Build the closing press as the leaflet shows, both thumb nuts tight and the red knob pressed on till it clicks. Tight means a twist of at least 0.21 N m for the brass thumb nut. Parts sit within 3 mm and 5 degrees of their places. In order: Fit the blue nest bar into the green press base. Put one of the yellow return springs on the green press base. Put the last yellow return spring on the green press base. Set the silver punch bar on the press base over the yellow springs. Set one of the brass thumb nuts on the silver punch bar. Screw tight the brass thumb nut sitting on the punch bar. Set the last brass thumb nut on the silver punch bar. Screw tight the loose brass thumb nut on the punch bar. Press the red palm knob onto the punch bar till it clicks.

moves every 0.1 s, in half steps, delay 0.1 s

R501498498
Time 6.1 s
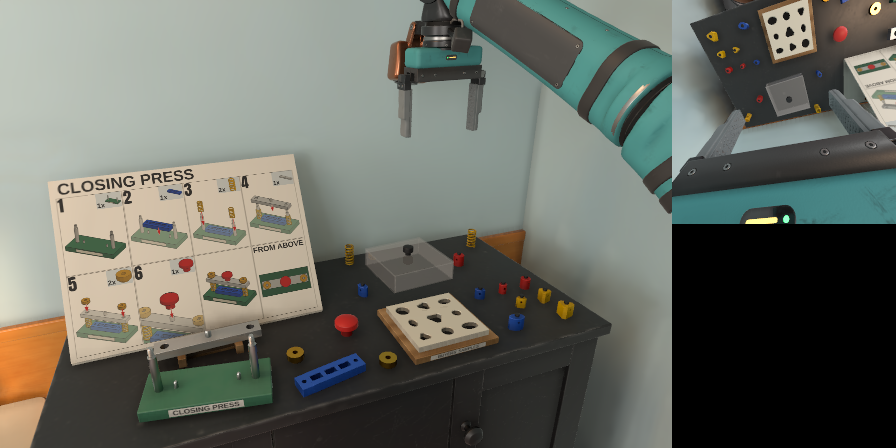C523 R543541442500600500405500470110

E492507
E474522
E458535
E457536
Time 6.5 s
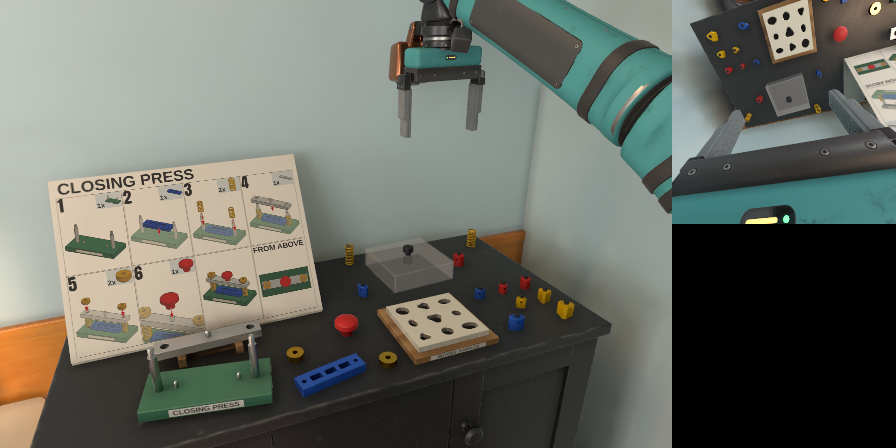C523 R543542442500600500405500470110

hold
hold
hold
hold
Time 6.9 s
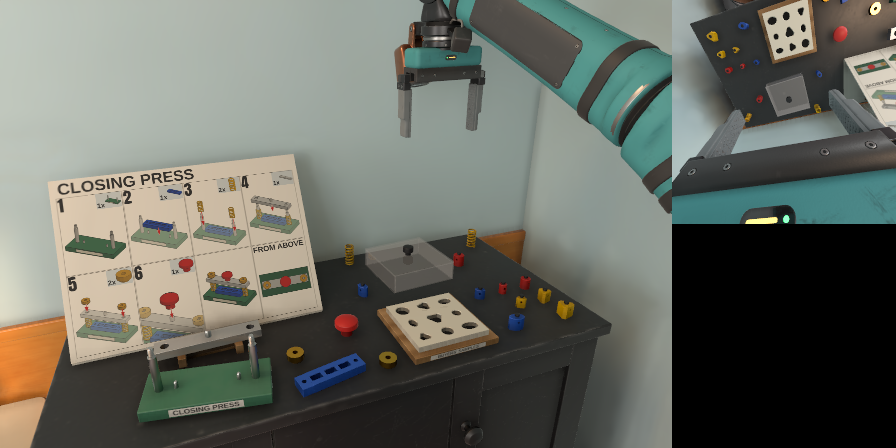C523 R543542442500600500405500470110

hold
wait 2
R487500481503506503460
R468502463507512504460
R445506435505522504460
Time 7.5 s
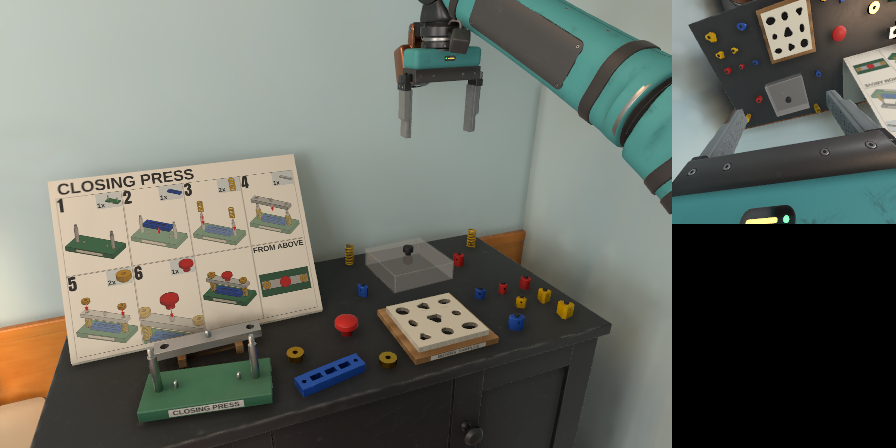C523 R540542440499600501404499473082

R426514417502530501468
R414528405496540499500
R407540399494548499500
R410550398496554500500
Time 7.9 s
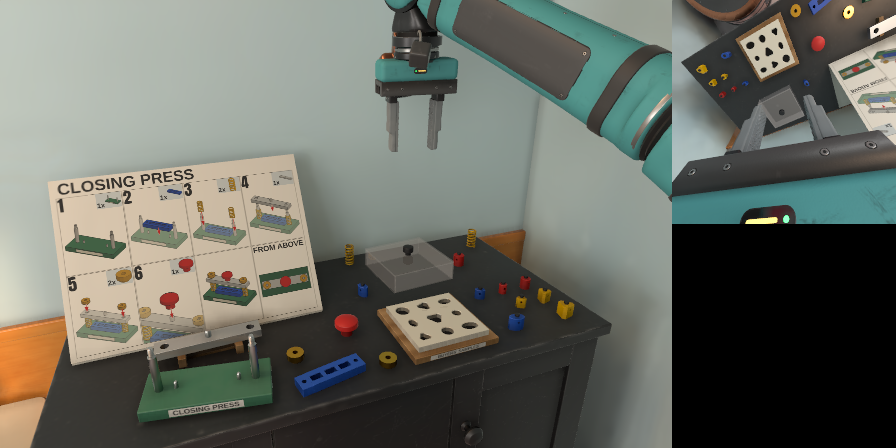C523 R525547424500600501400500496050

R412560402498556500500
R418572407498558500500
R422584413498560502500
R429598422498560502500
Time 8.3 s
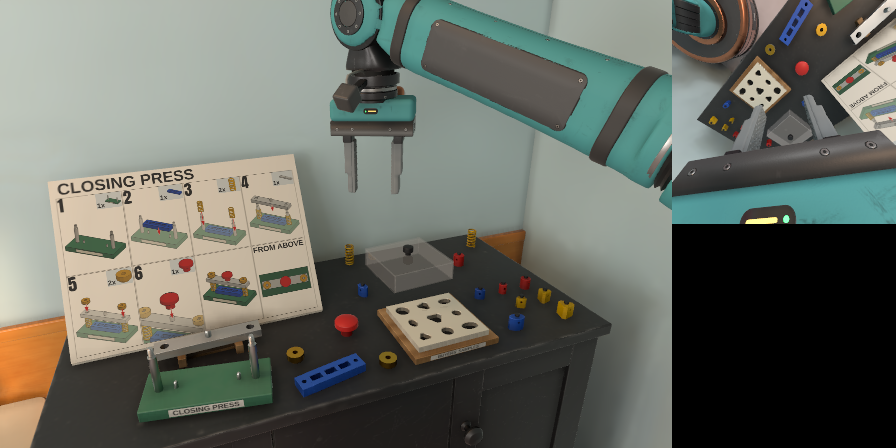C523 R508562405500600500407500536050

R437606430501560502500
R447616438501558502500
R455626447498558501500
R465634459498556501500
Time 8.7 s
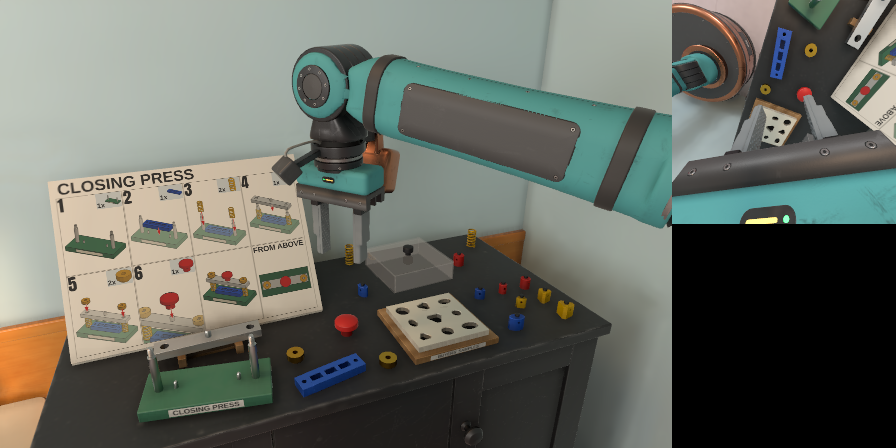C523 R498584395500600500426500567050

R473636470498552501500
R483628477501544501500
R489616485502536501500
R497590490500526500500
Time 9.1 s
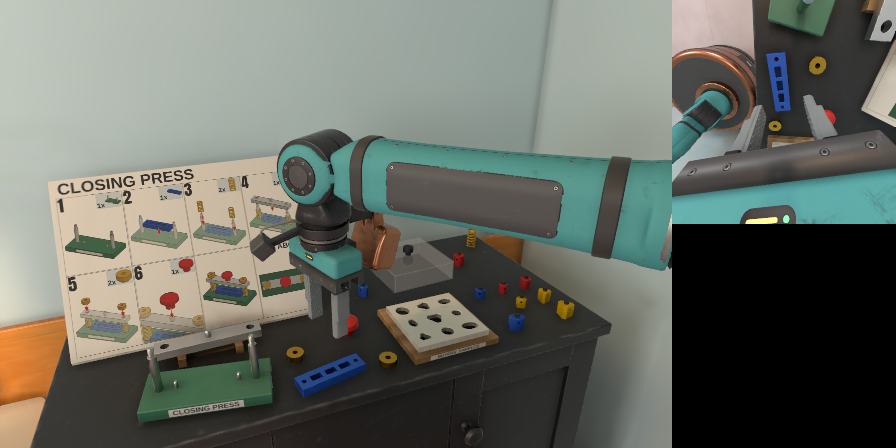C523 R495607391500600500446500584050

R501564496499516502500
R501534498499508502500
hold
hold
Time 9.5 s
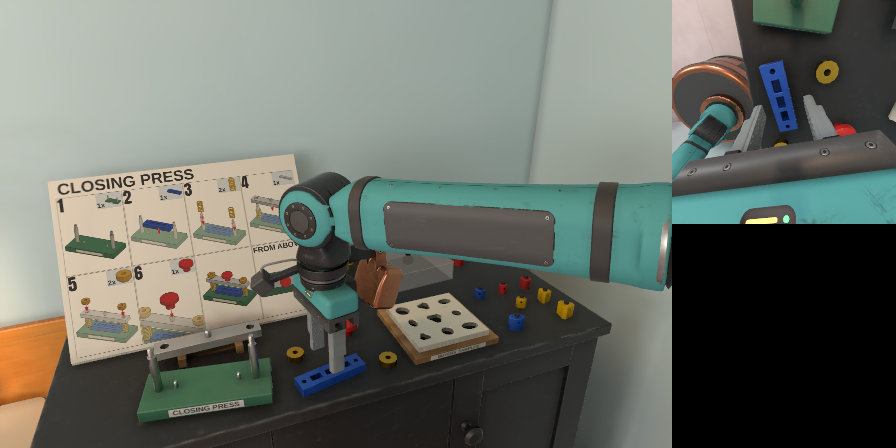C523 R494613391500600500451500587050

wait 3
R504496497
R505494498
hold
hold
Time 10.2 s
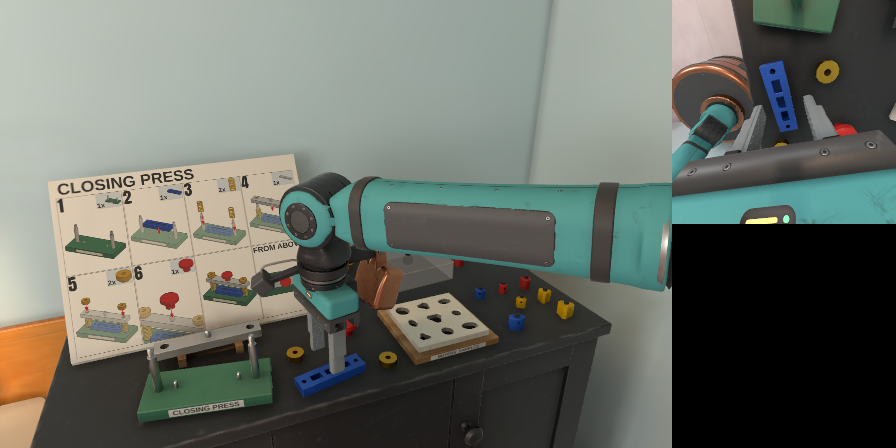C523 R495613391500600500451500587050

hold
R505514496
R508528493
R508538493
R505536496
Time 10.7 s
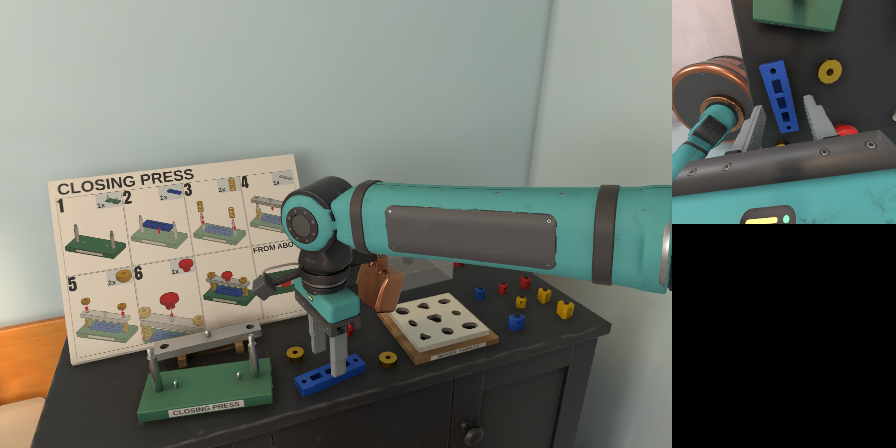C523 R495616390500600500451500587050

R504524497
hold
hold
R501498498501498498460
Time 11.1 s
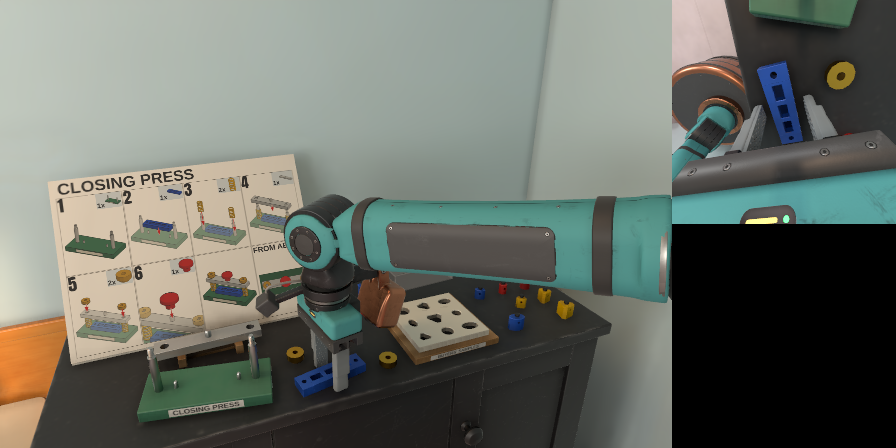C523 R496621390500600500451500587050

R501498498501498498460
R501498498500500500460
hold
hold
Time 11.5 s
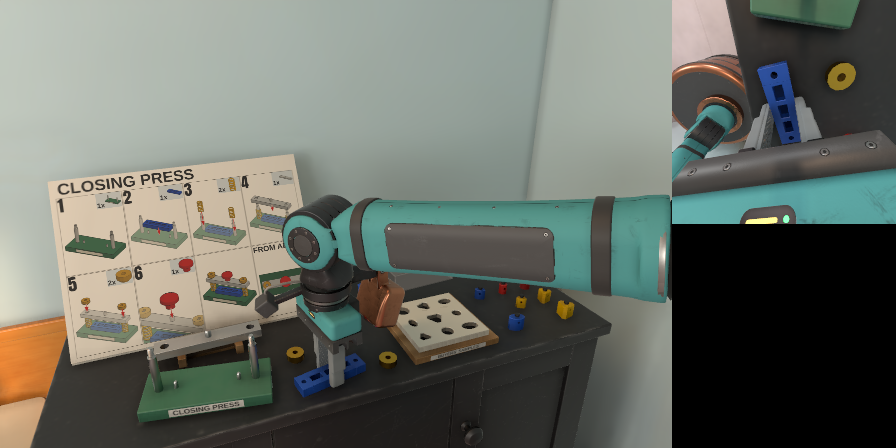C523 R496621390500600500450500587029

hold
R503474499
R499448497
R490410497
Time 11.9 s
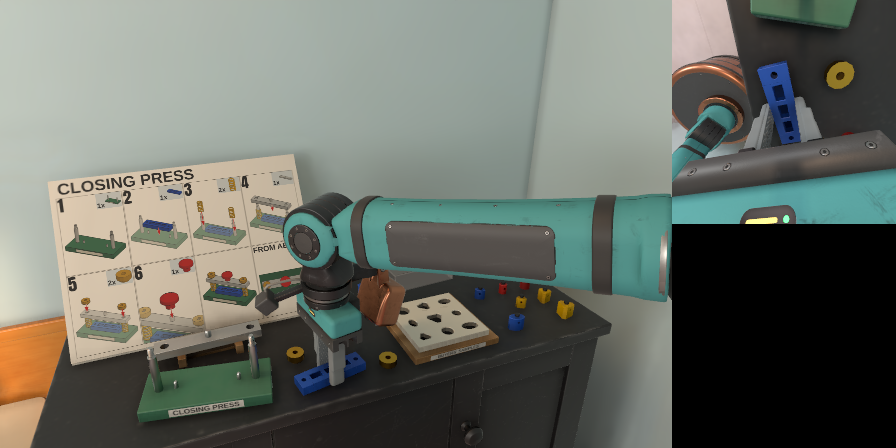C523 R496617390500600500451500587029

R475390495
R456386493
R437398490
R419416484500508500500
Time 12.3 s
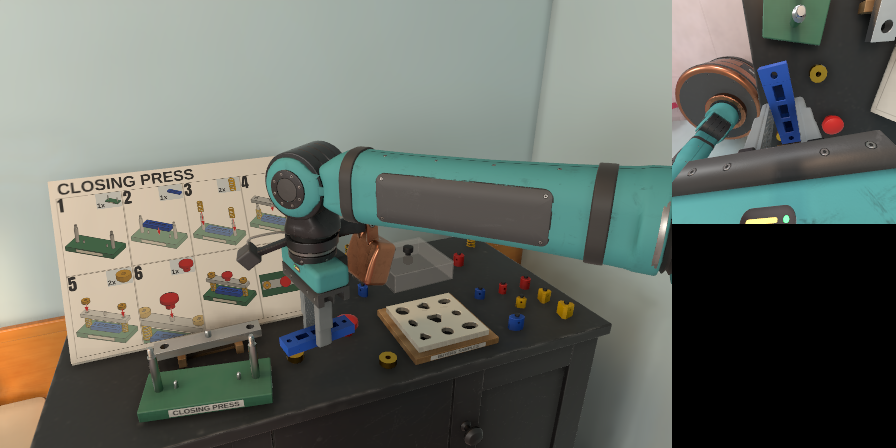C523 R487596389500600500451500587029

R404432482500518500500
R385452480500532500500
R370470479499538502500
R372498478499538502500
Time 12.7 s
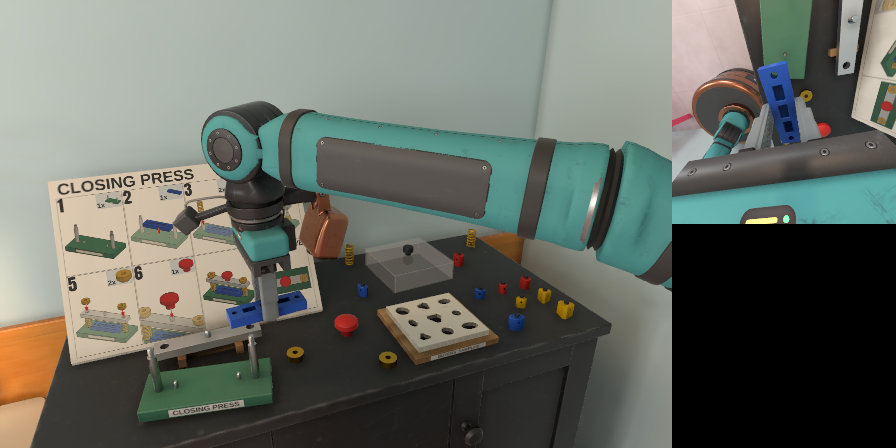C523 R469588386501600500466500594029

R388520480499534502500
R423534485499524502500
R457536492500516502500
R485526495
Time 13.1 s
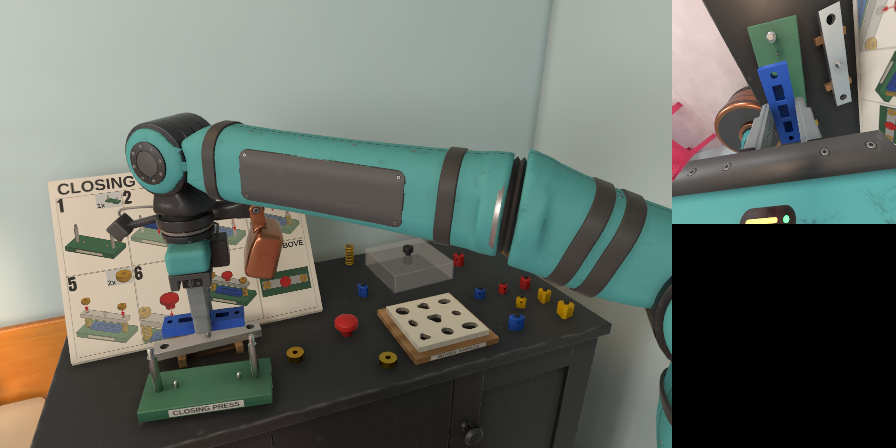C523 R452593383500600500482500598029

hold
R500500498
hold
hold
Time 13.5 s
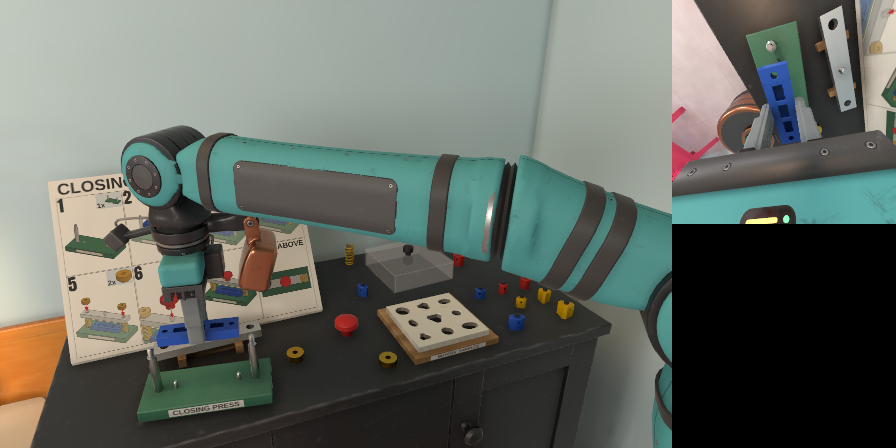C523 R452595383500600500483500599029

R502516498
R502536498
R504560499
R504570499
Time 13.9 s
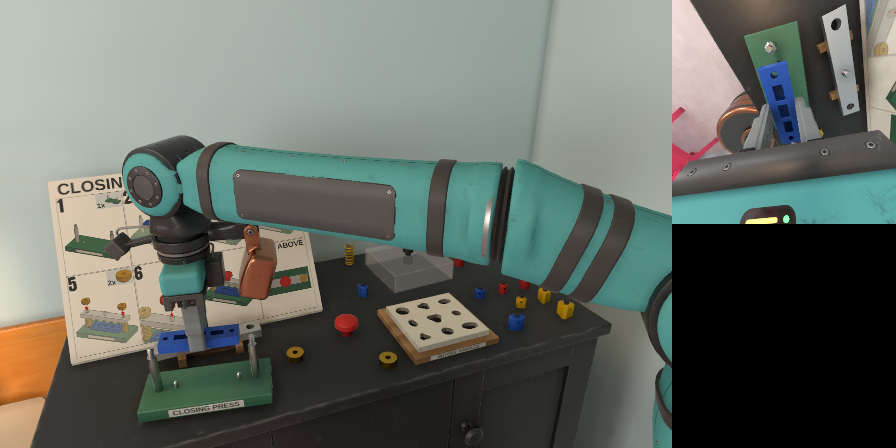C523 R452603383500600500483500599029

R504566499
R502552498
R502536500
R502526498
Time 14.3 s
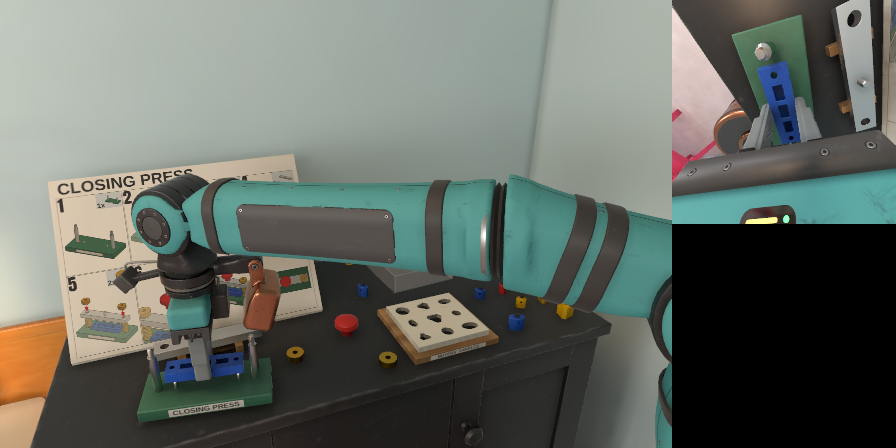C523 R452612383500600500483500599029

R502518498
R502514498
R502508498
R502502500
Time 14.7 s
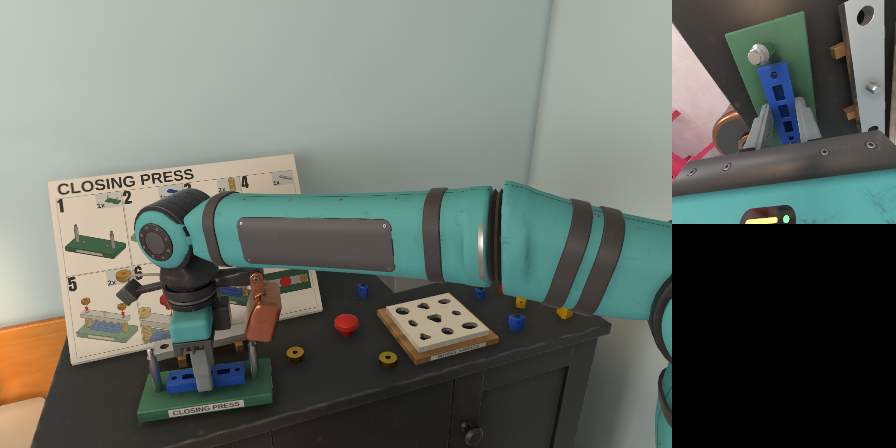C523 R452615383500600500483500599029

R502498498
hold
hold
R502496498500500500515
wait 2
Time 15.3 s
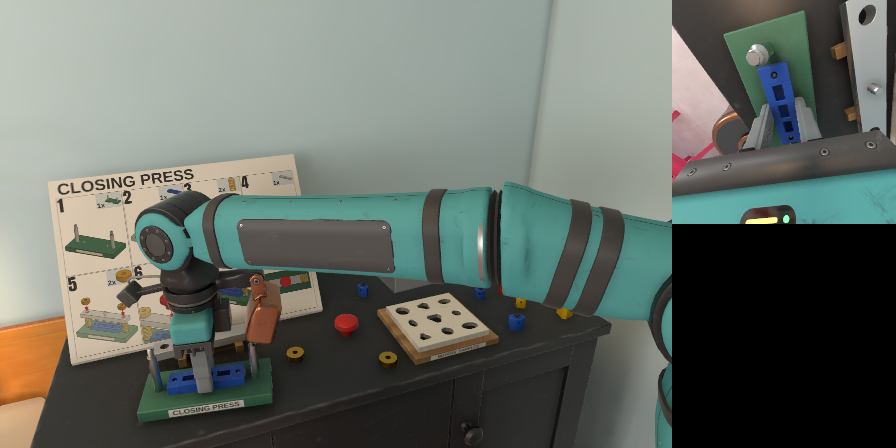C523 R452615383500600500483500599044

hold
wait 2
R502474498
R504448501500500500496
R511420506500498500500
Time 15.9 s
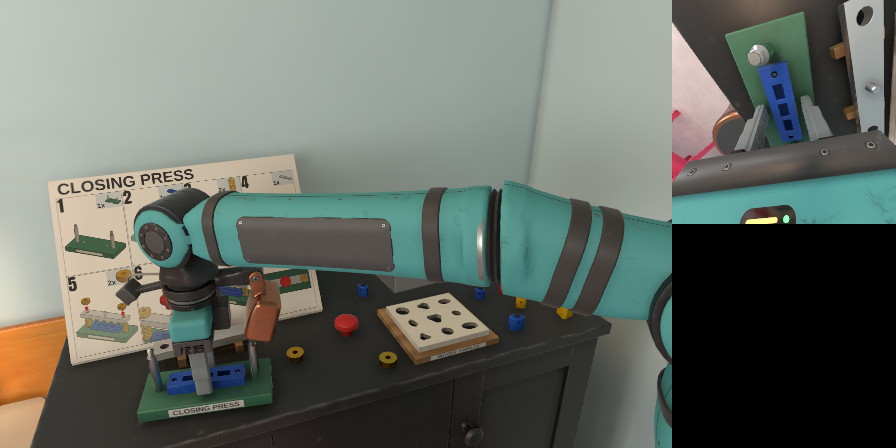C523 R452612383500600500483500599040

R522410516500496500500
R542412536500494500500
R565424557500492500500
R591444579500492500500
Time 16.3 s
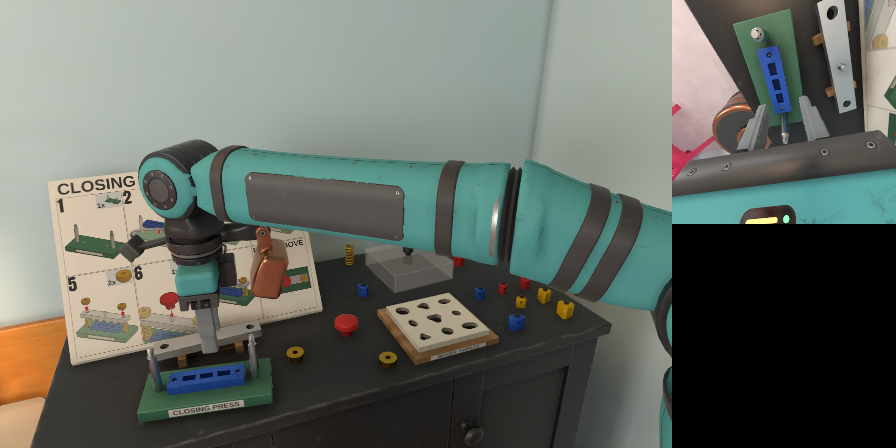C523 R458597389500600500480500598040

R605458593500490500500
R615470601502490500500
R617478604502488500500
R618484605502488499500
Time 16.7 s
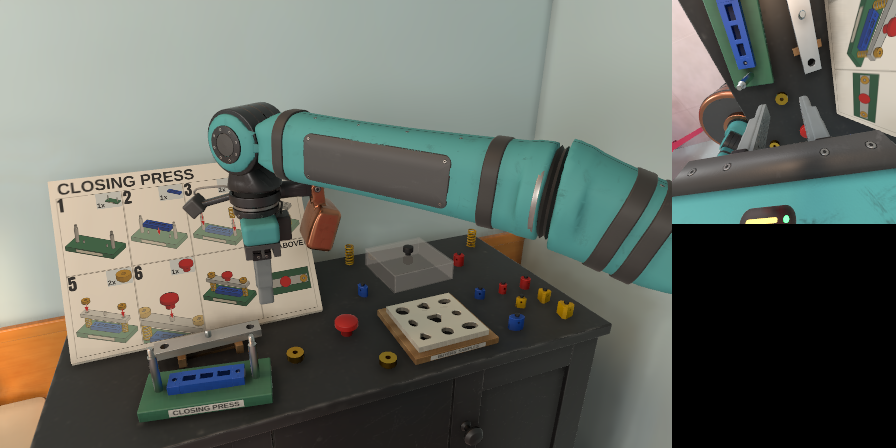C523 R477591407499600500473500596040

R619488603501486498500
R619490604501486498500
R619492606503486499500
R620492605503488499500
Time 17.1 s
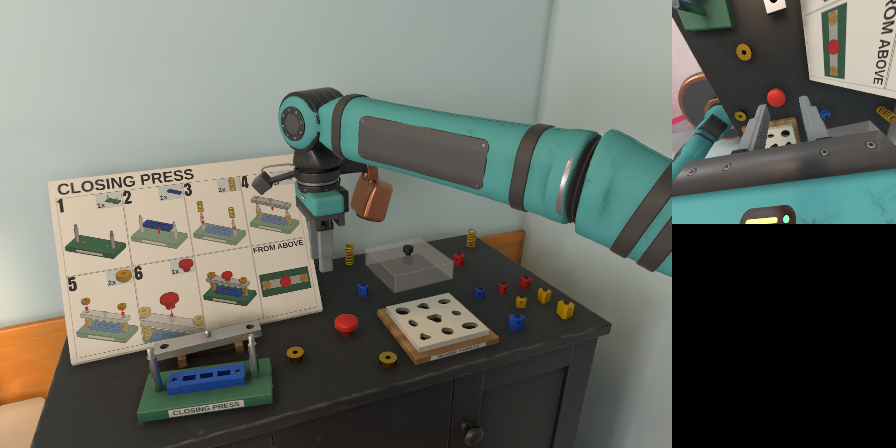C523 R498589426500600499465501594040

R618496606503488499500
R620498605500486500500
R618498606502486501500
R619498606503486499500
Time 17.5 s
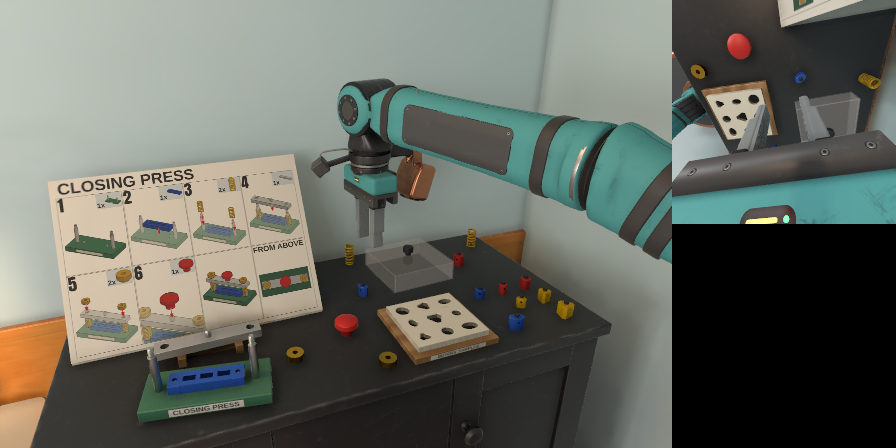C523 R522589447499600499456500590040

R619500605503486499500
R619504606501486498500
R617506607501486498500
R619506607501488498500
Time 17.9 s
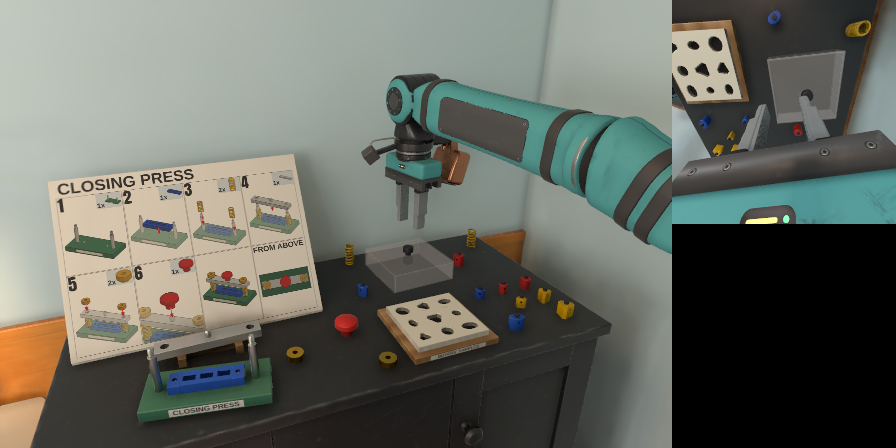C523 R540589464499600499449500586040

R618510607501488498500
R618512605501488498500
R616518605501488498500
R611526600503490499500
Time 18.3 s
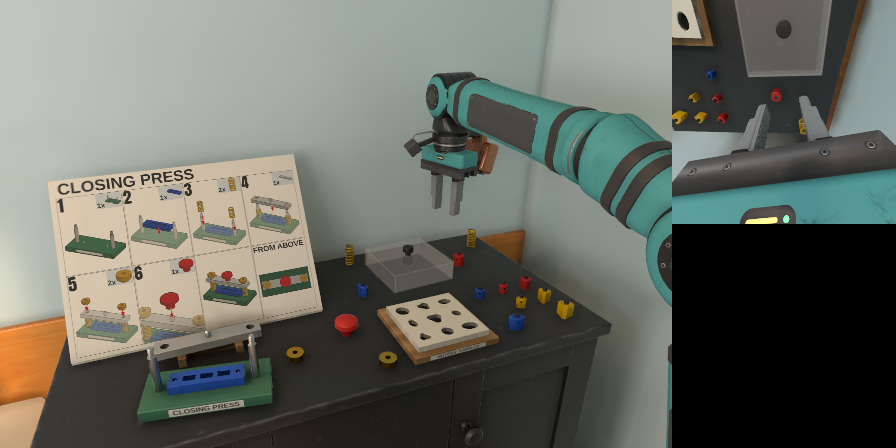C523 R561591483499600499443500582040

R603536594503492500500
R581552573501492498500
R556562552501494498500
R529564527501496498500
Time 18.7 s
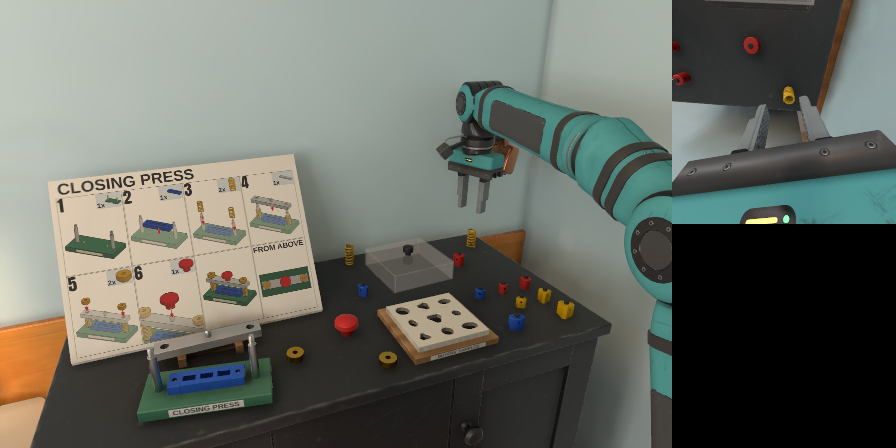C523 R577601498499600500439500579040

R513552510
R503532500501498498500
R500514497
R498502499
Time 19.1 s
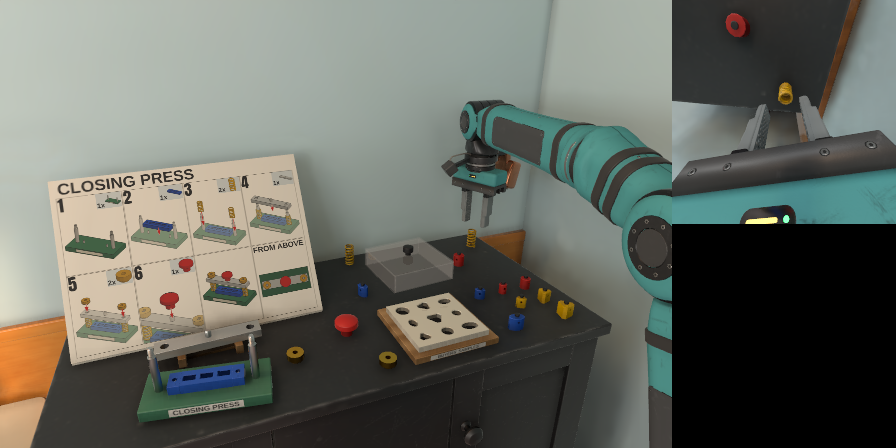C523 R578607499500600500438500578040

hold
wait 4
R497498498
hold
hold
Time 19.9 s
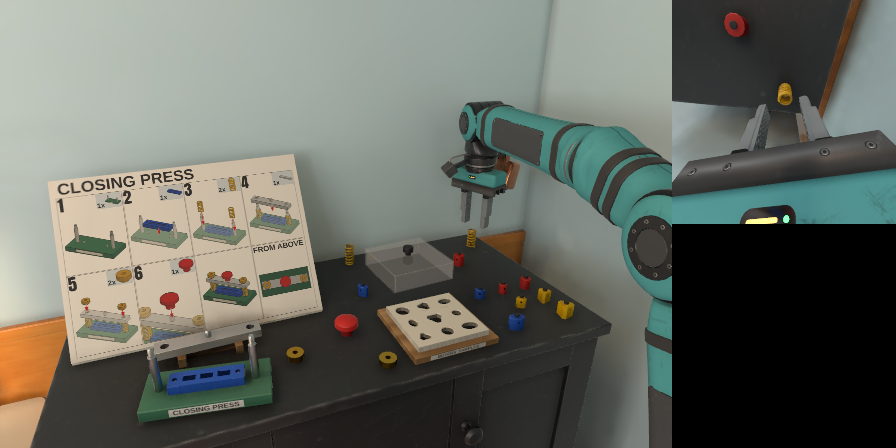C523 R578607499500600500438500578040

hold
R495514496
R494530495
R494540495
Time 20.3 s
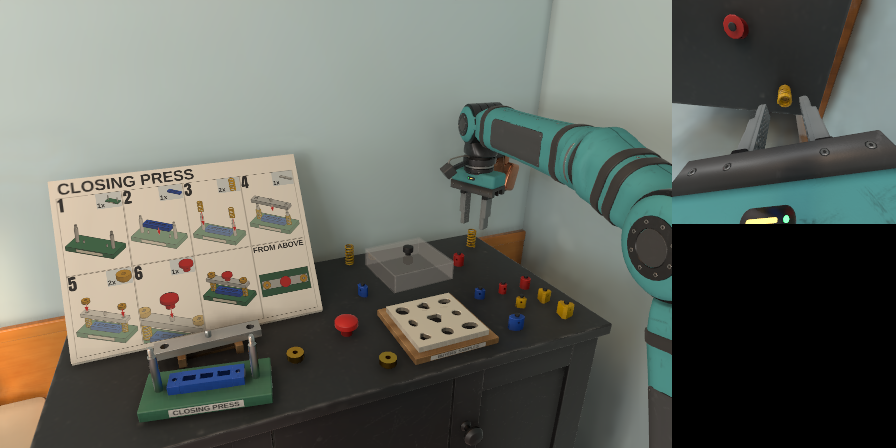C523 R577610499500600500438500578040

R497538498
R500524497
hold
hold
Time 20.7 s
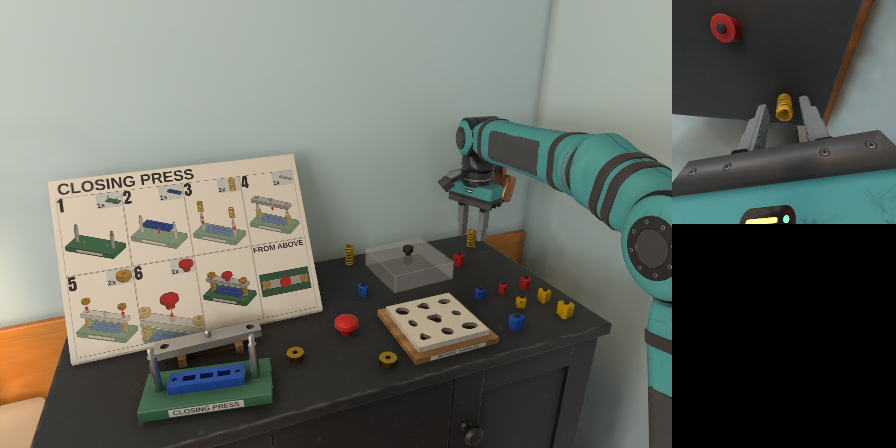C523 R577615499500600500438500578040

R500496497500500500460
R498498499
hold
hold
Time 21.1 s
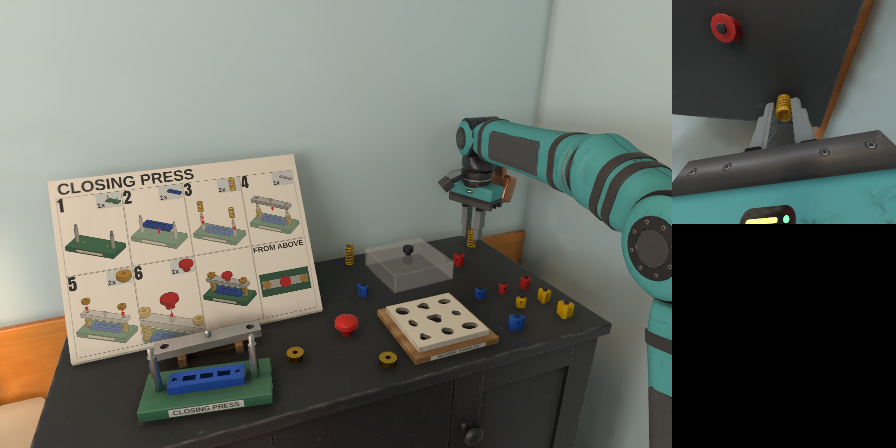C523 R577615499500600500438500578019

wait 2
R500480497500498500500
R495462493500494500500
R482442478502486501500
R463434460502476501500
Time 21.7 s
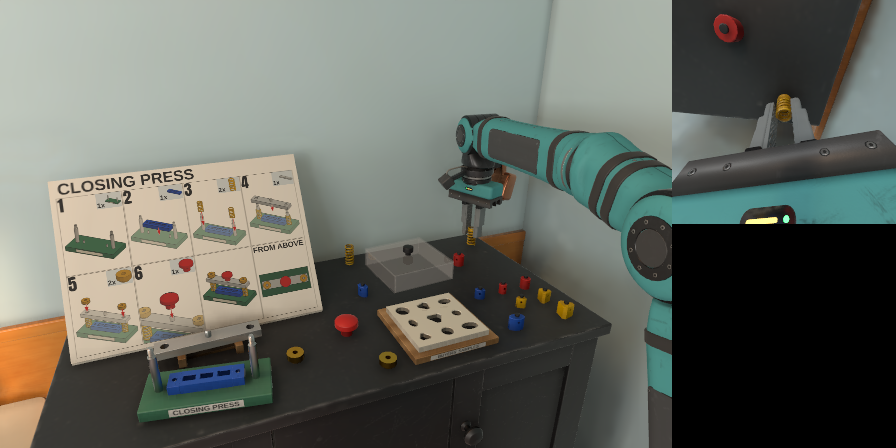C523 R576610498500600500435500576019

R440434435500464500500
R424440418500454500500
R410452406500448500500
R406458401500444500500
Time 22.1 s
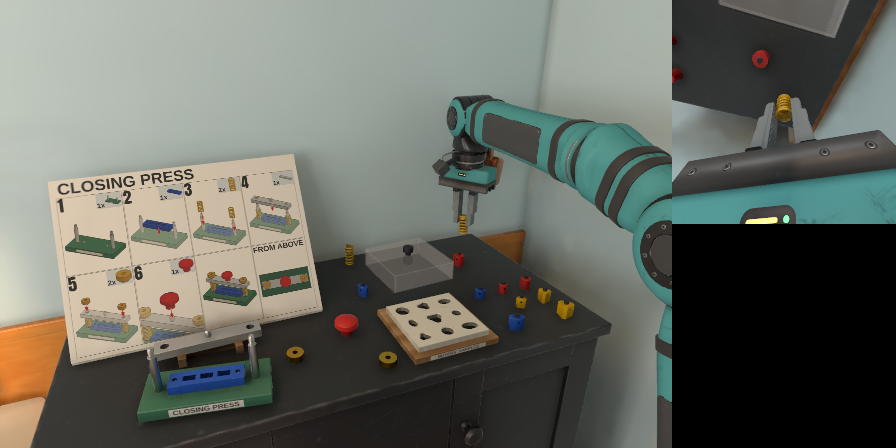C523 R563600485500600500417500556019

R405466400500440500500
R405472400498436501500
R406476399498434501500
R407478400499432503500
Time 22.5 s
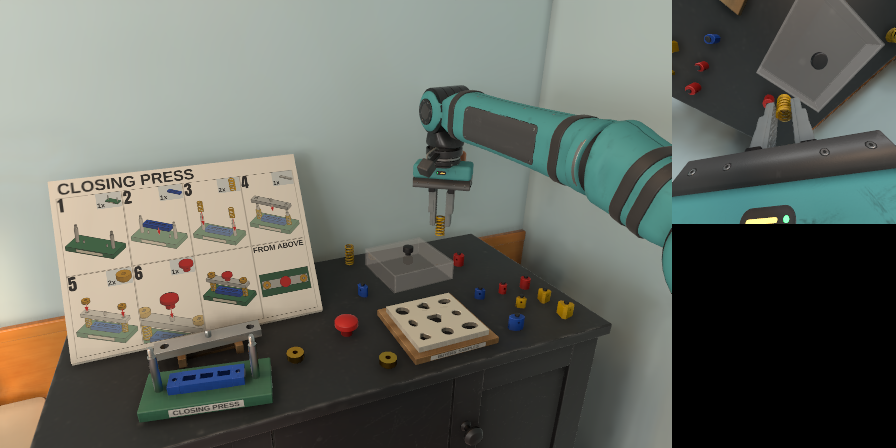C523 R546594467501600500402501520019

R408480401500432502500
R408482401500430502500
R407486401500430500500
R407488402498428500500
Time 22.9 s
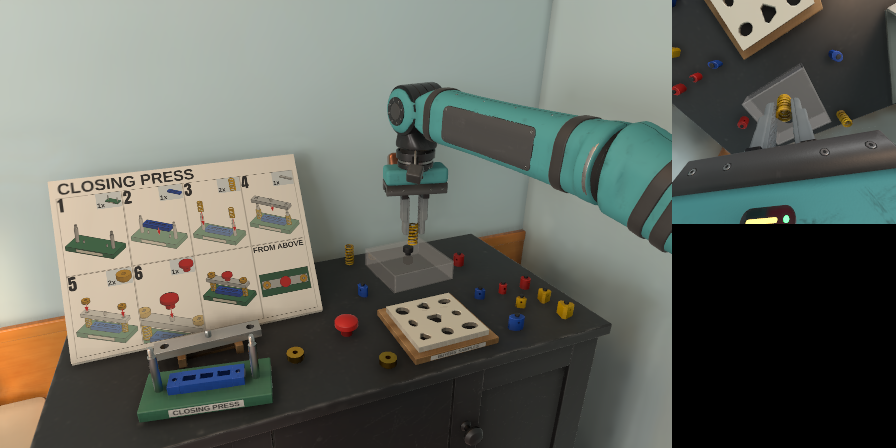C523 R531592451500600501402501482019

R406488402498430501500
R405488402499430502500
R406490400499430502500
R407490401499430502500
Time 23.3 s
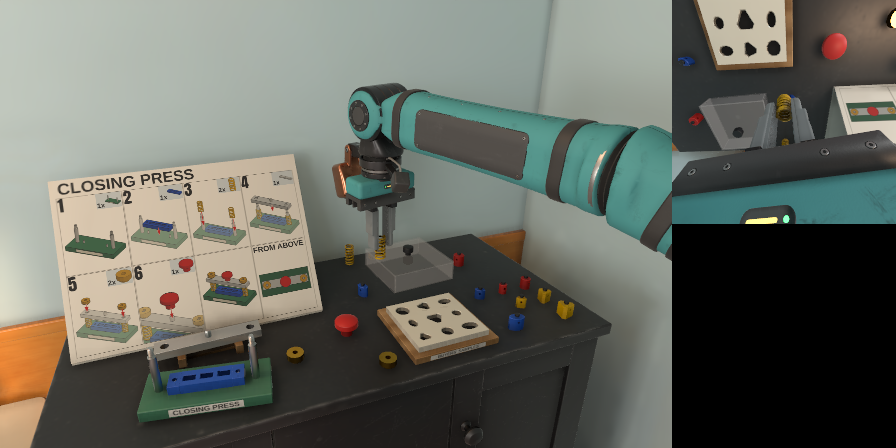C523 R512590432500600501422501437019

R408494400499432502500
R407494401499434501500
R404496400498436501500
R403496398498438501500
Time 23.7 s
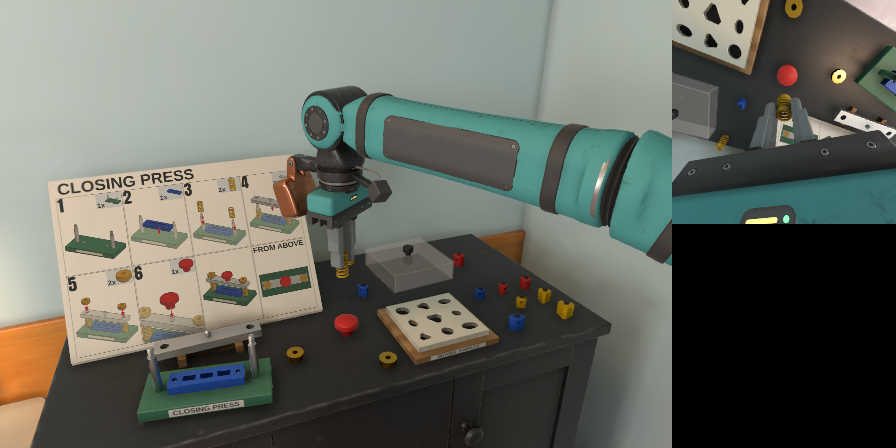C523 R497589416500600501450501413019

R403498397498440501500
R404498398498444501500
R411498405498452501500
R421500415498462500500
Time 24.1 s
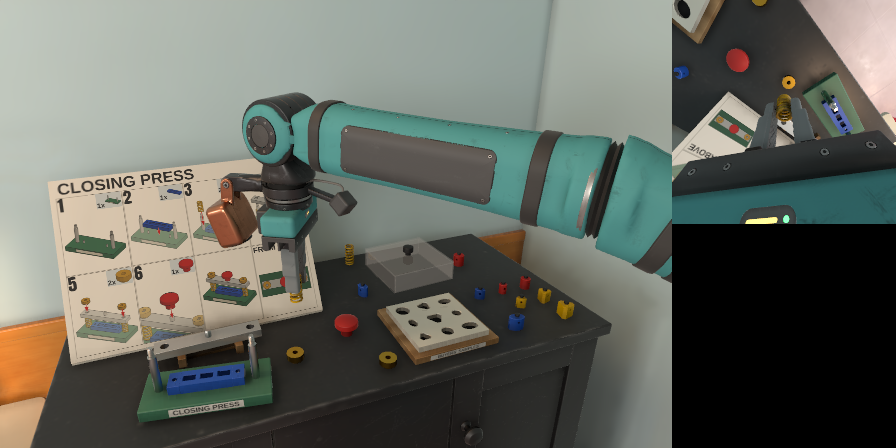C523 R478589396500600501489501401019

R438504435498472502500
R457506454500482502500
R478502476500490502500
hold
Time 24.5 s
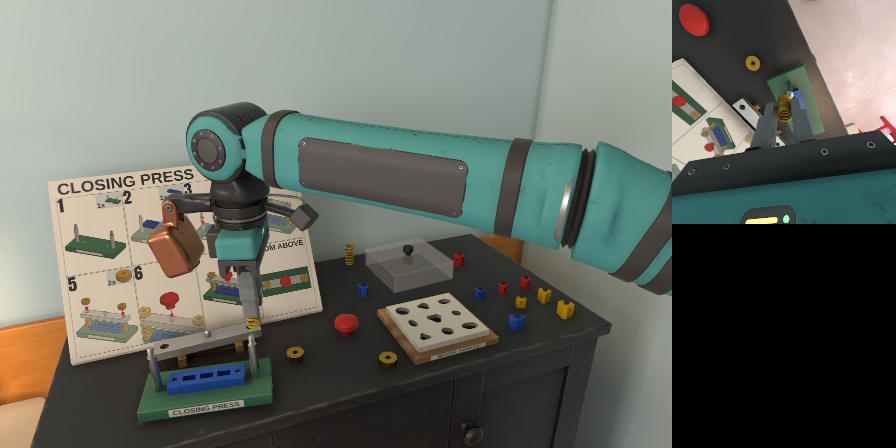C523 R469590387500600501502501400019

hold
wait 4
R504498498
R506498498
hold
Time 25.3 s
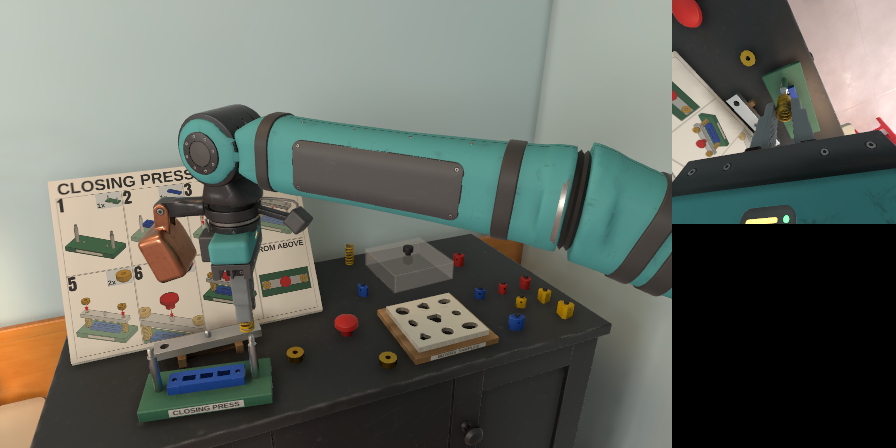C523 R468590386500600500503500400019

R504496500
hold
hold
R504508498
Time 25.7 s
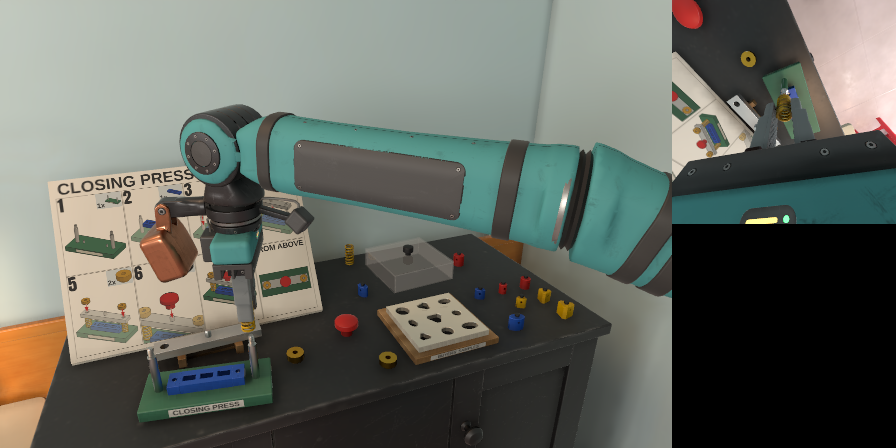C523 R468590386500600500503500400019

R504518496
R504526496
R504528498
R502534500
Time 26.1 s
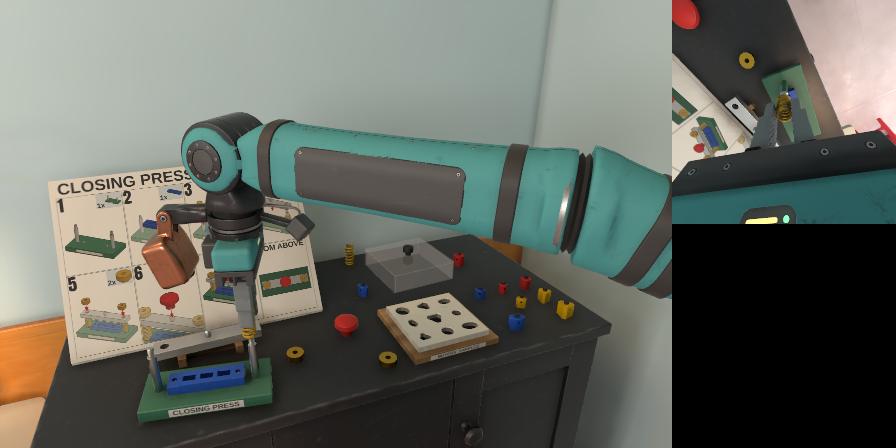C523 R469594386500600500503500400019

R502540500
R502550498
R502556498
R504556498
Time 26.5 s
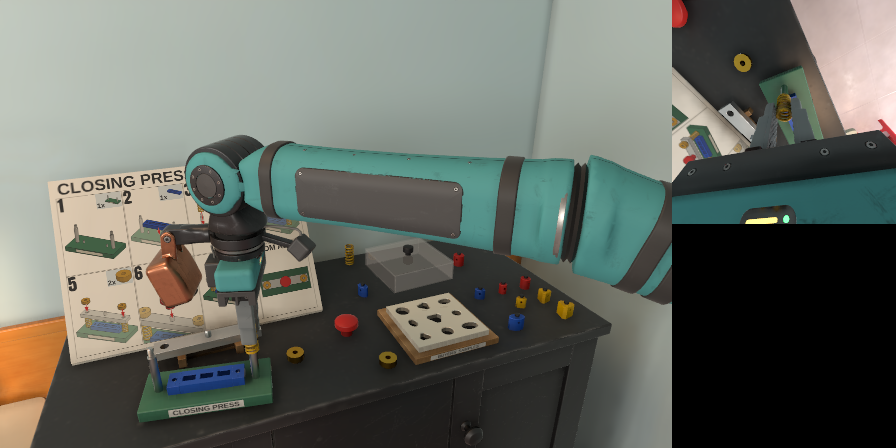C523 R469603386500600500503500400019

R504548498
R502530498
hold
hold
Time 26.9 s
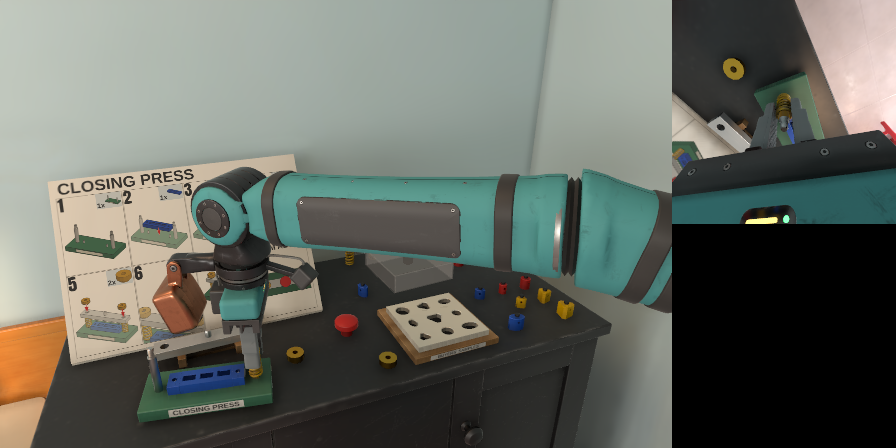C523 R469610386500600500503500400019

hold
R502498500500500500515
hold
hold
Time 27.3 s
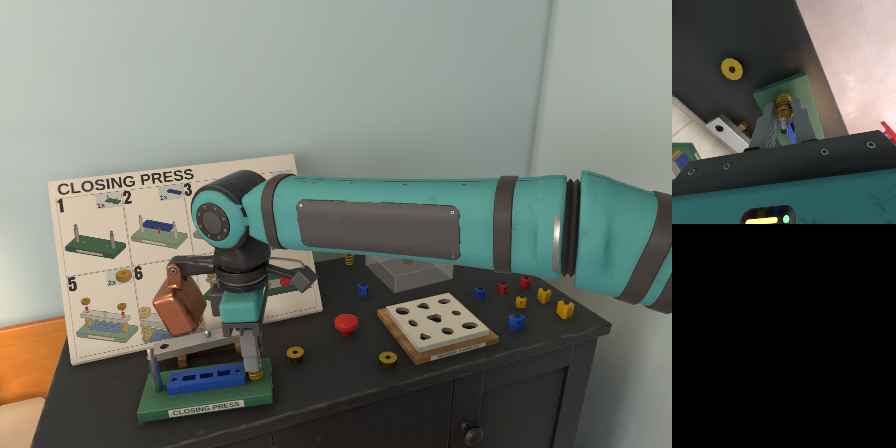C523 R469610386500600500503500400034

hold
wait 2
R504476498
R506456498
R514446496500496500500
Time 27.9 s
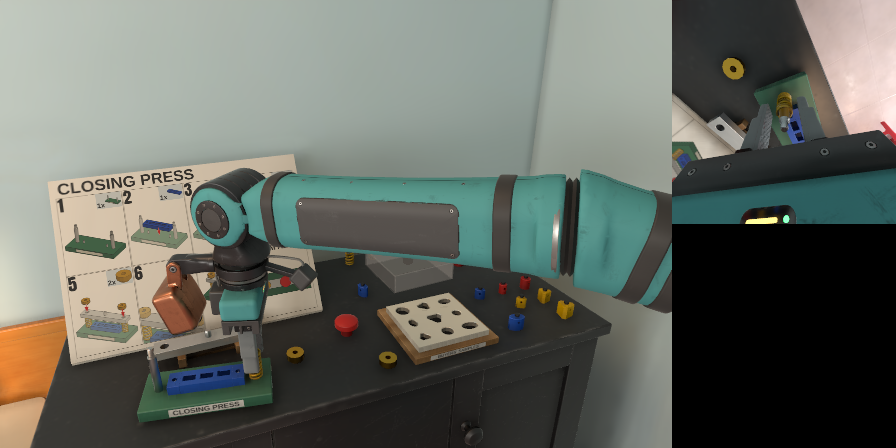C523 R469606386500600500503500400034

R530454499500492498506
R558466508500484496500
R587472524500476494500
R608478551501468492500
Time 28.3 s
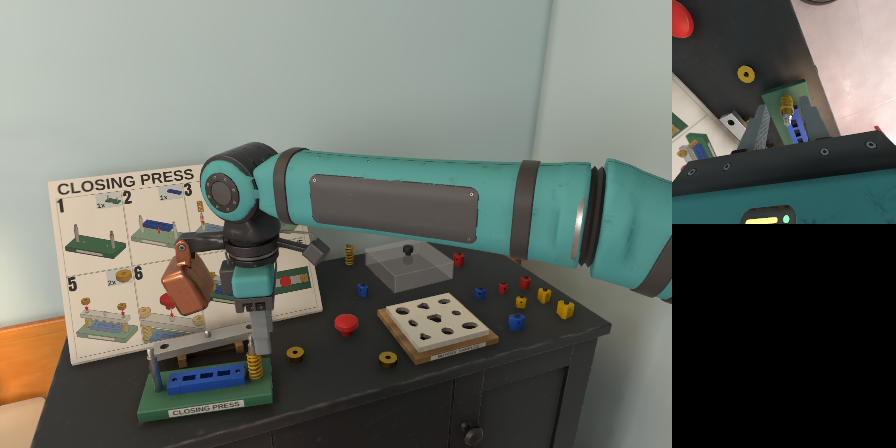C523 R477600388502600500512500401040

R618484575503460490500
R611490596504454489500
R601492609505450487500
R590494619507448485500
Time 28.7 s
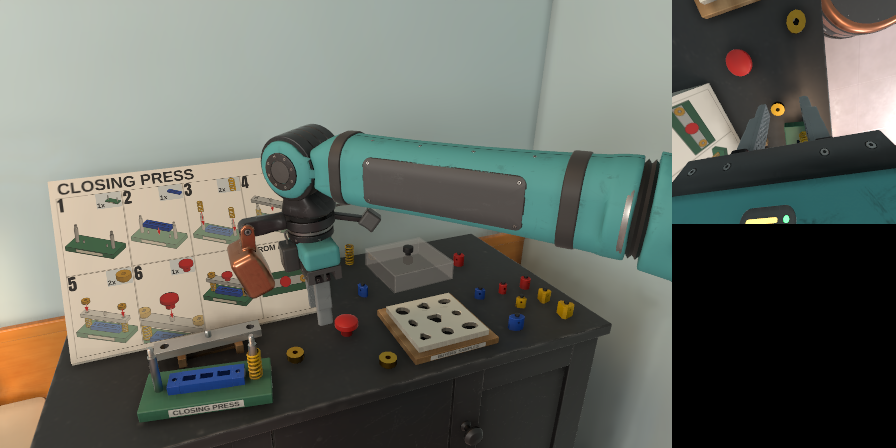C523 R497598403507600503538500408040

R582496627508446486500
R571496633509444487500
R561498640510444487500
R548500642511444488500
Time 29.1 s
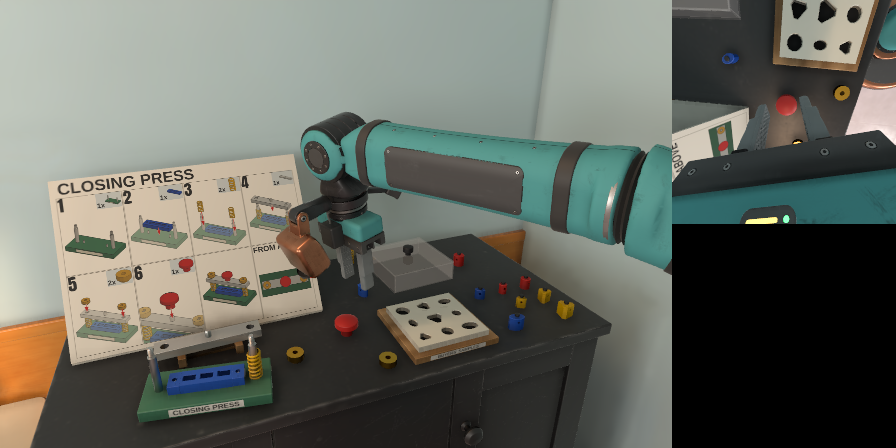C523 R511598430512598512570500429040

R539500645512444489500
R526502648513446491500
R514504651514448492500
R498508651515450493500
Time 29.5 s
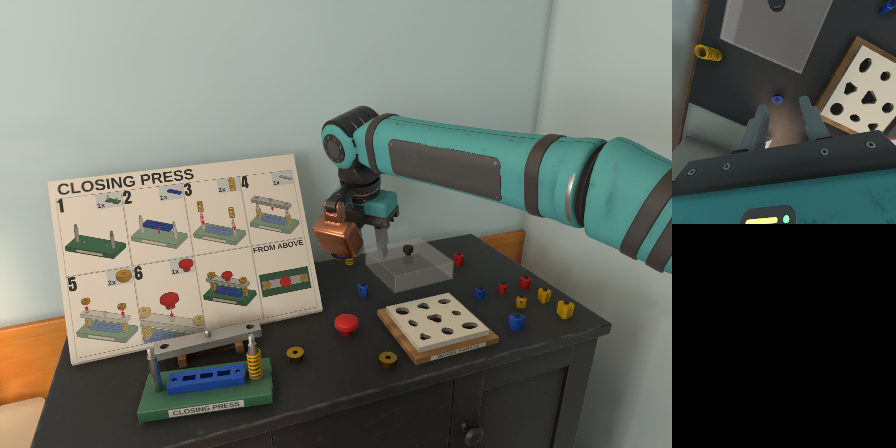C523 R515599457512597523590500456040

R483512648513452495500
R465518632512460497500
R452526609510466499500
R454532572508476500500
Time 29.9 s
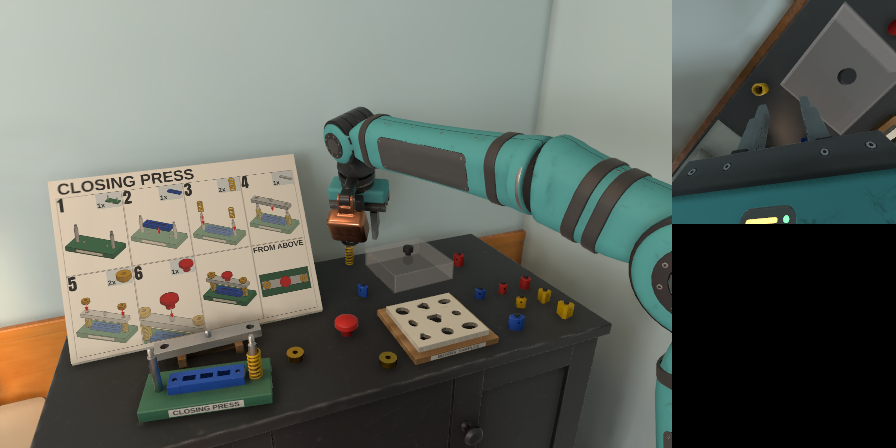C523 R510602477507595531597500477040

R466532539506484499500
R483520516504492499500
R493508505
hold
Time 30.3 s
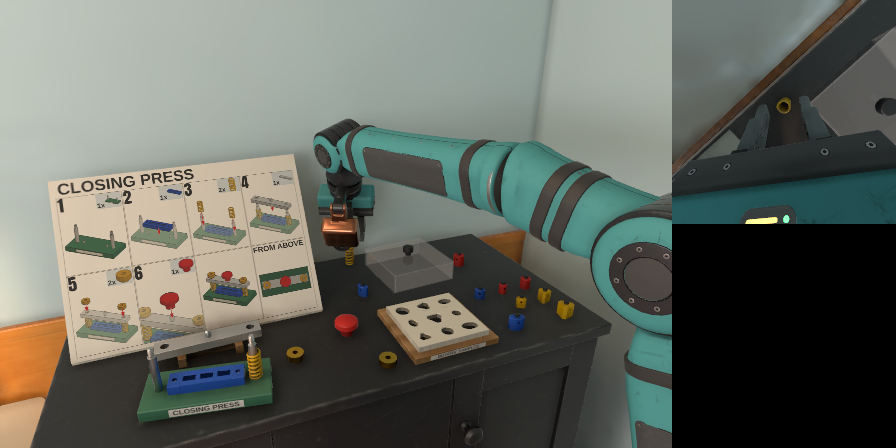C523 R506606483506594533599500484040

hold
R502516498
R502532500
R502542500
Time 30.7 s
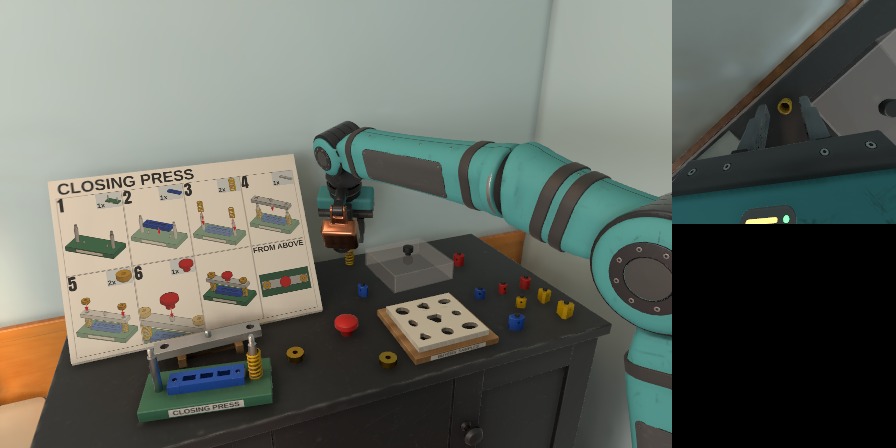C523 R505609483506594534599500484040

R502536500
R502522498
hold
hold
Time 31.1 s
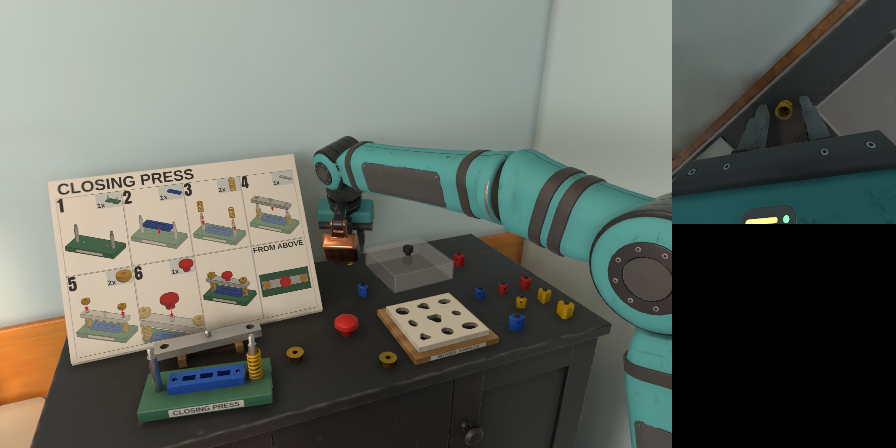C523 R505614483506594534599500484040

R502496498500500502460
hold
hold
hold
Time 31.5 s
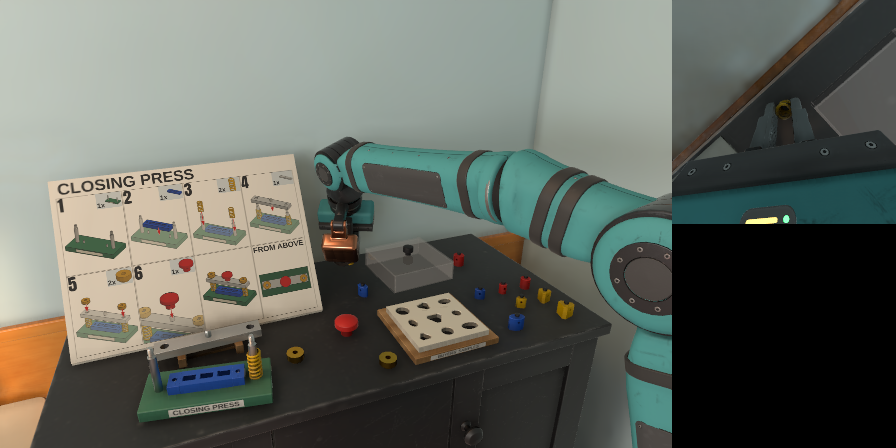C523 R505614483505594534599500484019

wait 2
R504472499
R505446495
R511418478
R513406457
R510408421
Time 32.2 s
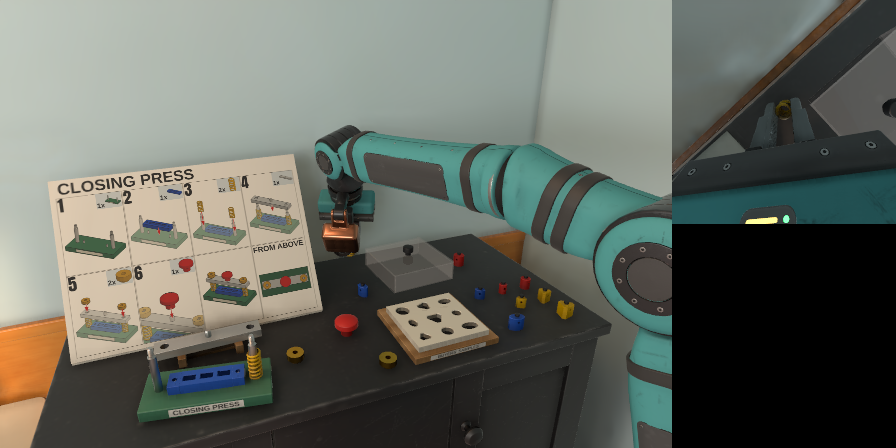C523 R506603480505594534599501484019

R498422391
R480442365
R464458354
R450472352
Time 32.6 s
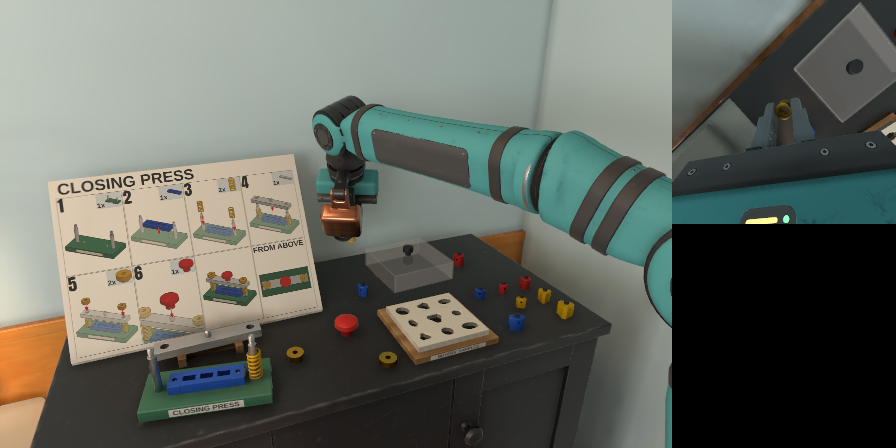C523 R505592461505594534599501484019

R439478352
R430484355500506500500
R424488358500516500500
R420492364498524500500
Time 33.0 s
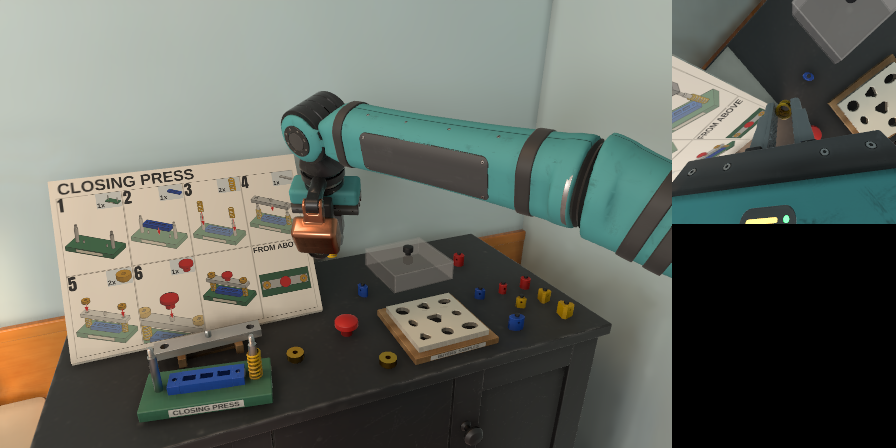C523 R493588435506594535598500482019

R414496367498528500500
R408496370498532500500
R404496372498534501500
R398496379498536501500
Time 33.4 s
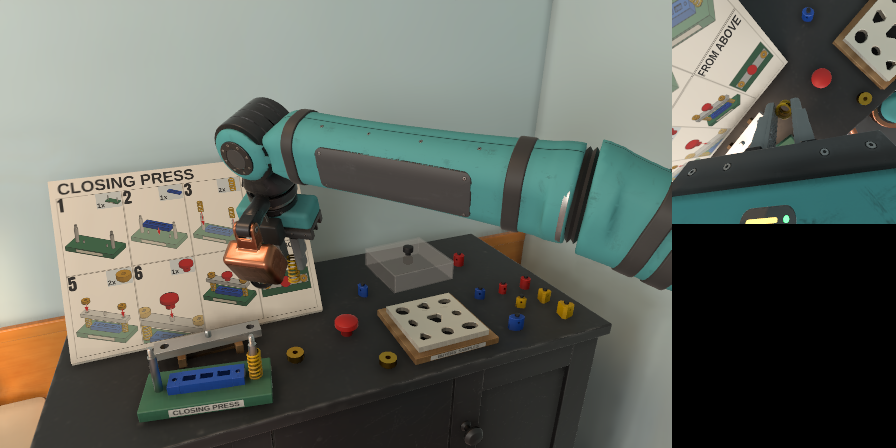C523 R478587411512594533593500464019

R394498384498536501500
R384500392500534500500
R379502400500532500500
R378504418500528500500
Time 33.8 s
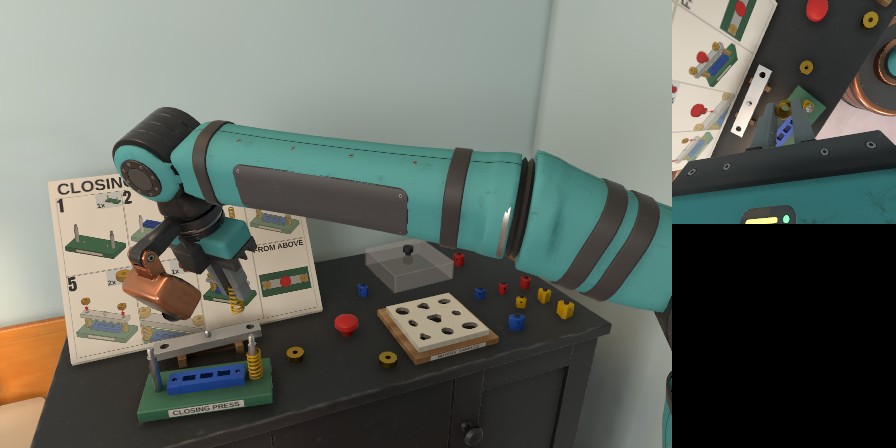C523 R455587388520594529582500443019

R386506440498524501500
R407510467498518501500
R434512489498512501500
R466508500
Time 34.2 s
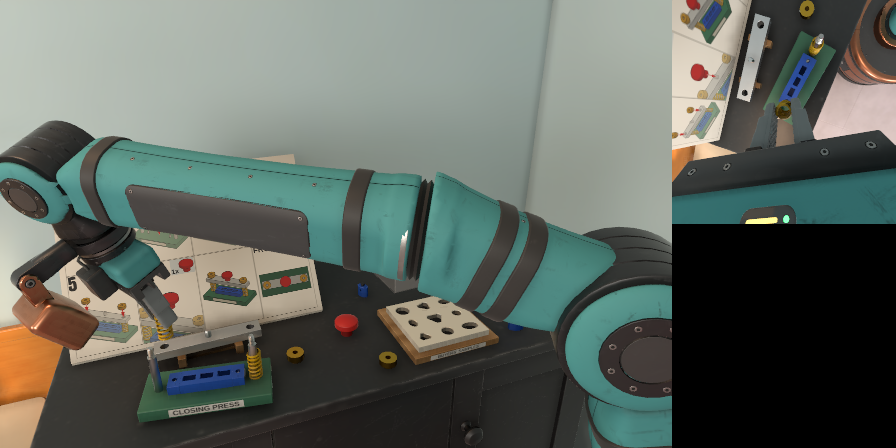C523 R438588381523594526575500434019

hold
R499498499
hold
hold
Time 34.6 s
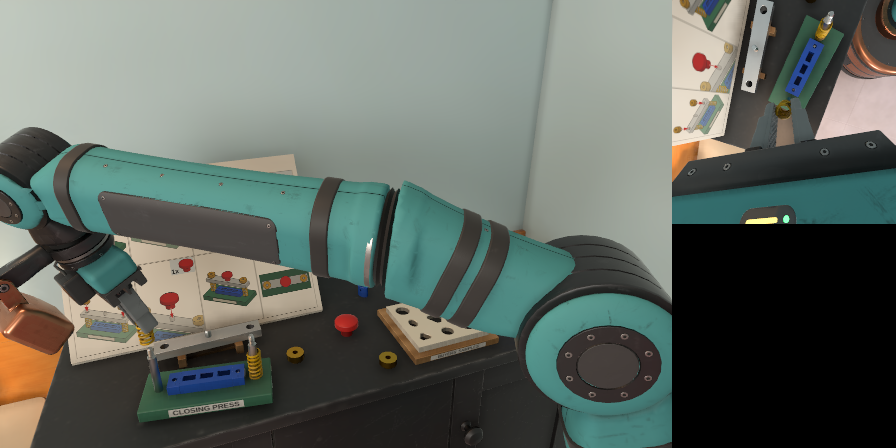C523 R435589381523594525574500433019

R501508499
R504518499
R504526499
R504528499
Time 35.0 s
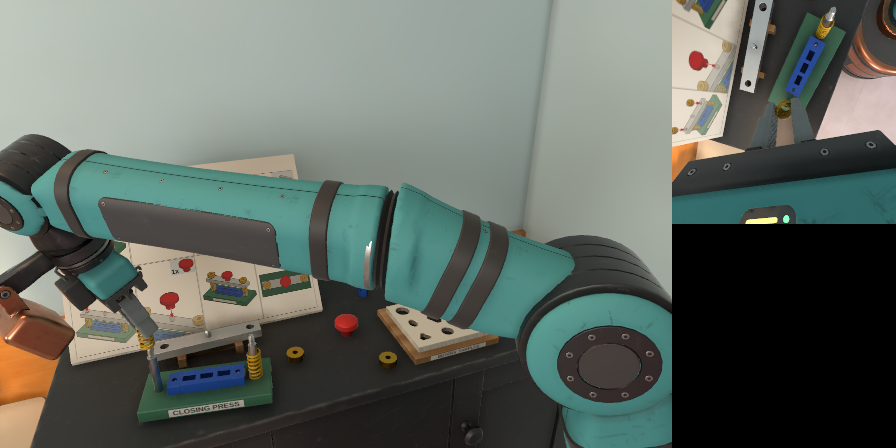C523 R435592381523594525574500433019

R503534497
R501540499
R501550499
R501556499
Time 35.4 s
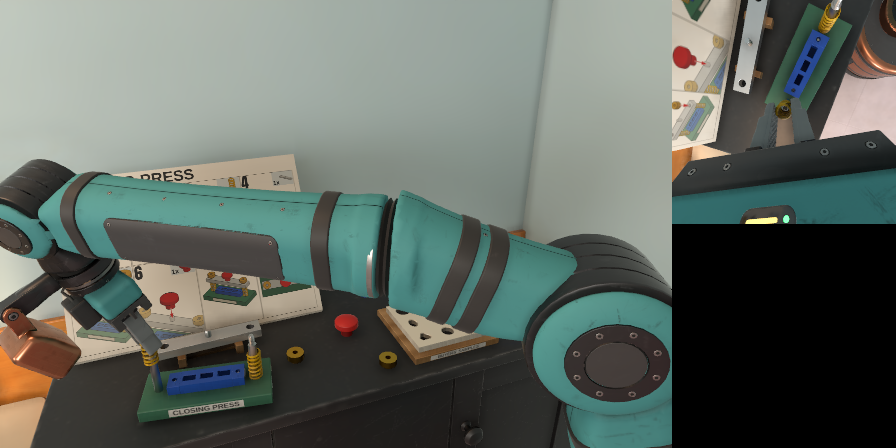C523 R435601381523594525574500433019

R503556497
R501548499
R503530500
hold
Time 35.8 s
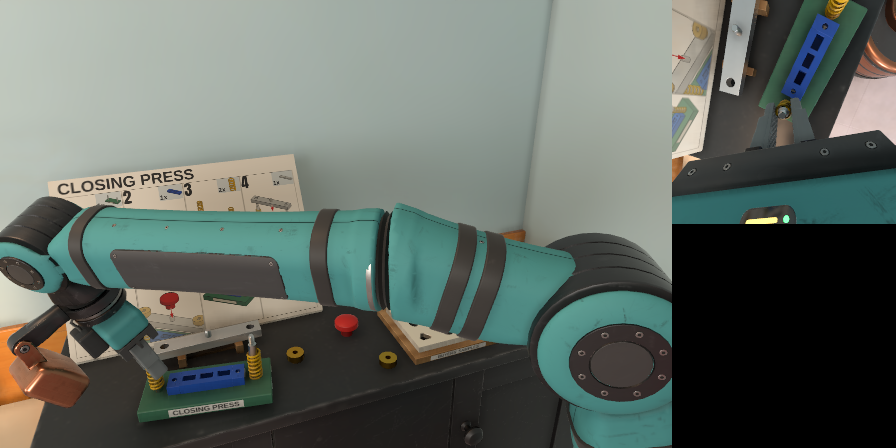C523 R435609381523594525574500433019

hold
R503498497
hold
R503498497500500500515
hold
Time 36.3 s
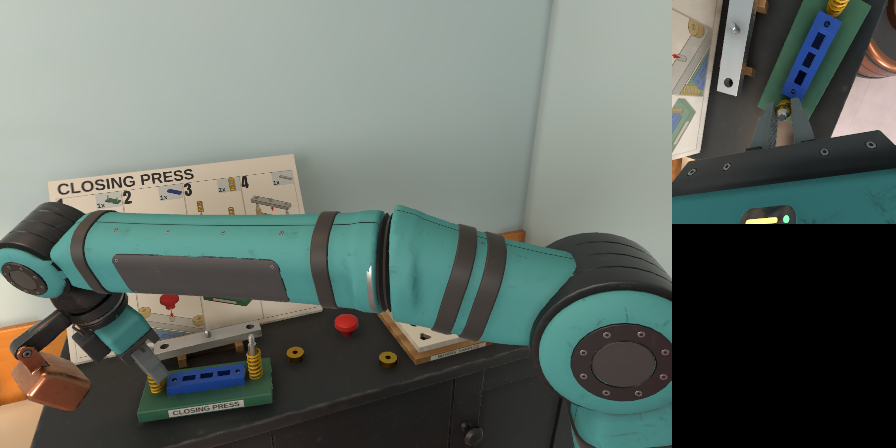C523 R435609381523594525574500433020

hold
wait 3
R501476499
R503458500
R505448506500504503500
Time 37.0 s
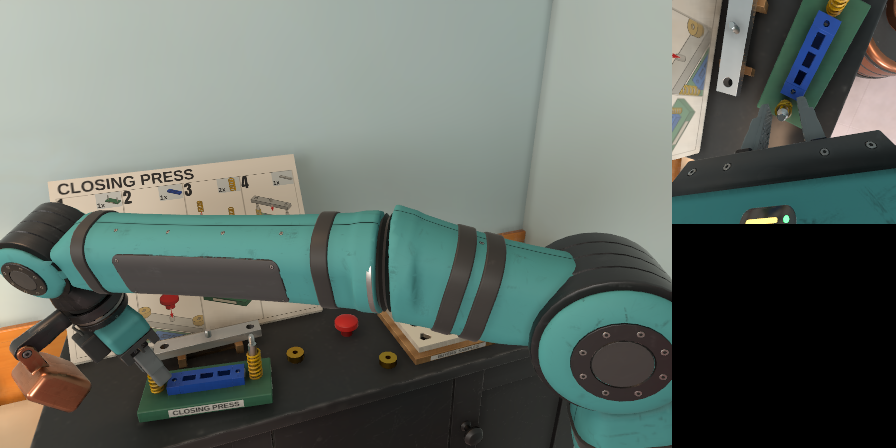C523 R435608381523594525574500433034

R510454518497510506516
R520464539492520510500
R531476564487528515500
R539492586480540523500
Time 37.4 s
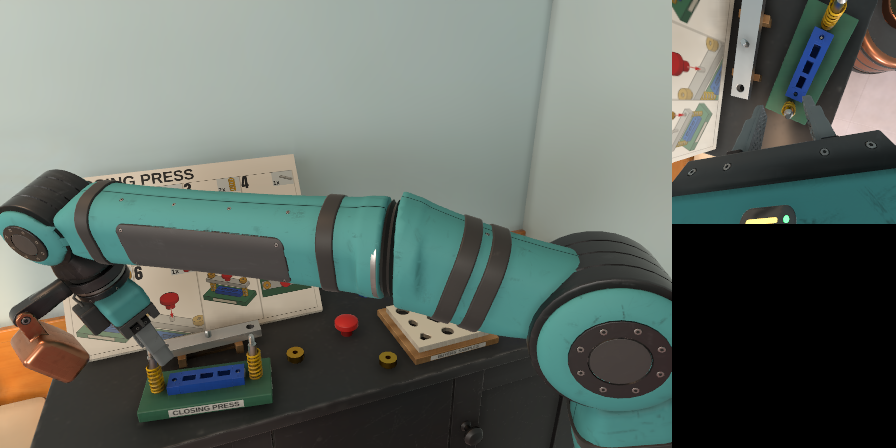C523 R437600385521596521569501427050

R544506598479548529500
R540524595481548531500
R533538581487542527500
R521544553491530520500
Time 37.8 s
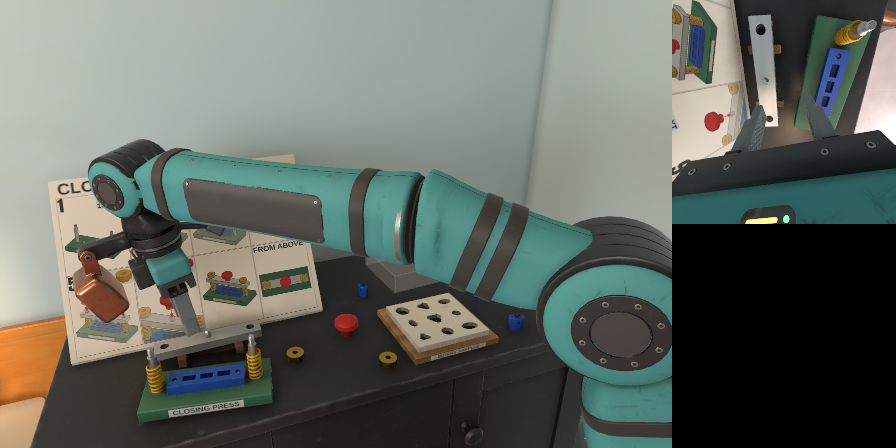C523 R445604404506600503543500410050

R511540527494520513500
R505524509
hold
R503500499501500503500
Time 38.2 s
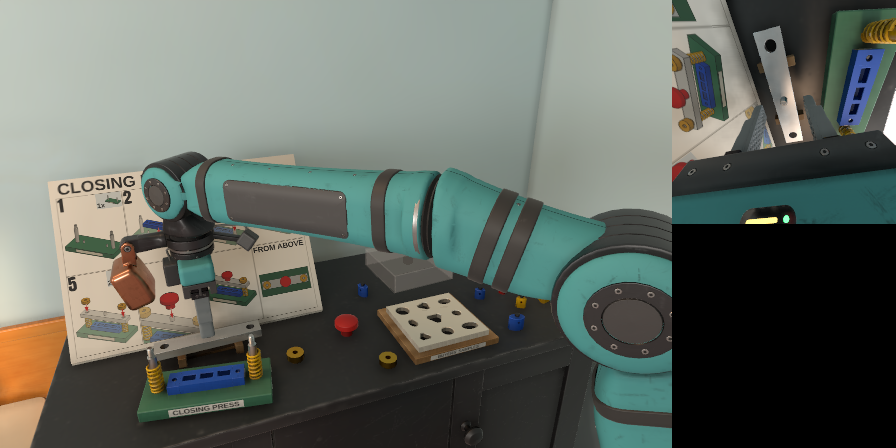C523 R446610408501600500534500406050

hold
hold
R504514499
R504532499
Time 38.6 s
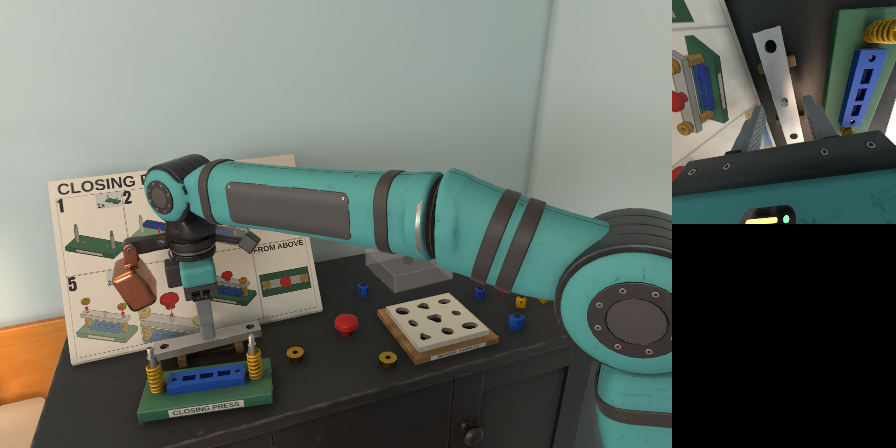C523 R446610408500600500534500406050

R504542499
R503538499
R503522499
R503508499
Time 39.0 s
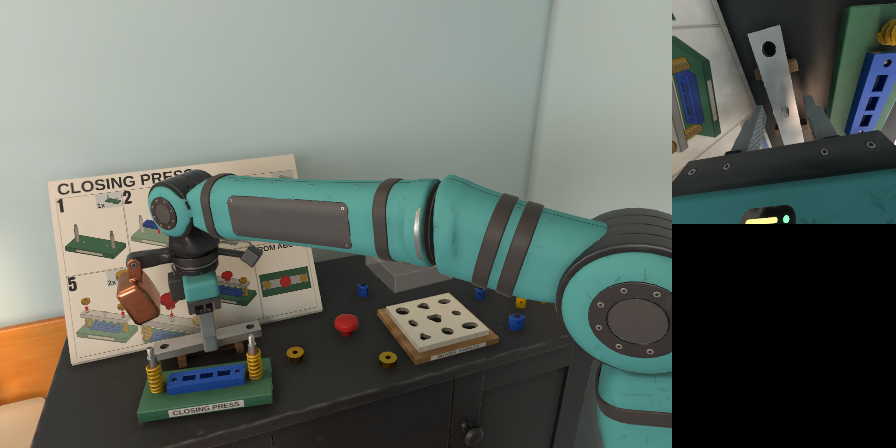C523 R446618408500600500534500406050

hold
R503498497500500500460
R503498499500500500460
R503496499500500500460
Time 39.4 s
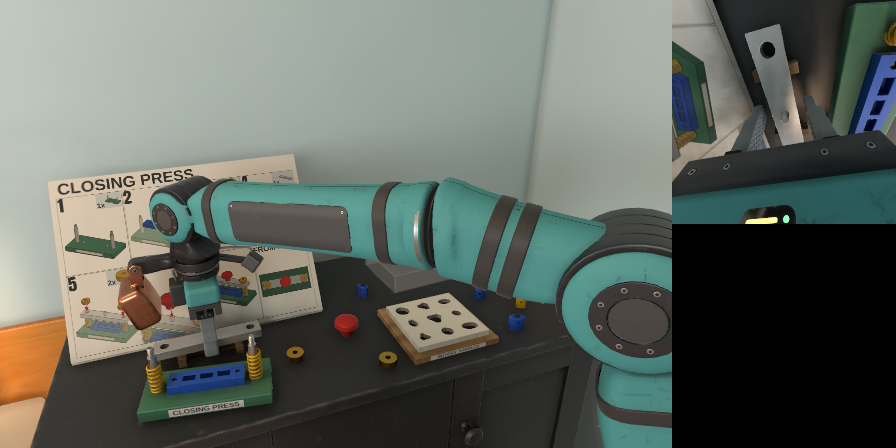C523 R446618408500600500535500406029

R503496499500500500471
hold
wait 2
R503474499
R503446497500502500500
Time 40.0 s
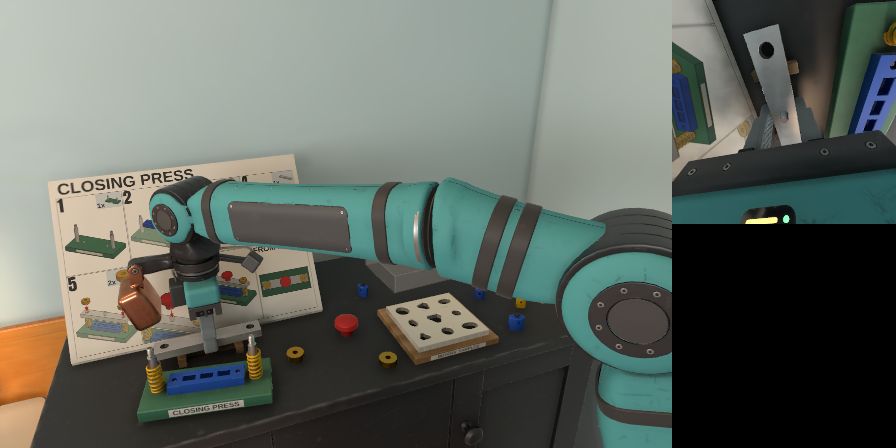C523 R446618408500600500534500406030

R506412485500506500500
R509394469500512500500
R515394444500516500500
R522408421500518500500
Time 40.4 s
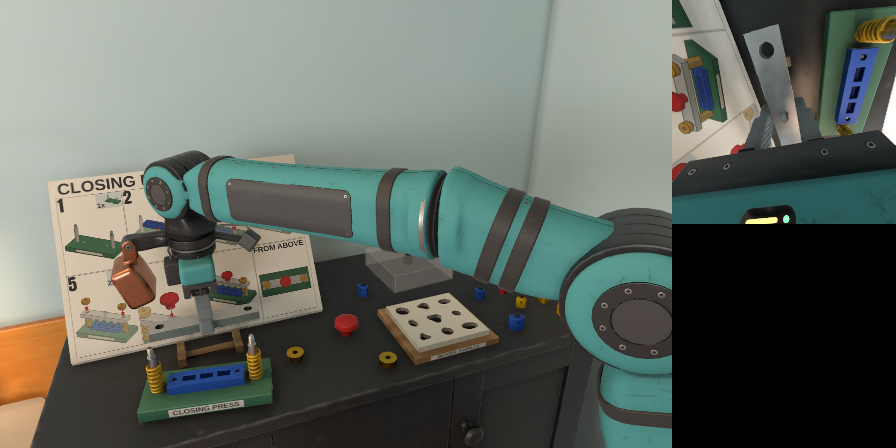C523 R447601403500600500529500404030

R525440401500518500500
R527470400500516500500
R521500419500512500500
R515516446500508500500
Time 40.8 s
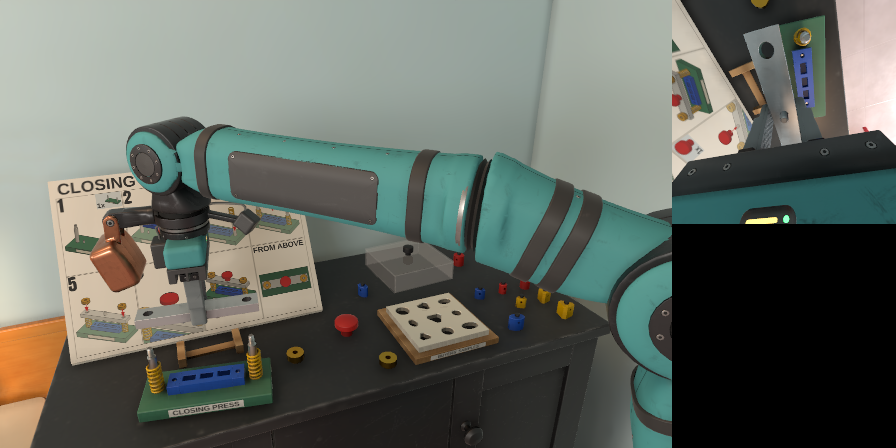C523 R451594386500600501519501402030

R509516473
R504508489
hold
hold
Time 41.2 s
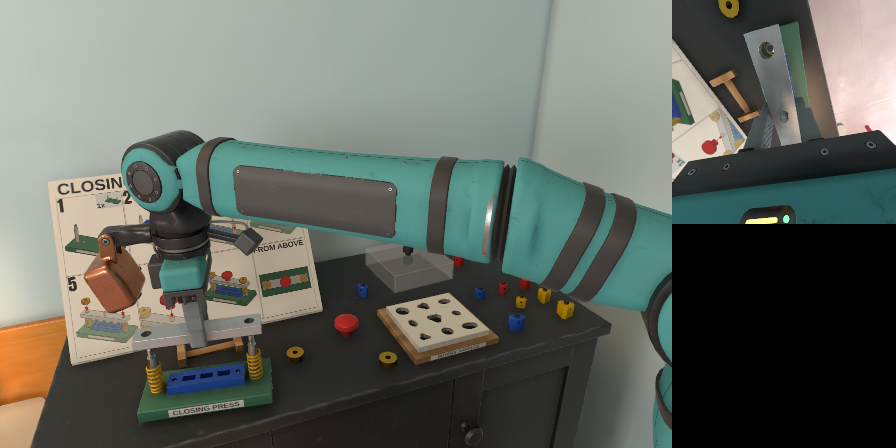C523 R452597383500600500517500401030

R504508501
R504518501
R504528499
R502528498500500502500
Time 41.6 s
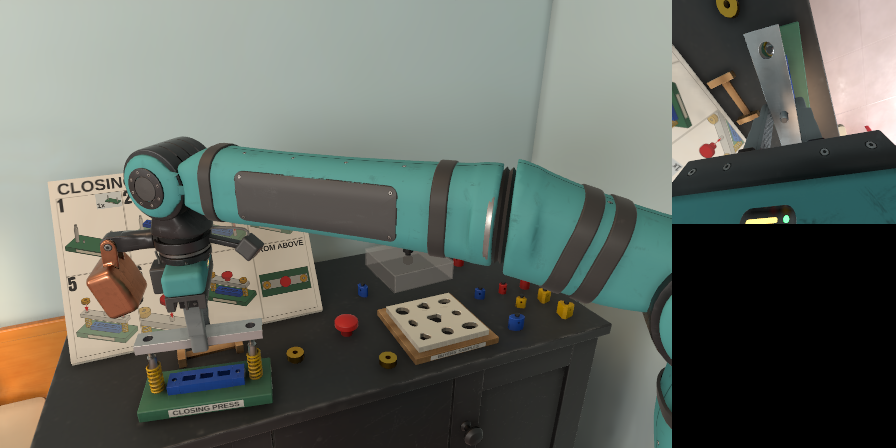C523 R452600383500600500517500401030

R502530498
R502528498
R502518498
R502508498
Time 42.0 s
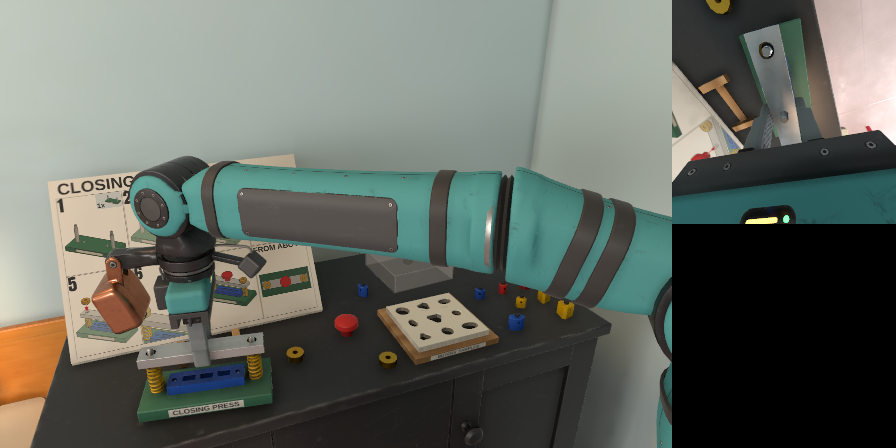C523 R452605383500600500517500401030

hold
hold
R502498498500500500515
hold
hold
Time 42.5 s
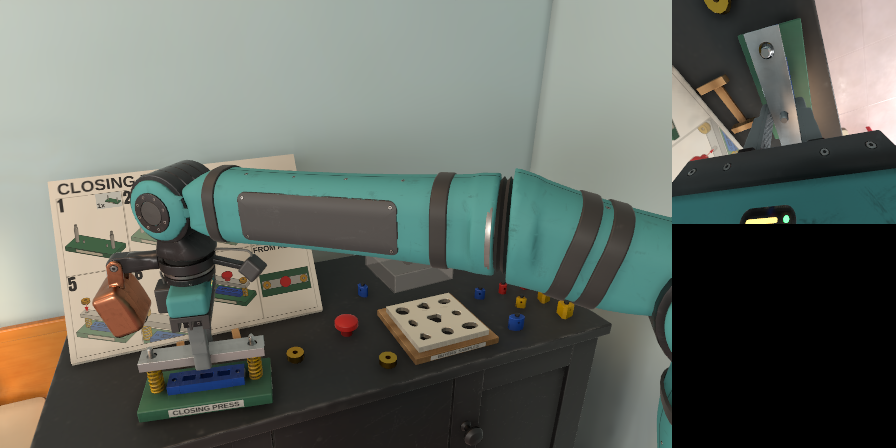C523 R452606383500600500517500401042

hold
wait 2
R502478498
R506462499500500500503
R522456502
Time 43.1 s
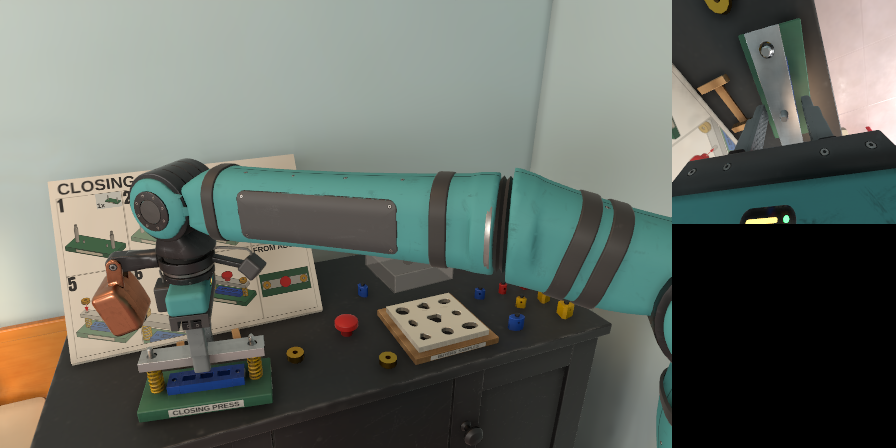C523 R452603383500600500517500401047

R545464508
R579472514
R606480520
R632488525
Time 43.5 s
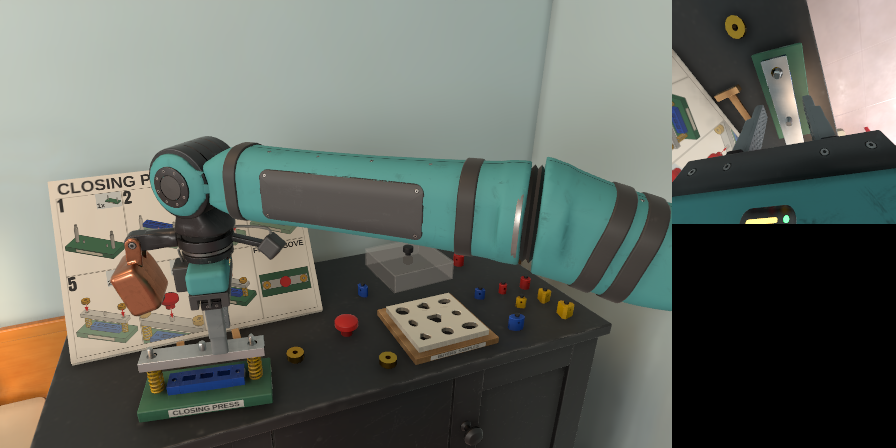C523 R464598386500600500517500401048

R644496527
R649504528
R649512528
R647522527
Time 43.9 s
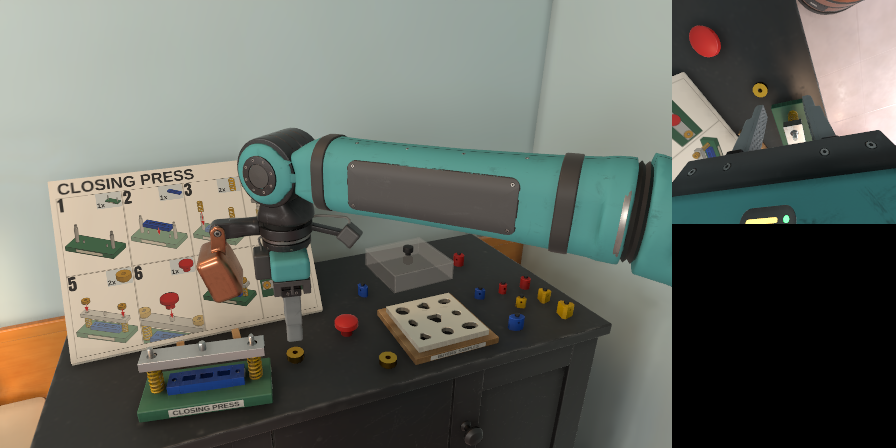C523 R490599391499600500517500401048

R644532527
R628542522
R606552518
R571552512
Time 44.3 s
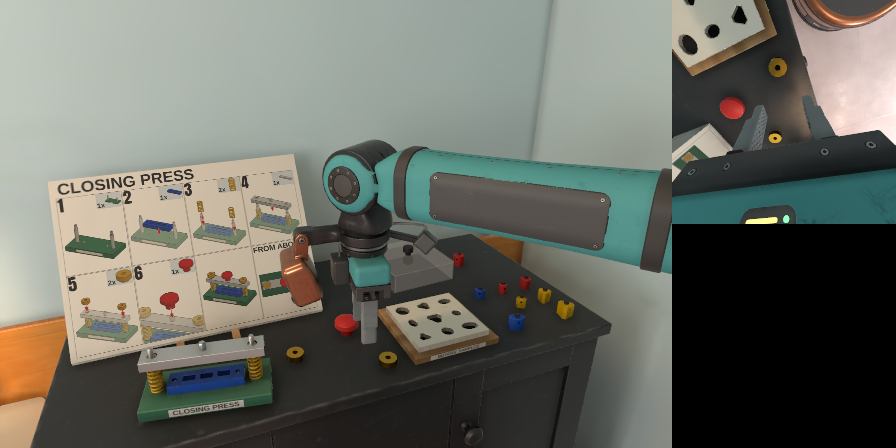C523 R513606395499600500517500401048

R539546507
R514530502
hold
R502500498500498500500
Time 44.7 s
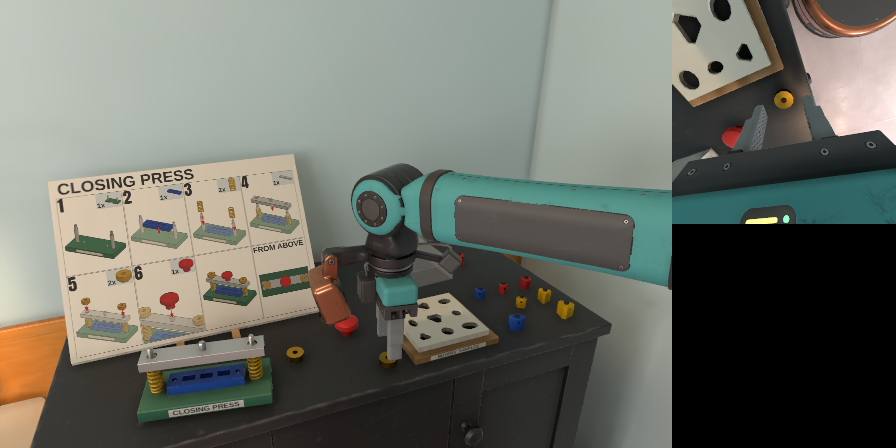C523 R518613396500600500517500401048

R502496498
hold
R500500498
R500516498
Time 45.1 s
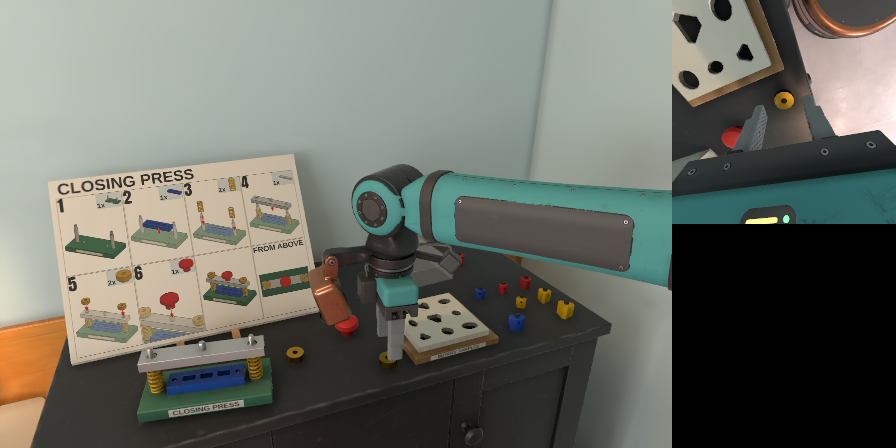C523 R518613396500600500518500402048

R500534498
R500542500
R500540500
R502524498
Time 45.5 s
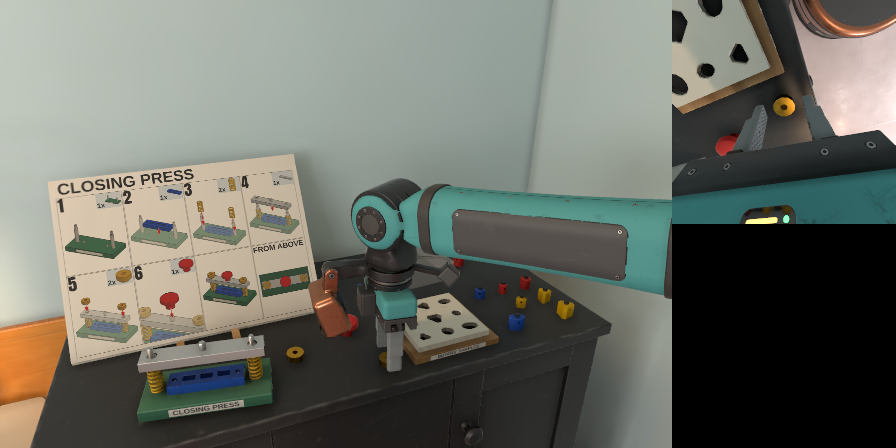C523 R518620397500600500518500402048

hold
hold
R500498498500500500460
R500498498500500500460
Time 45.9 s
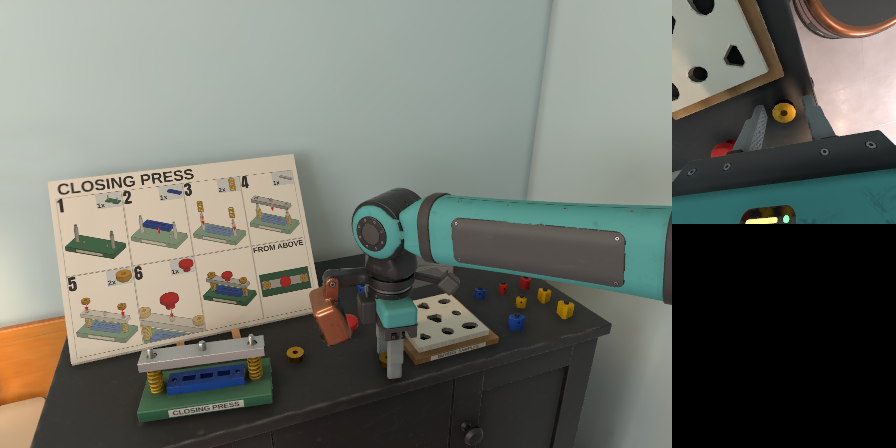C523 R518621396500600500518500402029

R500498498500500500461
hold
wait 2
R500482500500496500500
R500464500500490500500
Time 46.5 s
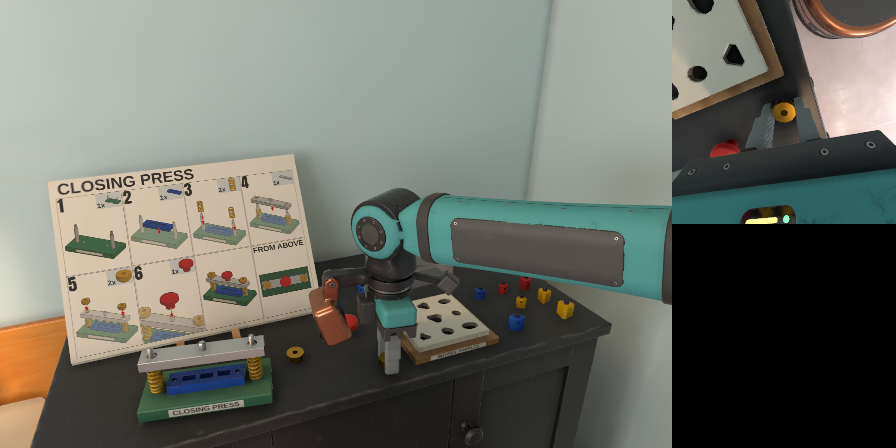C523 R518620396500600500518500402027

R494444497502472500500
R485434495500452500500
R465426491500426500500
R449428489500408500500
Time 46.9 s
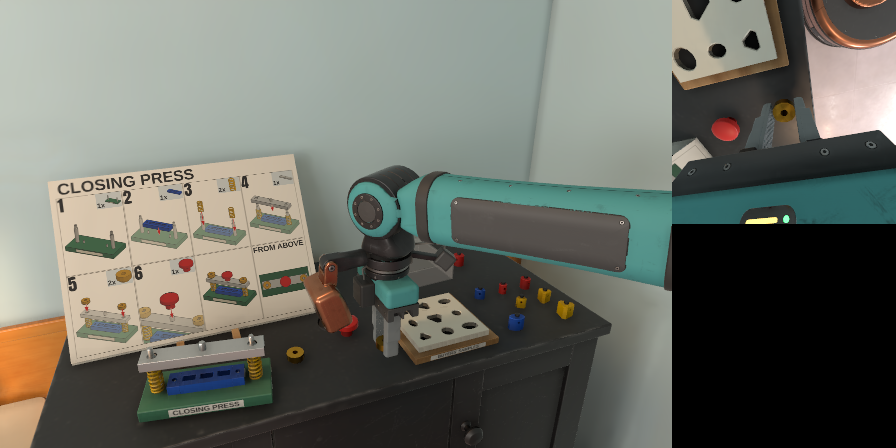C523 R515609396500600500544500410027

R435436484500398500500
R429446482500394500500
R425458482500392500500
R423466482500390500500
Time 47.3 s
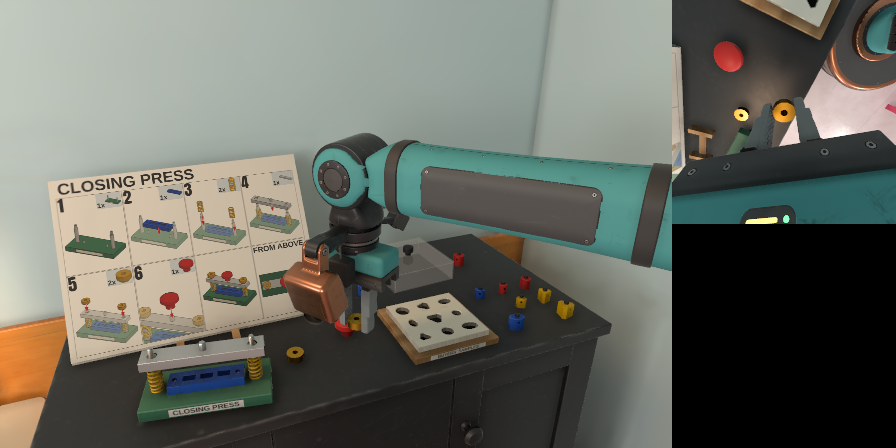C523 R501599393500600501593500464027

R420474481500390500500
R417478480500392500500
R413482481498392500500
R413486481500394500500
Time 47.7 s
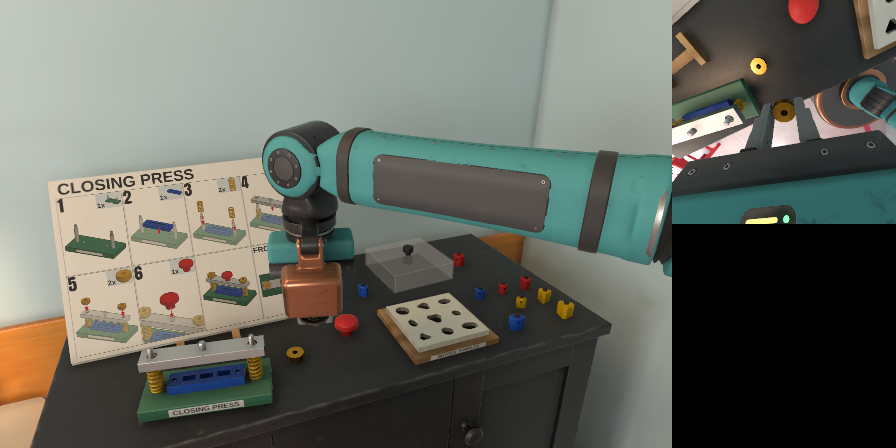C523 R487595390500600500597500523027

R414492480500402500500
R419496481500416500500
R435500483499438502500
R453504488499458502500
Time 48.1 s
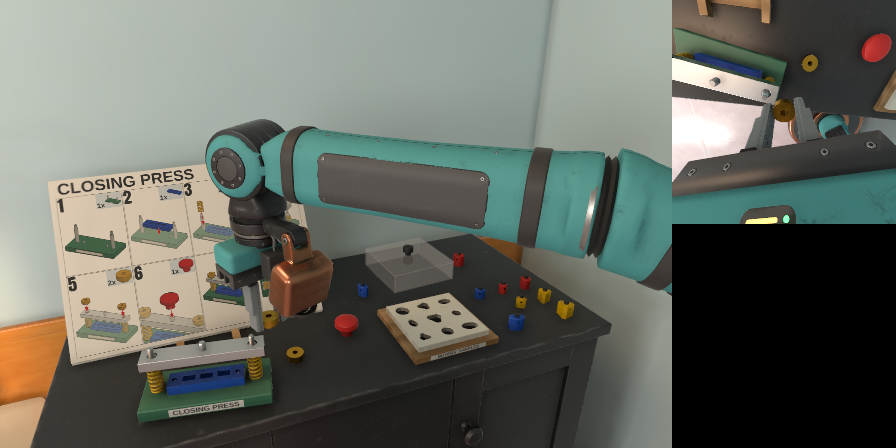C523 R472595387500600500571500570027

R476502493500478500500
R492498497500490500500
hold
hold
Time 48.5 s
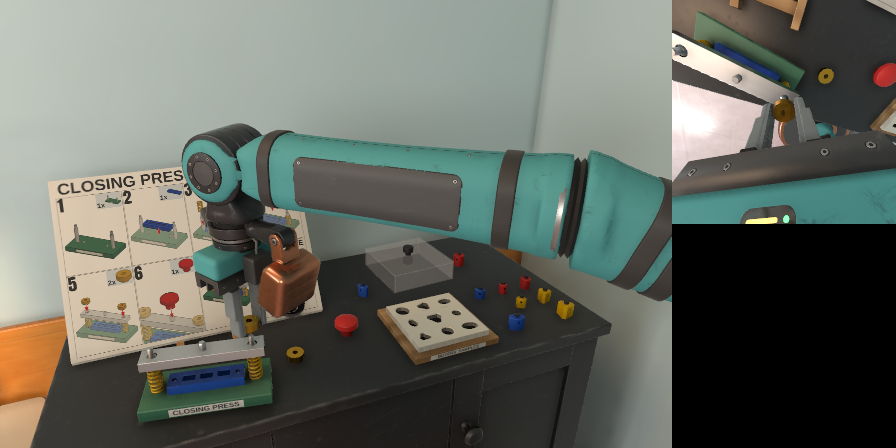C523 R469595386500600500564500577027

hold
R503504497
R503512497
R503514497501500502500
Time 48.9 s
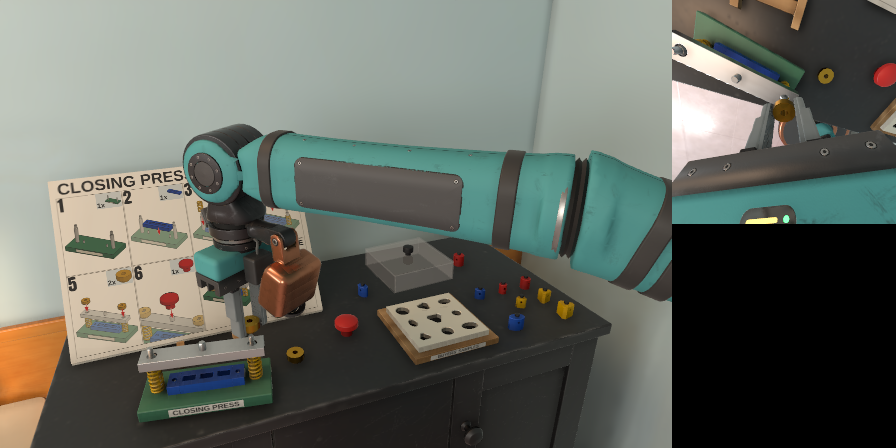C523 R469597386500600500564500577027

R502512499
R502508499
R502508499
R502508499
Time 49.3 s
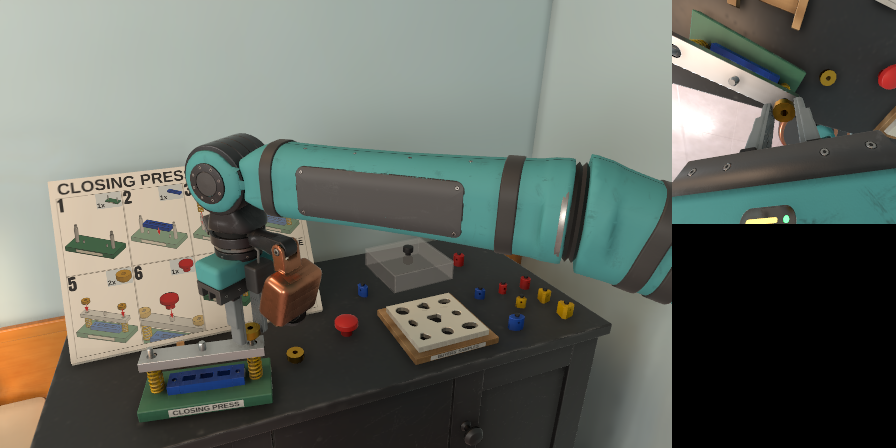C523 R468599386500600500564500577027

R504508499
hold
hold
R503502497500532500500
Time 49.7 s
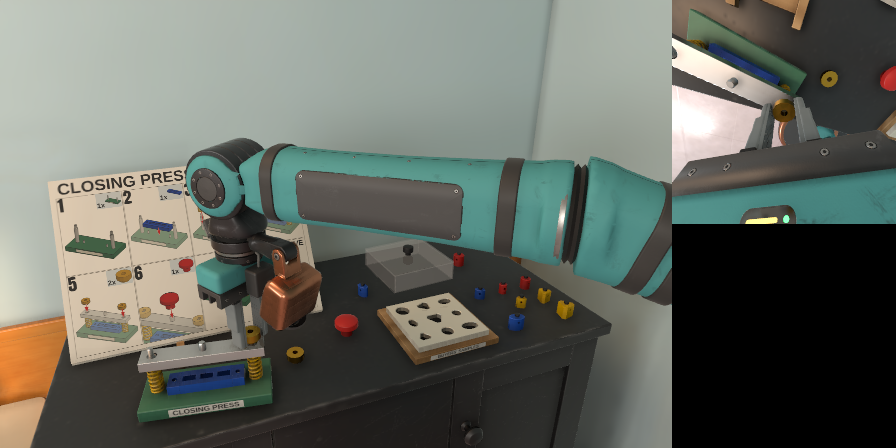C523 R468600386500600500564500577027

R503502497500566500500
R503502497500598500500
R504502498500614500500
R503502499499622502500
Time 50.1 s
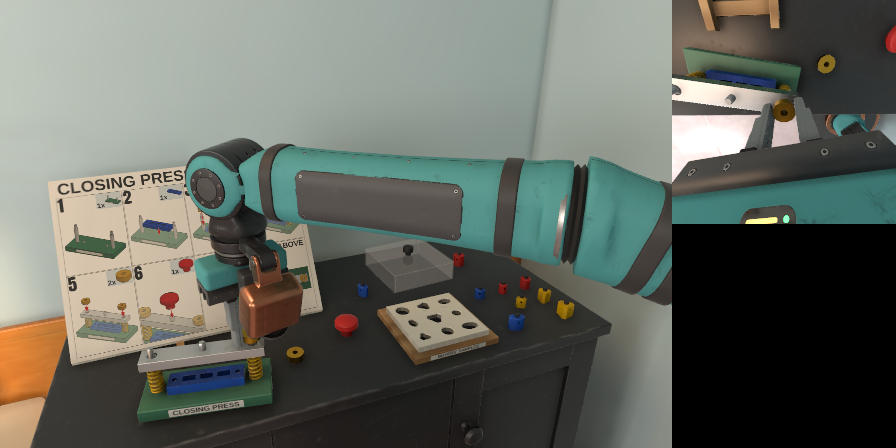C523 R469600386500600500596500527027

R503502499499626502500
R502502498500626502500
R502502498500626500500
R502502498500626500500
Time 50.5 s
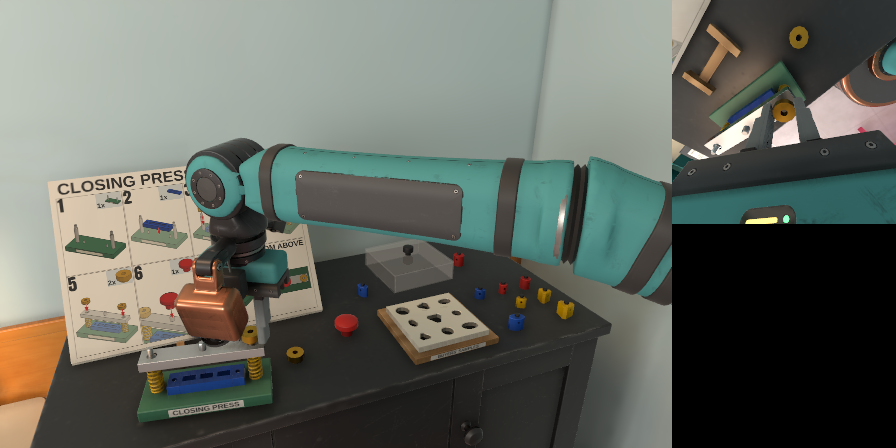C523 R469600386500600500587500451027

R502502499501628502500
R502502499500628503500
R501502499500626503500
R501502498500626500500
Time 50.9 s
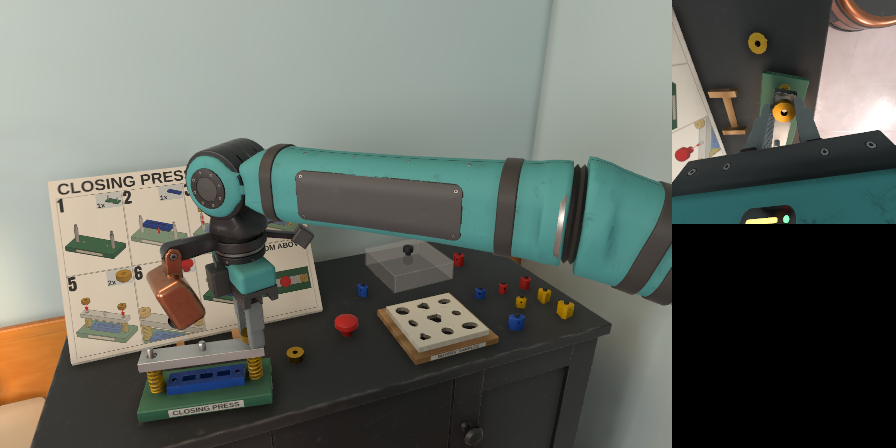C523 R469600386500600500536500407027

R501502498500626500500
R500502500500628502500
R500502500500628502500
R500502500500626502500
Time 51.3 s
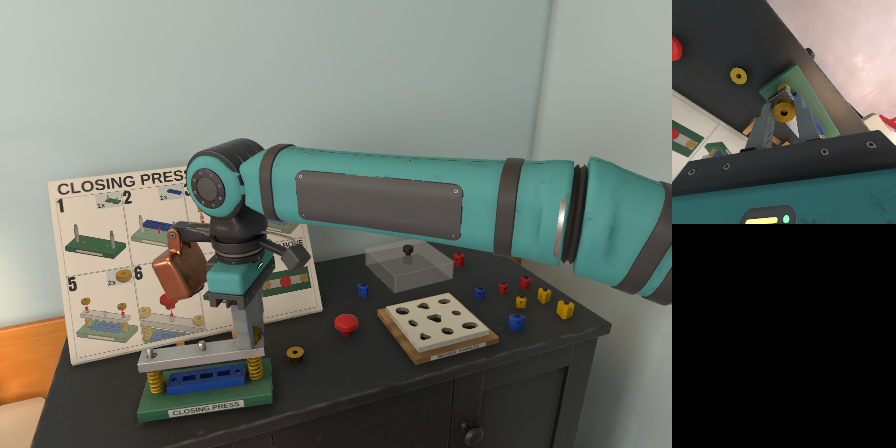C523 R469600386500600500459500409027

R500502500500626500500
R500502500500626500500
R501502501501628501500
R502502501502626501500
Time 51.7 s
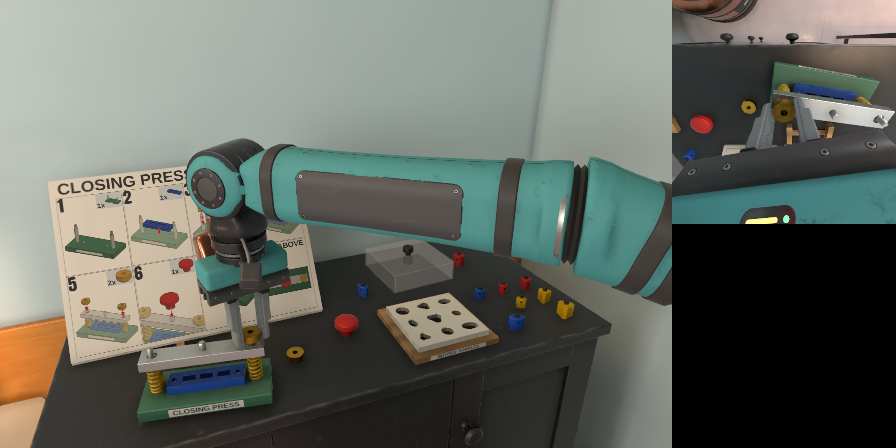C523 R469600386500600500407500464027

R502502501500626500500
R502502500500626500500
R502502502500628500500
R502502502500628500500
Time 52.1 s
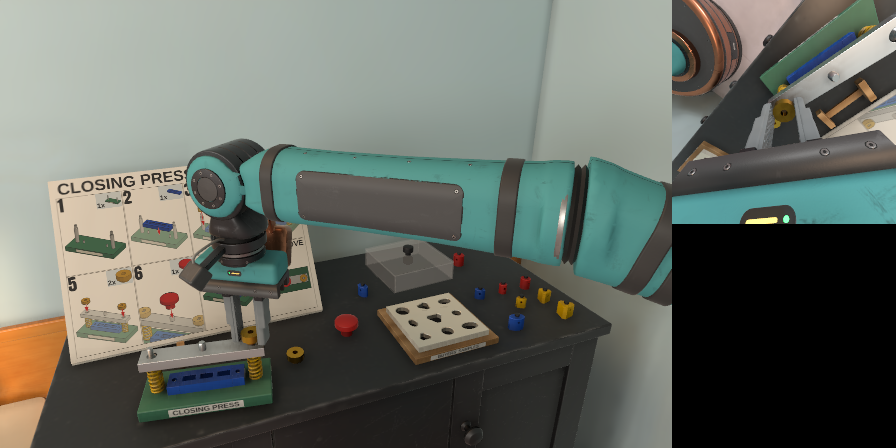C523 R469600386500600500409500541027

R503502501500626500500
R503502500500626500500
R503502500500626500500
R503502499500628500500
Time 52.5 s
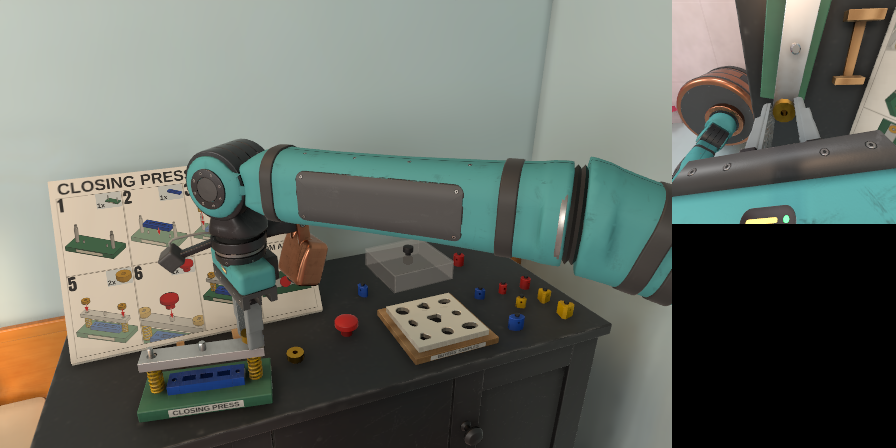C523 R468600386499600500465500594027

R504502501500620500500
R504502501500584500500
hold
hold
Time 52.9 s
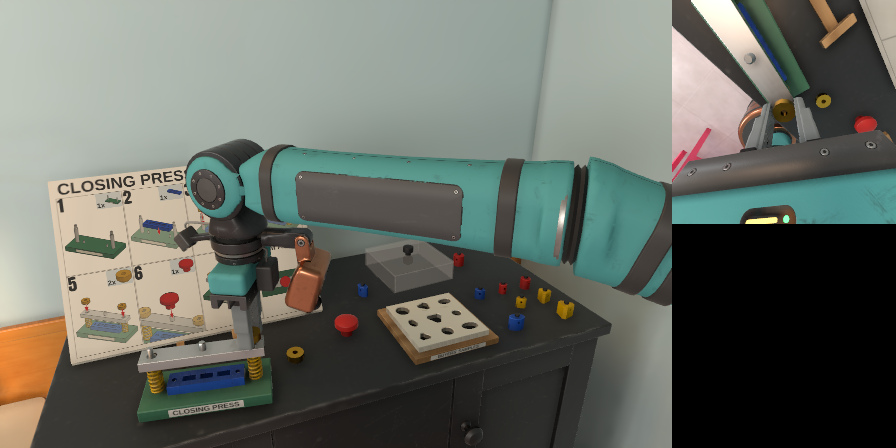C523 R468600386500600500520500598027

hold
hold
R502496500
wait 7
R502498498500500500510
hold
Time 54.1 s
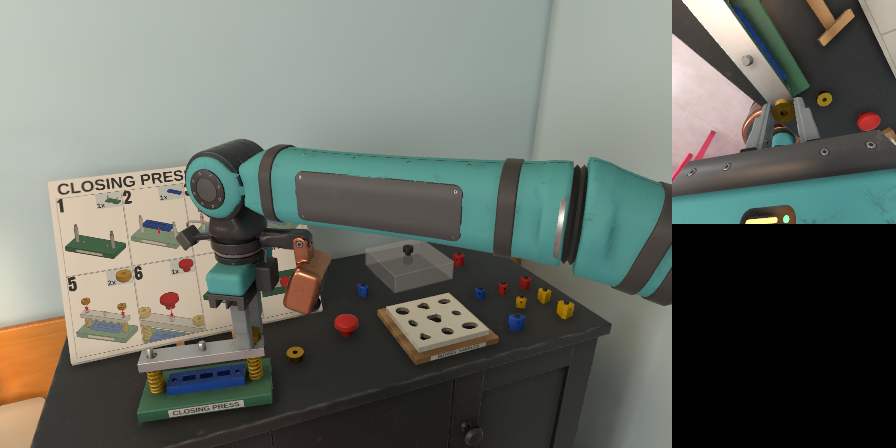C523 R468600386500600500520500598037

hold
R504496499
R504496499500494500500
R504498499500466500500
R504502499500434500500
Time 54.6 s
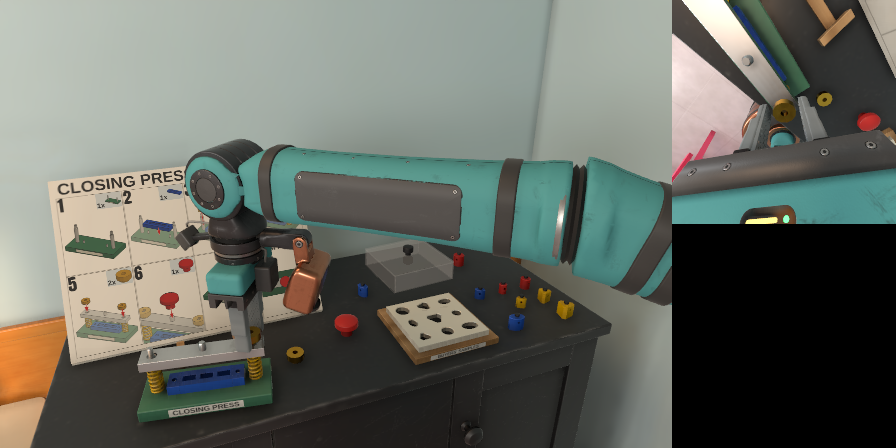C523 R468600386500600500518500598037

R504502499500404500500
R504498500500386500500
R502496498500378500500
R503496499500376500500
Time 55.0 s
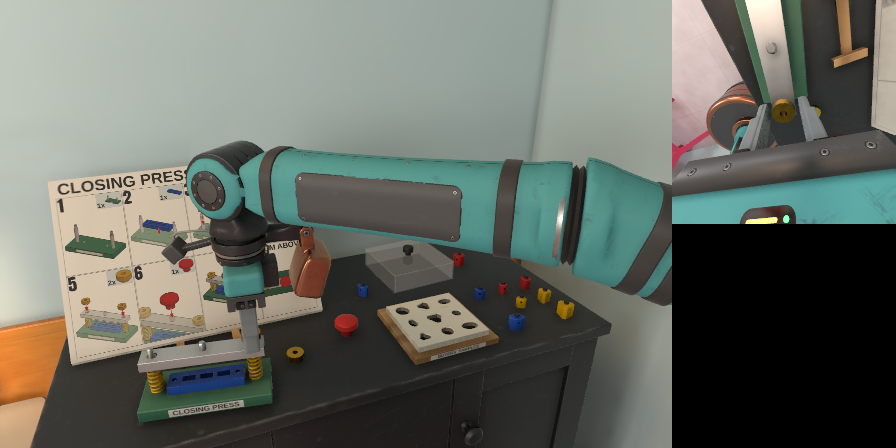C523 R469601386500600500459500591037

R501498498502376501500
R503498497502376501500
R503498498501376502500
R504496498500376500500
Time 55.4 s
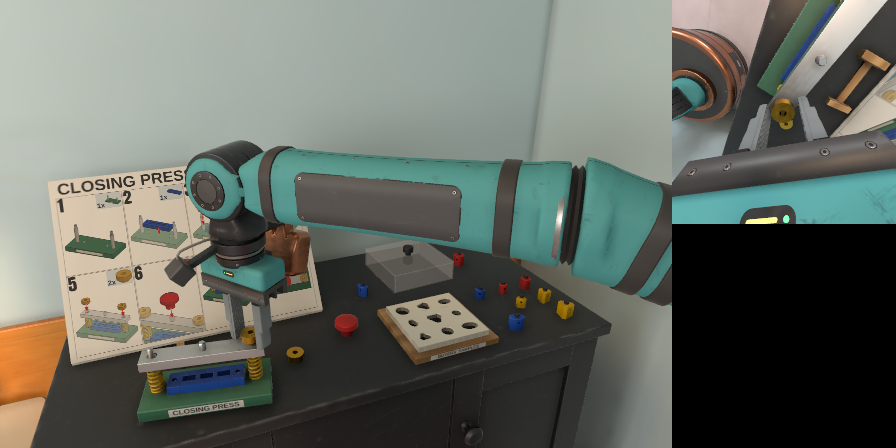C523 R469601386500600500404500527037

R502496499500376500500
R502498500500376500500
R502498498500376500500
R503498499500376500500
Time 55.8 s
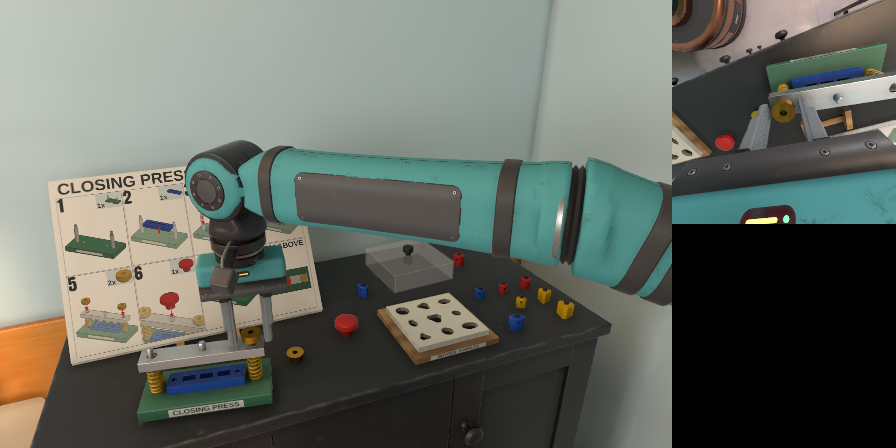C523 R468601386500600500408500460037

R503496499500376500500
R503496500500376500500
R504496499500374500500
R504498498501374502500
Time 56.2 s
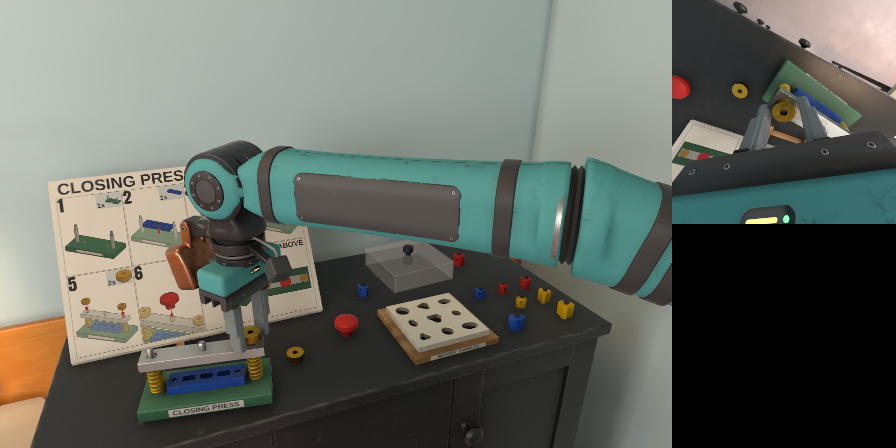C523 R468601386500600500473500404037

R503498497501376502500
R502498498500376500500
R502498498500376500500
R502498501498376499500
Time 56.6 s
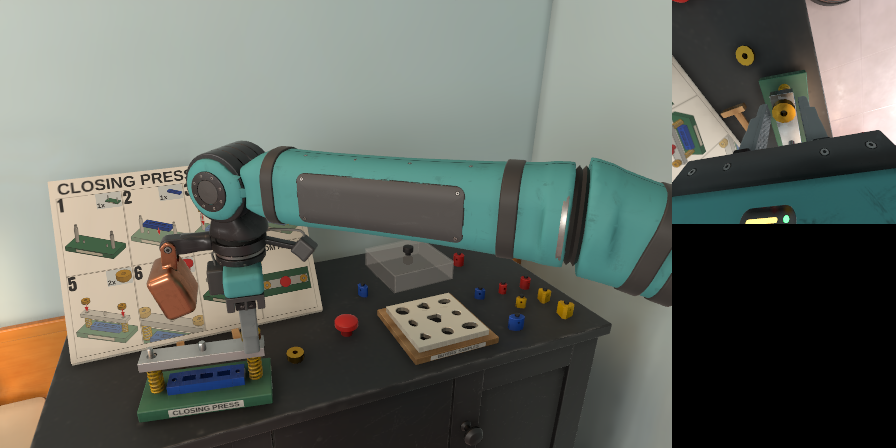C523 R468601386500600501549501413037

R503496499498376499500
R503496500500376500500
R502498499500376500500
R504498498500376500500
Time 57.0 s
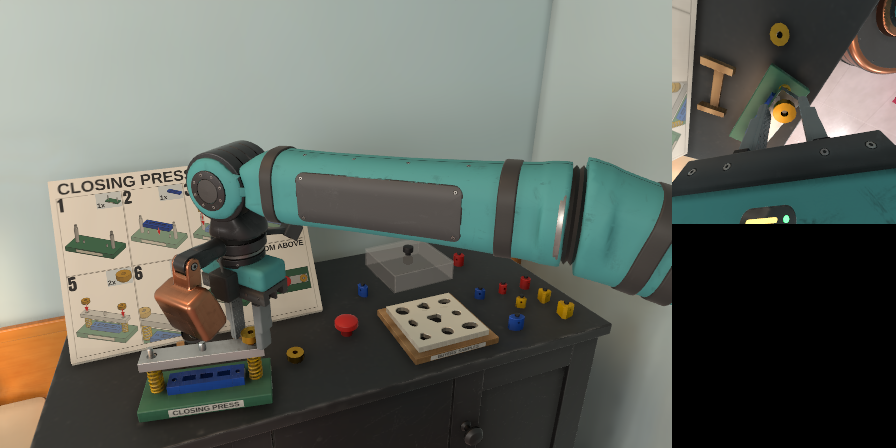C523 R469601386500600500593500463037

R502498499500376500500
R502496498500376500500
R502496498502376500500
R503496499502384501500
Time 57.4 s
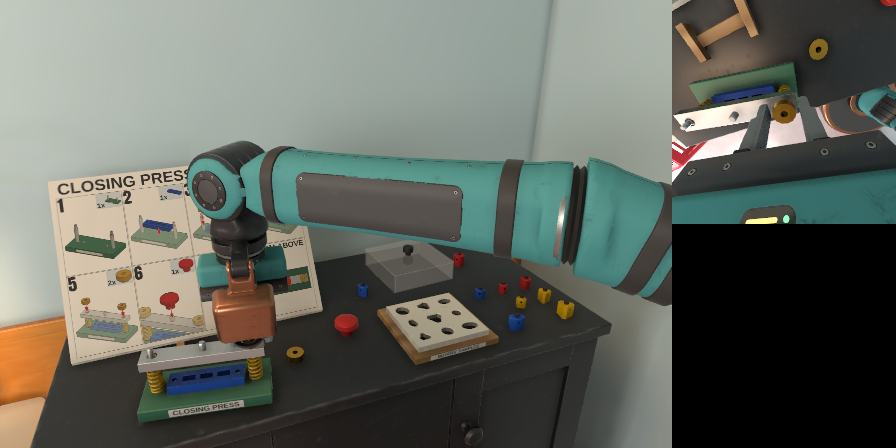C523 R469601386500600500592501539037

R503498499500422500500
hold
hold
hold
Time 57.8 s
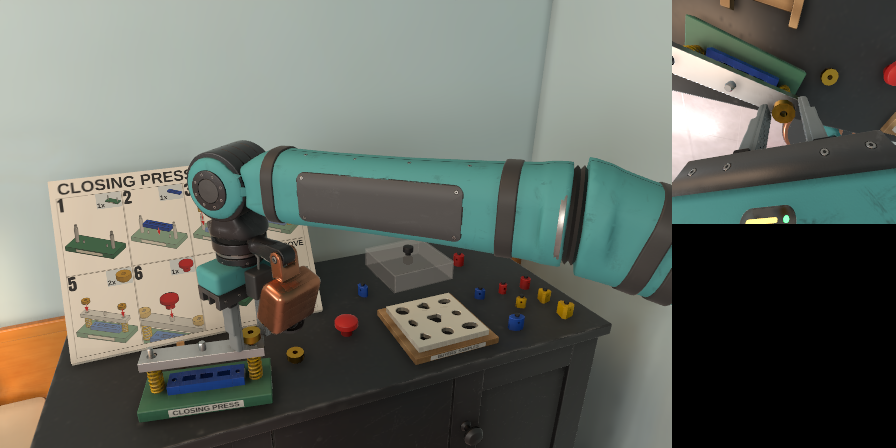C523 R468601386500600500567501575037

R503496497501500499485
hold
hold
hold
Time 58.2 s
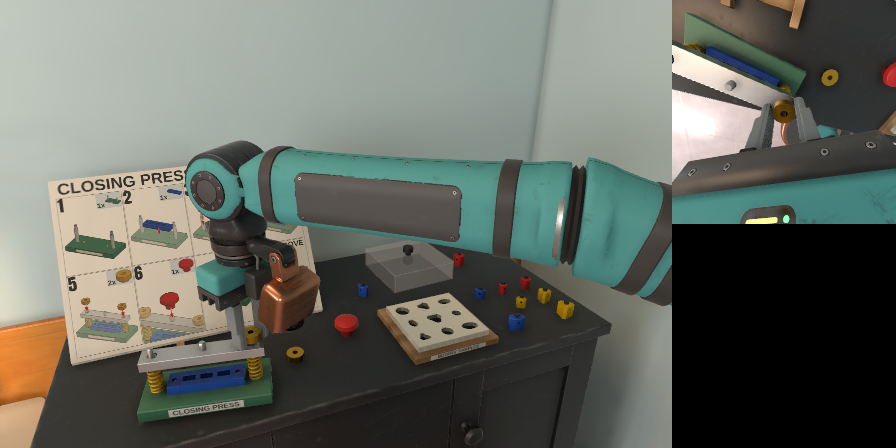C523 R469601386500600500567500575027

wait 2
R501498499501532501490
R501498499501566501500
R503498500500598500500
R503498500499612502500
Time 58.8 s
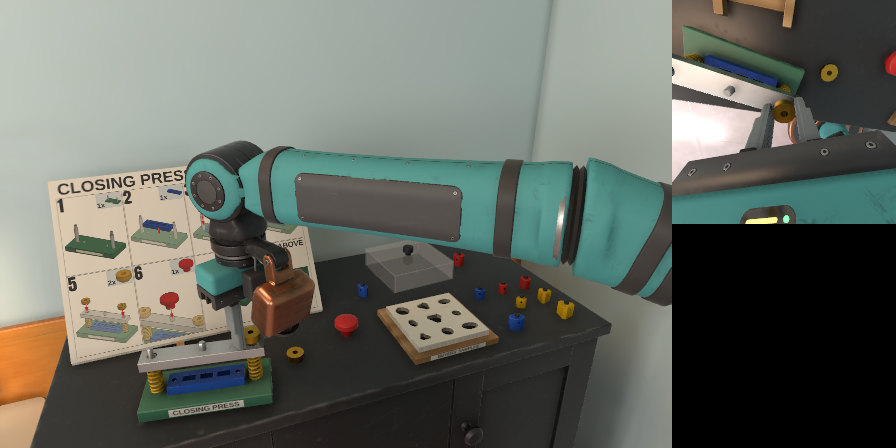C523 R469601386500600501583500556027

R503498499499620502500
R503498499499624502500
R502498498500624502500
R502498498500624502500
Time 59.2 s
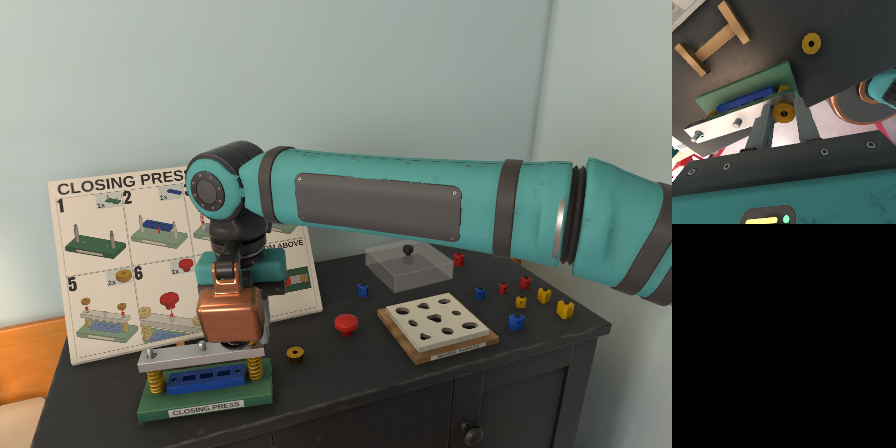C523 R469601386500600500599500484027

R501498498501624502500
R502498499501626502500
R502498499501626502500
R501498499501624501500
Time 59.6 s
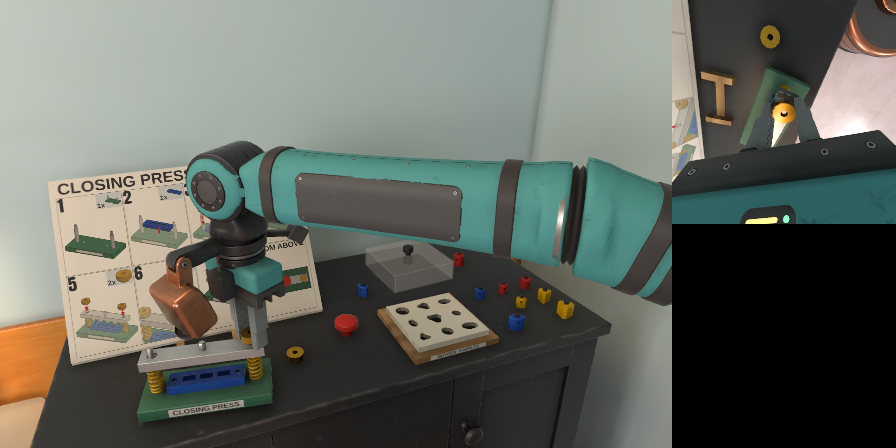C523 R469601386500600500559500419027

R501498498502624501500
R501498498502624501500
R500498500502624502500
R500498500500624502500
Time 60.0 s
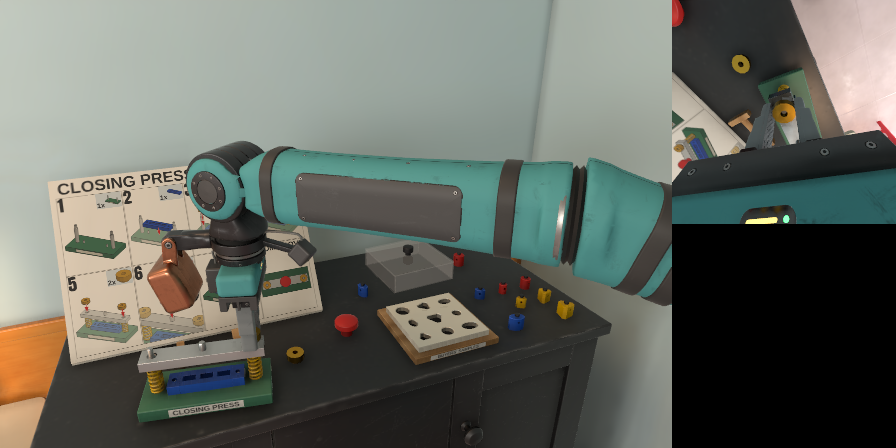C523 R469601386500600500485500401027

R500498500500624502500
R500498500500624500500
R500498500501624502500
R501498501501626501500
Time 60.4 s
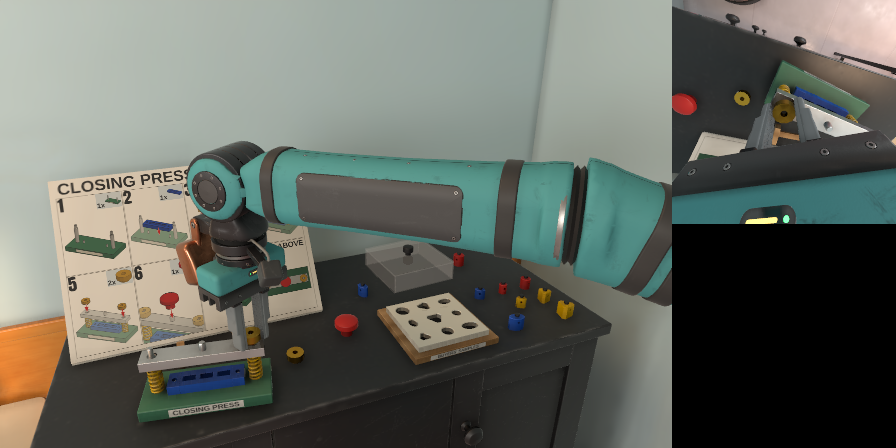C523 R469601386500600499420500440027

R502498501502626501500
R502498501500624500500
R502498500500624500500
R502498500500624500500
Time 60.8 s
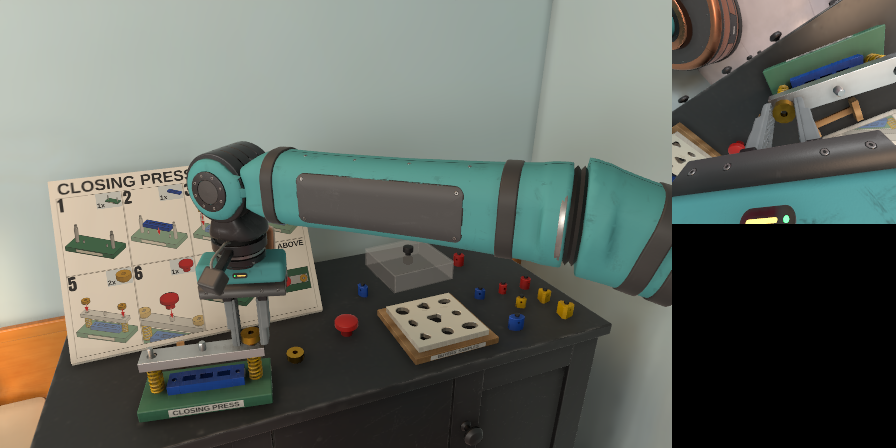C523 R469601386500600500401500514027

R502498500500624500500
R503498501500624500500
R503498500500624500500
R503498500500626500500
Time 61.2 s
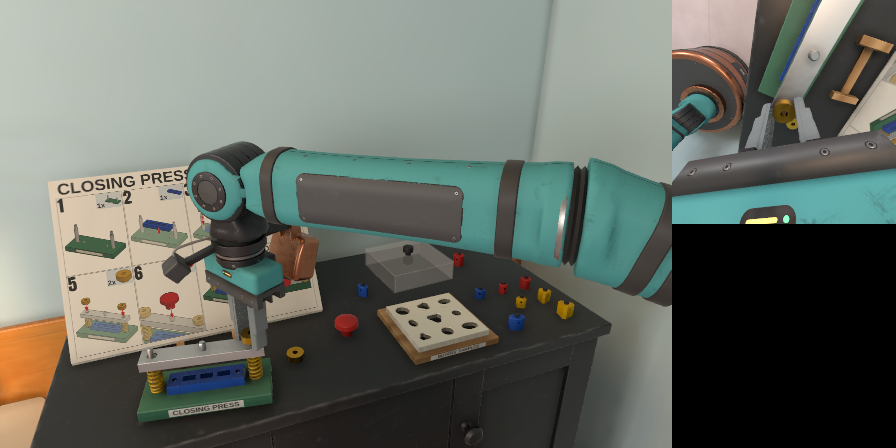C523 R468601386499600500440500580027

R503498499500626500500
R503498499500618500500
R502498500500580500500
R504496500500540500500
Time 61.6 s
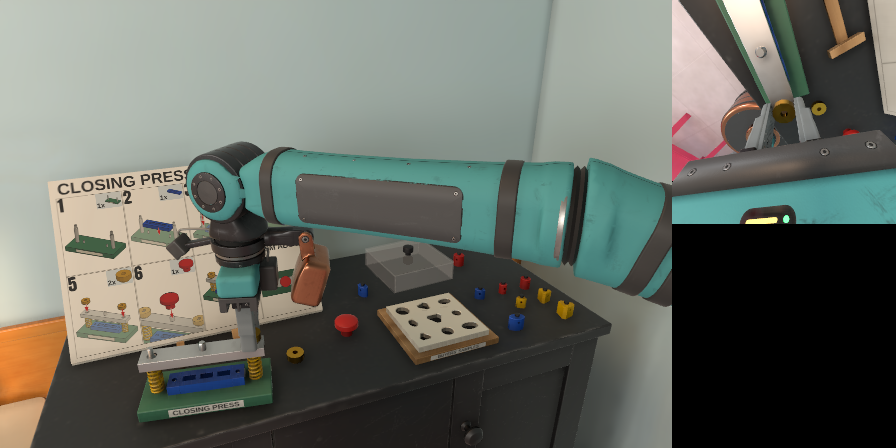C523 R468601386500600500511500599027

hold
hold
hold
R504496499500498500510
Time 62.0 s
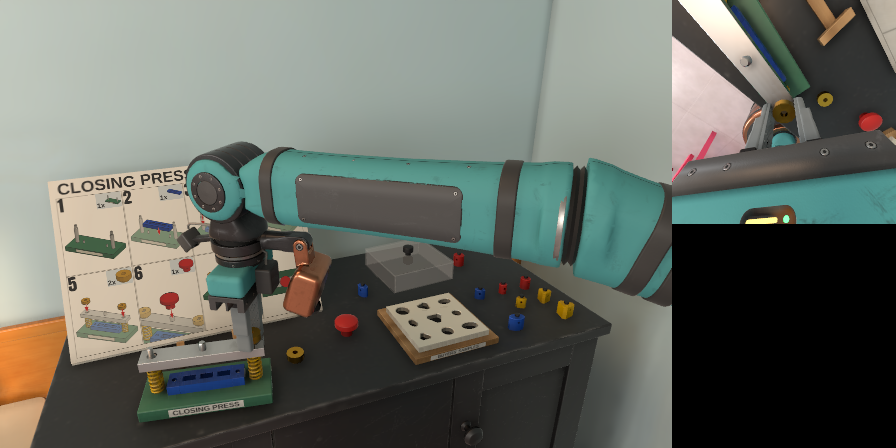C523 R468601386500600500521500598027

hold
hold
R502498498
R502498498500494500500
R502498500500468500500
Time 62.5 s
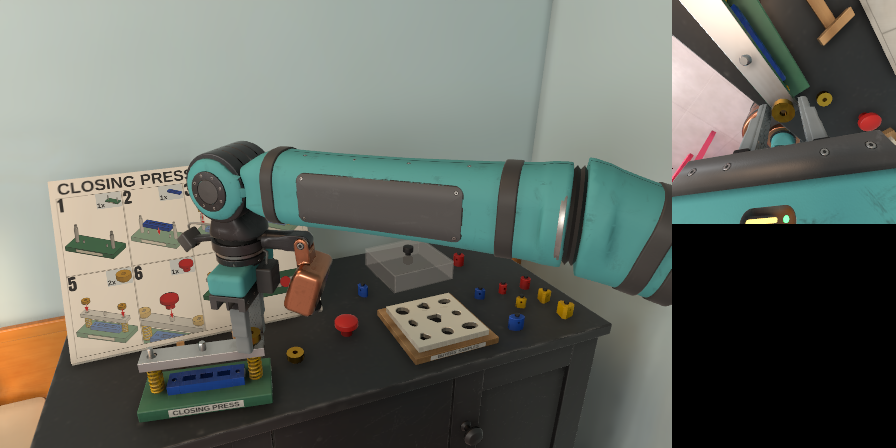C523 R469601386500600500520500598037

R502498500500436500500
R502498500500406500500
R502496498500388500500
R502496498500380500500
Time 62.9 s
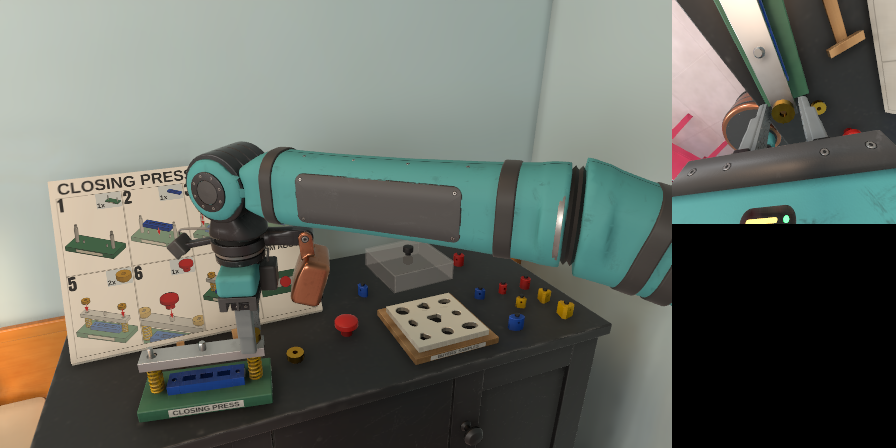C523 R468601386500600500479500598037

R503496499502376501500
R504498497502376501500
R504498498500376500500
R503498497500376500500
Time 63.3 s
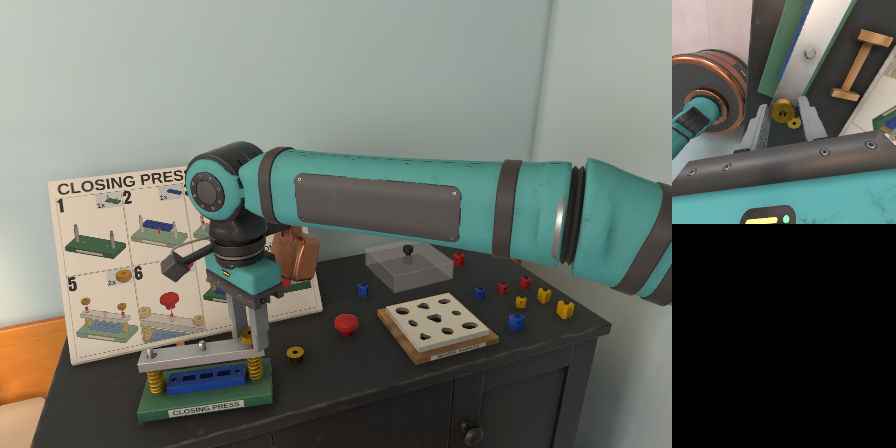C523 R469601386500600500417500555037

R502498499500376500500
R502496499501376502500
R504496500500376502500
R504496498500376500500
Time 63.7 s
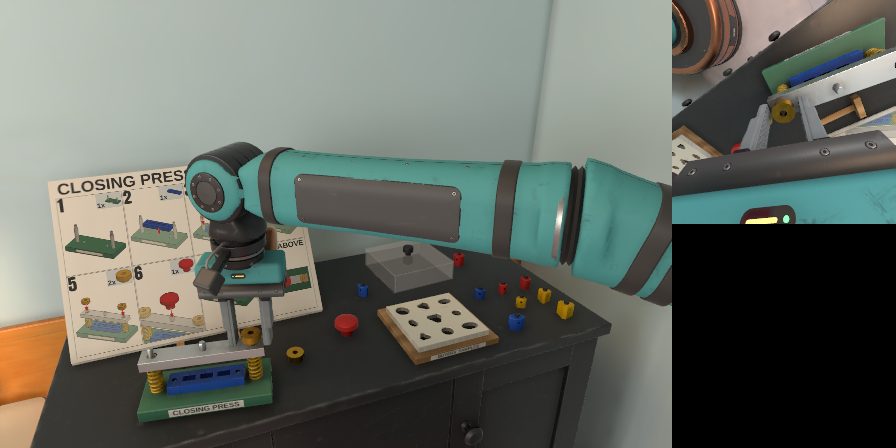C523 R468601386500600500402500481037

R502498499500376500500
R501498498500374500500
R501498498500374500500
R503496497501376502500
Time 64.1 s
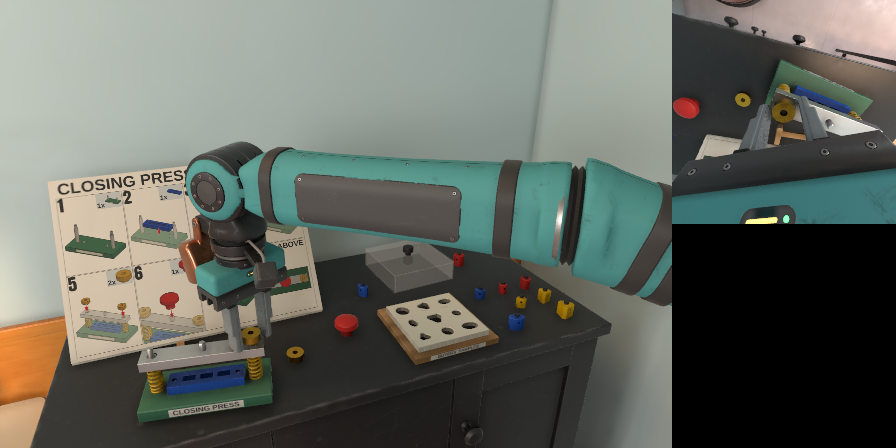C523 R468601386500600500445500417037

R504496498501376502500
R504496499500376500500
R502498500500376500500
R502498500500376500500
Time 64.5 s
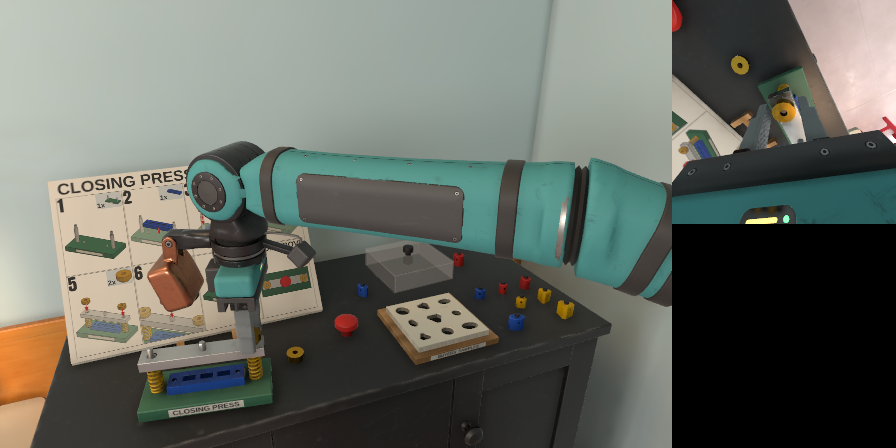C523 R469601386500600500529500404037

R502498499500376500500
R504496497500376500500
R501498498500376500500
R503498500500376500500
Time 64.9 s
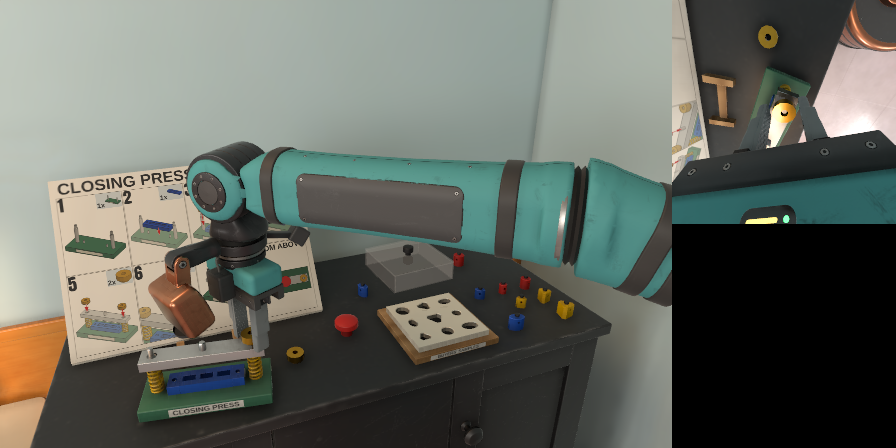C523 R469601386499600500583501444037

R502498499500376500500
R504496499500376500500
R504496498500376498500
R502496498502376498500
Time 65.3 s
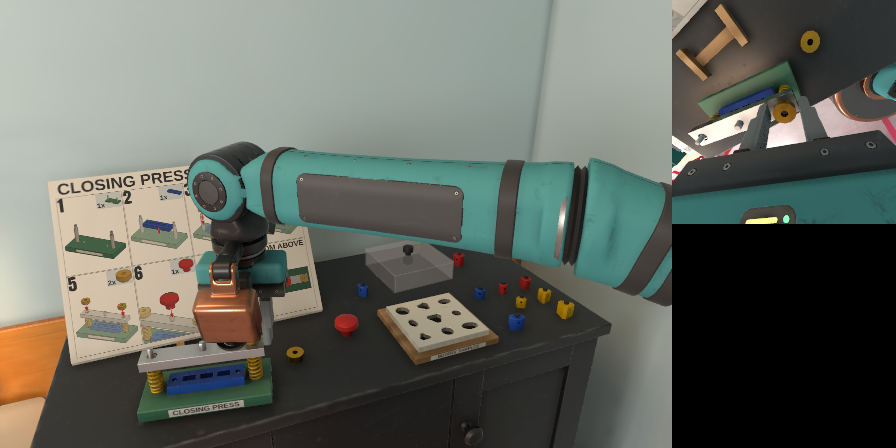C523 R469601386499600500596501528037

R501498498502382501500
R501498498500418500500
R503498500500460500500
hold
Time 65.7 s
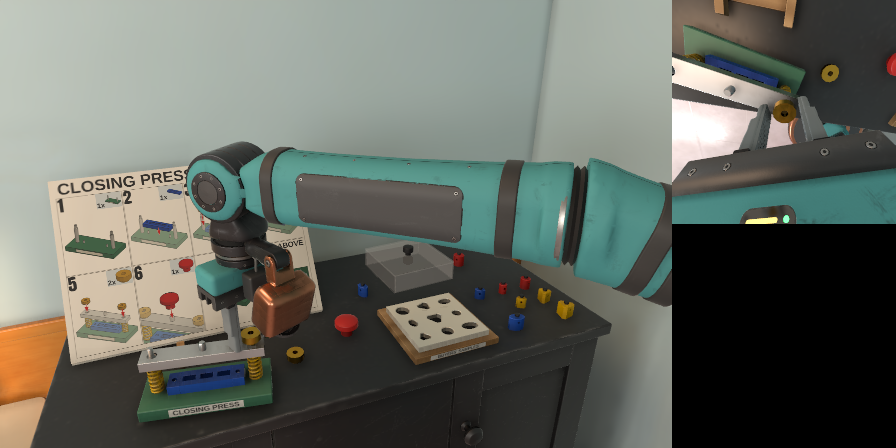C523 R469601386500600500568500573037

hold
hold
R503496497500500500485
hold
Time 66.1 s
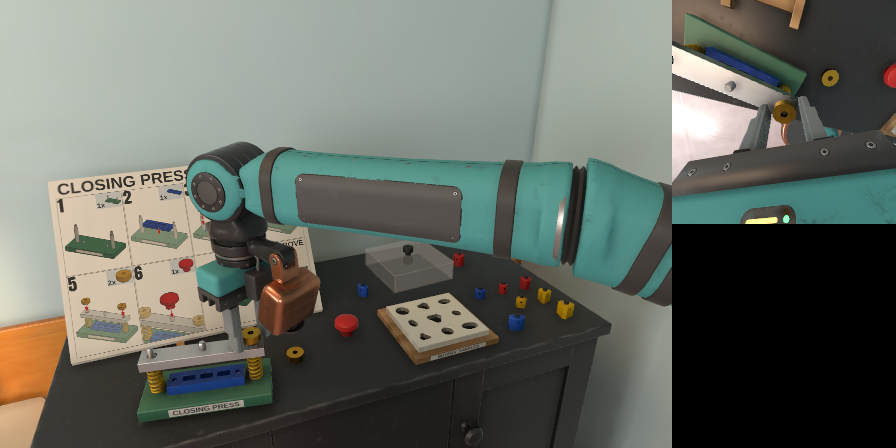C523 R468601386500600500567500575031

hold
hold
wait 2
R504496499500532500490
R504496499500566500500
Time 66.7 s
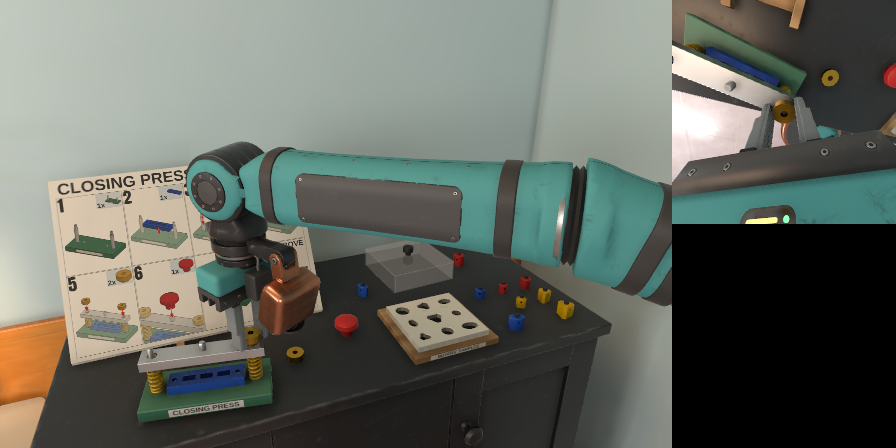C523 R468601386500600500574500567027

R504496499500598500500
R504496498500612500500
R503496499500620500500
R503496499500624500500
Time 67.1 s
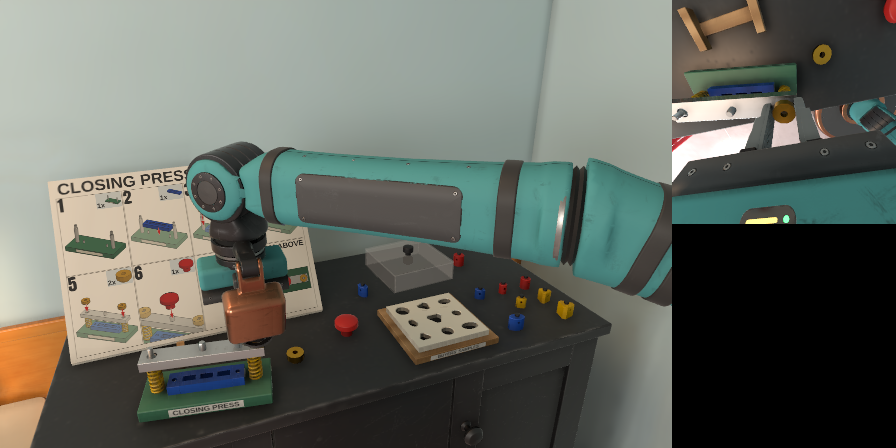C523 R469601386500600500599500514027

R502496498500624500500
R502496498500624500500
R501496498500624500500
R501496497500626500500
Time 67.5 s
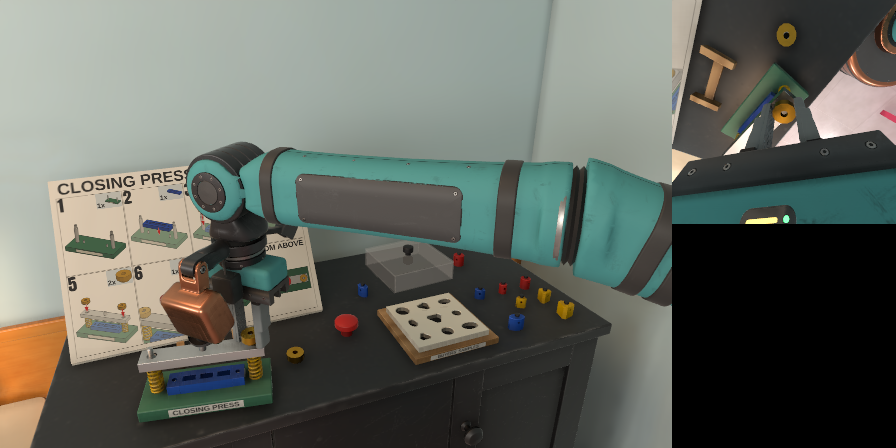C523 R469601386500600500580500440027

R502496499500626500500
R501496499500624500500
R501496498499624502500
R501496498499624502500
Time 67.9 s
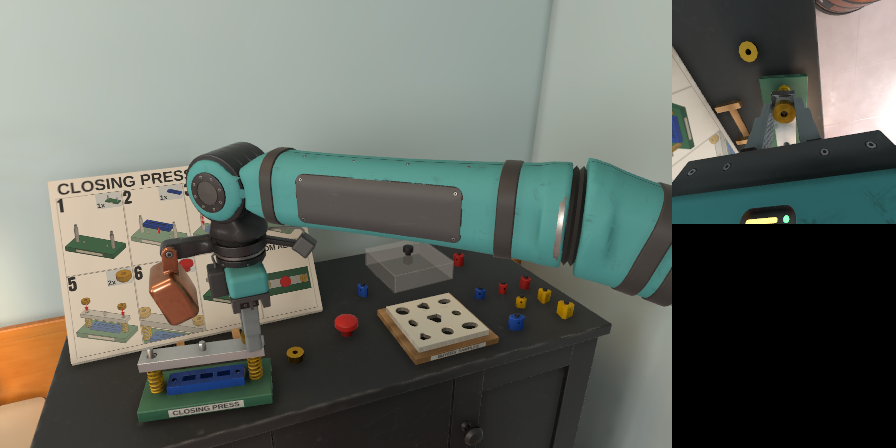C523 R469601386500600500504500400027

R500496500500624502500
R500496500500624502500
R500496500500624502500
R500496500501626502500
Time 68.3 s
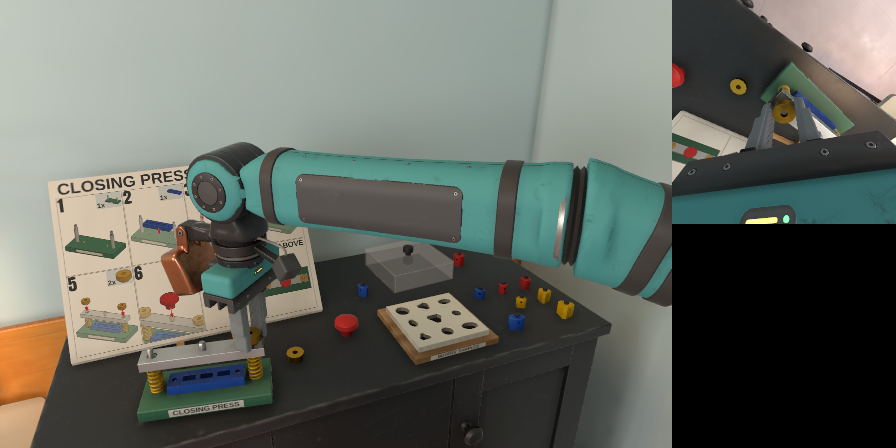C523 R469601386500600500440500420027

R500498500501626502500
R500498500501624501500
R502496501502624501500
R502496501500624500500
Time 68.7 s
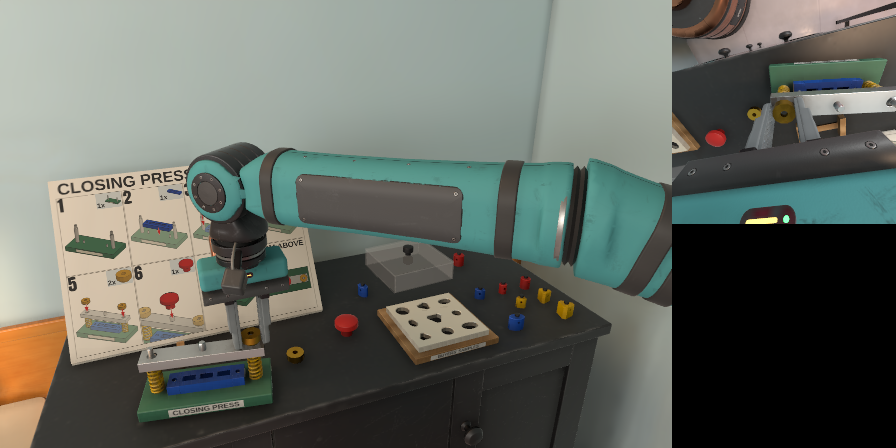C523 R469601386500600500400500495027

R502496500500624500500
R502496502500624500500
R502496501500624500500
R503496501500626500500
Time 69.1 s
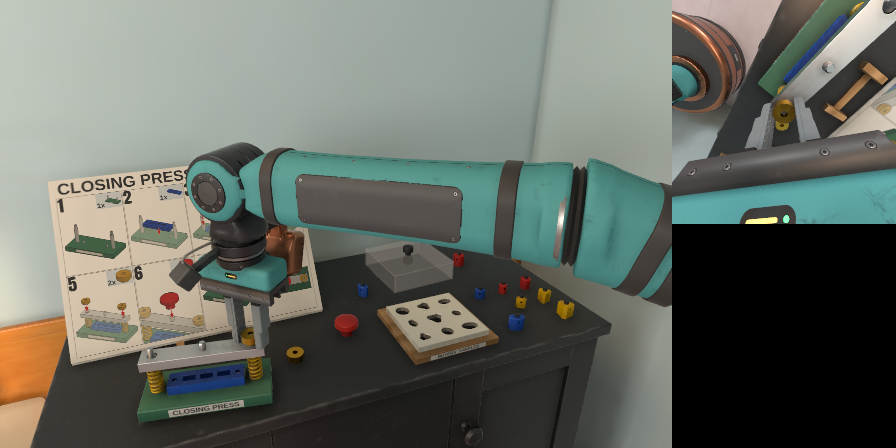C523 R468601386500600500419500559027

R503496500500626500500
R503496500500624500500
R503496499500624500500
R504496499500618500500
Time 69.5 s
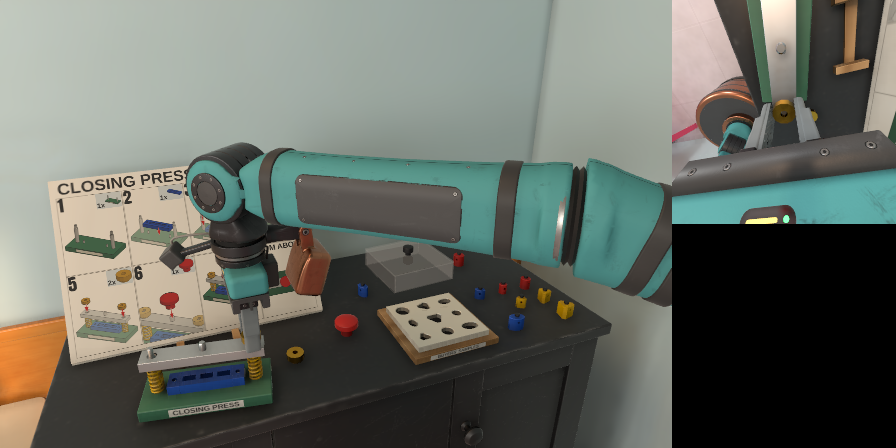C523 R468601386500600500485500599027

R504496501500582500500
hold
R504496499500510500500
hold
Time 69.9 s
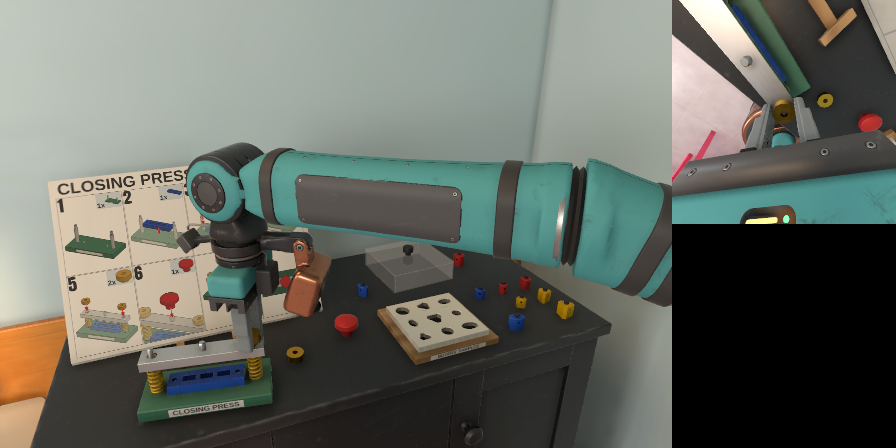C523 R468601386500600500521500598027

hold
R504496499500500500510
hold
R502498500500494500500
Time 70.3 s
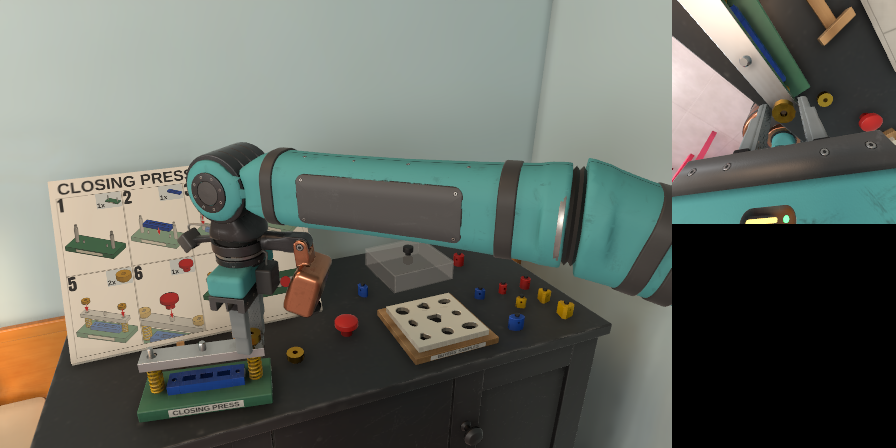C523 R469601386500600500521500598037

R502498498500468500500
R502498498500436500500
R504496497500404500500
R502498500500386500500
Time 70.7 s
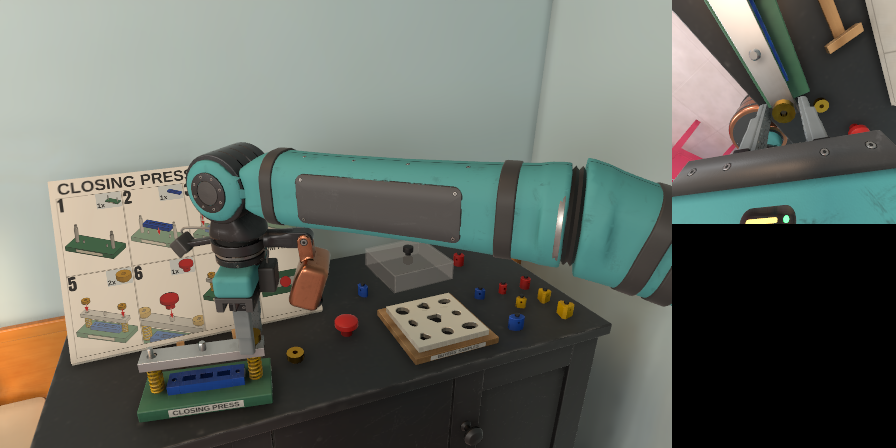C523 R469601386500600500488500599037

R502498500502378500500
R503498499502376501500
R504496497502376501500
R504496498500376500500
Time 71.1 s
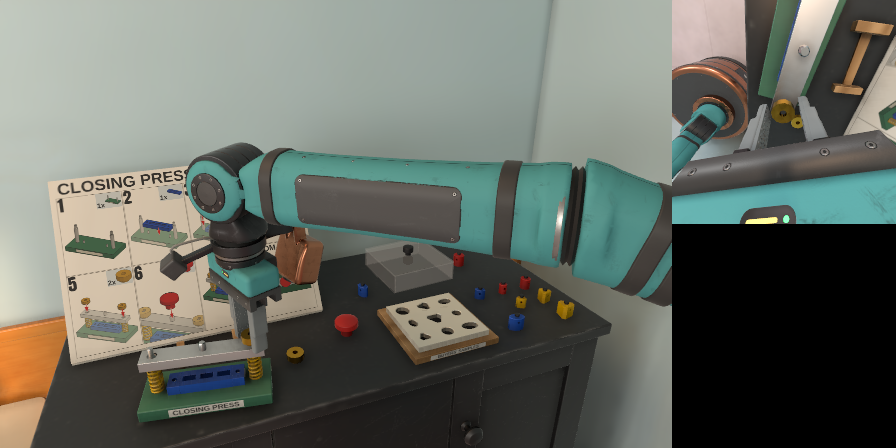C523 R469601386500600500422500563037

R502498499500376500500
R502498499500376500500
R502498499500376500500
R504496498500376500500
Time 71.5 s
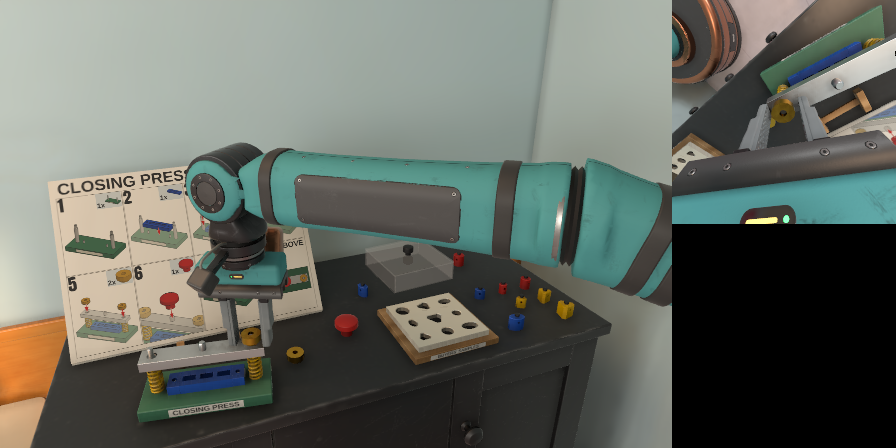C523 R468601386500600500401500490037

R502496498500376500500
R502496499499376502500
R503498499499376502500
R503498500500376500500
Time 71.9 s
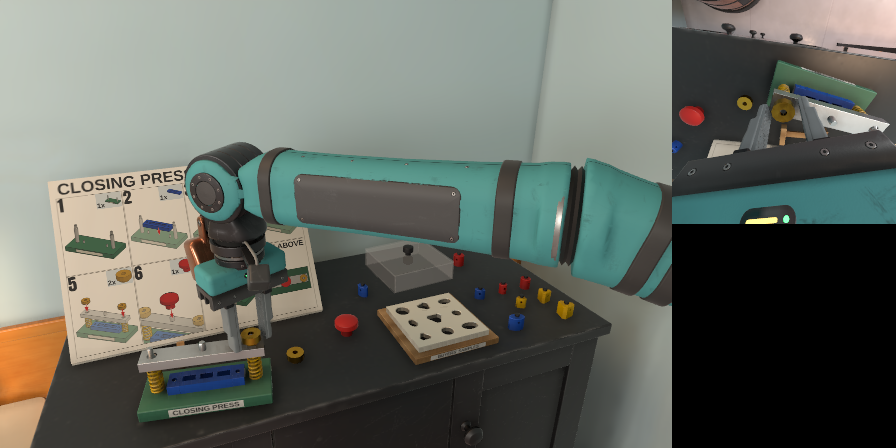C523 R468601386500600500444500417037

R503498497501376502500
R504496498501376502500
R504496499500376500500
R502496500500376500500
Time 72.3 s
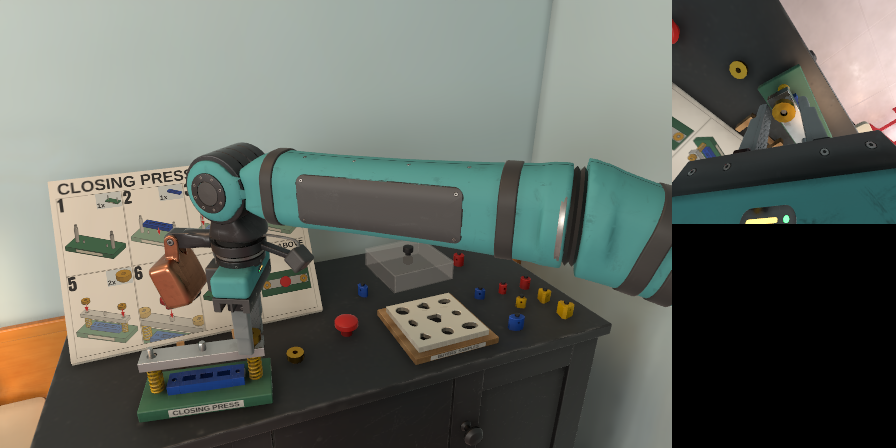C523 R469601386500600500509500400037

R502498500500376500500
R502498499500376500500
R504498497500374500500
R501498498500374500500
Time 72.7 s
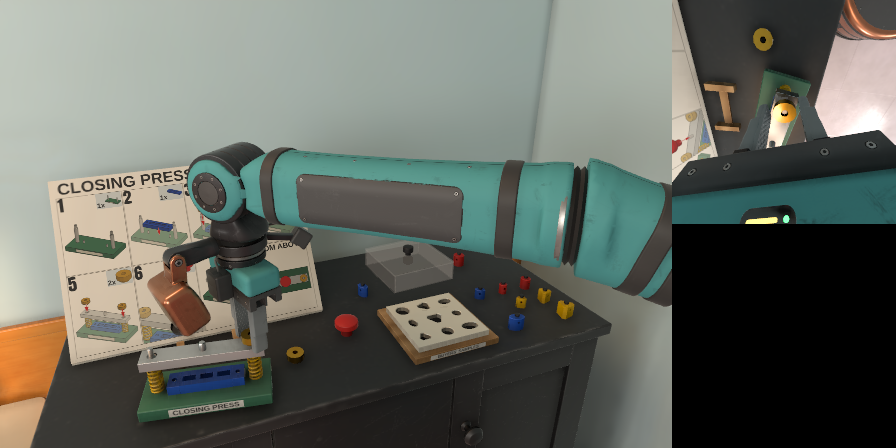C523 R469601386500600500577501436037

R502498499500376500500
R502496499500376500500
R504496499500376500500
R504496498500376500500
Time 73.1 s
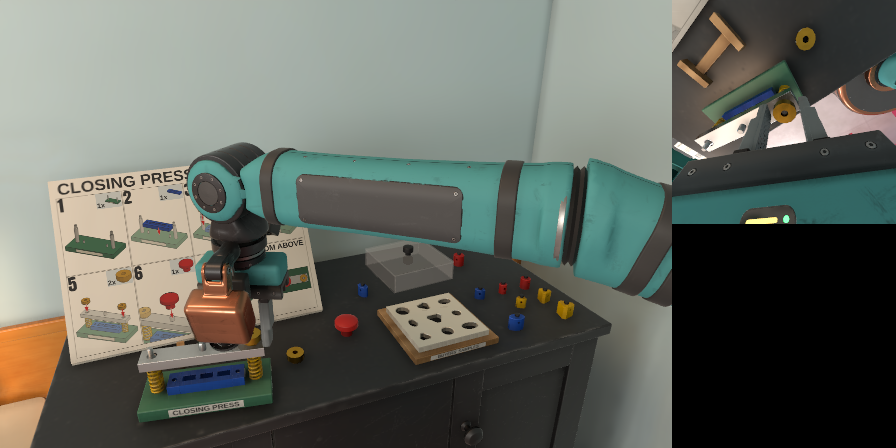C523 R469601386499600500598501519037

R502498498502376500500
R502498499502382499500
R503498499501418498500
hold
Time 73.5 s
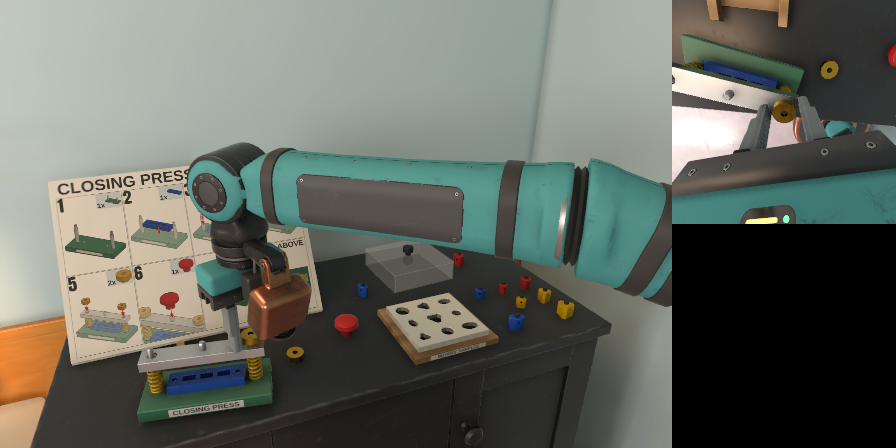C523 R469601386500600500570500572037

R501498499500490500500
hold
hold
R504496499500502500485
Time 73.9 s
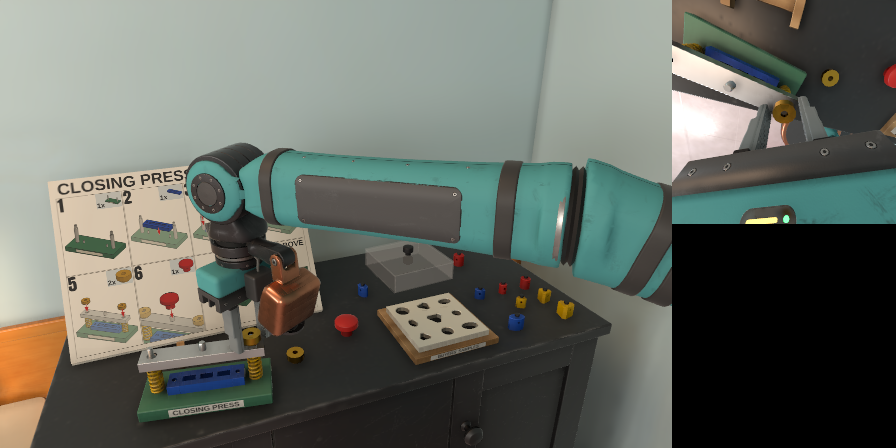C523 R468601386500600500566500575037

hold
hold
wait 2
R501496499500500500490
hold
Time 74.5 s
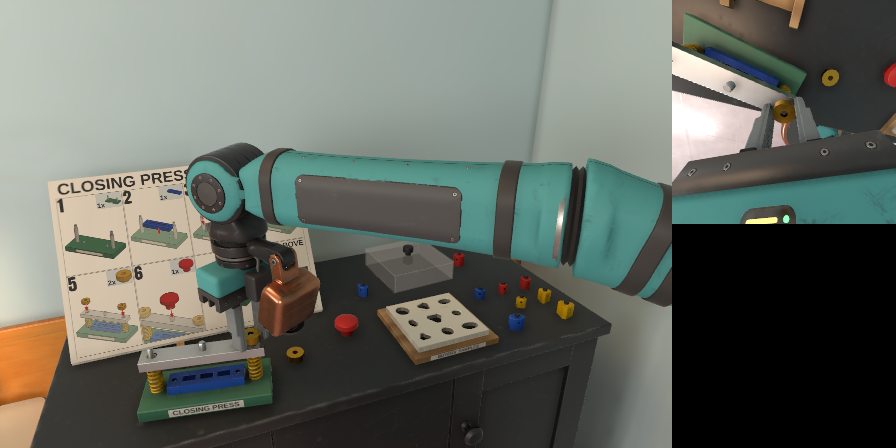C523 R469601386500600500567500574027

hold
R501496499500530500500
R503496500500564500500
R503496500500598500500
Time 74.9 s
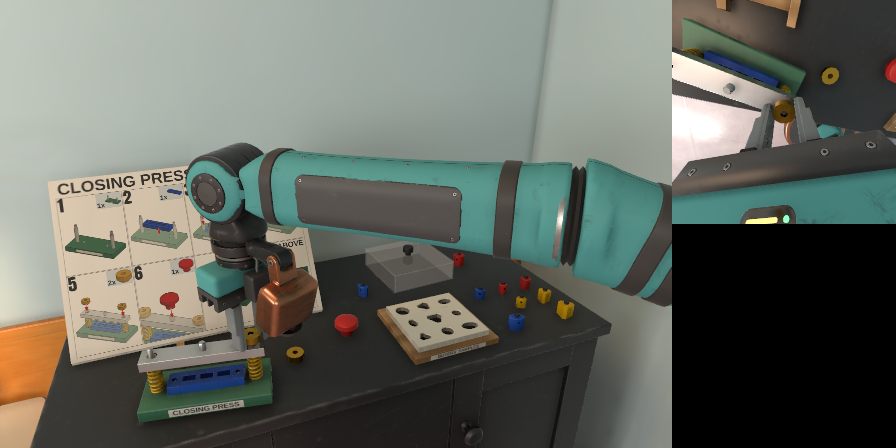C523 R469601386500600500578500562027

R503496500500614500500
R503496499500622500500
R503496499500624500500
R502496498500624502500
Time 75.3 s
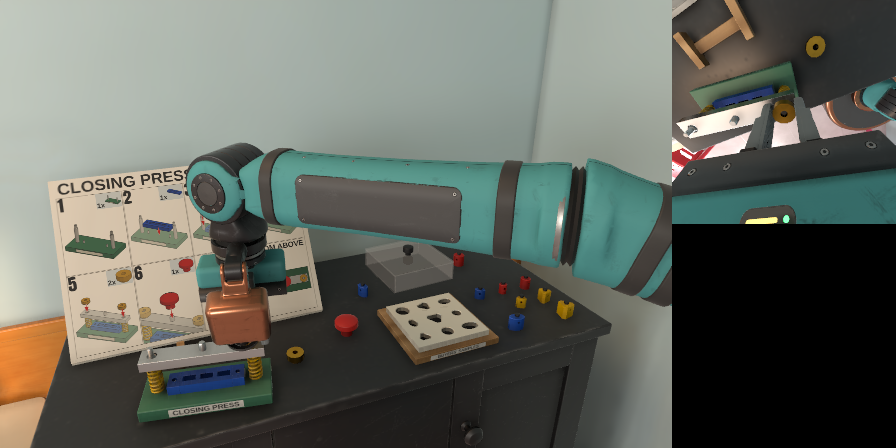C523 R469601386500600500600500494027

R502496498500624502500
R501496498501624502500
R502496499501624502500
R502496499501624502500
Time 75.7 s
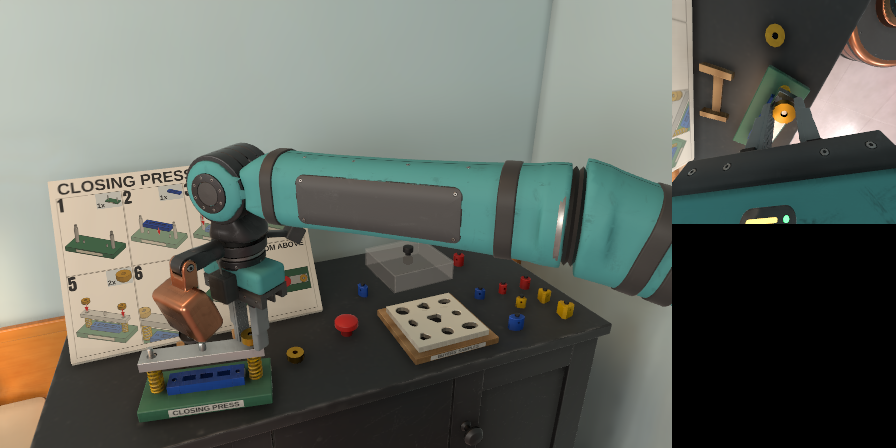C523 R469601386500600500566500425027

R501496499501624501500
R501496498500624500500
R500496500500624500500
R500496500500624500500
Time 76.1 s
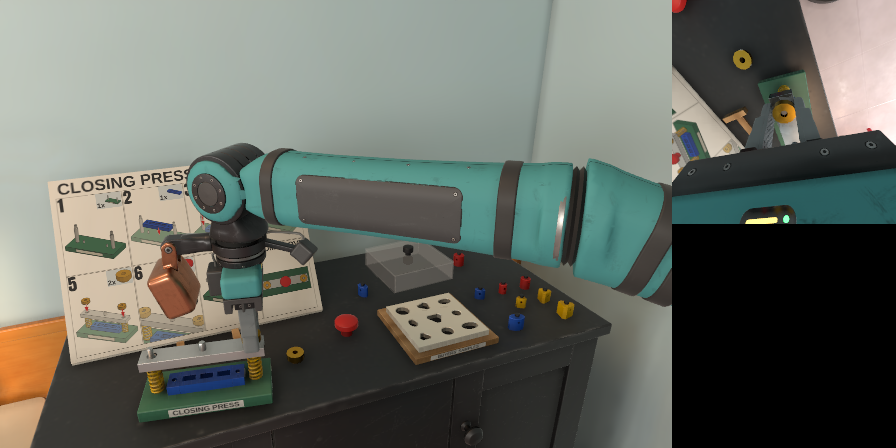C523 R469602386500600500495500400027

R500496500502624502500
R500496500502626501500
R500496500501626502500
R500496500501624502500
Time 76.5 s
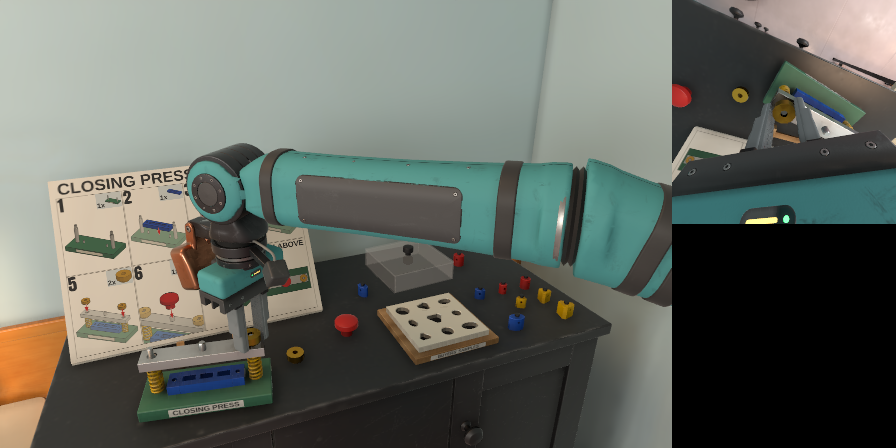C523 R469602386500600500426500433027

R501496501501624501500
R502496501502624501500
R502496501502624501500
R502496500502624500500
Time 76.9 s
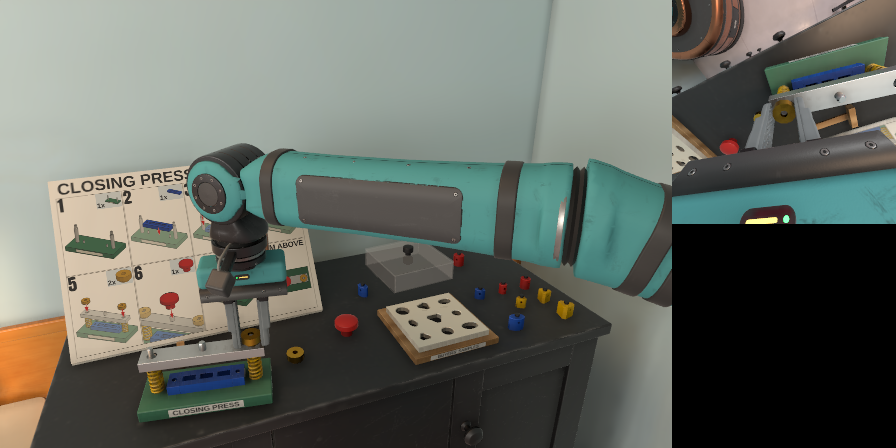C523 R469602386500600500400500505027

R502496500500624500500
R502496501500626500500
R503496501500626500500
R503496500500624500500
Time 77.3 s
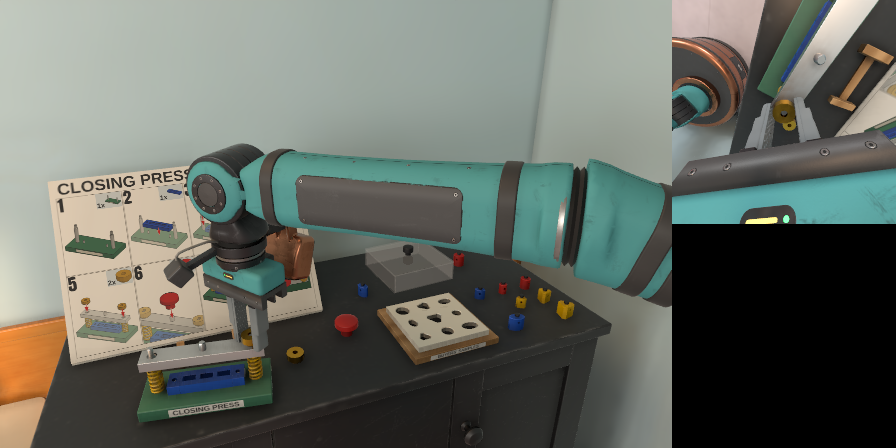C523 R468602386500600500433500574027

R503496500500624500500
R503496499500624500500
R503496499500618500500
R502496500500582500500
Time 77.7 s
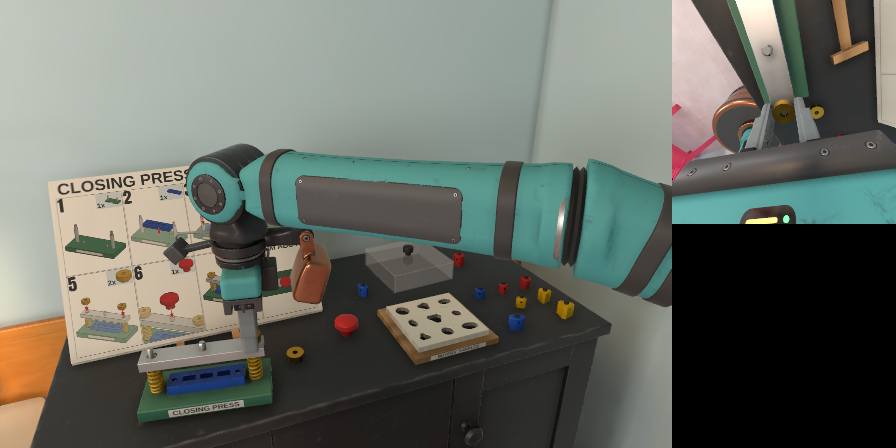C523 R468602386500600500511500599027

hold
hold
hold
hold
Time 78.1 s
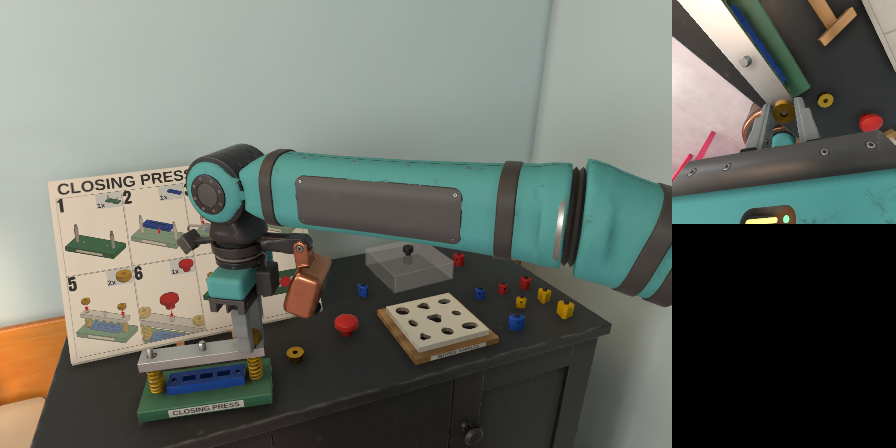C523 R468602386500600500521500598027

R504496499500500500510
hold
hold
hold
R502498498500482500500
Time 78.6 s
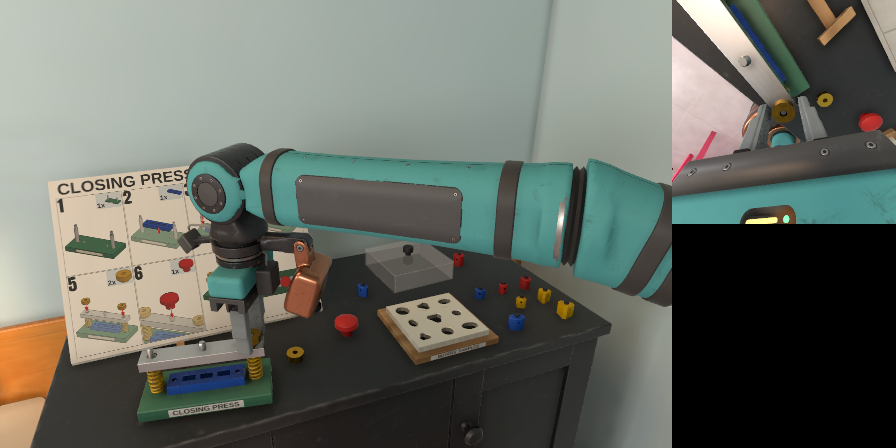C523 R469602386500600500521500598037

R502498500500450500500
R502498500500416500500
R502496500500392500500
R502496498500378500500
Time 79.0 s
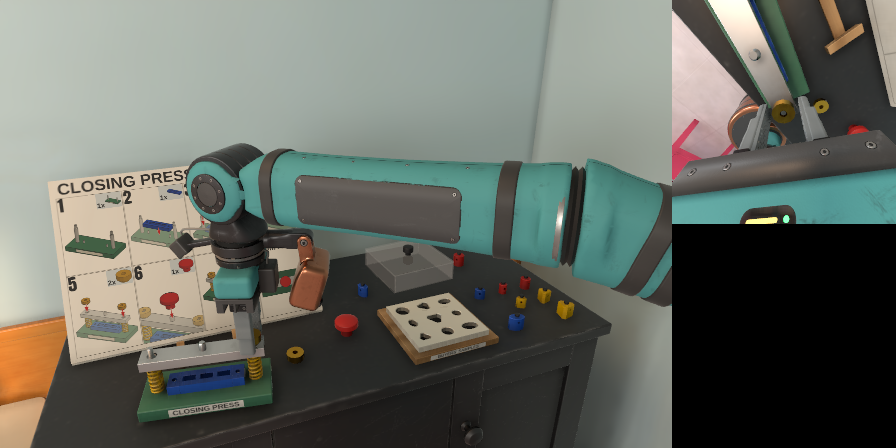C523 R469602386500600500487500599037

R502496498500372500500
R503498497502370501500
R504498498502370501500
R503498497501370501500
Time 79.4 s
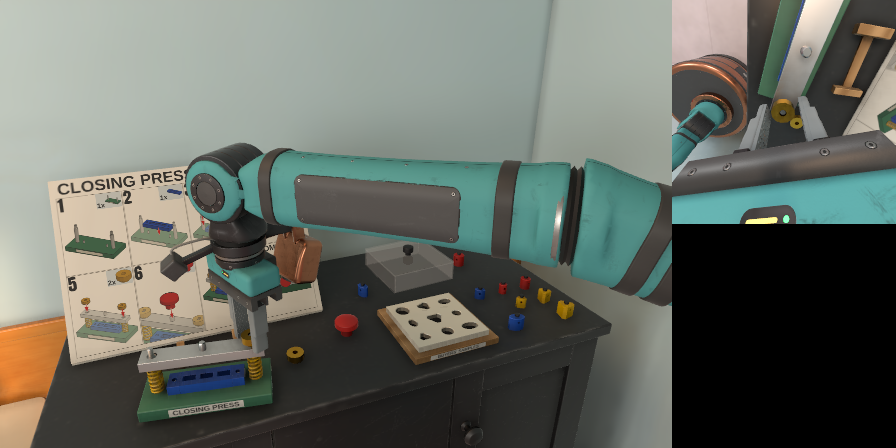C523 R468602386500600500420500560037

R502498499500370500500
R502498499500370500500
R504496499500372500500
R504496498500372500500
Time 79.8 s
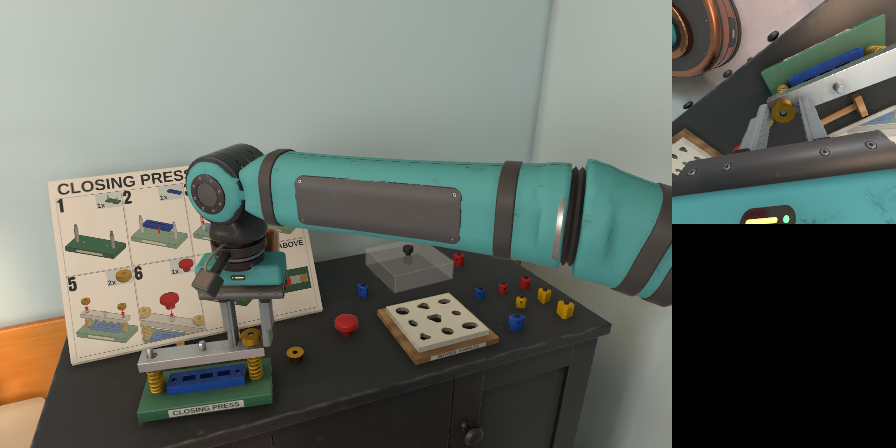C523 R468602386500600500402500482037

R502496499500372500500
R501498498500370500500
R501498498500370500500
R504498499500394500500
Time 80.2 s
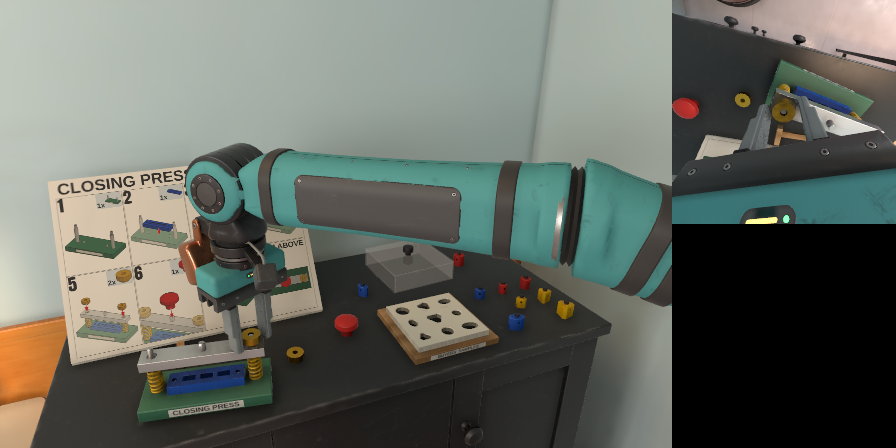C523 R468602386500600500445500416037

R504496498501438502500
hold
hold
hold
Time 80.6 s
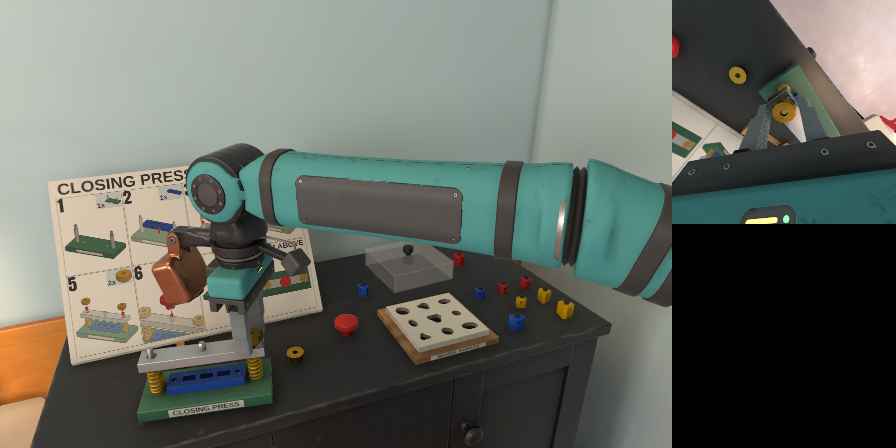C523 R469601386500600501480501402037

R502498500500500500480
hold
hold
hold
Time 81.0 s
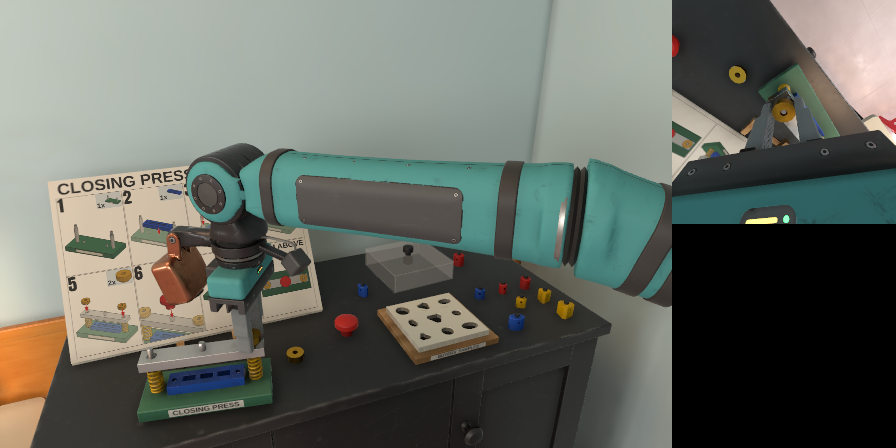C523 R468602386500600501480500402027

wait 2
R504498499500530500500
R504498499498562500500
R504498499498594500500
R504498499498608501500
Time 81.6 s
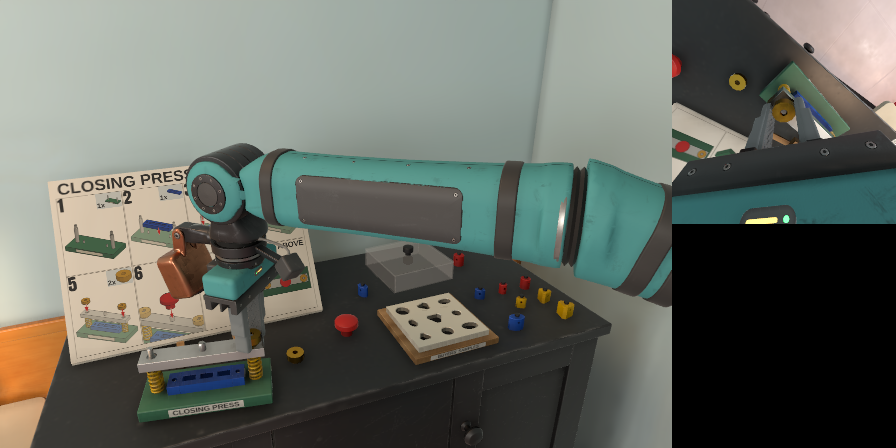C523 R468602386500600500443500418027

R503498498500616500500
R502498499500620500500
R503498500500620500500
R503498499500620500500
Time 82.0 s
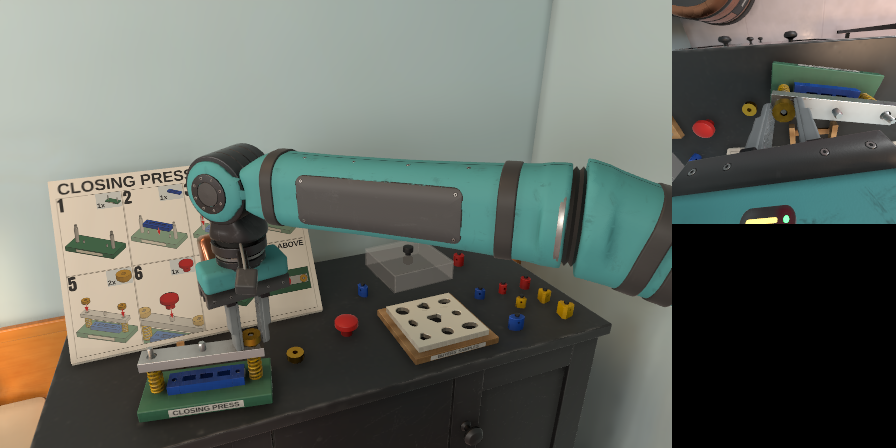C523 R469602386500600500405500469027

R503498499500618500500
R502498498500616500500
R502498498500604500500
R502498500500588500500
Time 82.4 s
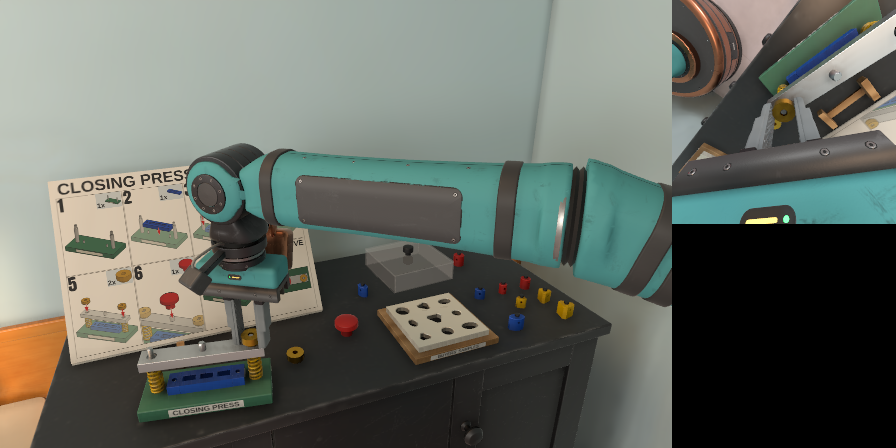C523 R469602386500600500408500540027

R502498499500568500500
R502498499500552500500
R502498499500536500500
R502498499500524500500
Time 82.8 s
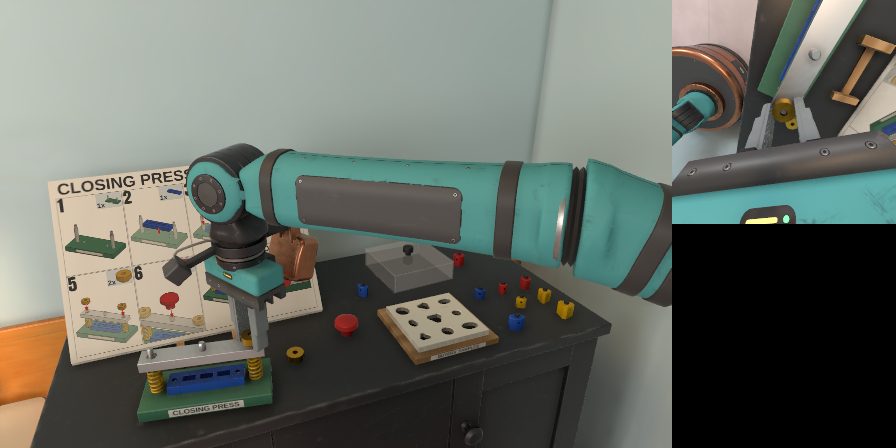C523 R469602386500600500429500571027

hold
hold
hold
R501498499500512503500
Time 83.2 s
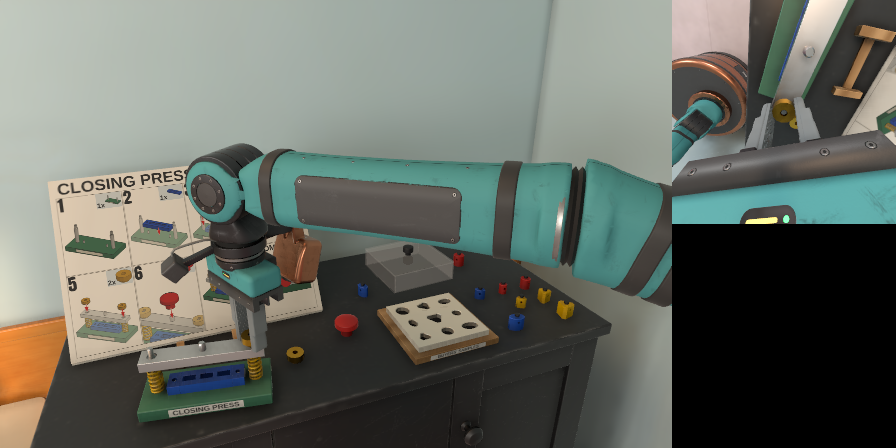C523 R469602386500600500432500573027

R501498499500520503500
R501498499500518500500
R503498500500510500500
hold
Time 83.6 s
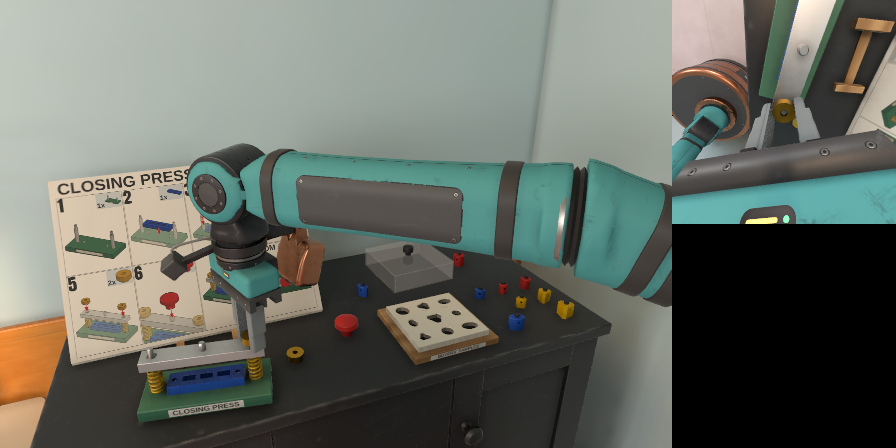C523 R469602386500600500439500579027

hold
R503498500500512500500
R503498500500524500500
R501498498500534500500
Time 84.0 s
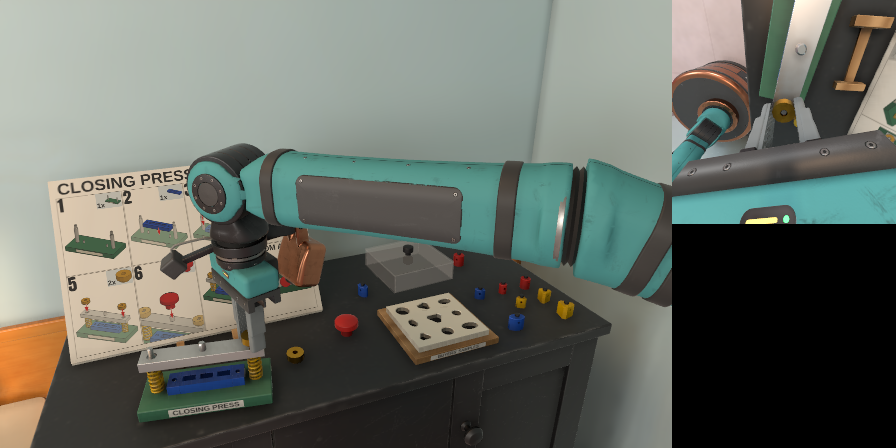C523 R469602386500600500446500584027

R501498498502534501500
R501498498502524501500
R503498499500514500500
R503498499500506500500
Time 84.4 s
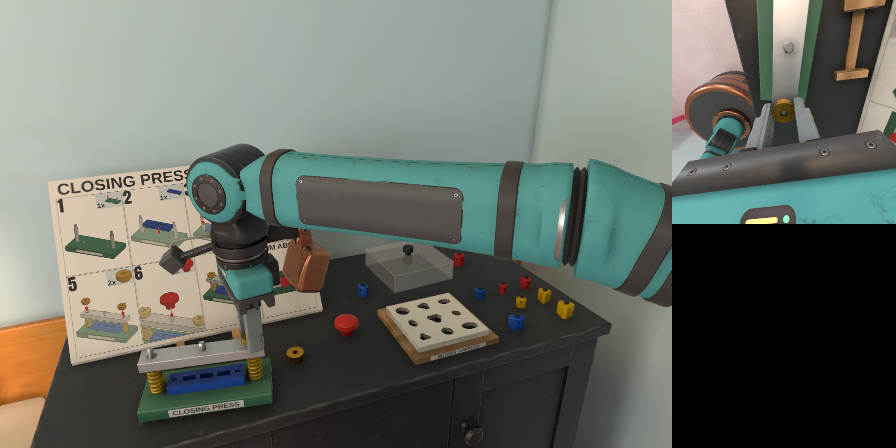C523 R469602386500600500457500590026

hold
hold
R503496499500502500515
hold
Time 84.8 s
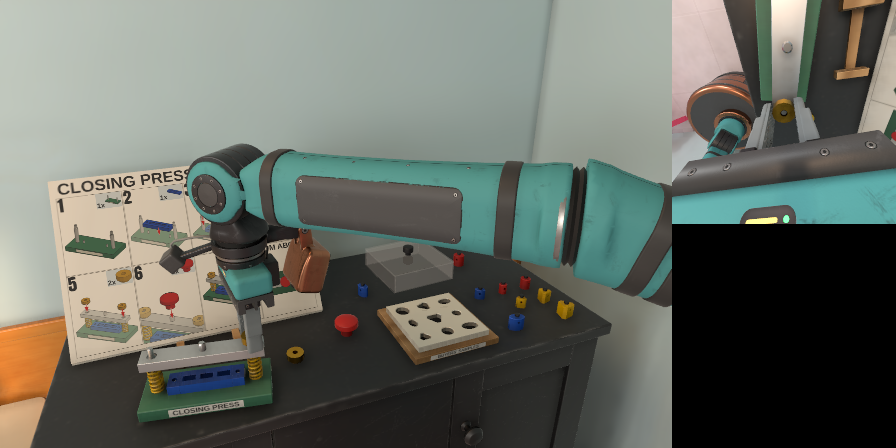C523 R469602386500600500457500590041

hold
R503498499
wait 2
R503480499
R503464499500496500506
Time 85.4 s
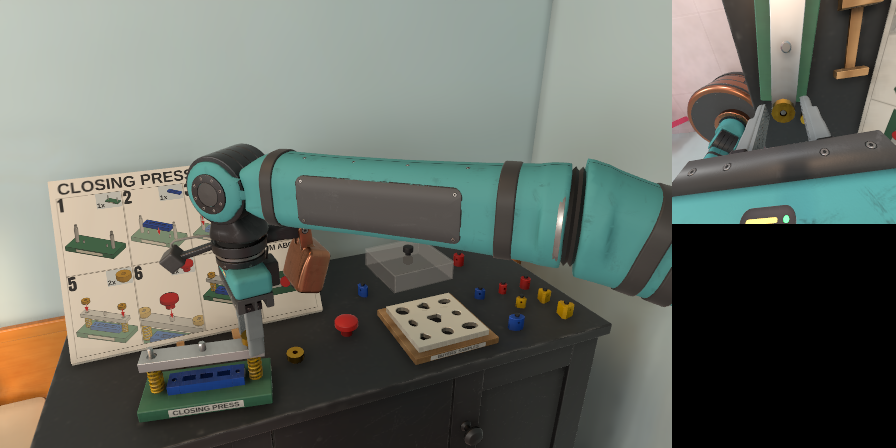C523 R469602386500600500458500591041

R504452500500478500500
R507452503500458500500
R512450511500434500500
R521452520500418500500
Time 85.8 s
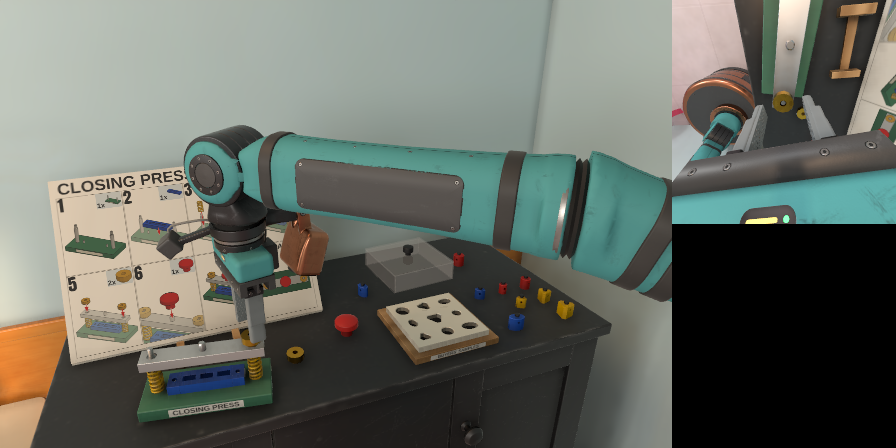C523 R469594387500600500443500582047

R531462529502404501500
R538480536501398501500
R538500537500394500500
R535516534500392500500
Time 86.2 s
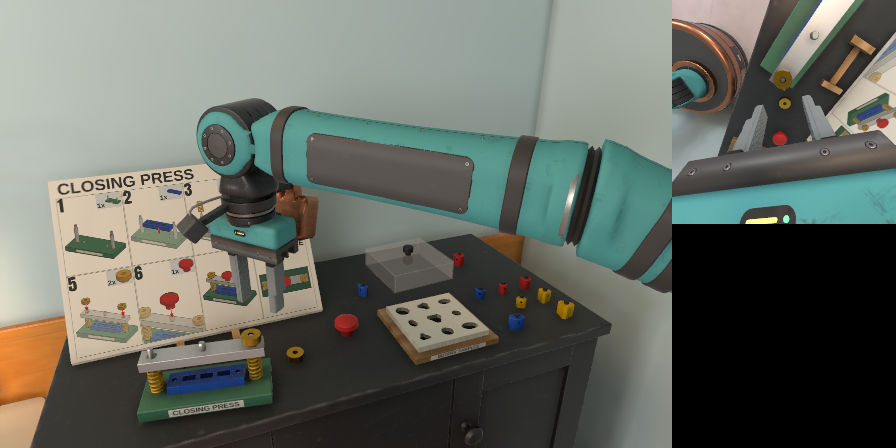C523 R474588392500600500407500536047

R530530531500392500500
R527536525500392500500
R521542521502394500500
R517548516502394500500
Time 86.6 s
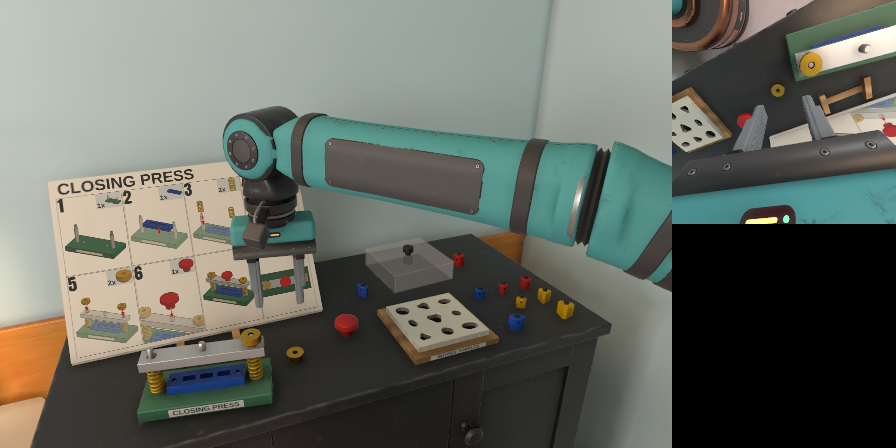C523 R479594398500600500405500470047

R514552512502394501500
R513554510500394500500
R510554506500402500500
R508552504500414500500
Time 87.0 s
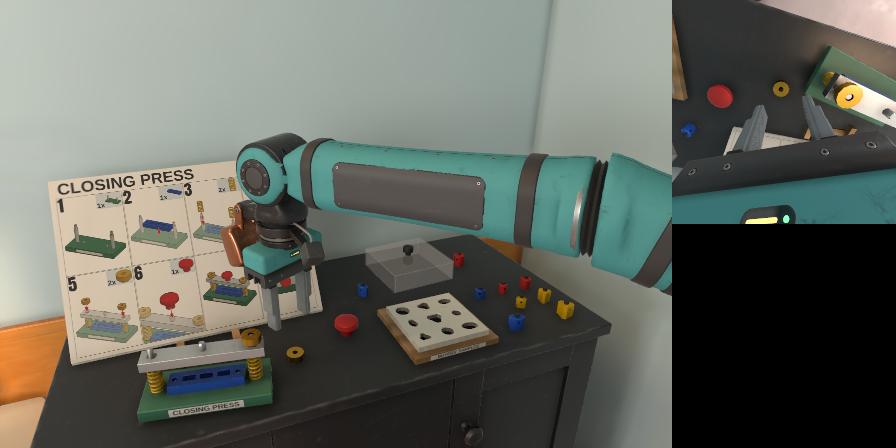C523 R481604400500600500444500417047

R505544501501436502500
R504534500500454500500
R502518499500474500500
hold
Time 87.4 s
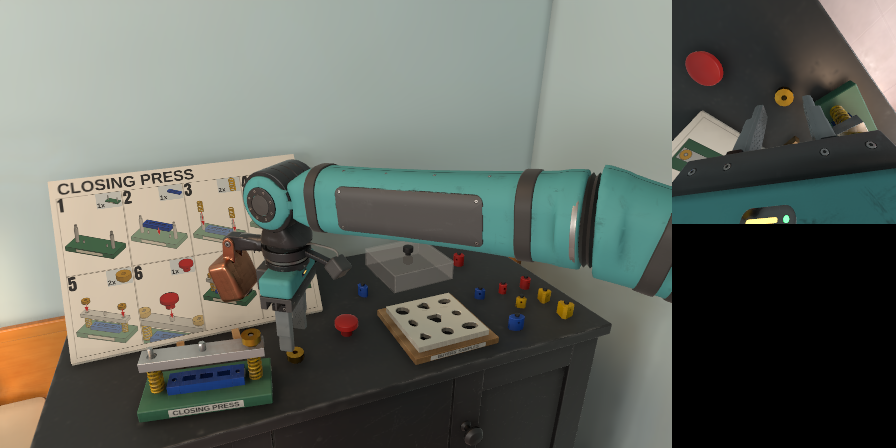C523 R482612401500600500480500402047

hold
hold
R504514497
R504532497
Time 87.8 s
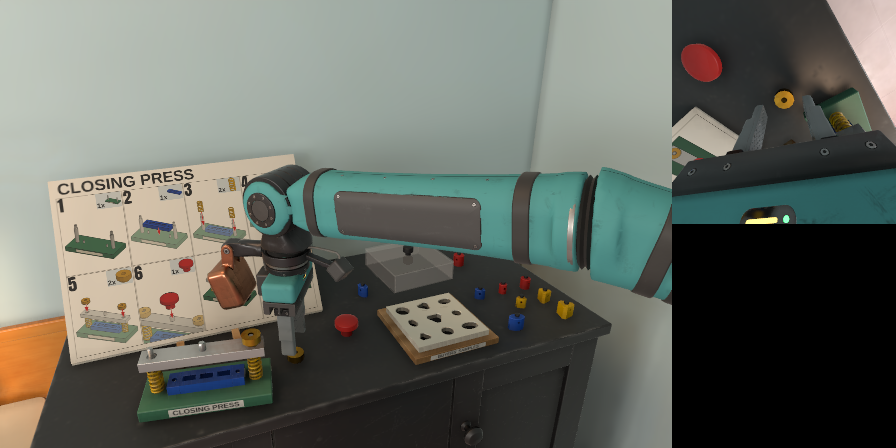C523 R482613401500600500482500402047

R504542497
R502538500
R502522500
R502508500
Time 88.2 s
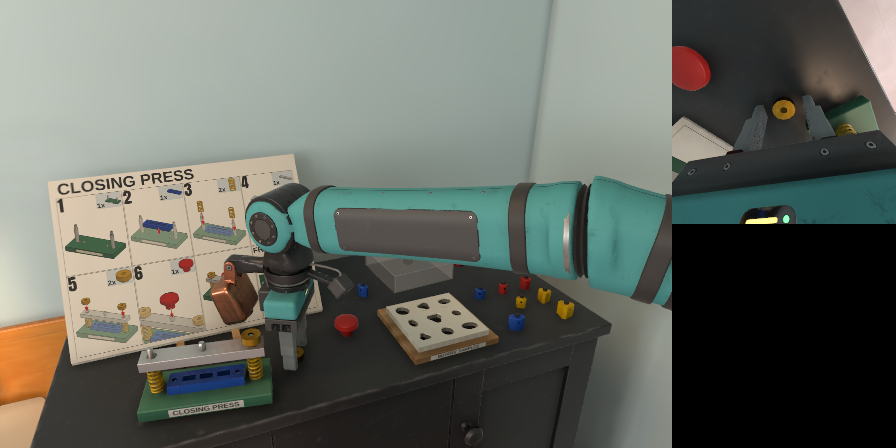C523 R482621401500600500482500402047

hold
R504498497500500502460
R504498497500500502460
R504498499500500500460
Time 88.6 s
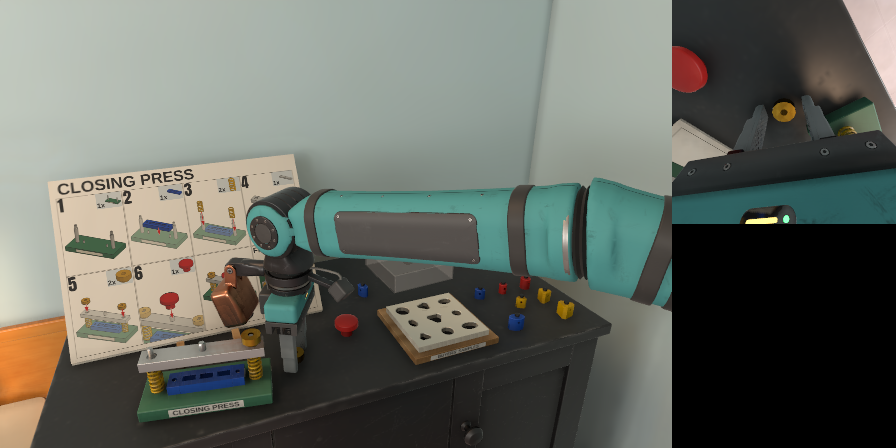C523 R482621401500600500482500402027

R502496500500500500473
hold
hold
hold
hold
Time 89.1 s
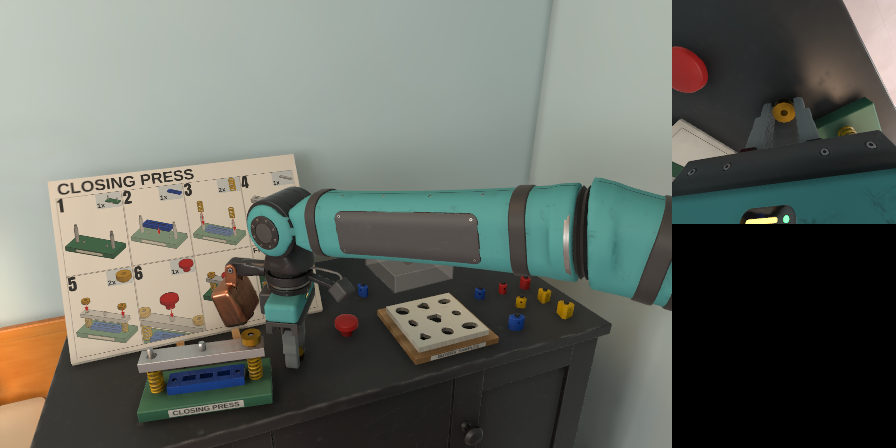C523 R482621401500600500482500402026

hold
R502482498500496500500
R502464498500488500500
R499440496500468500500
R493426495500448500500
R481414490500422500500
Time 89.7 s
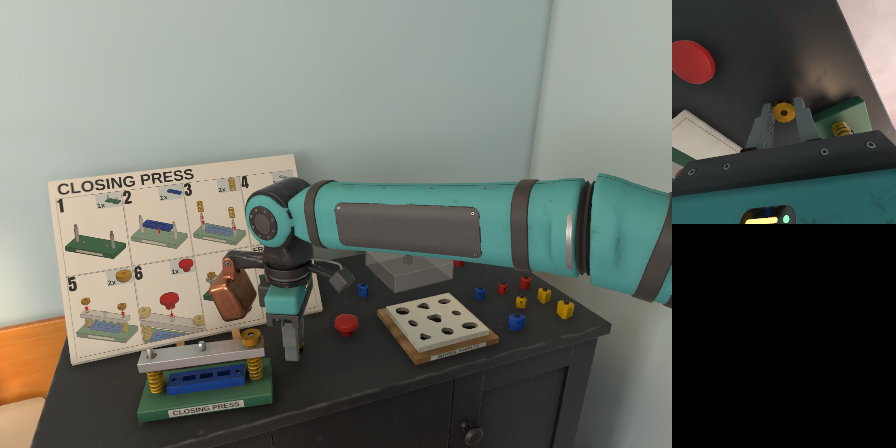C523 R481612400500600500499500400026

R468412484500404500500
R456416479500392500500
R449426475500388500500
R442440474500388500500
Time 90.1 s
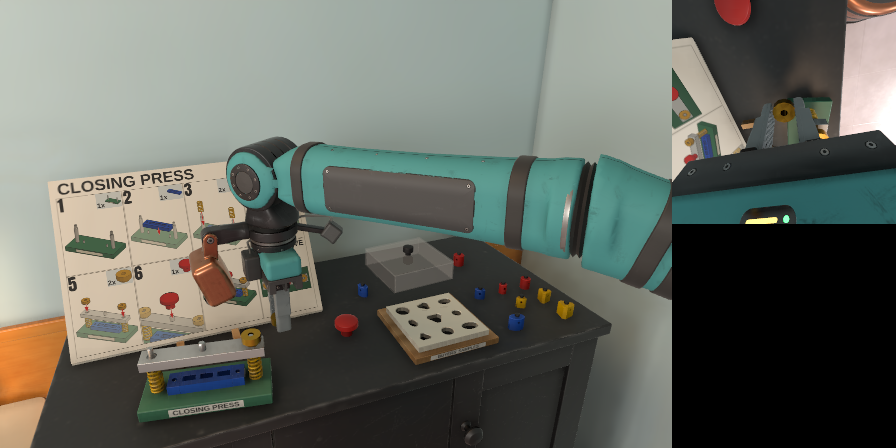C523 R474598397500600501559501419026

R437450471500388500500
R434460469500388500500
R430466467500388500500
R427474466500386500500
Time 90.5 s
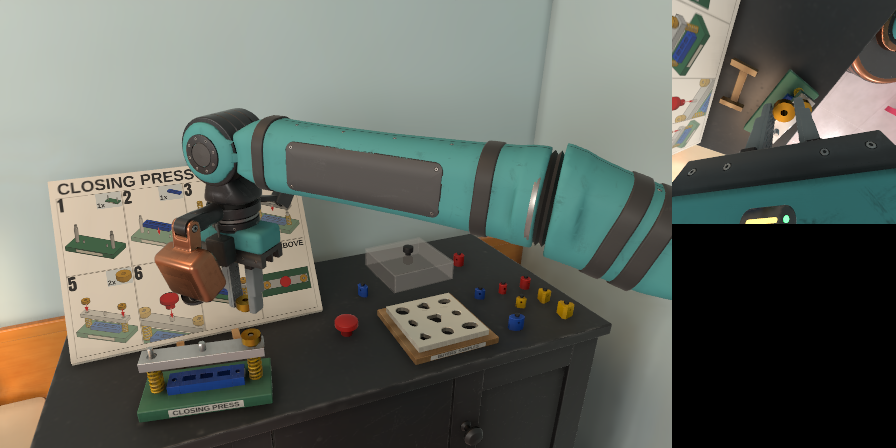C523 R463591393500600501595501469026

R424482464500386500500
R418492462500386500500
R416500461500390500500
R420514462500398500500
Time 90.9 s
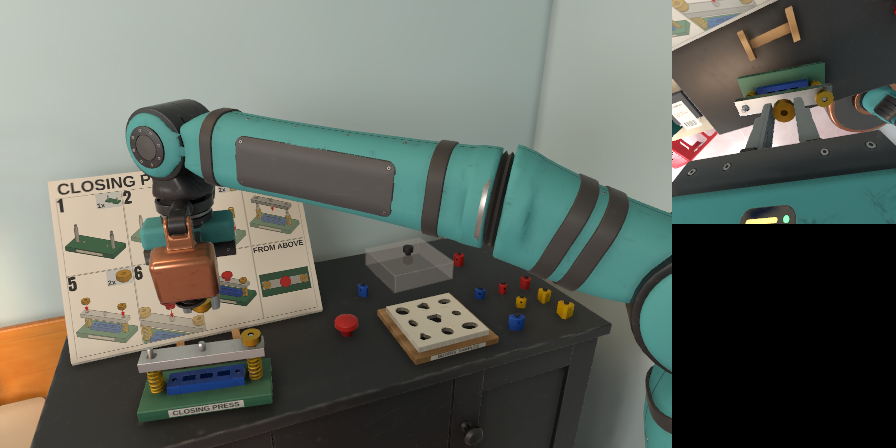C523 R449588386500600500592500539026

R428526465500412500500
R449532474500434500500
R470532485500454500500
R489520493500476500500
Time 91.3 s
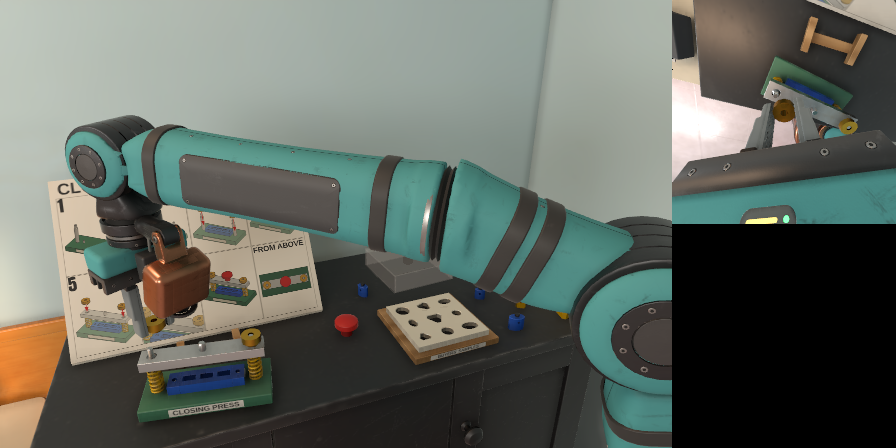C523 R436593381500600500561500579026

hold
hold
hold
R502504499
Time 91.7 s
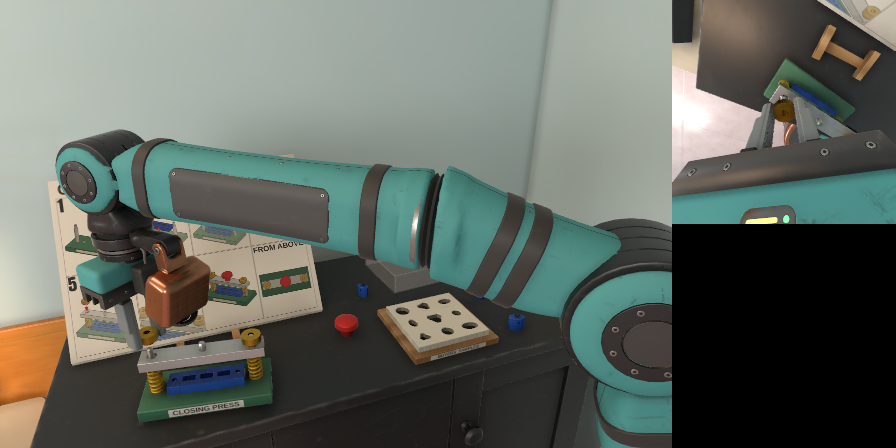C523 R435595380500600500555500583026

R502510499
R502514499
R502512499
R503510498
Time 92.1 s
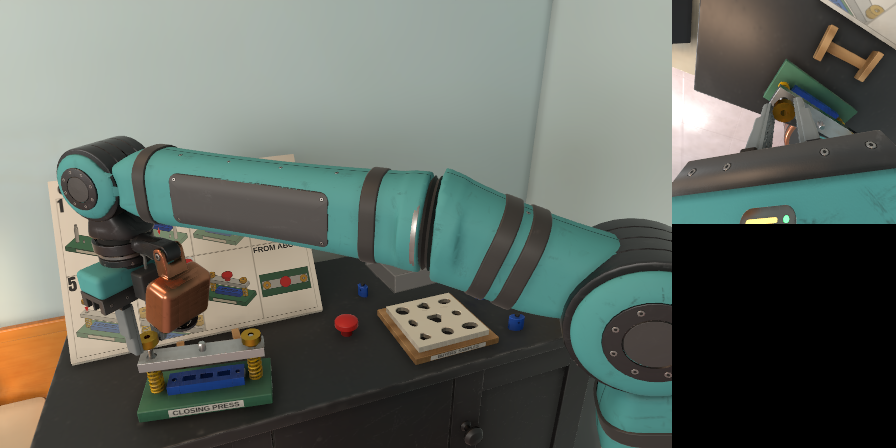C523 R435598381500600500555500583026

R503508498
R503508498
R502506499
hold
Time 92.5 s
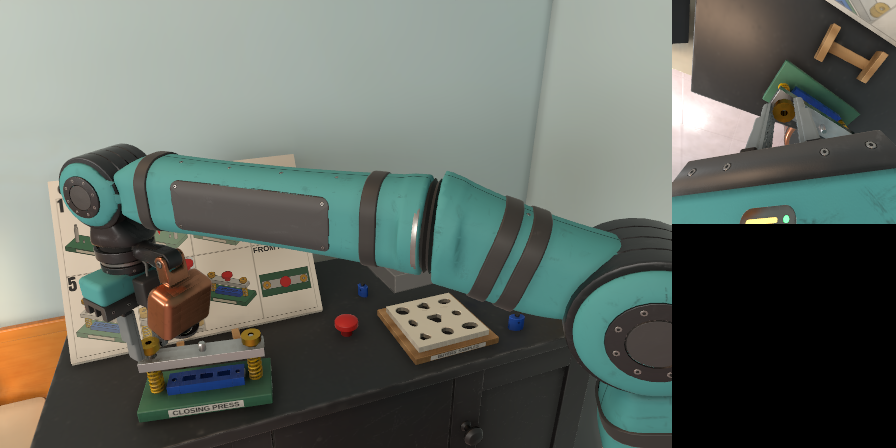C523 R435600380500600500555500583026

hold
R503500501501530502500
R503500501501564502500
R503500500500598500500
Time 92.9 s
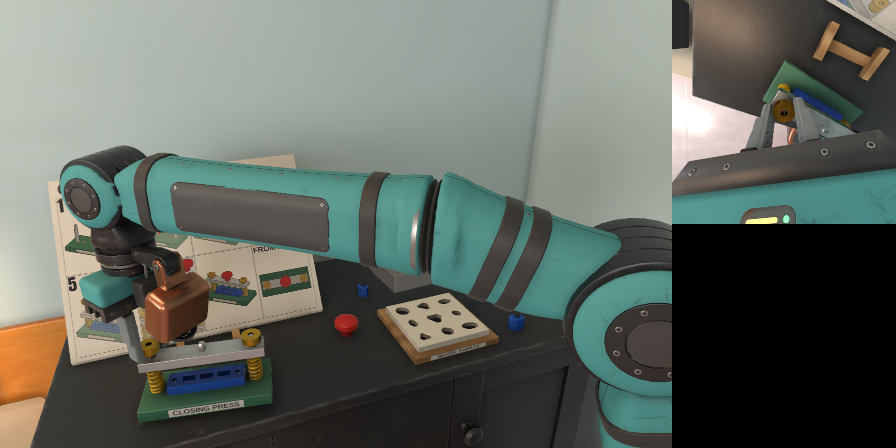C523 R435600380500600500568500573026

R503500500499614501500
R503500500499622502500
R503500499499626502500
R502500499499626502500
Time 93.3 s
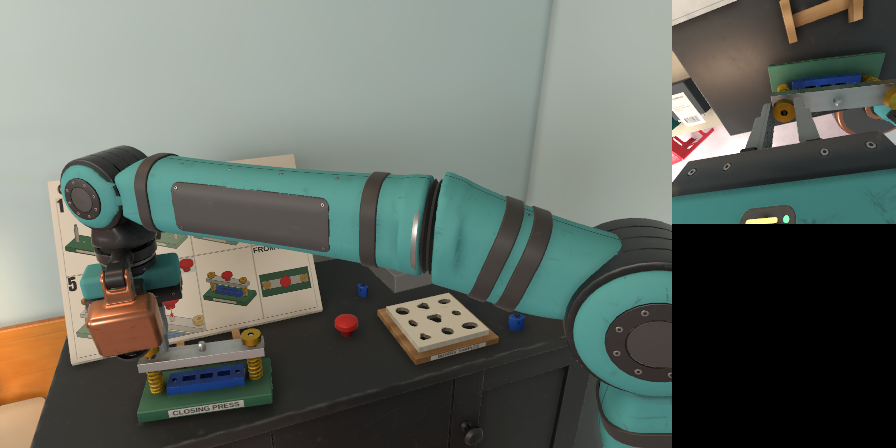C523 R435600381500600500600500499026

R502500498500628502500
R502500498500626502500
R501500497501626502500
R502500499500626500500
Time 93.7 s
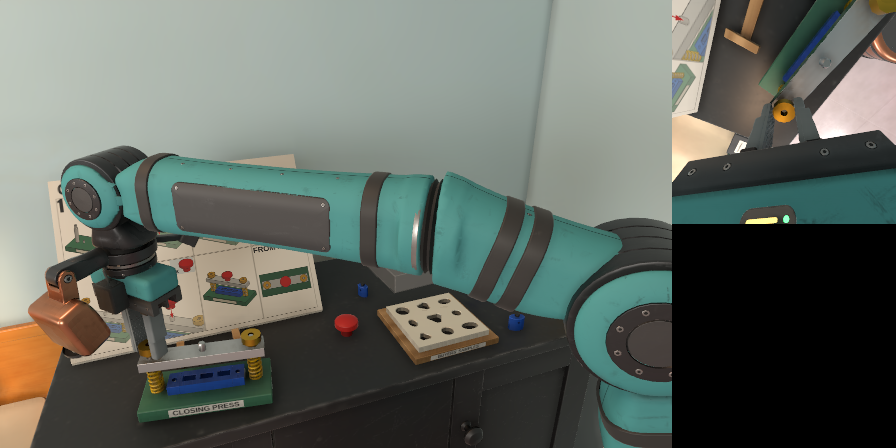C523 R435600380500600500577500436026

R502500499498628501500
R500500500500628503500
R500500500502626501500
R500500500500626500500
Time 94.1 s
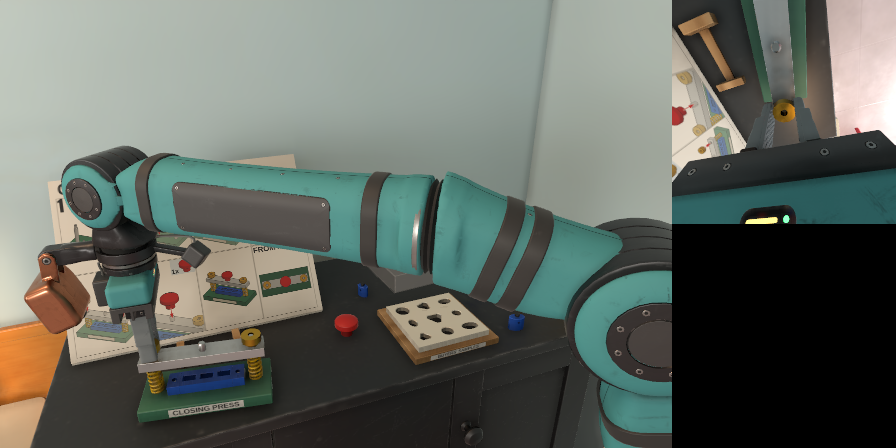C523 R435600380500600500508500400026

R500500500500626502500
R500500500500626502500
R500500500501626502500
R500500500501628502500
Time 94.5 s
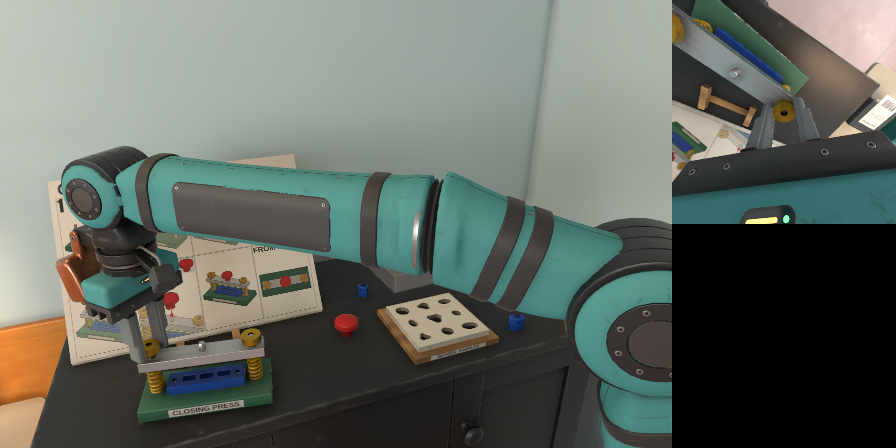C523 R435600380500600500436500423026

R500500500501628502500
R502500501500628500500
R502500501500626500500
R501500502500626500500
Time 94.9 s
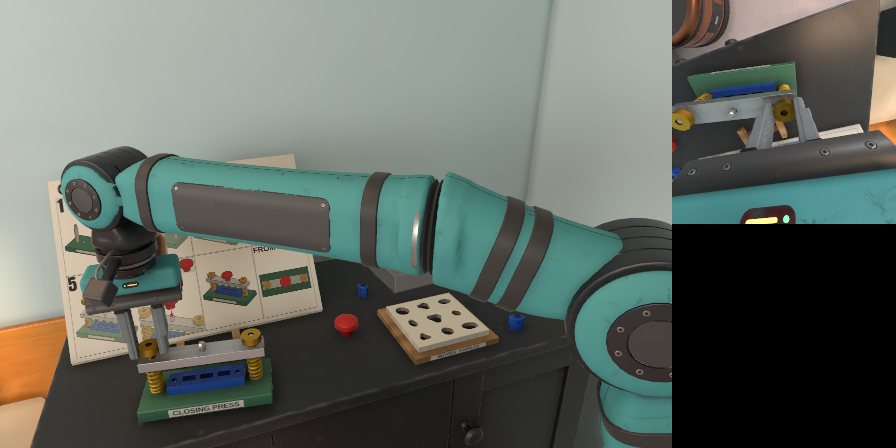C523 R435600380500600500400500492026

R502500502500626500500
R502500502500626500500
R503500501500626500500
R503500501500628500500
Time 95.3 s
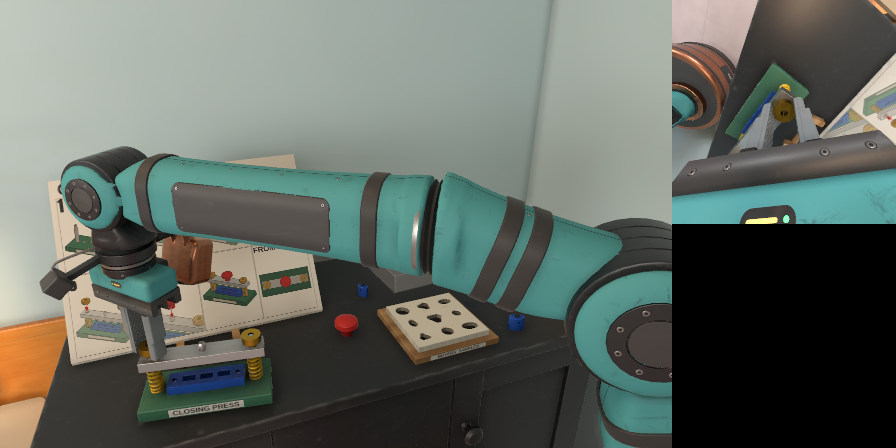C523 R435600380500600500424500565026

R503500500500628500500
R503500500500626500500
R502500501500618500500
R504500501500582500500
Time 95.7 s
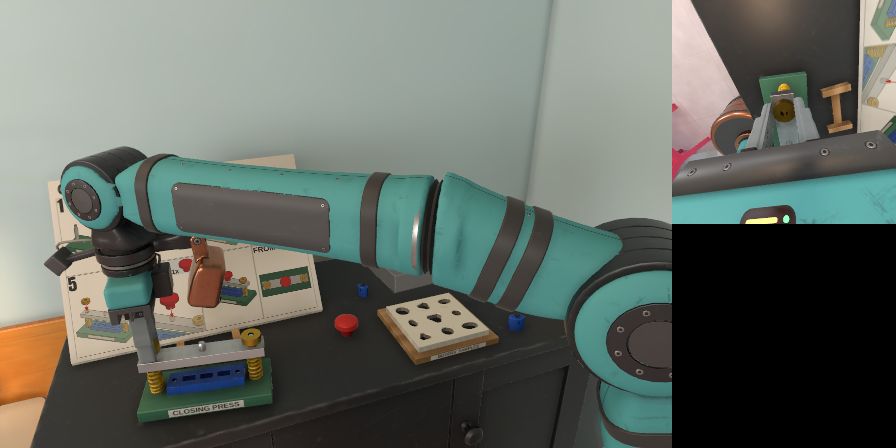C523 R435600380500600500491500600026

R504500500500542500500
hold
hold
hold
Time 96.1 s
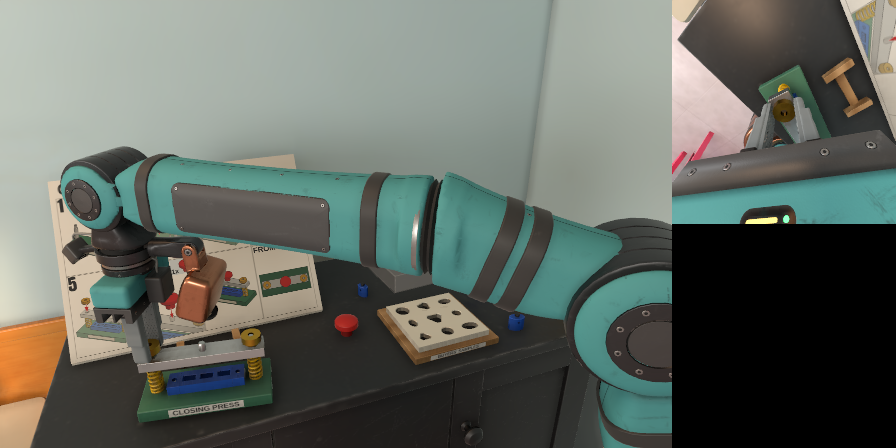C523 R435600380500600500509500600026

R502496498
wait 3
R504496500500500500511
hold
hold
R502498498
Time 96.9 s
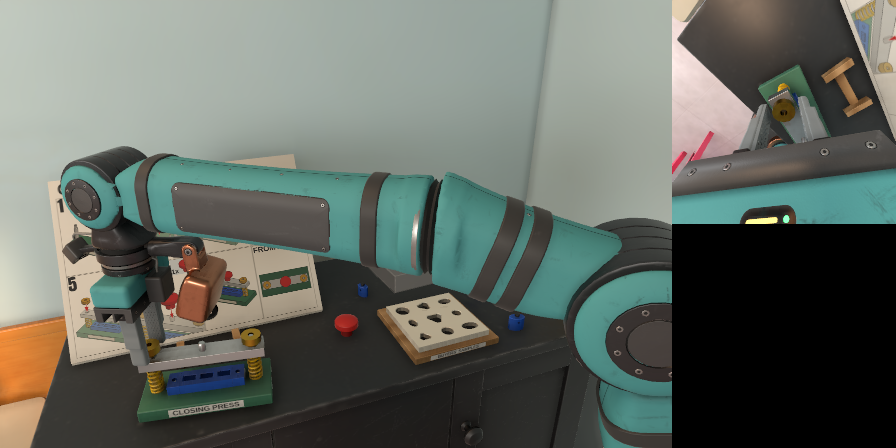C523 R435600380500600500509500600037

R502498498500498500500
R502498498500476500500
R504498500500444500500
R504498500500412500500
R504498500500390500500
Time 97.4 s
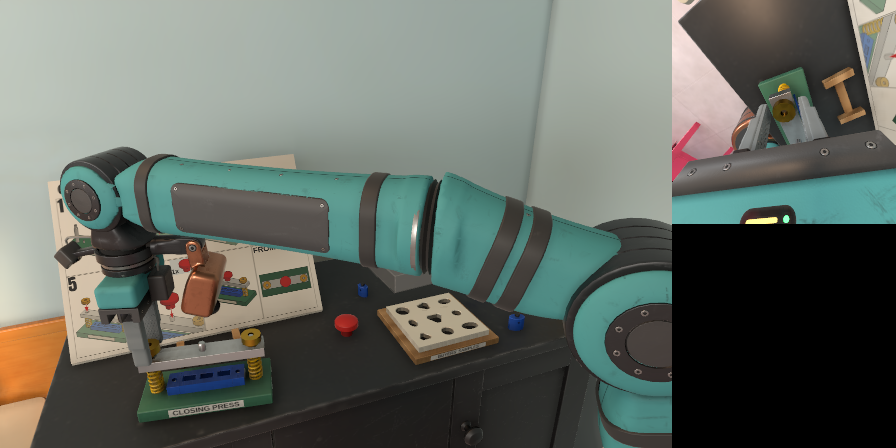C523 R435600380500600500481500598037

R502498498502380500500
R503498499502376501500
R503498499502376501500
R503496500500376500500
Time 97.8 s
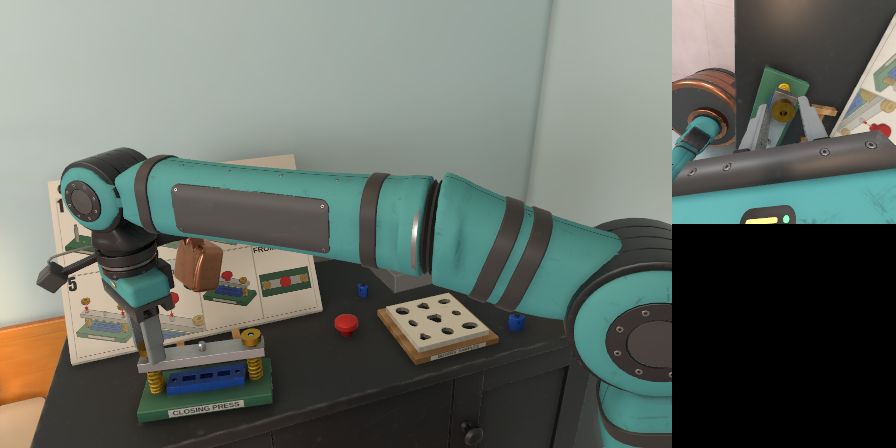C523 R435601381500600500418500557037

R502496499500376500500
R503496497500376500500
R503498497500376500500
R504498498500374500500
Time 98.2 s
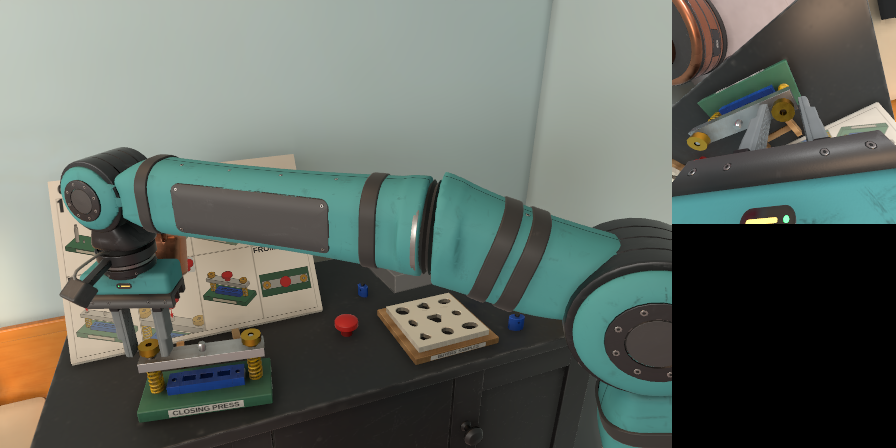C523 R435600380500600500401500483037

R502498500500374502500
R503496499499376502500
R503496499502376501500
R503496497501376501500
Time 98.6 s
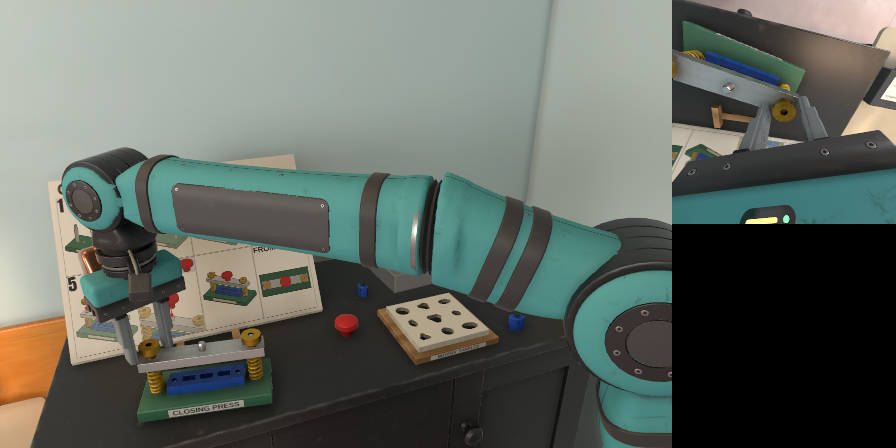C523 R435600381500600500442500418037

R502498499500376500500
R502498499500376500500
R502498500500376500500
R504496498500376500500
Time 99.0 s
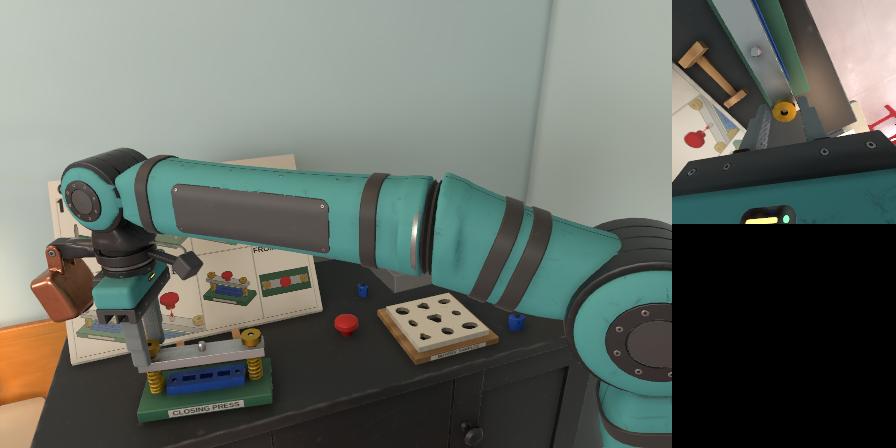C523 R435601381500600500526500403037

R504496499500376500500
R503496499500376500500
R503496499500376500500
R501496499500376500500
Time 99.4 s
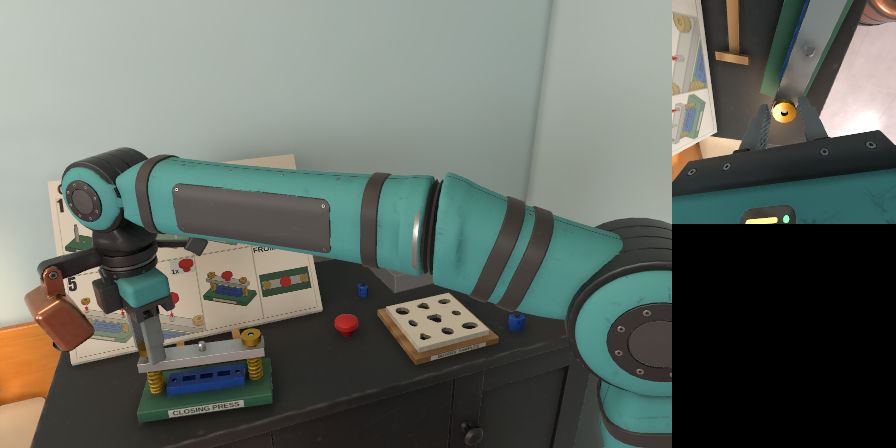C523 R435600380500600500581500442037

R502498499500376500500
R502498499500376500500
R504498499500376500500
R504496498500374500500
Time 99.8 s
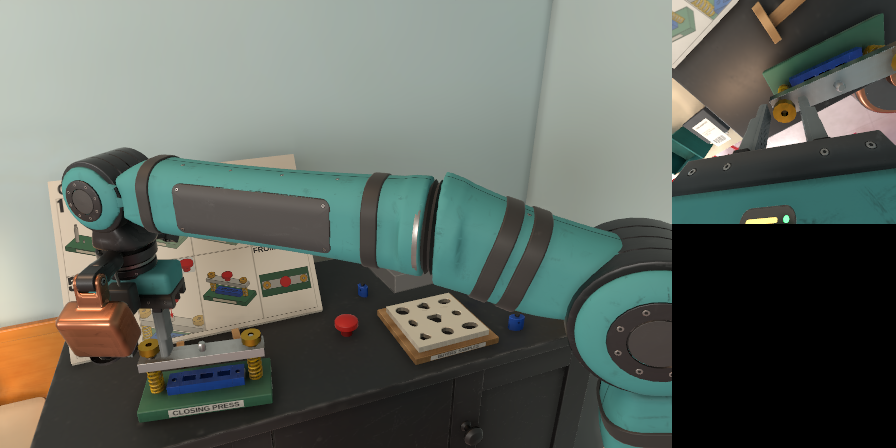C523 R435601381499600500599501516037

R502496498502374500500
R503496499502378501500
R503498499500412500500
R503498500500454500500
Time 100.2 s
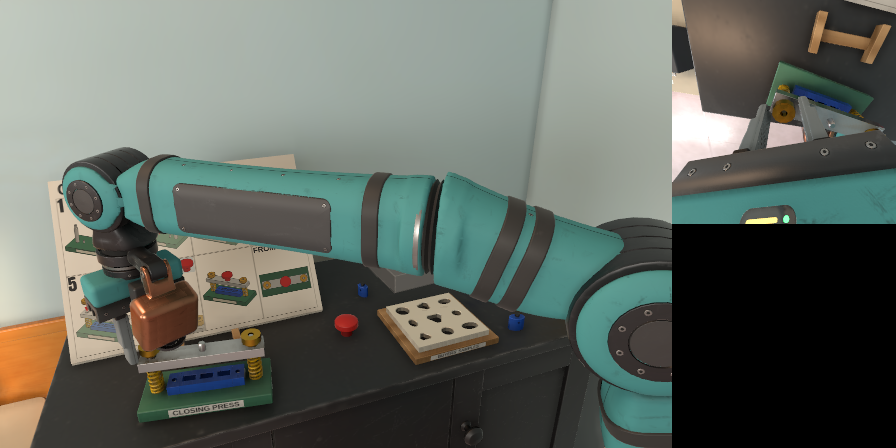C523 R435600381499600500560501580037

R502498499
hold
hold
R503496498500500500484
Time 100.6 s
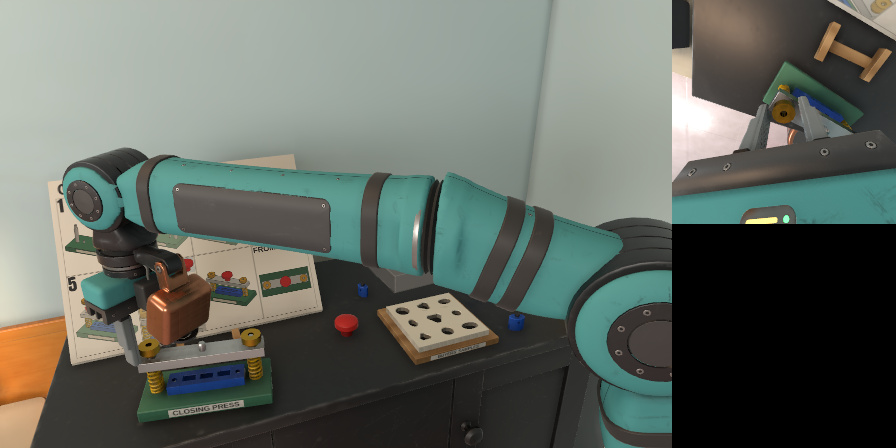C523 R435601381499600500558500581037

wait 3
R504496499500500500492
hold
hold
R504496499500532500500
R503496498500566500500
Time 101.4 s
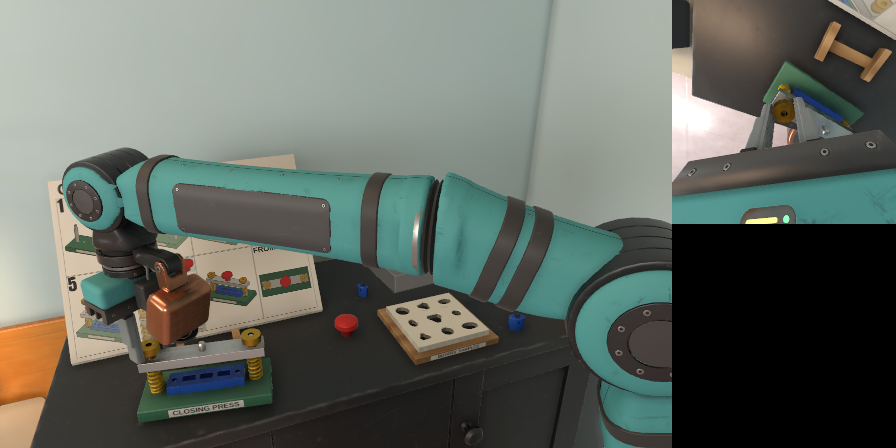C523 R435601380499600500559501581026

R503496498500598500500
R503496500500612500500
R503496500500620500500
R503496499500624500500
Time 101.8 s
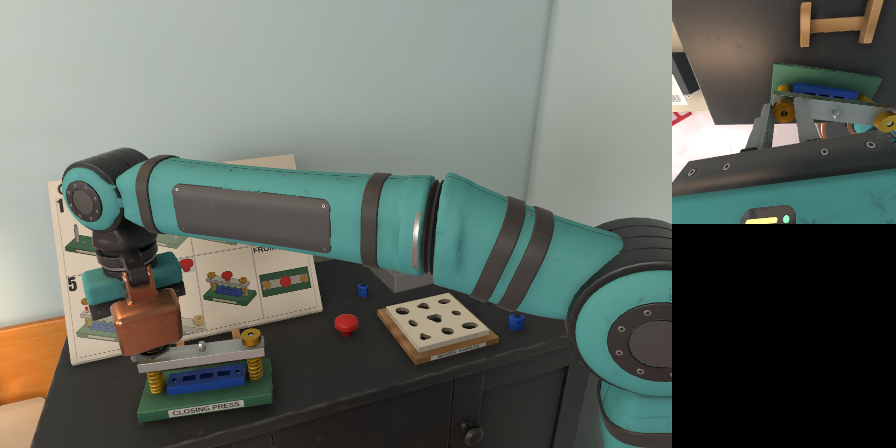C523 R435601381500600500594500534026

R502496499500626500500
R502496498500624500500
R502496498498624500500
R502496499498624501500
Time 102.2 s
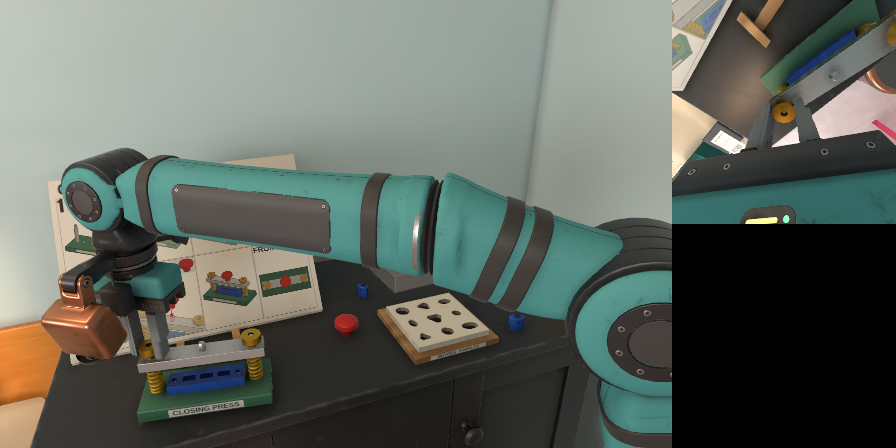C523 R435601381500600500586500449026

R502496499498624501500
R501496499500624500500
R501496498500624500500
R501496498499626502500
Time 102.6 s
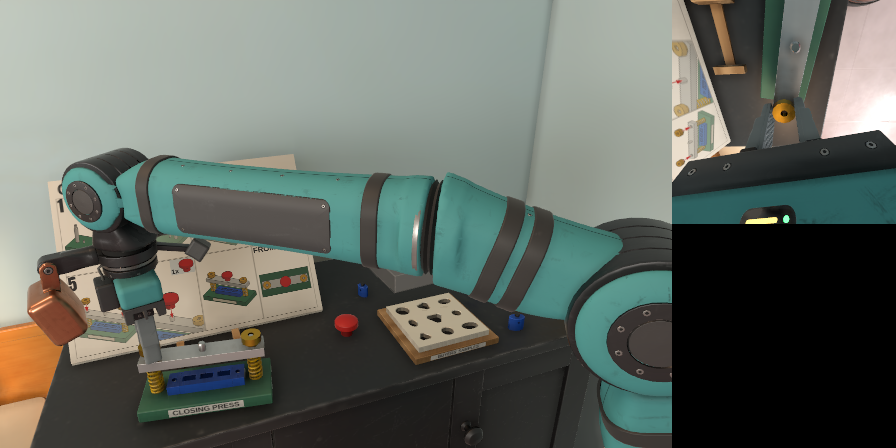C523 R435601380500600500525500403026

R500496500499626502500
R500496500500624502500
R500496500500624502500
R500496500501624502500
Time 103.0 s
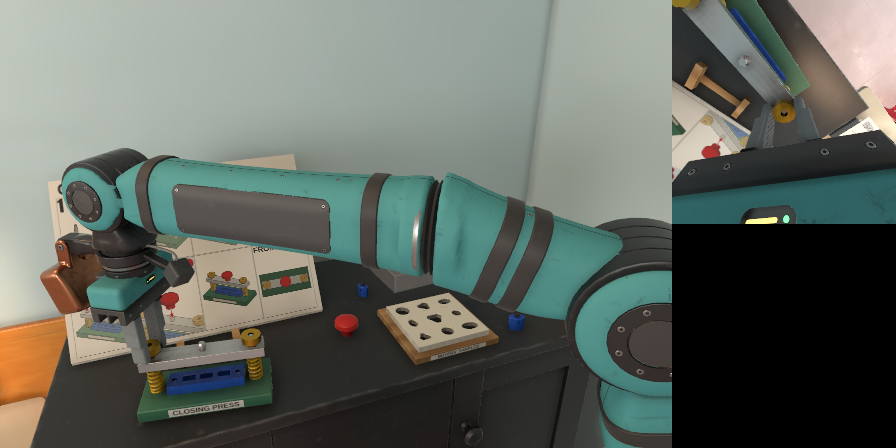C523 R435601380500600500450500414026

R500496500500624500500
R501496501500624500500
R502496501502624501500
R502496501502626501500
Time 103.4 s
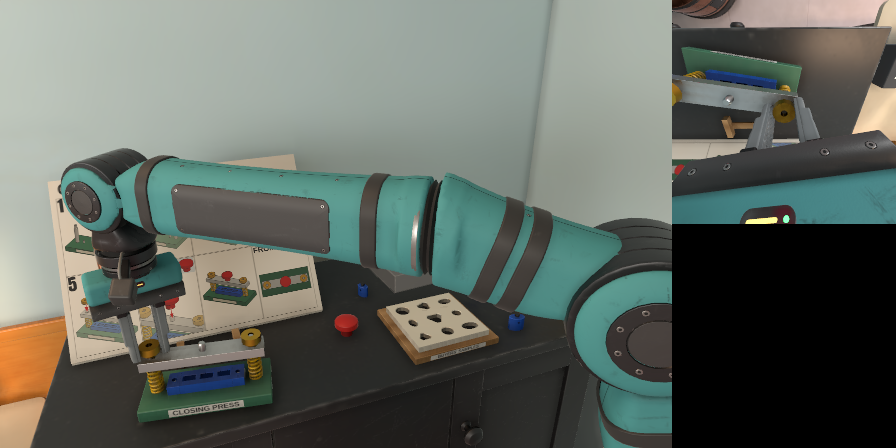C523 R435601380500600500406500465026

R502496501500626500500
R502496500500624502500
R502496502500624502500
R503496501500624500500
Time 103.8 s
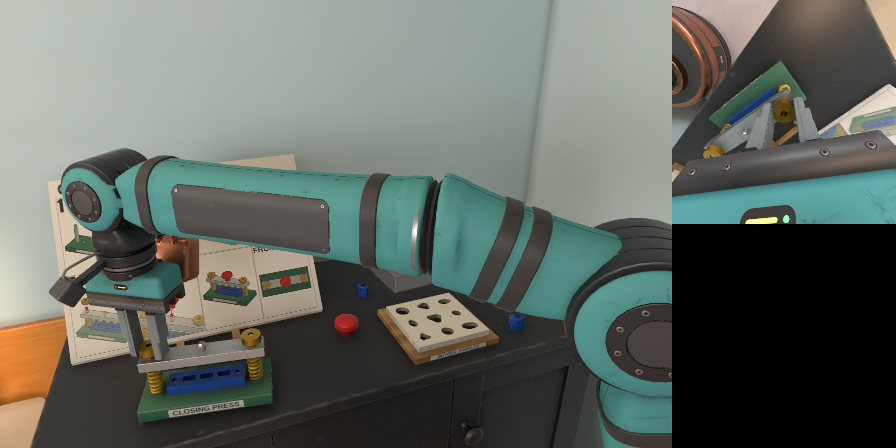C523 R435601380500600500409500541026

R503496501500626500500
R503496500500624500500
R503496500500624500500
R502496501500618500500
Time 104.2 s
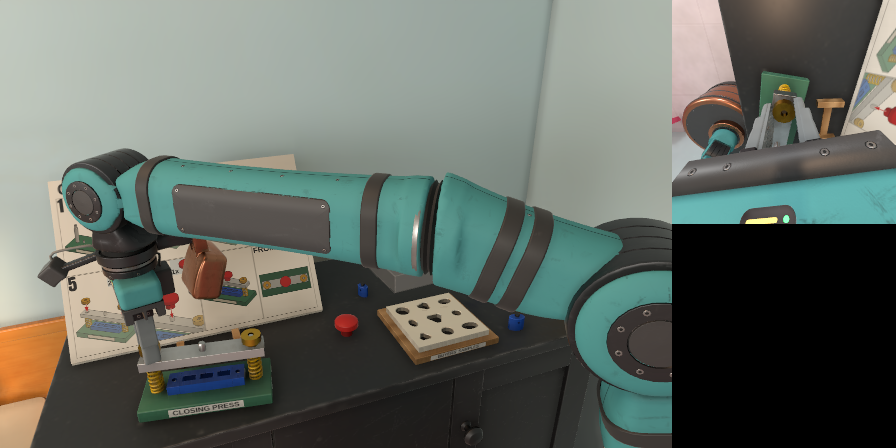C523 R435601380500600500464500593026

R504496501500582500500
R504496500500540500500
hold
hold
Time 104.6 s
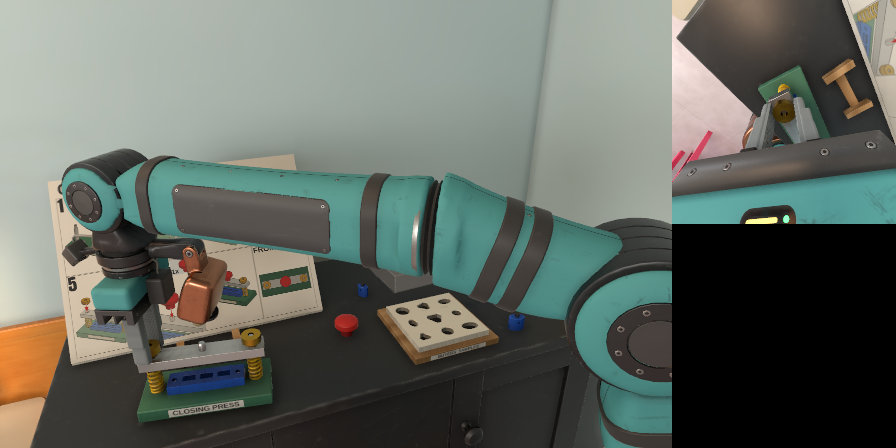C523 R435601380500600500510500600026

hold
R504496500500500500511
hold
hold
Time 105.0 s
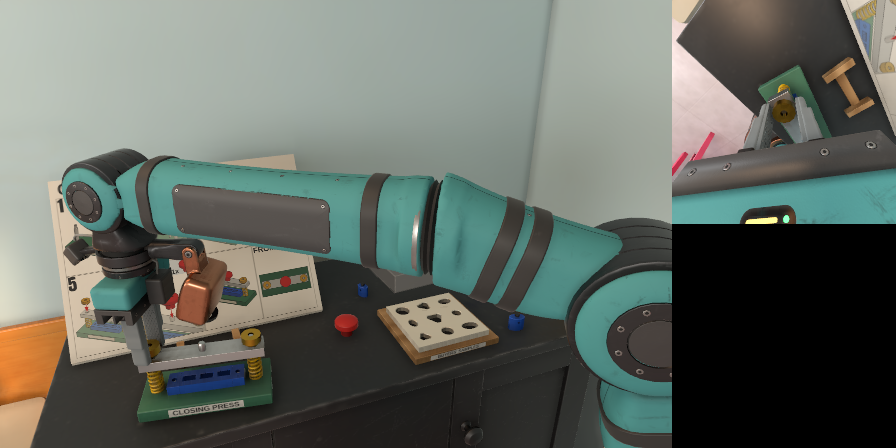C523 R435601381500600500510500599037

hold
R502498498500482500500
R502498498500452500500
R502498498500418500500
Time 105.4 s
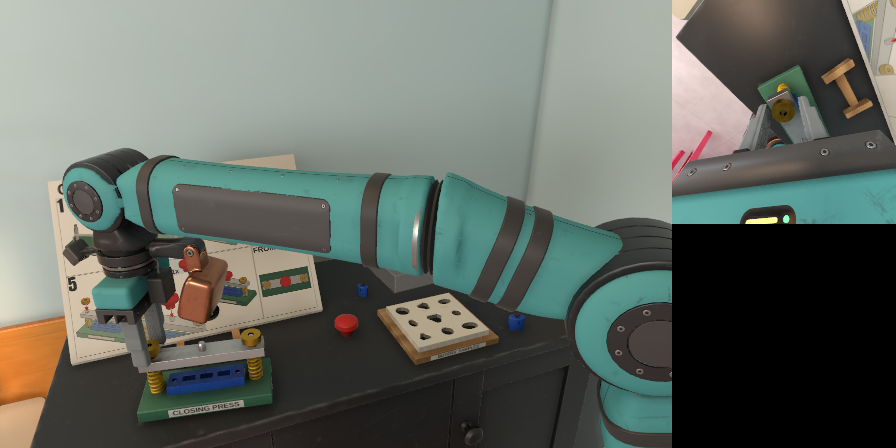C523 R435601380500600500499500600037

R502496500502394500500
R502496500502382500500
R503496499502378501500
R504498497500376500500
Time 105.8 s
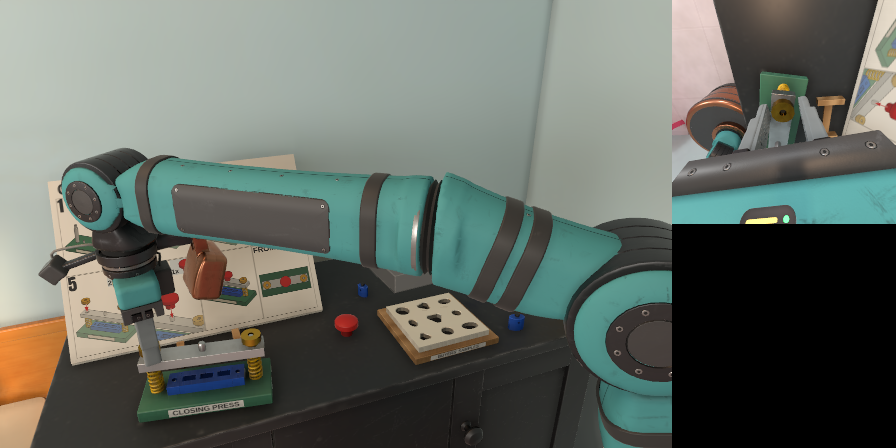C523 R435601381500600500428500569037

R503498497500376500500
R503498498500376500500
R502496499501376502500
R504496499501376502500
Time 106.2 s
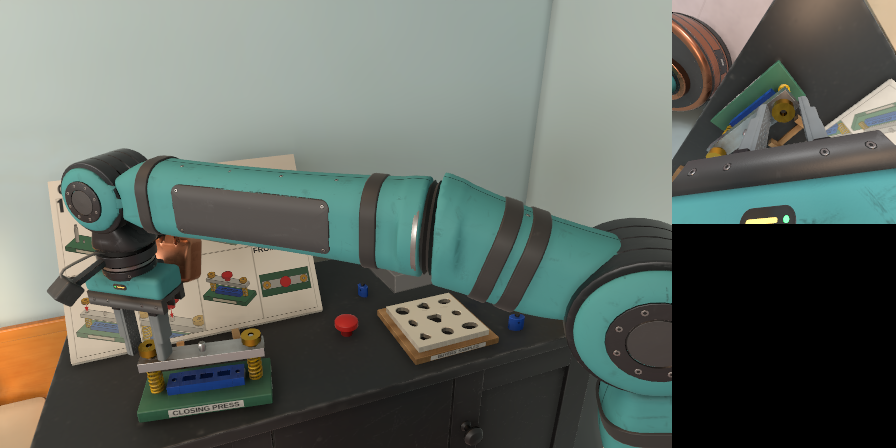C523 R435601380500600500400500499037

R504496500500376500500
R502498498500376500500
R503498499502376501500
R503496499502376501500
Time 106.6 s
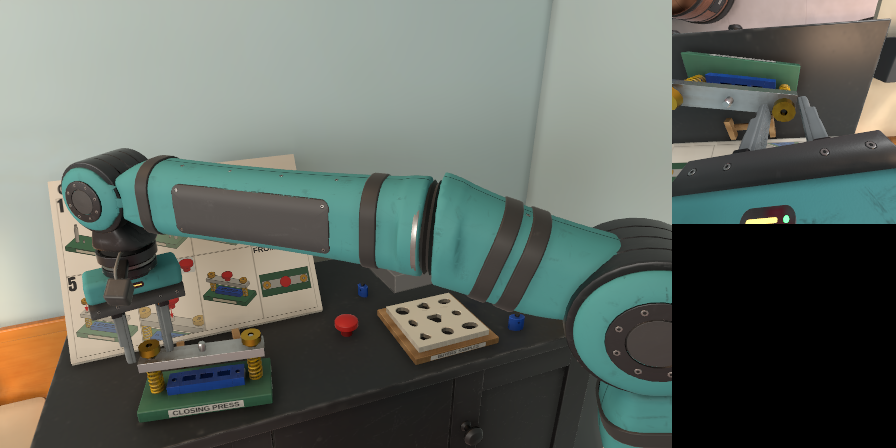C523 R435601381500600500430500429037

R504496498502376501500
R502496499500374500500
R502498499500374500500
R502498499500376500500
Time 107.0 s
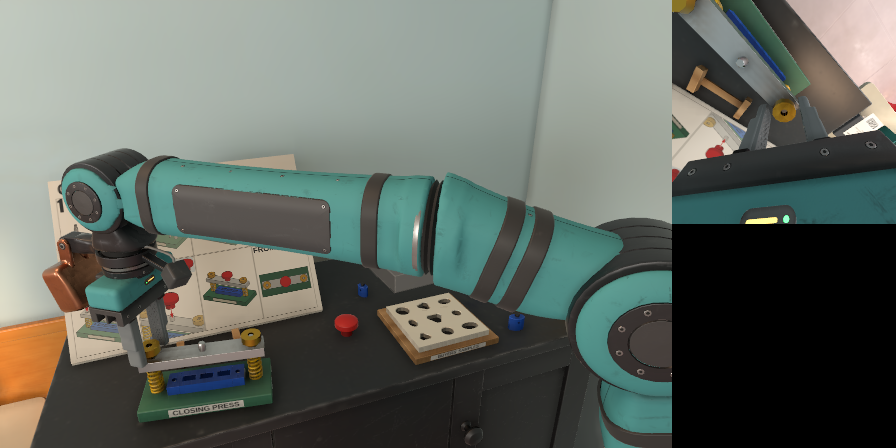C523 R435601380500600500492500400037

R504498500500376500500
R504496498500376500500
R503496499500376500500
R501496498500376500500
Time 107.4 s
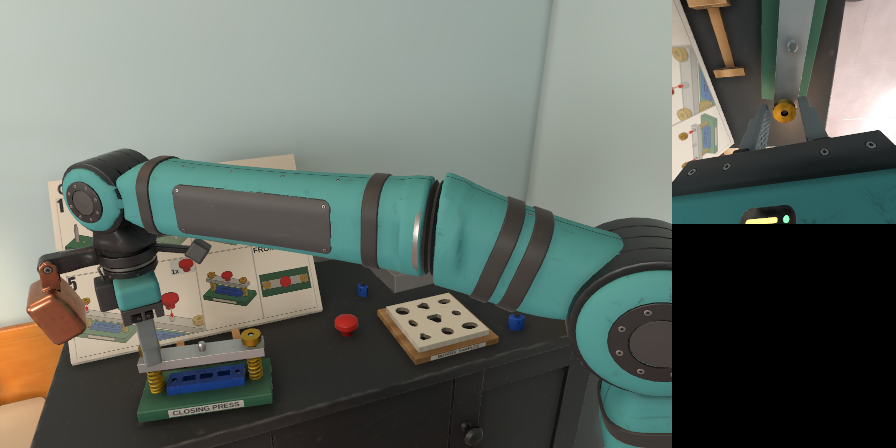C523 R435601381500600500564501423037

R501496498500376500500
R502498499500376500500
R504498498500376500500
R504498499500376500500
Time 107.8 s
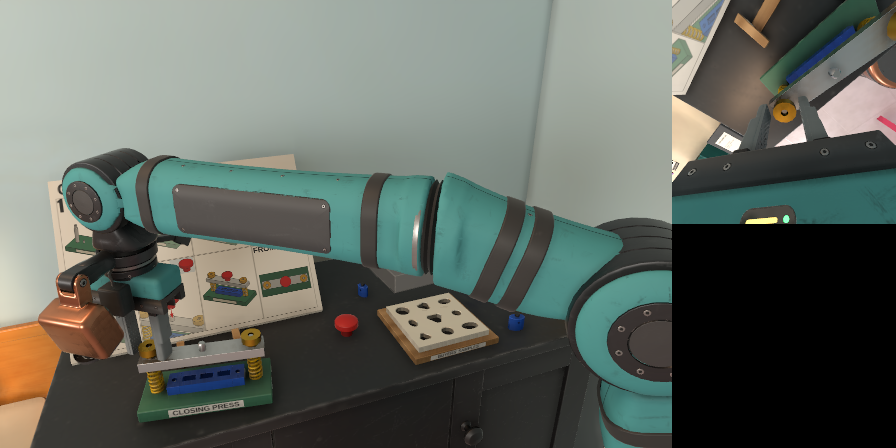C523 R435601380499600500600501490037

R504496500500376500500
R502496498502376500500
R502496499502376501500
R501496498501398498500
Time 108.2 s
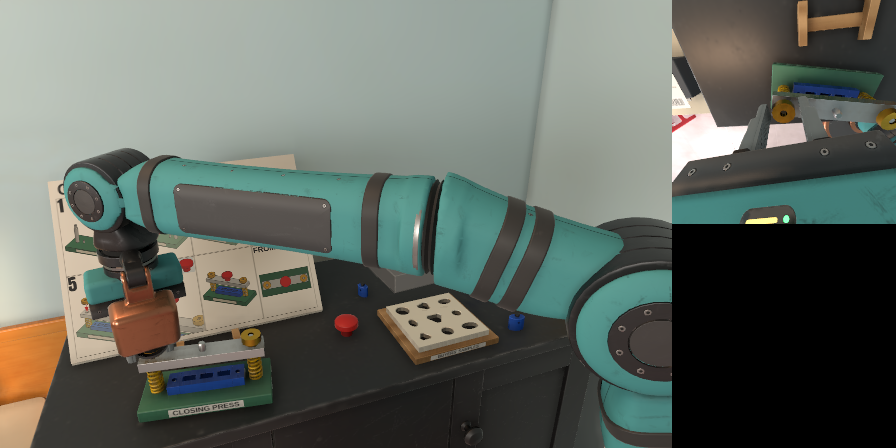C523 R435601380499600500577501563037

R503496500501440498500
R502498499
R503498498500496500500
hold
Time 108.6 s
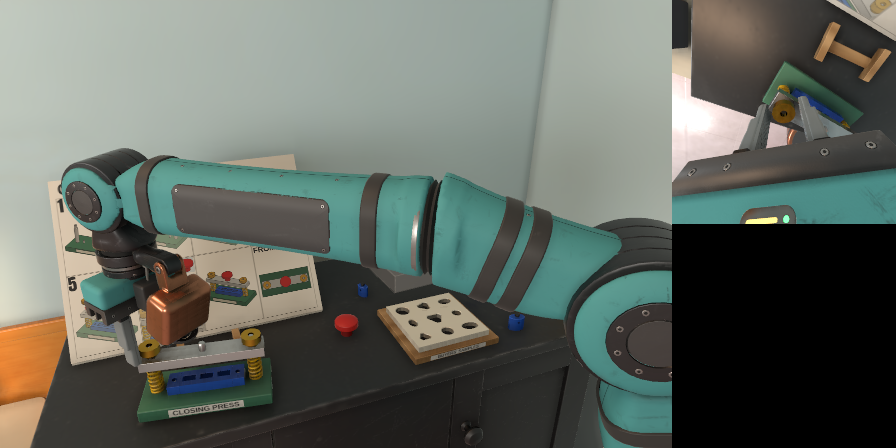C523 R435601380500600500558500582037

R502498499500500500484
hold
hold
hold
R503496498500500500492
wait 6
R503496498500532500500
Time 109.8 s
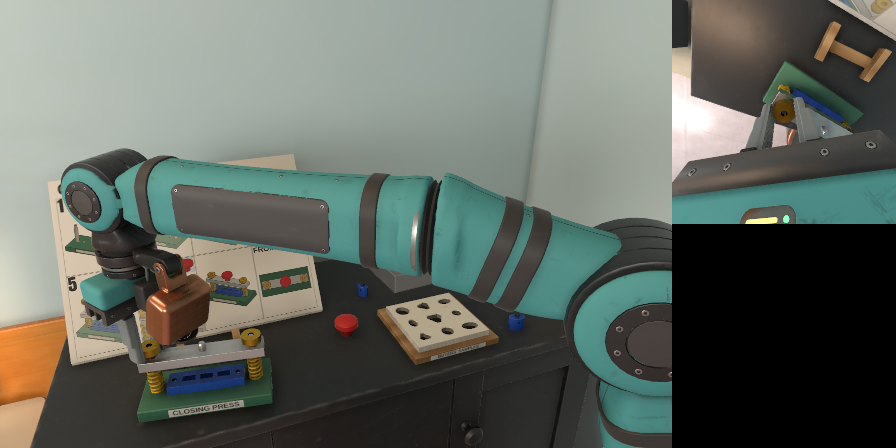C523 R435601380500600500558500582026

R503496498500566500500
R503496498500598500500
R504496499499612501500
R504496498499622502500
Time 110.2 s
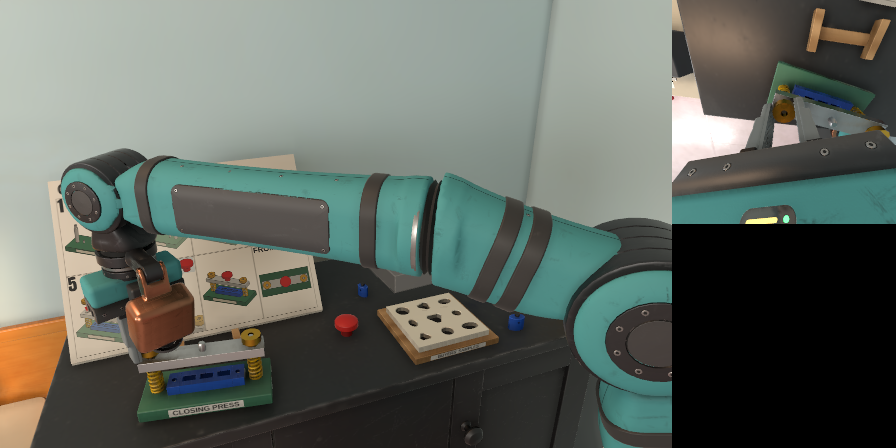C523 R435601381500600500586500551026

R504496497500624500500
R503496497500624500500
R502496498500624502500
R504496497500624502500
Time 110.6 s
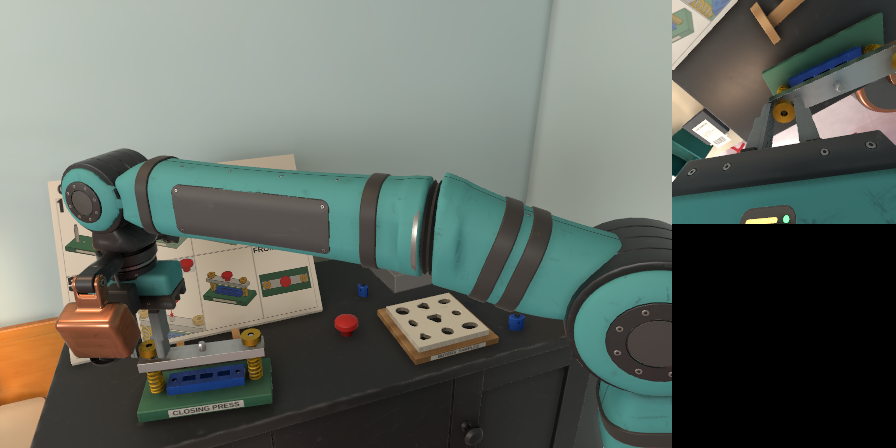C523 R435601381500600500594500467026

R503496497501624502500
R503496498500624500500
R503496497500626500500
R501496498499626502500
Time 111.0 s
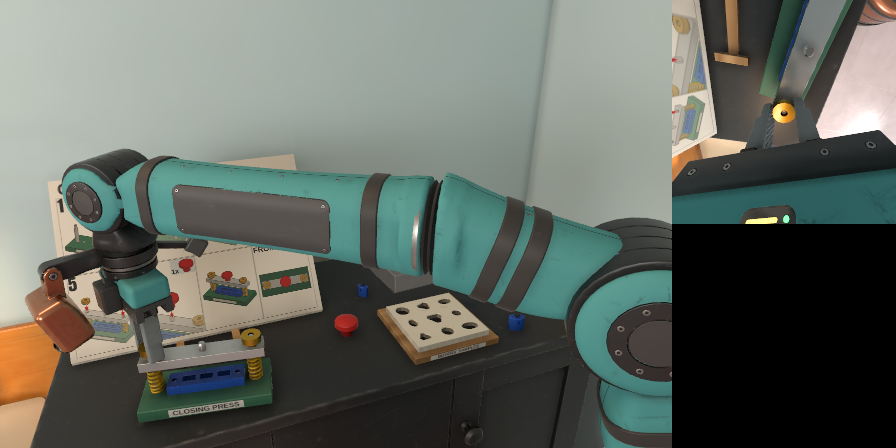C523 R435601380500600500552500415026

R501496498499624502500
R502496499500624502500
R502496498500624500500
R502496498500624500500
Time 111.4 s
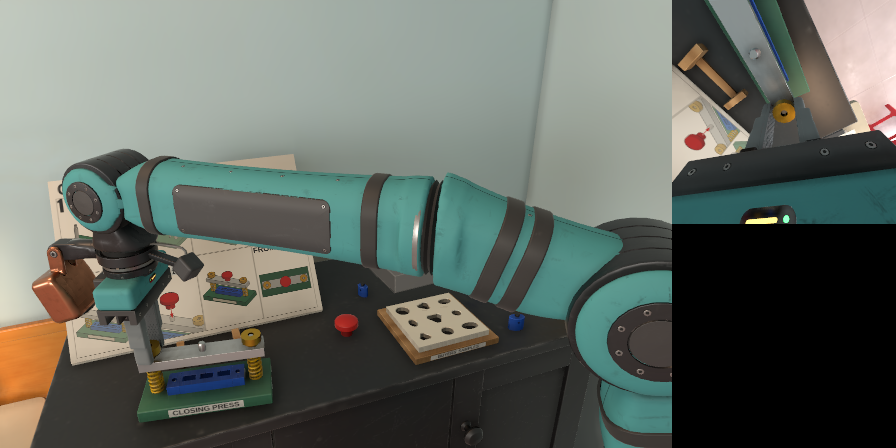C523 R435601380500600500477500403026

R502496499500624500500
R502496499500624500500
R501496499500626500500
R503496500500626500500
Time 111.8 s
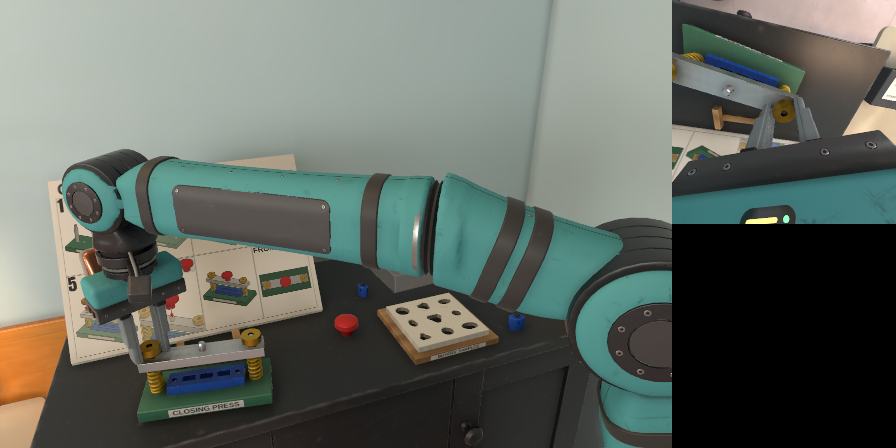C523 R435601380500600500415500447026

R503496499500624500500
R502496501500624500500
R502496500500624500500
R504496499500624500500
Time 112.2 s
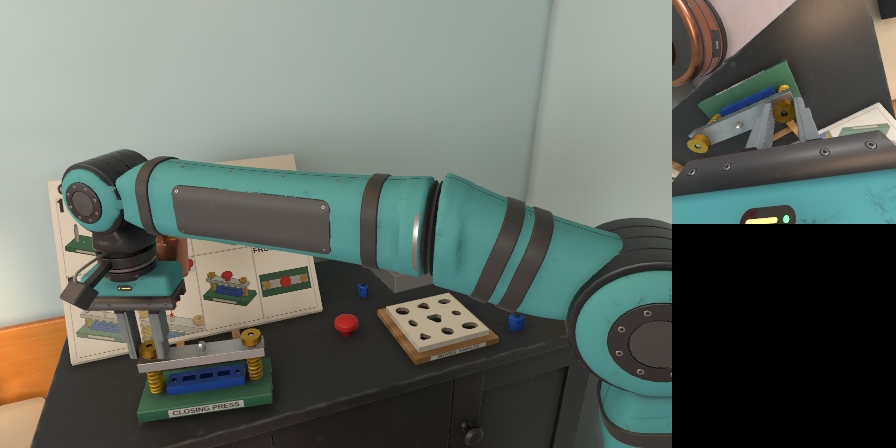C523 R435601380500600500403500523026

R504496499500624500500
R504496500500624500500
R504496499500626500500
R503496500500626500500
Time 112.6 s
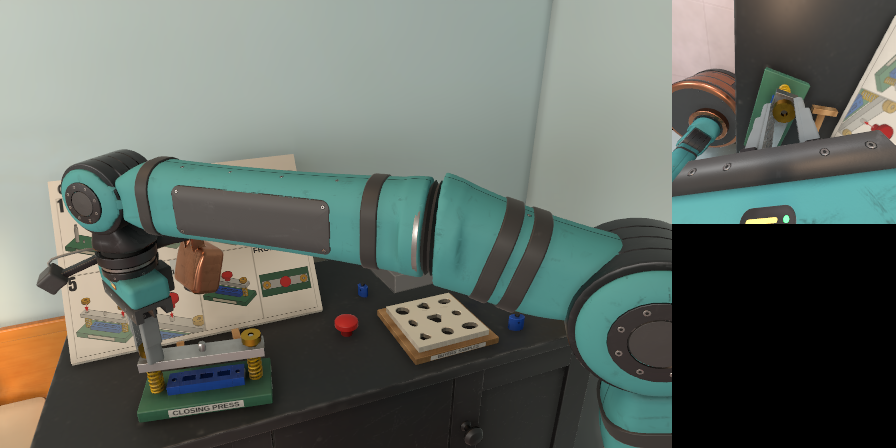C523 R435601380500600500456500590026

R504496500500618500500
R504496499500580500500
R504496498500540500500
hold
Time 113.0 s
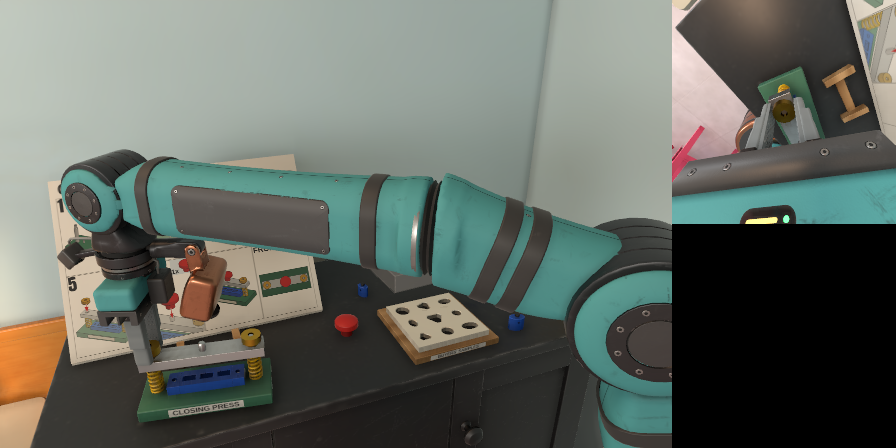C523 R435601380500600500508500600026

hold
hold
R502496498500500500500
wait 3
R504496500500500500511
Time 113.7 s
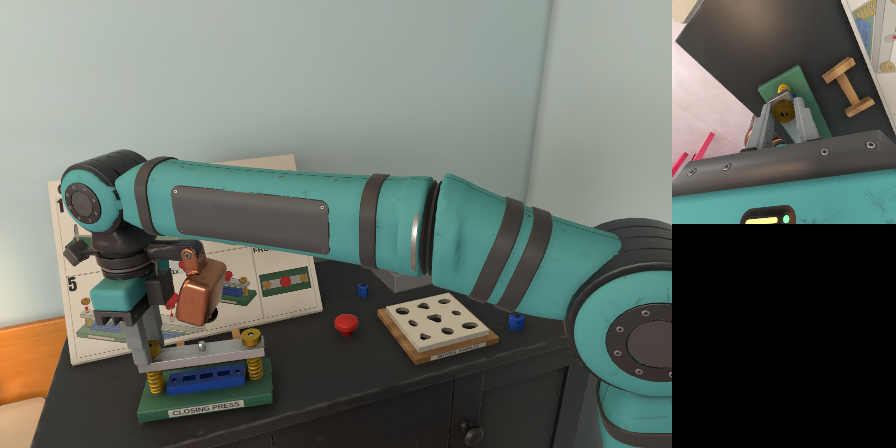C523 R435601380500600500511500599026

hold
hold
R502498498
R502498498500496500500
R502498498500472500500
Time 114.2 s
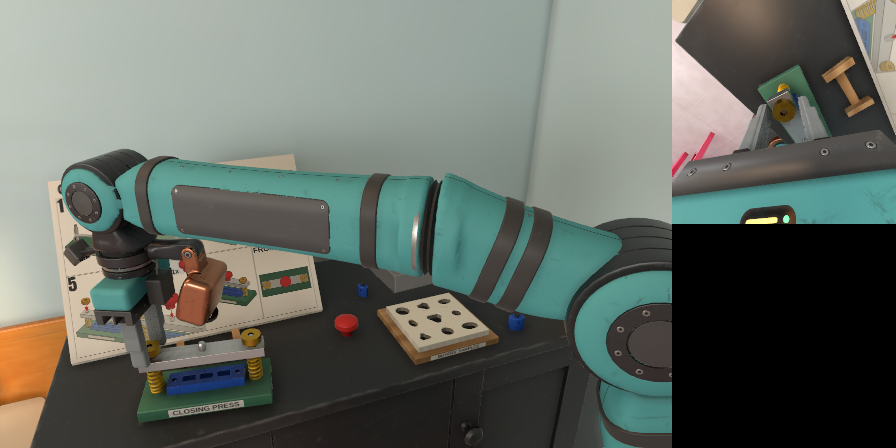C523 R435601380500600500511500599037

R504496500500442502500
R504496500500410502500
R504496498500390500500
R502496498500380500500
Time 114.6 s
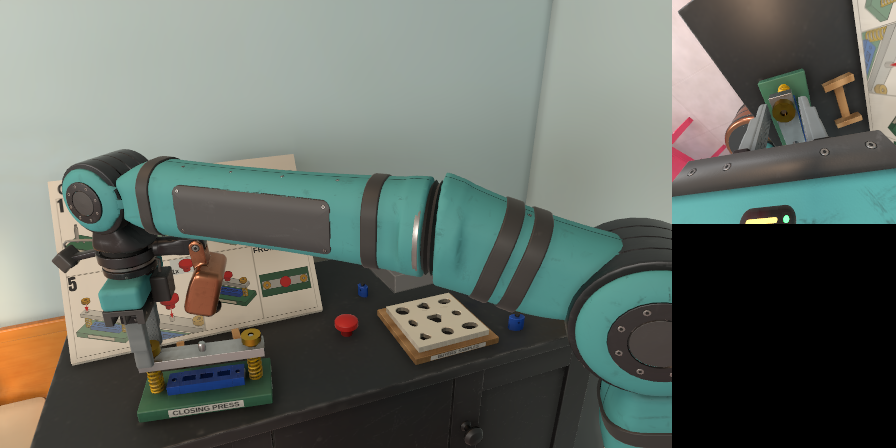C523 R435601380499600500472500596037

R503496499502376501500
R503496499502376501500
R504496499501376501500
R503498498500376500500
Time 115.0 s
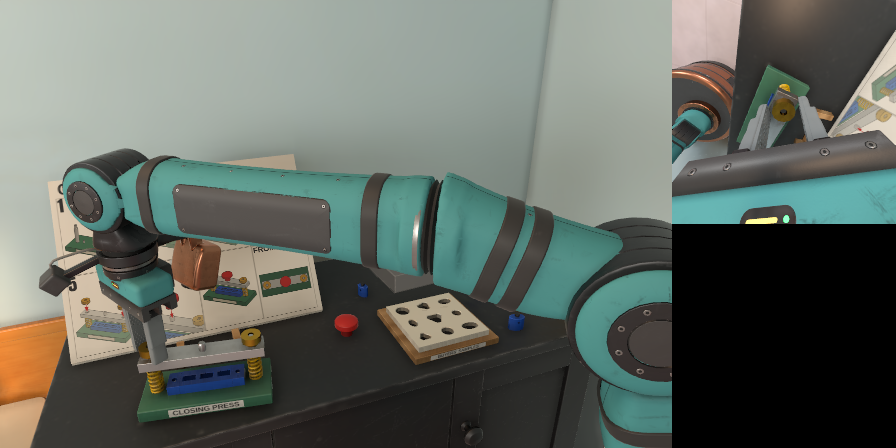C523 R435601380500600500408500540037

R504498498500376500500
R502498498502376500500
R502496498502376500500
R502496498500376500500
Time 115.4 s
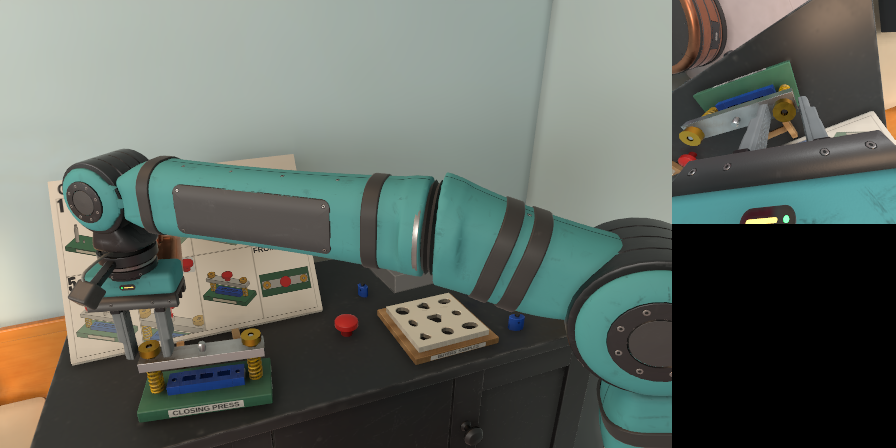C523 R435601380500600500404500473037

R503496499500376500500
R503498499499376502500
R504498498500376500500
R504496499500376500500
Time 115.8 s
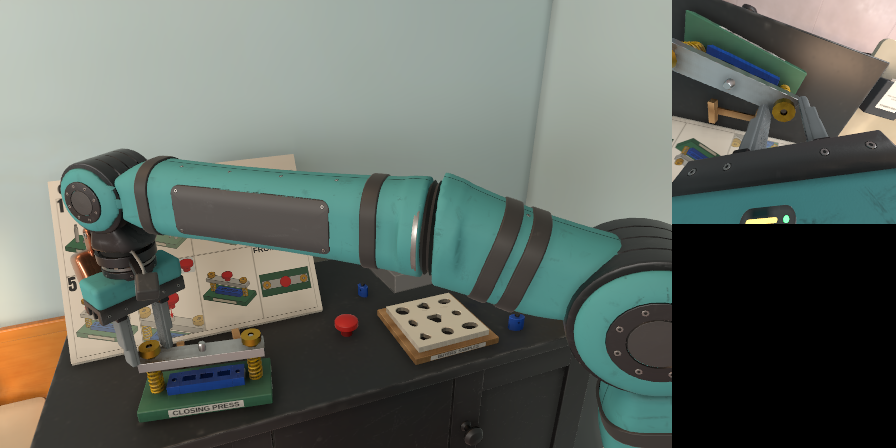C523 R435601380500600500450500413037

R502496499500374500500
R502496500500374502500
R502498498500376502500
R502498498500376500500
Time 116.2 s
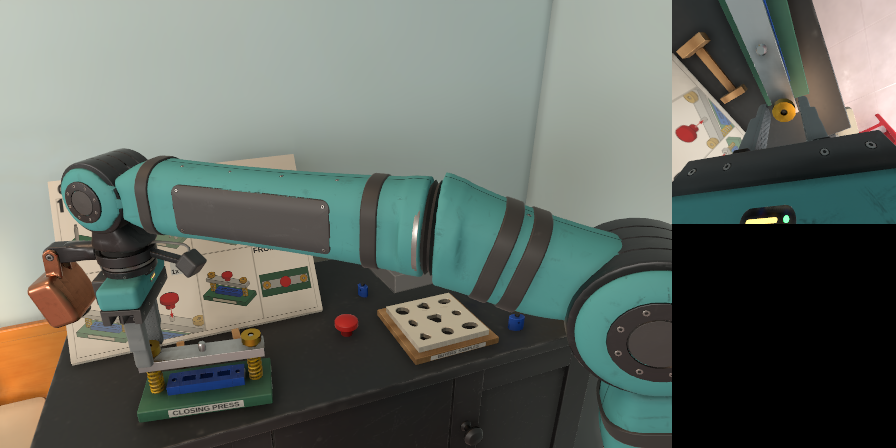C523 R435601380500600500526500404037

R503496499500376500500
R503496499500376500500
R504496498500376500500
R503498498500376500500
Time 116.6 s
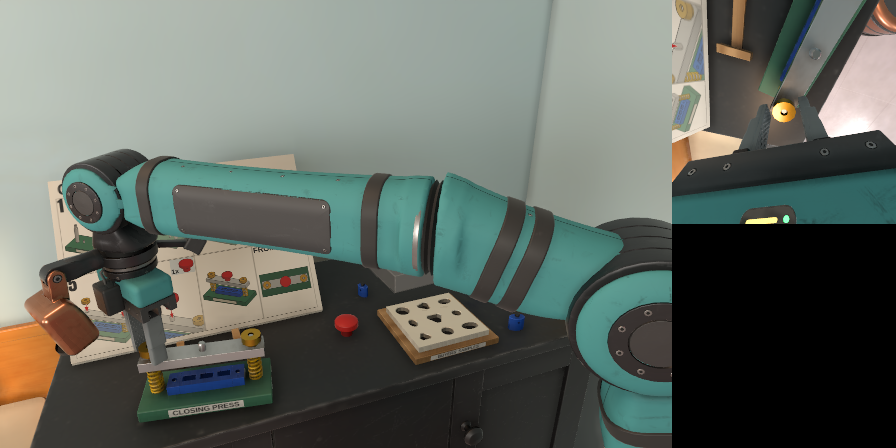C523 R435601380499600500587501450037

R502498499500376500500
R502498500500376500500
R502496500502376500500
R502496498502376500500
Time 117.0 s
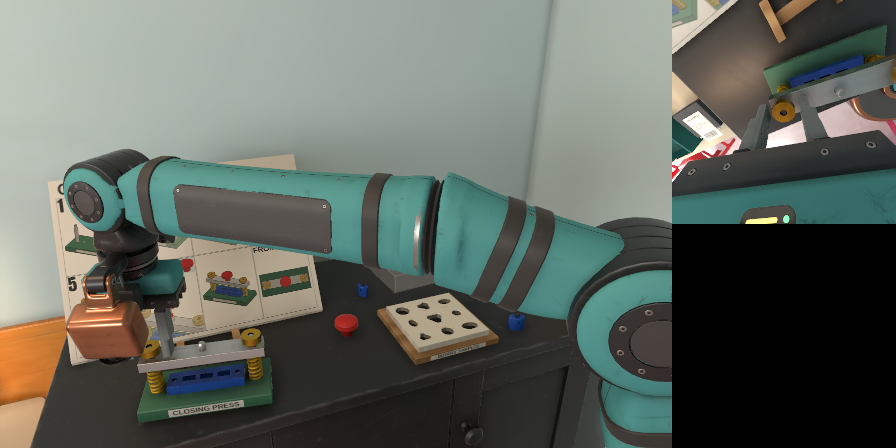C523 R435601380499600500597501525037

R503496499502378501500
R504498498500410500500
R501498499501452499500
hold
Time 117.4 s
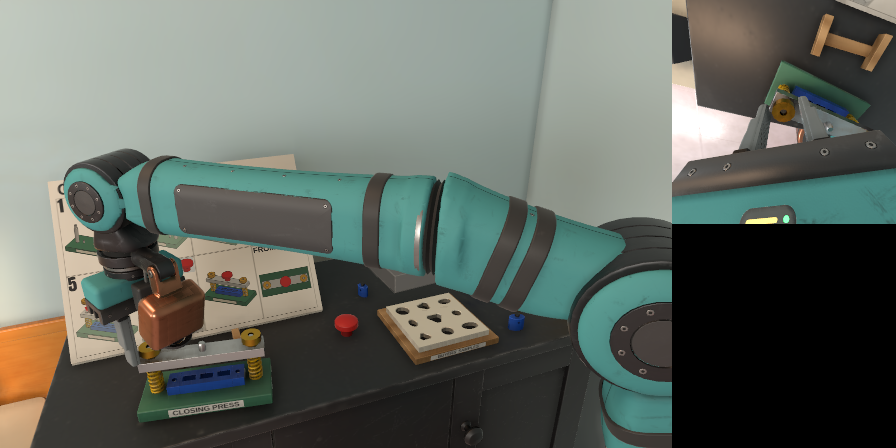C523 R435601380499600500560501580037

R502496499
hold
R503496498500502500484
hold
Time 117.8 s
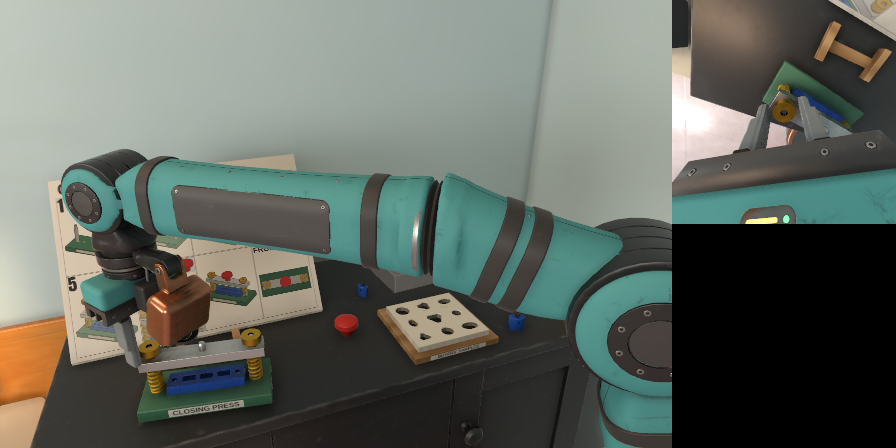C523 R435601380500600500558500582037

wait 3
R503498498500500500492
hold
hold
R503498498498530501500
R503498498498564501500
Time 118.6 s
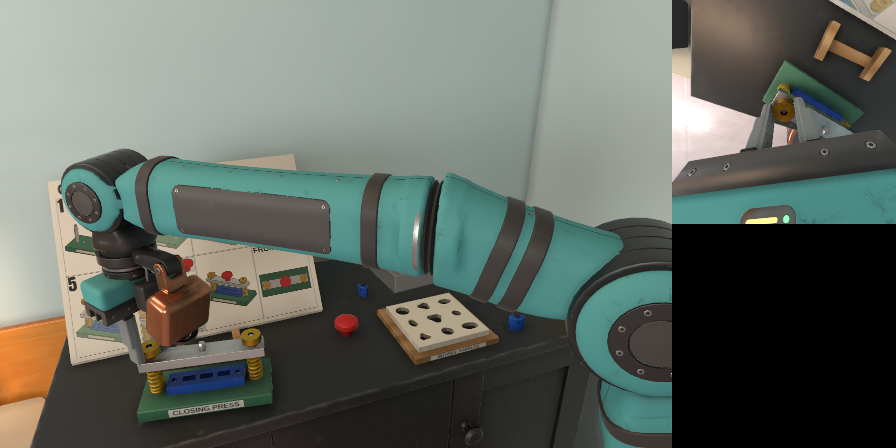C523 R435601380500600500559500581026

R502498499498598501500
R503498500499614501500
R503498500499622502500
R503498499499624502500
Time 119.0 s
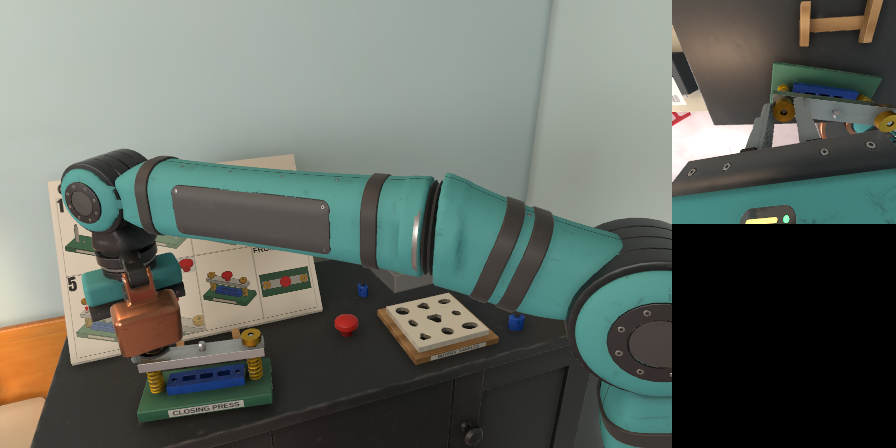C523 R435601380500600500594500533026

R502498499500624502500
R502498498500624502500
R504498497500624502500
R504498499501624502500
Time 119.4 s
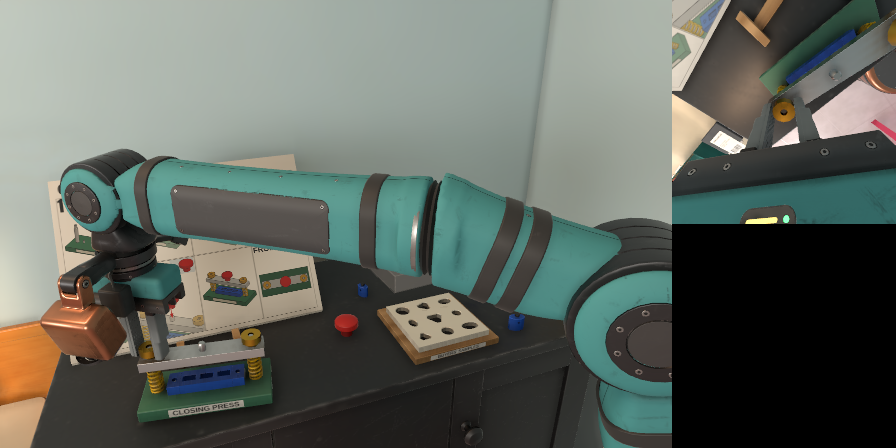C523 R435601380500600500590500457026

R503498498499624503500
R504498499500624503500
R503498500502624501500
R503498499500624500500
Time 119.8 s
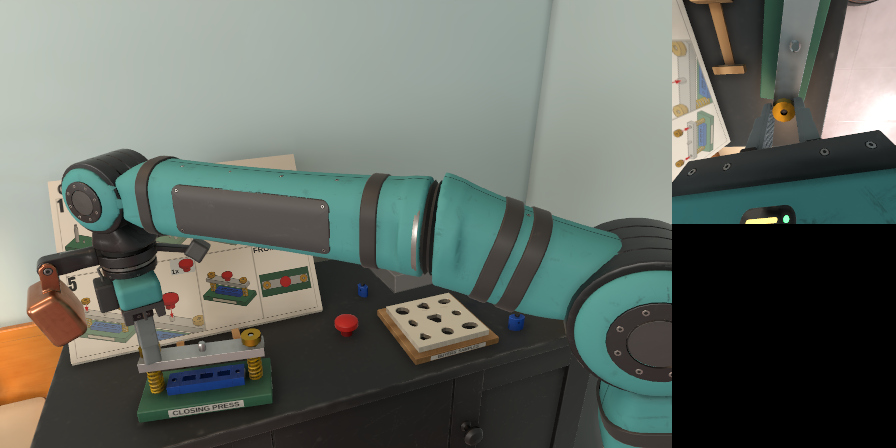C523 R435601380500600500534500406026

R502498499500624500500
R504498498500624500500
R504498499500626500500
R504498499500626500500
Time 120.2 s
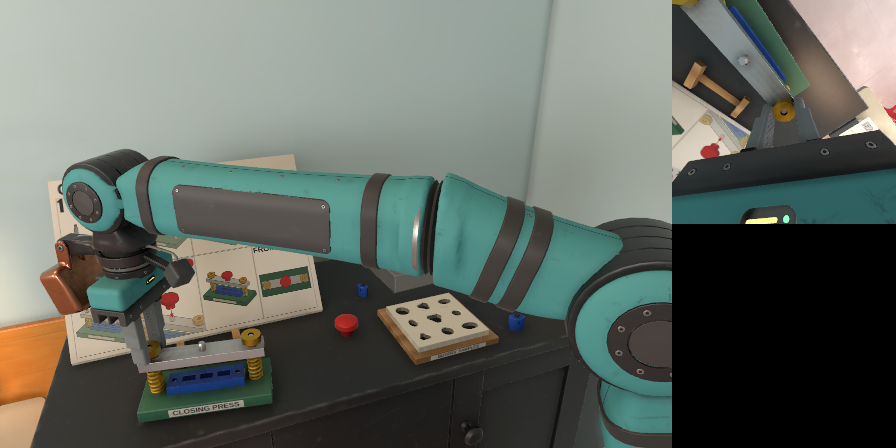C523 R435601380500600500458500409026

R503498498500624500500
R503498497500624500500
R504498498500624500500
R503498499500624500500
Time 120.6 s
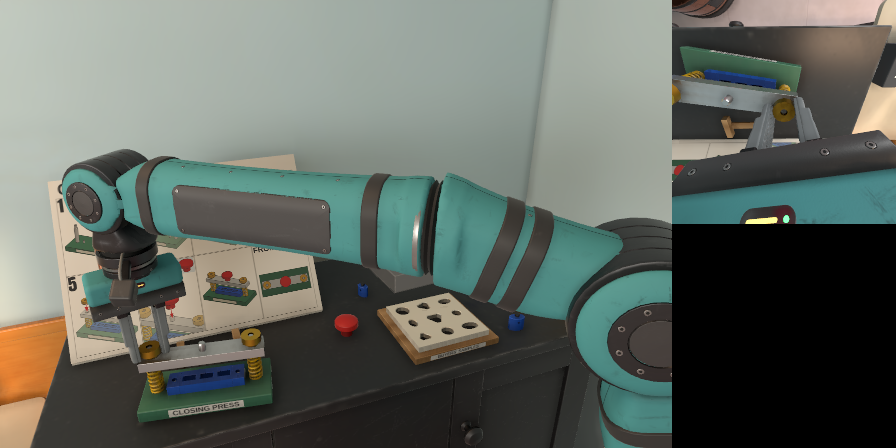C523 R435601380500600500403500474026

R502498499500624500500
R502498498500624500500
R504498497500626500500
R504498499500626500500
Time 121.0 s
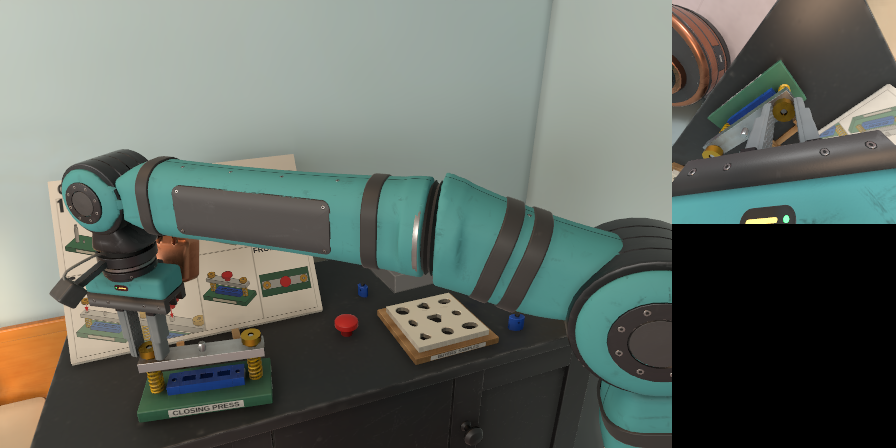C523 R435601380500600500409500541026

R503498498498624501500
R503498497499624501500
R503498500499624502500
R503498499500618500500
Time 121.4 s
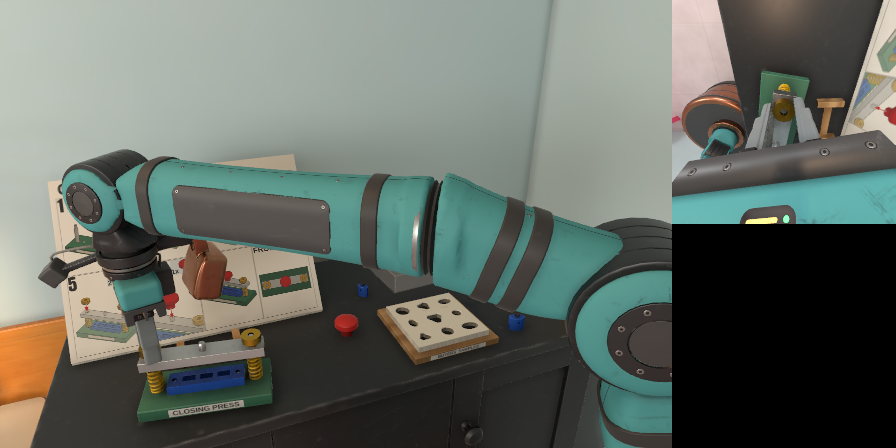C523 R435601380500600500465500594026

R502498499500582500500
hold
hold
hold
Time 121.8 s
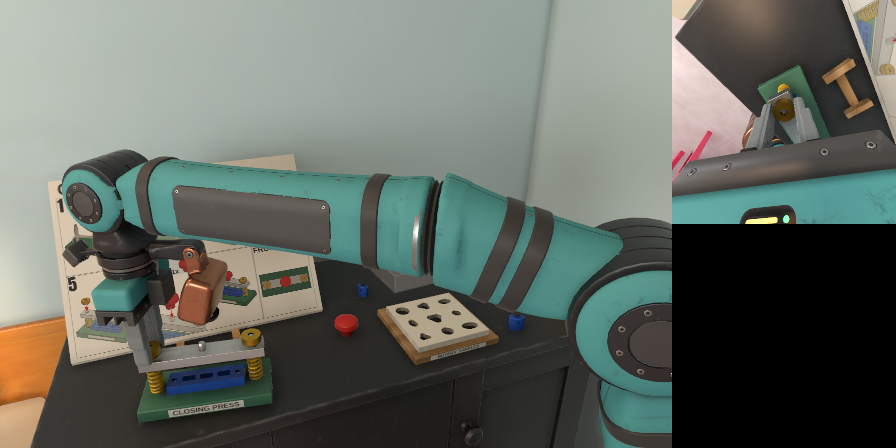C523 R435601380500600500510500600026

hold
R502498498500500500511
hold
hold
R504496500
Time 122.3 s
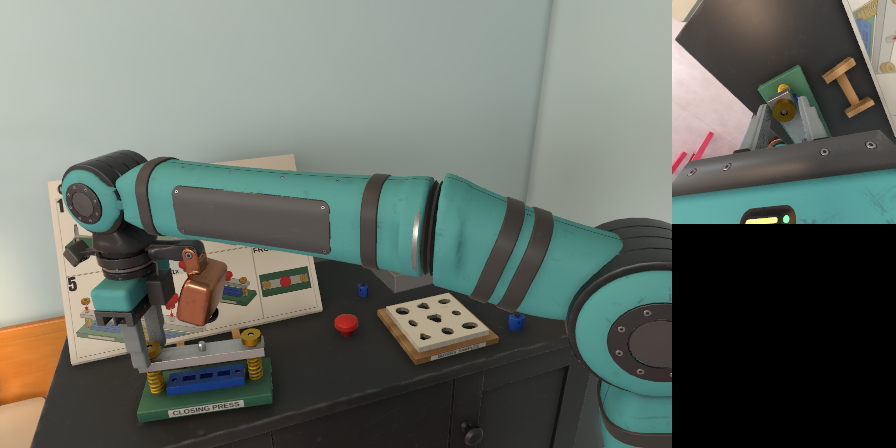C523 R435601380500600500510500600037

R504496500500482500500
R504496500500452500500
R502496498500416500500
R502496498500392500500
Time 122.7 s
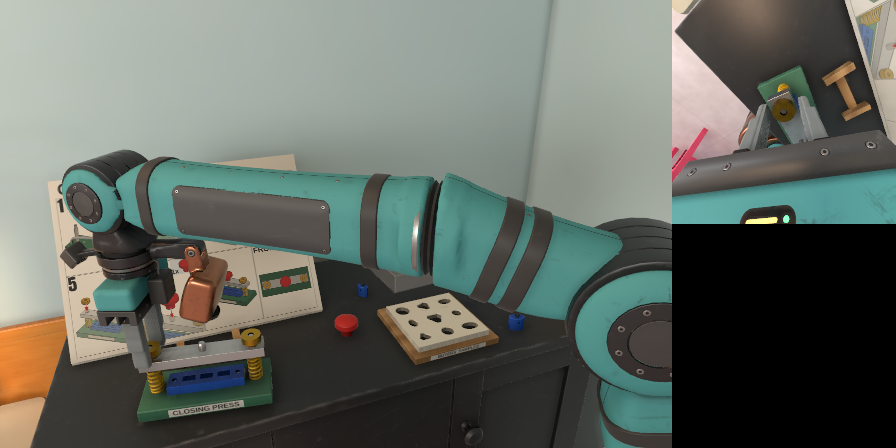C523 R435601380500600500492500600037

R502498498500378500500
R503498499502372501500
R503498499502370501500
R504496498501370501500
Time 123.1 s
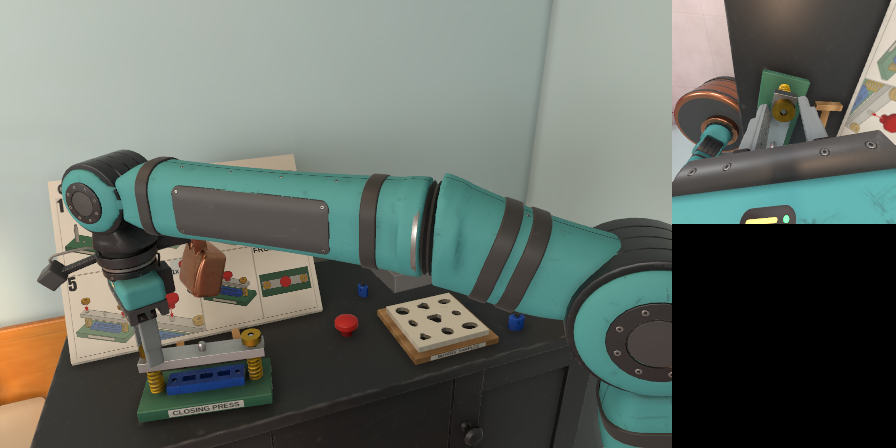C523 R435601380500600500426500567037

R503496498500370500500
R504496498500370500500
R502496500500372500500
R502498498500372500500
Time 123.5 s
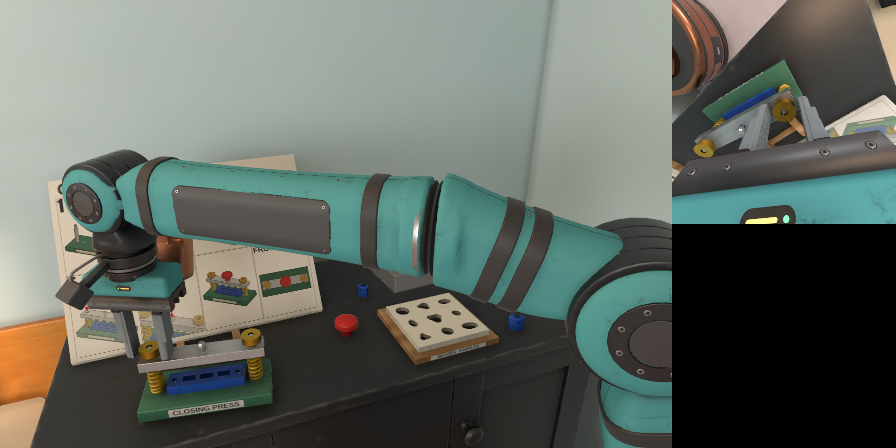C523 R435601380500600500400500491037

R502498498500372500500
R503498499500370500500
R503496499499370502500
R504496499500370503500
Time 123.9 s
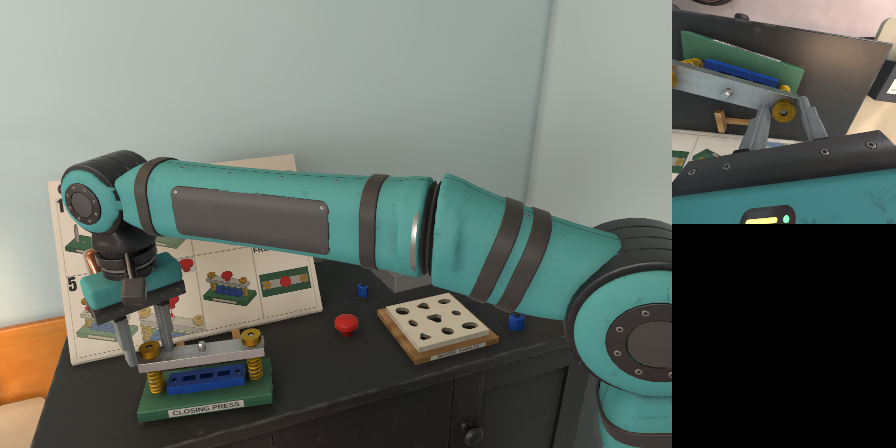C523 R435601380500600500446500416037

R503496498501394502500
R504496499500438500500
hold
R502498500500496500500
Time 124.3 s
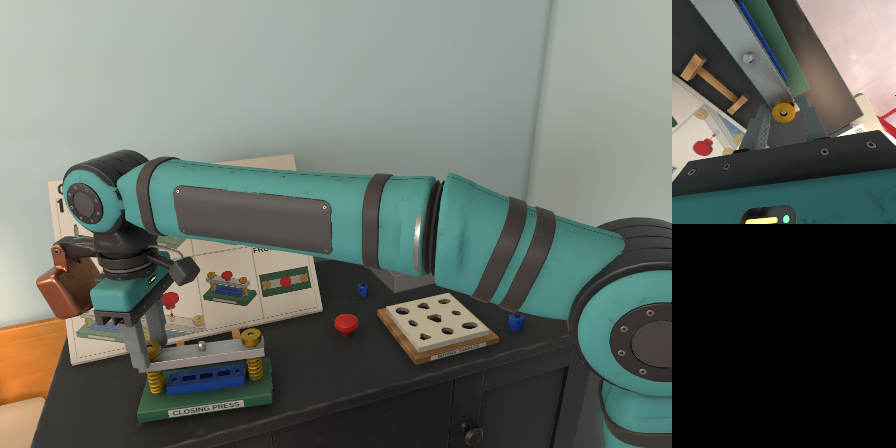C523 R435601380500600500490500400037

hold
R502496498500500500480
hold
hold
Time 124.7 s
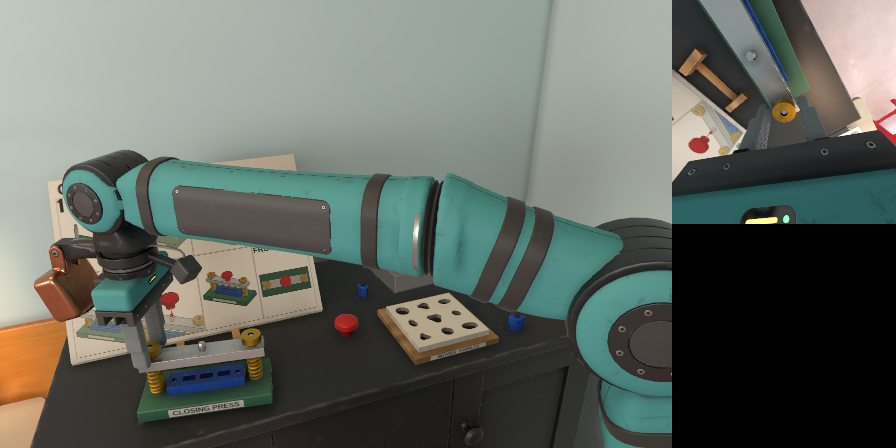C523 R435601380500600500491500400027

hold
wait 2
R502498498500532502500
R502498498500564502500
R502498500500594502500
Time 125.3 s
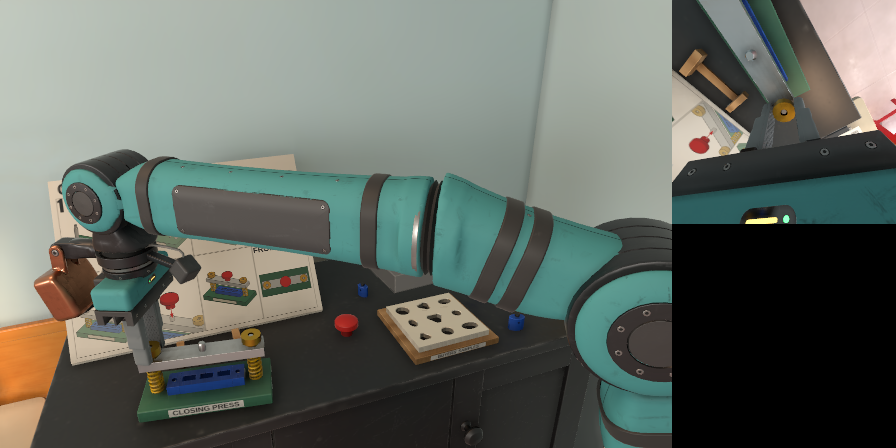C523 R435601380500600500481500402026

R502498499500606500500
R502498499500614500500
R502498499500618500500
R501498499500620500500
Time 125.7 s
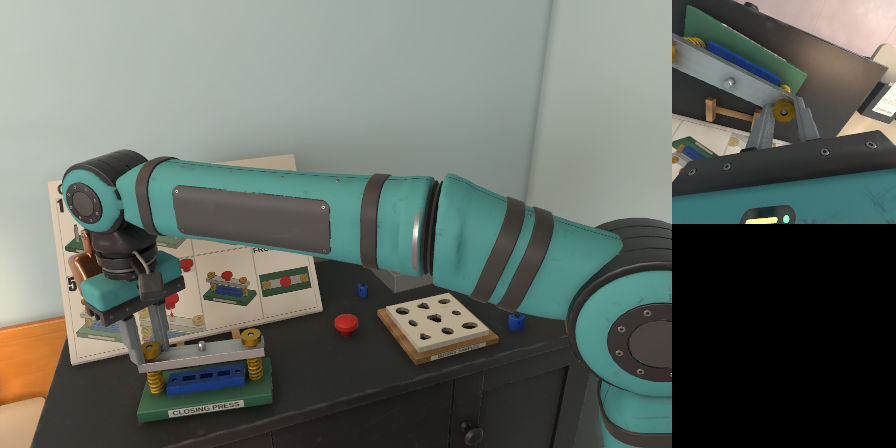C523 R435601380500600500424500435026

R503498500500620500500
R503498499500618500500
R502498499500616500500
R502498498500604500500
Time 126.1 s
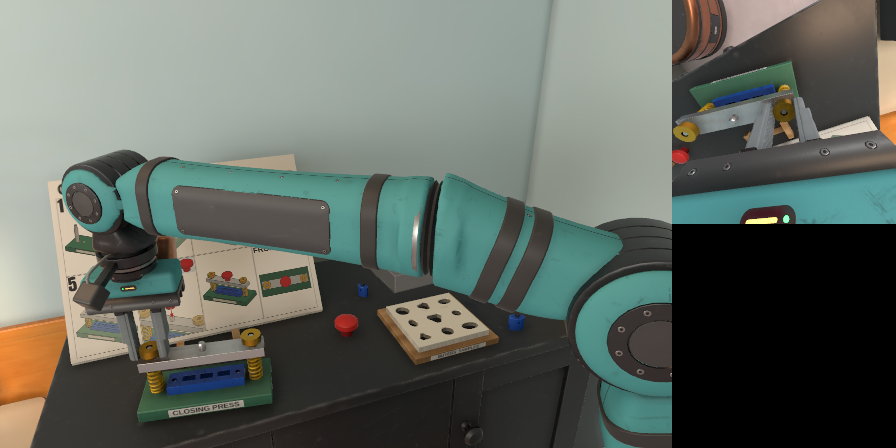C523 R435601380500600500400500504026

R504498499500588500500
R504498499500568500500
R504498498500552500500
R503498498500536500500
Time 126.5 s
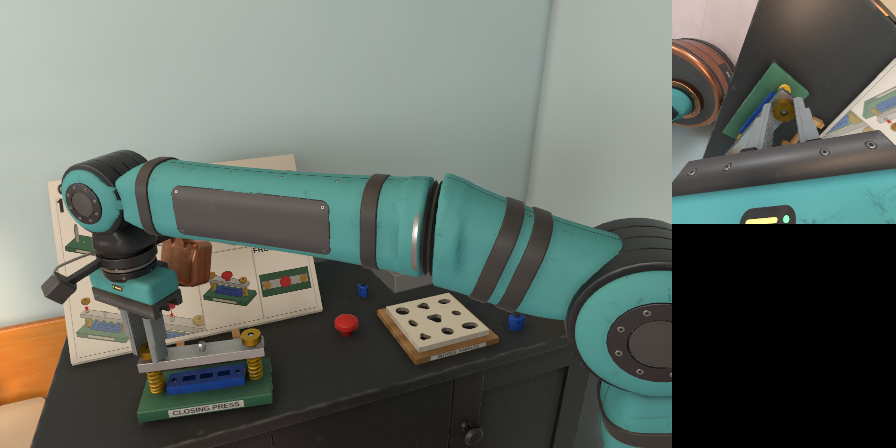C523 R435601380500600500416500554026

R504498499500524500500
R504498499500514500500
hold
hold
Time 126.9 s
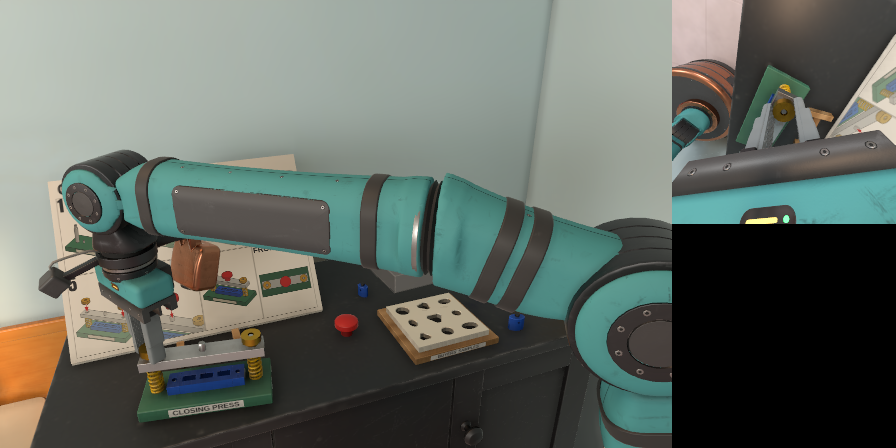C523 R435601380500600500424500565026

hold
R503498497500502500515
hold
hold
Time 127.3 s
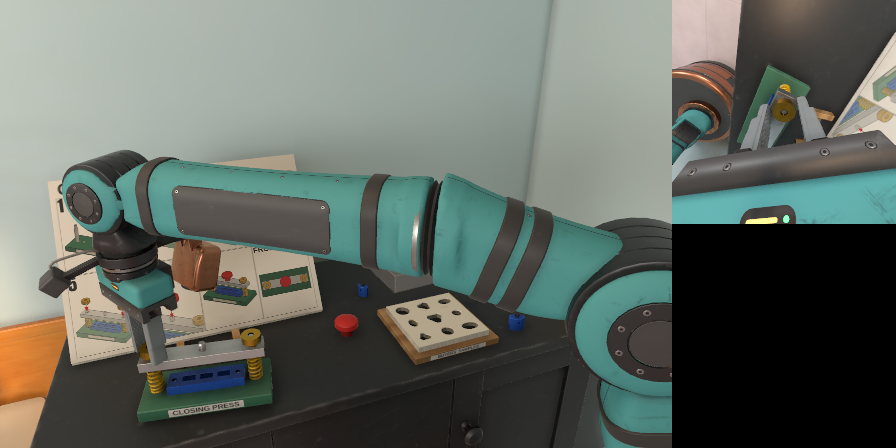C523 R435601380500600500424500565041

R503496500
hold
hold
hold
R504478499
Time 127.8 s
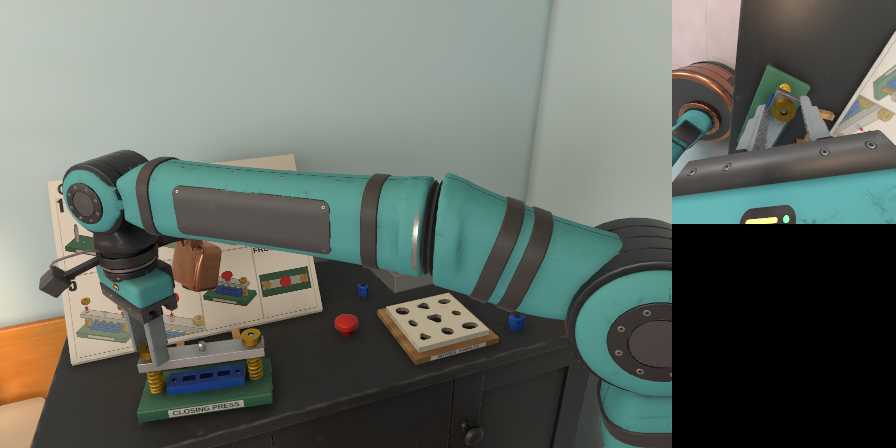C523 R435601380500600500425500566041

R508462501500500500519
R529456512
R555466526
R589476547501498502500
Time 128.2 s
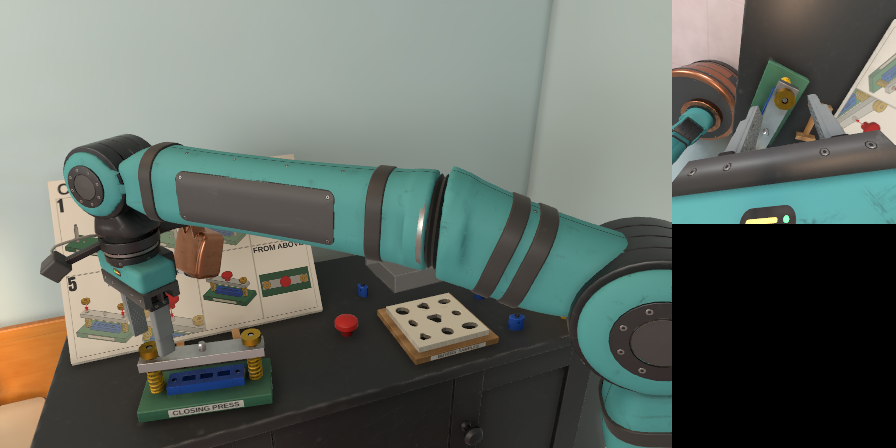C523 R439595383500600500425500566060

R616484560
R635492571
R643498575
R644508577
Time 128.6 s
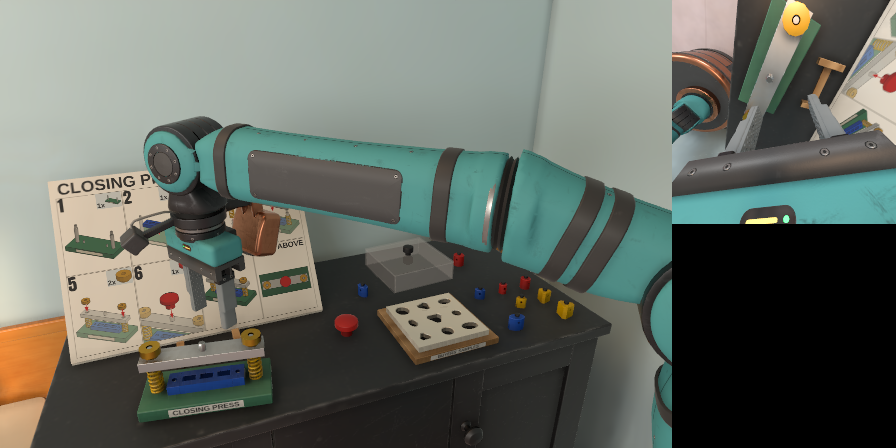C523 R465594397499600500424499565060

R646514578
R644524577502498499500
R640534575
R628548567
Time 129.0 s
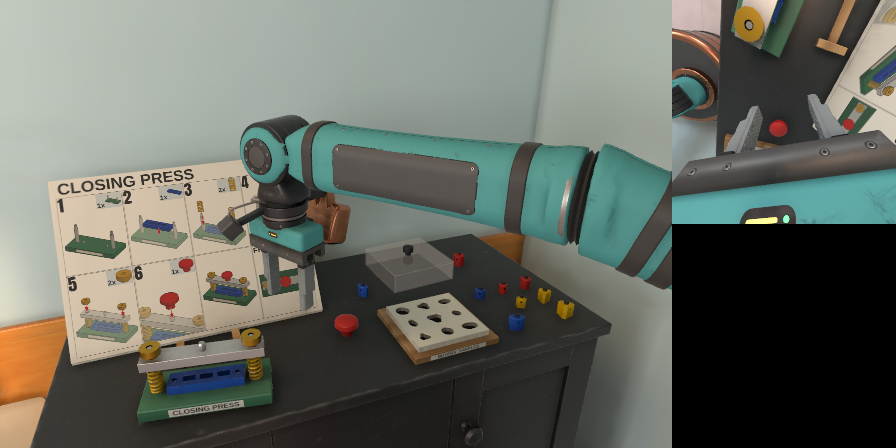C523 R487598409499600500423499564060

R607558556
R573560538
R542552522
R518532509
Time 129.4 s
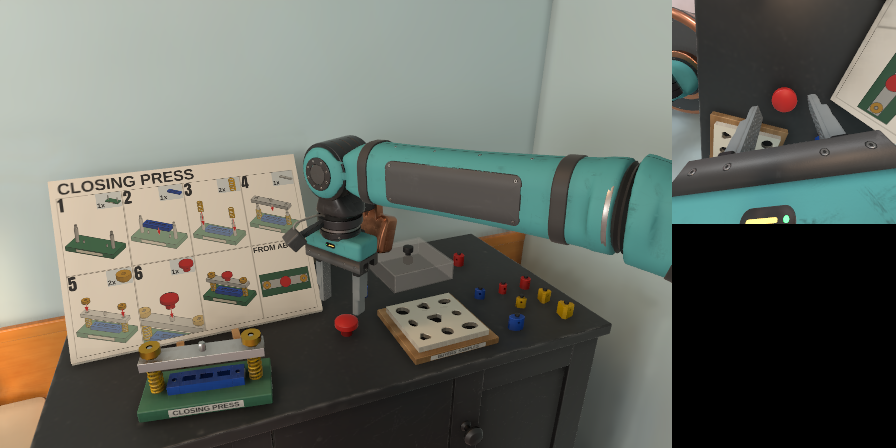C523 R502609417499600500423499564060

R505514503
hold
R502498499500498500500
hold
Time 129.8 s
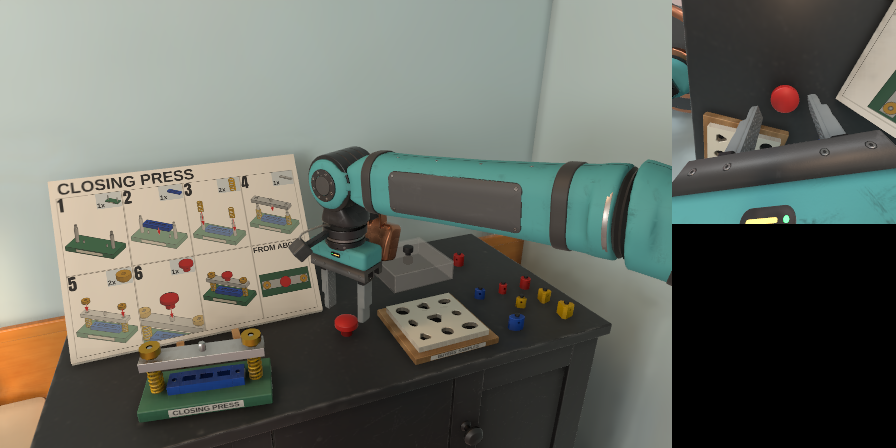C523 R502611417499600500423499564060

hold
R500516497
R500532497
R500542500
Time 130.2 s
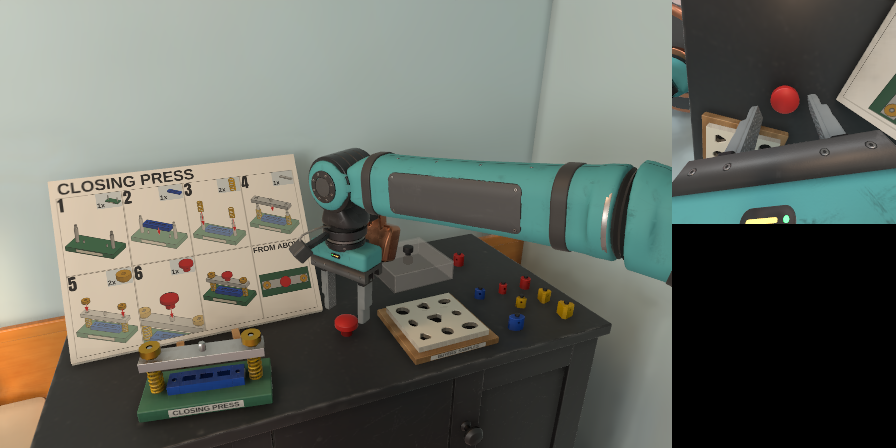C523 R502613417500600500423499564060

R500536500
R502524499
hold
hold
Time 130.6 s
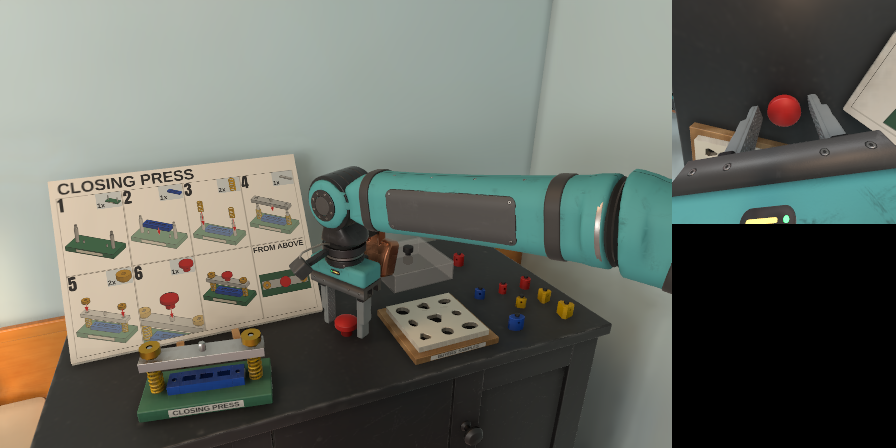C523 R502619417499600500423499564060

R503498497500500500460
R502498499500500500460
R502498499500500500460
R503496500500500500490
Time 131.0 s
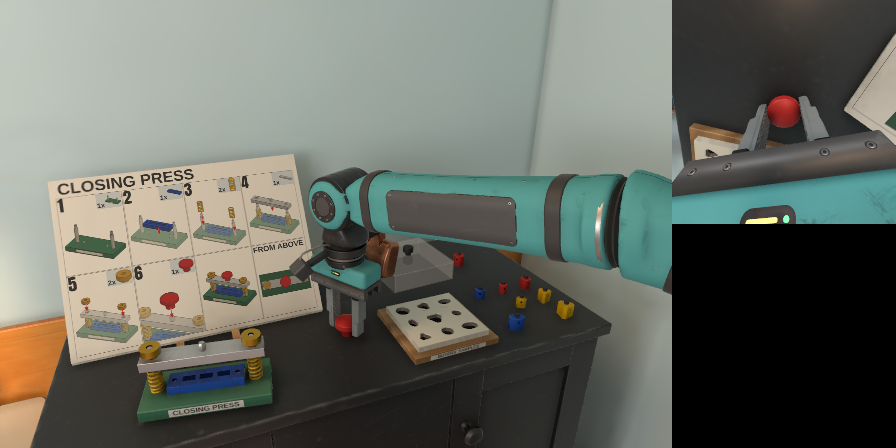C523 R502619417500600500423500564038

R504496499500500500490
R503496497500502500490
R502498499
R502498499500500500500
hold
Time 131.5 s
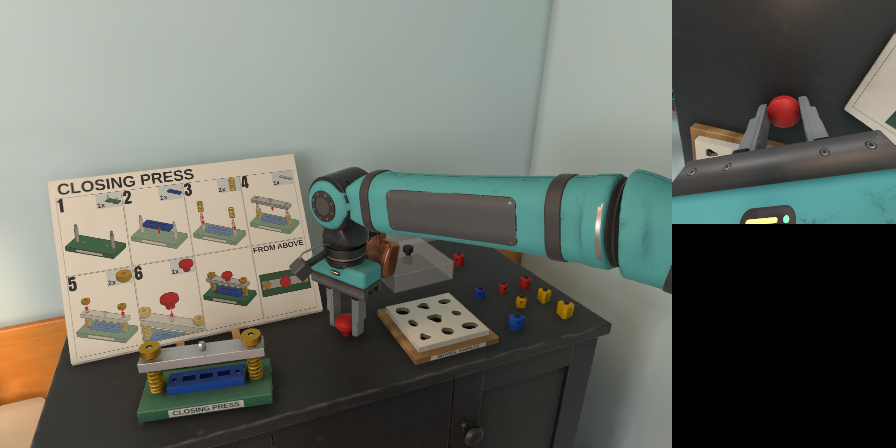C523 R502619417500600500423500564038

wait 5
R500498500
hold
hold
hold
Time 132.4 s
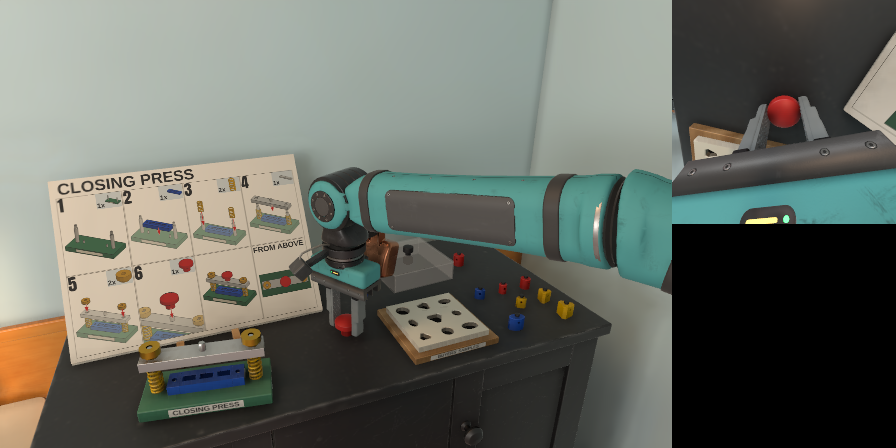C523 R502619418500600500423500564038

R502474496
R498446494
R483414486
R464398473
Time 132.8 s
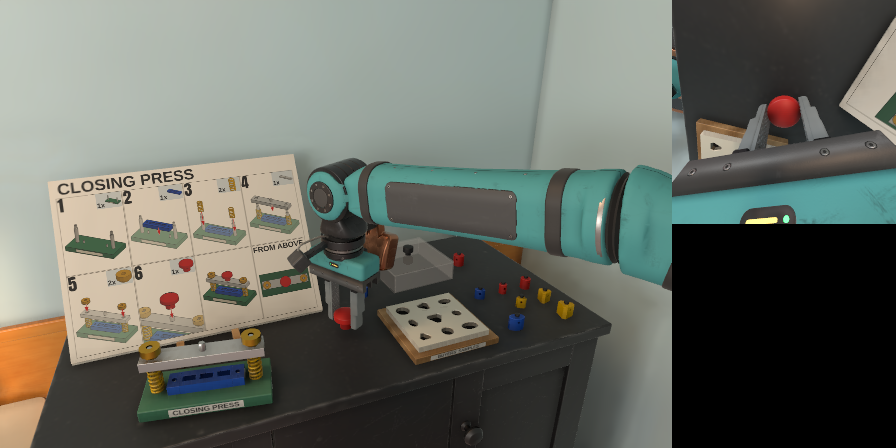C523 R500609416500600500423500564038

R435396453500502500500
R409404435
R390424422
R379444416498502501500
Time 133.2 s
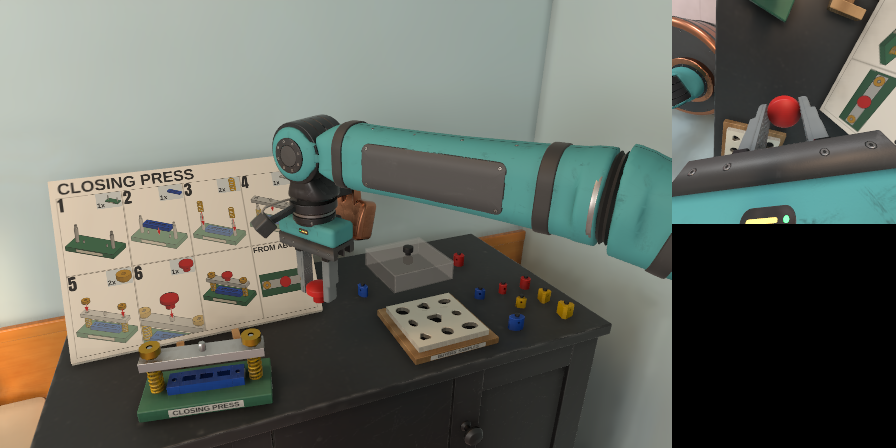C523 R486594407500600501424500565038

R372464411
R371478410498502501500
R380494416
R395506424
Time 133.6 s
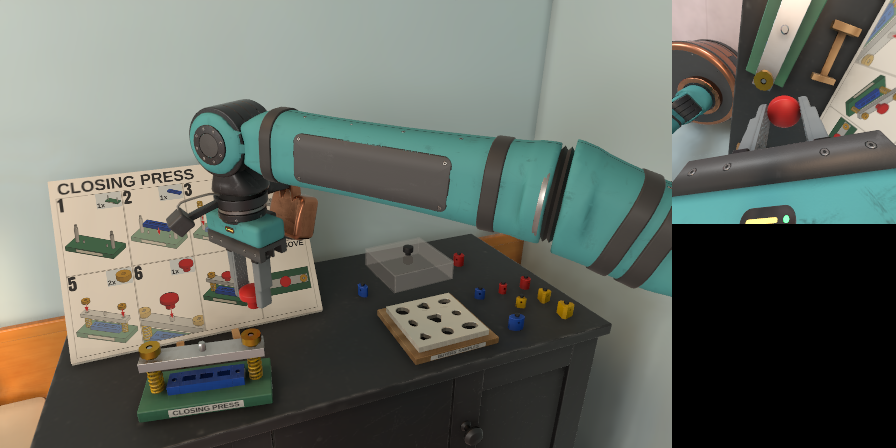C523 R463589391500600501424500565038

R422518443
R450522461
R476518481
hold
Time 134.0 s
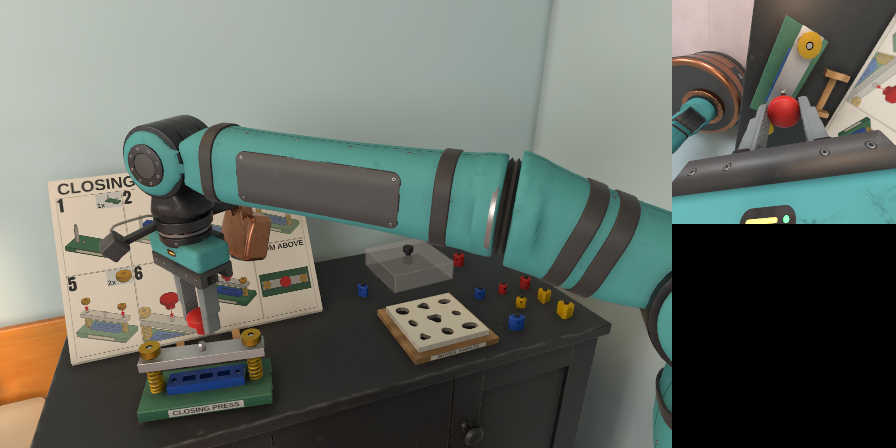C523 R452593383500600500424500565038

hold
hold
R502506496
R502512496
R503516495
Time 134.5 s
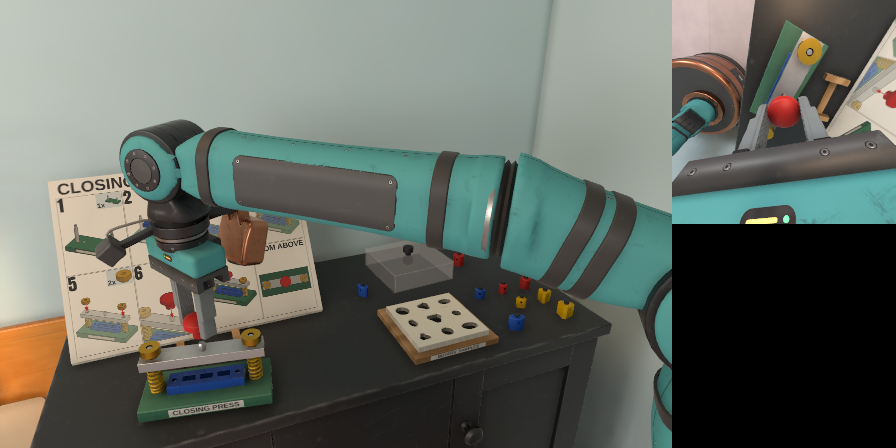C523 R452595383500600500424500565038

R503516497
R503516497
R502518499500502500500
R502518499
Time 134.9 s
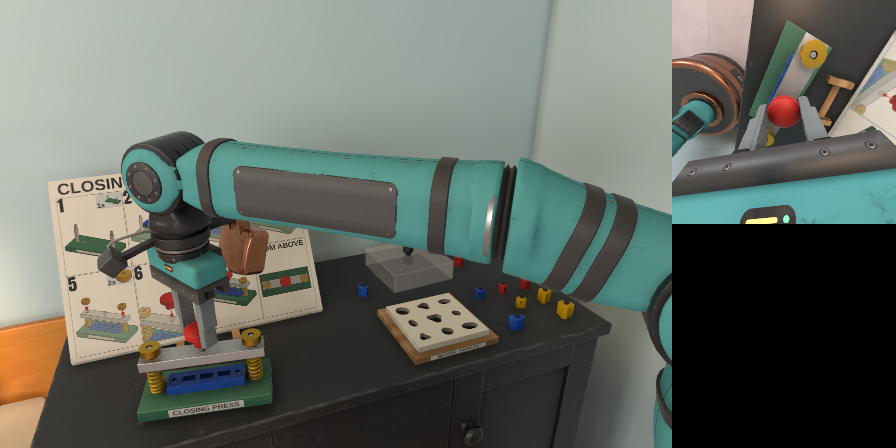C523 R452598383500600500424500565038

R502516499
R502516499
R501520499
R501524499
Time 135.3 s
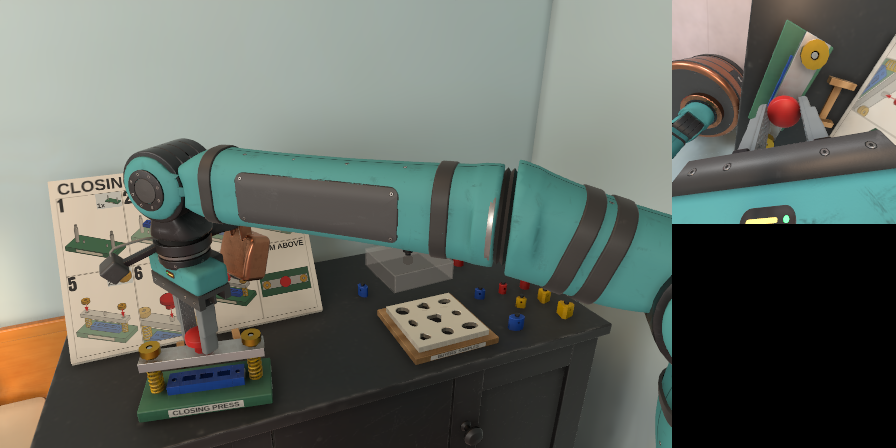C523 R452599383499600500425499566038

R501528499
hold
hold
R501518499
R501508499
R501500499
R501494499
hold
R503492497
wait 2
R503496497500500500500
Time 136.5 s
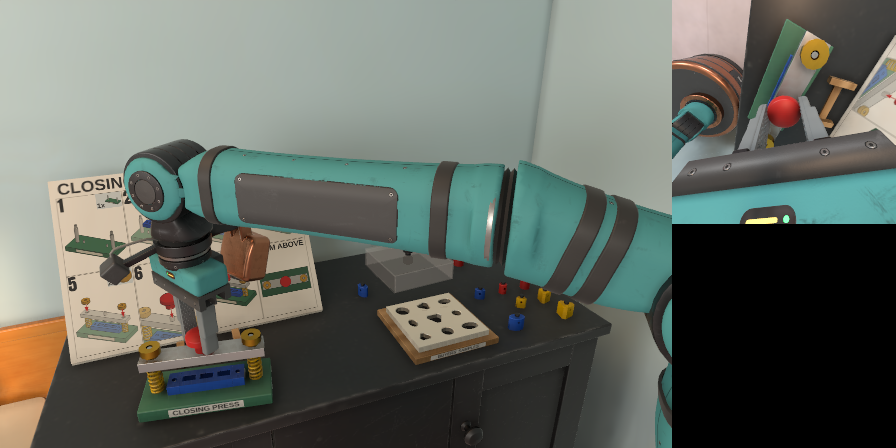C523 R452599383499600501425499566038

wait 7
R501496499500500500518
hold
hold
R504498499
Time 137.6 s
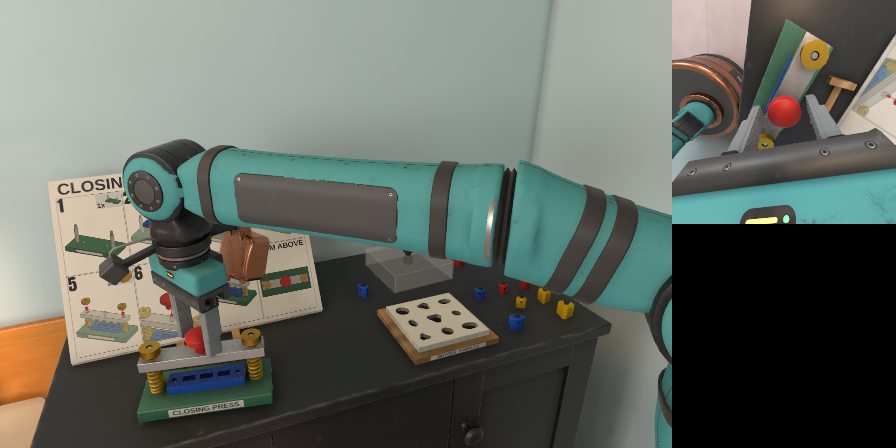C523 R452599383500600501425499566056

R504492499
R503470497
R503440497
R506404498
R513380494
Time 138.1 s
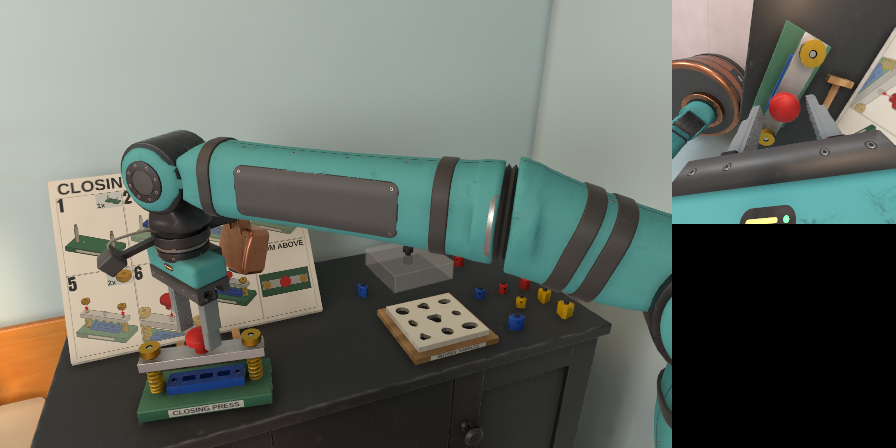C523 R452593383500600500425499566056

R528374489
R541388483
R548422482
R545456482
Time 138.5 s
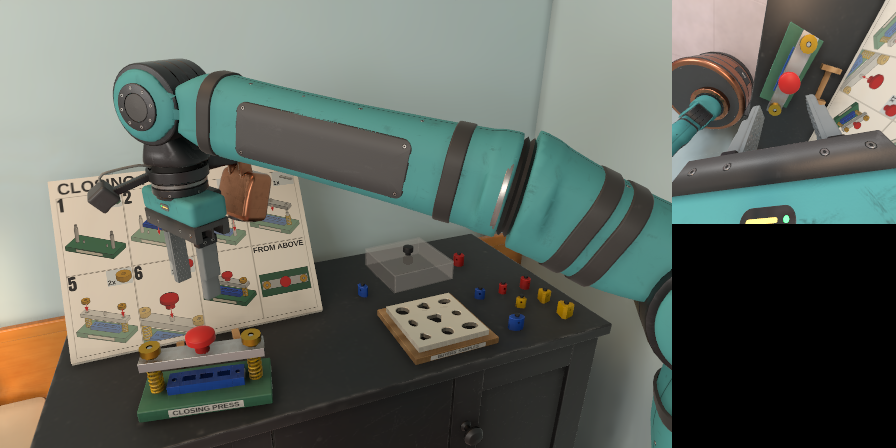C523 R457572381499600501425499566056

R529482488
hold
hold
hold
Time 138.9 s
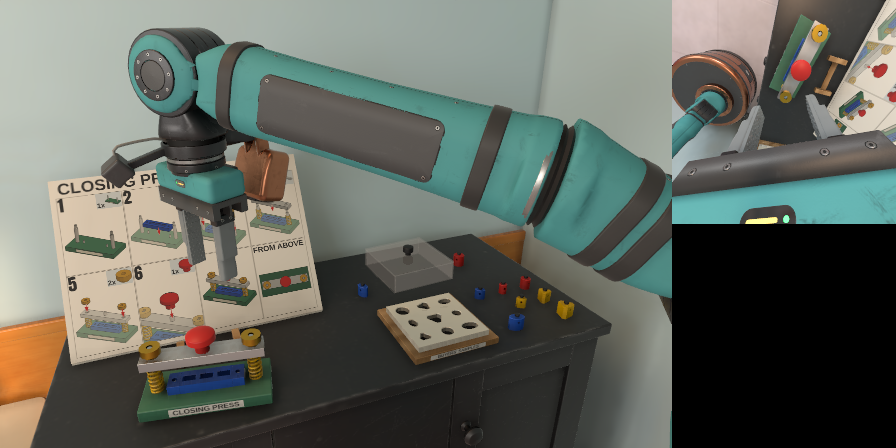C523 R461569379500600501425499566056

hold
hold
hold
hold
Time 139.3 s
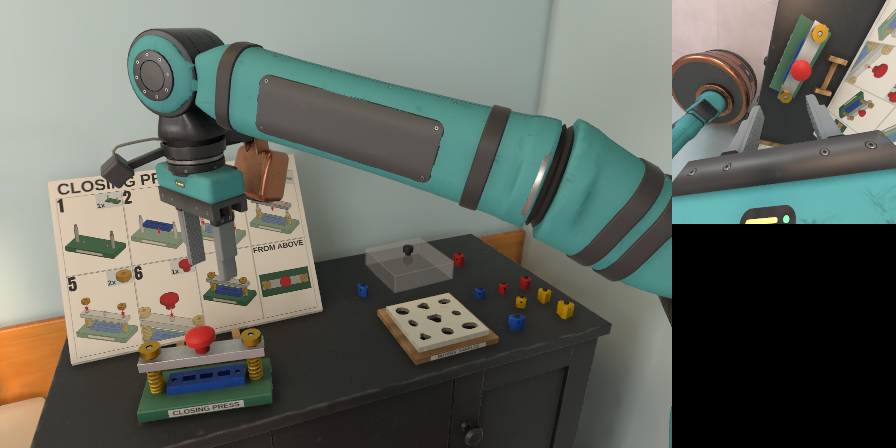C523 R461569379500600500425499566056

hold
hold
hold
hold
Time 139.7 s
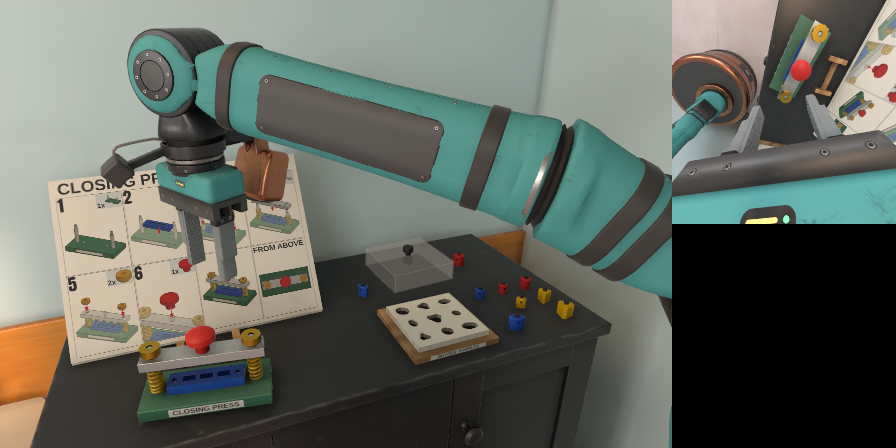C523 R461569379500600500425499566056

done
